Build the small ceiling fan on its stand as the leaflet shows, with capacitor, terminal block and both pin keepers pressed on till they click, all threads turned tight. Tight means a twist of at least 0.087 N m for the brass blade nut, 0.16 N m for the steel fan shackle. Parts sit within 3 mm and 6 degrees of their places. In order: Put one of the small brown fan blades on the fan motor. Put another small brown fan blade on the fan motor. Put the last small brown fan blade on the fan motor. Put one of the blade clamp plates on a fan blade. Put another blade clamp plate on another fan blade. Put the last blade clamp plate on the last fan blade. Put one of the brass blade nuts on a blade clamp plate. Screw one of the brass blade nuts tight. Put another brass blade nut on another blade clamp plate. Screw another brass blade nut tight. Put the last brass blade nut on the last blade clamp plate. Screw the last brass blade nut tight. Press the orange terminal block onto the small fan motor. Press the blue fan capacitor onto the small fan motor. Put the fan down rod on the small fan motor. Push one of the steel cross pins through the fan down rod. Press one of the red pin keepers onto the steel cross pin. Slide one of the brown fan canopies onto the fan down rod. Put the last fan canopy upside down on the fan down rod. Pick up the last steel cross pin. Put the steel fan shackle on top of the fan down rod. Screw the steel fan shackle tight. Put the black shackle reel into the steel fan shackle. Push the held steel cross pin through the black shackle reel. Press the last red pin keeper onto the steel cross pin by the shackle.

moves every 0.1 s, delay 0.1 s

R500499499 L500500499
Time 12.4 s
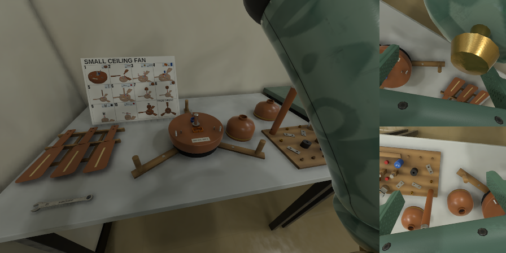C536 R590511306500600500411500453110e525488296 L496496267500600500411500454110e440477237 E472537

E510507
E535523
E567543
E591559
E596563
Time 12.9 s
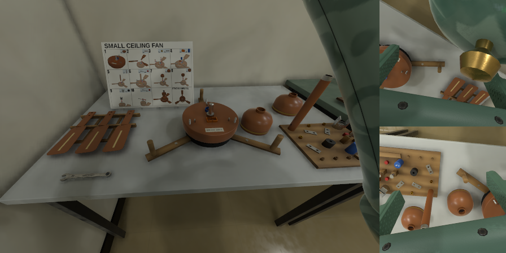C544 R604508287500600500404500473110e539485291 L503494268500600500403500474110e443474251 E484545

E578552
E548532
L500499499
hold
hold
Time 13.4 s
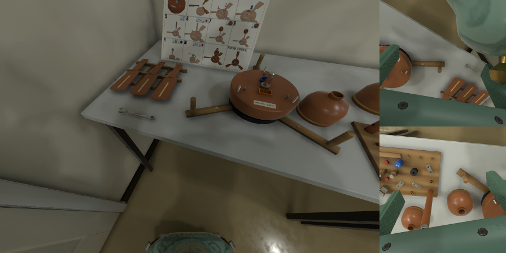C554 R615505260500600500400500500110e553482281 L513491268500600500400500501110e450471267 E500555

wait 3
R500499499 L500499499
R500496498e501497499 L500495498e500495497
R500490497501500500500e501492497 L500489497501500500500e500489493
R500484497e500486495 L500483496e499482489
R500479497e499482493 L500479497e498476485
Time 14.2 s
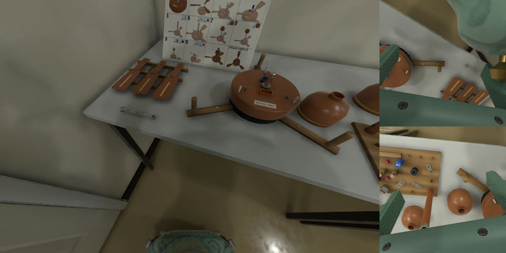C555 R615505260500600500400500500110e554481280 L513490269499600500400499501110e451469266 E500555

R500475498e499478490 L500475498e499472482
R500471498e499475488 L499471499e501471479
R500472499e499476488 L499472499501500500500e502473481
R499477499e499480491 L500477499e501476486
R499480500e499481493 L500479500e501478489
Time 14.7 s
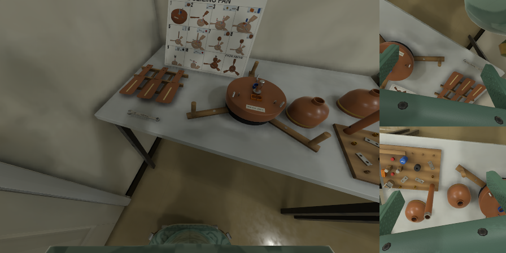C554 R616504267500600500400500500110e553482282 L513489275499600501400499501110e451467264 E500555

R500479500501500500500e499480492 L500479500e502478489
R500479499e499480492 L500479499e501478490
R500478499e499480492 L500478499e501478490
R500478500e499480492 L500477500e502478490
R500477500e499479492 L499477500e503478490
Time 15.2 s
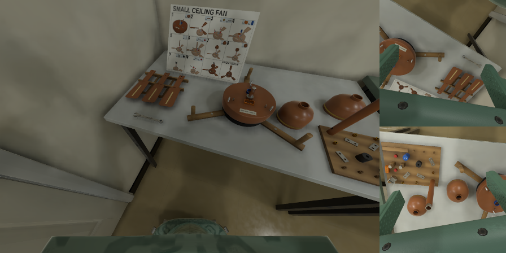C554 R616505273500600501400500500110e553483285 L514490282500600501400500501110e452468265 E500555

R500478500e499480493 L500479500e502479491
R499479499e499481493 L500479500e502479491
R499479500e499480493 L500479500e503479492
R500479500e499480493 L499479500e502479492
R500478500e500480493 L499479500e503479492
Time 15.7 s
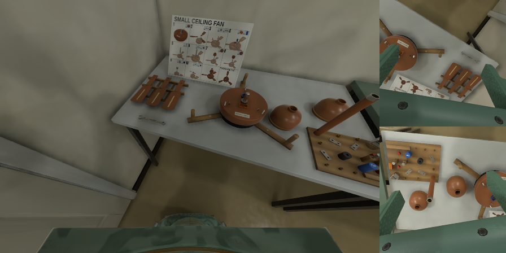C554 R615505279500600501400500500110e552484287 L514491288499600501400499501110e453468266 E500555

R500479500e500481494 L500479500e504480492
R500480501500500500500e500481494 L500480501e503480493
R500481501e500481494 L500480501500500500500e503480494
R500481501499500500500e499481495 L500480501e503480495
R500484500e499484497 L500484501e500481497
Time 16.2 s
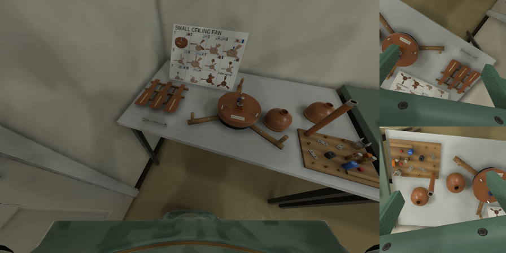C554 R616506285500600501400500500110e552485289 L514491294500600500400500501110e455469268 E500555

R500489501e500489499 L500489501500500500500e499485499
R500495501 L499495501e499493500
Le500499500
hold
L500498499500500500500
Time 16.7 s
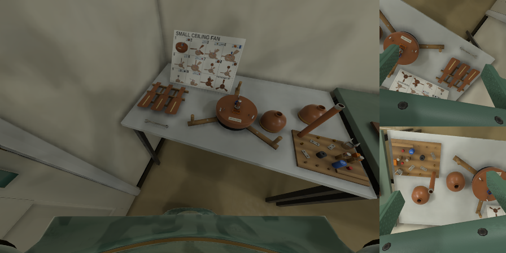C555 R616508288500600500400500500110e552488291 L513493297500600500400500501110e455471271 E500555

hold
hold
B501499498
R499499500 B504496495
B508493491
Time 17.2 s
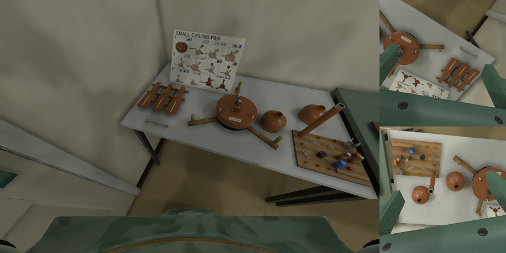C554 R616508288500600500400500500110e553488292 L514493297500600500400500501110e456471271 E500555

B512490486
B516487481
B519483477
L501500500 B521481474
B523479471
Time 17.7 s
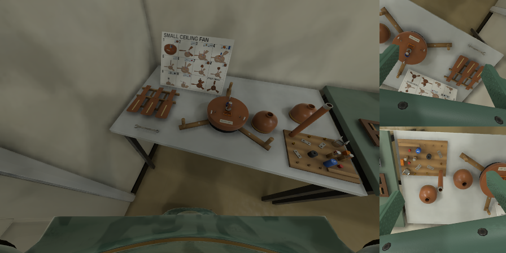C554 R615508288500600500400500500110e554488292 L514493297500600500400500501110e457471272 E500555

B525477469
B527476468
B527476467
B527476467
B526476468
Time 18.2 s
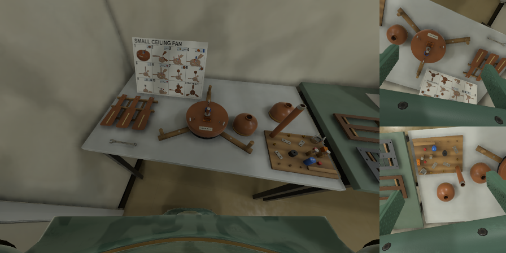C555 R615508288500600500400500500110e554488292 L514493297499600500400499501110e457471272 E500555

B525477469
B523480472
B521482475
B518484478
B514487482
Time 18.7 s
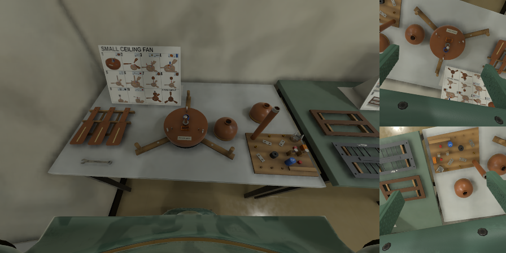C555 R615508288500600500400500500110e553488292 L514493297499600500400499501110e456471271 E500555

B511490486
B507494491
hold
hold
hold
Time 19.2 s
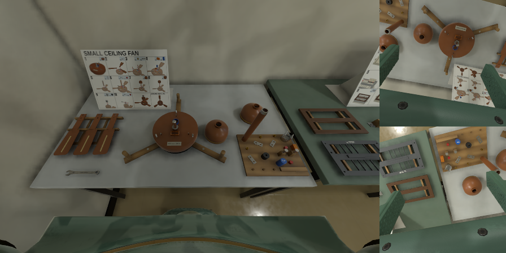C555 R615508288500600500400500500110e552488291 L514493297499600500400499501110e455471270 E500555

hold
hold
hold
hold
R506498481496510499497e505498499 L488513504500491500496
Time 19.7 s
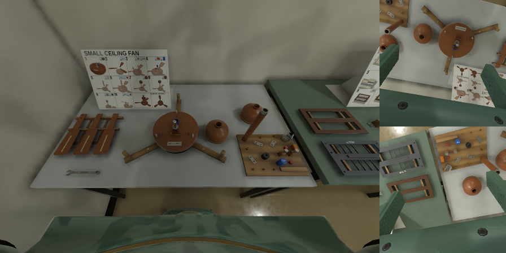C555 R615508288500600500400500500110e552488291 L514493297499600500400499501110e455471270 E500555

R512497462491520498492e512498500 L476527511500481500492
R512494446487529497500 L465538516500473499500
R508492438484535496495 L461543518500469499494
R502489435483538496500 L459545518499467500500
R495487437482538496495 L459545518499467500496
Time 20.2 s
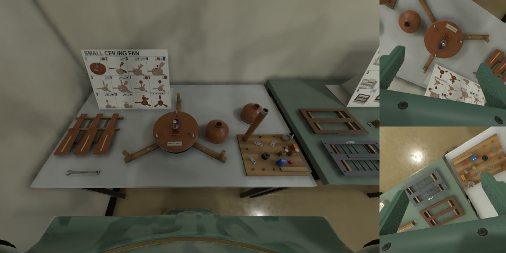C555 R620505265500598480410508543097e562489293 L499510304500600500408500462096e431479283 E500555

R486485441482539496500 L458546519500467500500
R478483446481539496495 L458546519500467500494
R471480453481538496500 L458546518500467500500
R465479458481538496495 L458546518500467500496
R460479467482538496500e519509502 L459545519500468500500
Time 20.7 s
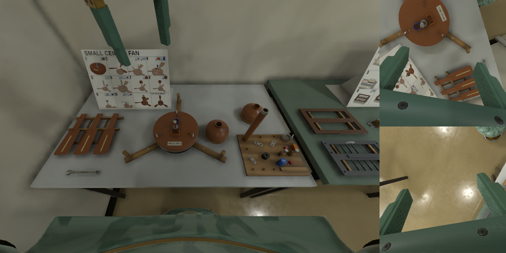C555 R610497238484588456458535584082e574495295 L477534315500600501446501416082e408494289 E500555

R456478475482539496495 L459545519500468500495
R452478484481539496500 L458546519500467501500
R449479492481538496495 L458546519500467501494
R448482501481538496500 L459546519500467500500
R448483510481538496495e519515502 L458546519500467500496
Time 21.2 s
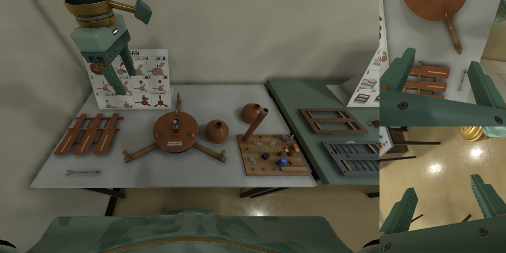C554 R586486229457575449519562576072e584500296 L456558325500600500502500400071e392509287 E500555

R448486519481539496500e517516502 L458546519500467500500
R449489527481539495495 L458546519501468500494
R453494535482538495500 L459545519501468501500
R457498542482538495494 L458544519500468501496
R461504549483539495500e521520498 L459545519500468500500
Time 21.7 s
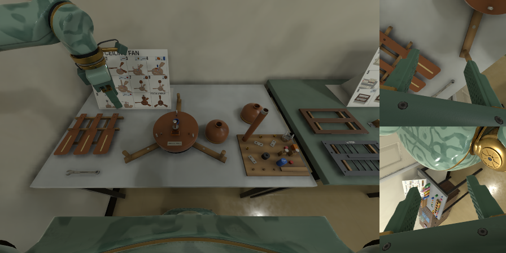C554 R560480242433565464562576523056e595509296 L434583336500600500558500419057e383524284 E500555

R465509555483539494495 L459546519501467500494
R471515559483538493500 L458546520501467501500
R479521560484537493496 L458546520501467501496
R487527560485536492500 L458545521501467500500
R493532559486534492497e520520491 L460543520501469500497
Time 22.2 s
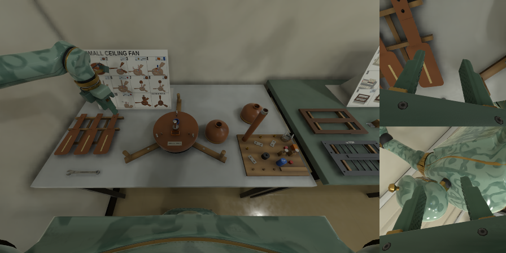C555 R545488271426567492563564457047e606520293 L412608346500600500594500465047e381538283 E500555

R499536556487532491500e519521491 L467535516501474500500
R505540553488531491500 L476526512502481501500
R511543549489530490500 L488513507502490501500
R516546546489529490500
R521549541490528489500
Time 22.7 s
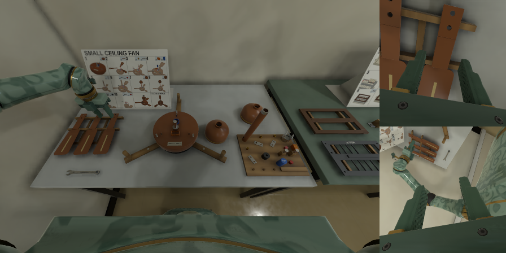C555 R547508299440579513535541416044e616529287 L400622353500600501600500500044e383544285 E500555

R525551536490526489500
R529552530490525488500 L500499500500500500500
R533553525491524488500
R536553518491523488500
R538554513491521488500
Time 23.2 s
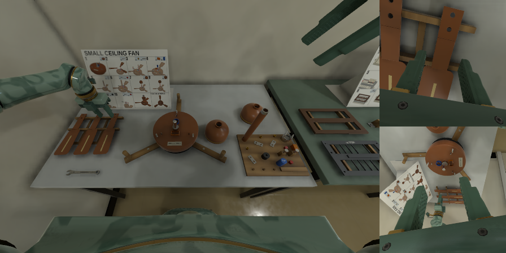C555 R562535316464591519500520402044e625537276 L400622353500600501600500500044e383544285 E500555

R540553507491520487500
R541552502491518487500
R542551496492517487500
R542549491492516488500
R543548485491515489500
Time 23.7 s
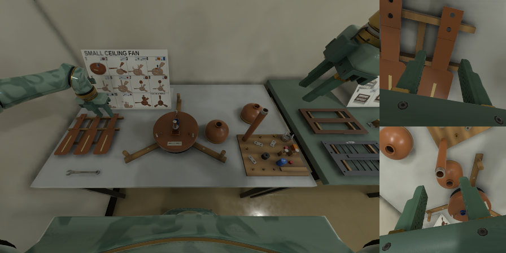C555 R583563318490599512470508405044e633542263 L400622353500600501600500500044e383544285 E500555

R541544481492514490500
R530534481494512495500
R517523484496509500500
R507511490498505502500
R502503496499502501500 L500500500
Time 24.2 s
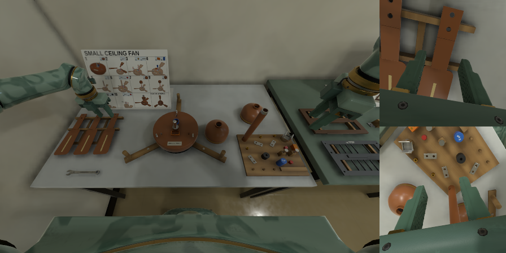C554 R598581309500600501451501413044e637543250 L400622353500600501600500500044e383544285 E500555

hold
hold
L501512500
L501525501499500499500
L501530501498499499500
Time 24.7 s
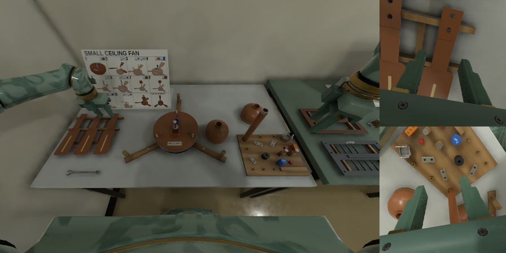C554 R598582309500600500450500413044e637543250 L400625353500600501600500500044e385547287 E500555

L500525502
L500518500
L500512500
L500506500
R500500500
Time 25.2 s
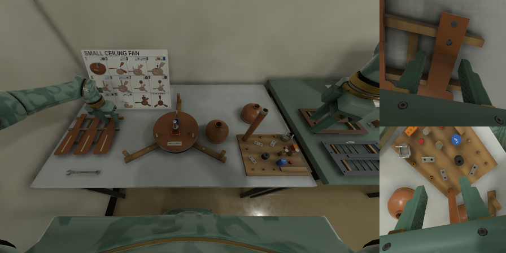C554 R598582309500600500450500413044e637543250 L400636354501600499600499501044e388552289 E500555

hold
L500499500500500500476
hold
hold
hold
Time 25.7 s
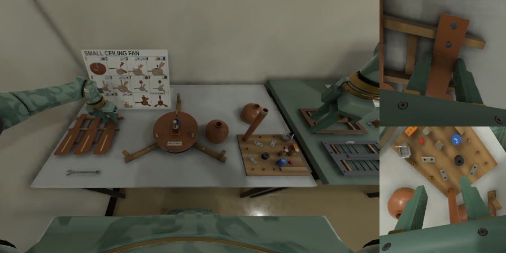C555 R598582309500600500450500413044e637543250 L400636354501600499600499501029e388552289 E500555

hold
L500499499
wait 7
L502489499
L506480497500502500500
L519475492500509500500
L535476486499517500500
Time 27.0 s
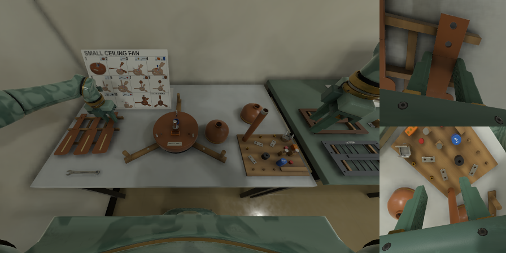C555 R598582309500600500450500413044e637543250 L402631353501600500600499498029e386548287 E500555

L547480481499523500500
L553484478499526499500
L556485477499528499500
L557486478499528499500
L557486478499528499500
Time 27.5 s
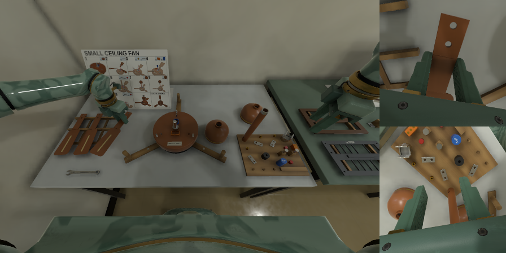C554 R598582309500600500450500413044e637543250 L427621343500600499590499456029e386543289 E500555

L556486478499527499500
L556485478499527499500e521489518
L555486478499527499500
L545488483500522500500
L532491487500516500500
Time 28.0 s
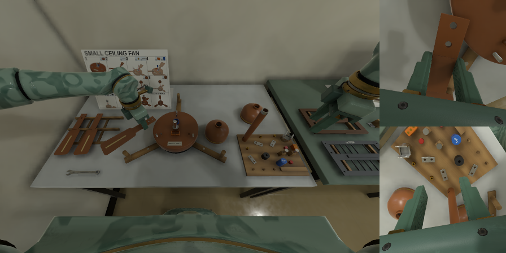C554 R598582309500600500450500413044e637543250 L456614331500600499558499419029e397538297 E500555

L516495493499508499500
L506498497
L500500500500500500500
hold
L500499499
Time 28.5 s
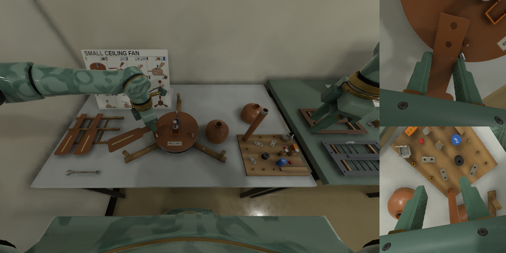C555 R598582309500600500450500413044e637543250 L462613329501600498549498413029e399537299 E500555

L500499498
L498501490
L496502481500500501500
L495503475499501502500
L495503476499501502500
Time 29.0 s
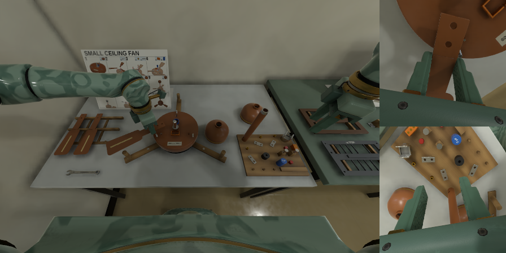C555 R598582309500600500450500413044e637543250 L461613324500600499549499413029e397538297 E500555

L497504485
L499504494
L500505499
L500505500
L500506499
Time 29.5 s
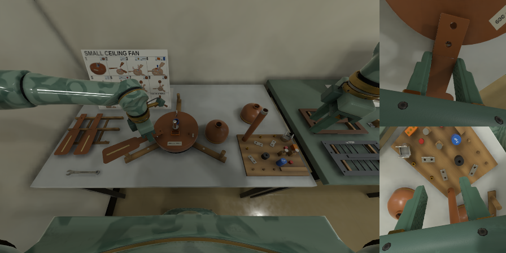C555 R598582309500600500450500413044e637543250 L460616319498600498549499413029e396539296 E500555

L499506499
L499504499
hold
hold
L500502499
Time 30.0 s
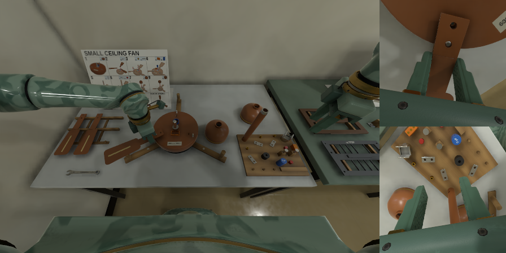C555 R598582309500600500450500413044e637543250 L460618319499600498549499413029e396540296 E500555

L500505499
L499506500
L499506499
L499506499
L499506499
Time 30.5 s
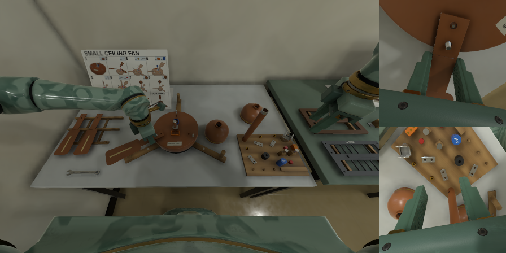C555 R598582309500600500450500413044e637543250 L460621319499600498549499413029e396542297 E500555

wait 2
L499501499
hold
L499501499500499501515
hold
L499501499499500501500
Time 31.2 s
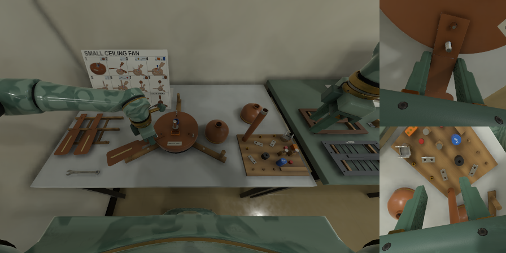C554 R598582309500600500450500413044e637543250 L460622319498600499549500413044e396542297 E500555

L500500500
L500498500
L499490500
L496481501500499500500
L484475507500494500500
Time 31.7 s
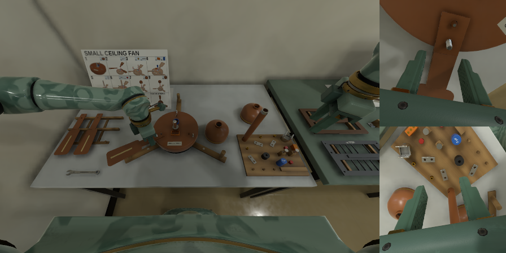C555 R598582309500600500450500413044e637543250 L459619319498600498550499413044e396540296 E500555

L470474512501489500500
L457481517501484499500
L449490520500481500500
L447496521500481500500
L446498522500481500500
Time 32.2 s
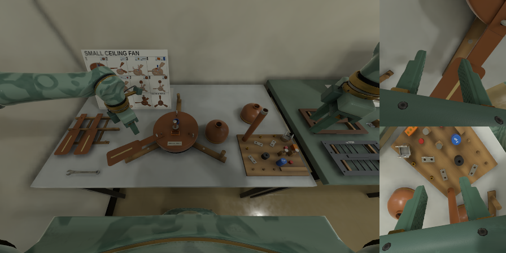C554 R598582309500600500450500413044e637543250 L437611328499600498572499430044e383536286 E500555

L446499522501481500500
L446500522501481501500
L446500522501481501500
L446500522501482501500
L445500522501481501500
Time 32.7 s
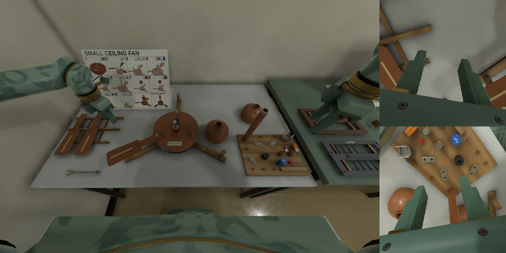C554 R598582309500600500450500413044e637543250 L409610340500600499591499458044e377537278 E500555

L445502522501480501500e501501502
L447508522501480501500e505504507
L450516521501481501500e509509512
L458527518501482501500
L468535514501485501500
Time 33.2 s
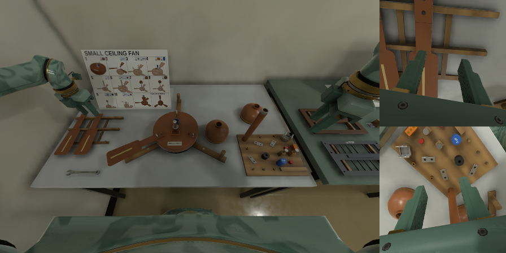C554 R598582309500600500450500413044e637543250 L383617351501600499600499492044e380541282 E500555

L482530508501491501500
L493521503
L499510501
hold
hold
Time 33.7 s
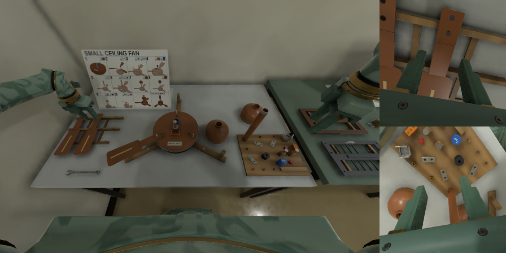C554 R598582309500600500450500413044e637543250 L378627353501600500600499500044e384547286 E500555

hold
L500512500
L500523500500500499500
L501524500499500499500
L500515500
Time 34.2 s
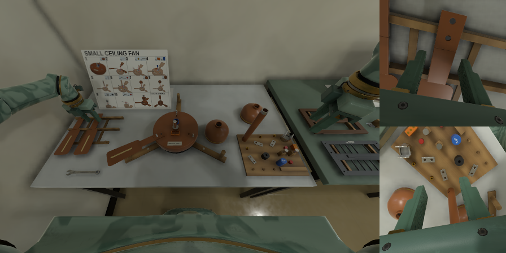C555 R598582309500600500450500413044e637543250 L378634353501600499600499500044e387552287 E500555

L501507500
L500502500
hold
L500500500500500500476
hold
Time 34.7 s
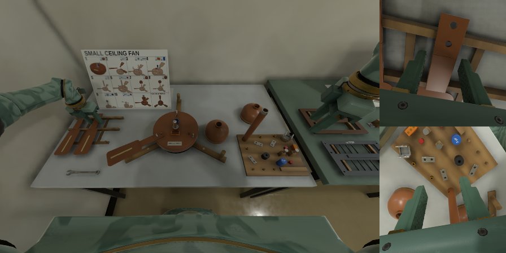C555 R598582309500600500450500413044e637543250 L378636354501600499600499501042e388553288 E500555

L500499499
hold
hold
hold
L501490499
L502479496500502500500
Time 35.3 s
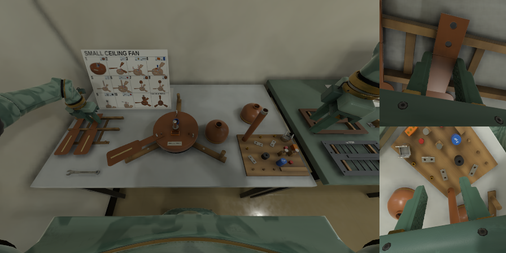C555 R598582309500600500450500413044e637543250 L379636353501600499600499501029e387552288 E500555

L506469485500509500500
L511465471500519499500
L516463460499527499500
L519464454499531499500
L521465453499532499500
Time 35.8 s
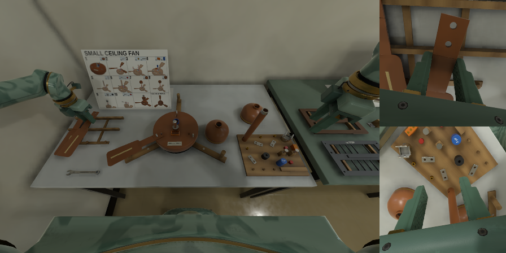C554 R598582309500600500450500413044e637543250 L384619341500600500596500471029e372540271 E500555

L523466454499532498500
L528470460498533498500
L534476468498533499500
L542484479499533500500
L551490488499533500500
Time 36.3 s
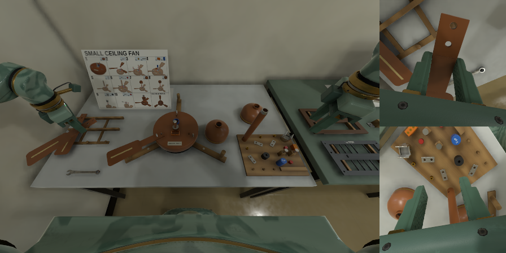C554 R598582309500600500450500413044e637543250 L397604321501600500564499423029e366536257 E500555

L557494496499534499500
L560498500499533499500e516491536
L561499502500533499500
L561499503500533499500
L562500502500533499500
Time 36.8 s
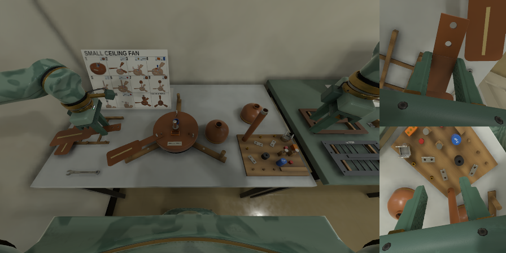C554 R598582309500600500450500413044e637543250 L427602319500600499508499400029e375532275 E500555

L562500502500533500500
L563499503500533500500
L562499503500533499500
L561500504500533499500
L559500508500533499500
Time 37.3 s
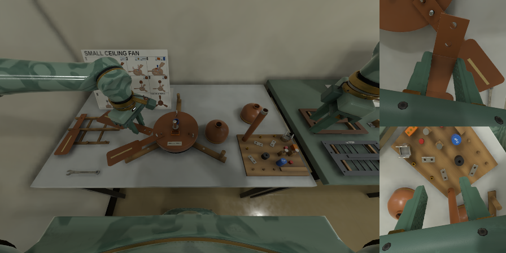C555 R598582309500600500450500413044e637543250 L459602320500600498451498413029e396530296 E500555

L553501517500532499500
L546503526501533499500
L537505538501533499500
L530506548501533499500
L525507556501533499500
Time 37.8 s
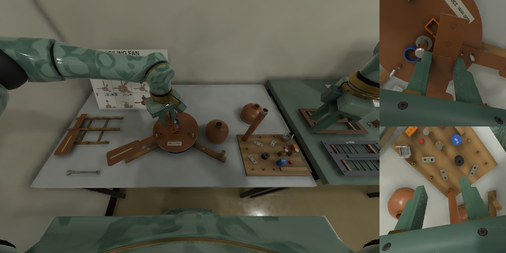C554 R598582309500600500450500413044e637543250 L483604333499600498410499455029e421530308 E500555

L522507556501531499500
L518505548502526499500
L513503535502519500500
L506501519502510500500
L502500507
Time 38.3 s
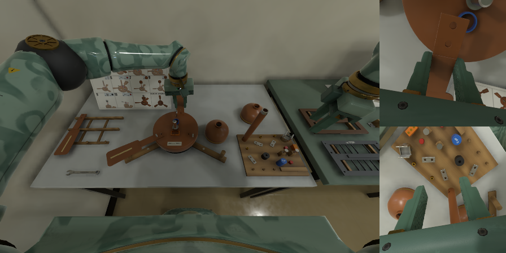C555 R598582309500600500450500413044e637543250 L493607356500600498400500499029e440535310 E500555

L500500501501501500500
hold
hold
L493506507
L486513513501500499500
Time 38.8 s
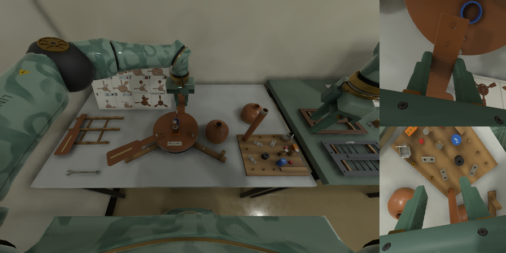C554 R598582309500600500450500413044e637543250 L493607357500600499400500501029e441535310 E500555

L482517516502500499500
L483515515
L490511509
L497507503
L500505500
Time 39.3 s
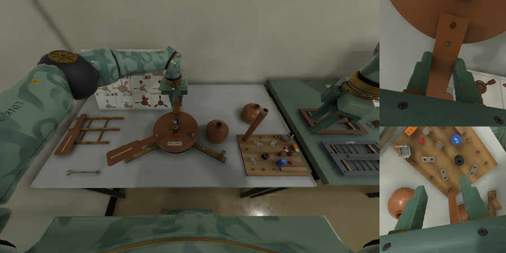C555 R598582309500600500450500413044e637543250 L486615363501600500400501501029e440541310 E500555

L500504500
L499505500
L500506499
L500505499
hold
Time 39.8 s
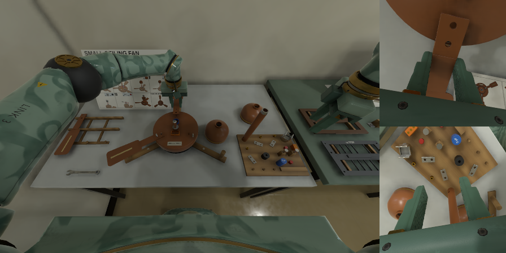C554 R598582309500600500450500413044e637543250 L486617364501600500400501501029e441542310 E500555

hold
hold
L500499499
L500495499
L500494500
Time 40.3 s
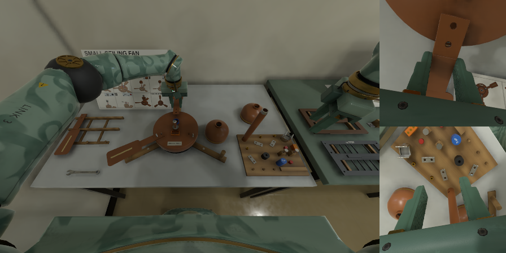C555 R598582309500600500450500413044e637543250 L486617363501600500400501501029e440542310 E500555

hold
hold
hold
L500501500501500500500
L500503499
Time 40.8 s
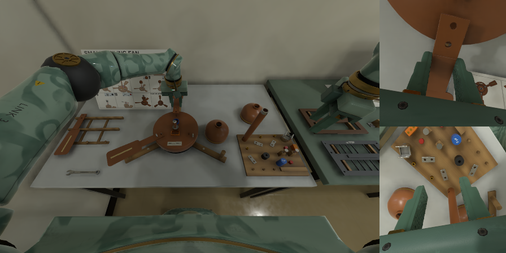C555 R598582309500600500450500413044e637543250 L486616363501600501400501501029e440541310 E500555

L500505499
L500506499
hold
hold
hold
L500501500
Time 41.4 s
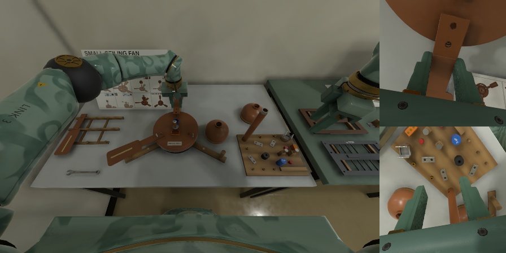C554 R598582309500600500450500413044e637543250 L486617364501600500400501501029e441542310 E500555

L500498500
hold
L500498499
hold
hold
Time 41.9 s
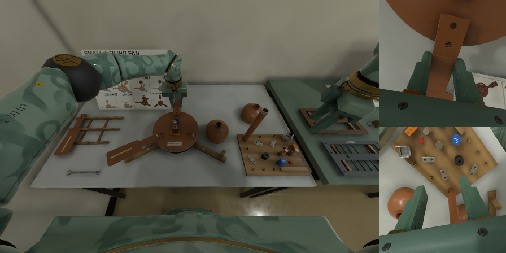C554 R598582309500600500450500413044e637543250 L486617363501600501400501501029e440542310 E500555

L500502499
L500505499
hold
hold
hold
L499501499
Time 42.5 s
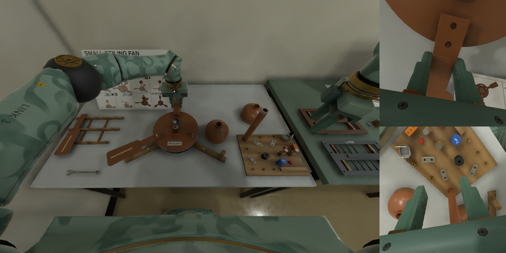C554 R598582309500600500450500413044e637543250 L486617363501600500400501501029e441542310 E500555

L499498499
L500497500
L500497501
hold
hold
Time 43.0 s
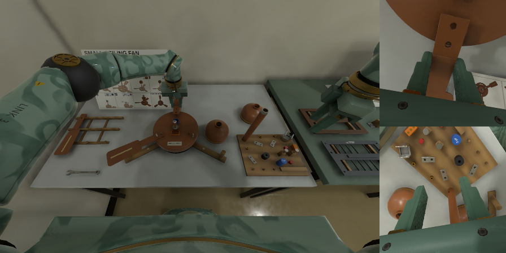C554 R598582309500600500450500413044e637543250 L486617363501600501400501501029e440542310 E500555

L500503500
L500505500
L500504500
hold
hold
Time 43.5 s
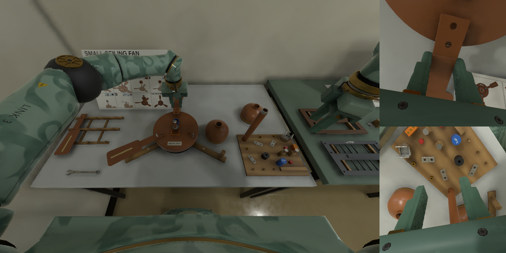C554 R598582309500600500450500413044e637543250 L486617364501600500400501501029e441542310 E500555

L500500500
L500498500
L500497500
hold
L499498499
L499500499
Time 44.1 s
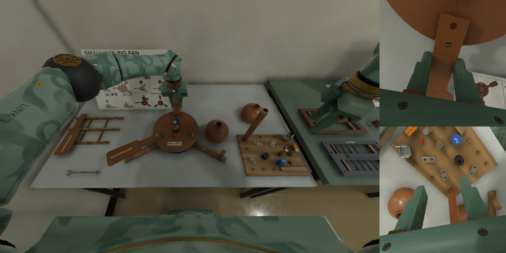C554 R598582309500600500450500413044e637543250 L486617364501600501400501501029e440542310 E500555

L500503499
L500505499
L500504499
hold
hold
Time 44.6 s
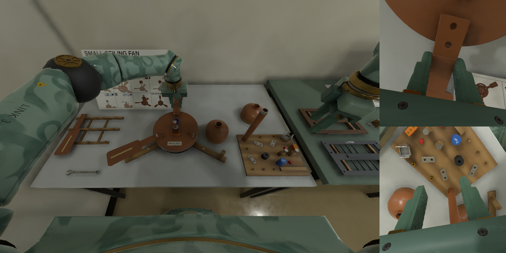C554 R598582309500600500450500413044e637543250 L486617364501600500400501501029e440542310 E500555

L500500499
L500498499
L500497500
hold
L501498500
hold
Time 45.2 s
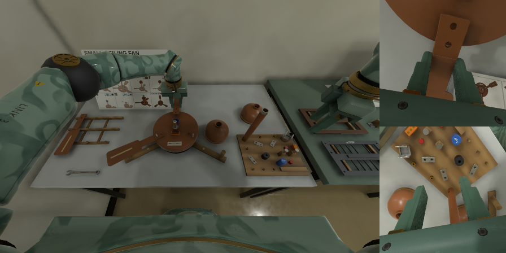C554 R598582309500600500450500413044e637543250 L486617363501600501400501501029e440542310 E500555

L501503499
L500505499
L500504500
hold
hold
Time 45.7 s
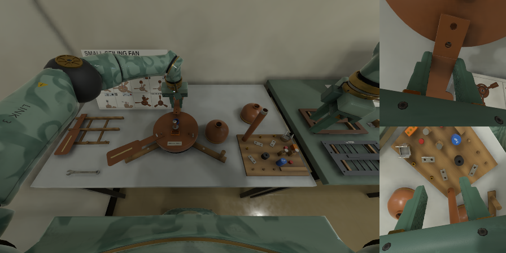C554 R598582309500600500450500413044e637543250 L486618364501600500400501501029e441542310 E500555

L499499500
L499495500
L500494500
hold
L500498499
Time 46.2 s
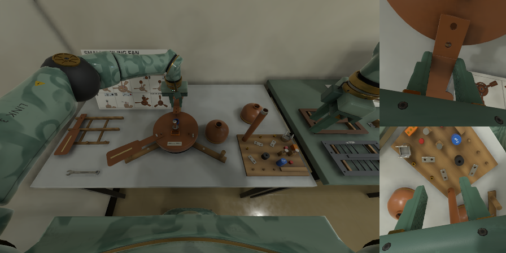C554 R598582309500600500450500413044e637543250 L486616363501600501400501501029e440541310 E500555

hold
hold
L499499500504500500500
L499499499506500500500
L499500499505500499500
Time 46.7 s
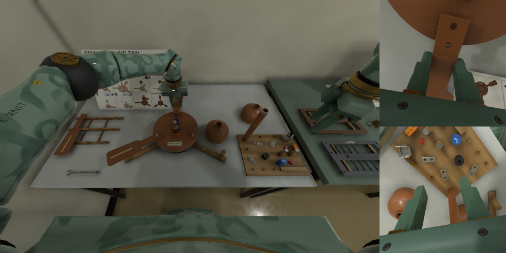C555 R598582309500600500450500413044e637543250 L486616363500600504400500501029e438540310 E500555

L499503499
L500506499
L500506500
L500504500
hold
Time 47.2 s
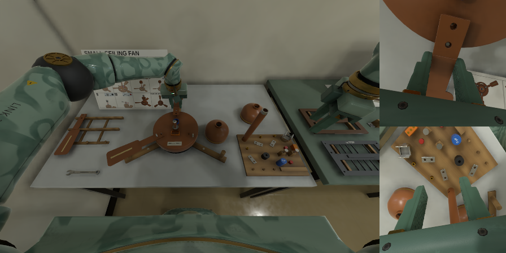C554 R598582309500600500450500413044e637543250 L486618363501600507400501501029e437541310 E500555

hold
hold
L500502500
L500505500
L499506500
L499506500
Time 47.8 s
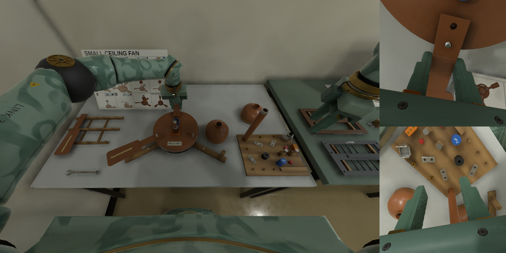C554 R598582309500600500450500413044e637543250 L486620363501600507400501501029e437543310 E500555

L499506500
L500506500
hold
hold
hold
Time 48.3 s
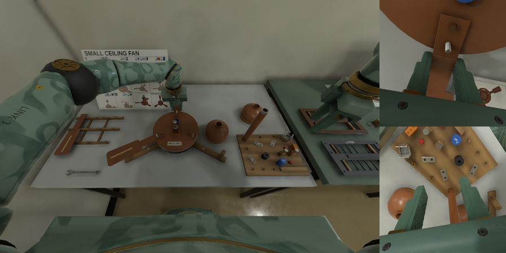C554 R598582309500600500450500413044e637543250 L486622363501600507400501501029e438544310 E500555

L499502500500500500515
hold
hold
hold
L499493499
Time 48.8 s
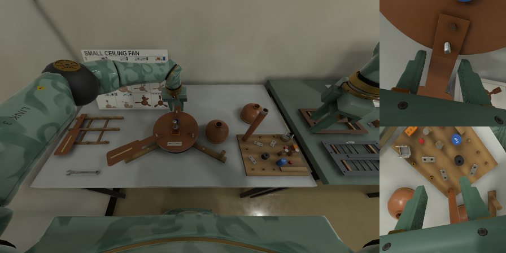C555 R598582309500600500450500413044e637543250 L486623363501600507400501501044e438544310 E500555

L498484499
L487477498500493500500
L470475496500479499500
L455479494500468497500
L446486493499463497500
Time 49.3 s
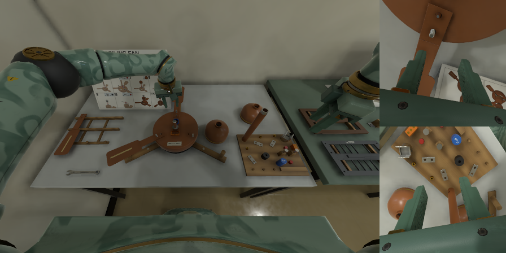C554 R598582309500600500450500413044e637543250 L475613362501600508403503476044e425537309 E500555

L443492492499461497500
L443496492499460497500
L441499492499459497500
L441500492499460497500
L440500492499460498500
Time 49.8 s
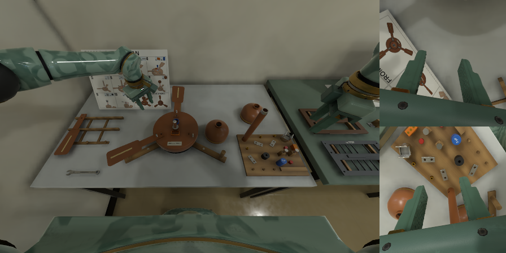C554 R598582309500600500450500413044e637543250 L445611359501600507444507418044e401535300 E500555

L440499491499460498500
L440499492499459498500
L440500492500459497500
L440500492500460497500
L440500492500460498500
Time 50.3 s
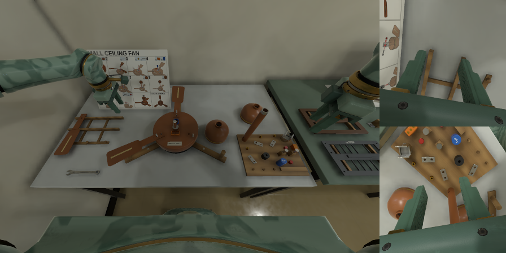C554 R598582309500600500450500413044e637543250 L413611355501600507514507401044e385536287 E500555

L440500492499459498500
L441500492499460498500
L441500493500460498500
L442501493500460498500
L444507493500460498500
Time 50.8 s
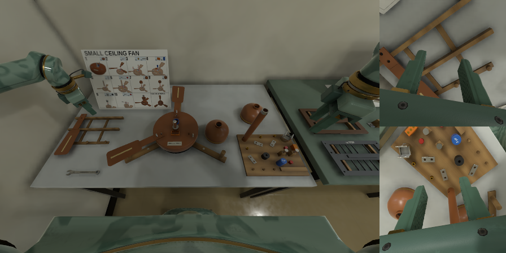C554 R598582309500600500450500413044e637543250 L382611352501600506578503437044e377539278 E500555

L445514493500461498500
L449522494500462498500
L455530495501463498500
L468530497501472499500
L483525498500487500500
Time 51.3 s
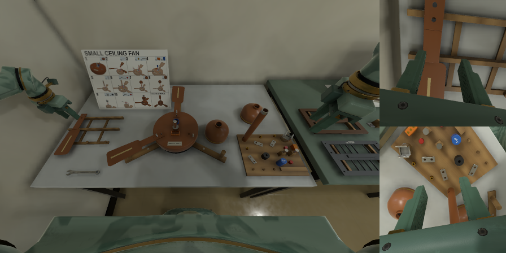C554 R598582309500600500450500413044e637543250 L358623349502600507600498498044e379547280 E500555

L495515500500497501500
hold
L500501500
hold
hold
hold
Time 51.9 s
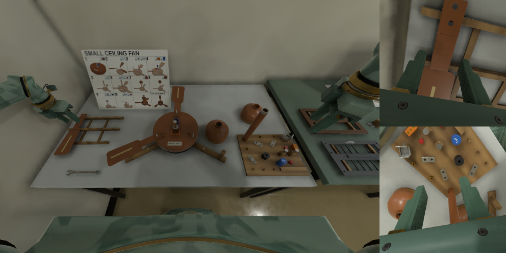C554 R598582309500600500450500413044e637543250 L356627349501600507600499501044e381550281 E500555

L500511499
L500522499
L500523500
L500515500
L500507500
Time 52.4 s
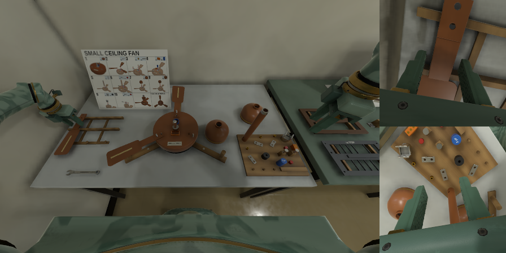C555 R598582309500600500450500413044e637543250 L356636349501600506600499501044e384555284 E500555

hold
hold
L501499500501500500476
hold
L500499499500500500500
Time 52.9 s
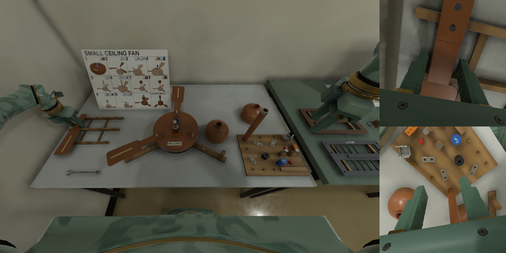C554 R598582309500600500450500413044e637543250 L357636349501600507600499501029e384555283 E500555

hold
hold
hold
L501490499
L503479499
L513466496499497498500
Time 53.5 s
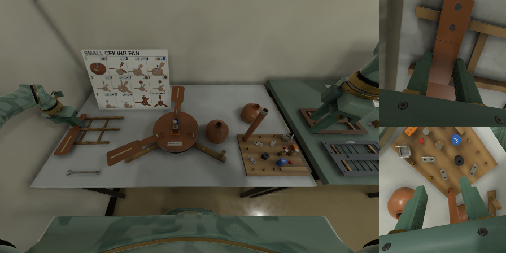C555 R598582309500600500450500413044e637543250 L357634349501600507600499501029e382552281 E500555

L525458493497494496500
L536455491496492494500
L544458489495490494500
L551465487494489495500
L557475485493489496500
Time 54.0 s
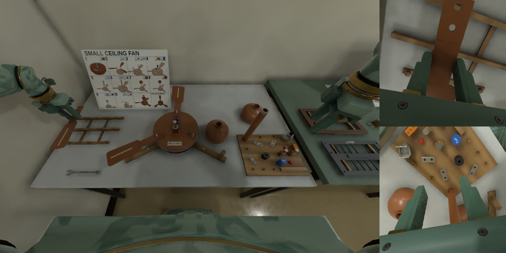C554 R598582309500600500450500413044e637543250 L373613345506600503599493514029e373540273 E500555

L561486485493488497500
L563493485494488499500e502494503
L563498485495489500500e505496509
L562499484495489500500e507498512
L562500484495488501500
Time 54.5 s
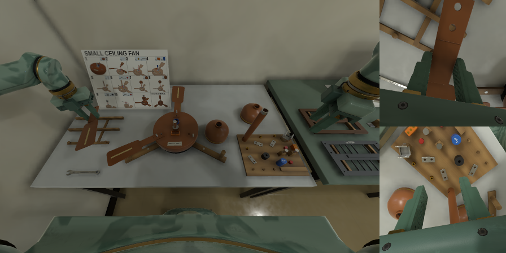C554 R598582309500600500450500413044e637543250 L404608337508600495594494535029e374537274 E500555

L563499485496488502500
L563499485497488503500
L563500485498489503500
L562500486498489504500
L561499486499489504500
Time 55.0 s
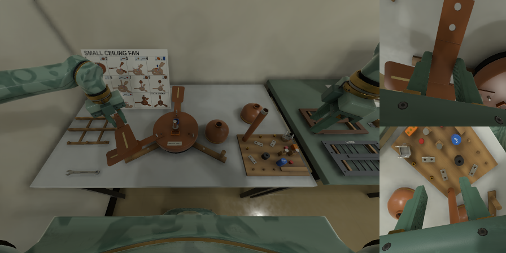C554 R598581309500600500450500413044e637543250 L436607329504600491584501554029e384539286 E500555

L561499486501489504500
L561500486502488504500
L561500486502488503500
L562500486503489503500
L560501487504489503500
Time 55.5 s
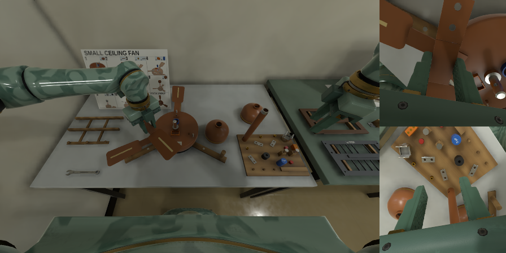C555 R598581309500600500450500413044e637543250 L467607321498600494570506571029e404542301 E500555

L561503487504489503500
L561506488505489502500
L558509488505489501500
L547509490505491500500
L533508492504494500500
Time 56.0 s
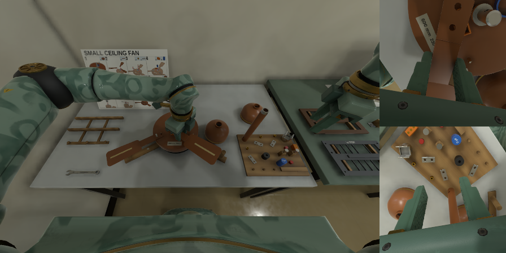C555 R598581309500600500450500413044e637543250 L498611315494600501554503584029e432547309 E500555

L518504496
L506501499
hold
hold
hold
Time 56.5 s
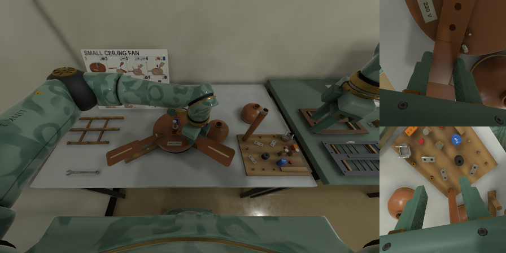C555 R598581309500600500450500413044e637543250 L505612313494600503551500586029e437548309 E500555

hold
L509501502500499499500
L519502505
L525502507499499499500
L523502506
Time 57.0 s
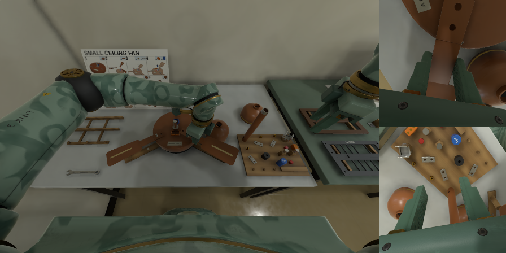C554 R598581309500600500450500413044e637543250 L511613315494600502550501587029e443549309 E500555

L514503504
L505504501501500499500
L500505500
L500505500
L500506499
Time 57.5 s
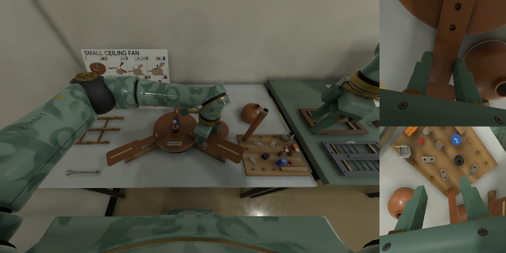C554 R598581309500600500450500413044e637543250 L515616316495600502550500587029e446551309 E500555

L500506499
L500504500
L500501500
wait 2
L500502500
L500504500
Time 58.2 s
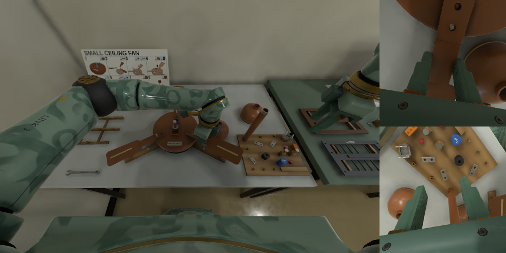C554 R598581309500600500450500413044e637543250 L515618316495600502550500587029e446552308 E500555

L500506499
L500506499
L500506499
L500505500
L500503500
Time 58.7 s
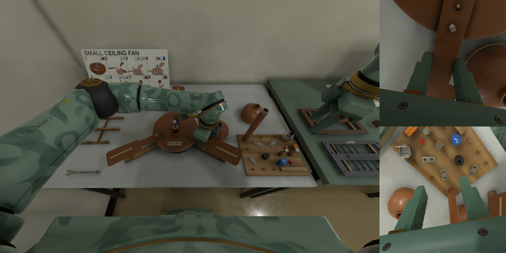C555 R598581309500600500450500413044e637543250 L515621316495600502550500587029e447554308 E500555

hold
L500501499
hold
L500501499499500499515
hold
hold
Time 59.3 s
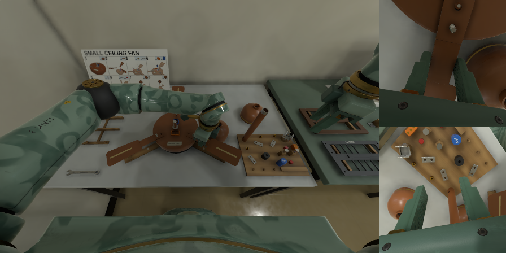C554 R598581309500600500450500413044e637543250 L515622316495600502550500587044e447555308 E500555

hold
L499498500
L498490500
L494481501
L480474503
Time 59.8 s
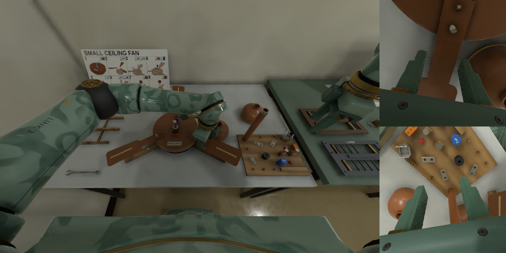C555 R598581309500600500450500413044e637543250 L514619316495600502550500587044e445552309 E500555

L464472505500500499500
L451473507
L445476509499500499500
L443478509
L442478509499500500497
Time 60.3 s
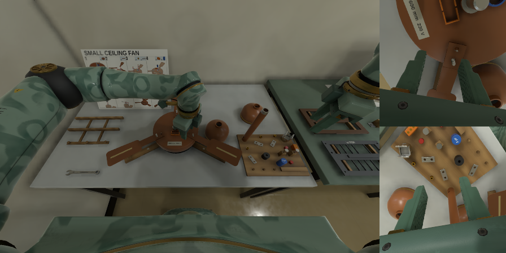C554 R598581309500600500450500413044e637543250 L493606320497600502550499587044e420543307 E500555

L443478508499500500497
L443477508499500499500
L443477508
L443477509499500500500
L443478509499500500500
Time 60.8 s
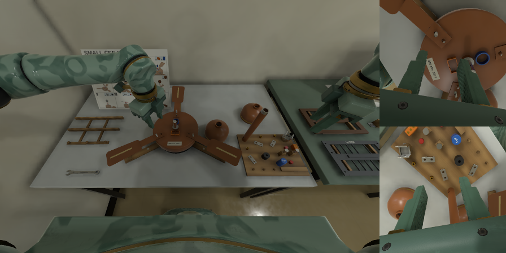C554 R598581309500600500450500413044e637543250 L464594325499600502550499586041e395535296 E500555

L443478509
L443478509499500500500e469484469
L445479509499500500500
L455482507
L467487504499500500500
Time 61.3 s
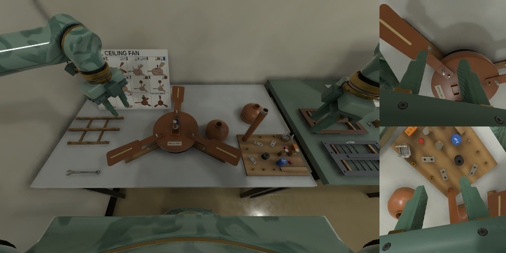C554 R598582309500600500450500413044e637543250 L435583330500600500550500586041e380529281 E500555

L482493503
hold
hold
hold
B500504500
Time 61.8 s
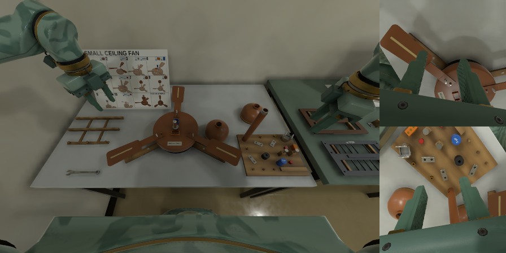C554 R598582309500600500450500413044e637543250 L428581331500600499550500586041e378528279 E500555

B498514500
B496526500
B495533500
B495532500
B497523500
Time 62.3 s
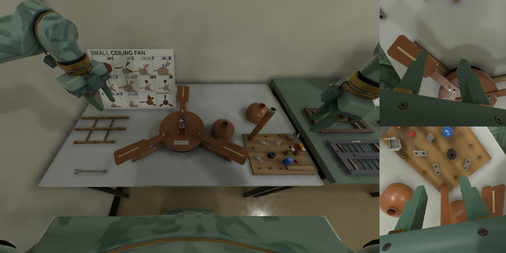C554 R598581309500600500450500413044e636543250 L429581331500600500550500586041e377528279 E500555

hold
hold
hold
hold
L498500499
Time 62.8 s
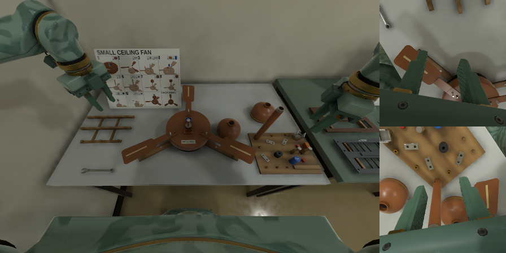C554 R598582309500600500450500413044e637543250 L428581331500600500550500586041e378528279 E500555

hold
hold
hold
hold
R504510503500490500500
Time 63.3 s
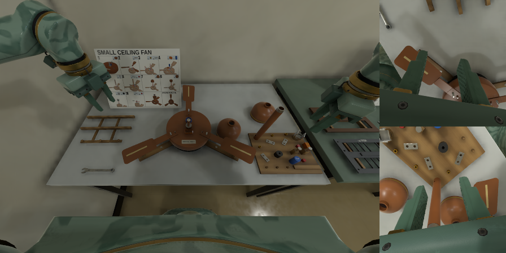C554 R598582309500600500450500413044e637543250 L428581331500600500550500586041e378528279 E500555

R509522507500480500496
R513530510500472500500
R514534511501468500497
R514536512501466500500
R515536512501466500500
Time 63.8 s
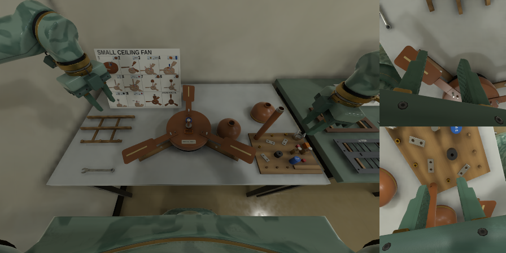C554 R604595313500600500491500400037e637546250 L429581331500600500550500586041e378528279 E500555

R515537513501465500500
R515537513501465500495
R515537512501465499500
R515536512501466499500
R513535511501469500500
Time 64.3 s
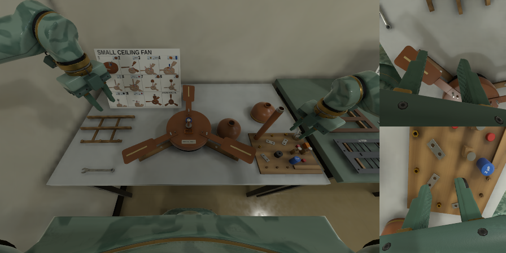C554 R612615320500600500551500414032e635551253 L428581331500600500550500586041e378528279 E500555

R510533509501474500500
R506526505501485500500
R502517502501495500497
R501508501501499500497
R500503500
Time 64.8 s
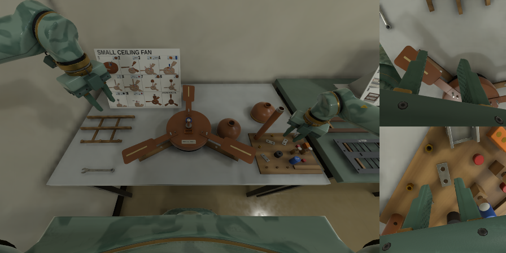C554 R616628323500600500574500433029e633556255 L428581331500600500550500586041e378528279 E500555

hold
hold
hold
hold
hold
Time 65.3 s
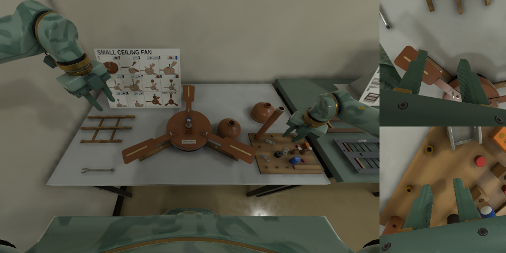C554 R616628323500600500575500433029e633556255 L428581331500600500550500586041e378528279 E500555

R483496488500506500508
R467494477500512500514
R459492471500514499500
R458493471499514500507
R458493472499514500500
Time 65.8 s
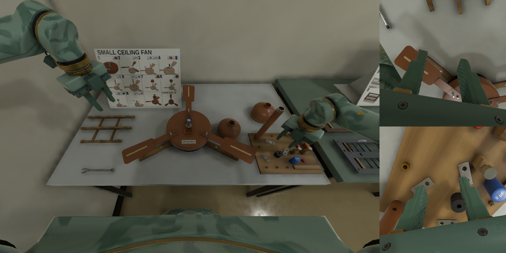C554 R602626314501600501563500423050e635555252 L429581331500600500550500586041e378528279 E500555

R461495473499514500503
R468502477499512500500
R476511483499508501500
R487510492500504501500
hold
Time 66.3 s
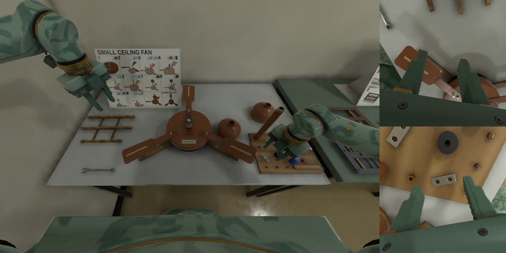C554 R586628303501600500547500412053e634558252 L429581331500600500550500586041e378528279 E500555

R500500499
hold
R500502499
R500512500
R500523500
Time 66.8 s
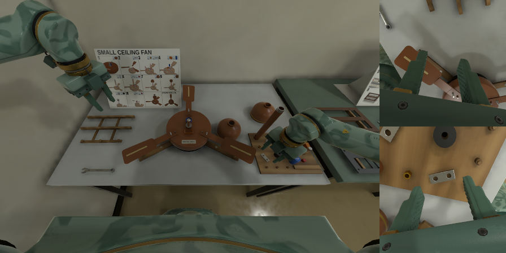C554 R585629303500600500546500411053e633559252 L428581331500600500550500586041e378528279 E500555

R500523500
R500515500
R500507499
hold
hold
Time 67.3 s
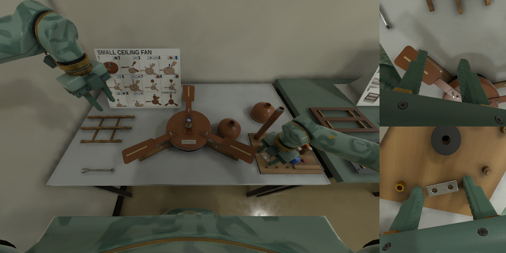C554 R586637303500600500546500411053e632562252 L429581331500600500550500586041e378528279 E500555

R500500500500500500476
hold
hold
hold
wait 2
R500491500
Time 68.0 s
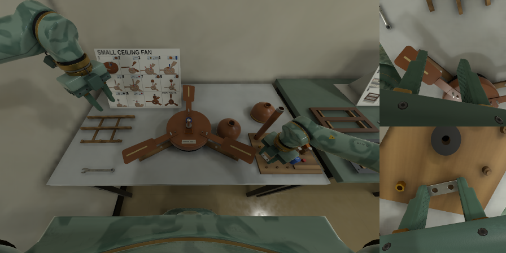C554 R586637303500600500546500411037e632562252 L428581331500600500550500586041e378528279 E500555

R498479500500499500500
R493463502500496500500
R487453504499493500500
R477450507499490500500e496490521
R466453511500488500500
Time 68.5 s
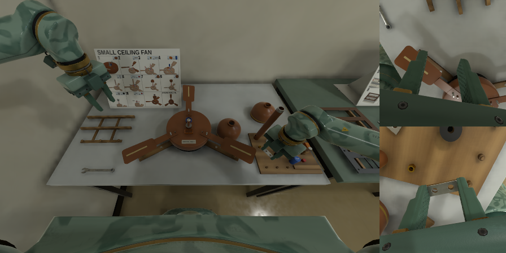C554 R582621305500600500552500415037e633557256 L428581331500600500550500586041e378528279 E500555

R454466514500487500500
R445480517499486500500
R440492520500487500500
R438497521500487500500
R438499519500488500500
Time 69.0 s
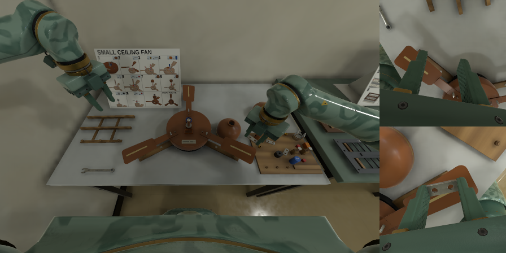C555 R556609313501600500570499429037e616562282 L429581331500600500550500586041e378528279 E500555

R439500519501488500500e451497543
R439504519501488501500e450496537
R442508518501488501500e450494531
R453511515501490501500e458498521
R467511511501493501500
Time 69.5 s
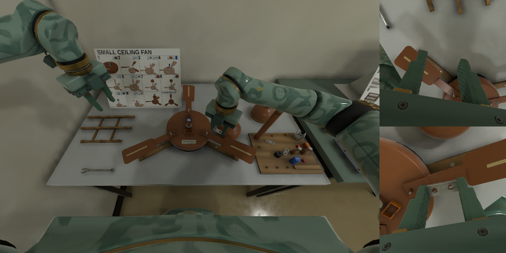C555 R525611324502600500584498446037e590560300 L429581331500600500550500586041e378528279 E500555

R483507505
hold
R500500500
hold
hold
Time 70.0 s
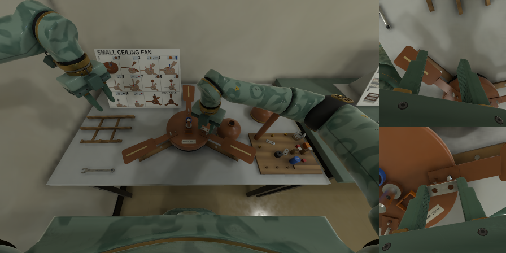C554 R518614326501600500587500450037e586561302 L429581331500600500550500586041e378528279 E500555

R500503500500499500500
R500507500
R500509499
R500508499
hold
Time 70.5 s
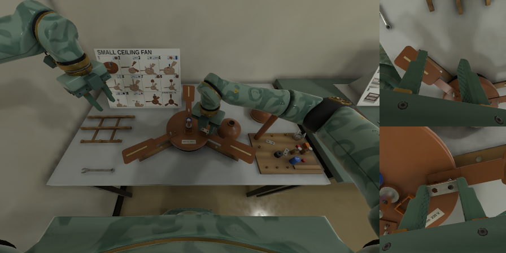C554 R518617326501600500587500451037e586563301 L429581331500600500550500586041e378528279 E500555

R500502500
hold
hold
R501503500
R501506500
R501507500
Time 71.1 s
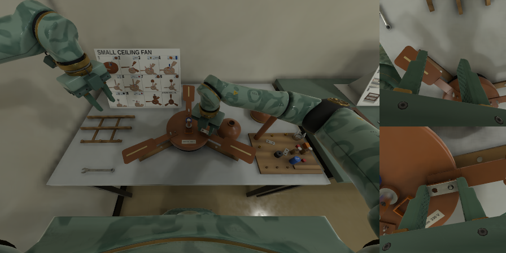C554 R518618326501600500587500451037e586564301 L429581331500600500550500586041e378528279 E500555

R500507500
hold
hold
hold
R500500500500500500511
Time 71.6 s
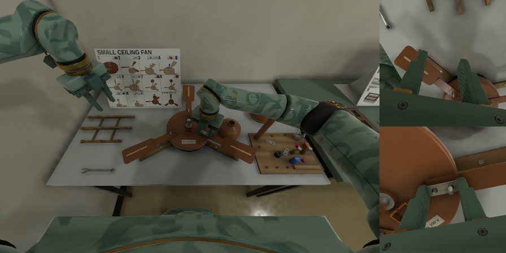C554 R518621326501600500587500451037e585565300 L429581331500600500550500586041e378528279 E500555

hold
hold
hold
R500498499
R501490499
R502480497500501501500
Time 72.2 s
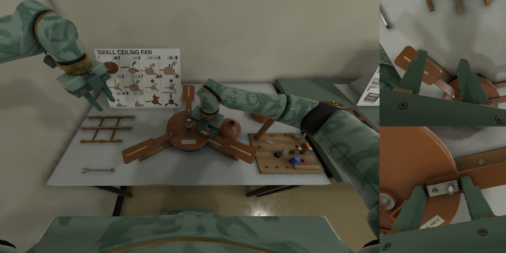C555 R518619326501600500587499451048e586564301 L429581331500600500550500586041e378528279 E500555

R506468488499506502497
R511459478498512503500
R517456470496516503500
R522457467495519504495
R532463469496522504500
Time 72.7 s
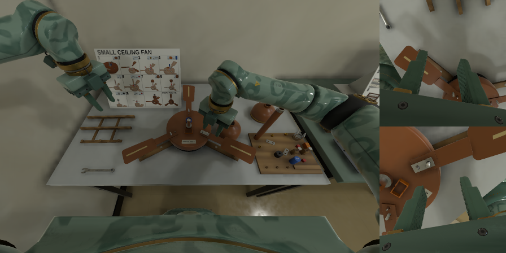C554 R525599315494600497574502433040e596557298 L429581331500600499550500586041e378528279 E500555

R543471474496523504497
R552482483496523503500
R558491491496522503500
R560498495496521503500
R560500496497521502495
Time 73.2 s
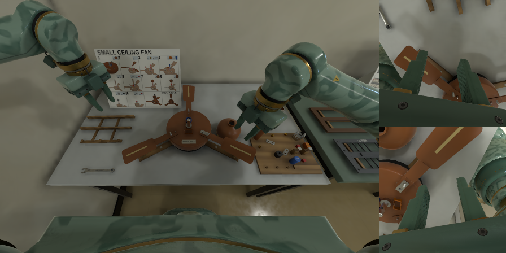C555 R551591307486599496542502409037e621556278 L428581331500600499550500586041e378528279 E500555

R560500497497521502500
R561501498498521502500
R560505502499521501500
R556512506499523501500
R547526513499524501500
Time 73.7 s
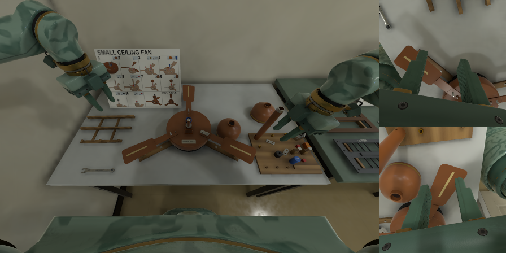C554 R582593307481598500504500400032e636547251 L428581331500600500550500586041e378528279 E500555

R536538520499523501497
R526546525500522501500
R519550527501521500500
R514550526501519500500
R511547522501517500500
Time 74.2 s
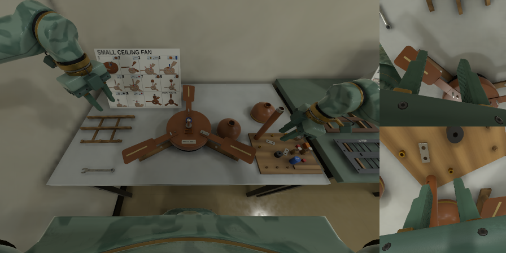C554 R596616319480598506466499406029e635554250 L428581331500600500550500586041e378528279 E500555

R506536514501511499500
R502523506
R499510502
hold
R499500500
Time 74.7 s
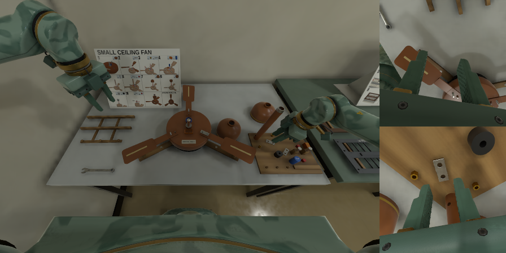C554 R598627323482598509457500410029e633559252 L428581331500600500550500586041e378528279 E500555

hold
R500502499
R499513499501500500500
R499523499
R499523500
R500515500
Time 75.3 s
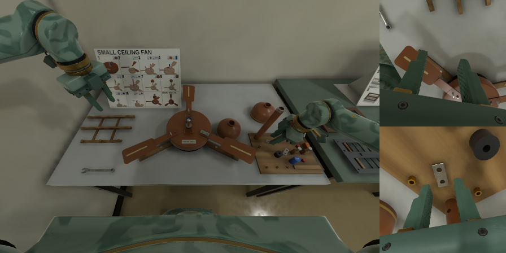C554 R598634323482598510457501410029e632563252 L429581331500600500550500586041e378528279 E500555

R500507500
hold
hold
R500501499500500500478
hold
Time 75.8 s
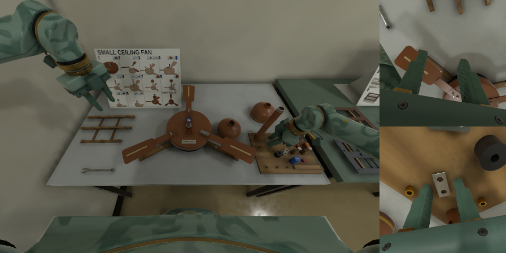C554 R598636323482598510457501410029e632563252 L429581331500600500550500586041e378528279 E500555

hold
hold
hold
hold
hold
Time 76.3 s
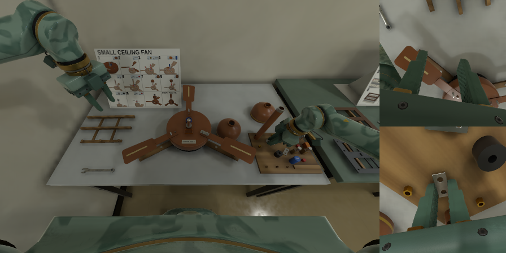C554 R598636323482598510457501410015e632563252 L429581331500600500550500586041e378528279 E500555

hold
hold
hold
R500491500
R498481498
R493468490500497499500
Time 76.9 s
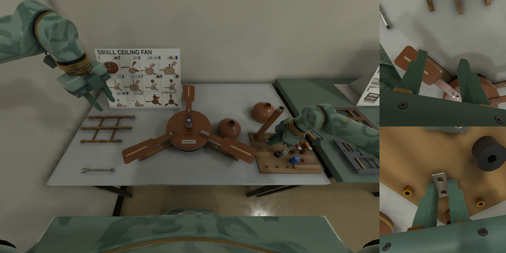C555 R598634323482598510457501410015e633562252 L428581331500600499550500586041e378528279 E500555

R485461480500493499500
R478457472500489499500
R472458468499487500500
R463464469499486500500
R453471475498485500500
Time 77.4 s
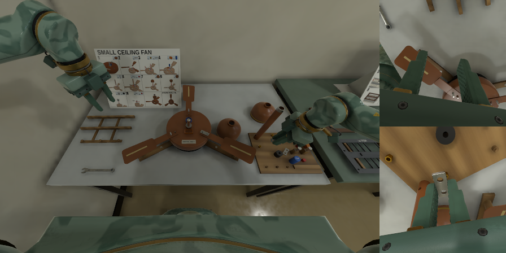C554 R587614311482598508471502404015e636552247 L428581331500600499550500586041e378528279 E500555

R445482484498485500500
R441491492499486500500
R438497497500486500500
R438499499500487500500
R438499499500487500500
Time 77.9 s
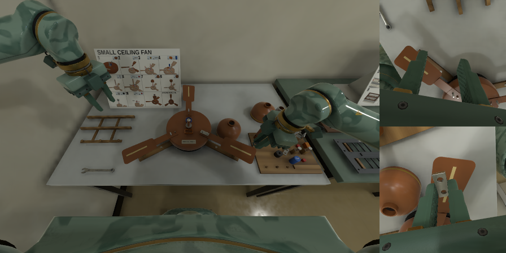C554 R558608305482598501497501400015e625565267 L428581331500600500550500586041e378528279 E500555

R438499499500487500500
R439499499500487501500
R439499499500488501500
R440500499500488501500
R439500501500487501500
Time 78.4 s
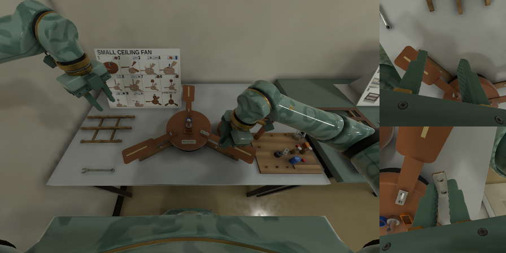C554 R526608306482598497519500402015e600571290 L428581331500600500550500586041e378528279 E500555

R440501507500486501500
R443504515500486502500
R448507526500487502500
R455509535500488502500
R466509534500490502500
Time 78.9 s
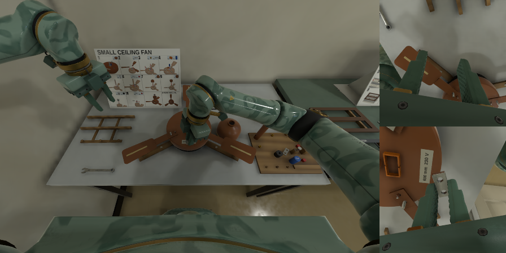C554 R496611314483598491543499410015e572569302 L429581331500600500550500586041e378528279 E500555

R478507527501493502500
R490504515501496502500
R498501506
hold
hold
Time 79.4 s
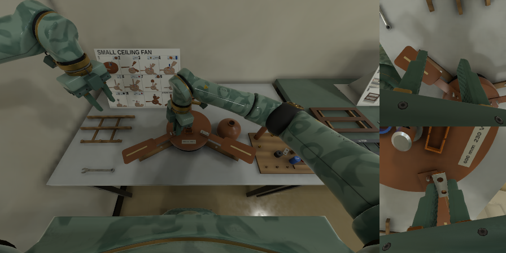C554 R488613323482598490551500414015e565568303 L429581331500600500550500586041e378528279 E500555

R489500505500501500500
R480500508
R483501506501501499500
R494503503501501500500
R500505500
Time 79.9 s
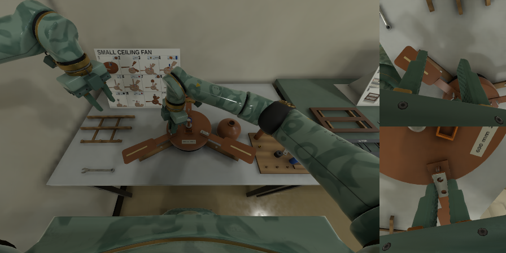C555 R483614326483598490550500414015e559567303 L429581331500600499550500586041e379528279 E500555

R501505500
R500506500
R500506500
R501504499
R501502499
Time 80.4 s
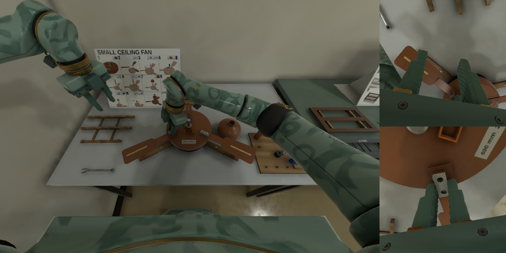C554 R483617326482598490550500413015e559569303 L429581331500600500550500586041e378528279 E500555

hold
hold
R500502500
R500505500
R500507500
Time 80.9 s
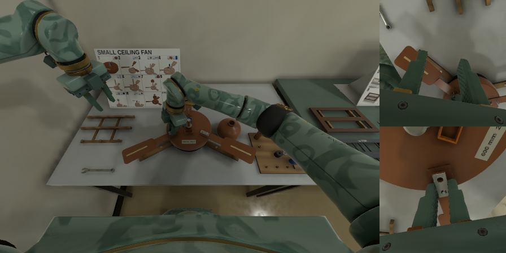C554 R483618326482598490550500413015e558570303 L429581331500600500550500586041e378528279 E500555

R501507500
R501504500
hold
hold
R501500500500500500511
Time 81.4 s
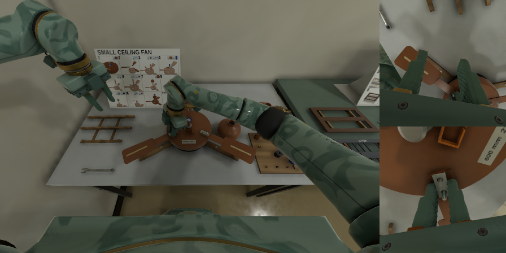C554 R483620326482598490550500413015e558571302 L429581331500600500550500586041e378528279 E500555

hold
hold
hold
R500498499
R501490498
R504481494
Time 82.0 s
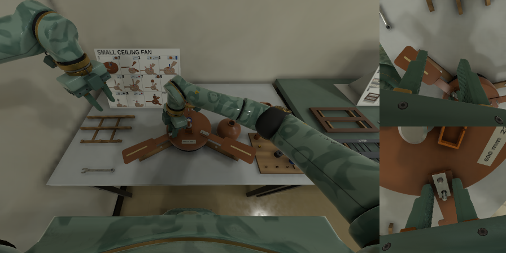C555 R483619326482598490550500413026e559570302 L429581331500600499550500586041e378528279 E500555

R515477480501499499500
R527479466502497498500
R539484460502497498500
R547488461501497498497
R555493468500497498500
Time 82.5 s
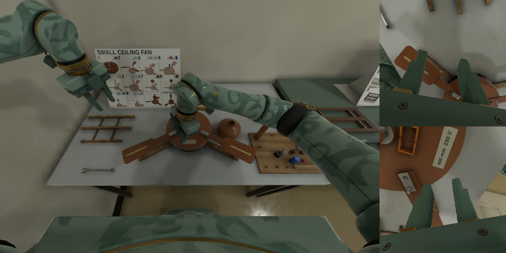C554 R498609310484599493553503415026e576568302 L429581331500600500550500586041e378528279 E500555

R559496477500496497500
R563498484501496497500
R564499489501497497500
R564500491501497497500
R565501491501497497500
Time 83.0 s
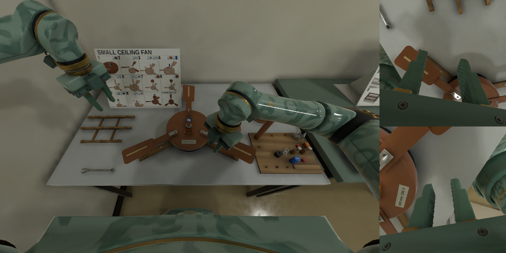C554 R530608302488599495558503418023e606563290 L428581331500600500550500586041e378528279 E500555

R564500491501497497500
R565500491501497498500
R564500491501497498500
R564500491501497497497
R563499492501496497500
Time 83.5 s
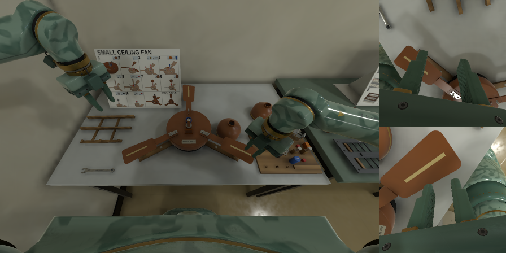C554 R563608297492600497562502422020e630553264 L428581331500600500550500586041e378528279 E500555

R563500492501497497500
R564504495501497497500
R563509501501497497500
R557517513502497497500
R550526523502497497500
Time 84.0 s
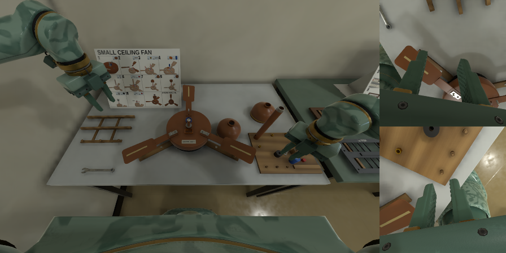C554 R595612297497600499567501426020e639542241 L428581331500600500550500586041e378528279 E500555

R541533529501497497500
R533536529501497498500
R519529520
R508520510
R501510503501500499500
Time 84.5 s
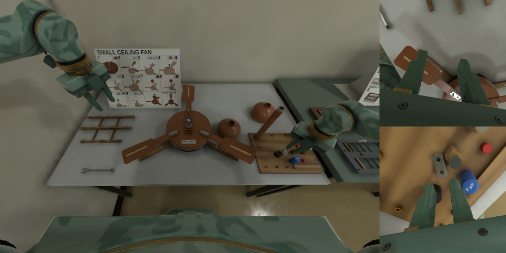C555 R610627308499600500570500428020e637547246 L428581331500600500550500586041e378528279 E500555

R499504500
hold
hold
hold
R500499500
R500506500500499500500
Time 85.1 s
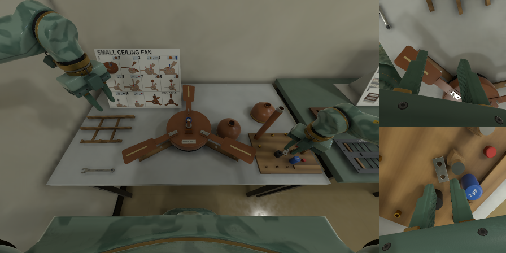C554 R610628308500600500570500428020e637548246 L428581331500600500550500586041e378528279 E500555

R500518499500498500500
R499524498500498500500
R499519499
R500511499
hold
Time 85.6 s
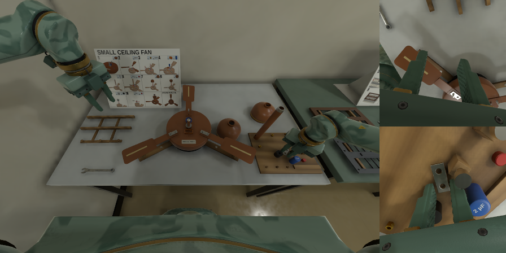C554 R610637308500600500571500430020e636551248 L428581331500600500550500586041e378528279 E500555

hold
hold
R500500500500500500488
hold
hold
hold
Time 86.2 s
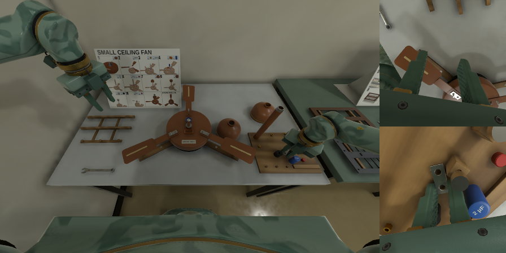C554 R610637308500600500571500430015e636551248 L428581331500600500550500586041e378528279 E500555

hold
hold
R500491500
R500481500
R500472499
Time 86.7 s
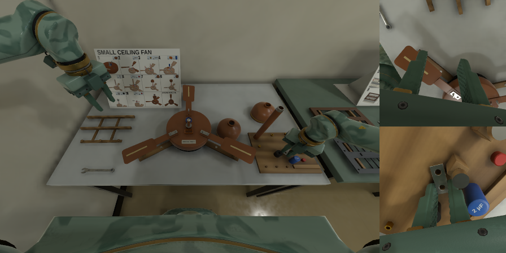C555 R610633308500600500571500430015e637549247 L428581331500600499550500586041e378528279 E500555

R499468498
R493464493500498500500
R486463486500496500500
R474465479500493500500
R462468476499490500500
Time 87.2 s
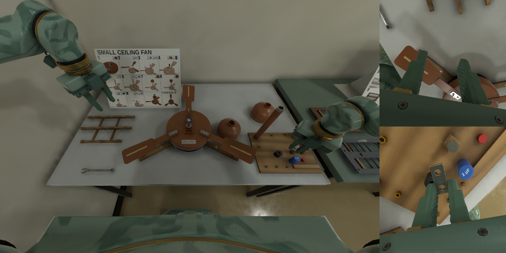C554 R604615303500600501575501434015e638542242 L428581331500600500550500586041e378528279 E500555

R451477486499488500500
R444486500499488500500e492517535
R441493513499489500500e485524551
R441497519500489500500e477523558
R442500521500489501500
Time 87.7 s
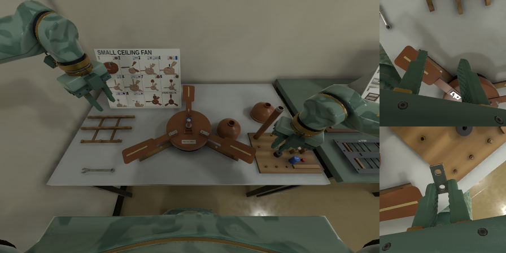C555 R576609304501600500587499451015e633551260 L428581331500600500550500586041e378528279 E500555

R443500522500489501500
R443500522500490501500
R443499522500490500500
R442499522501490500500
R443499522501490501500
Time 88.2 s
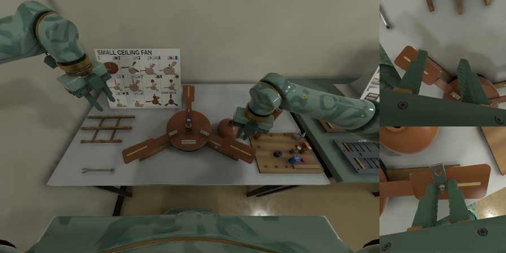C555 R546609316501600500595499468015e611557288 L429581331500600500550500586041e378528279 E500555

R444500523501489501500
R445501525501489501500
R448503531501489501500
R452505537500490501500
R459507544501490501500
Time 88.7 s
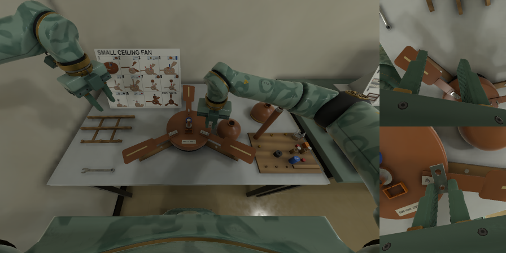C554 R518610332501600499599499487015e584557304 L429581331500600500550500586041e378528279 E500555

R466509547501490501500
R476508541501491501500
R484506531502494501500
R492503517502497501500
R498501507
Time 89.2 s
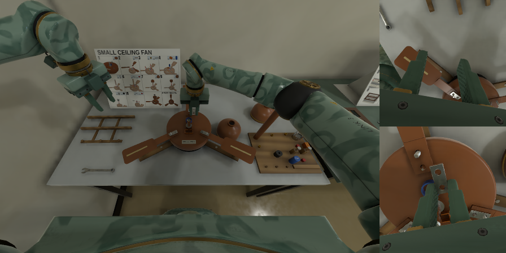C555 R506614349500600500600500500015e564555307 L429581331500600500550500586041e378528279 E500555

hold
hold
hold
hold
R491500506
R482501511500500499500
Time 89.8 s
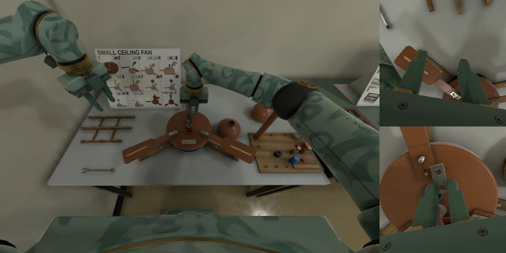C554 R506614350500600500600500500015e563555307 L429581331500600500550500586041e378528279 E500555

R485502509
R494503504
R500504500
R501505499
R500507500
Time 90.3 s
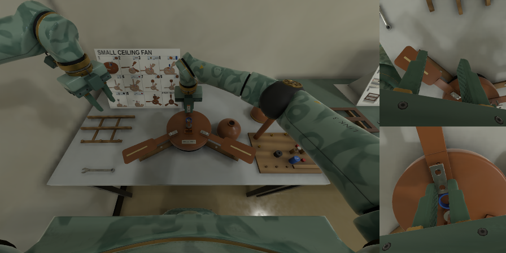C554 R501616353501600500600499500015e556555307 L428581331500600500550500586041e378528279 E500555

R500507500
hold
R501501499
hold
hold
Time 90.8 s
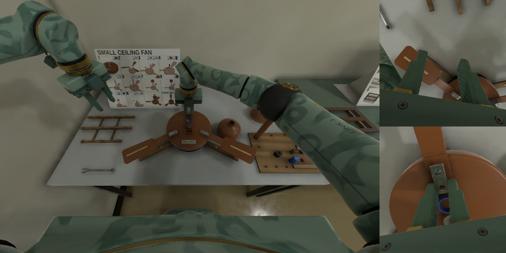C554 R501618353501600500600499500015e556556307 L429581331500600500550500586041e378528279 E500555

R500503500
R500506500
R500507499
R500506499
hold
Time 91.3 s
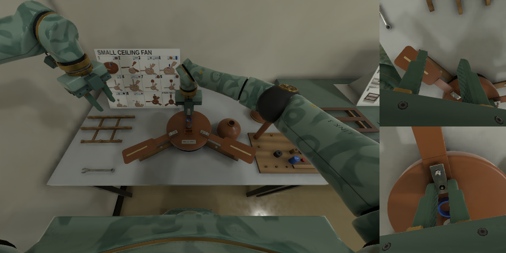C555 R501620353501600500600499500015e556558307 L429581331500600500550500586041e378528279 E500555

hold
R500501500500500500511
hold
hold
hold
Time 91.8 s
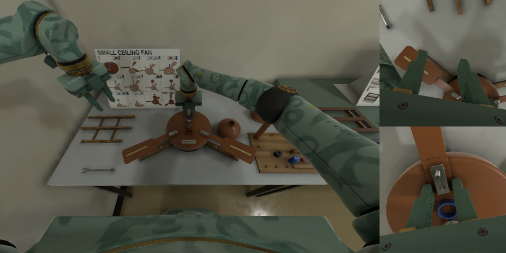C554 R501621353501600500600499500026e555558307 L428581331500600500550500586041e378528279 E500555

R501499499
R501491500
R504480503500499500500
R514469512500495500500
R526465521500490500500
R539467525499487500500
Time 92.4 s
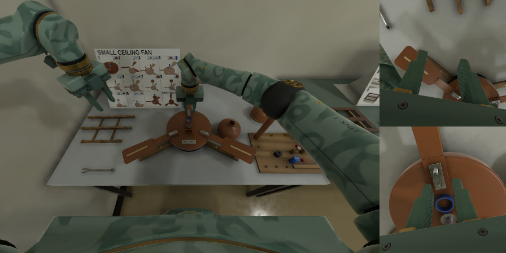C554 R505612357501600500600499505026e559551308 L429581331500600500550500586041e378528279 E500555

R549473521499486500500
R557482511500485501500e544491499
R561490501500484501500
R563496494500485500500
R563498491500486499500
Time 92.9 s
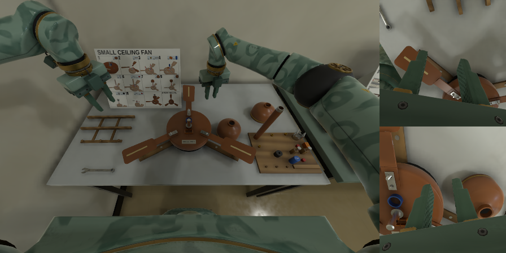C555 R533602363500600500595500531026e582545306 L428581331500600499550500586041e378528279 E500555

R563499490500486500500
R563500489499486500500
R563500489499486500500
R562500490500486500500
R562500490500486500500
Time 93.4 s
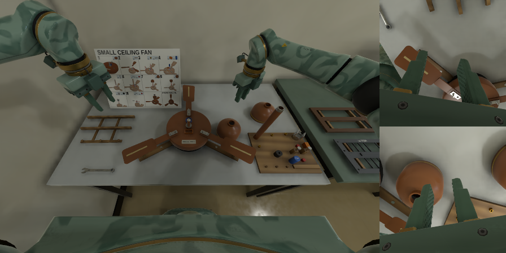C555 R565601357500600500584500555026e606542295 L428581331500600500550500586041e378528279 E500555

R562500489500486500497
R563500489500486499497
R562502488500486499500
R558509484500485500500
R554518479500484500500
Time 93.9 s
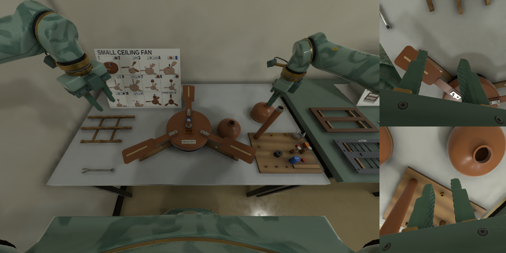C554 R598602351500600501567499574023e621541281 L428581331500600500550500586041e378528279 E500555

R547529472499484500500
R538536468500485500500
R531541467500486500500
R525541471500488499500
R515533481500493500500
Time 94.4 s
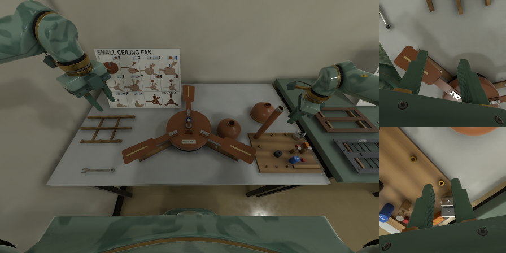C554 R619620336500600500544500590023e630546266 L428581331500600500550500586041e378528279 E500555

R506521492
R502510498
hold
hold
hold
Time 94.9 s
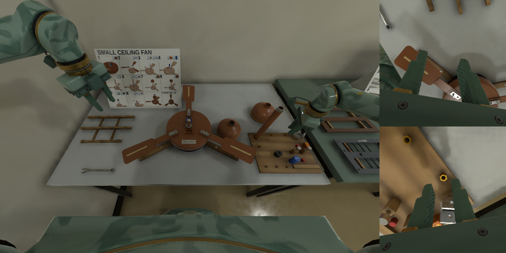C554 R622628333500600500541500591023e631548265 L428581331500600500550500586041e378528279 E500555

hold
hold
R499499499
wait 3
R500511500500501499500
R500522501500502499500
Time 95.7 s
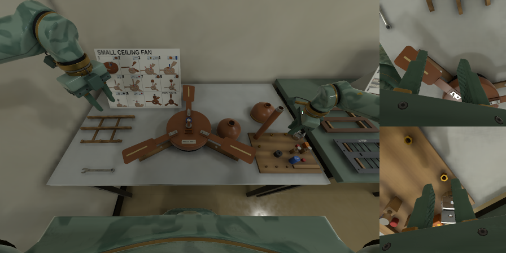C554 R622629333500600500541500591023e630549266 L429581331500600500550500586041e378528279 E500555

R500523501
R500515500
R500507499
hold
hold
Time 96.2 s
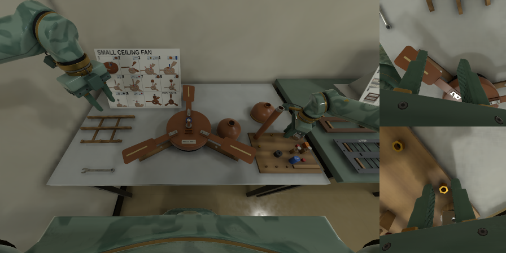C554 R622636333501600500542500591023e629552268 L428581331500600500550500586041e378528279 E500555

R500499500501500500477
hold
hold
hold
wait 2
R500490501
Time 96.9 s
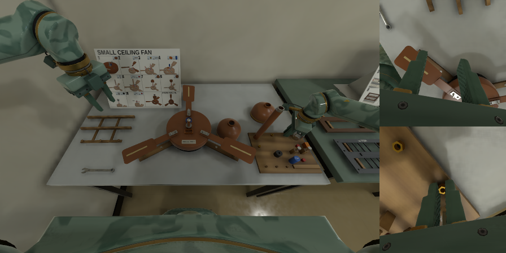C554 R622636333501600501542499591009e629552267 L428581331500600500550500586041e378528279 E500555

R498478503500499500500
R491466511500492500500
R482460520499484500500
R473458529499478500500
R467459534500475500500
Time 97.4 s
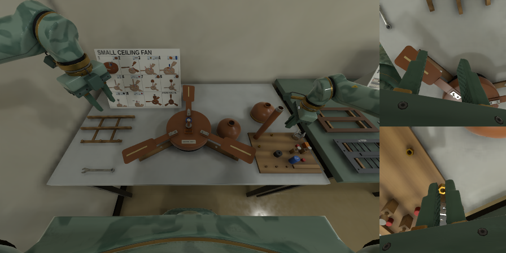C554 R615620341500600501524499597009e627546272 L428581331500600500550500586041e378528279 E500555

R459465532500472500500
R451473527500471500500
R443484521500472500500
R439493516500473500500
R438498512500474500500
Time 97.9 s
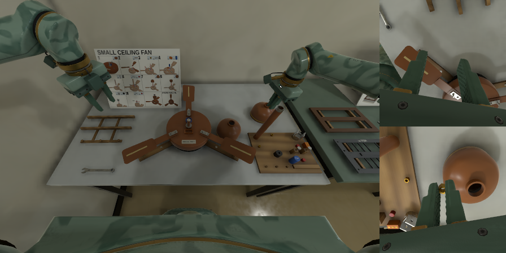C555 R589608355500600500473500596009e615542288 L429581331500600500550500586041e378528279 E500555

R437499511500474500500
R437499511500474500500
R436500511501474501500
R437500511501474501500
R437500511500474500500
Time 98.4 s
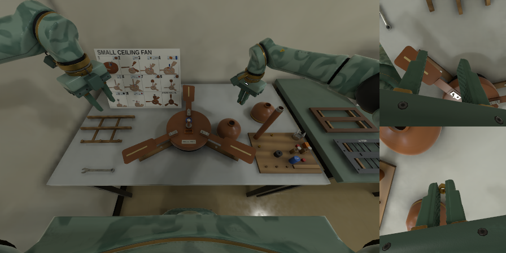C555 R556608361500600500432500573009e595541302 L429581331500600500550500586041e378528279 E500555

R437499511500474500500
R436499511501474500500
R437501507501473501500
R437503501501472501500
R439506490500472500500
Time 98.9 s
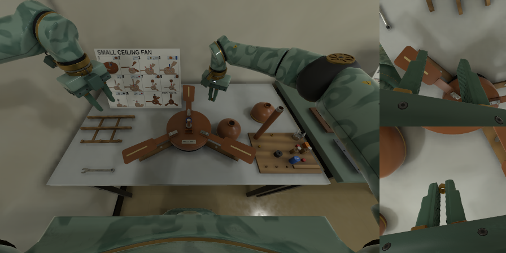C555 R523609366500600500405500533009e566542309 L429581331500600500550500586041e378528279 E500555

R444509480501473500500
R456510476501478500500
R472508479500485501500
R486504488500492501500
R495501495
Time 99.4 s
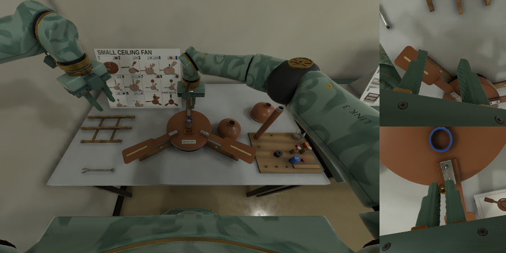C554 R503613357500600501400500499009e555544309 L429581331500600500550500586041e378528279 E500555

hold
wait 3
R501500500
R502500500
hold
hold
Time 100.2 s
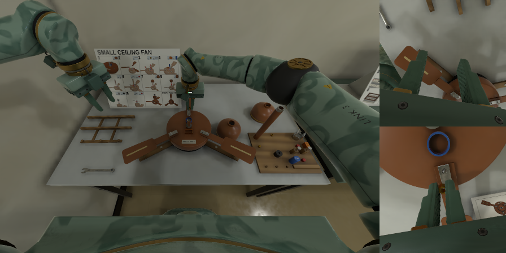C555 R503613357500600501400500499009e556544309 L429581331500600500550500586041e378528279 E500555

hold
R497499504
R494500508499499500500
R495502506
R498504502
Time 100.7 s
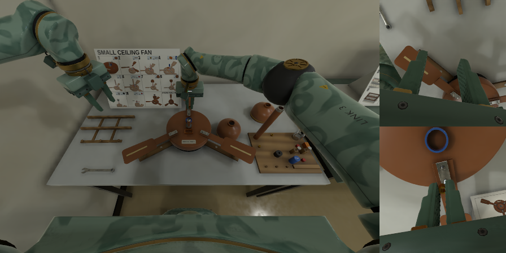C555 R501613359500600499400500498009e551544309 L429581331500600500550500586041e378528279 E500555

R500504500501500500500
R500504499
R500505499
R500506500
R500507500
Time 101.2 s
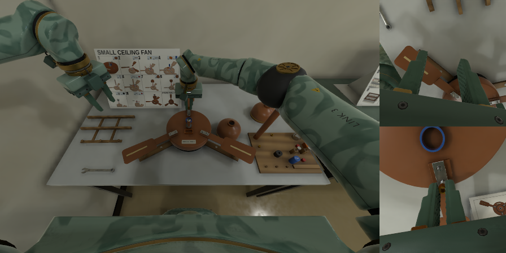C555 R501616359500600500400500498009e551546308 L429581331500600500550500586041e378528279 E500555

R500506499
R500504499
hold
hold
R500500500500523500500
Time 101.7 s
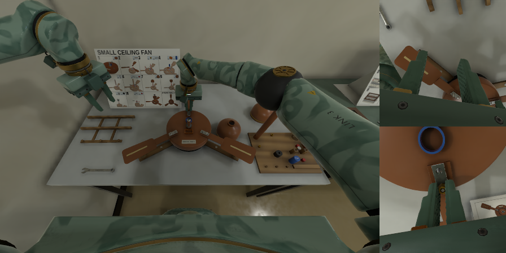C554 R501618359500600500400500498009e550547308 L429581331500600500550500586041e378528279 E500555

R500501500500546500500e501507499
R500501500500556500500
R500501500500557500500
R500501500500558500500
R500501500500558500500
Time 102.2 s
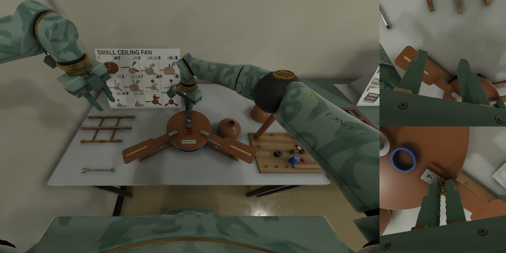C554 R501618359500600500439500579009e550549308 L429581331500600500550500586041e378528279 E500555

R500501500500557500500
R500501500501557500500
R500501500501557500500
R500500499500558500500e501508499
R501500499500558500500
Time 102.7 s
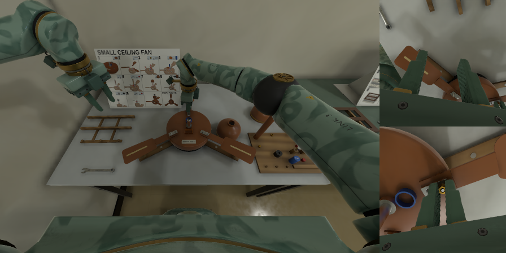C554 R501618359500600501537499593009e551552307 L429581331500600500550500586041e378528279 E500555

R500500499500557500500
R500500499500557500500
R500500499500557500500
R500500499500557500500
R500500499500557500500
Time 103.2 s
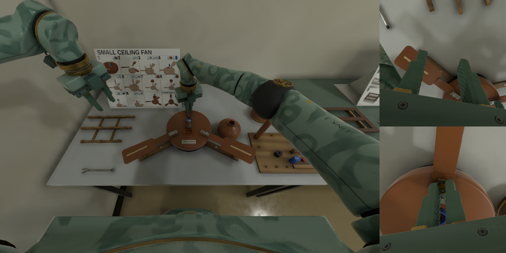C555 R501618359500600501599500515009e551554307 L429581331500600500550500586041e378528279 E500555

R500500499500557500500e498508498
R500500499500557500500
R500500499500557500500
R500500499499557500500e498500500
R500500499499557500500
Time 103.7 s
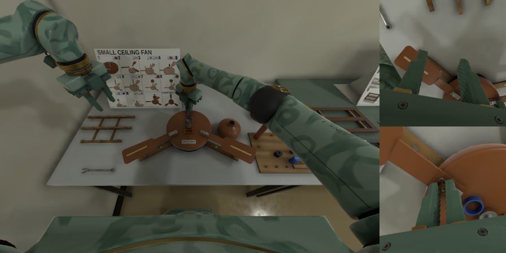C554 R501618359501600500563500423009e550557306 L428581331500600500550500586041e378528279 E500555

R500500499500557500500e499500501
R500500499500557500500e500498500
R500500499500556500500
R500500499500557500500e500500500
R500500499500553500500
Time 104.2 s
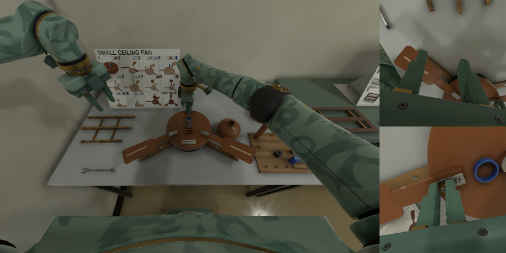C554 R501618359500600500466500406009e550557306 L429581331500600500550500586041e378528279 E500555

R500500500500534500500
R500500500500513500500
hold
hold
R500499499500480500510
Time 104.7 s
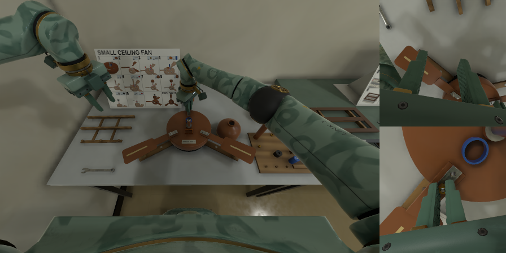C554 R501618359500600500440500420009e550557306 L429581331500600500550500586041e378528279 E500555

R500499499500460500507
R500499500500447500500
R501499500500442500500
R500499499500440500500
R500499500500439500500
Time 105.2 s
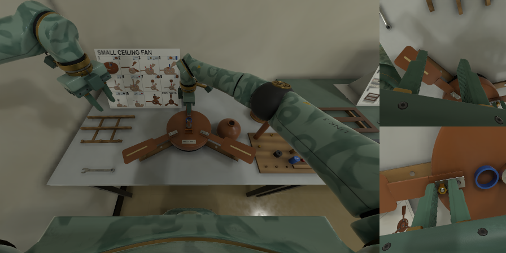C555 R501618359501600500527500404016e550554307 L429581331500600500550500586041e378528279 E500555

R500499500500439500500
R500499500499438500500
R500499500500439500500
R500499499500439501500
R501499499500439501500
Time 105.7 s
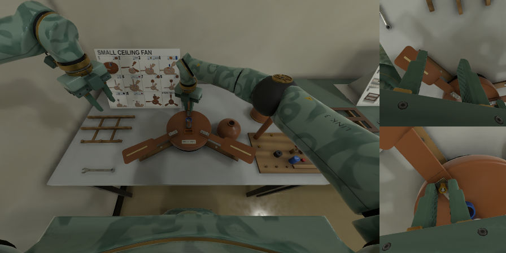C555 R501618359501600500598500481016e550551308 L429581331500600500550500586041e378528279 E500555

R501499500500439500500
R500500500500438500500
R499499499500439500500
R500499499500439500500
R501499500500439500500
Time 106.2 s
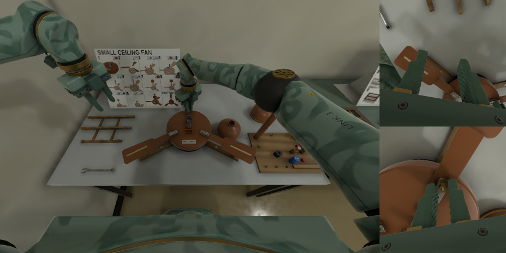C555 R501618359501600501561499579016e550548308 L429581331500600500550500586041e378528279 E500555

R500500500499438500500
R500499500499438500500
R500499499500438501500e502500501
R500499499500439501500
R500500499500439500500
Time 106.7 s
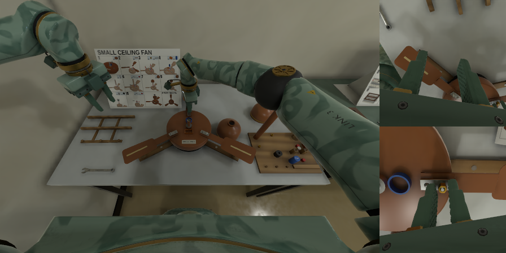C554 R501618359500600500455500589016e550547308 L429581331500600500550500586041e378528279 E500555

R500499500500439500500
R500500499500439500500
R500500499500447500484
R500499499500481500500
R500499500500520500500
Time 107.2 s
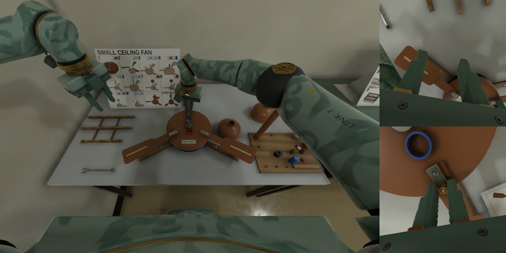C555 R501618359500600500403500524009e550545308 L429581331500600500550500586041e378528279 E500555

R501499500500547500500
R501499500500558500500
R501499500500561500500
R501499500500562500500
R501499500500562499500
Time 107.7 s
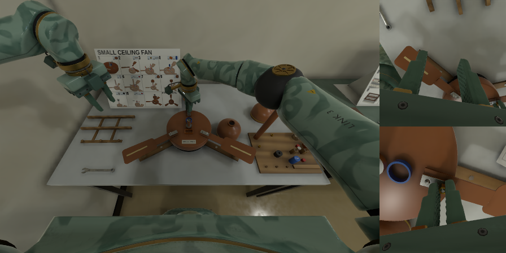C555 R501618359500600500466500594009e550546308 L429581331500600500550500586041e378528279 E500555

R501499499500562499500e501506500
R501499499500561500500
R501499499500561500500
R501499499500562500500
R501499499500562499500
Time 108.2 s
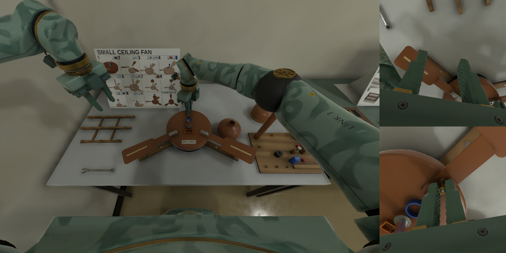C555 R501618359500600500569500572009e550549308 L429581331500600500550500586041e378528279 E500555

R501499499500562499500
R501499499500561500500
R501499499500562500500
R500499498500562499500
R500499499500562499500
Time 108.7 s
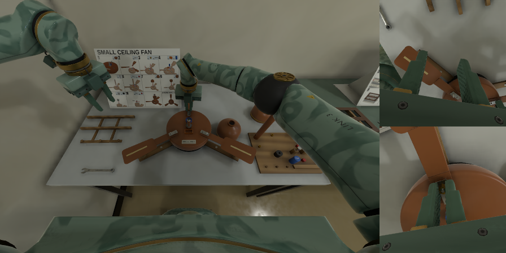C555 R501618359500600500595500469009e551551307 L429581331500600499550500586041e378528279 E500555

R500499499500562500500
R500499499500561500500e500509498
R500499499500561500500
R500499499500562500500
R500499499500562500500
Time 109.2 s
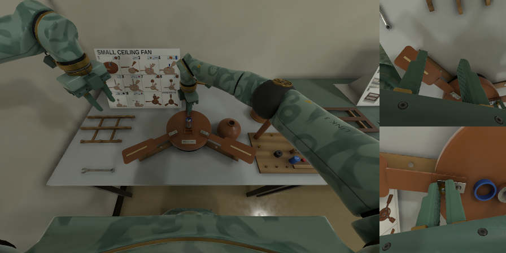C555 R501618359501600500513500401009e550554307 L428581331500600500550500586041e378528279 E500555

R500499499500562500500
R500499499500558500500
R500499499500537500500
R500499500500515500500
hold
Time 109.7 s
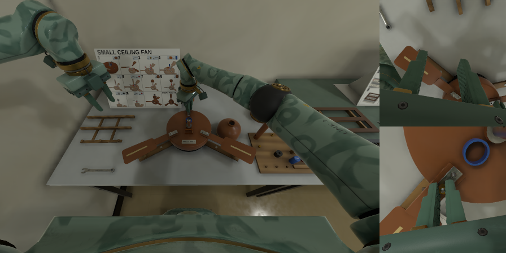C555 R501618359501600500440500420009e550556306 L429581331500600500550500586041e378528279 E500555

hold
R500499500500480500510
R500499500500460500507
R500499499500447501500
R500499499500441501500
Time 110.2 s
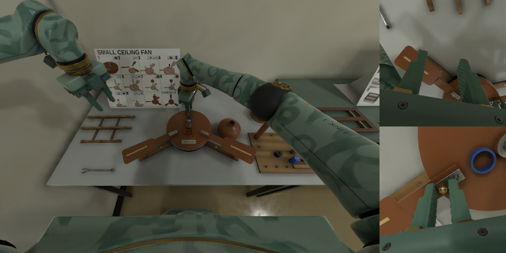C555 R501618359500600500483500402016e550555307 L429581331500600500550500586041e378528279 E500555

R500499500500439500500
R500499500500439500500
R500499499500439500500
R501499499500438500500
R501500499500439500500
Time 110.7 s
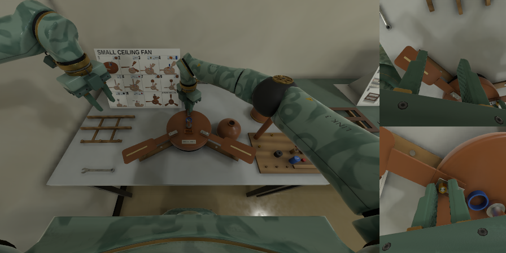C555 R501618359501600500581499441016e550551307 L429581331500600500550500586041e378528279 E500555

R500499500500439501500
R500499500500439501500
R500499499500439500500
R500499499500438500500
R500499500500439500500e499499500
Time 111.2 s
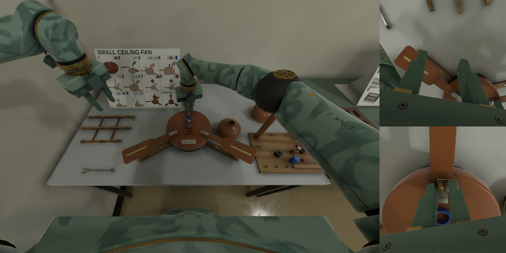C555 R501618359501600500589499546016e550548308 L429581331500600500550500586041e378528279 E500555

R500500500500439500500
R500500499500439500500
R500499500500438500500
R500499500499438500500
R500499500499438501500
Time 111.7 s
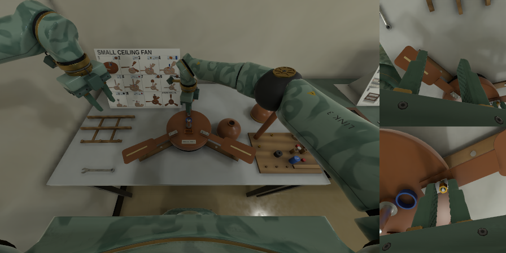C554 R501618359501600500498500600016e550547308 L429581331500600500550500586041e378528279 E500555

R500499499500439501500
R501500499500438500500
R500500499500438500500
R500499500500439500500
R500499500500447500484
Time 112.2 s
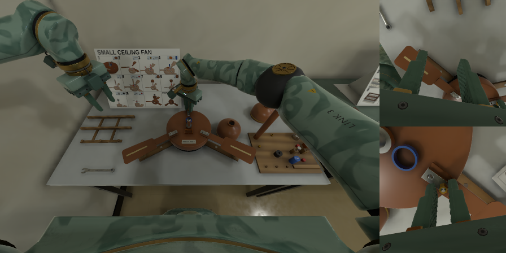C555 R501618359500600500410500543016e550545308 L429581331500600500550500586041e378528279 E500555

R500499499500481500500
R500500499500521500500
R500500499500547500500
R500500499500558500500
R500500499500561500500
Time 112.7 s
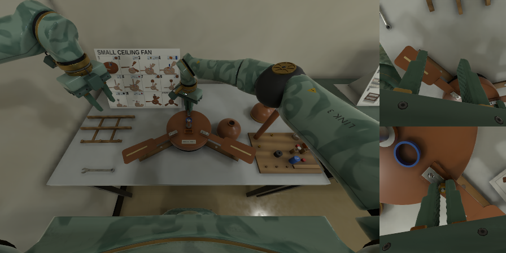C554 R501618359501600501429500571010e550545308 L429581331500600500550500586041e378528279 E500555

R500500499500561500500e502507499
R500500499500562500500
R500500499500561500500
R500500499500561500500
R500500499500561500500
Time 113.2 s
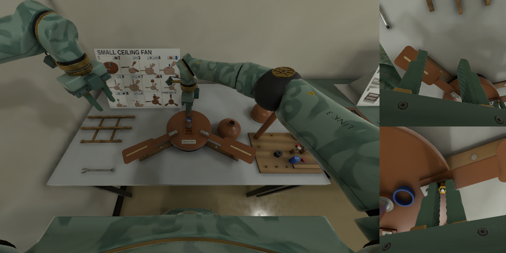C554 R501618359501600500532500595010e550548308 L429581331500600500550500586041e378528279 E500555

R500500499500562500500
R500500499500562500500
R500500499500561500500
R500500499500562500500
R500500499500562500500
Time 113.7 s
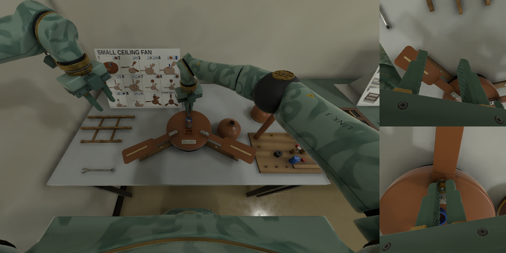C555 R501618359500600500599500513009e550550308 L429581331500600500550500586041e378528279 E500555

R500500499500562500500
R500500500500562499500e500508498
R500500500500562499500
R500500500500562500500
R501500500501562500500
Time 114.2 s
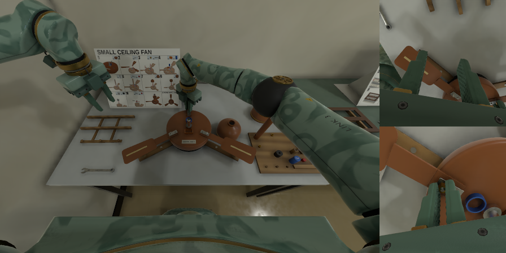C555 R501618359500600500554500416009e550553307 L429581331500600500550500586041e378528279 E500555

R501499499500561500500
R501499499500562500500
R501499499500562500500
R501499499500558500500
R501499499500537500500
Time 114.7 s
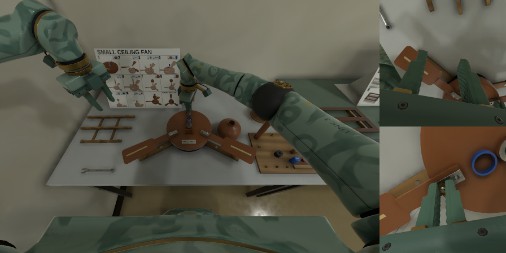C555 R501618359500600501450501413009e551556306 L429581331500600499550500586041e378528279 E500555

R501499499500514500500
hold
hold
R501499499499480500510
R501499499499460500507
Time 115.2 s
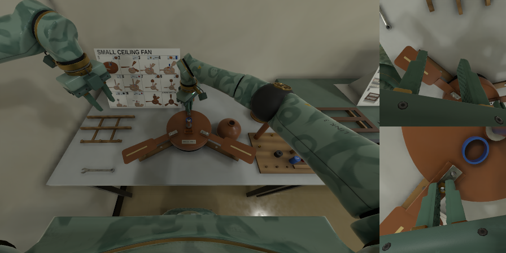C555 R501618359500600500447500415011e551556307 L429581331500600500550500586041e378528279 E500555

R501499499500447500500
R500498500501441500500
R500499500500439500500
R500499499500439500500
R500499499500438500500e499497500
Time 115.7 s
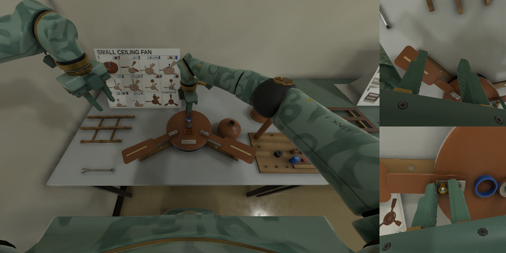C555 R501618359500600500546500411016e551552307 L429581331500600500550500586041e378528279 E500555

R500499500500438500500
R500500499500439500500
R500500499500438500500
R500499500500439500500
R500499500500438501500
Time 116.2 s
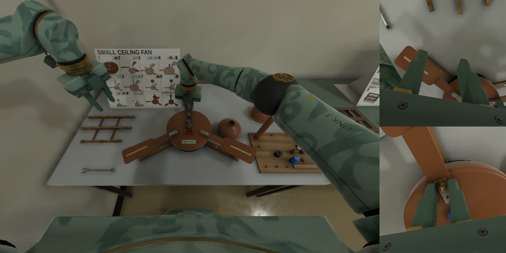C555 R501618359501600500600499503016e550550308 L429581331500600499550500586041e378528279 E500555

R500499499500439501500
R500499500500439500500
R500499500500438500500
R500500499500439500500
R500499499500438500500
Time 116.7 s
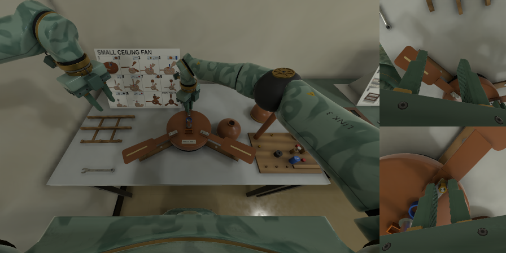C555 R501618359501600500541499591016e550548308 L429581331500600500550500586041e378528279 E500555

R500499500500439500500
R500499500499439500500
R500500499499439500500
R500499499500438501500
R500499500500439501500
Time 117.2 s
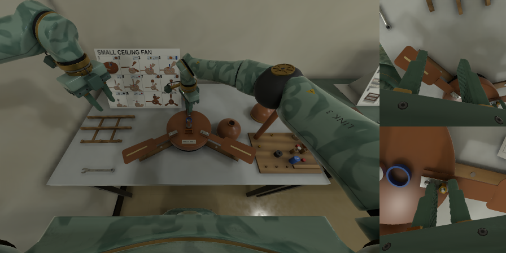C555 R501618359500600500436500577016e550545308 L429581331500600500550500586041e378528279 E500555

R501500500500440500500
R500500499500446500484
R500500499500481500500
R500500500500521500500e500505500
R500500500500547500500
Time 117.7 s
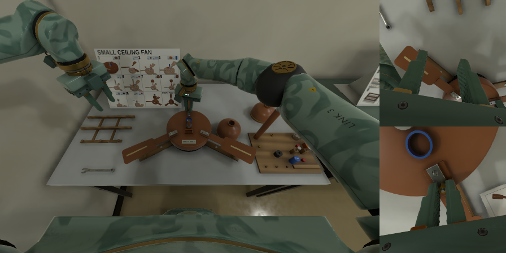C554 R501618359500600500407500536009e549545308 L429581331500600500550500586041e378528279 E500555

R500500499500558500500
R500500499500562500500
R500500499500562500500
R500500499500562500500
R500500499500561500500
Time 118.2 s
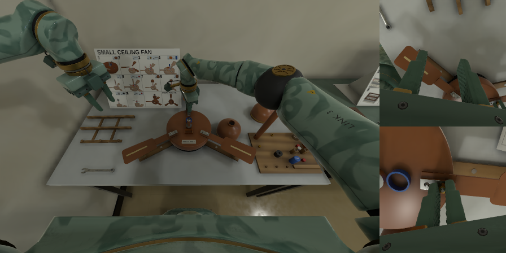C555 R501618359500600500488500599009e550547308 L429581331500600500550500586041e378528279 E500555

R500500499500561500500
R500500499500562500500
R500500499500562500500
R500500499500562500500e501507499
R500500499500562499500
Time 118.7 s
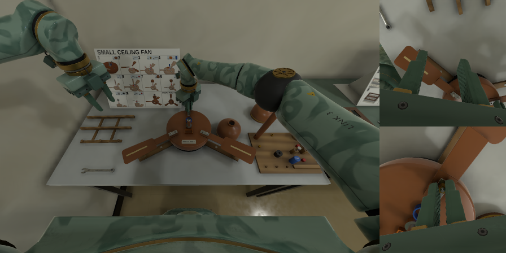C555 R501618359500600500584500554009e550549308 L428581331500600500550500586041e378528279 E500555

R500500499500562499500
R500500499500562500500
R500500499500561500500
R500500499500561500500
R500500499500562500500
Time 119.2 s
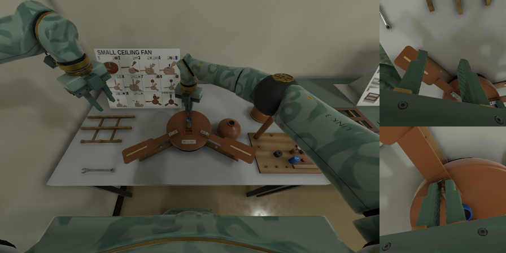C555 R501619359500600500585500448009e550551307 L428581331500600500550500586041e378528279 E500555

R500500499500562500500
R500500499500562500500
R500500499500561500500e499509498
R500500499500561500500
R500500499500562500500
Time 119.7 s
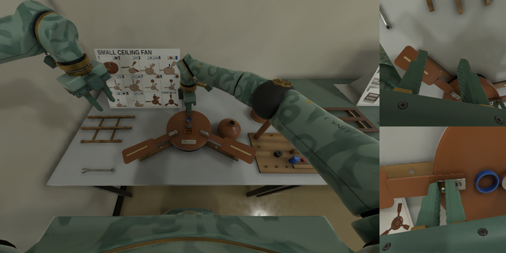C555 R501619359501600500491500400009e550555307 L429581331500600500550500586041e378528279 E500555

R500500499500558500500
R500500499500537500500
hold
hold
hold
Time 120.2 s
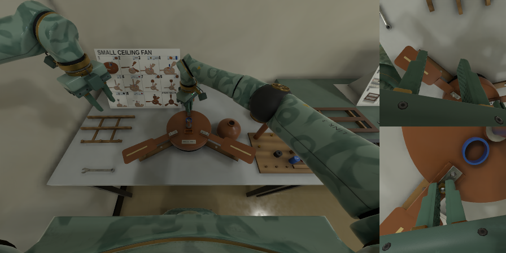C555 R501619359501600500440501420009e550556306 L429581331500600500550500586041e378528279 E500555

R500499499500481500510
R500499499500461500507
R500499500500447500500
R503498500500441500500
R502498500499438500500
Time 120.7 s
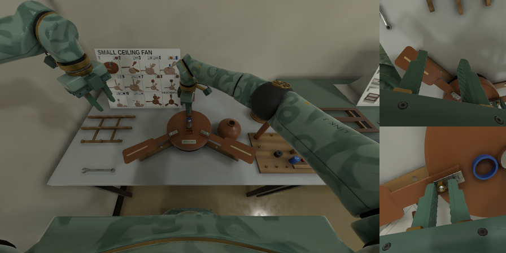C554 R501618359500600500504500400016e550554307 L429581331500600500550500586041e378528279 E500555

R501499500500439500500
R500499500500439500500
R500499500500439500500
R500499499500439500500
R500499500500438501500
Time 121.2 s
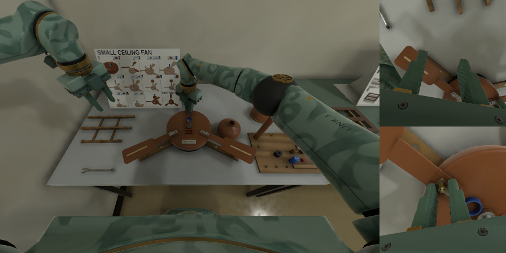C555 R501618359501600500591499459016e550551308 L429581331500600500550500586041e378528279 E500555

R500499500500438501500
R500500499500438500500
R500500499500439500500e500499501
R500499500500439500500
R500499500500439500500
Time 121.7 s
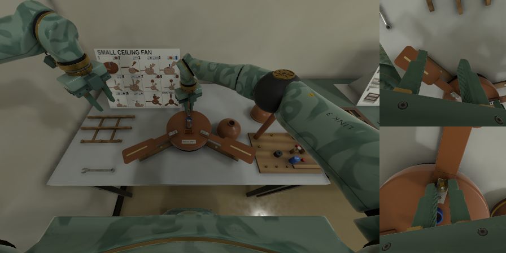C555 R501618359501600500577499564016e550549308 L429581331500600499550500586041e378528279 E500555

R500499500500438500500
R500500499499439500500
R501499499500439501500
R500499499500439501500
R501500499500438500500
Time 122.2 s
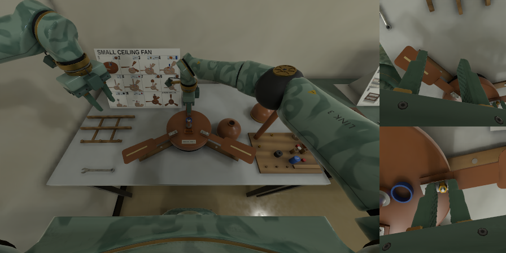C555 R501618359500600501477500597016e550546308 L429581331500600500550500586041e378528279 E500555

R500499500500438500500
R500499500500439500500
R500500500500439500500
R500501499499446500484
R500501499500482500500
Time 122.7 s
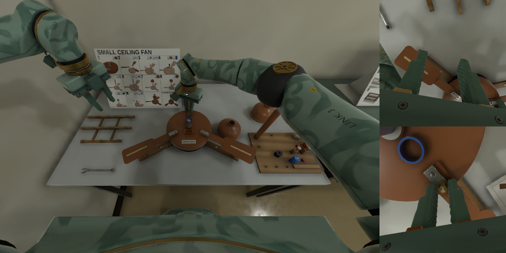C554 R501618359500600500403500526016e549545308 L428581331500600500550500586041e378528279 E500555

R500500499500520500500
R500500500500544500500
R500499500500552500500
R500499499500555500500e501506500
R500499499500556500500
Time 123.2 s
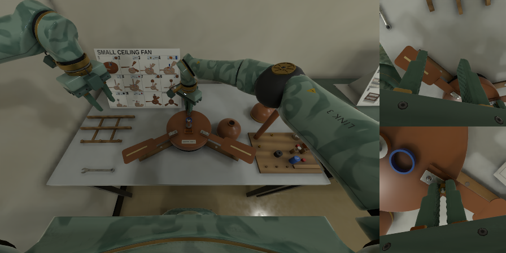C555 R501618359500600500441500581010e550546308 L429581331500600500550500586041e378528279 E500555

R500499499500556500500
R500499499500555500500
R500499499500555500500
R500499499500555500500
R500499499500555500500
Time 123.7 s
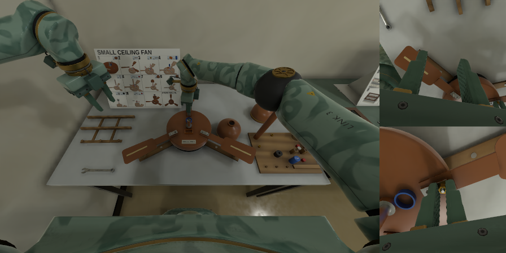C555 R501619359500600500537500593010e550548308 L429581331500600499550500586041e378528279 E500555

R500499499500555500500
R500499499500555500500
R500499499500555500500
R500499499500556500500
R500499499500555500500
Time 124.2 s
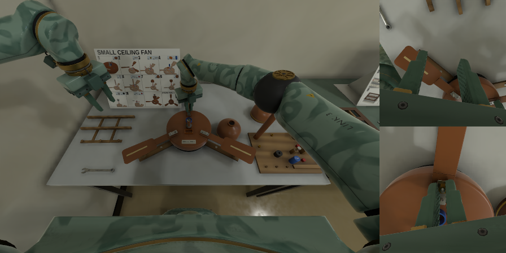C555 R501619359500600500598500519010e550550308 L429581331500600499550500586041e378528279 E500555

R500499499500555500500
R500499499500555500500e500508499
R500499499500556500500
R500499499500552500500
R500499499500533500500
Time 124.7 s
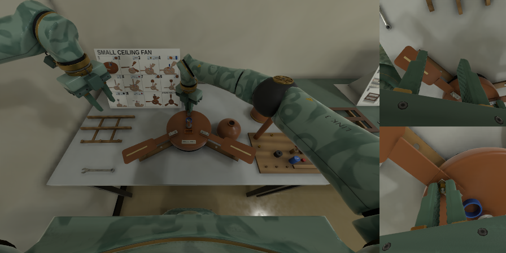C555 R501619359500600501570500428010e551553307 L428581331500600500550500586041e378528279 E500555

hold
R500499499500502500500
hold
hold
R500499499500520500500
R500499499500540500500
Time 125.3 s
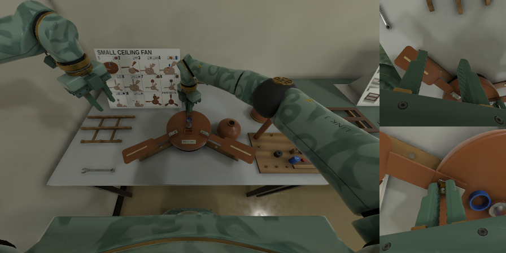C555 R501619359500600500560500420010e551553307 L429581331500600499550500586041e378528279 E500555

R500499499500549500500
R500499499500550500500
R500499499500550500500
R500499499500546500500
R500499499500531500500
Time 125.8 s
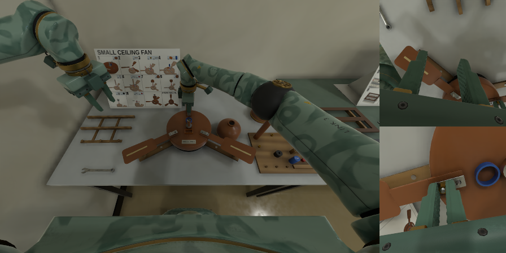C555 R501619359501600501477501403010e550555307 L429581331500600499550500586041e378528279 E500555

hold
hold
hold
hold
R500499499500517500500
R500499499500534500500
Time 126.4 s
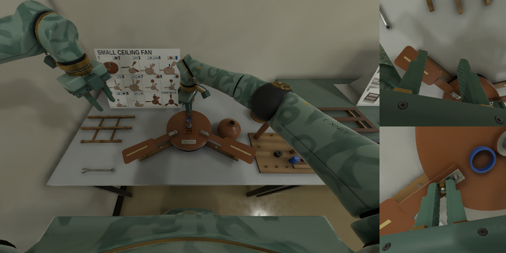C555 R501619359501600500458501409010e550556306 L429581331500600500550500586041e378528279 E500555

R500499499500541500500
R500499499500538500500
R500499499500525500500
hold
hold
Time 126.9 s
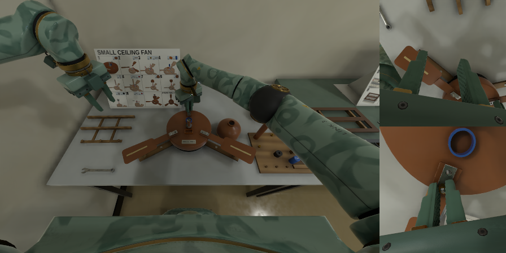C555 R501619359501600500415501447009e550557306 L429581331500600500550500586041e378528279 E500555

hold
hold
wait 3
R499499499500481500510
R500499499500461501507
R500498499500448500500
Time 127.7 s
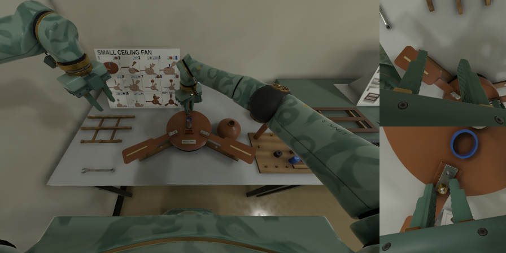C554 R501619359500600500432500427019e551556306 L429581331500600500550500586041e378528279 E500555

R501497500500442500500
R500498500500440500500
R501498500500440500500
R500499499500440500500
R500499499500440500500
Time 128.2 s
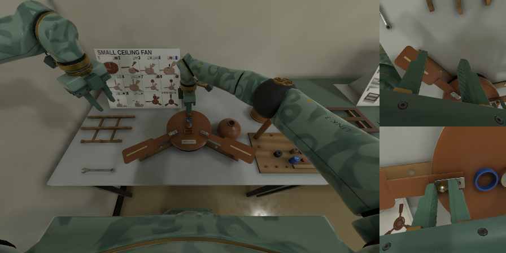C555 R501618359500600500532500405016e551552307 L429581331500600500550500586041e378528279 E500555

R500501500500441500500e499499500
R501502500500444500484
R500501499500464500500
R500500499500486500500
hold
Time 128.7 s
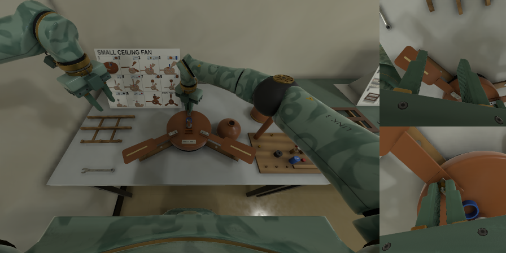C555 R501619359500600500588500452009e551552307 L429581331500600500550500586041e378528279 E500555

hold
hold
R500499499500518500500
R500499499500535500500
R500499499500544500500
R500499499500542500500
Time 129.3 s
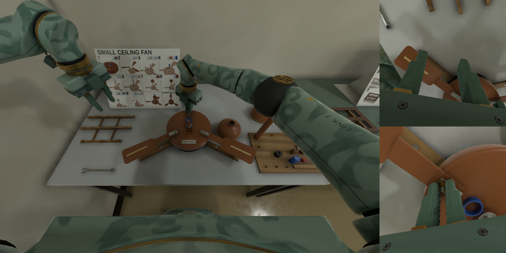C555 R501619359500600501569500428009e551552307 L429581331500600499550500586041e378528279 E500555

R501499499500527500500
R501499500500511500500
hold
hold
R501499499500500500510
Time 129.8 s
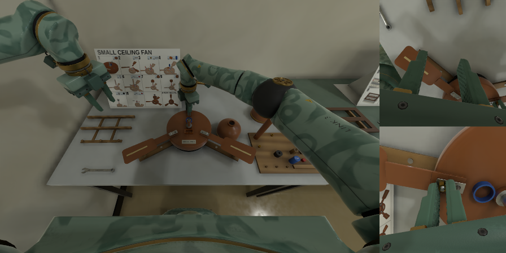C554 R501619359500600500543500410010e551553307 L429581331500600500550500586041e378528279 E500555

R501499499500500500508
hold
hold
R500499500
R501491498
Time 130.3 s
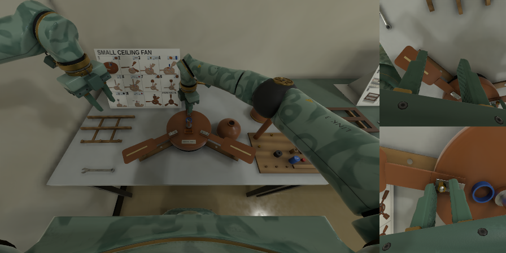C554 R501618359500600500543500410018e551553307 L429581331500600500550500586041e378528279 E500555

R502481494500498500500
R507474478500492500500
R513473461500485500500
R518476449500480500500
R520479443499478500503
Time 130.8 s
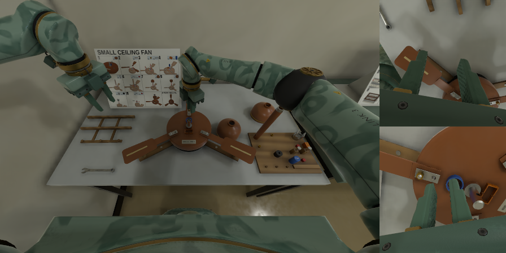C555 R505607345500600502559501419018e568547309 L428581331500600499550500586041e378528279 E500555

R524482442498478499500
R529484446499477499500
R539487453499476499500
R548491462498476500500e551493482
R556495471498477500500e555495475
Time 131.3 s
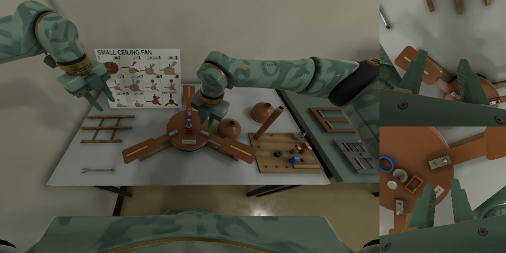C554 R523599319500600501586501449021e593541303 L429581331500600499550500586041e378528279 E500555

R560498479499477499500
R562499482499477499500
R562500483499478499500
R562500484499479500500
R563500484499478500503
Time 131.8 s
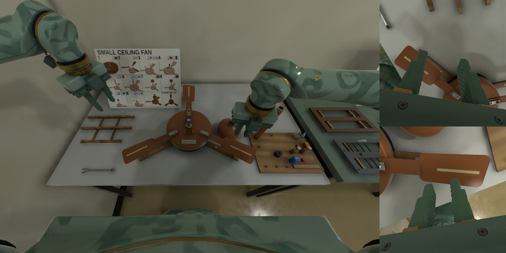C555 R554599310500600501599500487021e621538282 L428581331500600499550500586041e378528279 E500555

R563500484499478499500
R562501485500478499500
R562504490500476499500
R560510499500475499500
R551519516499474499500
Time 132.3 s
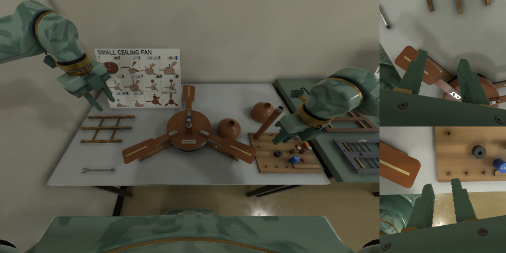C554 R586601304500600501596500528024e636537253 L428581331500600500550500586041e378528279 E500555

R540528532499474499500
R529534543500476499500
R522536548501477500500
R519537546501478500500e485506536
R517537541501481499500
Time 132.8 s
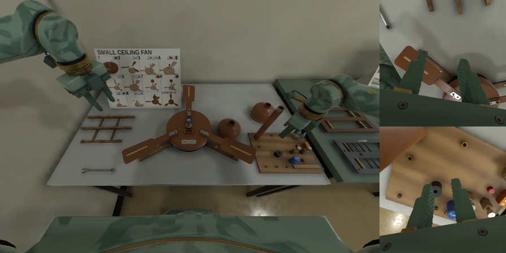C554 R601618324500600499576501565024e632540263 L428581331500600500550500586041e378528279 E500555

R511529527501488499500
R505520512
R502510504
hold
hold
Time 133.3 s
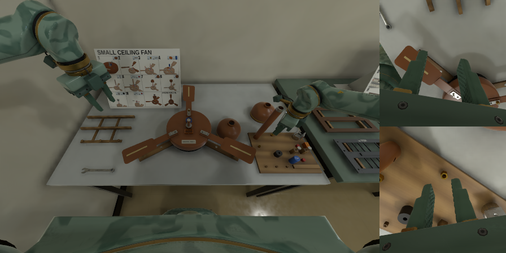C554 R604627331500600500568500573024e629543270 L428581331500600500550500586041e378528279 E500555

hold
R500513500501501500500
R500524501
R500524501
R501516501
R500507499
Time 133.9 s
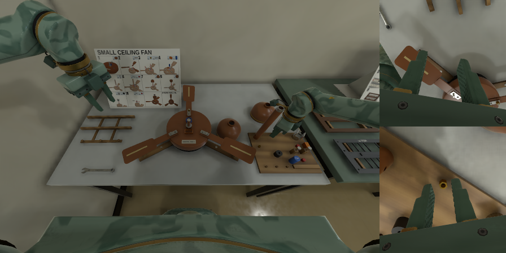C555 R604635332500600500569500572024e627547272 L428581331500600499550500586041e378528279 E500555

hold
R500500499500501500500
R500500500500501500476
hold
hold
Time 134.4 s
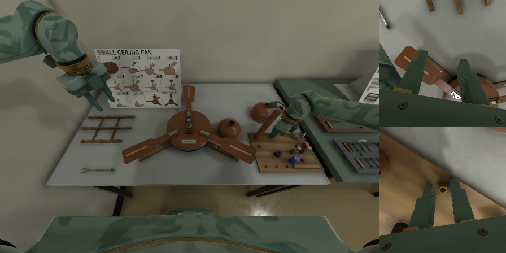C555 R604637332500600500570499572009e627548272 L428581331500600500550500586041e378528279 E500555

hold
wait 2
R500489499
R499477497500498500500
R496463492500488500500
R491453485500477500500
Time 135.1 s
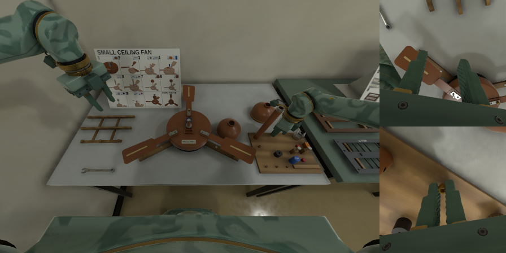C555 R604630331501600501568499574009e629544269 L428581331500600499550500586041e378528279 E500555

R488446478500468500500
R486444474499462500500
R483445473498460500500
R479447473498459500500
R471457477499459500500
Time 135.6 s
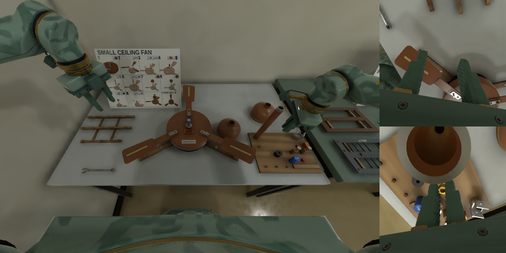C554 R596603320500600502512498599009e634535258 L428581331500600499550500586041e378528279 E500555

R462468481499459500500
R450481487499459500500e489484524
R441490491499459500500
R436496493499459500500
R434499493499459500500
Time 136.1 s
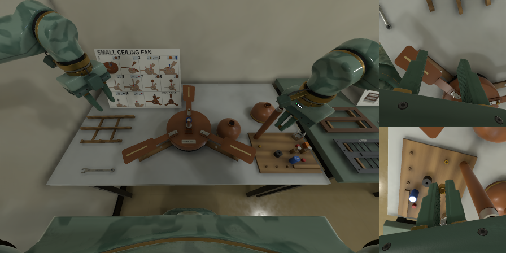C554 R572590312501600501442500582009e628527271 L428581331500600499550500586041e378528279 E500555

R434500493499460501500
R434500495500459501500
R434503496500459501500
R437507500500459501500
R446515507499459501500
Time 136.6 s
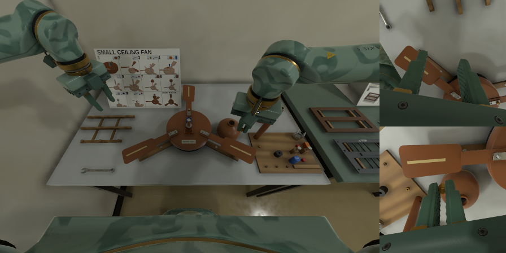C554 R539591310501600501403501523009e605523295 L429581331500600500550500586041e378528279 E500555

R454525515499459501500
R463536524500459502500
R471542530501460501500
R479538528501467501500
R485528521501476501500
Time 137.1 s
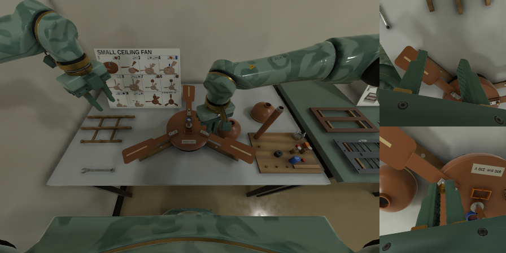C555 R519607321501600500412500453009e584530306 L429581331500600500550500586041e378528279 E500555

R492515511501487501500
R497506504
hold
hold
hold
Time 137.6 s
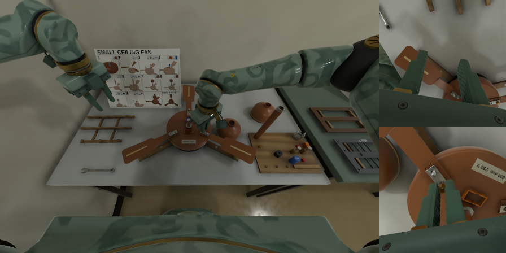C555 R516613326500600500421500439009e581533307 L429581331500600500550500586041e378528279 E500555

hold
R508499497
R514500496499500500500
R511501497
R504503498
R500505499500500499500
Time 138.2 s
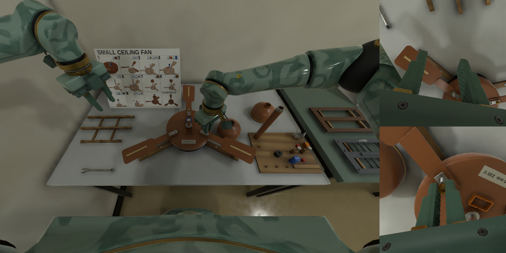C554 R520614324500600499421499439009e585533306 L428581331500600500550500586041e378528279 E500555

R500505500
R500505500
R500506500
R500507499
R500506499
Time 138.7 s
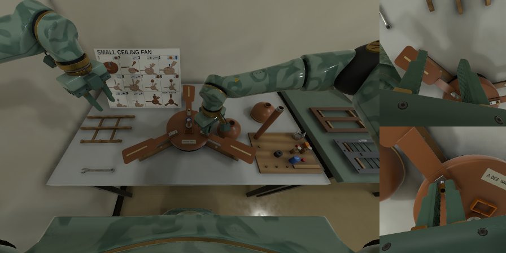C555 R520617325500600499421500439009e584535306 L428581331500600500550500586041e378528279 E500555

R500504499
hold
hold
hold
R500500500500523500500
R500500500500546500500
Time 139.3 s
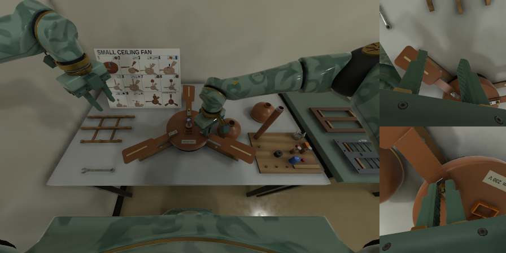C555 R520618325500600500419500442009e584536306 L428581331500600500550500586041e378528279 E500555

R500500500501556500500
R500500500501557500500
R500500500500557500500
R500500500500557500500
R499500500500558500500
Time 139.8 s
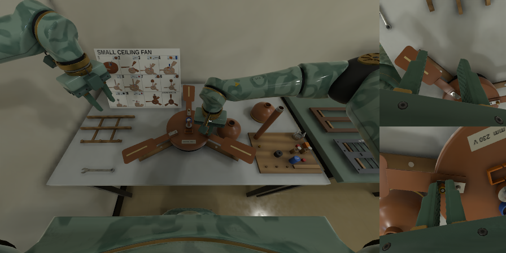C554 R520618325500600499407500537009e586542305 L429581331500600500550500586041e378528279 E500555

R499500500501558500500e503516497
R499500500501557500500
R500500500500557500500
R500500500500556500500
R500500500501556500500
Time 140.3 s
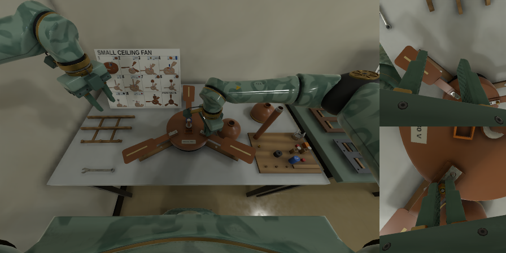C554 R521619325500600500485500599009e588549304 L428581331500600500550500586041e378528279 E500555

R499500500501557500500
R499499500500557499500
R499499500500557500500e500518496
R500499500500557500500
R500499500501557500500
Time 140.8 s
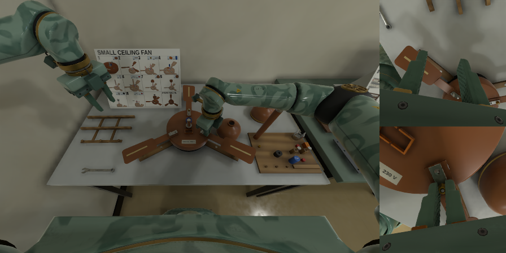C555 R521618324500600500577500563009e588558302 L429581331500600500550500586041e378528279 E500555

R500499500501557499500
R500499500500558499500
R500499500500557500500e498510497
R500499500500557500500e499503499
R500499500500556499500e499499501
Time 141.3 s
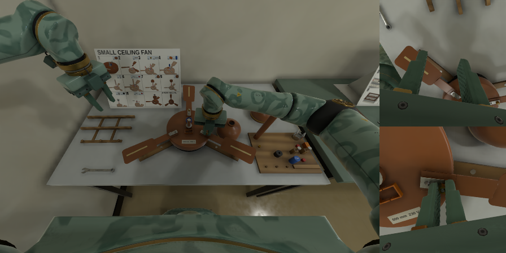C554 R521619325500600500594500466009e588563300 L429581331500600500550500586041e378528279 E500555

R500499500500557499500e499500501
R500499500500557499500e499500501
R500499500500557499500e499498501
R500499500500553499500e499498501
R500499500500534499500
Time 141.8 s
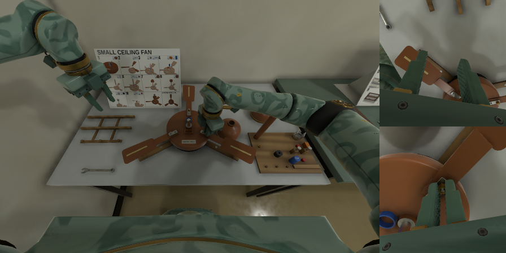C554 R520618325500600499519499402009e588563300 L429581331500600500550500586041e378528279 E500555

R500499500500513499500
hold
hold
R500498500500480500510
R500498500500460500507
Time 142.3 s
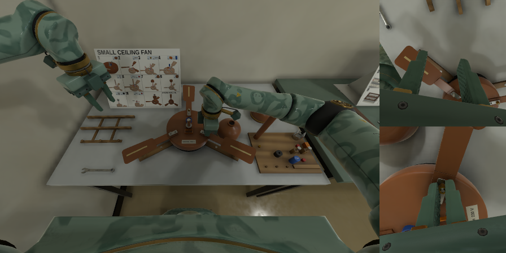C554 R520618325501600499501499400009e588563300 L428581331500600500550500586041e378528279 E500555

R500498500500446500500
R500499499500441500500
R500499499500439501500
R500499499500439501500
R501499499500439500500
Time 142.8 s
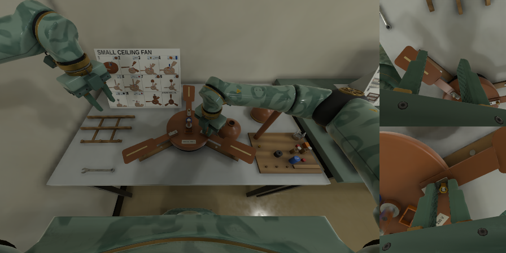C554 R520618325500600500585499447016e588554303 L429581331500600500550500586041e378528279 E500555

R500499499500438500500
R500499499499439500500
R500500500499439501500
R500500500500438501500
R500499500500438501500
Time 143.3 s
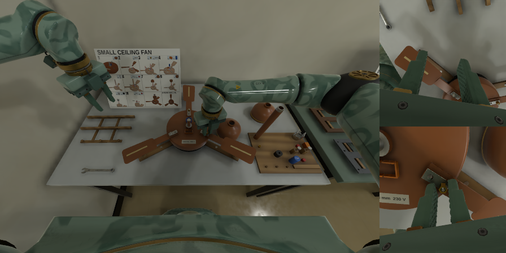C554 R520618325500600500585500552016e587545305 L429581331500600500550500586041e378528279 E500555

R500499499500439500500
R500499500500439500500
R500499500500438501500
R500499500499439501500
R500499499499439500500
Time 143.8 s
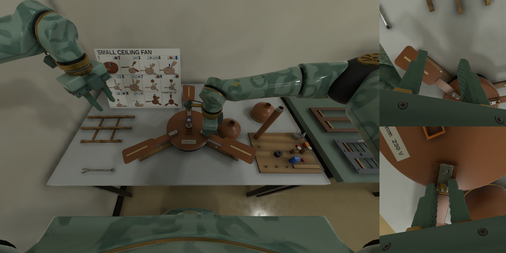C555 R520618325500600500490500600016e585538306 L429581331500600500550500586041e378528279 E500555

R500499499500439500500
R500500499500438501500
R500500500500439501500
R500499500500439500500
R500499499500439500500
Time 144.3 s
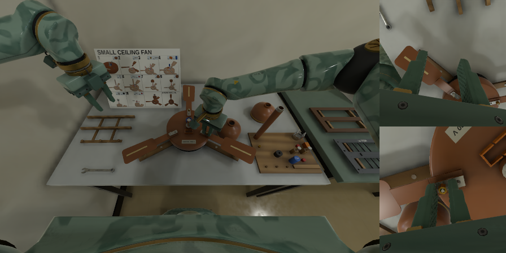C554 R520618325500600500407500536016e583532306 L428581331500600500550500586041e378528279 E500555

R500499500499439500500
R501500499499446500484
R501499500500481500500
R500500499500520500500
R500499500500547500500
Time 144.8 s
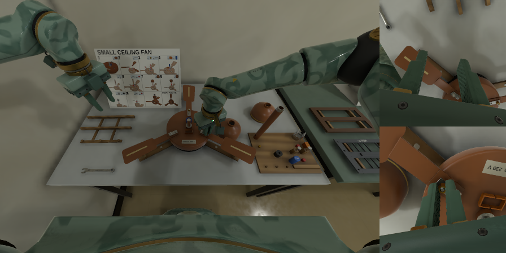C554 R520618325500600499406500466009e582530306 L429581331500600500550500586041e378528279 E500555

R500499500500558500500
R500499500500562499500
R500499500501562499500
R500499500501561500500
R500499500501562500500
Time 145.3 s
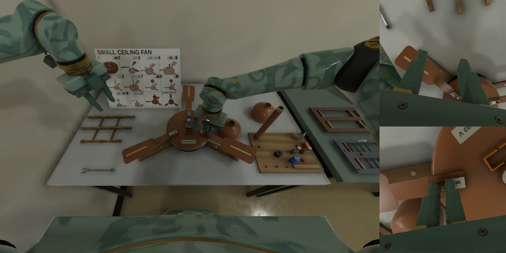C555 R520618325500600500424501565009e584534306 L429581331500600500550500586041e378528279 E500555

R500499500500561500500
R500499500500562500500
R500499500501562500500
R500499500501562499500e505516498
R500499500500562499500
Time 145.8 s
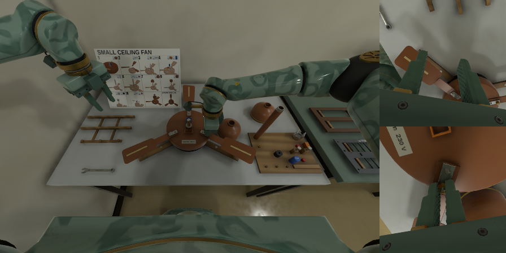C554 R520618325500600500524500597009e586541305 L429581331500600500550500586041e378528279 E500555

R500499500500562500500
R500499500501562500500
R500500500501562499500
R500500500501561499500
R500500500501562500500
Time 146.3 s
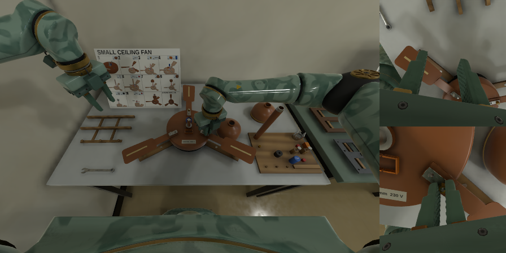C554 R520618325501600500598500520009e588549304 L428581331500600500550500586041e378528279 E500555

R500499500500562500500
R500499500500561500500
R500499500500561499500
R500499500500562499500
R500499500500562499500
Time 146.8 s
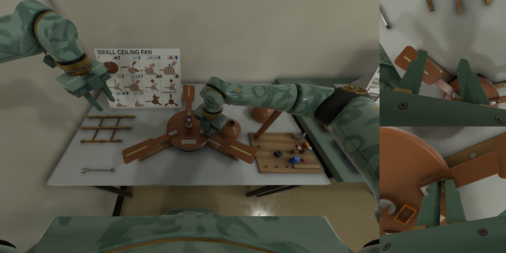C554 R521618324500600500561499421009e588558302 L429581331500600500550500586041e378528279 E500555

R500499500500557500500
R500499500500537500500
R500499500500514500500
hold
hold
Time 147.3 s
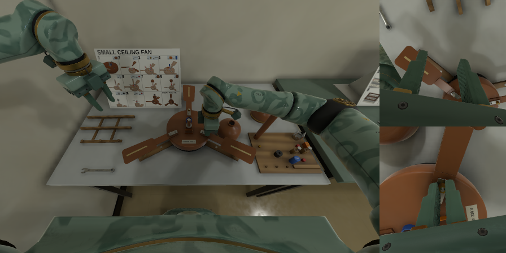C554 R521618325500600499499499400009e588562300 L429581331500600500550500586041e378528279 E500555

R500499500500480500510
R500499500500460500507
R500499499500446500500
R500500498500441500500
R500500499500439500500
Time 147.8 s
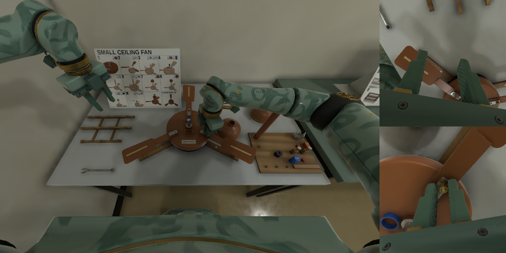C555 R520618325501600500554499416016e588556302 L429581331500600500550500586041e378528279 E500555

R500499500500439501500
R500499500500439501500
R500499499500439500500
R500499499500438500500
R500499499499439500500
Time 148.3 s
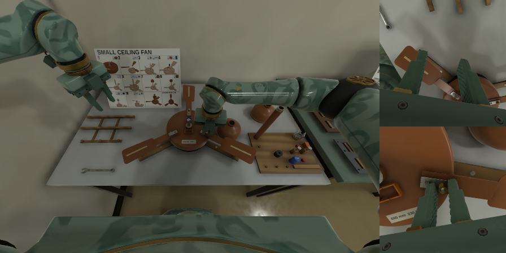C554 R520618324501600500599499511016e587547304 L428581331500600500550500586041e378528279 E500555

R501500499499439500500
R501500500500439501500
R500499500500438501500
R500499499500439500500
R500499499499439500500
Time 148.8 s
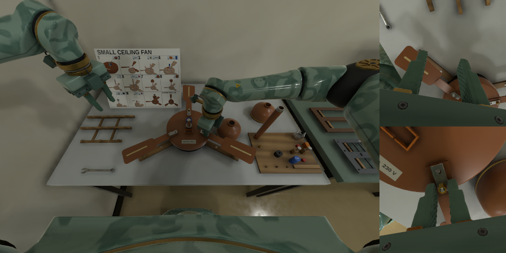C554 R520618325500600500534500594016e586540305 L428581331500600500550500586041e378528279 E500555

R500499499499439500500
R500499500500439501500
R500500500500438501500
R500500500500438500500
R500499499500439500500
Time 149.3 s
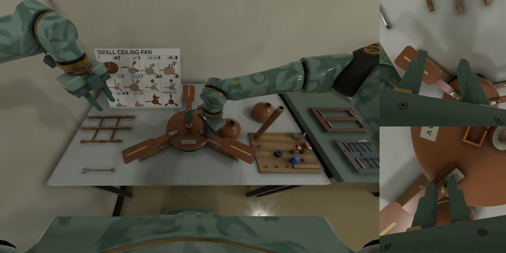C554 R520618325500600500431500572016e583534306 L428581331500600500550500586041e378528279 E500555

R500499499499439500500
R500499500499439500500
R500500500500439500500
R500499500500446500484
R501499499500482500500
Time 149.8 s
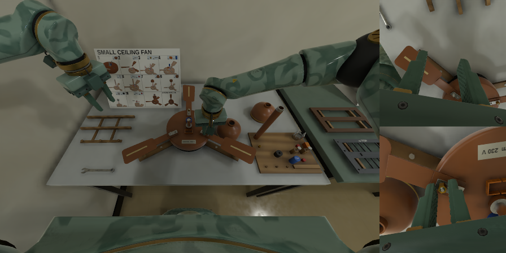C555 R520618324500600500404500471015e581529306 L429581331500600500550500586041e378528279 E500555

R500499499500521500500
R500499499500547500500
R500499499500557500500
R500499499500561500500
R500499499500561500500
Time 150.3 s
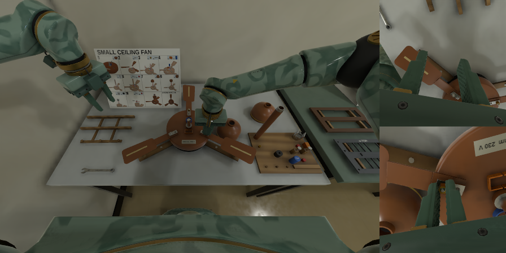C555 R520618324500600500403500525010e583532306 L429581331500600500550500586041e378528279 E500555

R500499499500562500500
R500499500500562500500
R500499500500561499500e504514499
R500499500500562499500
R500499500501562500500
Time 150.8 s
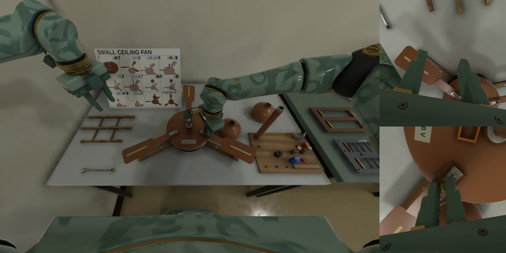C555 R520618324501600499480501598009e585538306 L428581331500600500550500586041e378528279 E500555

R500499499501562500500
R500499499500562500500
R500499499500562500500
R500499499500562500500
R500499499500562500500
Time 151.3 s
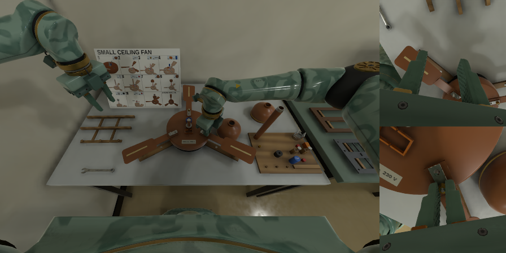C555 R520618324500600500580500560009e587546304 L428581331500600499550500586041e378528279 E500555

R500499500500561499500
R500499499500561499500
R500499499500561500500
R500499499501562500500
R500499499500562499500
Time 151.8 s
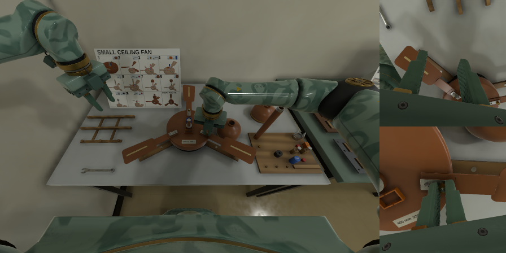C555 R521618324500600500589500455009e588554303 L429581331500600499550500586041e378528279 E500555

R500499499500561499500
R500499499500561500500
R500499499500558500500
R500499500500537500500
hold
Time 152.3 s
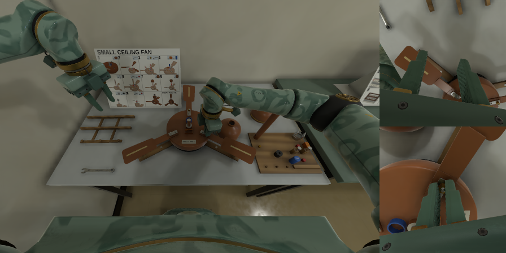C555 R521618324501600500504500400009e588562300 L429581331500600499550500586041e378528279 E500555

R500499500500502500500
hold
hold
R500499499500480500510
R500499499500460500507
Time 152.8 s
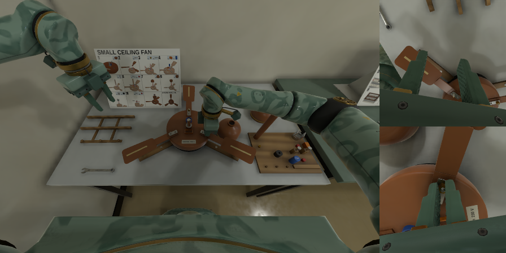C554 R520618324501600500509500400017e588561301 L428581331500600500550500586041e378528279 E500555

R500499500500447500500
R500499500500441500500
R500499499499439500500
R500499499499439501500
R500499499500439501500
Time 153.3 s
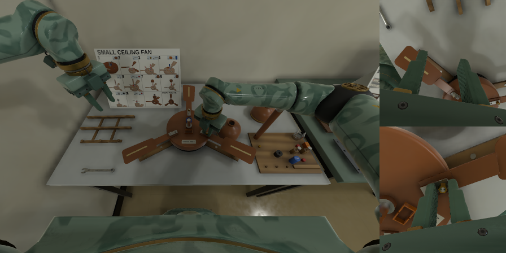C554 R520618324501600500590499457016e588552303 L429581331500600500550500586041e378528279 E500555

R501499500500439501500
R500499500500438500500
R500499500500438500500
R500499499500438501500
R500499499500439501500
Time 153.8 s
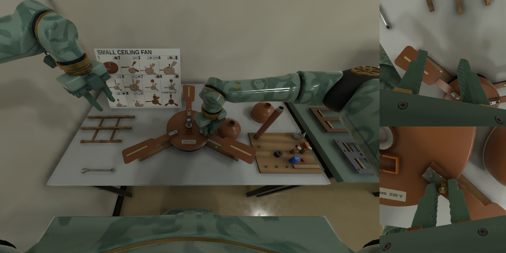C555 R521618324500600500579500562016e587544305 L429581331500600500550500586041e378528279 E500555

R500499500500439500500
R500499500500439500500
R500499500499438500500
R500500499499439500500
R500499499500439501500
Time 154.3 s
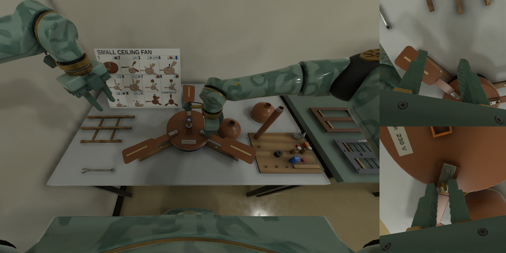C554 R520618325501600500479500598016e584537306 L429581331500600500550500586041e378528279 E500555

R500499499500439501500
R500499500499439500500
R500500500499439500500
R500500500500438500500
R501499499500439501500
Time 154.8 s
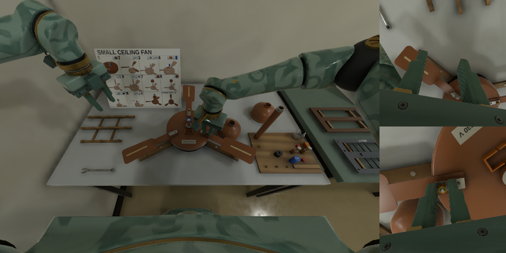C555 R520618325500600500403500525016e582531306 L429581331500600499550500586041e378528279 E500555

R500499499500439500500
R500500500500446500484
R500500500500481500500
R500500499500520500500
R500500499500547500500
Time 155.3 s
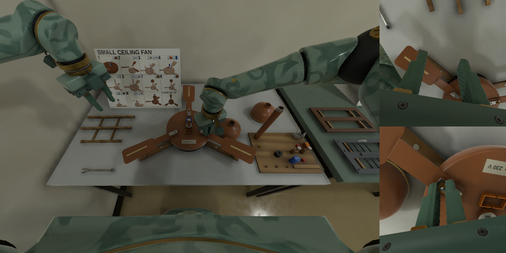C555 R520618325500600500404500473009e581529306 L429581331500600500550500586041e378528279 E500555

R500500499500558500500
R500500499500562500500
R500500499500561500500
R500500499500562500500
R500500499500562500500
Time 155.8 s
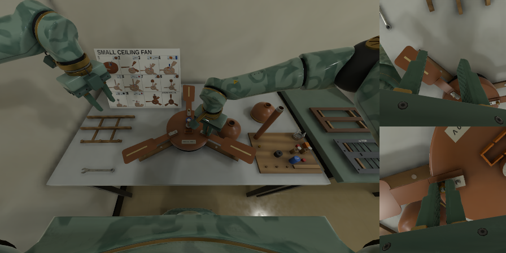C555 R520618324500600500431500572009e583534306 L429581331500600500550500586041e378528279 E500555

R500500499500562500500e507516498
R500500499500562500500
R500500499500561500500
R500500499500562500500
R500500499500562500500
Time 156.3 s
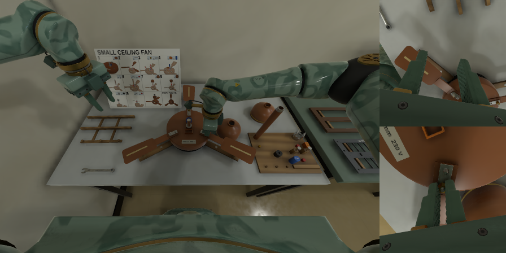C555 R520618325500600500535500594009e586541305 L429581331500600500550500586041e378528279 E500555

R500500499500562499500
R500500499500562499500
R500500499500562500500
R500500499500561500500
R500500499500562499500
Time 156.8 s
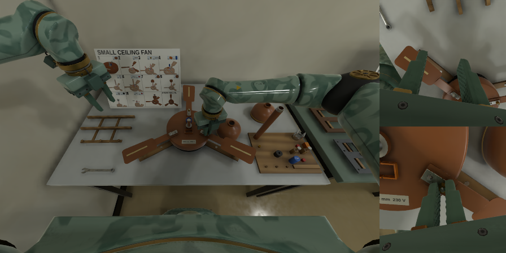C555 R521618325500600500600500509009e588549304 L429581331500600500550500586041e378528279 E500555

R500500499500562499500
R500500499500561500500
R500500499500562500500
R500500499500562500500
R500500499500561499500
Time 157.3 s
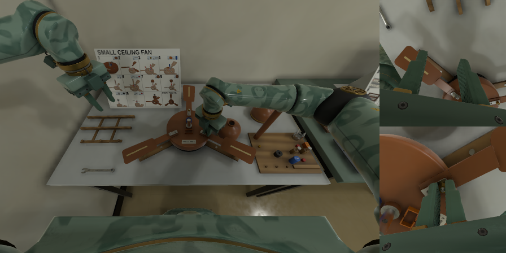C555 R521619324500600500552500414009e588557302 L429581331500600500550500586041e378528279 E500555

R500500499500558499500
R500500499500537500500
hold
R500500499500502500500
hold
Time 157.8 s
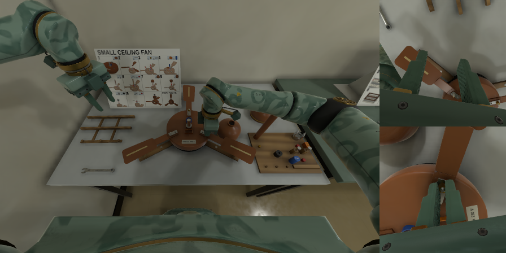C555 R520619325501600500499500400009e588562301 L428581331500600500550500586041e378528279 E500555

hold
R500500499500480500510
R500500499500460500507
R500498500500447500500
R500497500500442501500
R500498500500440501500
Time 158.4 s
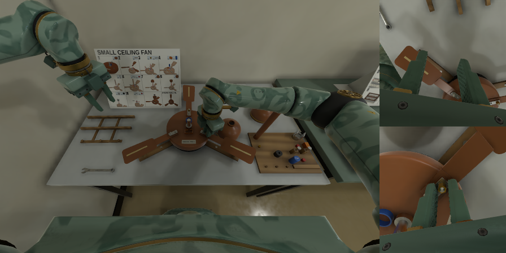C555 R520618324501600500563500422016e588556302 L429581331500600500550500586041e378528279 E500555

R500499500500441500500
R500499500500442500500
R500499500500442500500
R500499499499442500500
R500499499499441500500
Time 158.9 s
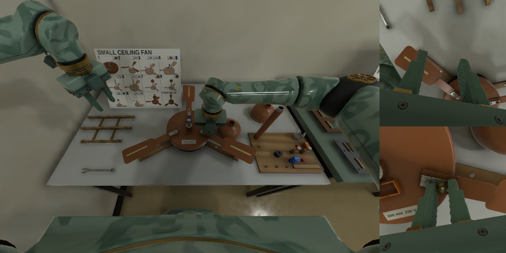C554 R520618325501600500599499517016e587547304 L429581331500600500550500586041e378528279 E500555

R500499500500442501500
R500499500500443501500
R500499499500442501500
R500500499500441500500
R500500499500442500500
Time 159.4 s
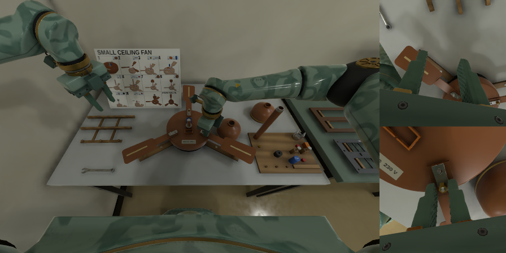C554 R520618324500600500534500594016e586540305 L429581331500600500550500586041e378528279 E500555

R500499500499442500500
R501499500499442500500
R501499500500442501500
R500500499500441501500
R500501499500447500484
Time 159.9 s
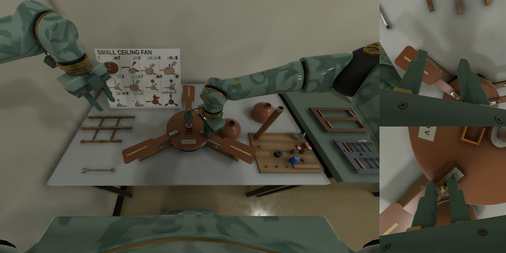C554 R520618324500600500434500576016e584534306 L429581331500600500550500586041e378528279 E500555

R500501500500481500500
R500500500500521500500
R500500499499547500500
R500500499500557499500
R500500499500560499500
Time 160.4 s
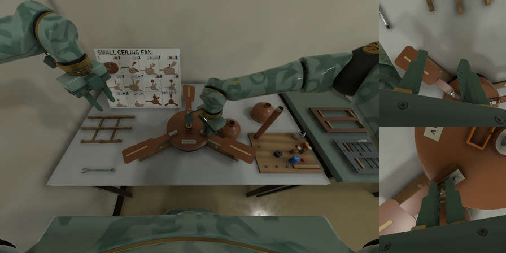C555 R520618324500600500462500592009e584536306 L429581331500600499550500586041e378528279 E500555

R500500499500560500500
R500500499500560500500
R500500499500559500500
R500500499500560500500
R500500499500560500500
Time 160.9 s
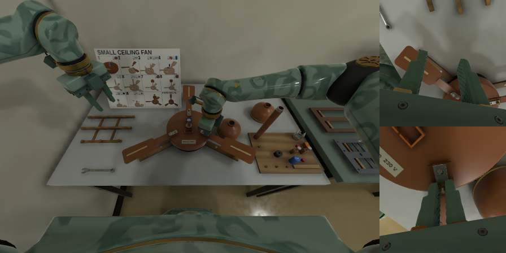C555 R520619325500600500564500577009e586542305 L429581331500600500550500586041e378528279 E500555

R500500499500560500500
R500500499500560500500
R500500499500560500500e502518497
R500500499500555499500
R500500499500536500500
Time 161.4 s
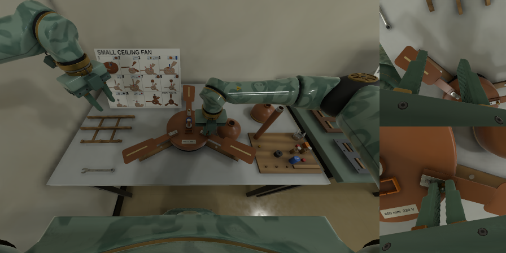C555 R520618325500600500598500481009e588550304 L429581331500600499550500586041e378528279 E500555

R500500499500514500500
hold
hold
R500500499500519500500
R500500499500540499500
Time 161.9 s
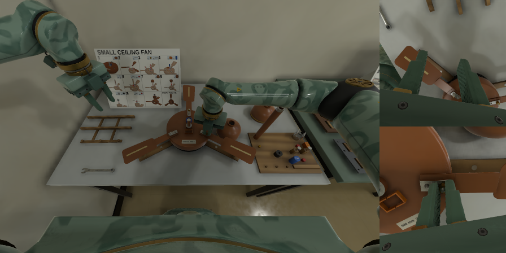C555 R521619325500600500592500460009e588552303 L428581331500600500550500586041e378528279 E500555

R500500499500549499500
R500500499500549500500
R500500499500550500500
R500500499500546500500
R500500499499530500500
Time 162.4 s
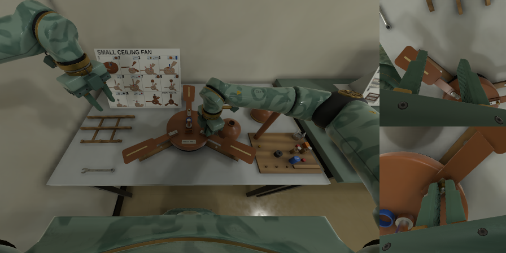C555 R521619324501600500528500404009e588559301 L429581331500600500550500586041e378528279 E500555

hold
hold
R500500499500500500500
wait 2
R500500499500517500500
R500500499500535500500
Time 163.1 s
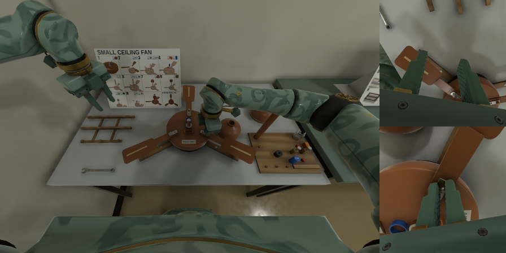C555 R521619324501600500510500400009e588560301 L429581331500600500550500586041e378528279 E500555

R500500499500543500500
R500500499500541500500
R500500499500526500500
R500500499499511500500
hold
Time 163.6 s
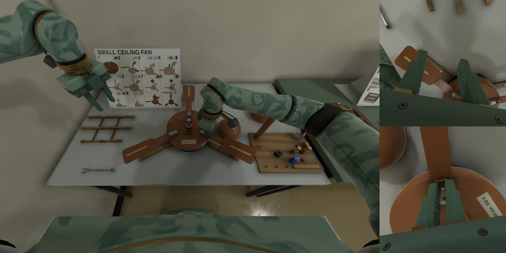C555 R521619324501600500458500409009e588565299 L429581331500600500550500586041e378528279 E500555

hold
R500500500500481500510
R500500500500461500507
R500499500500447501500
R500497499499442501500
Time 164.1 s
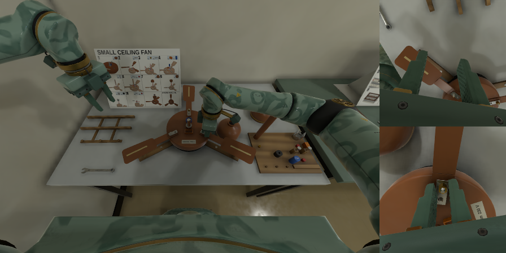C555 R521619325501600500503500400016e588561301 L429581331500600500550500586041e378528279 E500555

R500497499500440500500
R500498500500441500500
R500499500500440500500
R500500500500440501500
R500501499500440501500
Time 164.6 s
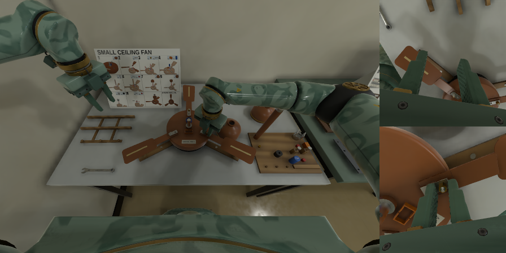C555 R520618325501600500590499456016e588552303 L429581331500600500550500586041e378528279 E500555

R500501499500445500484
R500500500500464500500
hold
hold
hold
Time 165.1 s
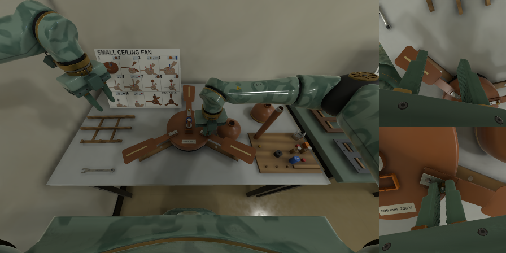C554 R520619325500600500600500508009e588548304 L429581331500600500550500586041e378528279 E500555

hold
hold
R500500499500500500500
R500501500
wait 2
R500501500500518500500
R500501500500536500500
R500501500500544500500
R500501500500542499500
R500501499500528499500
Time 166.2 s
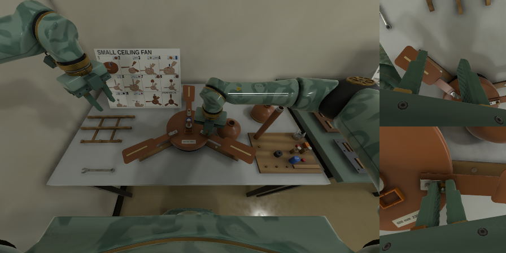C554 R521619325500600500593500463010e588552303 L428581331500600500550500586041e378528279 E500555

R500501499
hold
hold
R500501499500501500510
R500501499500501500508
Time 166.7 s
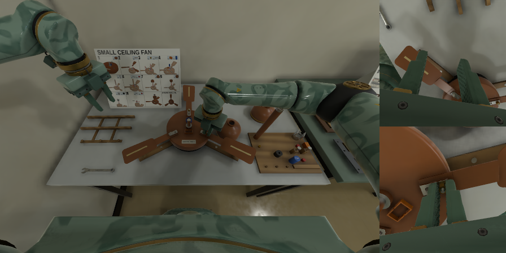C554 R521619325500600500585500448015e588553303 L428581331500600500550500586041e378528279 E500555

R500501500500500500500
hold
R500494500
R501485499
R511477496500504502500
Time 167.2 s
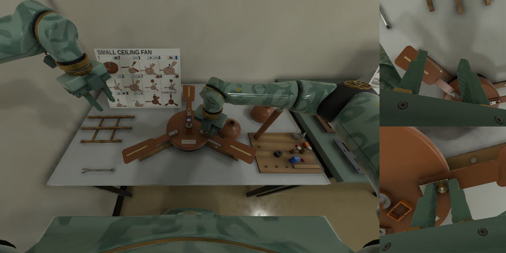C555 R521616324500600500585500448018e589551303 L429581331500600499550500586041e378528279 E500555

R527473490500511505500
R541476485500519509503
R550485482499525512500
R555494480498527513500
R557498479496526513500
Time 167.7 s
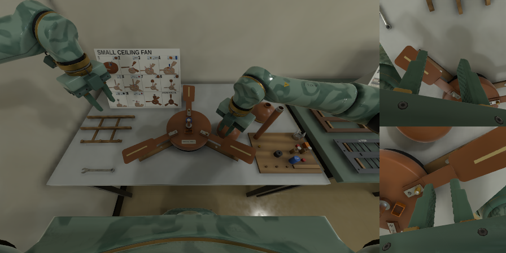C555 R541607317484599502562512422021e616551286 L428581331500600499550500586041e378528279 E500555

R557500479495525513500
R556500480494525513500
R556500479493525514503
R555501479491525514500
R553509482490525514500
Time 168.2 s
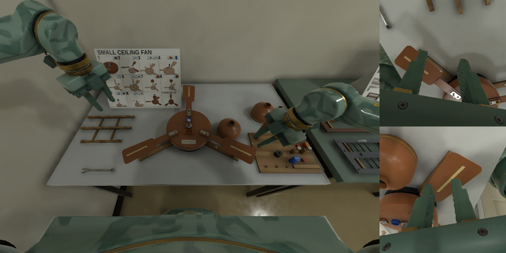C554 R571607306461592504518512402024e637545248 L428581331500600500550500586041e378528279 E500555

R549520485490524514500
R536527497491518511500
R515527516495510506500
R498525530498504503500
R490522535
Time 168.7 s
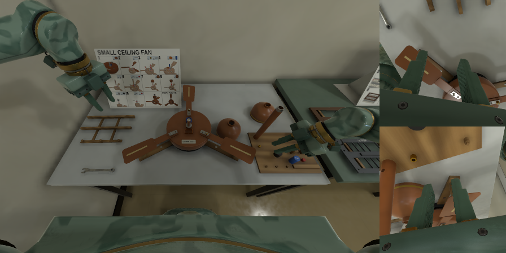C554 R585619309448585506489500401024e638545243 L428581331500600500550500586041e378528279 E500555

R490519528
R494517515500500499500
R497513505
hold
hold
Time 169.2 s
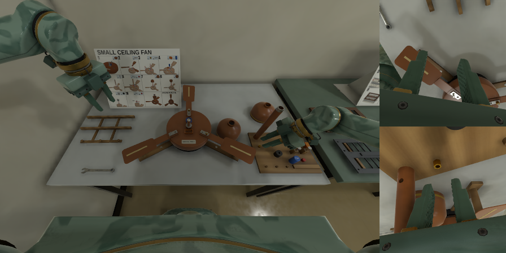C554 R582627316448585506489500401024e635552251 L428581331500600500550500586041e378528279 E500555

hold
hold
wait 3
R499511500500502500500
R499522501501504500500e497506505
R500523501
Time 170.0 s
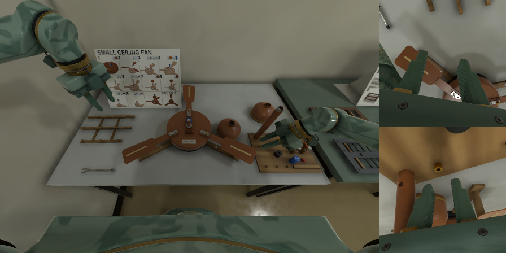C554 R582631317448585507486500401024e635554252 L429581331500600500550500586041e378528279 E500555

R501515501
R500507500
R500502500
hold
R500500499500500500476
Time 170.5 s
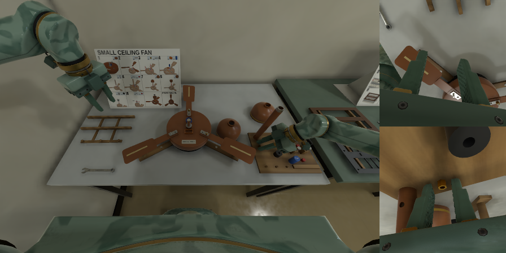C554 R582636317448585508486501401024e634555253 L428581331500600500550500586041e378528279 E500555

hold
hold
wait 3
R500490500
R500480498
R504474487
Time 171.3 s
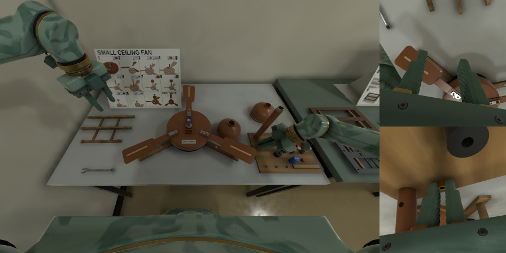C555 R582633317448585508486501401009e635553252 L428581331500600500550500586041e378528279 E500555

R507474475
R508474466
R503473465
R486466478499498501500
R468461494498497501500
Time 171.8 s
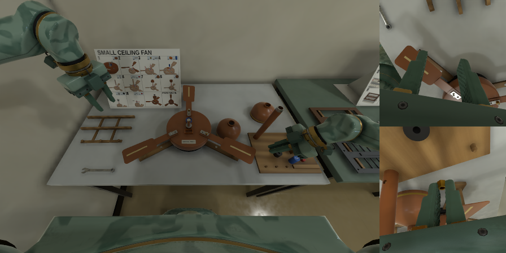C554 R584619303449585509485501401009e639542239 L428581331500600500550500586041e378528279 E500555

R453467506497497501500
R444479511497497502500
R440489513498497502500
R439495514499497501500e482525549
R439498514499497501500e477523551
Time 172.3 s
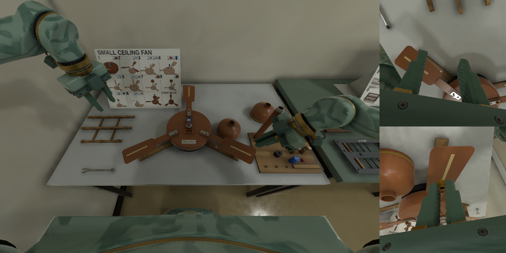C554 R558607308446584502491497400009e634551256 L428581331500600500550500586041e378528279 E500555

R438499514499498501500e471522552
R439500514499498500500e466520551
R439499514500497500500
R440499514501497500500
R439500514501497500500
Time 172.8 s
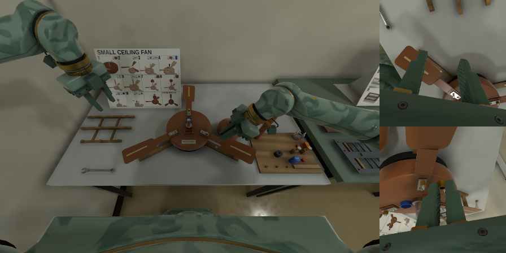C555 R526607315446584498496495400009e615561283 L429581331500600500550500586041e378528279 E500555

R440501515502498499500
R440502515503498499500
R440505515504499500500
R442509515504500500500
R454511512503500500500
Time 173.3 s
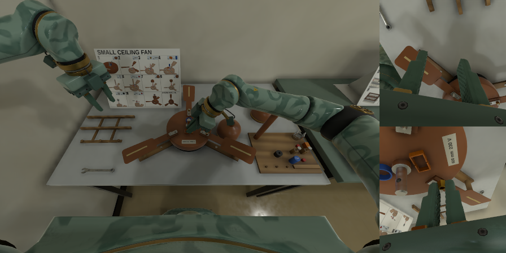C555 R494609323448585498500498400009e588565299 L429581331500600500550500586041e378528279 E500555

R467510509
R483506505
hold
hold
hold
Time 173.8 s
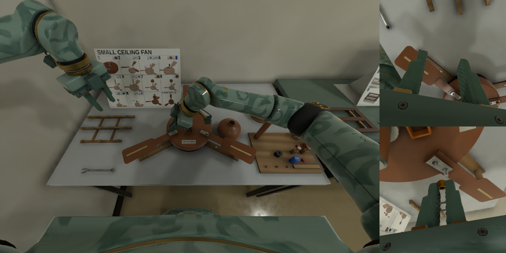C554 R482612327448585500500500400009e579567302 L429581331500600500550500586041e378528279 E500555

hold
R500500500501500500500
R497500498
R493501494500501501500e496499501
R492502493500501501500
R496503496
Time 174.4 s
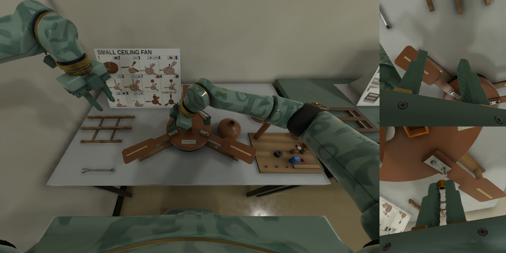C555 R480612326447585501499501400009e578567302 L428581331500600500550500586041e378528279 E500555

R499504499
R500505500
R500505500
R500506500
R500506499
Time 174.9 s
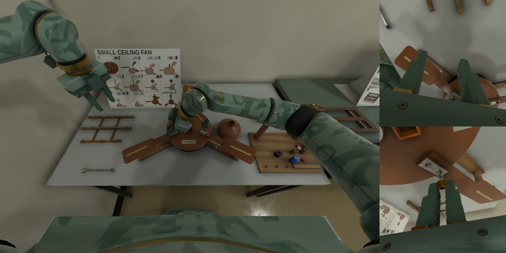C554 R480615325447585501499501400009e577568301 L429581331500600500550500586041e378528279 E500555

R501507499
R500507500
hold
hold
hold
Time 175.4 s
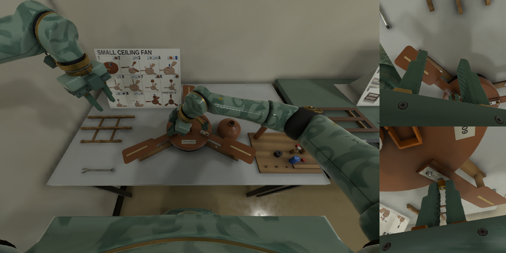C554 R480617325447585501499501400009e577570301 L429581331500600500550500586041e378528279 E500555

R499501499500500500510
R499501499500500500507
hold
R500499500
R501499500500500498500
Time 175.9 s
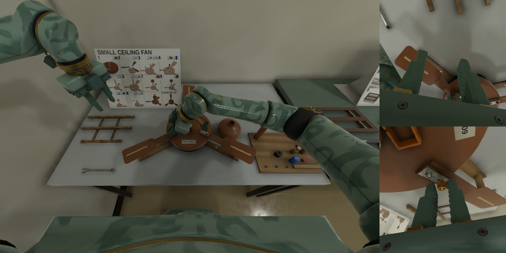C554 R480618325447585501499501400016e577570301 L429581331500600500550500586041e378528279 E500555

R501500500500500490500
R501501499500500480500
R501500500500500475500
R502500499500500474500
R503500499500500474500
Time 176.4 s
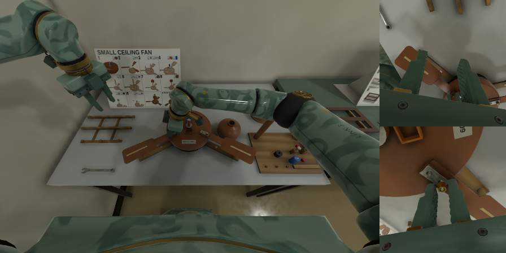C555 R480618325477597501499500400016e563558307 L429581331500600500550500586041e378528279 E500555

R502499499500500475500
R501498500500500484500
hold
hold
hold
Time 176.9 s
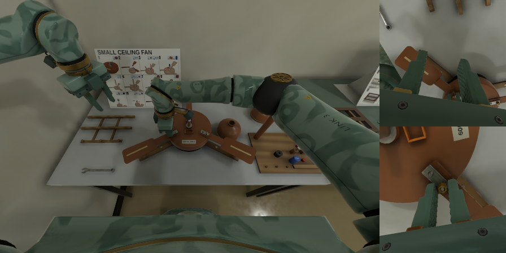C555 R481618325500600500499500400016e550551308 L428581331500600500550500586041e378528279 E500555

R500499499501476500500
R500499499501452500500
R500499499500440500500
R500500500500439500500
R500500500500439500500
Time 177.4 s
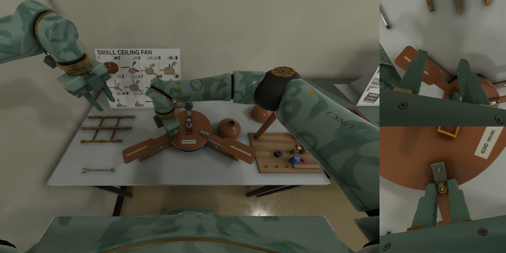C554 R481618325500600501569501428016e549546308 L428581331500600500550500586041e378528279 E500555

R500499499500440500500
R500499499500440500500
R500499500500440500500
R500499500500440500500
R500499499500440500500
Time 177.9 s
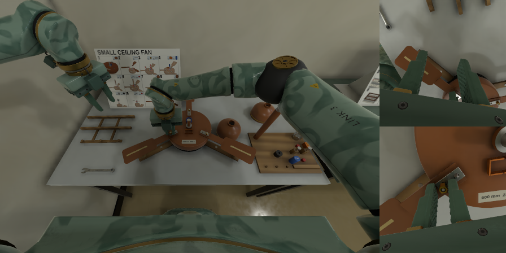C555 R481618325500600500596500528016e548541308 L429581331500600500550500586041e378528279 E500555

R500499499500440500500
R500499500500440500500
R500500500500440500500
R500500500500440500500
R501500499500440500500
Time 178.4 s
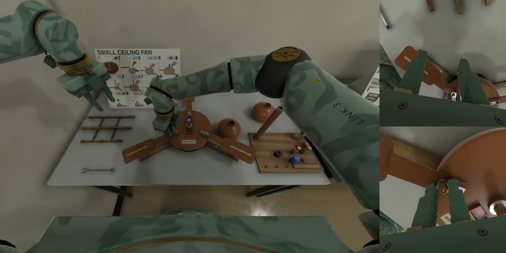C555 R481618325500600500519500598016e546537308 L429581331500600500550500586041e378528279 E500555

R501499499500441500500
R500499500500440500500
R500499500500440500500
R500499499500440500500
R500499499500439500500
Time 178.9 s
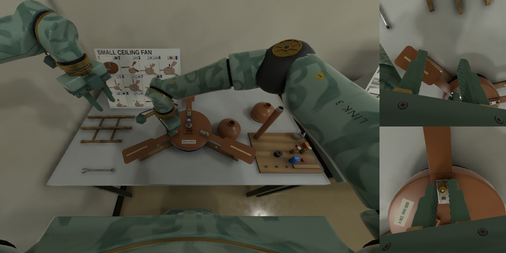C555 R481618325500600501423499563016e545534308 L429581331500600500550500586041e378528279 E500555

R500500500500439500500
R500500500499440500500
R500500500500440500500
R500499499500444500484
R501499499500464499500
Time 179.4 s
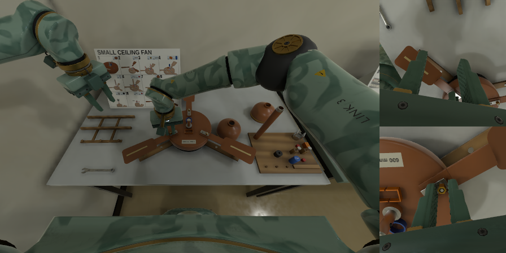C555 R481618325500600500408500462016e544532307 L429581331500600500550500586041e378528279 E500555

R501499500500486499500
hold
R499500500500504500500
R499500500500523500500
R499501500500544500500
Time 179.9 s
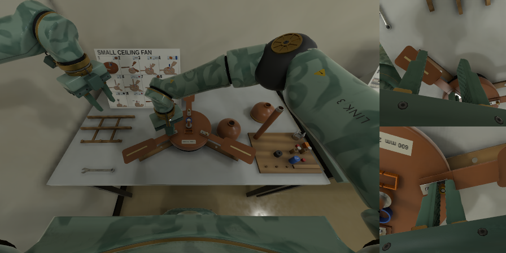C554 R481618325501600500408501462009e543532307 L428581331500600500550500586041e378528279 E500555

R499501500501556501500
R500501500501558501500
R500501500500558500500
R500501500500558500500
R500501500500557500500e504508501
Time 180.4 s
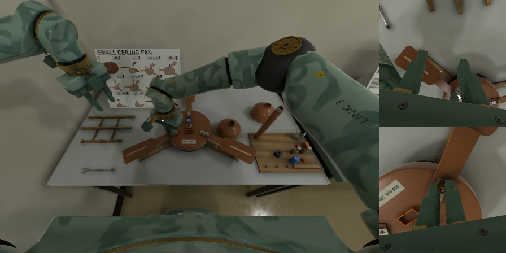C554 R481618325500600500419500559009e544534308 L429581331500600500550500586041e378528279 E500555

R500501499500557501500
R500501499501558500500
R500501499500558500500
R500501499500558500500
R500501499500558500500
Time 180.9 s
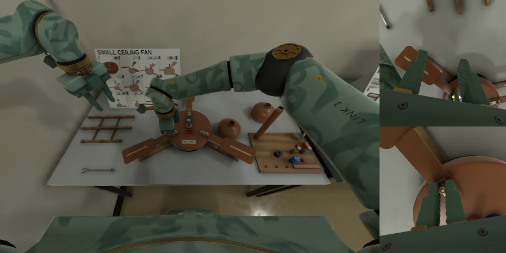C554 R481618325500600500508500600009e546537308 L429581331500600500550500586041e378528279 E500555

R500501499500558500500
R500500499500558500500
R500500499500558500500
R500500499500557500500
R500500499500557500500
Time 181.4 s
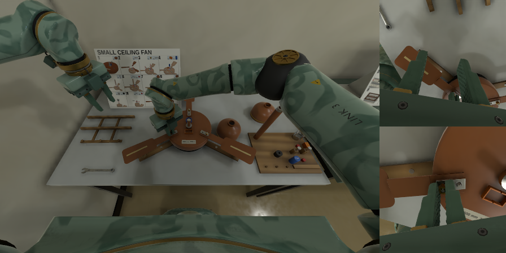C555 R481618325500600500590500543009e547540308 L429581331500600500550500586041e378528279 E500555

R500500499500557500500
R500500499500557500500
R500500499500557500500e503513500
R499500499500557500500
R499500499500554501500
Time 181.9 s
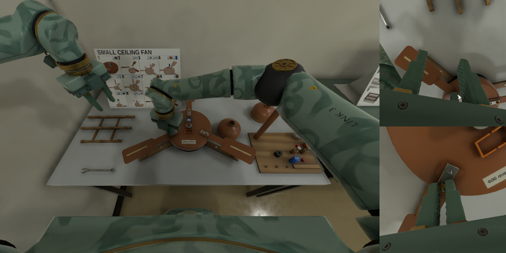C555 R481618325501600501583500445009e548545308 L428581331500600499550500586041e378528279 E500555

R499500499500534501500
R499500499500513500500
hold
hold
R499500499500522501500
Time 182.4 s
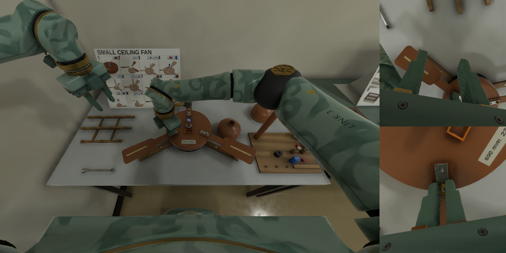C554 R481618325500600501562500422009e549546308 L428581331500600500550500586041e378528279 E500555

R499500499500545501500
R499500499500556500500
R499500499500553500500
R499500499500534501500
R499500499500513501500
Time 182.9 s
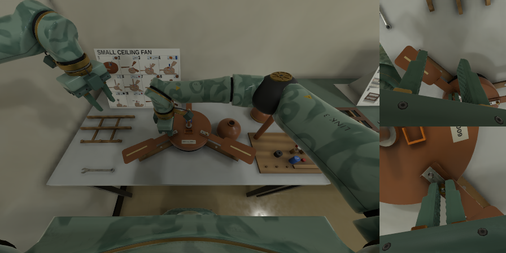C555 R481618325501600501487501401009e550551307 L428581331500600500550500586041e378528279 E500555

hold
hold
R499500499500480500510
R499499499500460500507
R499499499500446500500
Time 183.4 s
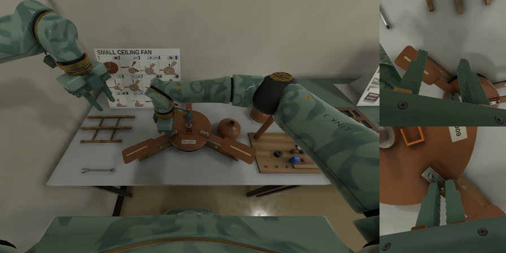C554 R481618325501600501512501401016e549549308 L428581331500600500550500586041e378528279 E500555

R500499500500441500500
R501500500500440500500
R501499500500439500500
R501499500500439500500
R500499500500439500500
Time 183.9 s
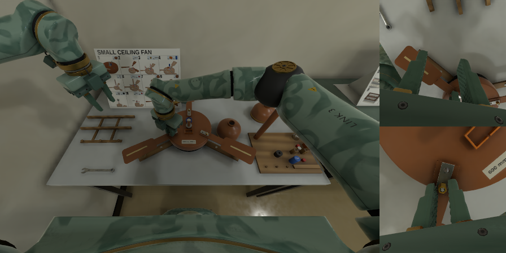C554 R481618325500600501593500464016e548543308 L429581331500600500550500586041e378528279 E500555

R500500500500438500500
R500500500500438500500
R500499499500439500500
R500499499500439500500
R500499499500439500500
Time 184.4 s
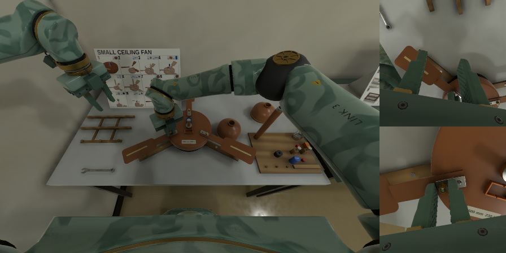C554 R481618325500600501573500568016e547539308 L429581331500600500550500586041e378528279 E500555

R500499500500439500500
R500499500500438500500
R501500500500438500500
R500499500500438500500
R500500499500439500500
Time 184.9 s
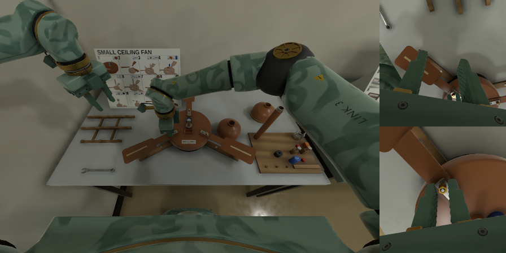C555 R481618325500600501471499596016e546535308 L429581331500600500550500586041e378528279 E500555

R500500499500439500500
R500499499500438500500
R501499500500439499500
R500499500500439499500
R500499500500439500500
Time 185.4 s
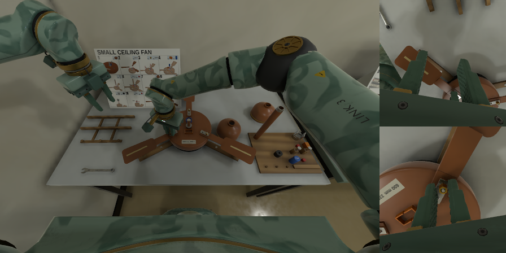C554 R481618325500600501401500516016e544533307 L429581331500600500550500586041e378528279 E500555

R500500499500447500484
R501500500500482500500
R500500500500520500500
R500500500500547500500
R500500500500558500500
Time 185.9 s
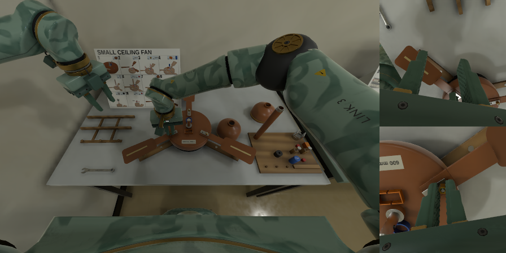C554 R481618325500600501400500506010e544533307 L429581331500600500550500586041e378528279 E500555

R500500500500562500500
R500500500500562501500
R500500500500561501500e506507501
R500500499500562500500
R500500499500561500500
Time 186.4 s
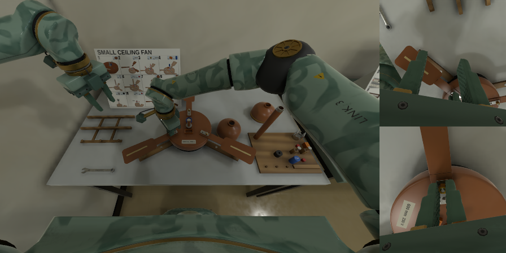C554 R481618325500600500462500592010e545536308 L429581331500600500550500586041e378528279 E500555

R500500499500561500500
R500500499500562500500
R500500499500562500500
R500500499500562500500
R500500499500562500500
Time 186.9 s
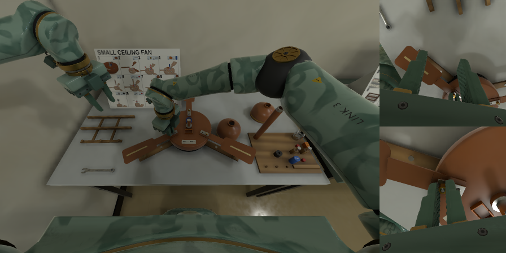C555 R481618325500600501566500575010e547538308 L429581331500600500550500586041e378528279 E500555

R500500499500562500500
R500500499500561500500
R500500499500561500500
R500500499500562500500e504513500
R500500499500561501500
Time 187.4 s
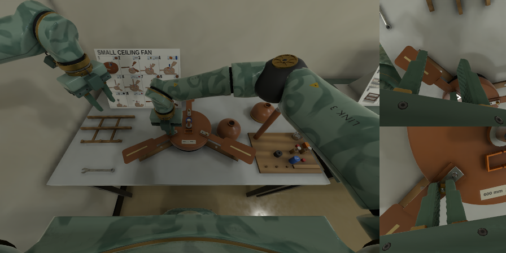C555 R481618325500600501596500473010e548543308 L429581331500600500550500586041e378528279 E500555

R500500499500562501500
R500500499500562500500
R500500499500562500500
R500500499500562500500
R500500499500558501500
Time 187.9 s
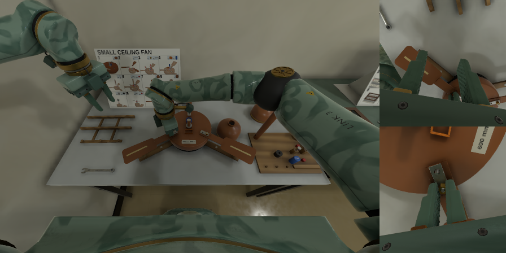C555 R481618325501600501518501402009e549549308 L429581331500600500550500586041e378528279 E500555

R500500499500536501500
R500500499499514500500
hold
R500499499500500500500
hold
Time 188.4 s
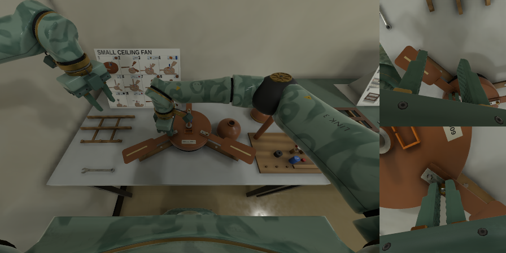C555 R481618325500600500485501401009e550550308 L429581331500600500550500586041e378528279 E500555

hold
hold
hold
R500500499500481500510
R500500500500461500506
R500500500500447500500
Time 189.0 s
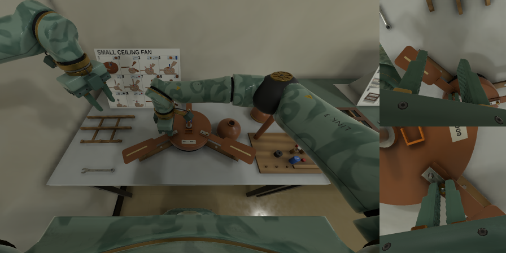C554 R481618325500600501512501401015e549549308 L429581331500600500550500586041e378528279 E500555

R500499500500442500500
R500499499500439500500
R500499499500438500500
R500499500500439500500
R500499500500439500500
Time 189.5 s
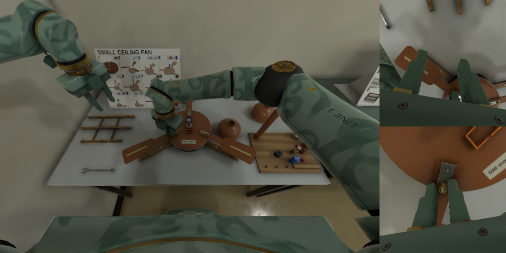C554 R481618325500600500593500464015e548543308 L429581331500600500550500586041e378528279 E500555

R500499500500438500500
R500500499500439500500
R500499500500439500500
R500499500500439500500
R501500499500439500500
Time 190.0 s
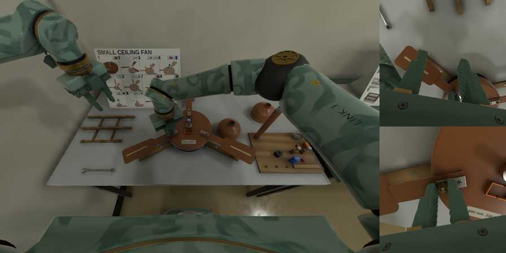C554 R481618325500600500574500568015e546539308 L429581331500600500550500586041e378528279 E500555

R501499499500438500500
R500499500500439500500
R500499500500439500500
R500499500500439500500
R500500499500439500500
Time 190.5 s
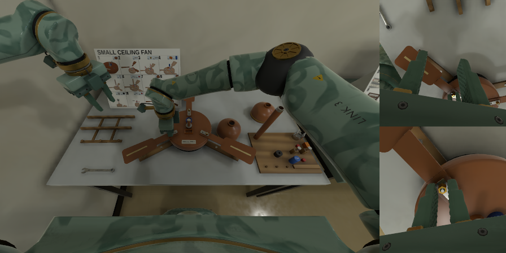C555 R481618325500600501472499596015e545535308 L429581331500600500550500586041e378528279 E500555

R500500499500438500500
R500499499500439500500
R500499500500439500500
R500500500499439500500
R501500500500439499500
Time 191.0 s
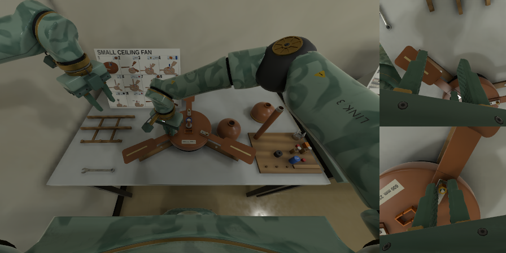C554 R481618325500600500401500517015e544533308 L429581331500600500550500586041e378528279 E500555

R501499499500446499485
R500499500500481500500
R500499500500520500500
R500499500500547500500
R500499500500558500500
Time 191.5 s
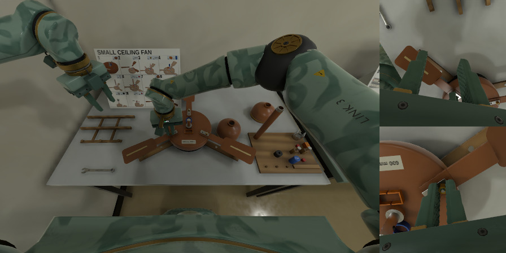C554 R481618325500600500400500506010e544533307 L429581331500600500550500586041e378528279 E500555

R500499500500561500500
R500499500500562500500
R500499500500562500500e504507501
R500499500501562500500
R500499500501562500500
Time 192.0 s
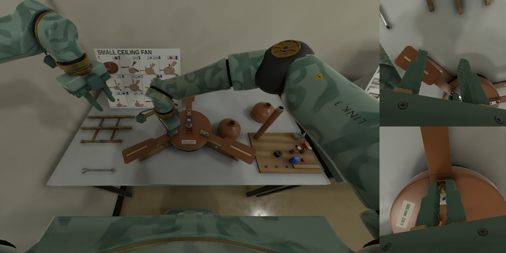C555 R481618325500600500461500592010e545536308 L429581331500600500550500586041e378528279 E500555

R500499499500562500500
R500499499500562500500
R500499499500562500500
R500499499501562500500
R500499499501561500500
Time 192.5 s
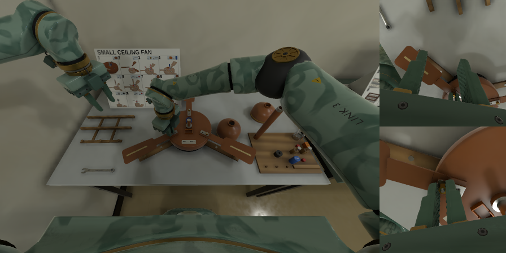C555 R481618325500600500567500575010e546538308 L429581331500600499550500586041e378528279 E500555

R500499499500561500500
R500499499500562500500
R500499499500562500500
R500499499500561501500
R500499499500561501500
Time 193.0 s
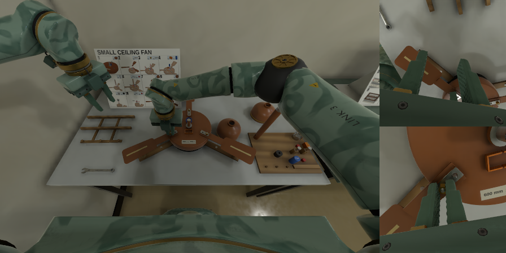C555 R481618325500600501596500473010e548542308 L429581331500600500550500586041e378528279 E500555

R500499499500562500500
R500499499500562500500e503513499
R500499499500561500500
R500499499500562501500
R500499499500558501500
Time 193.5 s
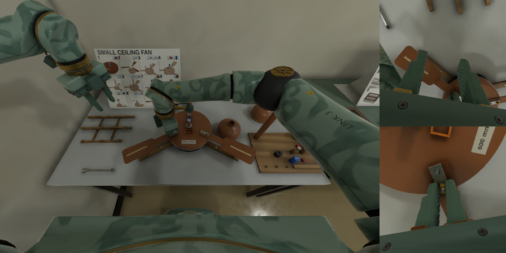C555 R481619325500600501518501402010e549548308 L429581331500600500550500586041e378528279 E500555

R500499499500536500500
R500499500500514500500
hold
hold
R500499500500480500510
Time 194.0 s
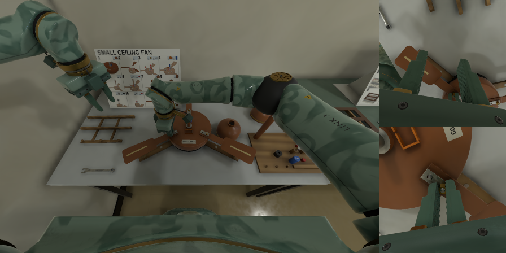C554 R481619325500600501485501401010e550550308 L429581331500600500550500586041e378528279 E500555

R500499499500460500506
R500499499500447500500
R500499499500442500500
R500499500500440500500
R500499500500439500500
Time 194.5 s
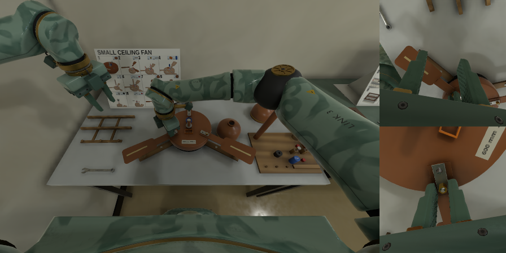C554 R481619325500600501569500427016e549545308 L429581331500600500550500586041e378528279 E500555

R500499500500438500500
R500499499500438500500
R500499499500439500500
R500500499500439500500
R501500500500439500500
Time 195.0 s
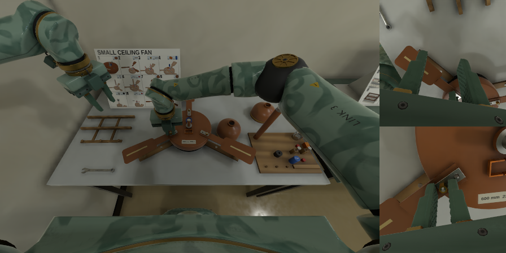C554 R481619325500600501595500530016e547540308 L429581331500600500550500586041e378528279 E500555

R500499500500439500500
R500499499500438500500
R500499499500439500500
R501500500500439500500
R500499500500439500500
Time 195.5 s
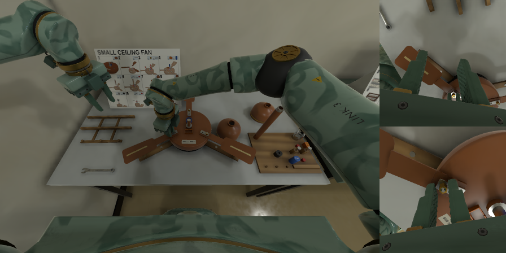C554 R481618325500600500515500599016e546537308 L429581331500600500550500586041e378528279 E500555

R500499500500439500500
R500499499500438500500
R500500499500439500500
R500500500500439500500
R500499500500439500500
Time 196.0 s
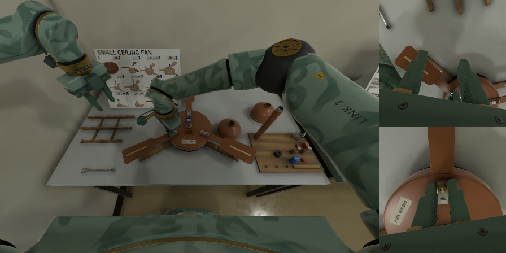C554 R481619325500600501418500557016e544534308 L429581331500600500550500586041e378528279 E500555

R500499500500439500500
R501500499500439500500
R501500499500446499484
R500500500500481499500
R500500500500521500500
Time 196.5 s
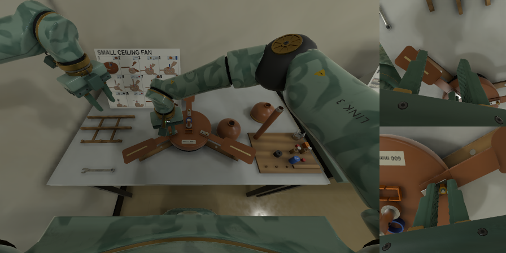C554 R481618325500600500403500474010e543532307 L428581331500600500550500586041e378528279 E500555

R500500500500547500500
R500500500500558500500
R500500500500561500500
R500500500500562500500
R500500500500562500500
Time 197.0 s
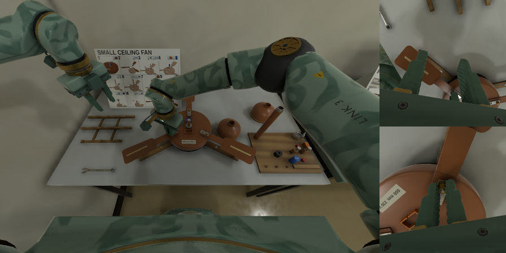C554 R481619325500600500425500567010e544534308 L429581331500600500550500586041e378528279 E500555

R500500500500562500500e504508501
R500500500500562500500
R501500500500562500500
R501500500501561500500
R501500499501561500500
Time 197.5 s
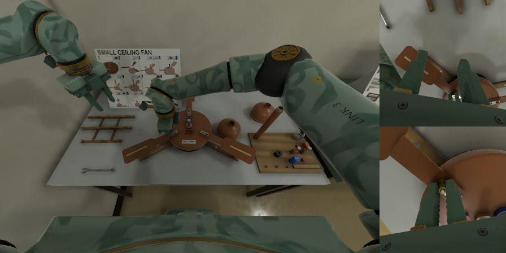C554 R481619325500600500527500596010e546537308 L429581331500600500550500586041e378528279 E500555

R500500499500561500500
R500500499500562500500
R500500499500562500500
R500500499500562500500
R500500499500561500500
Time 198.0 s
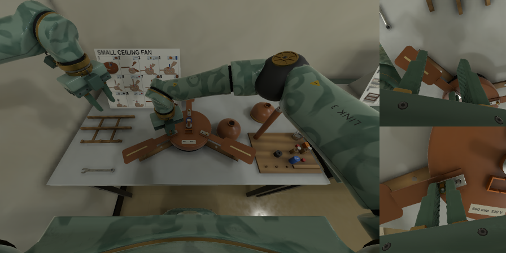C555 R481619325500600501599500517010e547541308 L429581331500600500550500586041e378528279 E500555

R500500499500561500500
R500500499500562500500
R500500499500562501500
R500500499500562501500
R500500499500562500500
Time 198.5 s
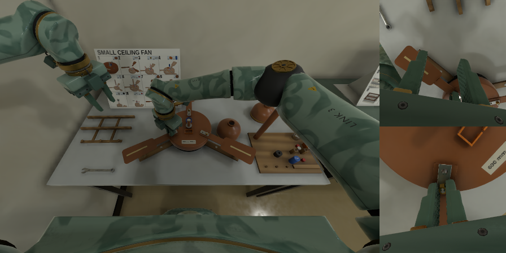C555 R481619325500600501559501419010e549545308 L429581331500600500550500586041e378528279 E500555

R499500499500562500500
R499500499500557501500
R499500499500537501500
hold
hold
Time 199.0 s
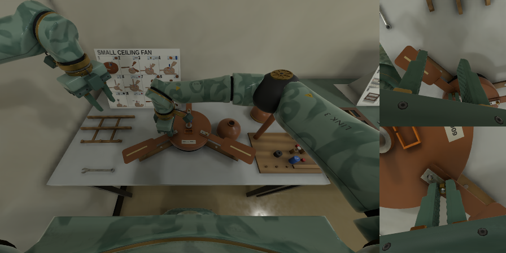C554 R481619325500600501485501401010e549549308 L428581331500600500550500586041e378528279 E500555

hold
R499500500500481500510
R499500500500460500505
R500499500500447500500
R501498499500441500500
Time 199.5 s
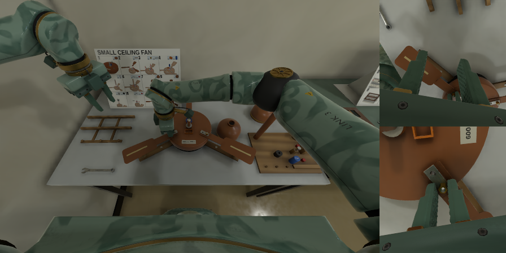C555 R481619325500600501532501405015e549547308 L429581331500600499550500586041e378528279 E500555

R501498499500439500500
R500498500500439500500
R500499500500438500500
R500499500500439500500
R500500499500439500500
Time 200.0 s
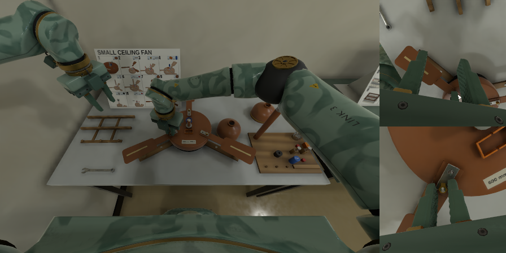C555 R481618325500600501599500486015e548541308 L429581331500600500550500586041e378528279 E500555

R500500499500439500500
R500499499500438500500
R500499500500438500500
R500499500500439500500
R501500500500439500500
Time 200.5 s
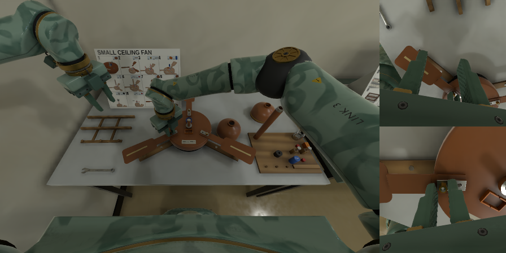C554 R481618325500600500556500583015e546537308 L429581331500600500550500586041e378528279 E500555

R501499499500439500500
R500499499500438500500
R500499500500439500500
R500500500500439500500
R500500500500439500500
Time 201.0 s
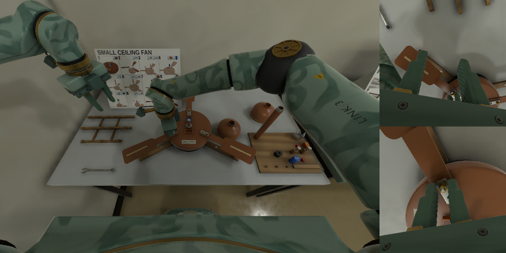C554 R481618325500600500451499587015e545534308 L429581331500600500550500586041e378528279 E500555

R500499499500439500500
R500499499500439500500
R500500499500438500500
R501501500500439500500
R501501500500446500485
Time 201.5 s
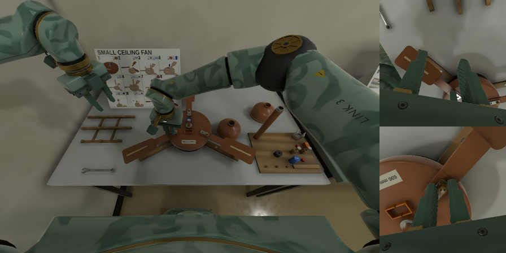C554 R481619325500600500400500495015e544533307 L429581331500600500550500586041e378528279 E500555

R500500501500481500500
R499500502500520500500
R499500502501545500500
R500500502501554500500
R500500502501557500500
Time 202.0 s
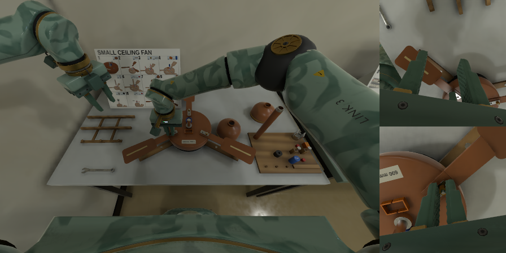C554 R481619325500600500403500524010e544533308 L429581331500600500550500586041e378528279 E500555

R501500502500558500500e505506501
R501500502500558500500
R502500502501558500500
R502500501501558500500
R502501501500558499500
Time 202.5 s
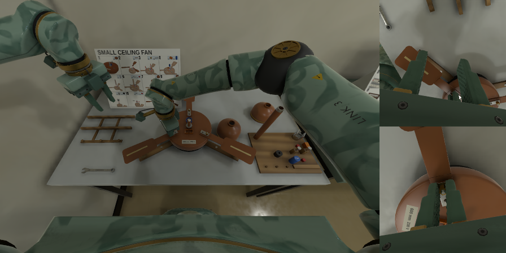C554 R481619325499600500469499595010e545536308 L429581331500600500550500586041e379528279 E500555

R502501500500558499500
R503500500500558499500
R503500499500558500500
R503500499500558500500
R502501498500558499500
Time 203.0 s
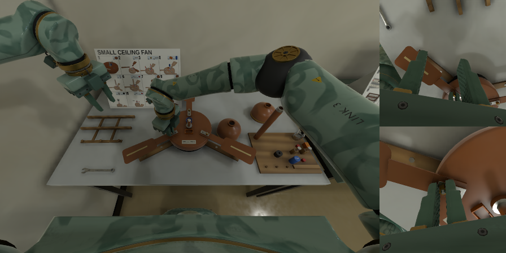C555 R481619325499600501565500576010e547538308 L429581331500600499550500586041e379528279 E500555

R502501498499557499500
R501501498499557500500
R501501498499558500500e504511501
R501500498500557500500
R500500498500554500500
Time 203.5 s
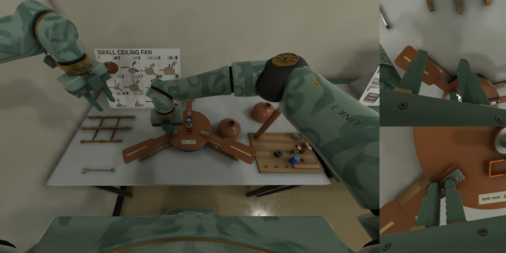C555 R481618325500600501599500485009e548541308 L429581331500600499550500586041e378528279 E500555

R500500498499535500500
R500500498499515500500
hold
hold
R500500499500520500500
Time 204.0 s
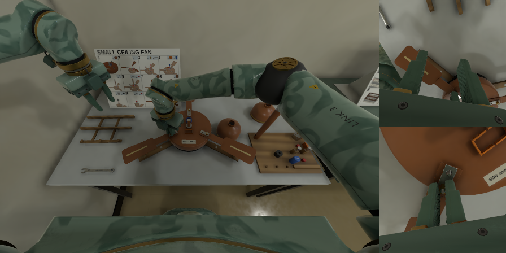C555 R481618325500600501590500456009e548543308 L428581331500600500550500586041e378528279 E500555

R500500499500540500500
R500500499500550500500
R499500499500551500500
R499500499500550501500
R499500499500547501500
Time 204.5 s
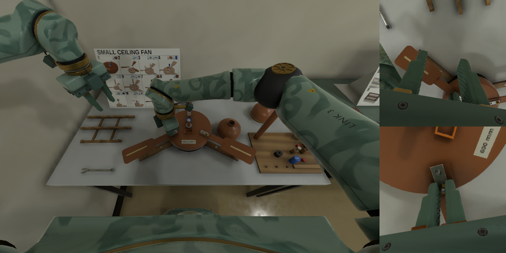C554 R481618325501600501529501404009e549546308 L428581331500600500550500586041e378528279 E500555

R499500500500530501500
hold
hold
hold
R499500500500512500500
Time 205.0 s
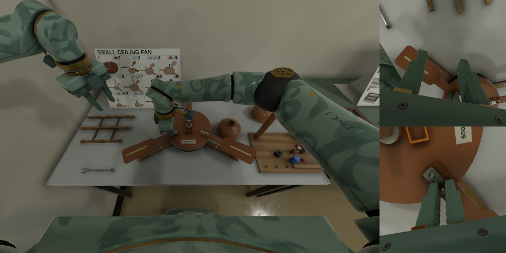C554 R481618325500600501503501400009e549548308 L428581331500600500550500586041e378528279 E500555

R499500500500523500500
R499500500500527500500
R499500500500526501500
R499500500500518501500
hold
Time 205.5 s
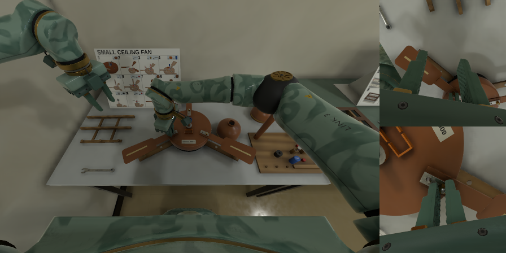C554 R481618325500600500464500407009e550550308 L428581331500600500550500586041e378528279 E500555

hold
hold
R500500500500481500510
R500500500500461500507
R500499500500447500500
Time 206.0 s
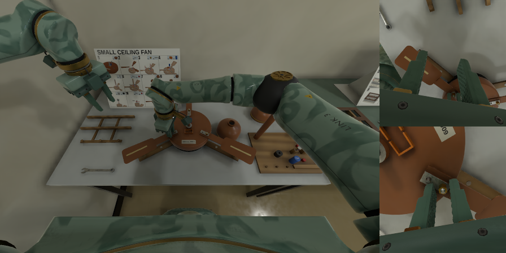C555 R481619325500600500489500401016e550549308 L429581331500600500550500586041e378528279 E500555

R499497499500442500500
R500498499500440500500
R500499499500440500500
R500499500500440501500
R500499500500440500500
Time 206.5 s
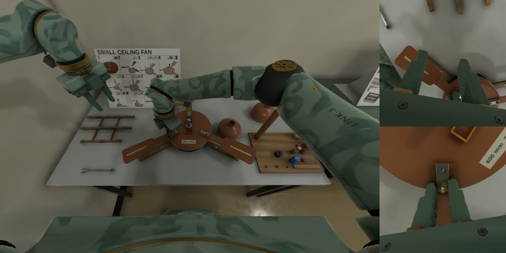C555 R481618325500600500582500443016e548543308 L429581331500600500550500586041e378528279 E500555

R501500500500441500500
R500502499500444500484
R500501499500464500500
R501500500500486500500
hold
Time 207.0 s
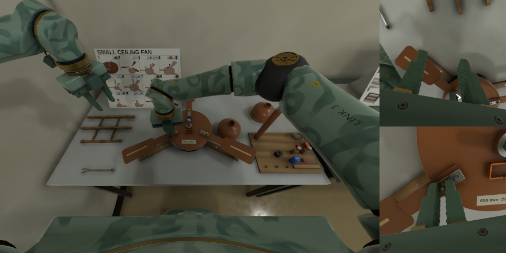C554 R481618325500600500599500515009e547540308 L429581331500600500550500586041e378528279 E500555

hold
hold
R500500500500518500500
R500500500500536500500
R500500500500544500500
R500500500500542500500
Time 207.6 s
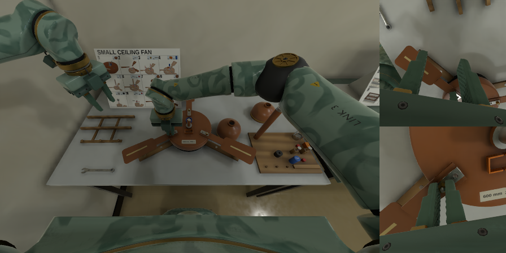C554 R481618325500600500599500484009e548542308 L429581331500600500550500586041e378528279 E500555

R500500500500527500500
R500500499500511500500
hold
hold
R500500499500500500510
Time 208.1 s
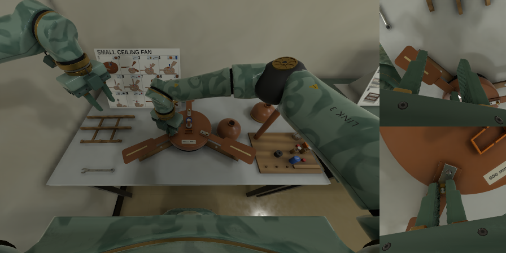C555 R481618325500600501589500454010e548542308 L429581331500600500550500586041e378528279 E500555

R500500499500500500508
hold
hold
R500498500
R501490499
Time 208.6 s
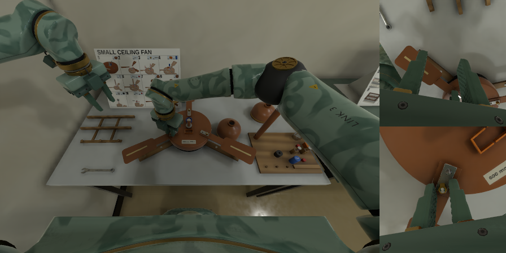C555 R481618325500600500589500454018e548542308 L429581331500600500550500586041e378528279 E500555

R504481496500501500500
R515473486500504500503
R526470475500508500505
R536470467500510500500
R542474465499511500500
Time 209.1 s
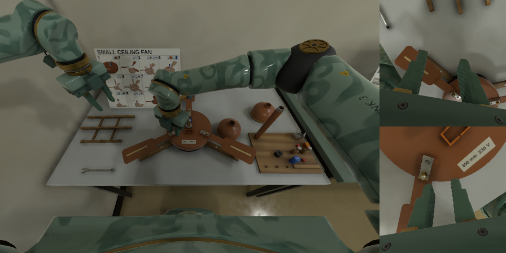C555 R490606316499600501584501445023e560533309 L429581331500600499550500586041e378528279 E500555

R549481470499512500500
R555486477499512499504
R560492485499512499500
R561496491499512499500
R562499494498511499500
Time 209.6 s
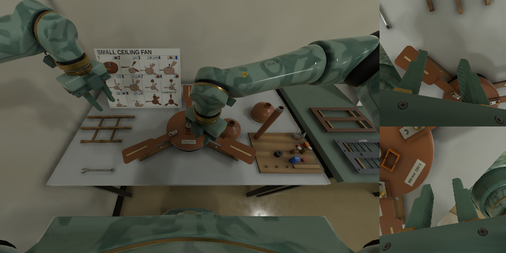C554 R518599305499600501570501429027e589529304 L428581331500600500550500586041e378528279 E500555

R562500496499511499504
R563500496499511499500
R563500496499512499500
R563500496499512499500
R562500496500511499503
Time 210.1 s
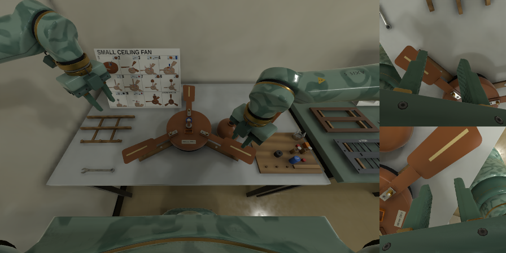C554 R550599303499600500554500416031e619530283 L428581331500600500550500586041e378528279 E500555

R562500497500511500500
R562501497500511499500
R563500496499512499500
R563500496499512499504
R563500497500511499500
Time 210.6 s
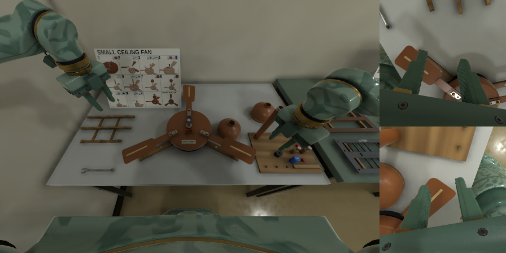C554 R583599301498600500536500407038e636534253 L428581331500600500550500586041e378528279 E500555

R562501497500511499500
R563502498500512499500
R562505500500512499503
R559512506500512499500
R556521514500512499500
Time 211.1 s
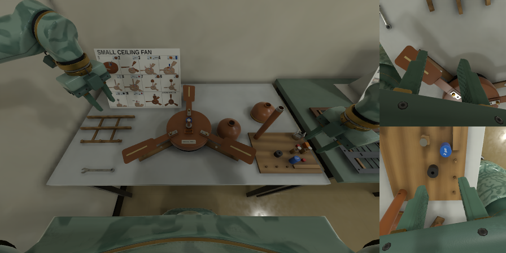C554 R614601301498600500516501401041e639539234 L428581331500600500550500586041e378528279 E500555

R549530522500512498500
R542536527500512498500
R536540528500511499500
R531540525501510499500e495499534
R520531516e495498525
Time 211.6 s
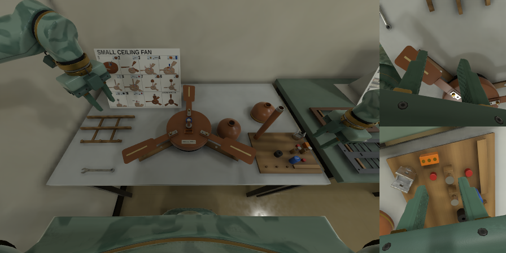C555 R635620313499600499496499400041e638539246 L428581331500600500550500586041e378528279 E500555

R510520507501503499500
R503510501501501499500
hold
hold
R500512500
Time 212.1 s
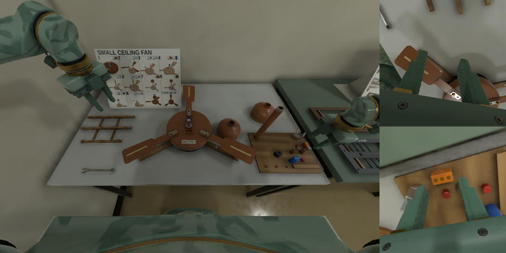C554 R637626315500600501494501400041e637539250 L428581331500600500550500586041e378528279 E500555

R500524501501500500500
R500524501
R500515500
R500507499
R500502499
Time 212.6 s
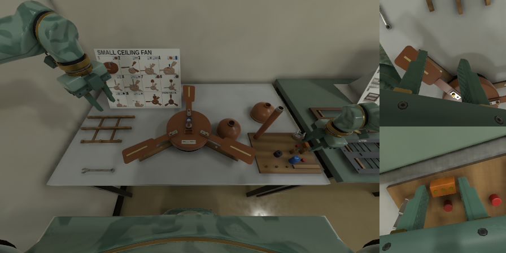C554 R637635316500600501494501400041e636542254 L428581331500600500550500586041e378528279 E500555

hold
R500499500501499500481
hold
R500499500500500500500
hold
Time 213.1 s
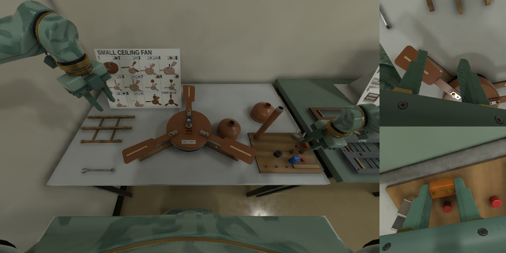C554 R637635316500600502495502400030e636542254 L428581331500600500550500586041e378528279 E500555

hold
hold
R500490500
R498478501500499500500
R494463504500495500500
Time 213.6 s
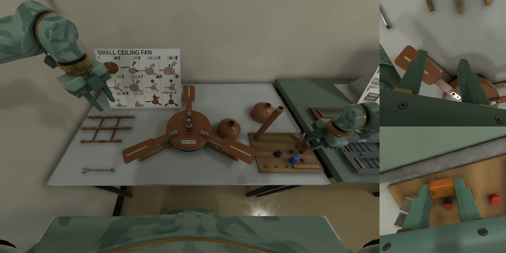C555 R637631316500600502495502400030e636541252 L428581331500600499550500586041e378528279 E500555

R490453509500491500500
R486445514500487500500
R482442516499485500500
R481441517499484500500
R480441518500484500500e496482515
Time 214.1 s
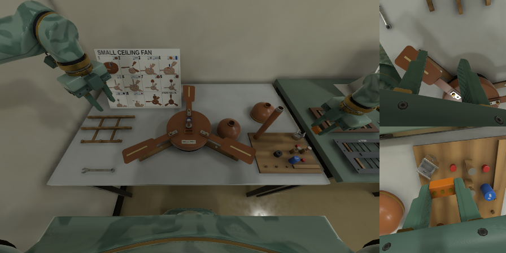C554 R629603323500600502517502402030e637535251 L428581331500600500550500586041e378528279 E500555

R477441518500483499500e494479517
R471445516500482499500e491479519
R459458512499482500500e489479520
R447471509499482500500e489483522
R440485504500482500500e488487522
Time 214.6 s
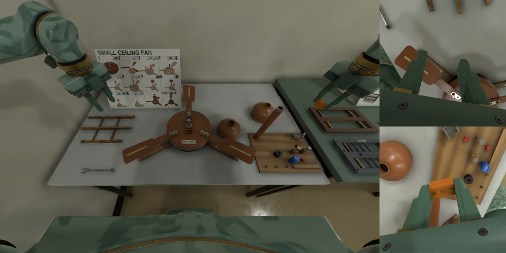C554 R611579331500600502547502412030e632525261 L428581331500600499550500586041e378528279 E500555

R437494501500483500500
R435499500500484501500
R435500500500484501500
R435500500500484501500
R434500499500484501500
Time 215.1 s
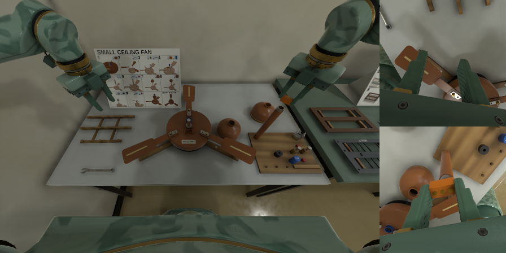C555 R578577332500600502571501430030e623520275 L428581331500600500550500586041e378528279 E500555

R434500499500484501500
R435500500500484501500
R434500500500484501500
R435501500500484501500
R435502499500484501500e455495529
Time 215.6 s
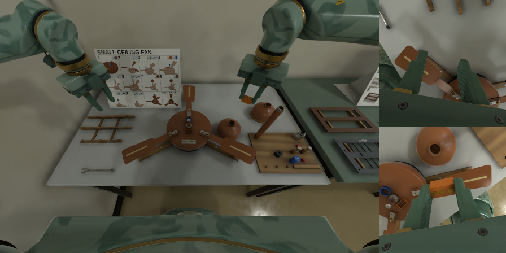C555 R544577332500600501589500454030e605517293 L429581331500600500550500586041e378528279 E500555

R436505497500484501500
R438513491501483501500
R444524484501482501500
R453535477500482501500
R461542474500484501500
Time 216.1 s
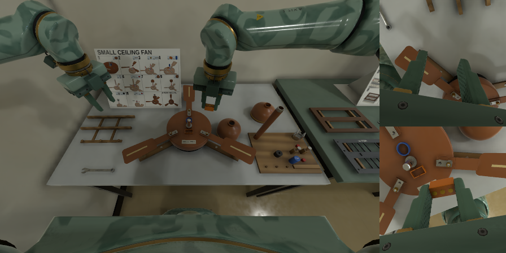C555 R514586327500600502599500483030e582520305 L429581331500600499550500586041e378528279 E500555

R467546479500486501500
R473547490500489501500
R480544506500493501500
R487539517
R492530519501500501500
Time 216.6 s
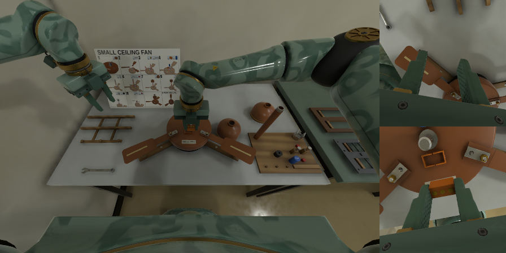C555 R502609325500600501600500500030e569534309 L429581331500600500550500586041e378528279 E500555

R495521514
R498511508
R500504503
hold
R500500500
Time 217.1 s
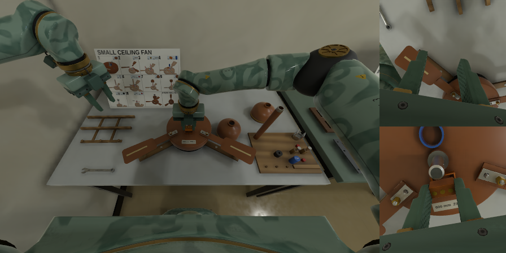C554 R501615329499600502600501499030e567538309 L429581331500600500550500586041e378528279 E500555

R500500500501500501500
R500500499506500503500
R501501498510500505500
R501502498508500504500
R501505498
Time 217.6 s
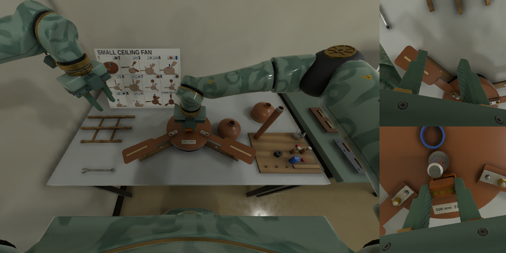C554 R501615328494599512600506500030e571538309 L428581331500600500550500586041e378528279 E500555

R500505500
R500504500
R500502499
hold
R501500499499500500500
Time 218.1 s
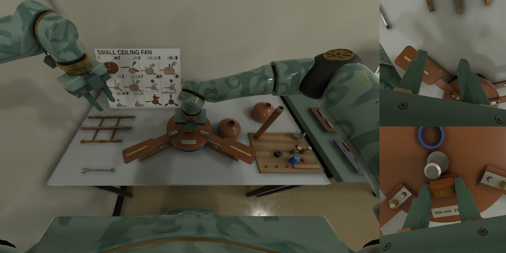C554 R501617328494599512600506500030e571539309 L428581331500600500550500586041e378528279 E500555

R501500498497500499500
R501501499493501496500
R500502500490501494500
R500502501492500496500
R500501501
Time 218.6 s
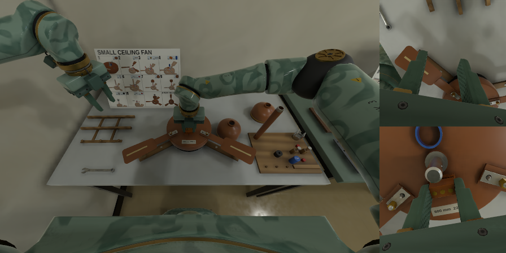C555 R501618328500600500600500499030e567540309 L429581331500600500550500586041e379528279 E500555

R500500500
hold
hold
R500503500
R500507500
R500509500
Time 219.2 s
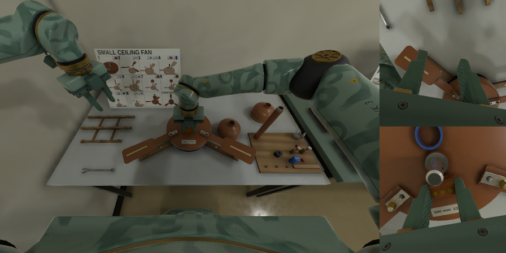C554 R501619328500600500600500499030e566541309 L429581331500600500550500586041e378528279 E500555

R500510500
R500510500
hold
hold
R501504500
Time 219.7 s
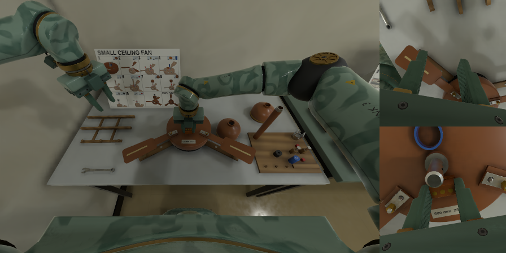C554 R501619329499600500600501499030e566541310 L428581331500600500550500586041e378528280 E500555

R501499500
R500497500
hold
hold
hold
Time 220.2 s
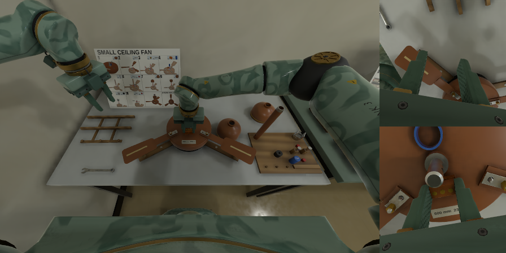C555 R501619328499600500600501499030e567541309 L429581331500600500550500586041e378528279 E500555

R500497500500500499511
hold
hold
hold
R501499500500500500500
R503490499
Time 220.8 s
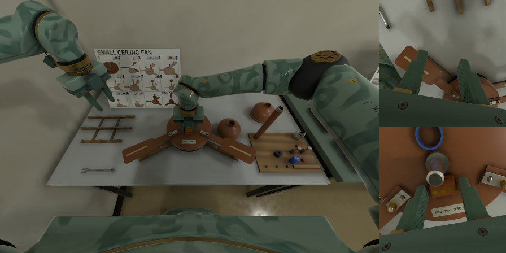C555 R501619328500600500600500499041e566540309 L428581331500600500550500586041e378528279 E500555

R507481497
R523475493
R541475489
R555481486
R562489484
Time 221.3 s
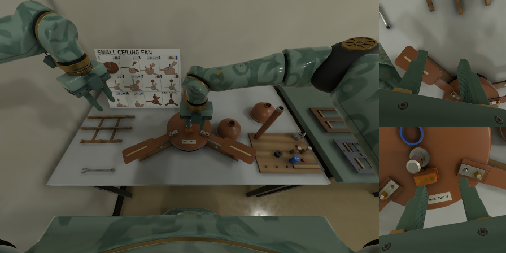C555 R513608325500600501600500499041e583532306 L429581331500600499550500586041e378528279 E500555

R564496483
R564499483499499499497
R564500483
R564500483e553495460
R565501482e550497455
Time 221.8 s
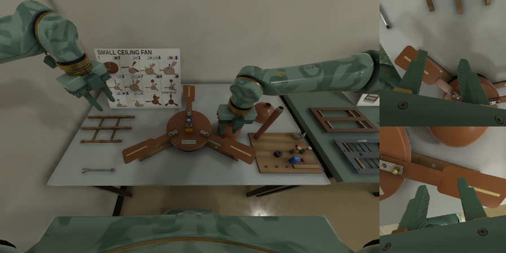C555 R545606317499600500600501499038e613529290 L429581331500600499550500586041e378528279 E500555

R564500482e545499451
R564500483e542503446
R565500483500500500500e538507440
R564502482e533514437
R564503483e525518439
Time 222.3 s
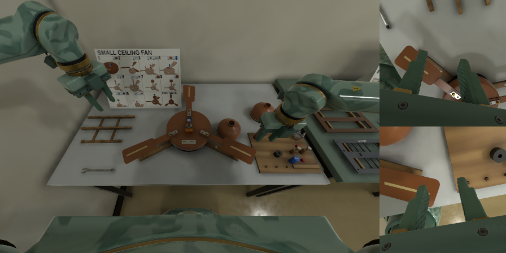C554 R578607308499600501600501499038e634532260 L428581331500600500550500586041e378528279 E500555

R563509484
R561518484
R552530486
R543537488
R528533492
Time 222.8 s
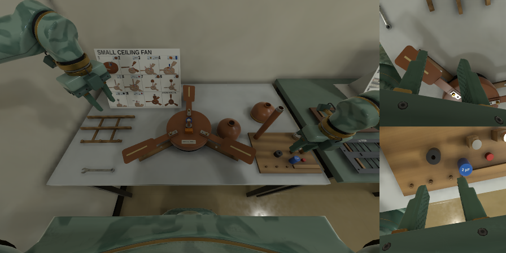C554 R607616300499600500600501499038e639540237 L428581331500600500550500586041e378528279 E500555

R513523496
R503512498
R501504499
hold
hold
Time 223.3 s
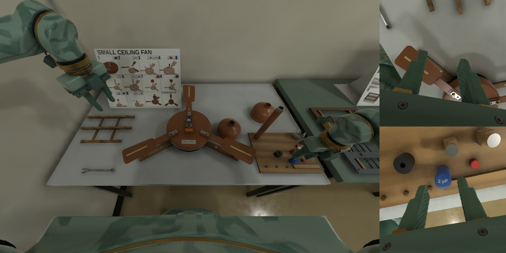C554 R613624298499600500600501499038e639541237 L428581331500600500550500586041e378528279 E500555

hold
R500512501
R500523501501500500500
R500523501
R500515500
R500507499
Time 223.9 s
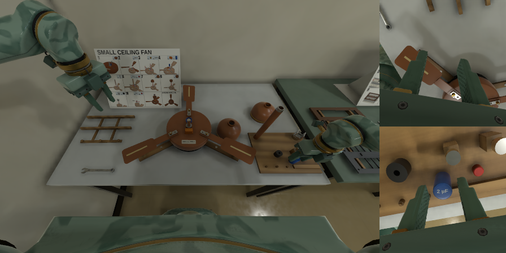C555 R613632299500600501600500499038e639541241 L428581331500600500550500586041e378528279 E500555

hold
hold
R500499500500500500475
hold
hold
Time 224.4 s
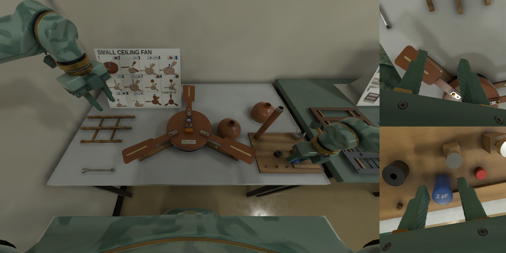C554 R613633299500600501600500499022e639541242 L428581331500600500550500586041e378528279 E500555

hold
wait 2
R500490500
R499479500
R495467501500498499500
R489459504500496498500
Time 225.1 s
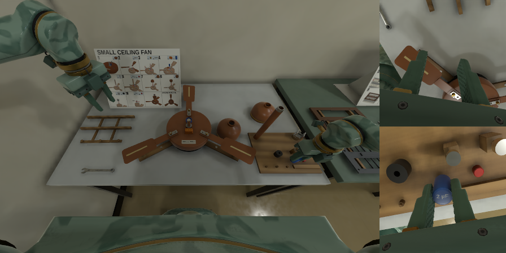C554 R613627299500600501600500500022e639540238 L428581331500600500550500586041e378528279 E500555

R480453509500494497500
R471450512499491497500
R461455517499489496500
R453465520499489496500
R447478523500488497500
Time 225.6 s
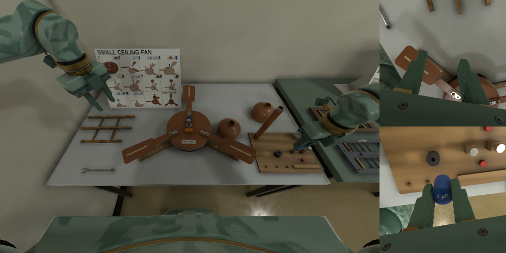C554 R599604305506600502599494514022e637535250 L428581331500600500550500586041e378528279 E500555

R443489525500488498500
R440496525500489499500
R440499525500489500500
R440500526501489500500
R440500526501489501500
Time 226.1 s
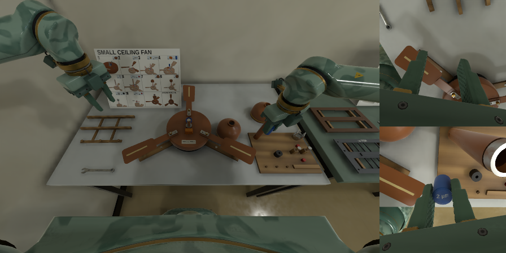C555 R569600318509600502594491534022e621530281 L429581331500600500550500586041e378528279 E500555

R439500526500489501500
R439500525500489502500
R439500526500489502500
R441501525500489503500
R440503526500489503500
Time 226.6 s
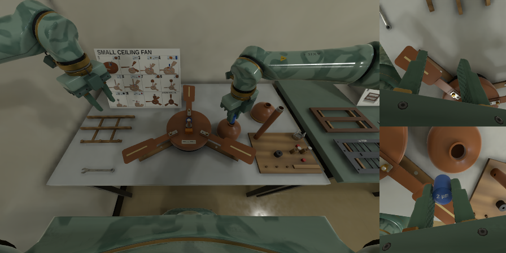C555 R538600332507600503585492552022e595531301 L429581331500600500550500586041e378528279 E500555

R440508525499489504500
R442517524499489504500
R447525522499490504500
R459526518500492504500
R473521512500494503500
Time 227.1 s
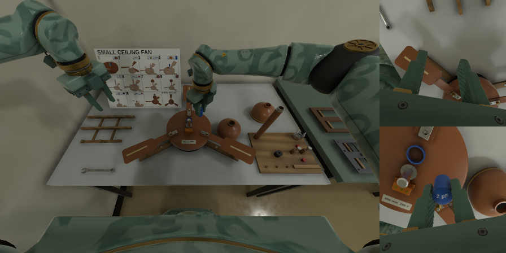C555 R509608345501600500574499567022e567539309 L429581331500600500550500586041e378528279 E500555

R487513506
R496505503
hold
hold
hold
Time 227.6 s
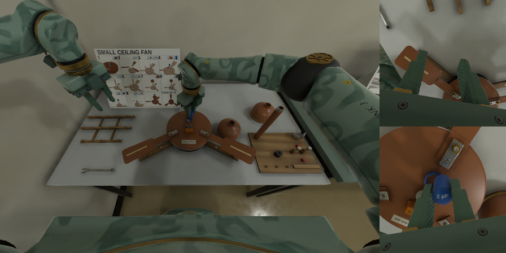C555 R503612347499600501572500570022e563541309 L429581331500600500550500586041e378528279 E500555

hold
hold
R501500500
hold
R501500499
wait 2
R495499494499499500500
R491499489499499499500
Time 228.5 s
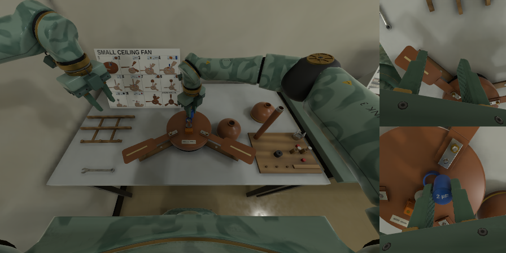C555 R504613347499600501572500570022e563541309 L428581331500600500550500586041e378528279 E500555

R493501490
R498503496
R500505499
R500505500
R500506499
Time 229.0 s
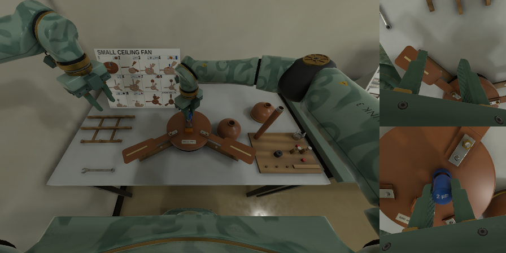C555 R501614344500600500571500570022e562542309 L428581331500600500550500586041e378528279 E500555

R500506499
hold
R500501500
hold
hold
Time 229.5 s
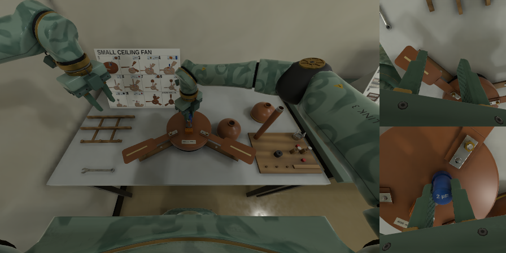C554 R501616344500600500571500570022e562544309 L429581331500600500550500586041e378528279 E500555

R500503499
R500507499
R500509500
R500511500
hold
hold
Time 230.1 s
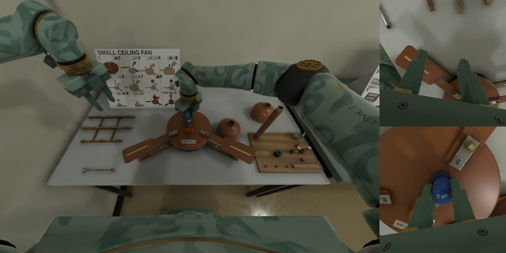C554 R501618345500600501571500570022e561545310 L428581331500600500550500586041e378528280 E500555

hold
hold
R501504500
R501498500
R501497500
hold
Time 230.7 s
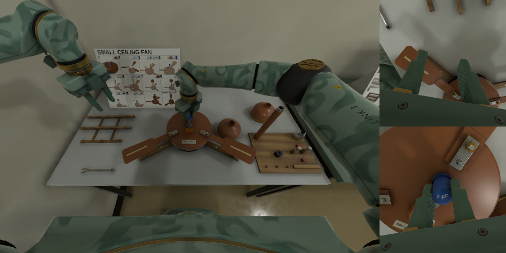C555 R501617344500600500571500570022e562544309 L429581331500600499550500586041e378528279 E500555

hold
hold
R500497500499500500512
hold
hold
hold
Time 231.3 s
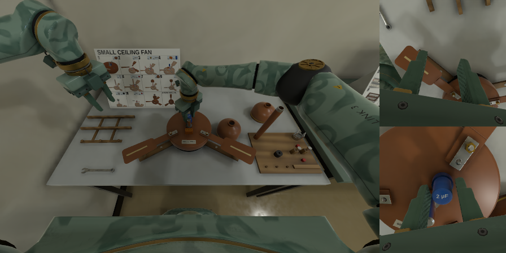C554 R501617344500600500571500570034e562544309 L428581331500600500550500586041e378528279 E500555

R501498499
R501490499
R501480499
R504472499500502500500
R511470498500507499500
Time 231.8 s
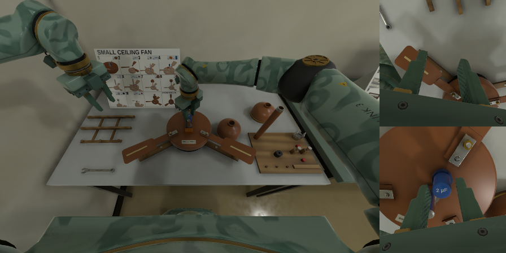C555 R502611344500600500571501570034e563540309 L429581331500600500550500586041e378528279 E500555

R525473495500520499500
R538479493500532500500
R546482492500539500500
R549483491500540500500
R549484490499540499500
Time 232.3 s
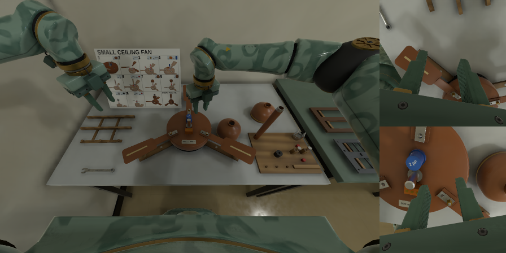C555 R518599341500600500596500529034e583533306 L428581331500600499550500586041e378528279 E500555

R549485491499540499503
R549484491499540499500
R549484491500540500500
R549485491500540500500
R550485491499540499500
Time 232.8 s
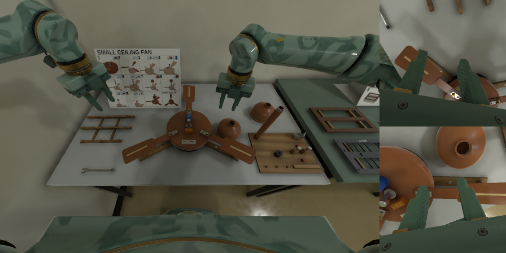C555 R543591336499600501591501459037e606531295 L429581331500600499550500586041e378528279 E500555

R549484491499540499500
R549484491500540499500
R549484491500540499500
R549485491499540500500
R546487492499540500500
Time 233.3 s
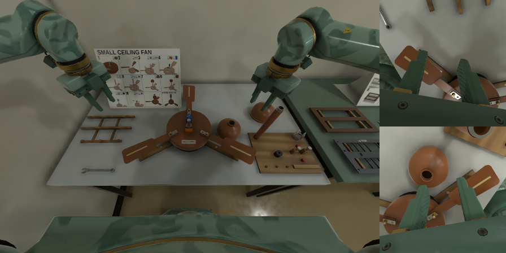C554 R569583332500600501542501409037e622530280 L428581331500600500550500586041e378528279 E500555

R541492493500537499500
R529500495500525499500
R515508497
R505508499
hold
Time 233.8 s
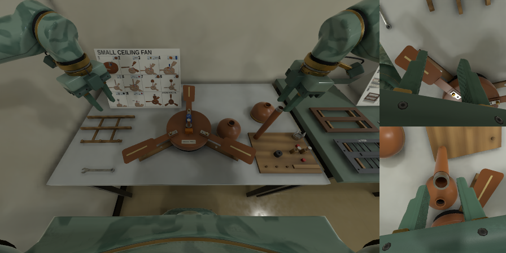C554 R584582329500600500500500400037e628532272 L428581331500600500550500586041e378528279 E500555

hold
hold
hold
R500512501
R500523501501500500500
R500523501
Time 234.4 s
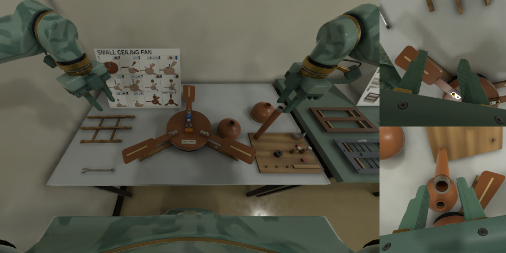C554 R584586329500600500500500400037e628534272 L429581331500600500550500586041e378528279 E500555

R500515500
R499507499
hold
hold
R500500500500500501478
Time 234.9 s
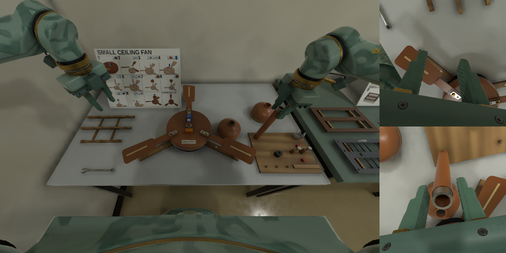C554 R583591329500600501500501400037e628536272 L429581331500600500550500586041e378528279 E500555

hold
hold
hold
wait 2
R500490499
R500480499
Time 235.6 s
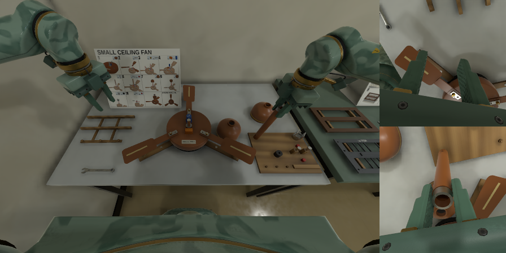C554 R583591329500600501500501400024e628536272 L428581331500600500550500586041e378528279 E500555

R500472500
R500468500
R499466500e498483501
R496467500
R483471501
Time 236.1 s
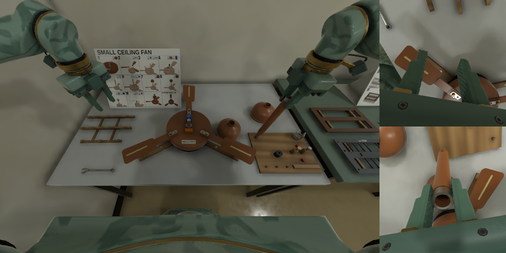C555 R583576329499600501500501400024e627528272 L428581331500600499550500586041e378528279 E500555

R468475502
R454483503
R445489504
R441492504
R441492504
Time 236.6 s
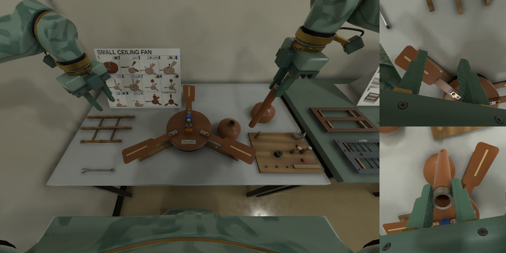C555 R562567331500600501500501400024e615524286 L428581331500600500550500586041e378528279 E500555

R441492503
R441493503
R441493504
R441493504
R440492504
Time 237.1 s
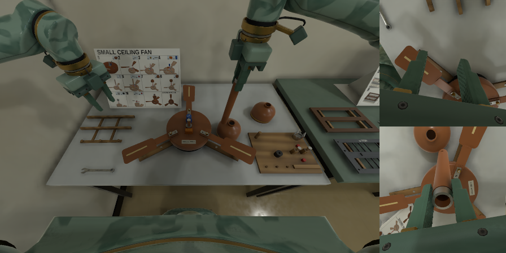C555 R532563334500600500500500400024e592521301 L428581331500600500550500586041e378528279 E500555

R443492504
R453493504
R466495503501501500500
R483497501
R494499500
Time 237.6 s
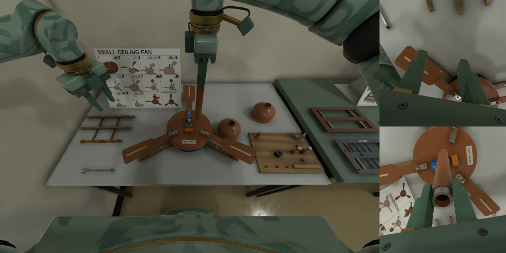C555 R508560336500600501499501400024e572518306 L429581331500600500550500586041e378528279 E500555

R500499500
hold
R498499500
R488499500500499500500
R478499500
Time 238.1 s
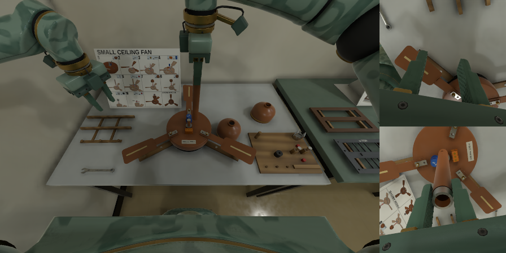C555 R506560336500600501499501400024e570518306 L428581331500600500550500586041e378528279 E500555

R482501499
R493503499
R501504499500500501500
R502504499
R500504499
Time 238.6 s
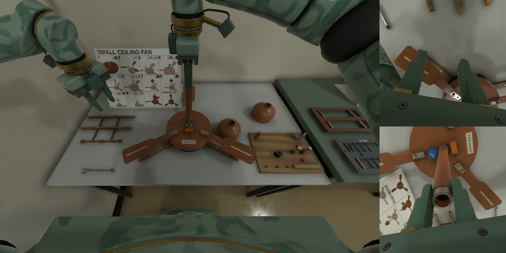C555 R501562336499600501500501400024e566519307 L428581331500600500550500586041e378528279 E500555

R499504499
R500505499
R500505499
hold
hold
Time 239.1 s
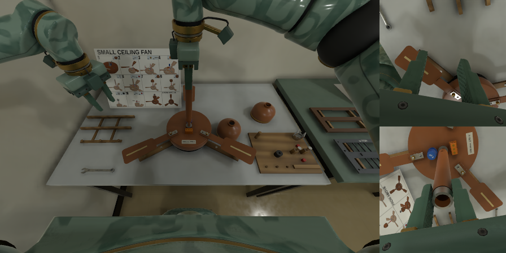C555 R501565336499600501500501400024e566521307 L428581331500600500550500586041e378528279 E500555

hold
hold
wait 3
R500507499
R500515499
R501520499
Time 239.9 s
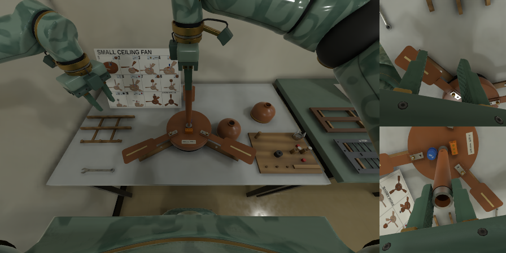C554 R501567336499600501500501400024e567523308 L429581331500600500550500586041e378528279 E500555

R501518499
R500511499
hold
hold
hold
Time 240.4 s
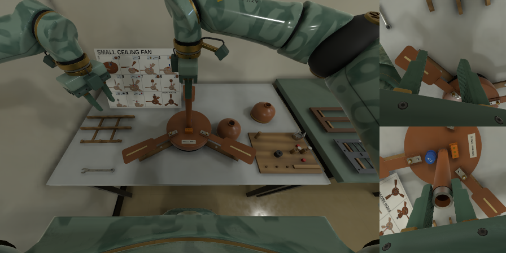C554 R501573336500600501500501400024e567526309 L429581331500600500550500586041e378528279 E500555

R500500500500500500514 L510503496501510497497
R500499499 L521507493502521493500
R500490499 L529510490504530491500
R501480499501499501500 L533511489505534489500
R506475499502496501500 L534511488507536489500
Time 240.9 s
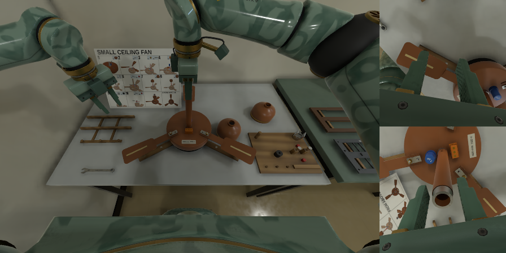C555 R501571336500600501500501400038e567524308 L437584328510600502575492566038e378531279 E500555

R513477498503492501500 L535512487508536489497
R527491497507481502500 L536512487510536489500
R540509496511470503497 L536512487511536489500
R548520495513464503500 L536511488513535489500
R549522495514463501500 L536511488515535489500e501510501
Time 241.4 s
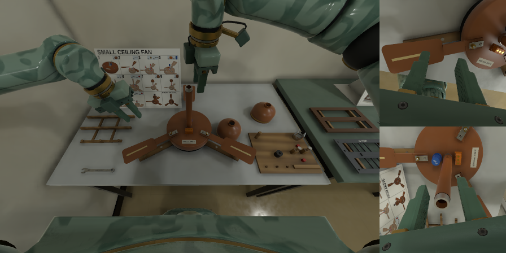C554 R513567335494599513532514406035e588524303 L455591322530595504595470505035e378538280 E500555

R549522494516464499500 L535511488516535490500
R548522494516465498497 L534511488517534490496
R549522495517465497500 L535511487519533490500
R549522495518465495500 L535511488520532491500
R549522494519466493500 L534511488522531491500
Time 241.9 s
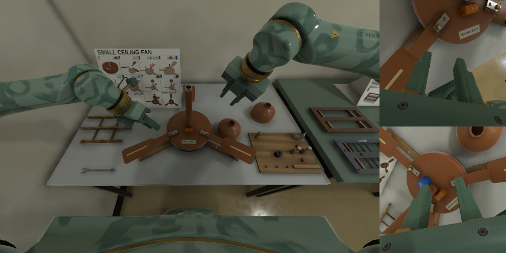C555 R539579332481592534582534453032e619534284 L473597316550586508572464440031e381545282 E500555

R548521494520468492500 L534511487523530491500
R548521494521469491500 L534510487524529491500
R549521495522469489496 L533510488524527492497e510513508
R549521495523470488500 L527508490521522494500
R547520494523472487500 L519506493516516495500
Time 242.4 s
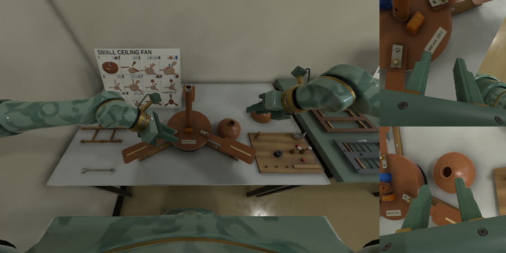C554 R564591329471580552596523519028e637540251 L491602310566574510526490404028e385552286 E500555

R539515495519478489500 L510503496509508497500
R528511497515484491500 L503501498
R515506499508492495500
hold
R501499500500500500500
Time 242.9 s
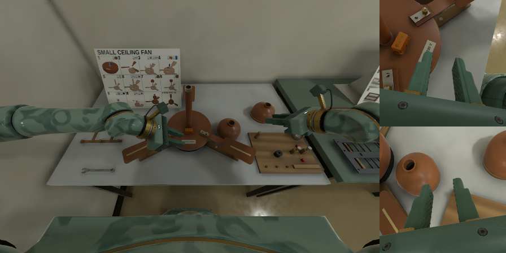C554 R580597327465570562587499549028e639539236 L495604308570571512516500401028e386553287 E500555

hold
hold
hold
R499500499
hold
L499500500
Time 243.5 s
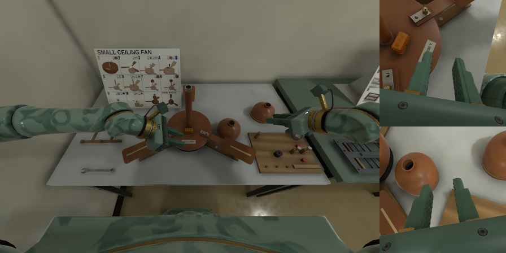C554 R580597327465570562587499549028e639539236 L495604308570571512516500401028e386553286 E500555

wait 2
L500500500
hold
B500498500
B501491500
B501481500
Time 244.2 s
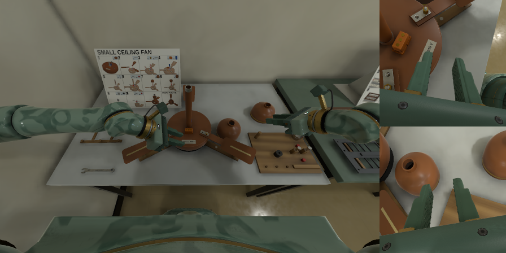C554 R580597327466570562587499549028e640539236 L495604309570570511516500401028e388553287 E500555

B501471499
B502463499
B503455499
B503449499
R501500500 B503445499
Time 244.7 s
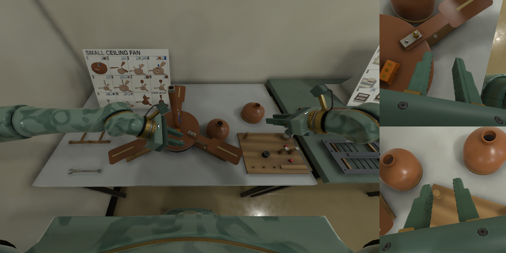C554 R580597327466570562587499549028e643539236 L495604309570570511516500401028e390553287 E500555

B504443498
B504443498
B503445499
B503449499
B503454499
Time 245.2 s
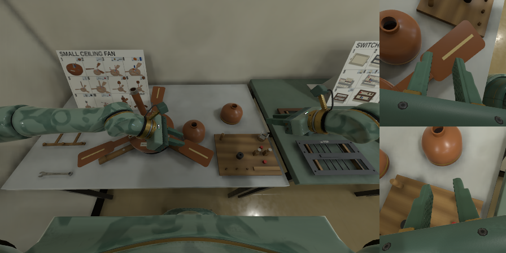C555 R580597327465570562587499549028e642539236 L494604309570571511516500401028e389553286 E500555

B502462499
B501472499
B501481499
hold
hold
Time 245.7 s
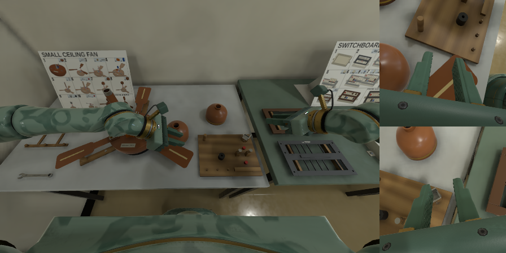C554 R579597327465570562587499549028e639539236 L494604309570571512516500401028e386553287 E500555

hold
hold
hold
L518502499
L536504498
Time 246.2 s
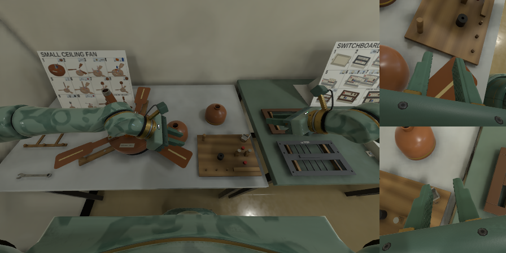C554 R580597327465570562587499549028e639539236 L495604309570571512516500401028e388554288 E500555

L551506498
L558506498
L562506496e559516527
L562506497e561513522
L562506497501499500500e562513516
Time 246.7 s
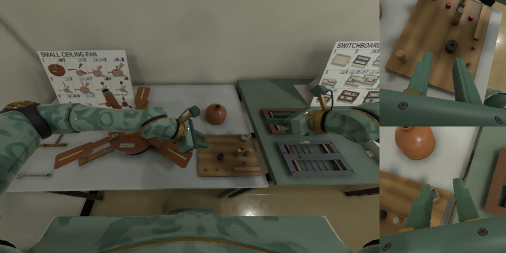C554 R580597327466570562587499549028e639539236 L523607307570571511516500401028e416563302 E500555

L562507497e562513510
L560508497e561511505
L555511497
L537513498
L516513499
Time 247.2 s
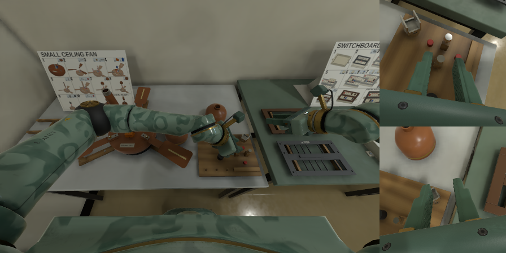C554 R580597327466570562587499549028e639539236 L553612306570571512517500401028e444569303 E500555

L503508499
L500503500
hold
hold
hold
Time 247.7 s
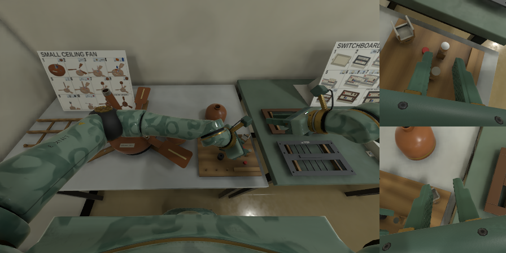C554 R580597327465570562587499549028e639539236 L555615306570570512517500401028e445571303 E500555

hold
L499505501500499501500
L498512503
L498516502
L499517501
L500514499
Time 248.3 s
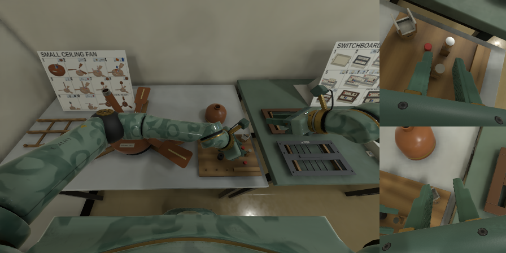C554 R580597327465570562587499549028e639539236 L555621307569571513518500402028e445574301 E500555

L500511499
hold
L499502500
hold
L500500499500500500479
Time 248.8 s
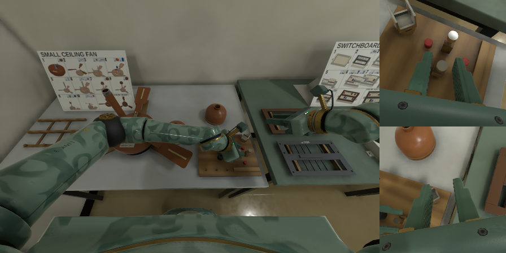C554 R580597327465570562587499549028e639539236 L555624307569571513518500402028e445575300 E500555

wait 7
L500499500
hold
hold
hold
R497505498494509501500 L500490499
R495510496488519501497 L500479499
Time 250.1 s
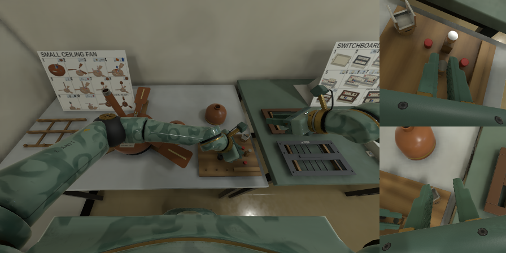C554 R580597327466571562588500548028e639540237 L555624307569571513518500402012e445575301 E500555

R493513495484527501500 L500471500
R493514494483532501500 L499468499499499500500
R492515494484535500500 L492467493496496500500
R491516493485536499500 L483469486491492499500e484488506
R491515492487537498500 L469476476484485497500
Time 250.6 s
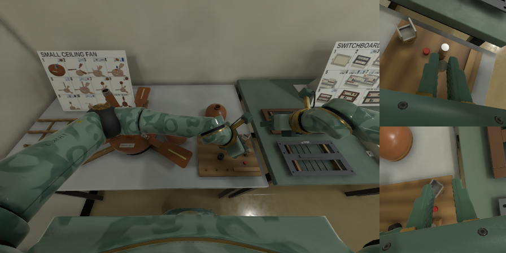C554 R576605324494586550599509496025e635544257 L553608305569571513522496403012e441567304 E500555

R492514492490538496497e476507551 L458484469478480496500
R492514492492538495500e472506550 L448490474475477496500
R492514492494538494500e468502549 L443493484473475496500
R492514491495537492500e463495549 L441497496473475497500
R492513492498538490500e458486549 L439500504474476497500
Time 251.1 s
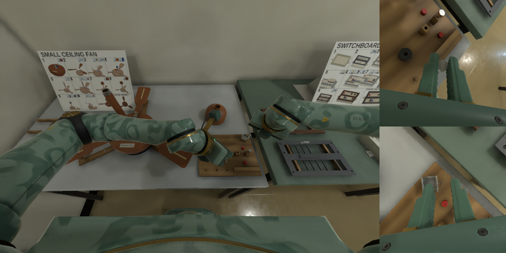C554 R572613320527592529574499433022e620546282 L528601294570571510554458427012e416575296 E500555

R492512492500538488500e453484546 L438501508475476497500
R492511491502537487497e451487540 L438501509475476497500
R492510491504535486500e451493533 L439501509474476497500
R493510492506534485500e454502526 L438501510474476497500
R493511493507531485500 L439500510475477497500
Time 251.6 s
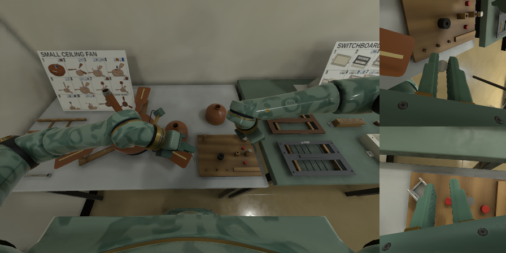C555 R568619316558581503516492402019e596541301 L497602299570571508571433481012e386573276 E500555

R494514493507527486500 L438500510475477498500
R495515496504516491500 L438500510475476498500
R497514497 L438501510474476498500
R499509498 L438501510474476498500
L438500510475476498500
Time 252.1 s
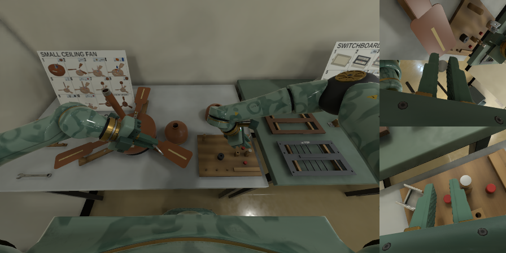C554 R565626314570571488483499401019e586549305 L464602304570571504564435541012e368558255 E500555

R500500500501500500500 L438501512475476499500
L439503514474476499500
R500500500500500500500 L443508521474476499500
L447513528473475499500
L453518536473475499500
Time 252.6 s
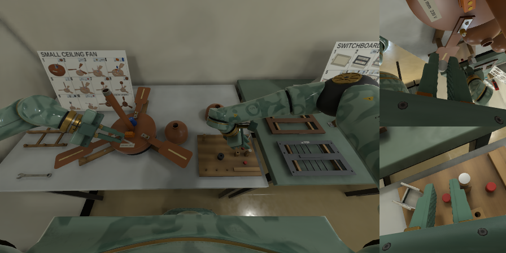C554 R565627314570571488483500401019e586549305 L434603313571571502534465587012e365551248 E500555

L460521539475477500500
L470520534480482501500
L479515526486486501500
L489508514492492501500
hold
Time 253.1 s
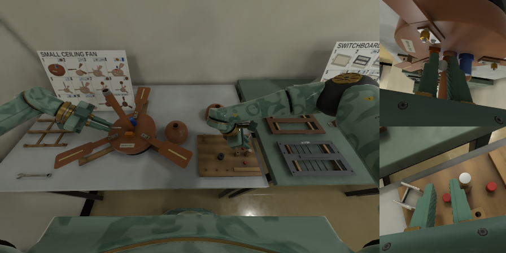C555 R565627314569571488484500401019e586549304 L417612329571570500501499600012e370559259 E500555

L500501500
hold
hold
hold
L503502504501500499500
L505504507501499498500
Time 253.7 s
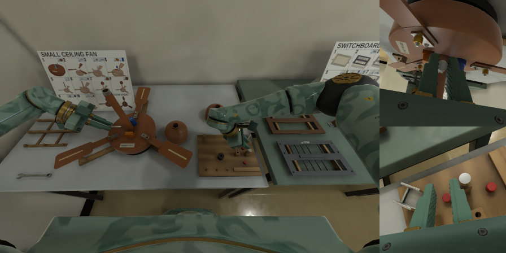C554 R565627314569571488483500401019e586549305 L417612330571571499501500600012e370560260 E500555

L506503505
L506501502
L506500500
L505500499
L505499499
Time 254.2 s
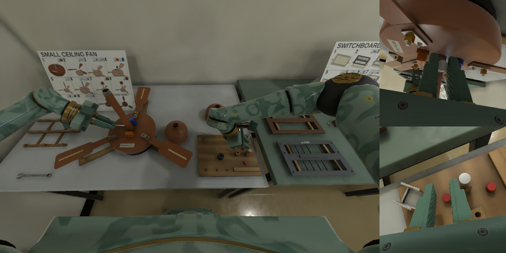C554 R565627314569571488484500401019e586549305 L420614332572569500500500600012e371561261 E500555

L506499499
L506499500
L506500500
hold
hold
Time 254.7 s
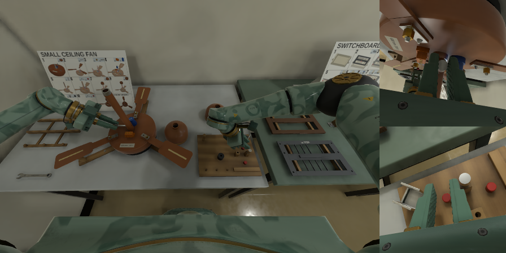C555 R565627314569571488484500401019e586549305 L423614332572570500500500600012e372562261 E500555

L500499499
hold
L501499499
L505499500
L510499500
L512500499
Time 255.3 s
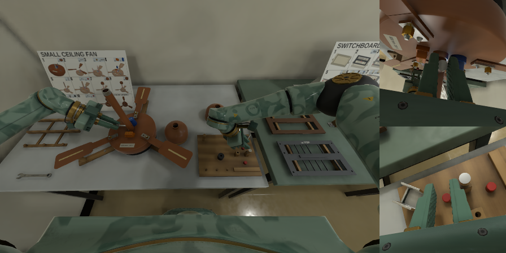C554 R565627314570571488484500401019e586549305 L425613332572570500500500600012e372562261 E500555

L512500499
L512499499
L511499500e501499504
L507499499
hold
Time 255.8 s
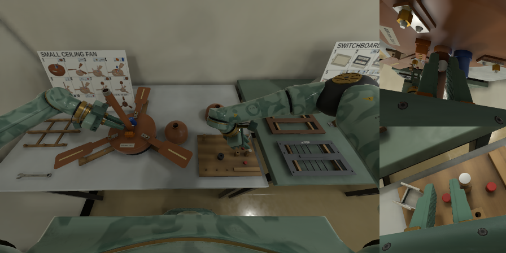C555 R565626314569571488484500401019e586549305 L430613331572570500500500600012e372562262 E500555

hold
hold
R500511500
R500522500
R500523500
R500515499
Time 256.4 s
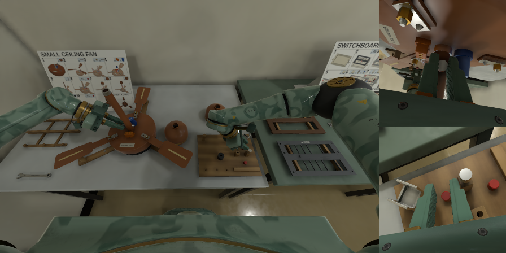C555 R565632314570571488483500401019e584554304 L430613331572570501500500600012e372562262 E500555

R500507499
hold
hold
R500499500500500500488
hold
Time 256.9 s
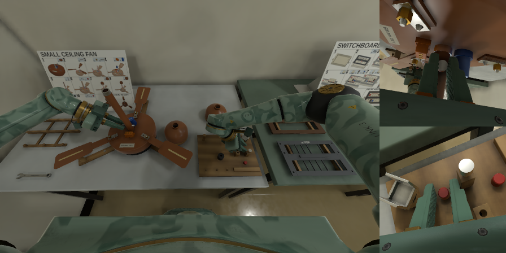C555 R565635314570571488483500401016e584555304 L430613331572570501500500600012e372562262 E500555

hold
R500500499
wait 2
R500490499
R496480500500500501500
R481476502500500508500
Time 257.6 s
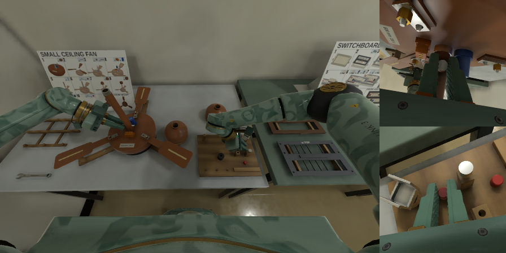C555 R565631314569571488484500401012e585552304 L430613331572570501500500600012e372562262 E500555

R463479504500500515500
R447485507500499521500
R437490508499499525500
R432493509500499527500
R432493509501498527500
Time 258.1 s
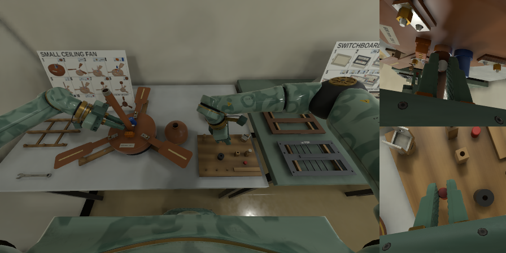C555 R538624318539591489486494401012e582553305 L430613331572570501500500600012e372562262 E500555

R431492509501498527500
R431491508501498527500
R430491509502499528500
R431491509503499528500
R430490509503498528500
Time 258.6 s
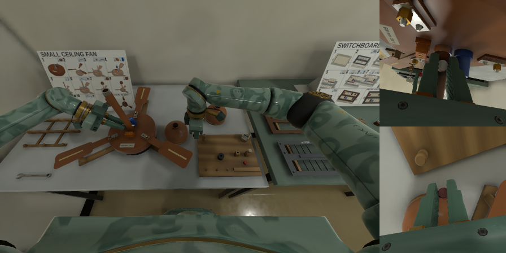C555 R502619324493599492493492401012e573563304 L430613331572570501500500600012e372562262 E500555

R430489509503498528500
R431488509504499528500
R431488509504499528500
R431487509505499527500
R434487509505499526500
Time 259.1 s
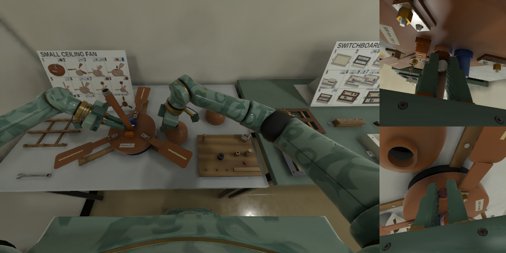C555 R466613329449586497500496400012e559575300 L430613331572570501500500600012e372562262 E500555

R446489507504500522500
R461492505503500517500
R479495503502501510500
hold
hold
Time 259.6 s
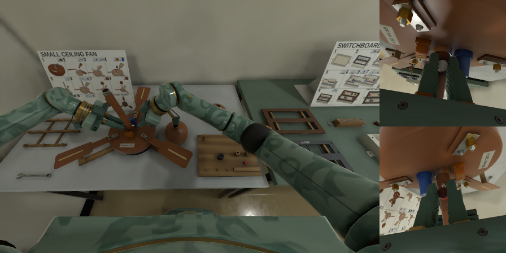C555 R449610332429571500500501400012e549581295 L430613331572570501500500600012e372562262 E500555

hold
R500500499
R499502499
R497510500
R494517501
R494514501501500499500
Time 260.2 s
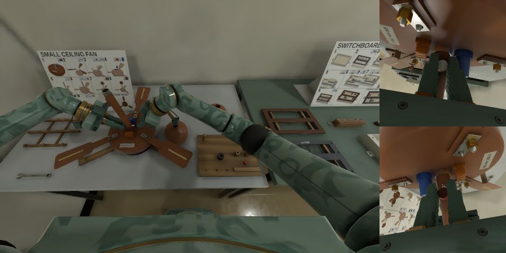C555 R448613332429571500500500400012e548582294 L430613331572570501499500600012e372562262 E500555

R494505500
R495500500
R495499499
R495499499
R495499499
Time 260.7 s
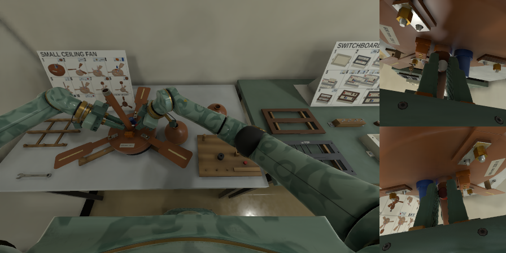C555 R445615332430571501500501400012e544581294 L430613331572570501500500600012e372562262 E500555

R495499500
R495499500
hold
hold
hold
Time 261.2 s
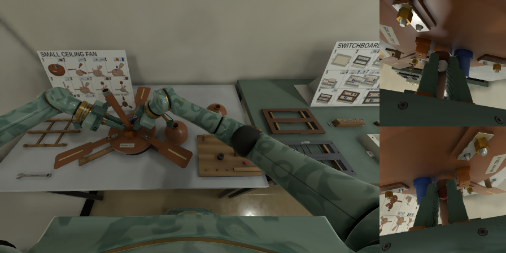C555 R442615332430571501500501400012e542581294 L430613331572570501499500600012e372562262 E500555

R500500499
hold
hold
R500500500
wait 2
R498501499 L503500500
R496501499 L505501500
R494502499 L507502499
R492503499 L509502499
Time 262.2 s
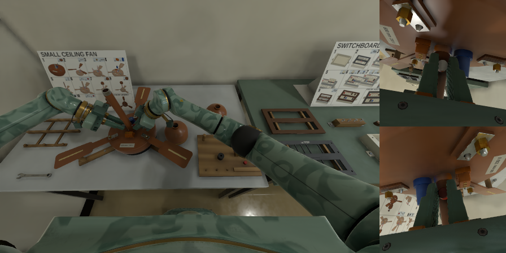C554 R442616332430571501500501400012e542580294 L430613332571570501499499600012e372562263 E500555

R491503499
R492503499
R492503499500500501500
hold
R493502499
R497501499 L504501500
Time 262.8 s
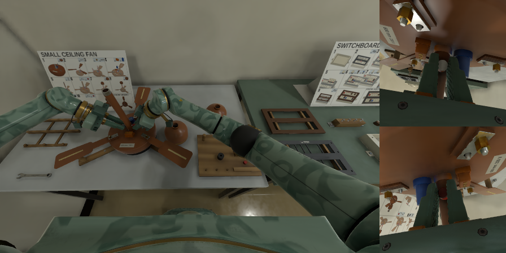C554 R442615333430571501500501400012e541580294 L430613332571571501499499600012e372562262 E500555

R501500499 L500499499
R502499499
L499499499
hold
hold
R502499499500500500511 L499499500500500500511
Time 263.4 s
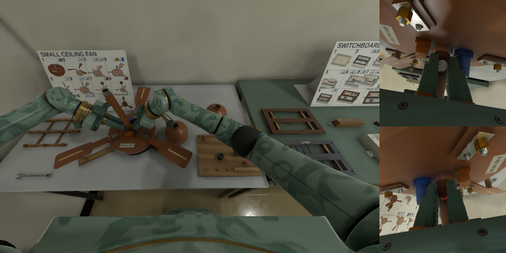C555 R442615332430571501500501400012e542581294 L431613331572570500500500600012e372562262 E500555

hold
hold
R500500500
R503496500 L496496499
R510490500 L489489499
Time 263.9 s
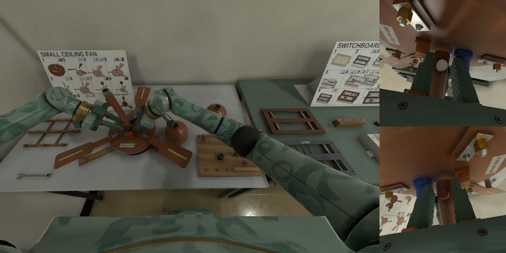C555 R443615332430571501500501400023e543581294 L430613331572569500500500600023e372562262 E500555

R517485500501499500500 L482483496500500502500
R522483500502498500500 L476479490500500505500
R522485500508492501503 L472479477500500511500
R518490500518483501500 L468483460499500520500
R514495501525477502500 L467487448499501526500
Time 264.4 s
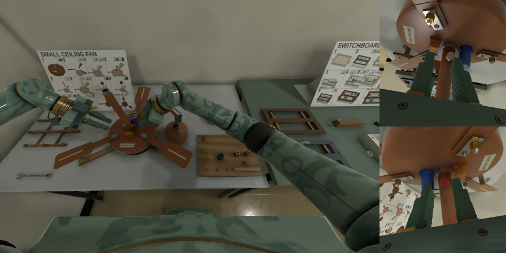C555 R453608332429570502512515402026e554580297 L417604322559580501499500600023e366550252 E500555

R514497501528475502500 L466487444499501529500
R515498501528476502503 L466487444499500529500
R515498501529476501500 L466486444499500529500
R514498501529476501500 L469487450499501525500
R514499502529476501500 L475490460499501520500
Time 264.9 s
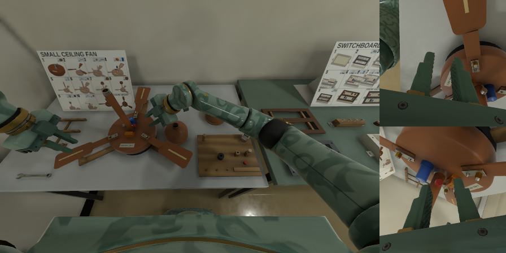C554 R460607333426567505549559436029e565578298 L399597295513599501500499600023e362529229 E500555

R514500502529476500505 L485494475499500513500
R515500502529476500500 L494497489
R515499502529476500500 L498499497499500502500
R515499502530477500500
R514498501530477500504
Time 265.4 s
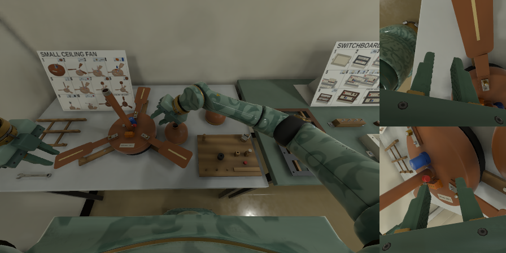C555 R468606334424564508564576499034e574575299 L395596288501600500500500600023e363524224 E500555

R514499501530477499500
R515499502530478499500
R515499501530478499500
R515499501531478499504
R514499501531478498500
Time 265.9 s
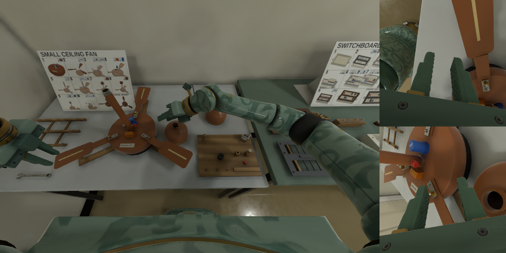C554 R475606335422561511553557563042e584572298 L395596288501600500500500600023e363524225 E500555

R514499502531479498500
R513499501531479498500
R512501501530479498504
R511503500529480497500
R510506501523485498500
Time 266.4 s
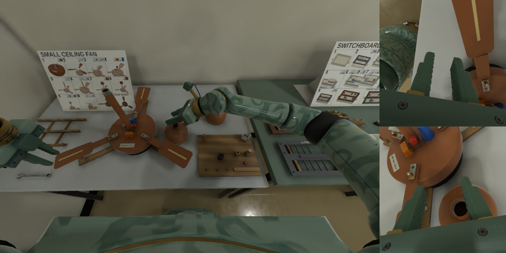C554 R482606336420558514524509597046e591569296 L395596288501600500500500600023e363524225 E500555

R507510501512492499500
R505510500
R502506500
hold
hold
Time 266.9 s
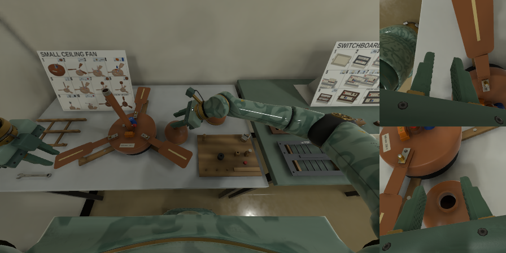C554 R484610336419557514517499599046e592570295 L395596288501600500500500600023e363524225 E500555

hold
hold
hold
R500498500
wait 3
R500512499
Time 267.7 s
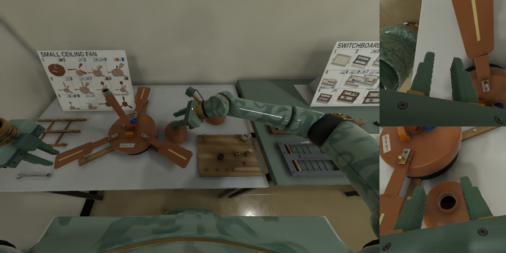C554 R484610336419557514517499599046e592570295 L395596288501600500500500600023e363524225 E500555

R500523500
R500523500
R501516500
R501508499
R500502499500500499500
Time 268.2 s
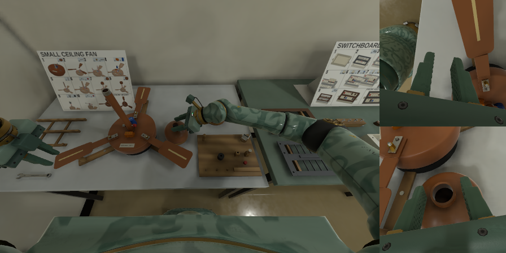C554 R484619336419557514517499599046e590575294 L395596288501600500500500600023e363524225 E500555

hold
R500499500500500500477
R500500499
hold
hold
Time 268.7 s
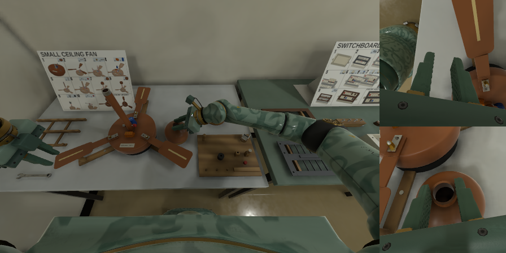C554 R484619336420558514517499599032e590574294 L395596288501600500500500600023e363524225 E500555

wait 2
R500491500
R500480500
R500471500
R500467500
R500466499
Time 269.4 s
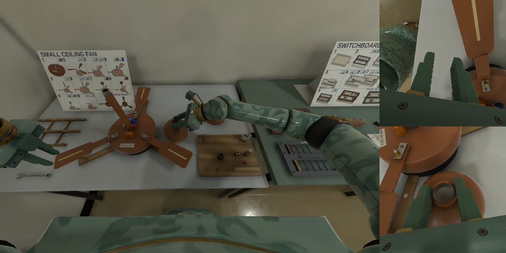C554 R484610336420558514517499599032e592569296 L395596288501600500500500600023e363524225 E500555

R500466499
R498465500e502479507
R495463501
R487455502
R479449503
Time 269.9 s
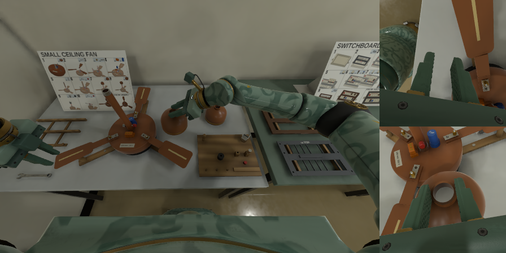C554 R483592336420558514517499599032e592559300 L395596288501600500500500600023e363524225 E500555

R474445504
R473445504
R474444504
R474444504
R474444504
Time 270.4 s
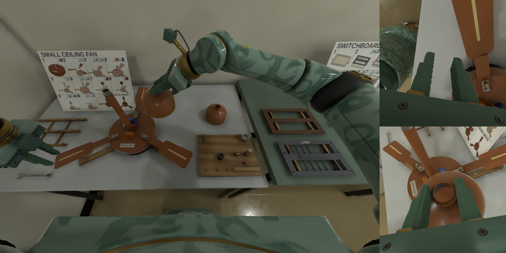C554 R469563339420558514517499599032e578543307 L395596288501600500500500600023e363524225 E500555

R474446503501501501500
R479455503
R485468502
R493483501
hold
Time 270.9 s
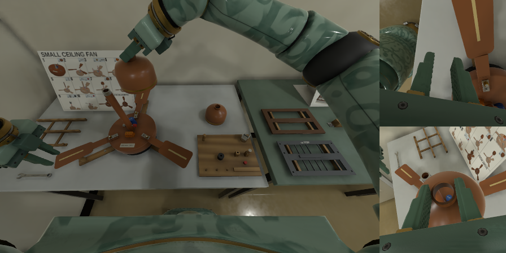C554 R458541341419557515517498598032e567531309 L395596288501600500500500600023e363524225 E500555

R501499500500500500500
hold
hold
R489500496
R478500492
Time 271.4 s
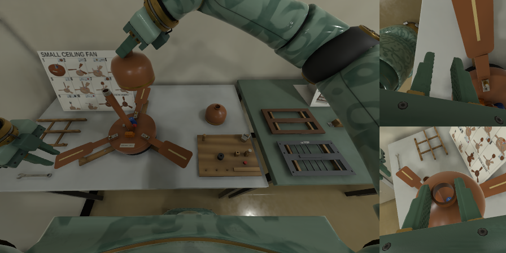C554 R458541341419557515518498598032e566530309 L395596288501600500500500600023e363524225 E500555

R469500488
R465500487501500500500
R464501487
R466503488
R473514490
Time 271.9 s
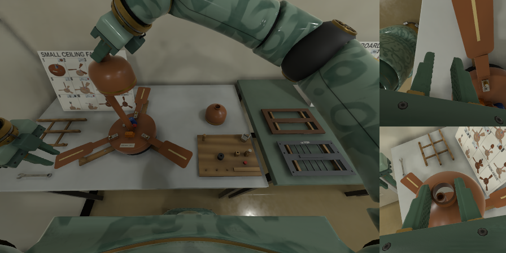C554 R441541335420557515517498599032e551528308 L395596288501600500500500600023e363524225 E500555

R482526493
R492534497
R499535499
R501530499
R501523499
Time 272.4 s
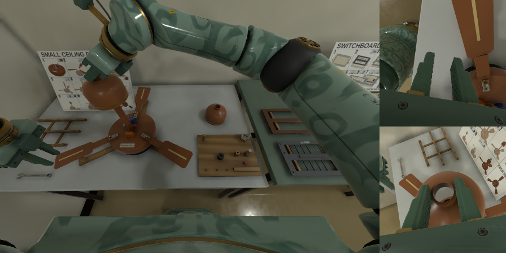C555 R434556333419557515517498598032e548537308 L395596288501600500500500600023e363524225 E500555

R501516499
R501512500
R500510500
R500508500
R500507499
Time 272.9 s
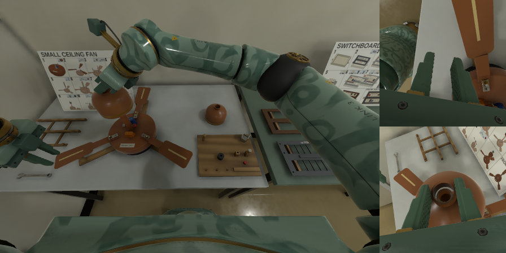C554 R434564333419557515517498598032e548541308 L395596288501600500500500600023e363524225 E500555

R501507499
hold
R500501500
hold
hold
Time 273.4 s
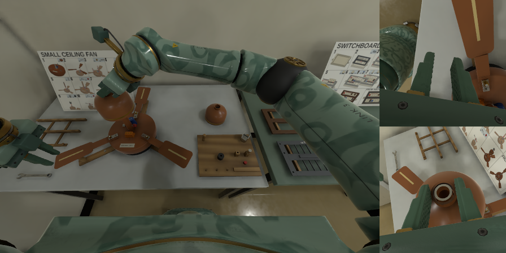C554 R434566333419557515517498598032e548543308 L395596288501600500500500600023e363524225 E500555

R501509499
R501519499
R501528500
R500532500
R500534500
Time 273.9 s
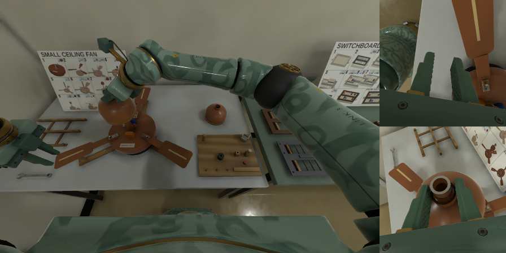C554 R434575333419557515517498598032e549549308 L395596288501600500500500600023e363524225 E500555

R500534499
R501533499
R501533499
R500529500
R500525500
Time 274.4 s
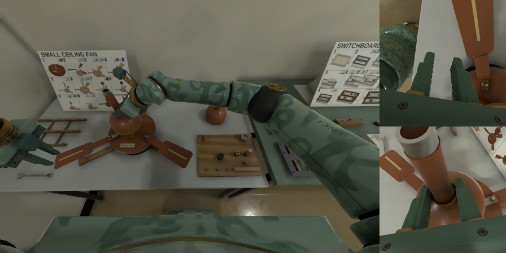C554 R434593333419557515517498599032e548559305 L395596288501600500500500600023e363524225 E500555

R501518500
R501511499
R500507499
R500505500
hold
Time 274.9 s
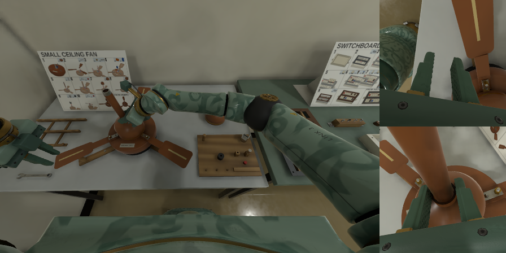C554 R434601333419557515517498599032e548563304 L395596288501600500500500600023e363524225 E500555

hold
R500501500501500500514
hold
hold
hold
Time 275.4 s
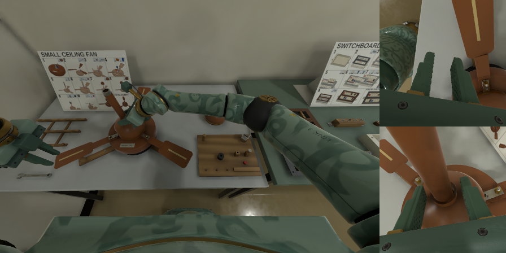C555 R434601333419557515517498598046e548563304 L395596288501600500500500600023e363524225 E500555

R502498499
R508494498
R516489497
R522484496
R526482496
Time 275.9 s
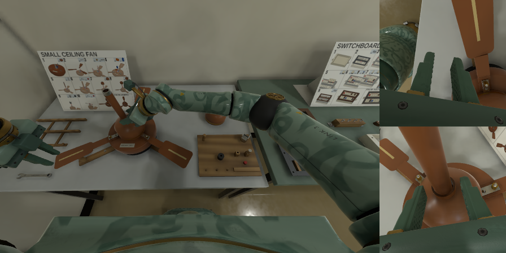C554 R440597332419557516517497598046e554561305 L395596288501600500500500600023e363524225 E500555

R532485500499502499500
R540491505499504499500
R548498513499508499500
R554505519499511499500
R557509523499512499500
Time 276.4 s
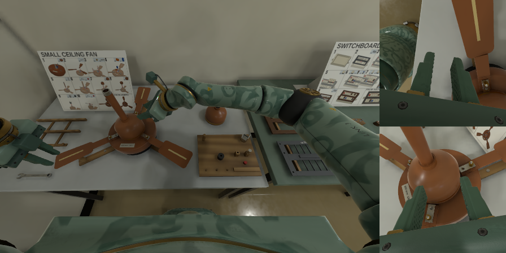C554 R462594336422558524528498596046e574560305 L395596288501600500500500600023e363524225 E500555

R558510524499513499500e545501489
R558510524499513499500
R557509523500513499500
R557509523500513499500
R557509523500513499500
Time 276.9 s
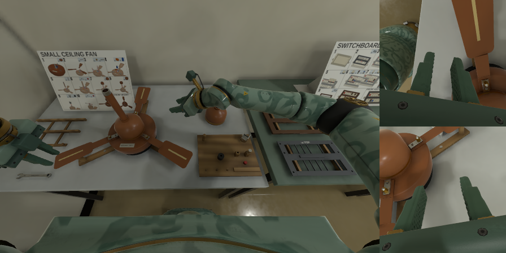C554 R492599348431559541549498587046e596561297 L395596288501600500500500600023e363524225 E500555

R557508523500513500500
R557508523500513501500e530499479
R557509523500513501500e527498480
R557509523501513501500e524499480
R555511522501513501500
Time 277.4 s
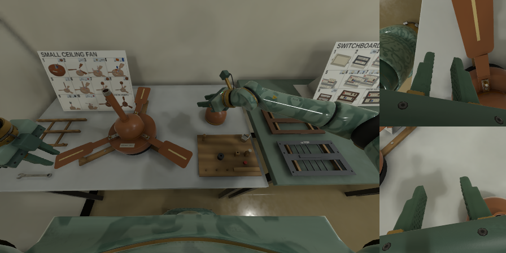C554 R522603360441558556568499573046e611561286 L395596288501600500500500600023e363524225 E500555

R551512520501512501500
R534514513
R515514506501503500500
R503509502
hold
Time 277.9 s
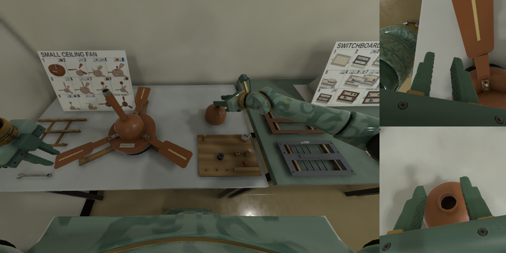C555 R537610366447557563576499565046e616564281 L395596288501600500500500600023e363524225 E500555

hold
R500500499
R500502499
R500512500499500500500
R499522500
R499522500
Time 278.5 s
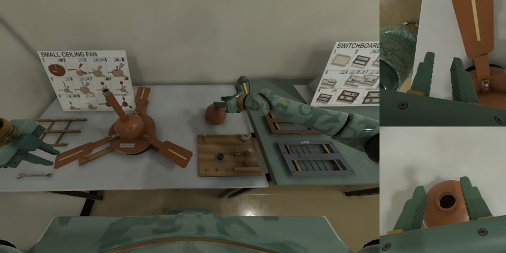C554 R537613366447558562576499565046e614566281 L395596288501600500500500600023e363524225 E500555

R500515499
R501507499
R500502499
hold
R500499500500500500477
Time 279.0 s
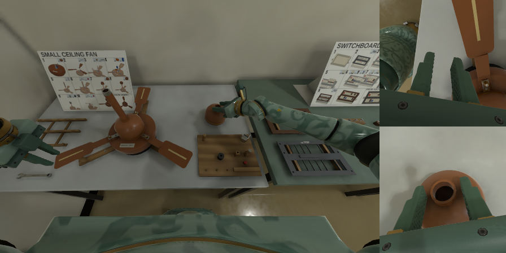C554 R537619366447558562576499565046e613568281 L395596288501600500500500600023e363524225 E500555

hold
hold
hold
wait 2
R500489500
R500478500e505487503
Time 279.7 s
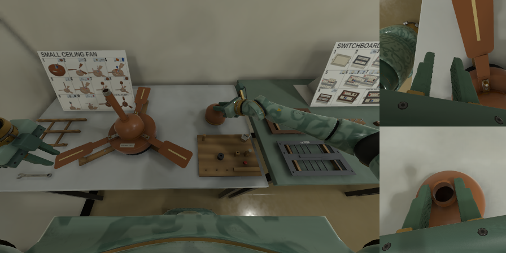C555 R537618366447558562576499565031e614568280 L395596288501600500500500600023e363524225 E500555

R500470500
R500467499
R500464499
R500465498499500500500
R499471494495503503500
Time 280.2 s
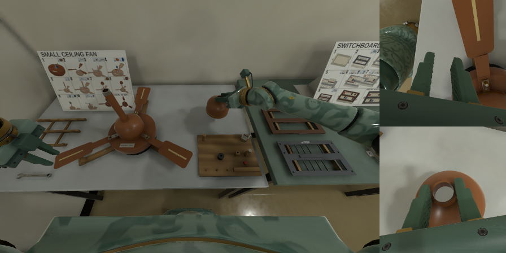C554 R537600365448558562576499565031e617559281 L395596288501600500500500600023e363524225 E500555

R497478488489506508500
R496488484482510513500
R496495481477512517500e504498496 L503499500500500499500
R495500479474513519500e503500496 L518496506500501496500
R495502478473513519500e504502494 L534492512500501493500
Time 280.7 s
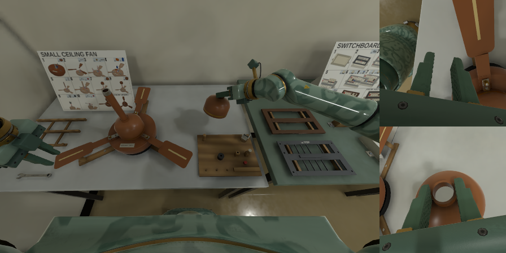C554 R535595357443563552582537544031e619557280 L398595289503600500500500600023e363526226 E500555

R495503477473513518500 L549489518499501490500
R495502476473513518500 L557487520499502489500
R494501476472513518500 L560486521500502488500
R494501477472512518500 L560486522500502487500
R494501477472512517500 L560486522500502487500e513533550
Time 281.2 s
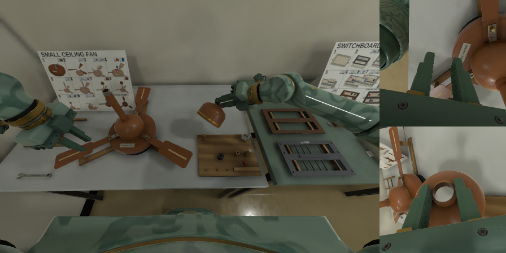C554 R532596345431564535567574497031e621560276 L426589299523597499503501600023e364544248 E500555

R494501476471512517500 L561486522500502487500
R494500476471511516500 L561486521500501487500
R494499476471510516500 L561485522500501486500
R494499477470510516500 L561485522501502487500
R495499477470509516500 L560485522501502487500
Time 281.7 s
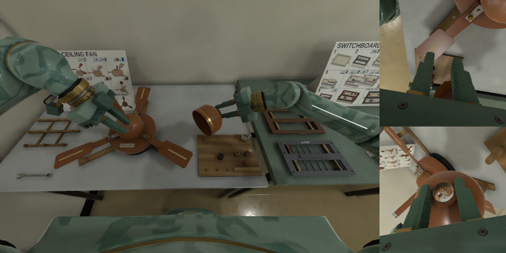C554 R528596333419555518538574444031e623564271 L458581310544590497506500600023e377558274 E500555

R495499477470508516500 L560486521501501487500
R494499476470508516500 L560485522501501486503
R494499477469508515500 L560485522501501487500
R494499477469507515500 L560486522501501487500
R495498478469506515500e502508488 L558489520502501487500
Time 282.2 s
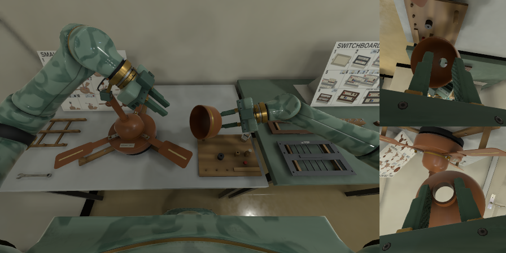C555 R525596321407537506509538408031e624569264 L489573321563578495509498600026e399565292 E500555

R495498478470505515500e502508488 L553493518502500488500
R496498483476504513500 L538500511
R497498487482502509500 L521506505501499497500
R498498493490501505500 L508506502
hold
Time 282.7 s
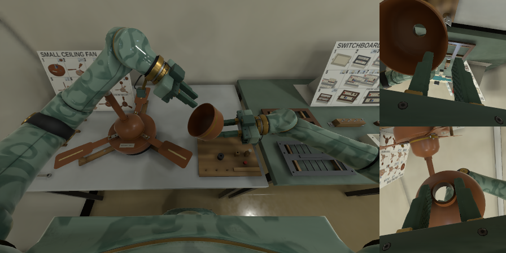C554 R523595313402519501499501400031e625573259 L506573326571570496509496599026e412569297 E500555

L500500500
L500500500500500500500
hold
L500501499
L505505500500501499500
L510511501499501498500
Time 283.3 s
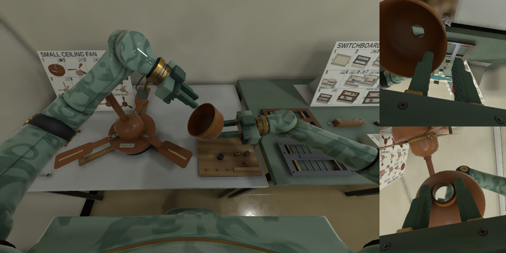C554 R523595313402519501499501400031e625573259 L507574326571570496510496599026e412570297 E500555

L512513500
L511511499
L510509499
L509508499
L506505499
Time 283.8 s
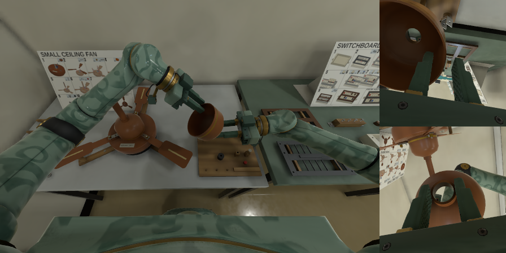C554 R523595313402519501499501400031e625573259 L513580326572569495510497599026e416574297 E500555

hold
hold
L499500500500500500474
hold
hold
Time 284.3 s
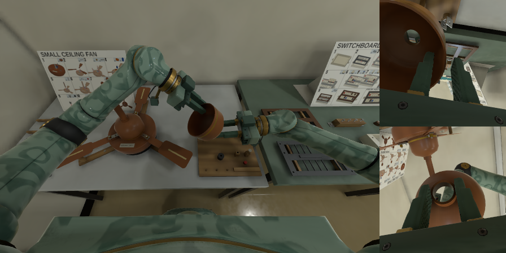C554 R523595313402519501499501400031e625573259 L513581326572569495510497599004e417574297 E500555

L500499499
hold
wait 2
R500499499499499500517
hold
hold
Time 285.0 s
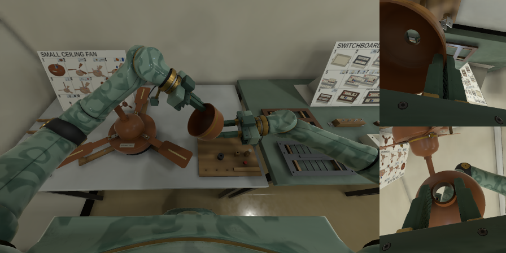C554 R523595313402519501499501400045e625573259 L513581326572569495510497600003e417574297 E500555

R500500500500500500500
R506499500
R517497499
R527495499
R530494500
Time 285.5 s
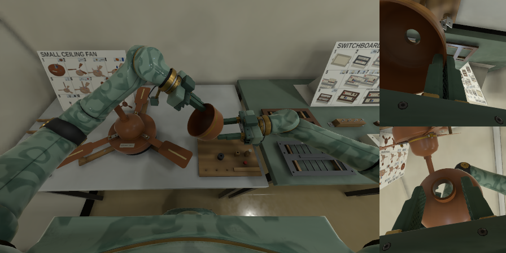C555 R528594313402519501499500400048e628570257 L513581326572569495510497599003e417574297 E500555

R523495500
R510497500
R502499499
hold
hold
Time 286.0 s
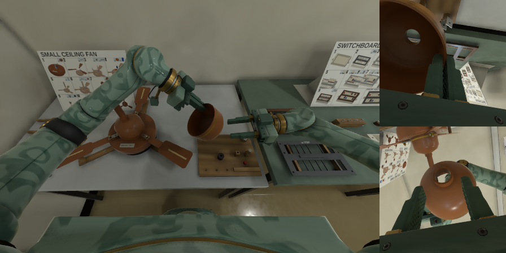C555 R536593313402519501499500400048e630567254 L513581326572569495510497599003e417574297 E500555

R511501500500500490500 L484492499499499505500
R522501500500500479500 L467484498497497510500
R531500499500500470500 L452477497496495514500
R537501498500499465497 L446474497495494517500
R541501499500499463500 L442473497495494519500
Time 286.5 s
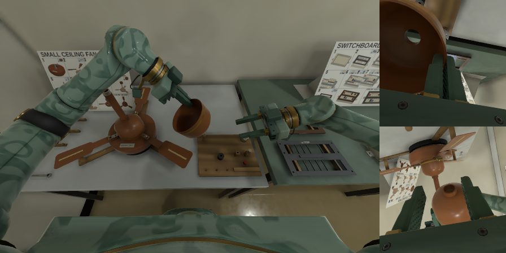C554 R548593313416554501499501400045e634554253 L496573326559581496503502600003e407562298 E500555

R542501500500500462500 L443473497495494519500
R543500500500500462500 L442472496496493518500
R544498500500499462500 L441471496496492518500
R545497500500499462500 L441471496497492519500
R543496500500500463500 L442471497497493519500
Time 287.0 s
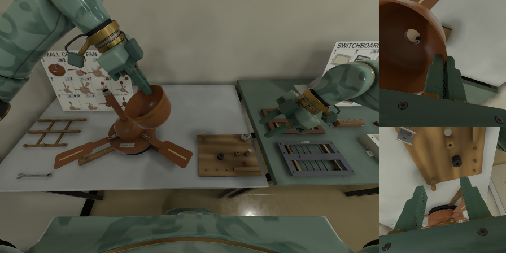C554 R571593312467594501500500400045e635546257 L466559324531595496489508599003e393539294 E500555

R536496500500500469500 L441471497498492519500
R526496499500500477500 L443471497499492518500
R514498499499499487500 L452475497499493515500
R505499499499499495500 L465482497499495511500
L482490498
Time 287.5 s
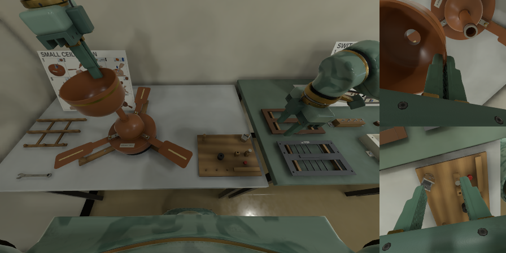C554 R582591312500600500500500400045e633543262 L441546323505600496475505597003e385520285 E500555

L494496499500499503500
hold
hold
L495500513
L490500527
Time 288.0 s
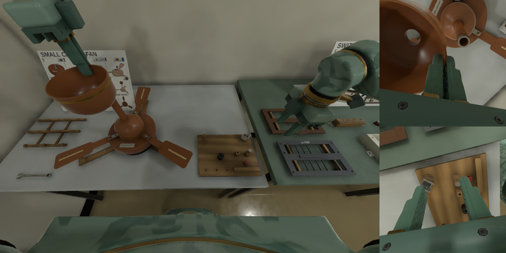C554 R582592312500600500500500400045e633543262 L439545325502600496474504597003e386519285 E500555

L488500534
L489500535501500501500
L489501534
L490502530
L493505519
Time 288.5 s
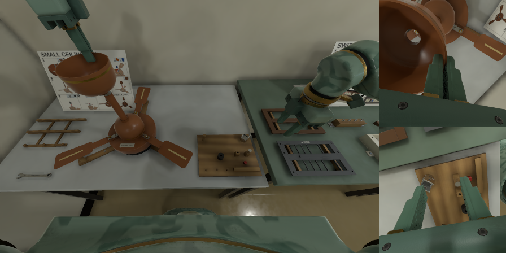C554 R582592312500600500500500400045e633543262 L434546342502600496474504597003e392516290 E500555

L497508508
L500508501
L500507499
L500506499
L500506499
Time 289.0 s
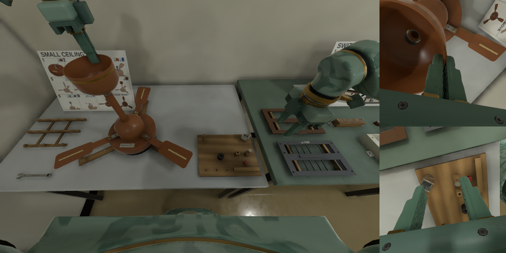C554 R582592312500600500500500400045e633543262 L433550344502600497474504597003e392518290 E500555

L500506499
L500505500
L500503500
hold
hold
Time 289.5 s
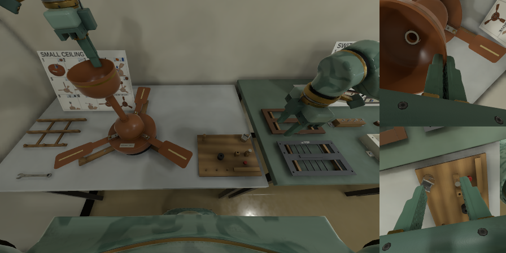C554 R582592312500600500500500400045e633543262 L433552344502600497474504597003e391520290 E500555

L500499499
L500501499
L500510499
L500520499
L500529499
L500535500
L500537500
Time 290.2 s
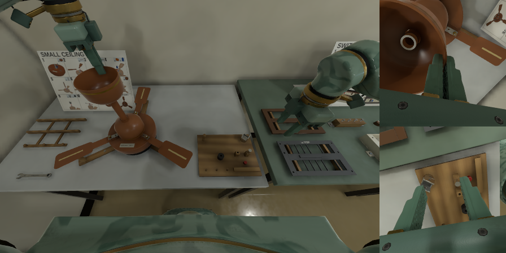C554 R582592312500600500500500400045e633543262 L433562344502600497474504597003e389527291 E500555

L500536499
L500534499
L500530499
L500521499
L500513499
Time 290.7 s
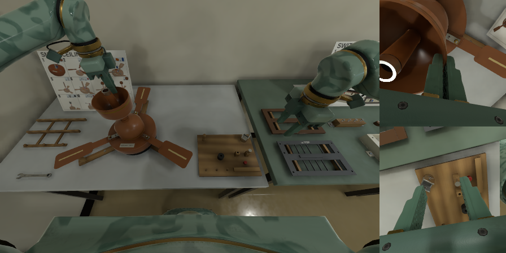C555 R582592312500600500500500400045e633543262 L433580344502600497474504597003e388537290 E500555

L500507499
L500505500
hold
hold
L500501499
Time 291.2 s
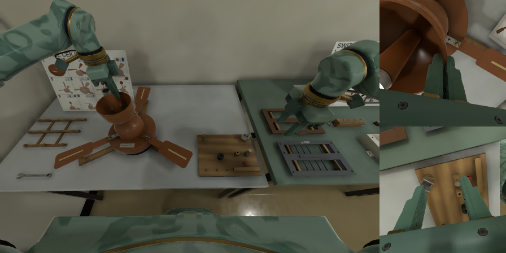C554 R582592312500600500500500400045e633543262 L433583344502600496474504597003e388538290 E500555

hold
L500501499501500501519
hold
L500500500500500500500
hold
L500498499
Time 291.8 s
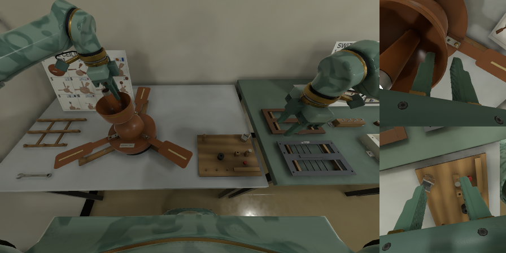C554 R582592312500600500500500400045e633543262 L433583344501600497474503597022e388538290 E500555

L500490499
L500480500
L502471501
L507468504501502500500
L522470514503513500500
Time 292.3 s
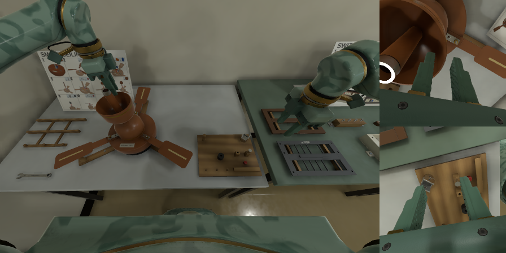C554 R582592312500600500500500400045e633543262 L434574345501600497474503597022e389532291 E500555

L538475523504525500500
L551483519505533501500
L558490510507535501503
L560495497507535501500
L561497489507535501500
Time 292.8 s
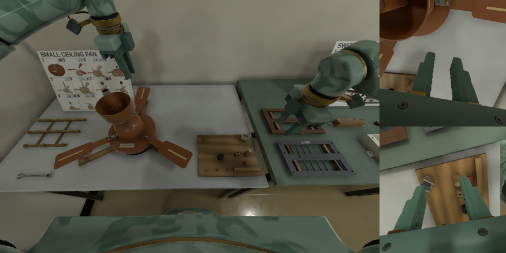C555 R582592312500600500500500400045e633543262 L456565352501600505523495597025e406525301 E500555

L563499484507535500500
L563499483507534500500
L563500482507534500500
L563500482507534499500
L563500482507533499500
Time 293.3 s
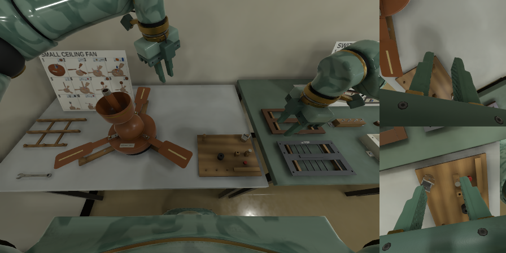C554 R582592312500600500500500400045e633543262 L489564344506599516576486564025e423524307 E500555

L563499482507533499500e537505507
L564499482508534498500
L564500482508534497503
L563499483509533497500
L563500482510533497500
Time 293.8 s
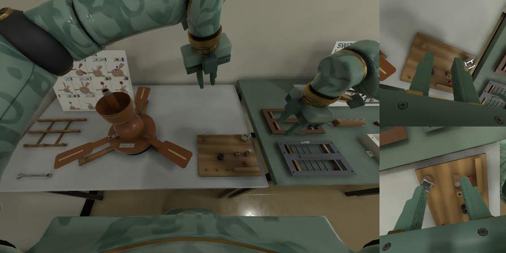C555 R582592312500600500500500400045e633543262 L522564334519596521598479507028e444525309 E500555

L562506480512534496500
L558516478513535495500
L548530477513536495500
L537542476514535494500
L528550476514533493500
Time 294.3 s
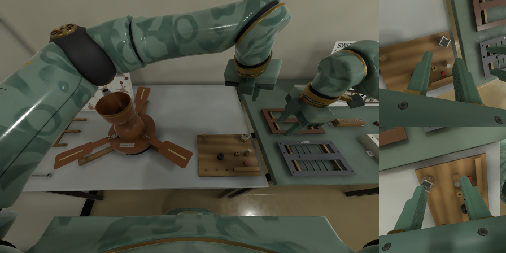C554 R582592312500600500500500400045e633543262 L550573323539589523580479444028e457535308 E500555

L523554475514532492500
L521556475515531492500
L520555476516529491500
L519554477515527491500
L516551479514524491500
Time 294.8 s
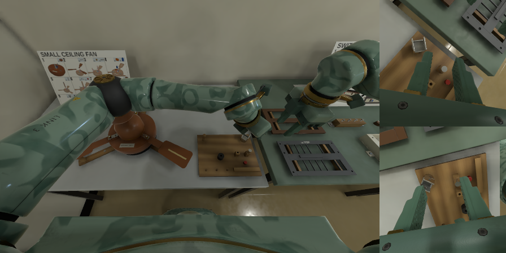C554 R582592312500600500500500400045e633543262 L563601311562577518536493407028e457557306 E500555

L509539486509515494500
L503525493
L500512499
hold
hold
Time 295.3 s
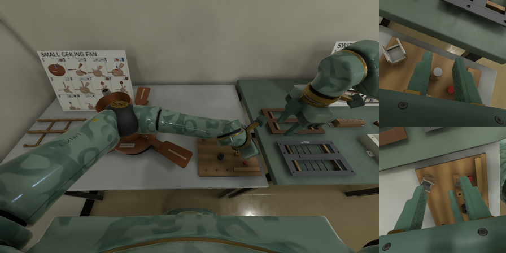C554 R582592312500600500500500400045e633543262 L567615307570571514518501402028e457566303 E500555

hold
hold
hold
L499512500
L498523500499501501500
L498523499
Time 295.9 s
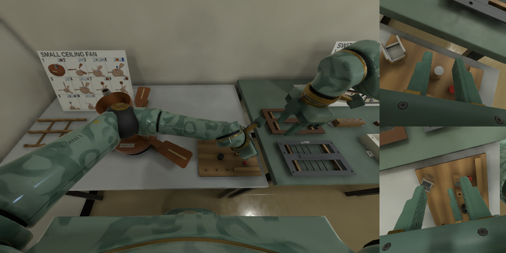C554 R582592312500600500500500400045e633543262 L566620307569571513518500402028e457569302 E500555

L499515499
L500507499
hold
hold
L500500500500500500479
hold
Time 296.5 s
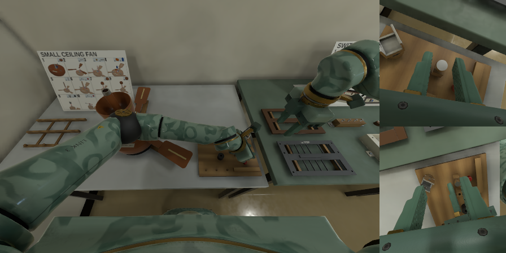C554 R582592312500600500500500400045e633543262 L566624307569571512518500402028e457571300 E500555

hold
hold
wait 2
L500490499
L500480499
L500471500
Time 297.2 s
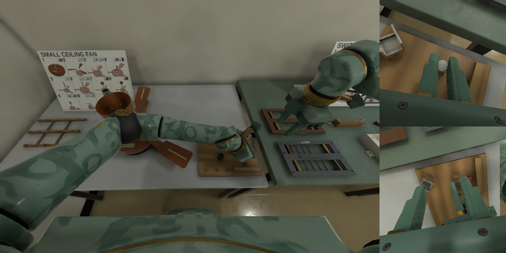C555 R582592312500600500500500400045e633543262 L566622307569571512518500402012e457569301 E500555

L498468500500499500500
L492466499497496501500
L484468499493492501500
L469471498485483502500
L455475498478475503500
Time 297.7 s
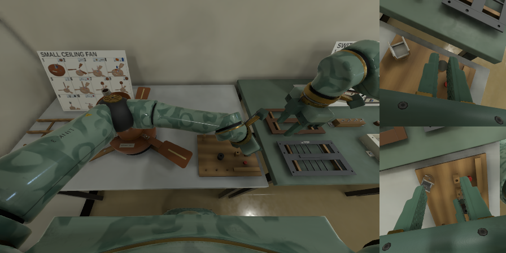C554 R582592312500600500500500400045e633543262 L561606306567573513526493404012e450561306 E500555

L448477497475472503500
L447477497475471502500
L448477497476470501500
L448478496476469501500e459494497
L447478496476469500500
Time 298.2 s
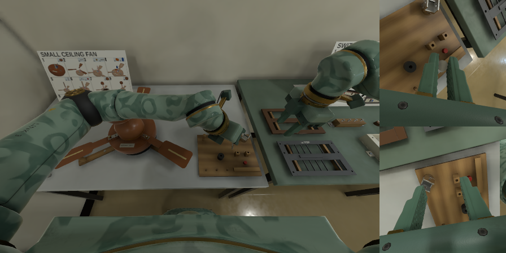C554 R582592312500600500500500400045e633543262 L535593305559580512569459440012e429559306 E500555

L448477497476469499500
L448477497476469498500
L448477496476469498500
L448477496476470497500
L448477496476470497500
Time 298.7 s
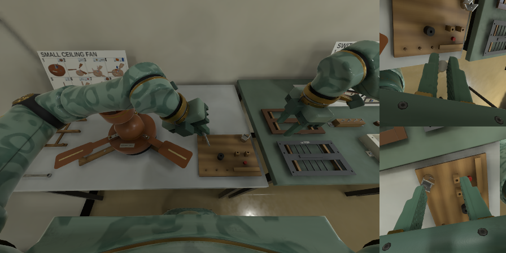C555 R582592312500600500500500400045e633543262 L507581304555583509583444505012e406559299 E500555

L449477496476470496500
L449477496475469495500
L449476496475470494500
L450476496475471494500
L449476497474471494500
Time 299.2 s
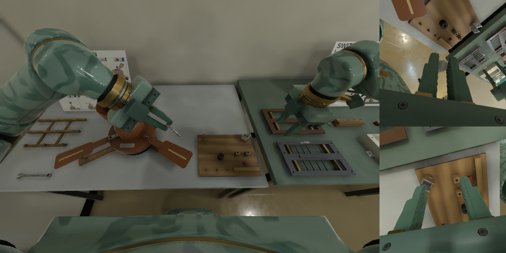C554 R582592312500600500500500400045e633543262 L481569302559581505558454567012e384558282 E500555

L449476497474471493500
L449475497474472493500
L451475497474473492500
L460479498478478493500
L471485498484484495500
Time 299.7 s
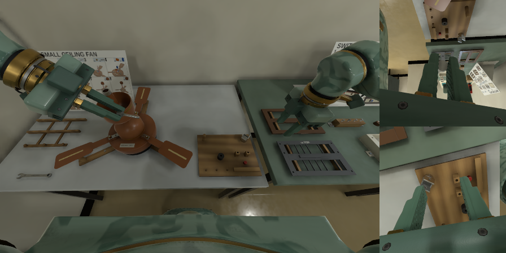C554 R582592312500600500500500400045e633543262 L455557300568574501511488599012e368551259 E500555

R500500500 L485492499491492498500
L495497500496497499500
hold
hold
hold
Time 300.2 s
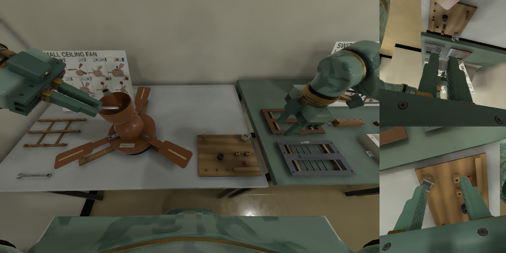C555 R582592312500600500500500400045e633543262 L450554300570572500501500600012e366549255 E500555

B499506500
B499516500
L497500499 B498527500
B497537501
B496545501
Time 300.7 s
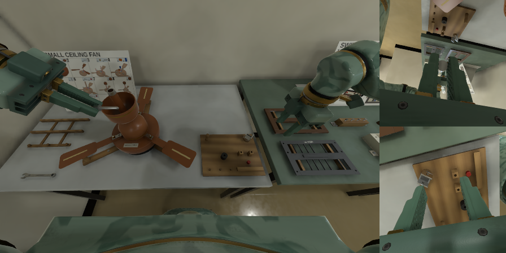C555 R582592312500600500500500400045e630543262 L450554300570572500500500600012e364549255 E500555

B495549500
B495550500
B496550500
B496545501
B496538501
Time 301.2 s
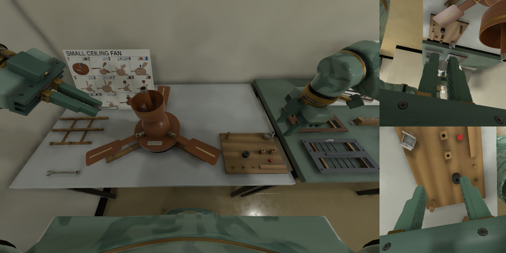C554 R582592312500600500500500400045e631543262 L450554300570572500500500600012e364549255 E500555

B497529500
B499518500
hold
hold
hold
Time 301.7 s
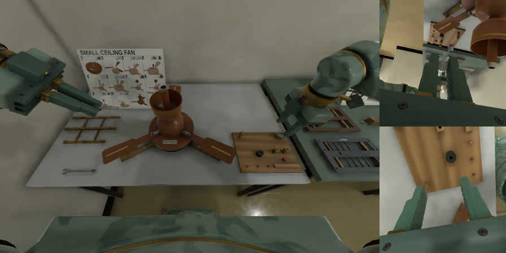C555 R582592312500600500500500400045e633543262 L450554300570572500500500600012e367549255 E500555

hold
hold
hold
hold
hold
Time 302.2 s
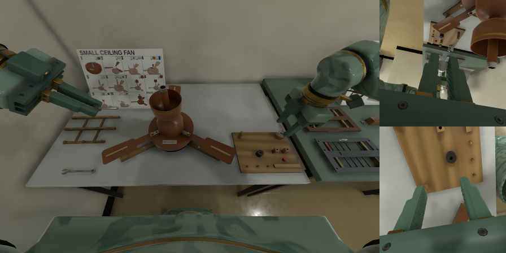C554 R582592312500600500500500400045e633543262 L450554300570572500501500600012e366549255 E500555

hold
R511510506500491500500
R523522513500481500500
R533531519500473500500
R537535522500469500500
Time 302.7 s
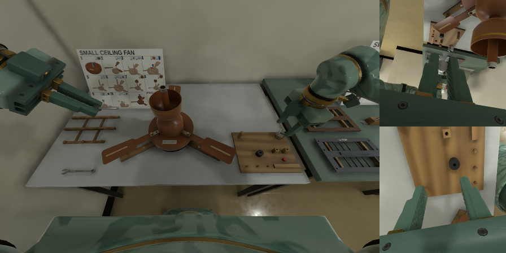C554 R588598316500600499518499402045e634545260 L450554300570572500500500600012e366549255 E500555

R539537523501467500500
R539537523501467500500
R536537521501469499500
R531535518501473499500
R520529512501483499500
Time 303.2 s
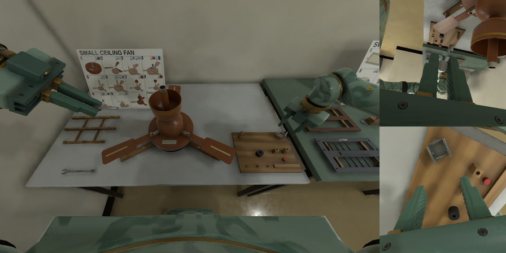C554 R608617327501600499568499426045e632549262 L450554300570572500500500600012e366549255 E500555

R509519506501493500500
R503509501
hold
R500500500
hold
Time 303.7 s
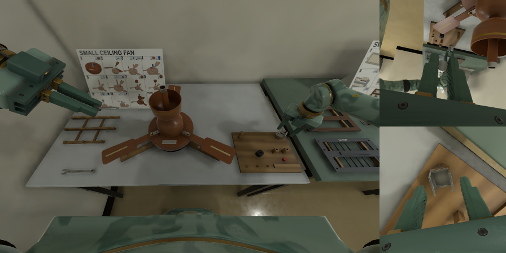C554 R612624329501600500575499434045e631551263 L450554300570572500500500600012e366549255 E500555

R499502500
R499512500501500500500
R500522500
R500522500501501500500
R500515500
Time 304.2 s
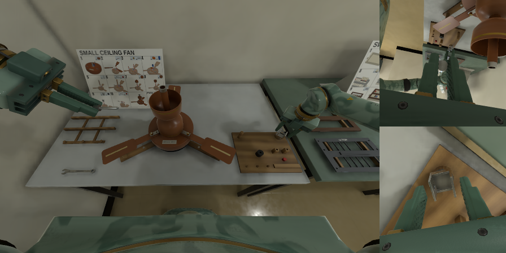C554 R612630330501600500575500434045e630554264 L450554300570572500500500600012e366549255 E500555

R500507500
R500502499
hold
R500499500500499500475
hold
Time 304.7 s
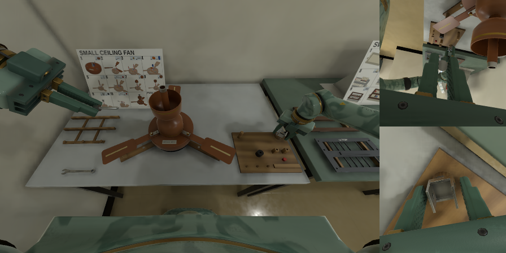C554 R611633330501600501575500433045e630555264 L450554300570572500500500600012e366549255 E500555

R500499500500500500500
hold
hold
hold
R500490499
R500479499
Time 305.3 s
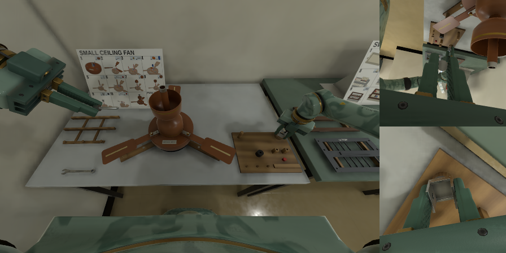C554 R612633330501600501575500434030e630554264 L450554300570572500500500600012e366549255 E500555

R499469500500498500500
R497462500500493500500
R493452500500481500500
R489443500500469500500
R486438500499463500500
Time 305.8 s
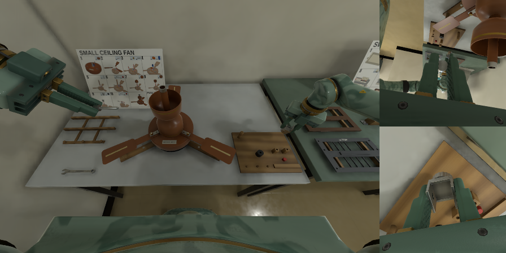C555 R609614330501600502586500448030e633546262 L450554300570572500501500600012e366549255 E500555

R486437500499461500500
R486438500499461500500
R486438500500460500500
R486437500500460500500
R485439500499461500500
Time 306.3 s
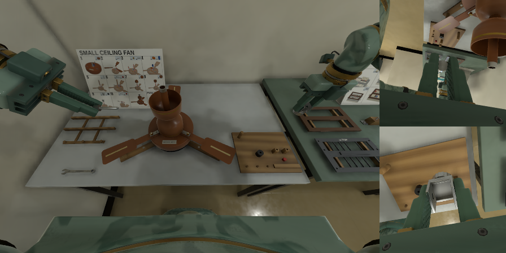C554 R602581330500600502599500516030e632535265 L450554300570572500501500600012e366549255 E500555

R481443501499460500500e490470515
R475450501499460500500e488470516
R465461501500460500500e485474518
R456474502500461500500
R447487502500461500500
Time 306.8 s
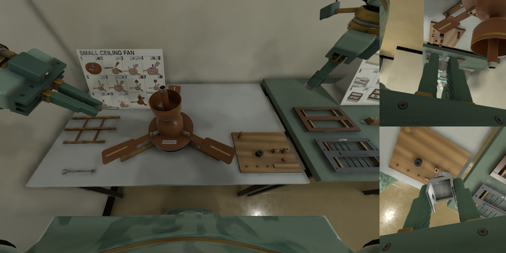C554 R589557331499600501564500577030e625522274 L450555300570572500501500600012e366549255 E500555

R441496502500462500500
R437499502500461501500
R436499502500461501500
R437499502500462501500
R437499502500461501500
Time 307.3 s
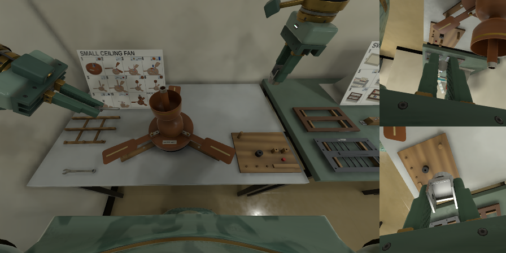C554 R558555333500600500498500600030e609517290 L450555300570572500501500600012e366549255 E500555

R437499502500461501500
R437499502500462501500
R436500502500462501500
R437500502501461501500
R437500502501461501500e446497515
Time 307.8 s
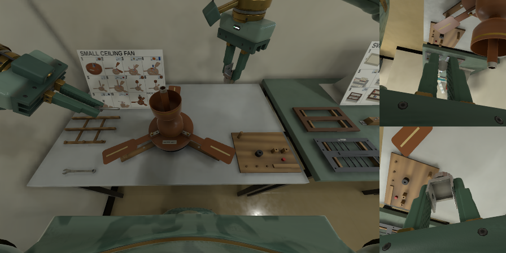C555 R525555334500600499434501575030e584513302 L450555300570572500501500600012e366549255 E500555

R437502502500461501500
R438506503500462501500
R440508503501463502500
R451510501501469502500
R464509501501477501500
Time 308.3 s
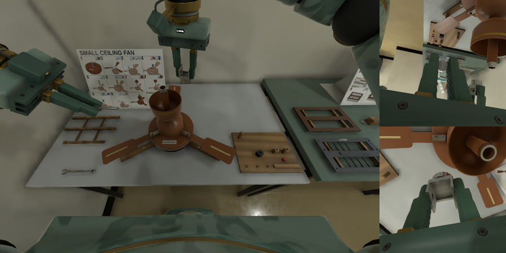C554 R493557336500600499401500516030e556512305 L450554300570572500501500600012e366549255 E500555

R481505501500488501500
R494502501
hold
hold
R489499499501500499500
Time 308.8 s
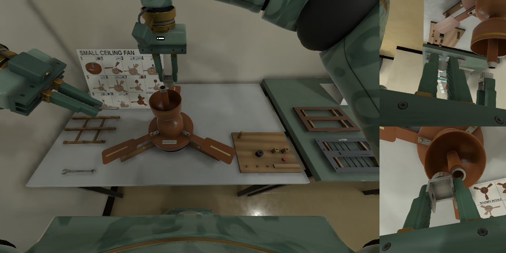C555 R486559336499600499400499501030e550513305 L450554300570572500500500600012e366549255 E500555

R479500499501499499500
R482502499
R494504499
R501504500
R501504500
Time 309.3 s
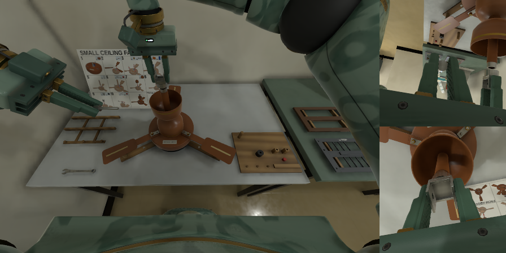C554 R480561336501600500400501500030e544513304 L450554300570572500501500600012e366549255 E500555

R500505499
R500506499
R500506499
R500506499
hold
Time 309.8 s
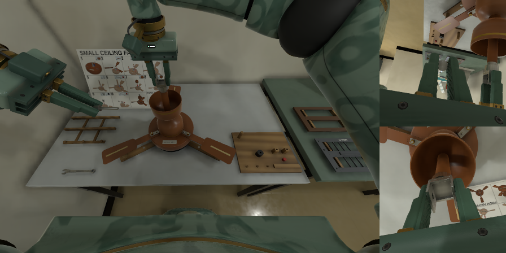C555 R480564336500600500400500500030e544515304 L450554300570572500500500600012e366549255 E500555

hold
R501500500499524500500
R500500500499548500500e501508502
R500500499500559500500
R500500499500561500500
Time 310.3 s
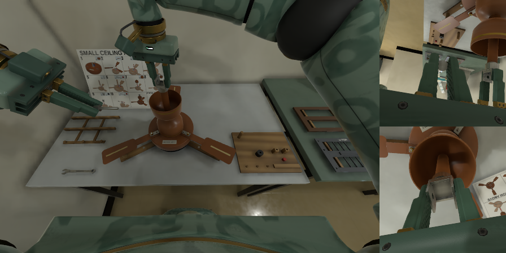C554 R480564336500600499409500542030e545517305 L450554300570572500500500600012e366549255 E500555

R501500499499560500500
R500500499499561501500e502510503
R500500499499561501500
R500500499499561501500
R500500499500560501500
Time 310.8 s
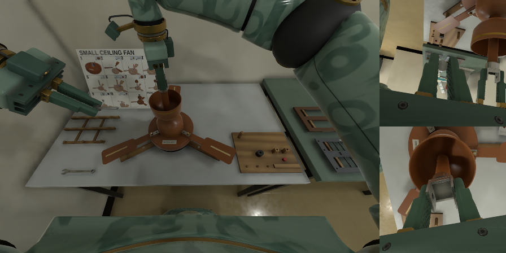C555 R480564336499600500496500600030e545521306 L450554300570572500501500600012e366549255 E500555

R500500499500560501500e501512503
R500500500499560501500
R500500500500560501500
R499500499500560500500
R499500499500560500500
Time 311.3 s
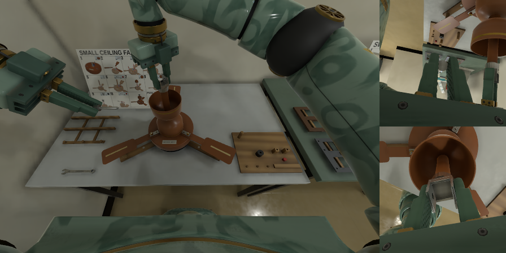C555 R480564336499600501587500550030e545525307 L450554300570572500500500600012e366549255 E500555

R500500500500560501500
R500500500500560501500
R500500500500560500500e500502499
R500500499501560500500e499497500
R500500499501561500500e499497500
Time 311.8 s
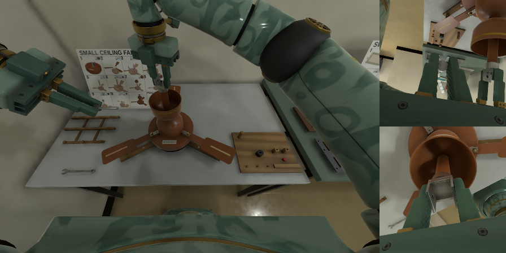C554 R480565336500600501585501447030e544527307 L450554300570572500501500600012e366549255 E500555

R501500500500561500500
R501500500500560500500e498499500
R501500500500560500500
R501500500500561500500e498498500
R500500500500557499500
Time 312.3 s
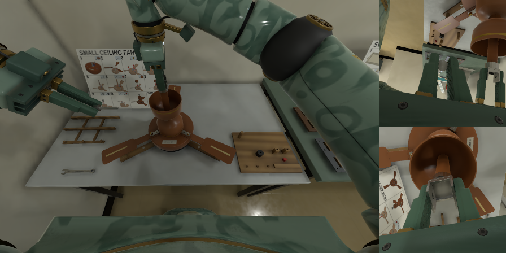C554 R480564336500600501491501400030e544527307 L450554300570572500500500600012e366549255 E500555

R500500499500536499500
hold
R501500499500502500500
hold
hold
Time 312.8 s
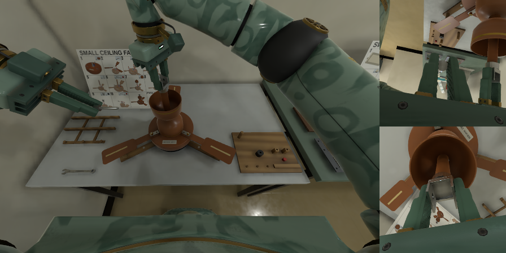C554 R480565336501600500450501413030e543528307 L450554300570572500500500600012e366549255 E500555

R501500500500500499519
hold
hold
R500499499
R500499499500496500500
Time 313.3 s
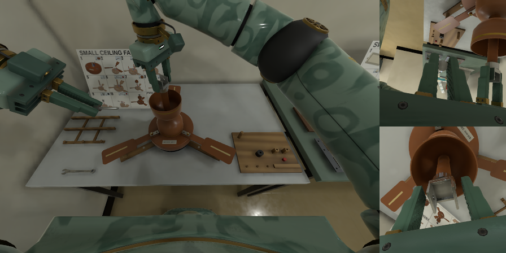C554 R480565336501600500450501413049e543528307 L450554300570572500500500600012e366549255 E500555

R500499499500476501500
R500499500500455502500
R500499500500443501500
R500499500500441500500
R500499499500441500500
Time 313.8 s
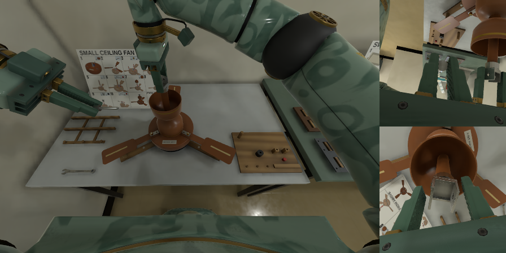C555 R480565336500600501513501401049e544524307 L450554300570572500500500600012e366549255 E500555

R500499499500441500500
R500499499500441500500
R500499500500441500500
R500499500500441501500e500496500
R500500499500441501500
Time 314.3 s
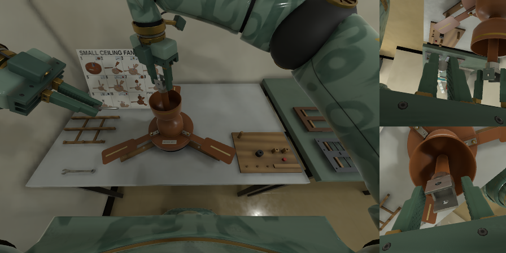C554 R480565336500600500593500463049e545520306 L450554300570572500500500600012e366549255 E500555

R501500499500441500500
R501499500501441500500
R500499500500441500500
R500499499500441500500
R500499499500441500500
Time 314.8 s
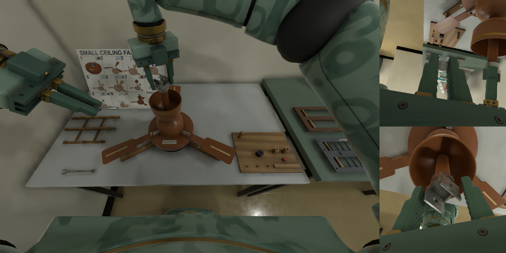C554 R480565336500600500577500564049e545516305 L450554300570572500500500600012e366549255 E500555

R500500499500441500500
R500499500500441501500
R500499500500441500500e500499499
R500499500500441500500
R500500499500441500500
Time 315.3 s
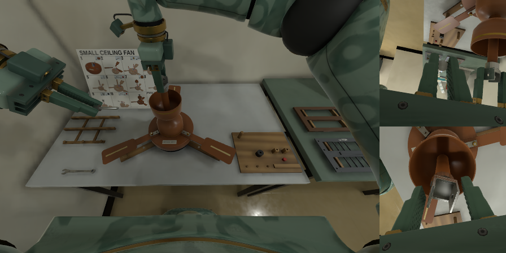C554 R480564336500600500480500598049e545514304 L450554300570572500500500600012e366549255 E500555

R500500499500441500500
R501499499500445500460
R500499500500465500460
R500500500500486500460
R500500499500498500490
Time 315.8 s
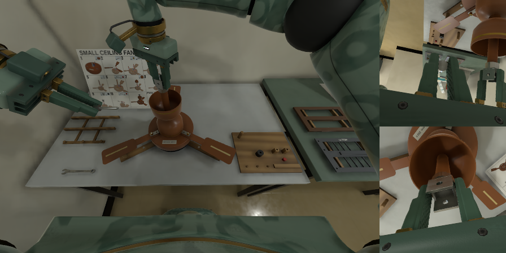C554 R480564336500600500413500550029e544512303 L450554300570572500500500600012e366549255 E500555

R501500499500504500490
R501500499500524500490
R500500500500546500500
R500500500500557500500
R500500500500559500500
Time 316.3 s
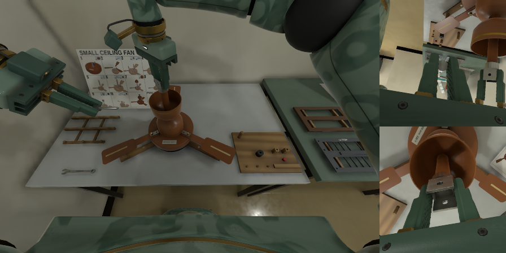C554 R480564336500600500442500582029e545513304 L450554300570572500500500600012e366549255 E500555

R500500499500559500500e501508502
R500500499500560500500
R500500499500560500500
R501500499500559500500
R500500499500559501500
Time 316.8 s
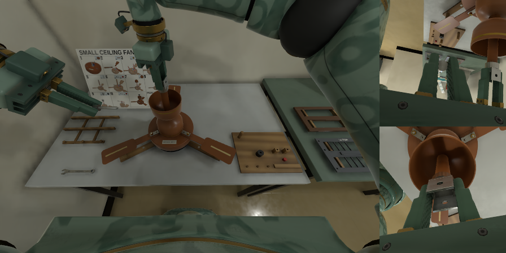C555 R480564336500600501544500590029e545515305 L450554300570572500500500600012e366549255 E500555

R500500500500559501500
R500500500500559500500
R500500499500559500500e500508502
R500500499500559501500
R500500500500559501500
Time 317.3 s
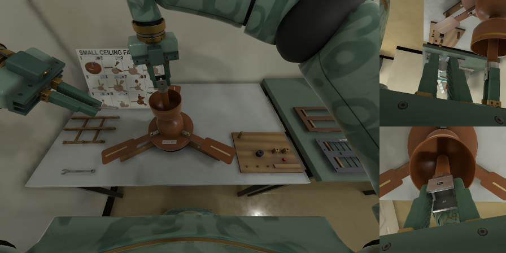C555 R480564336500600501600500504029e545519306 L450554300570572500501500600012e366549255 E500555

R500500500500559501500
R500500500500560500500
R500500499500559500500e499511502
R500500499500559501500
R500500499500559501500
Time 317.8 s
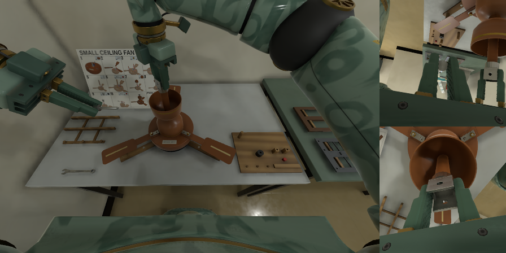C554 R480565336500600501552501414029e545523306 L450554300570572500500500600012e366549255 E500555

R500500500500559500500
R500500500500559500500
R500500500500555500500
R500500499500536500500
hold
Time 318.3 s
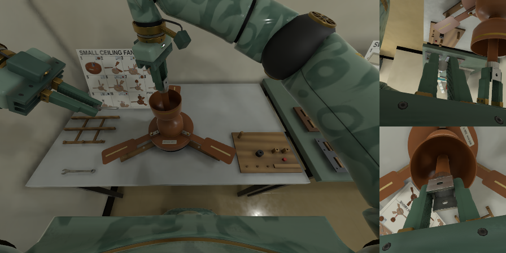C554 R480565336500600500455500411029e544527307 L450554300570572500500500600012e366549255 E500555

hold
R500500500500500500500
hold
R500500500500500500520
hold
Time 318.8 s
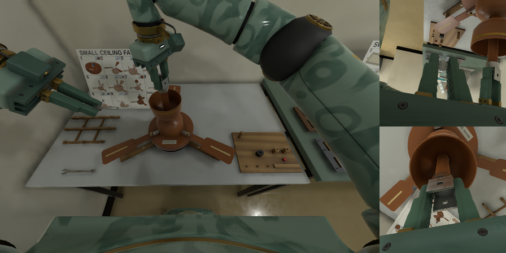C554 R480565336500600500450500413035e544527307 L450554300570572500500500600012e366549255 E500555

hold
hold
R501500499500496501500
R501500499500476501500
R500499499500455500500
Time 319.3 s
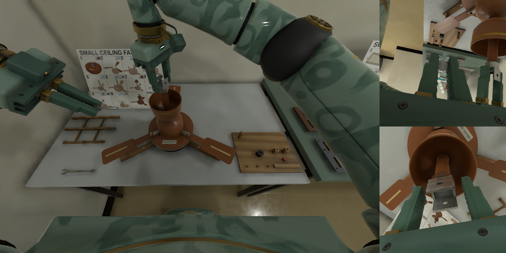C555 R480565336499600500462500407049e545527307 L450554300570572500501500600012e366549255 E500555

R500499499501444500500
R500499499501441500500e500494500
R500499500500441500500
R500499500500441500500
R500499500500440500500
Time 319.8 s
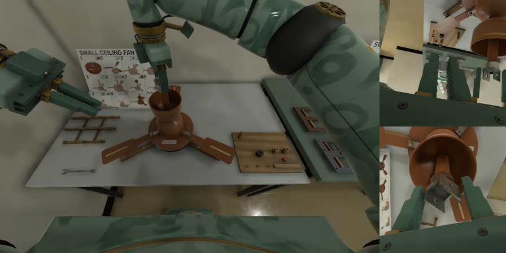C555 R480565336500600500561500421049e545522306 L450554300570572500500500600012e366549255 E500555

R501500499501441500500
R500499500501442500500
R500499500500441500500
R500499500500441500500
R500500499500441500500
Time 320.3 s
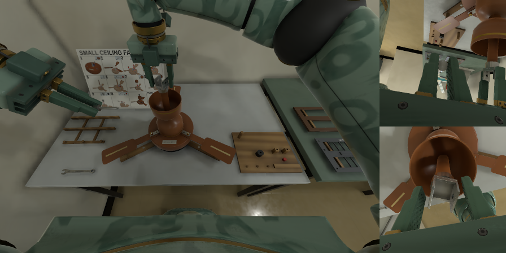C554 R480565336500600501599500516049e545518305 L450554300570572500500500600012e366549255 E500555

R501500499500441500500
R500499499500441500500e501498499
R500499500500441500500
R500500500500441500500
R501499500500441500500
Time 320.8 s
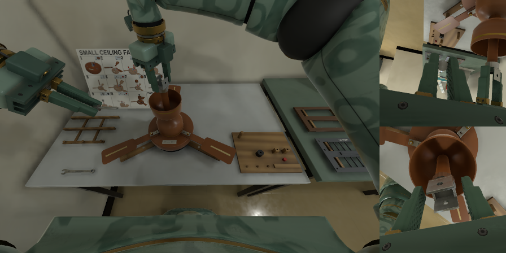C555 R480565336500600501533500594049e545515304 L450554300570572500500500600012e366549255 E500555

R500499499500441500500
R500499499500442500500
R500499499500441500500
R500499499500441500500
R500500499500445500460
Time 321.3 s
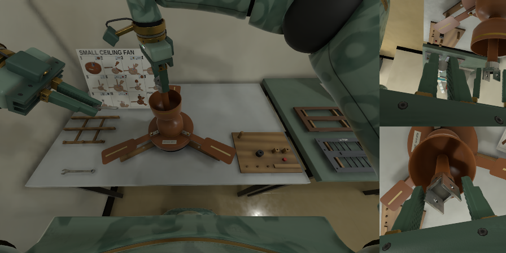C554 R480564336500600501433499574049e545512303 L450554300570572500501500600012e366549255 E500555

R501500500500465500460
R501499500500486500460
R500499500
R500499500500504500500
R500499499500524500500
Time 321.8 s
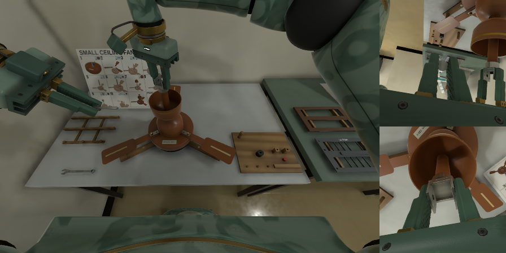C554 R480565336500600500414500551030e545512303 L450554300570572500500500600012e366549255 E500555

R500499499500546500500e501505503
R500499499500557500500
R501499500500559500500
R501499499500559500500
R500499499500559500500
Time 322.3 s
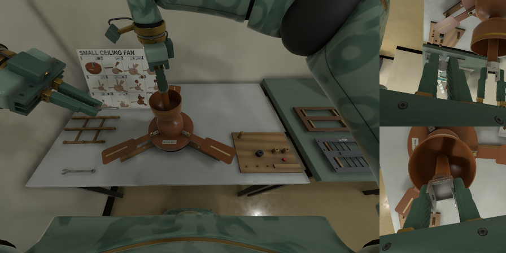C555 R480565336500600500493500600030e545514304 L450554300570572500500500600012e366549255 E500555

R500499499500558500500
R500499499500559500500
R500499499500559500500e501508502
R500499499500559501500
R500499499500559501500
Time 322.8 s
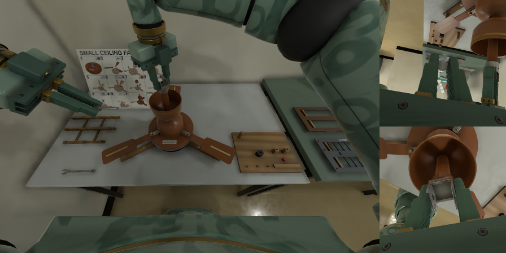C555 R480565336500600501584500554030e545518305 L450554300570572500501500600012e366549255 E500555

R500499499500559500500
R500499500500559500500
R500499500500559500500
R501499499500559501500
R500499499500559501500e500511503
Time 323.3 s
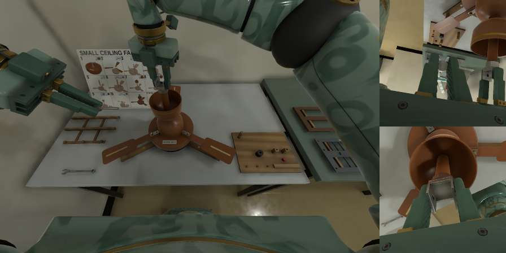C555 R480566336500600501588500453030e545520306 L450554300570572500500500600012e366549255 E500555

R500499499500559500500
R500499499500559500500
R500499499500559500500
R500499499500559500500
R500499500500559500500
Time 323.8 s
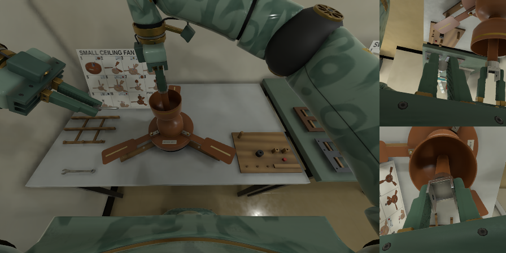C555 R480565336500600501501501400030e544525307 L450554300570572500500500600012e366549255 E500555

R500499500500555500500
R501499499500535500500
R501499499500514500500
hold
R500499499500500500500
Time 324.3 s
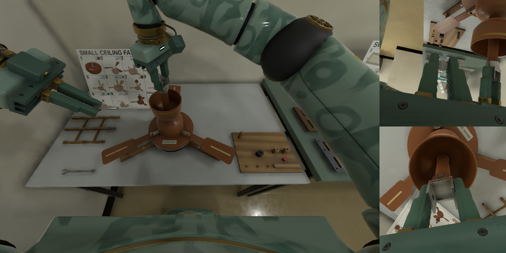C555 R480565336500600500450500414030e544527307 L450554300570572500500500600012e366549255 E500555

R500499499500499500519
hold
R500499500500500500500
hold
R500500499500496500500
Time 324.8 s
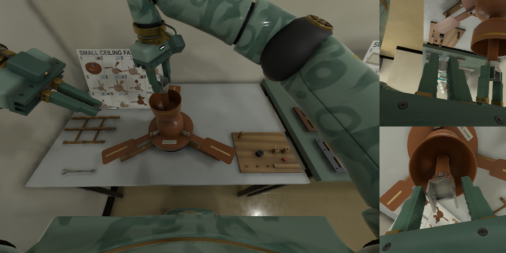C554 R480565336500600500450500413049e544527307 L450554300570572500500500600012e366549255 E500555

R501500499500476500500
R501500499500455500500
R500499500500443500500e501495499
R500499500500441500500
R500499499500441500500
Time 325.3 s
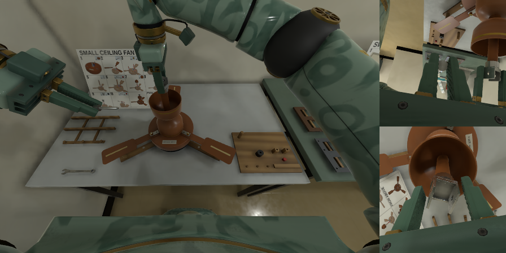C554 R480565336500600500524500403049e544524307 L450554300570572500500500600012e366549255 E500555

R500499499501442500500
R500499499501441501500
R500500500500441500500
R501499500500441500500
R500499500500441500500
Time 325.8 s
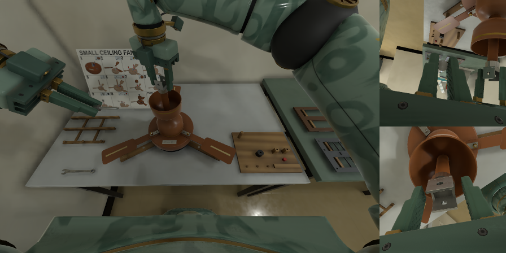C555 R480565336500600501596500474049e545519306 L450554300570572500500500600012e366549255 E500555

R500499499500441500500
R500499499500441500500
R500499500500441500500
R500499500500441500500e501499499
R501500499500441500500
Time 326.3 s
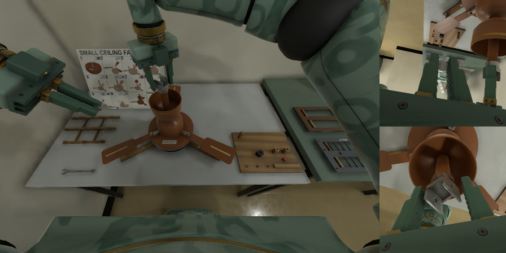C554 R480565336500600500569500572049e545516305 L450554300570572500500500600012e366549255 E500555

R501500499500441501500
R500499500500442501500
R500499500500442500500
R500499500501441500500
R500499499500441500500
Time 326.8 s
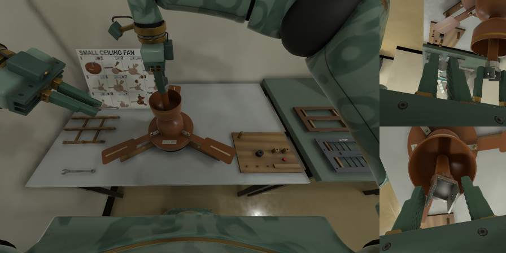C554 R480565336500600501470499595049e545514304 L450554300570572500500500600012e366549255 E500555

R501499499500441500500
R500500499500445500460
R500500500500465500460
R500500500500486500466
hold
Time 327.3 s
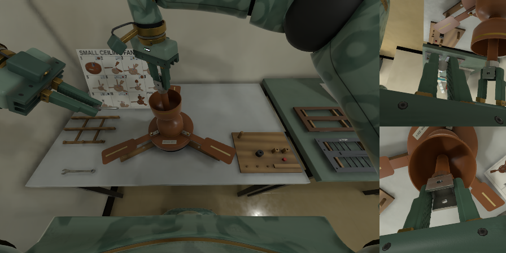C554 R480565336499600500413499550029e545512303 L450554300570572500500500600012e366549255 E500555

R500499499500504500500
R500500499500524500500
R500500499500546500500
R500500499500557500500e502506503
R500500499500559500500
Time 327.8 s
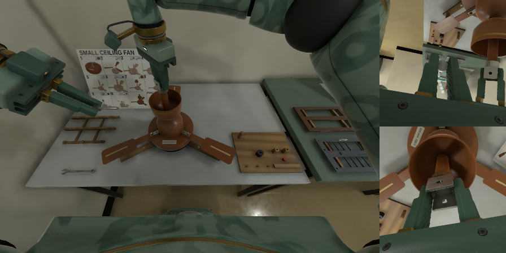C554 R480565336500600501452499588029e545513304 L450554300570572500500500600012e366549255 E500555

R500500500500559500500
R500500500500559500500
R501500499500560500500
R501500499500560501500
R500500500500559501500e501509503
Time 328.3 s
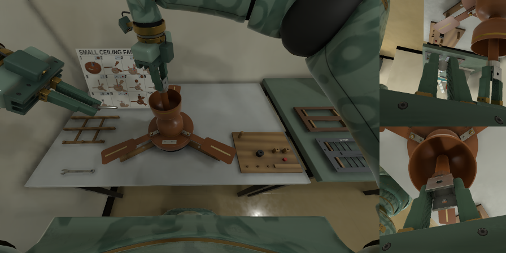C554 R480565336500600501554500584029e545515304 L450553300570572500501500600012e366549255 E500555

R500500500500559500500
R500500499500560500500
R500500499500559500500
R500500500500560500500
R500500500500560500500
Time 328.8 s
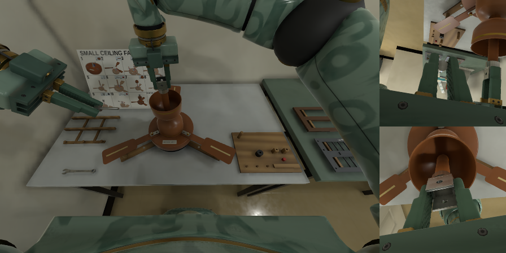C555 R480566336500600501600500493029e545519306 L450555300570572500500500600012e366549255 E500555

R500500500500559500500
R500500500500559500500
R501500499500559500500e499512503
R501500499500559500500
R501500500500559500500
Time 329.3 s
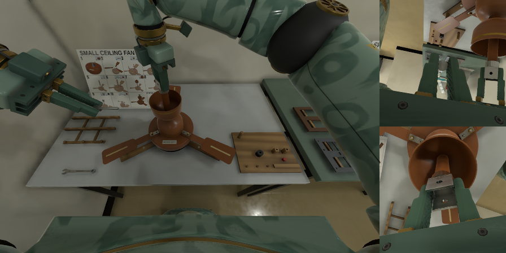C555 R480566336500600501541501409029e545524307 L450554300570572500500500600012e366549255 E500555

R500500500500558500500
R500500499500548500500
R500500499500535500500
R500500500500519500500
hold
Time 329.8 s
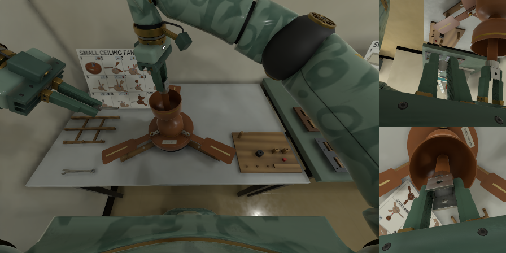C554 R480566336500600501472500404029e544526307 L450554300570572500501500600012e366549255 E500555

hold
R501500499500485500500
R501500499500470500500
R500500500500475500500
R500500500
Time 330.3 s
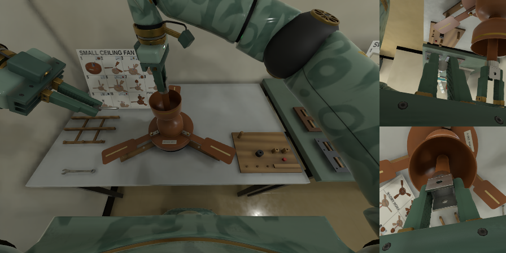C554 R480566336500600500499500400029e545525307 L450554300570572500500500600012e366549255 E500555

hold
hold
R500500500500499500515
hold
R500499499
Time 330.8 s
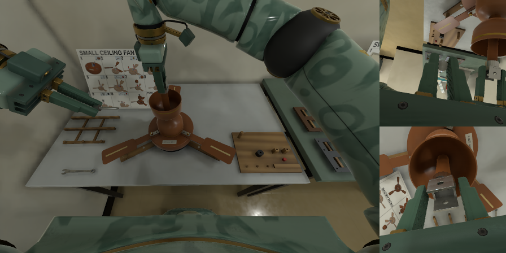C554 R480566336500600500501500400044e544525307 L450554300570572500500500600012e366549255 E500555

hold
R501498499
R501490500
R502483499
R513484495500501497500
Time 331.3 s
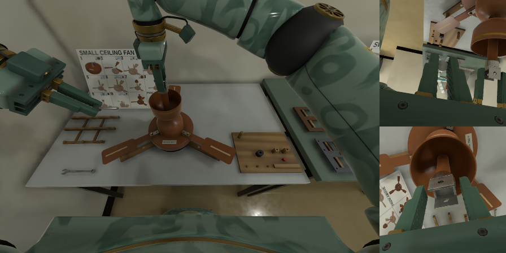C555 R481562336500600500501500400044e545522306 L450554300570572500500500600012e366549255 E500555

R526493492500502494500
R540510490499502491500
R548525487498502490500
R551533486498503489500
R552534485498503488500
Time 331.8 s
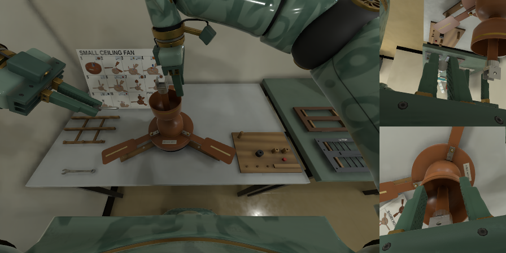C555 R500569330514599499498499400044e560523308 L450554300570572500500500600012e366549255 E500555

R552534485498503488500e535514501
R552533485498503488500e532516500
R551534485498502488500
R552534485498502488497
R552533485499503488500
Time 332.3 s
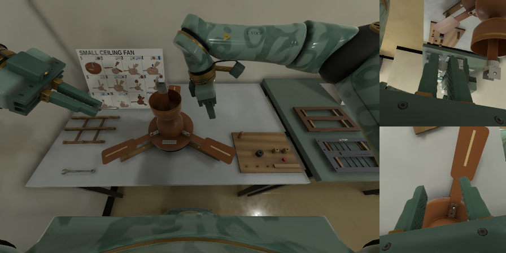C555 R527586323534594495493497400041e577530307 L450554300570572500500500600012e366549255 E500555

R551533485499503488500e526507494
R551534485499502487500e522504494
R551533485499502487500
R551532485499503488500
R551532485499503489500
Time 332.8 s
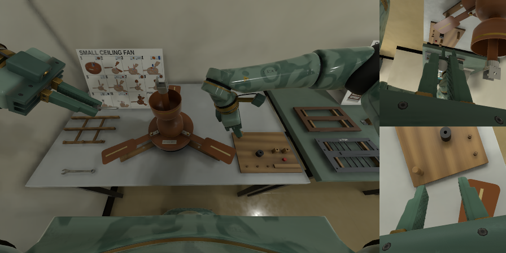C554 R553604315553584491487498401041e590535304 L450554300570572500500500600012e366549255 E500555

R550532486500502489500
R549532486500502488500
R547532486500502488500
R541532488500501490500
R526526493500500494500
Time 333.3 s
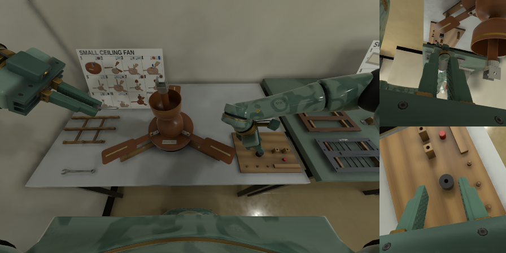C554 R578621308568572489484500401041e599543299 L450554300570572500500500600012e366549255 E500555

R511518496
R502509498
R500503500
hold
hold
R500512500500501500500
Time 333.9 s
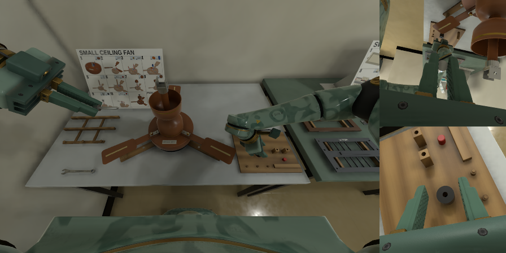C554 R581626307570571489484500401041e600546299 L450554300570572500500500600012e366549255 E500555

R500523500
R500523500
R500515501
R500507500
hold
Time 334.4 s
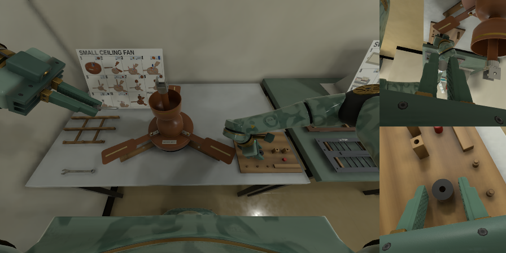C554 R581635307570570488483500401041e598552299 L450554300570572500500500600012e366549255 E500555

R500500499
R500500499500500500475
hold
hold
hold
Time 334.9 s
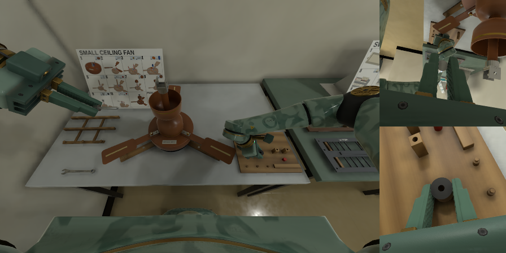C554 R581635307570571488483500401025e598553299 L450554300570572500500500600012e366549255 E500555

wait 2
R500496500501500505500
R500493500502500512500
R500494499503500522500
R500497499505500531500
R500499500506500537500
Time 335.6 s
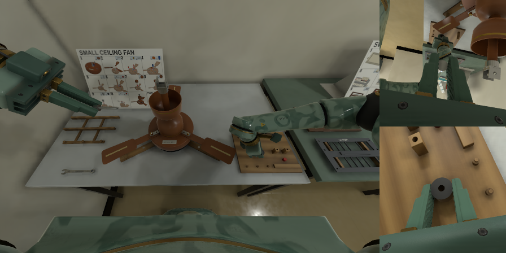C555 R580633307552585491483499401025e613551288 L450554300570572500500500600012e366549255 E500555

R499499500507500542500
R499499499507500543500
R499499499508500544500
R499500500508500543500
R499500501507501541500
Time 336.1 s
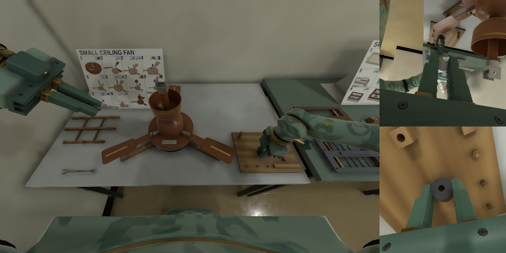C554 R580633307482598502484499401025e635549254 L450554300570572500500500600012e366549255 E500555

R500501502507501537500
R501502502506501531500
R502503502505501523500
R501504501504501516500
R500503501502501508500
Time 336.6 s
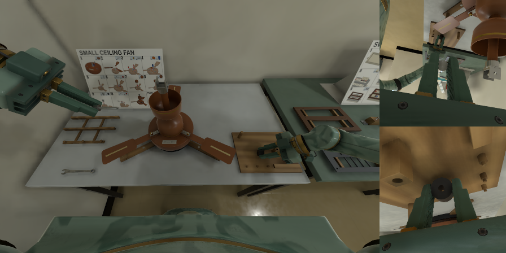C554 R580634307434574512483501401025e637551247 L450554300570572500500500600012e366549255 E500555

R500502500
hold
hold
R500500499500500500510
R500500499500500500506
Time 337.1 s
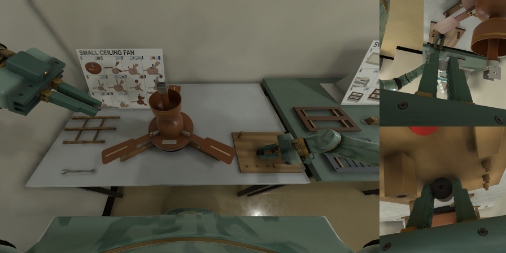C554 R580635308431571513483501402026e637551247 L450554300570572500500500600012e366549255 E500555

hold
hold
R499500499498499493500
R499500499496499481500
R499500499495500471500
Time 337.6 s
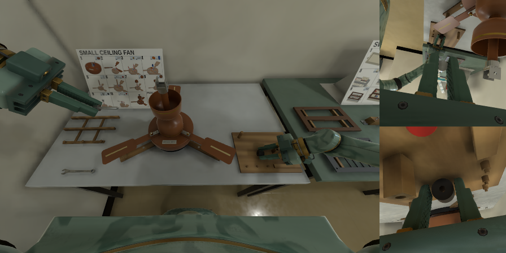C554 R580635307436576511483500401031e636550248 L450554300570572500500500600012e366549255 E500555

R500500500495500465500
R501500501495500465500
R502500502495501468500e488503534
R501499501496501474500
R501499500497500481500
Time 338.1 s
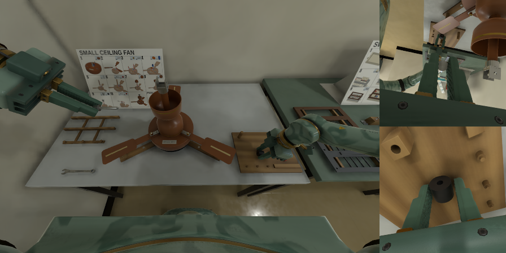C555 R580635307486599503483500401031e632551261 L450554300570572500501500600012e366549255 E500555

R501500499498500489500
R500500500499500495500
hold
hold
hold
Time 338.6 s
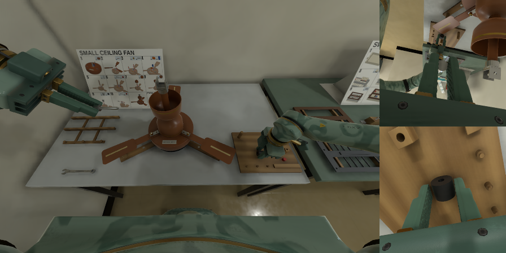C554 R580635308500600500483500401031e630551265 L450554300570572500500500600012e366549255 E500555

hold
hold
R500500499
hold
R500500499
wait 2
R501500499
hold
R501500499
R501500500500500500469
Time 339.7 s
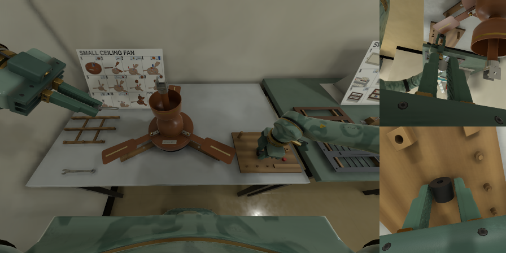C554 R580636307500600500483500401031e630551265 L450554300570572500500500600012e366549255 E500555

hold
hold
hold
R500499499
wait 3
R500490500
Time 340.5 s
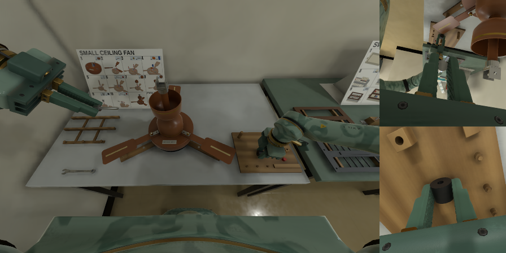C554 R580636307500600500483500401025e631551264 L450554300570572500500500600012e366549255 E500555

R499479500
R498466500
R496457501500499500500
R493447502
R491442502499498500500
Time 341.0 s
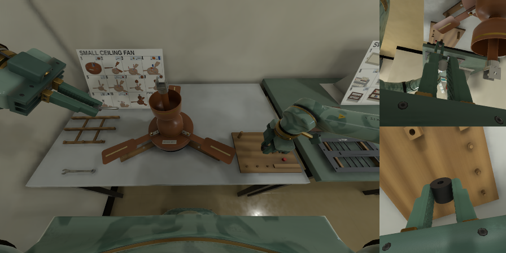C554 R578617308500600501484501401025e632545262 L450554300570572500501500600012e366549255 E500555

R490439502499498500500e499479505
R490438502500498500500e497477507
R490438502500498500500e496478509
R489439502499498500500e495478511
R489439503499498500500e492476513
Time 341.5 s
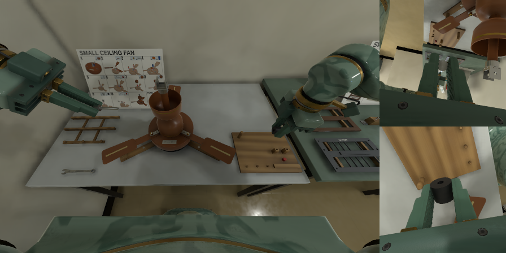C554 R573585309500600501487501401025e631533265 L450554300570572500500500600012e366549255 E500555

R489437503e489472514
R487438502500498500500
R482441504500497500500
R470452508
R456463511499498499500
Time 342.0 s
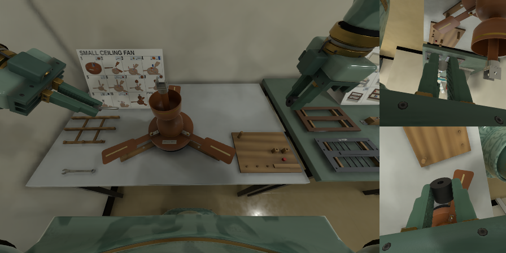C554 R564555311499600501491501400025e624520275 L450554300570572500500500600012e366549255 E500555

R445478514499498500500
R441491515500498500500
R439499515501498501500
R439500515501498501500
R439501515501498501500
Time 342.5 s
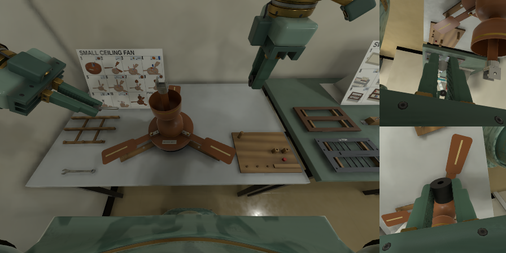C555 R535549319501600500494500400025e600513295 L450554300570572500501500600012e366549255 E500555

R438500515501498501500
R438500515501498501500
R439501516500498501500
R439502516500498501500
R439503515501498501500
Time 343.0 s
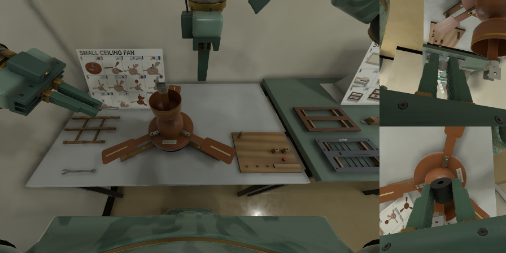C555 R503550327501600499498499400025e569510304 L450554300570572500501500600012e366549255 E500555

R439506515502498501500
R441509514
R452511512501499501500
R466511509501499501500
R483507505
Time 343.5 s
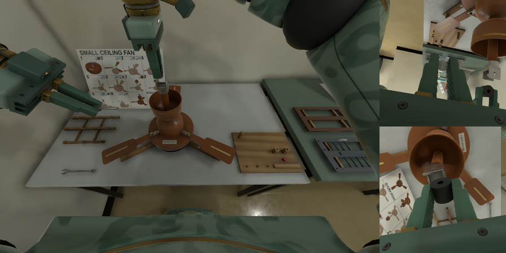C555 R477554334501600500500500400025e540512302 L450554300570572500501500600012e367549255 E500555

hold
hold
hold
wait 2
R500499500
R500499501
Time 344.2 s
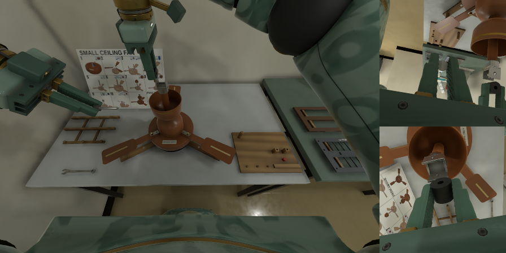C554 R475555335500600501500501400025e539513302 L450554300570572500500500600012e366549255 E500555

hold
hold
hold
R509499501501501500500
R517500503501502500500
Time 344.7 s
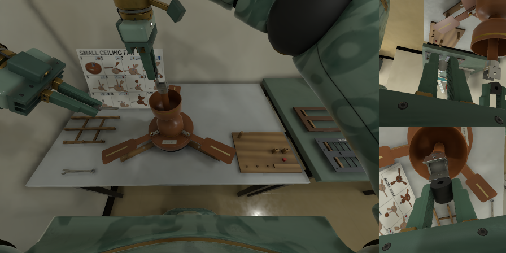C554 R477554335500600501500501400025e540513302 L450554300570572500500500600012e366549255 E500555

R514501503
R506503501
R500503500499500500500
R499503499
R500504499
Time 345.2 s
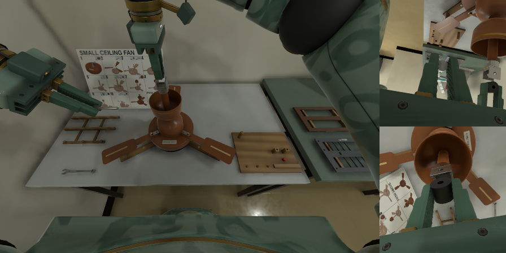C554 R480556336500600501499501400025e544514304 L450554300570572500501500600012e366549255 E500555

R501505499
R501505500
R500504500
hold
hold
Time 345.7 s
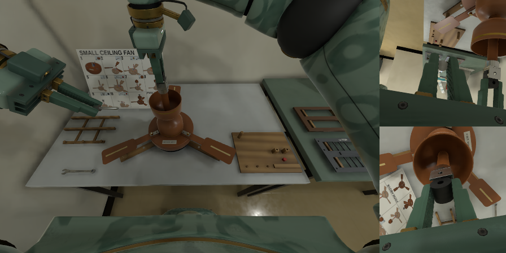C554 R480558336500600501499501400025e544515304 L450554300570572500500500600012e366549255 E500555

R500500499
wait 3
R500502499
R500506499
R500508499
R501508500
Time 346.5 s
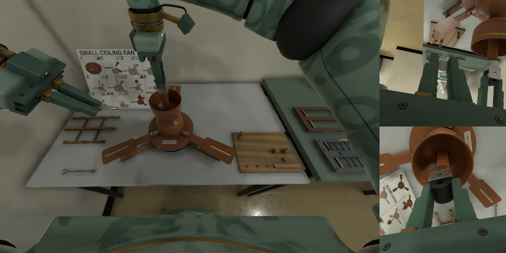C554 R480561336500600501499501400025e544516305 L450554300570572500500500600012e366549255 E500555

R501507500
R500506499
R500504499
hold
hold
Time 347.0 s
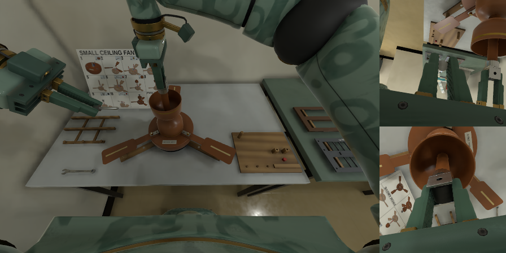C554 R480563336500600501499501400025e545518305 L450554300570572500500500600012e366549255 E500555

hold
R500499500500500500510 L505501519
R500498500500500500509 L510502538
R501490500 L513503549500501500500
R504480499500501500500 L513502549
R517472495501503499500 L513502547
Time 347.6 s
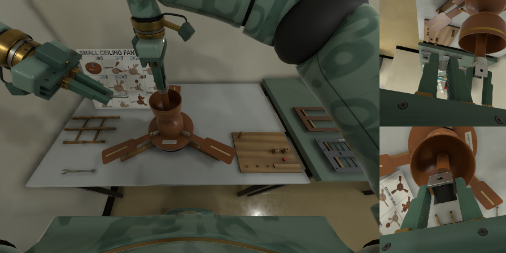C555 R480561336500600501498501400034e545515304 L453555315570571498502501600012e375554272 E500555

R532471490501505497497 L513502547502500501500
R549477488500507495500 L514502549
R560485485499508494500 L513502546501500500500
R565493483499510493500 L508502529
R566496482499510492497
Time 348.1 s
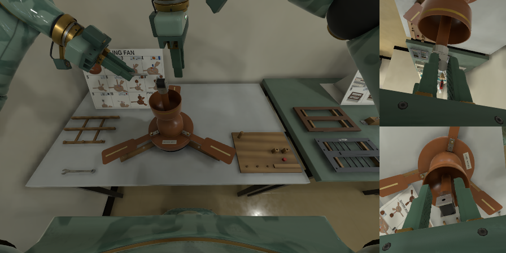C555 R502550330506600501487502401031e567507303 L460556339570571497503501600012e387552287 E500555

R566498481498510492500
R566499481497510492500
R566500482497510492500
R566500483497509492496
R566499482497509492500
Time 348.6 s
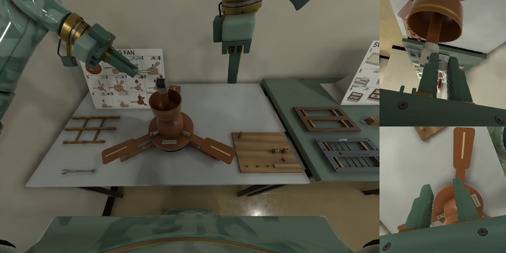C555 R536549321518598497470502405024e594504294 L460556340570571499502500600012e387553288 E500555

R565499481497509492500
R565499481496509492500
R566499481496509492497
R566500482496509492500
R564504482495509492500
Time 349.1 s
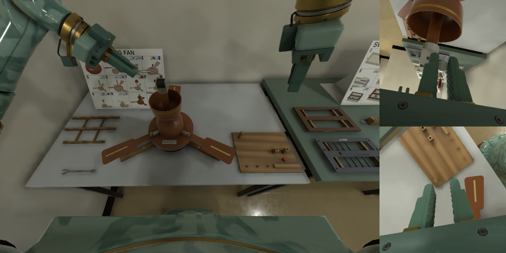C555 R569549311529595487456502410021e615503276 L460556340570571499502500600012e387553288 E500555

R558518483495510492500
R549533485494510491500
R536548488494509491500
R524558491494508491497
R516562493494508492497
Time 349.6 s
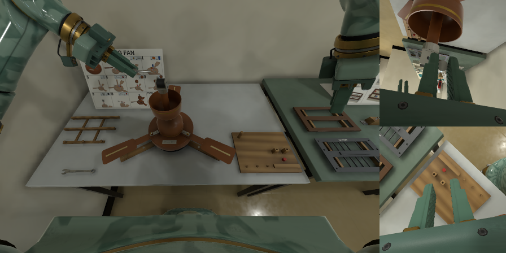C554 R594565304538588473442500419019e624512269 L460556340570571499502500600012e387553288 E500555

R514562494495508493500
R514562494495508493500
R514561494495507494500
R513562494494507494500
R513562494494507494500
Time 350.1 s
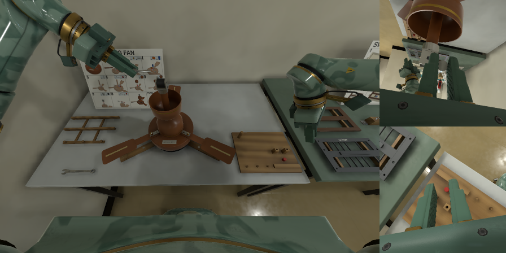C554 R602598301544579457431500428018e624530277 L460556340570571499502500600012e387553288 E500555

R512560495494507495500
R510556495495506496500
R506541497
R502525499500501499500
R500510500
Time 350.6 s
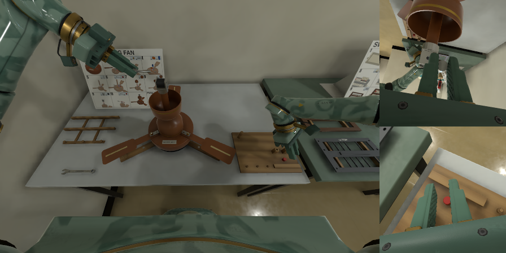C555 R607625299545571446424499435018e619545283 L460556340570571499502500600012e387552288 E500555

R500503500
hold
hold
L501505495
L502512490
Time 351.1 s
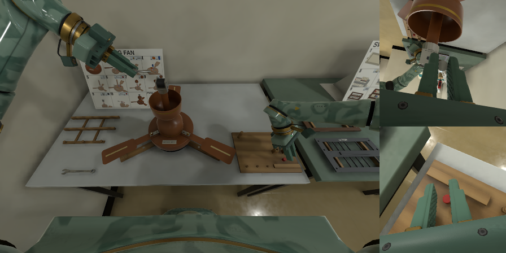C555 R607626299546571446424500435018e619545283 L460557339570571499502500600012e387553287 E500555

L502515488500500499500
L503514489
L504508493
L505503496
L505500499
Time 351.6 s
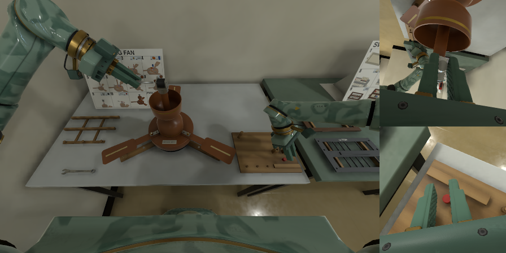C554 R607626299546571446424500435018e619545283 L462562335571571499502500600012e385557284 E500555

L506500499
L507499500
L508499499
L508499499
L507499499
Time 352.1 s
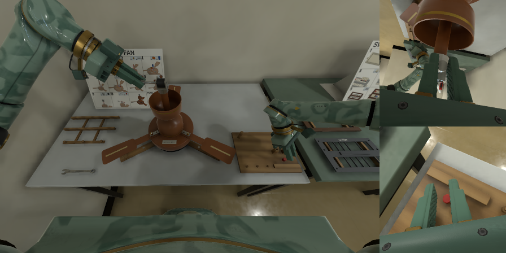C554 R607626299546571446424500435018e619545283 L466562335571571499502500600012e387558286 E500555

L505499500
hold
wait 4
L499500499
hold
L499499499
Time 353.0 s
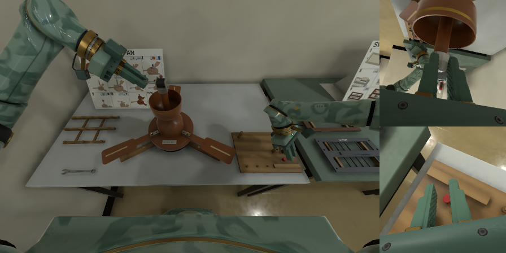C554 R607626299546571446424500435018e619545283 L467563335571571499502500600012e388558286 E500555

hold
hold
L505500499
L509499499
L511499499
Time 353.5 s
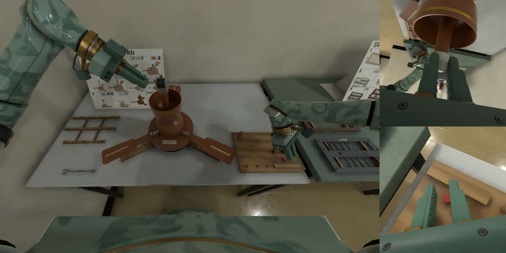C554 R607626299546571446424500435018e619545283 L469562335571571499502500600012e389558287 E500555

L511499500
L511500500
L510499499
L507499499
hold
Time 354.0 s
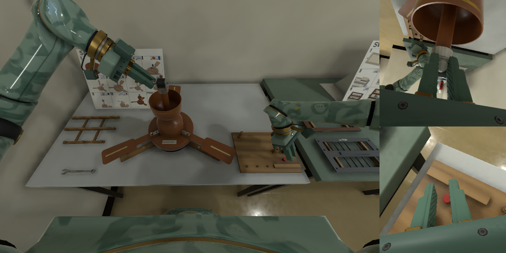C555 R607626299546571446424500435018e619545283 L474562335571571499502500600012e391559289 E500555

hold
hold
R500512500
R500523500
R499524499
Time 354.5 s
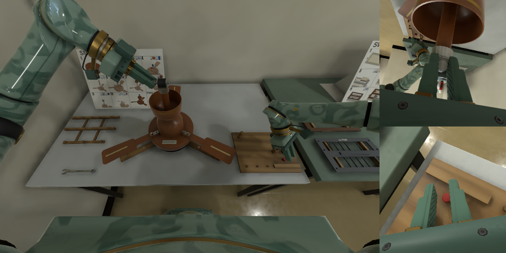C554 R607631299546571446424500435018e618548284 L474562335571571499502500600012e392559290 E500555

R500516499
R500507499
R500502500
R500500500
R500500500501500500489
hold
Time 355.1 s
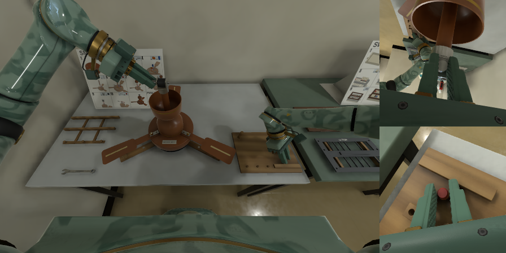C555 R607635299546571446424500435018e617551284 L474562335571571499502500600012e392559289 E500555

R500500499500500500500
hold
hold
hold
R500490500
R498480500500500501500
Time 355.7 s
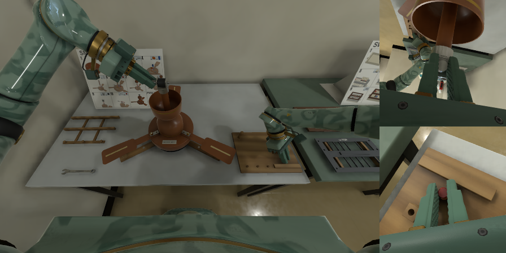C555 R607635299546571446424500435012e617550284 L474562335571571499502500600012e392559289 E500555

R487471503500499506500
R475467506500498511500
R461466511501497517500
R451468513502496521500
R446469514502495524500
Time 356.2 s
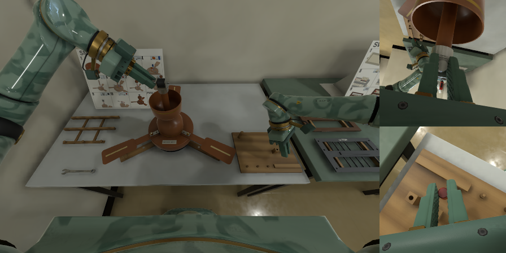C554 R594620303533580450428487432012e619542283 L474562335571571499502500600012e392559289 E500555

R446469515503494524500
R446469516505494524500
R445469516506493524500
R445469515506493523500
R445468515507493523500
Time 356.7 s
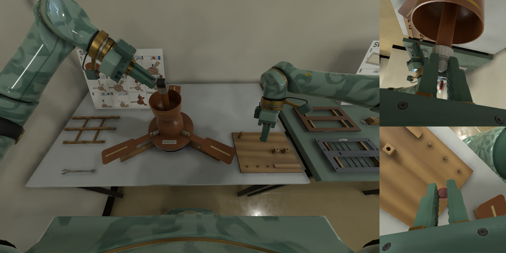C554 R566604311503591459446467422012e616541286 L474562335571571499502500600012e392559289 E500555

R444467516509493523500
R444467516510493523500
R444467516511493522500
R445467516511494522500e487501511
R445466517512494521500
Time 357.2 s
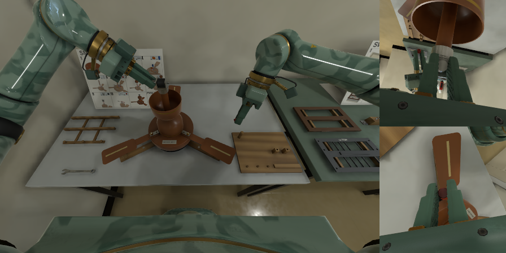C555 R538586320472592473471465411012e610541292 L474562335571571499502500600012e392559289 E500555

R445466517514494521500
R445466517515494520500
R446465517515494520500
R446465517516495519500
R448466516517496518500
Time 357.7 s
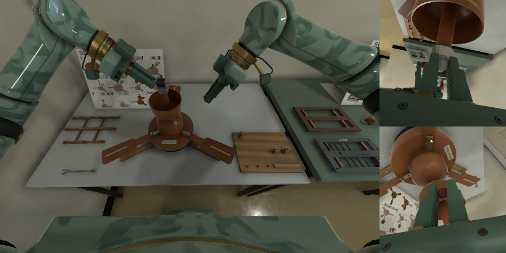C555 R510568329444582490492483402012e599542299 L474562335571571499502500600012e392559289 E500555

R456471514515497515500
R468478510511498511500
R482488505506499506500
R494496502
hold
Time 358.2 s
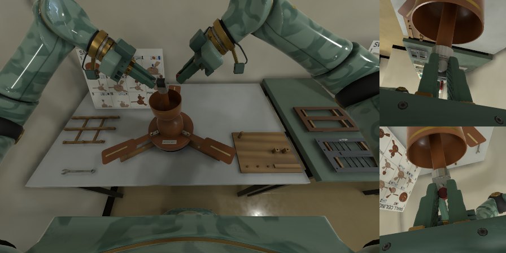C555 R493557334430571502498501400012e592543303 L474562335571571499502500600012e392559289 E500555

hold
R497511502
R494521503
R493517502500500501500
R494506501
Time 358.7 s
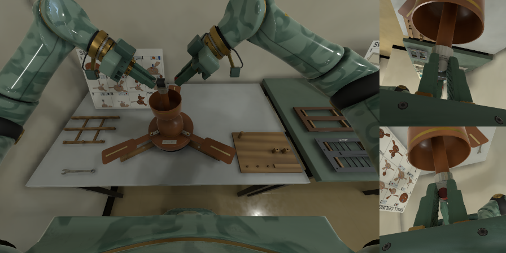C555 R492563336429571502498501400012e591547303 L474562335571571499502500600012e392559289 E500555

R495499500
R494499499
R494499499
R495499499
R495499500
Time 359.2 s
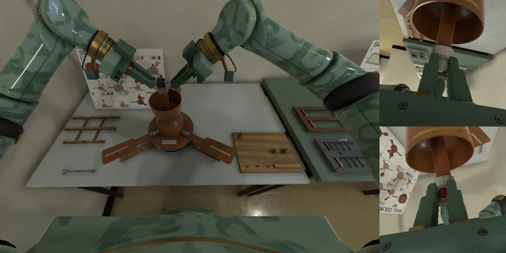C555 R489563336429570502498501400012e589547304 L474562335571571499502500600012e392559289 E500555

R495500500
R497500499
hold
hold
hold
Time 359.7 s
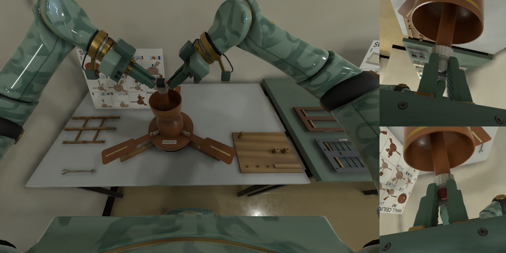C555 R487564336429570502498501400012e588547304 L474562335571571499502500600012e392559289 E500555

R497500499 L502500499
R495500500 L504501499
R494501500 L506502499
R493501499 L507501499
L507501498
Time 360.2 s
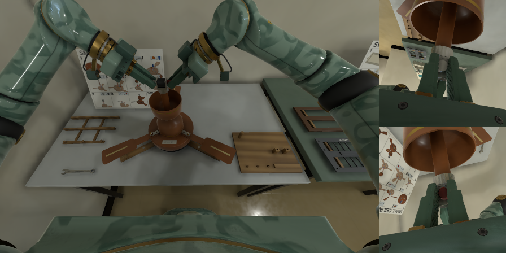C554 R486564336429571503498501400012e587547305 L474563335570571499501499600012e392559290 E500555

hold
hold
R498499498 L503500498
R501497498 L499498498
R502498499 L498498498
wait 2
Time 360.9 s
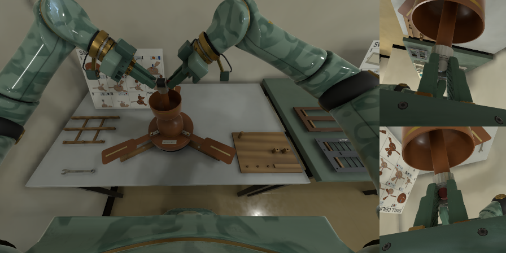C555 R486564336429570502498501400012e587547304 L474562335571570499502500600012e392559289 E500555

R502498500500500499511 L498499499500500500511
hold
hold
R501500499
R502499499 L499498500
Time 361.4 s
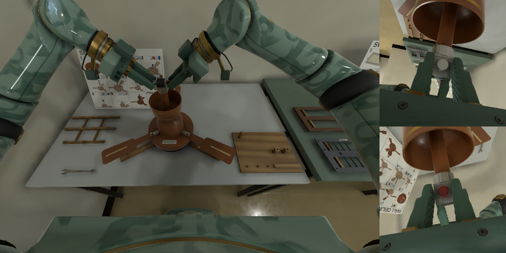C554 R487563336429571502498501400023e587546305 L474562335571570499502500600023e391559289 E500555

R508492499 L492491500
R516483499 L484483500500500500503
R520479499500500500503 L480479499
R522478499500500500517 L479478499500500500515
R526474500 L475474500
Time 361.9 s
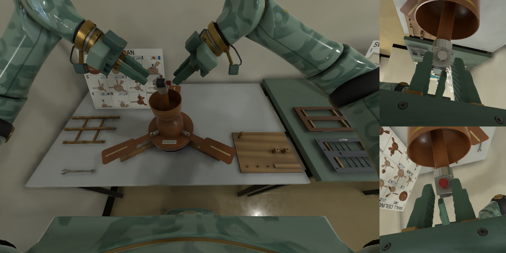C554 R493557336429571502498501400040e593543303 L467556335571570499502500600039e388554288 E500555

R529469499500500500514 L471470500500500500515
R532467499 L468467500
R530469498 L470469499
R519481499 L481480499
R507493500
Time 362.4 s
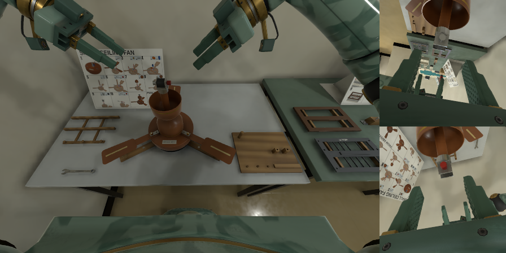C554 R508542335429570503498502400054e601535298 L452541335571570499502499600055e383544285 E500555

hold
hold
hold
hold
hold
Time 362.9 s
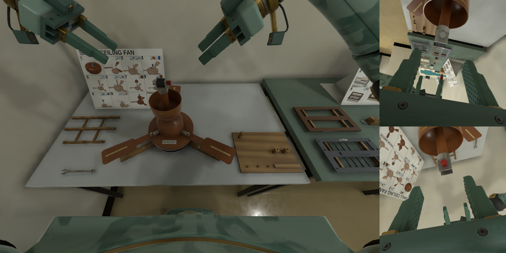C554 R509541336429571502498501400054e601535298 L452540335571570499502500600055e383544285 E500555

hold
hold
hold
hold
hold
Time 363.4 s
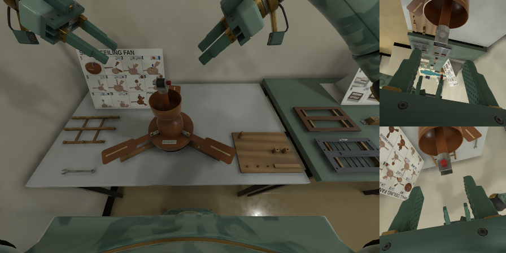C554 R509541336429571502498501400054e601535298 L452540335571570499502500600055e383544285 E500555

hold
hold
hold
hold
hold
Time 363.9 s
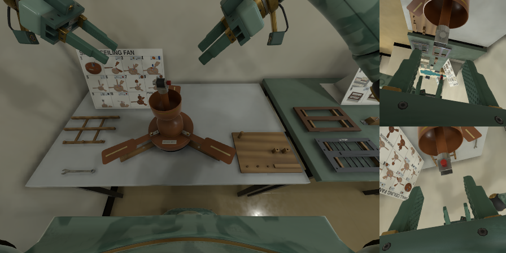C555 R509541336429571502498501400054e601535298 L452540335571570499502500600055e383544285 E500555

done
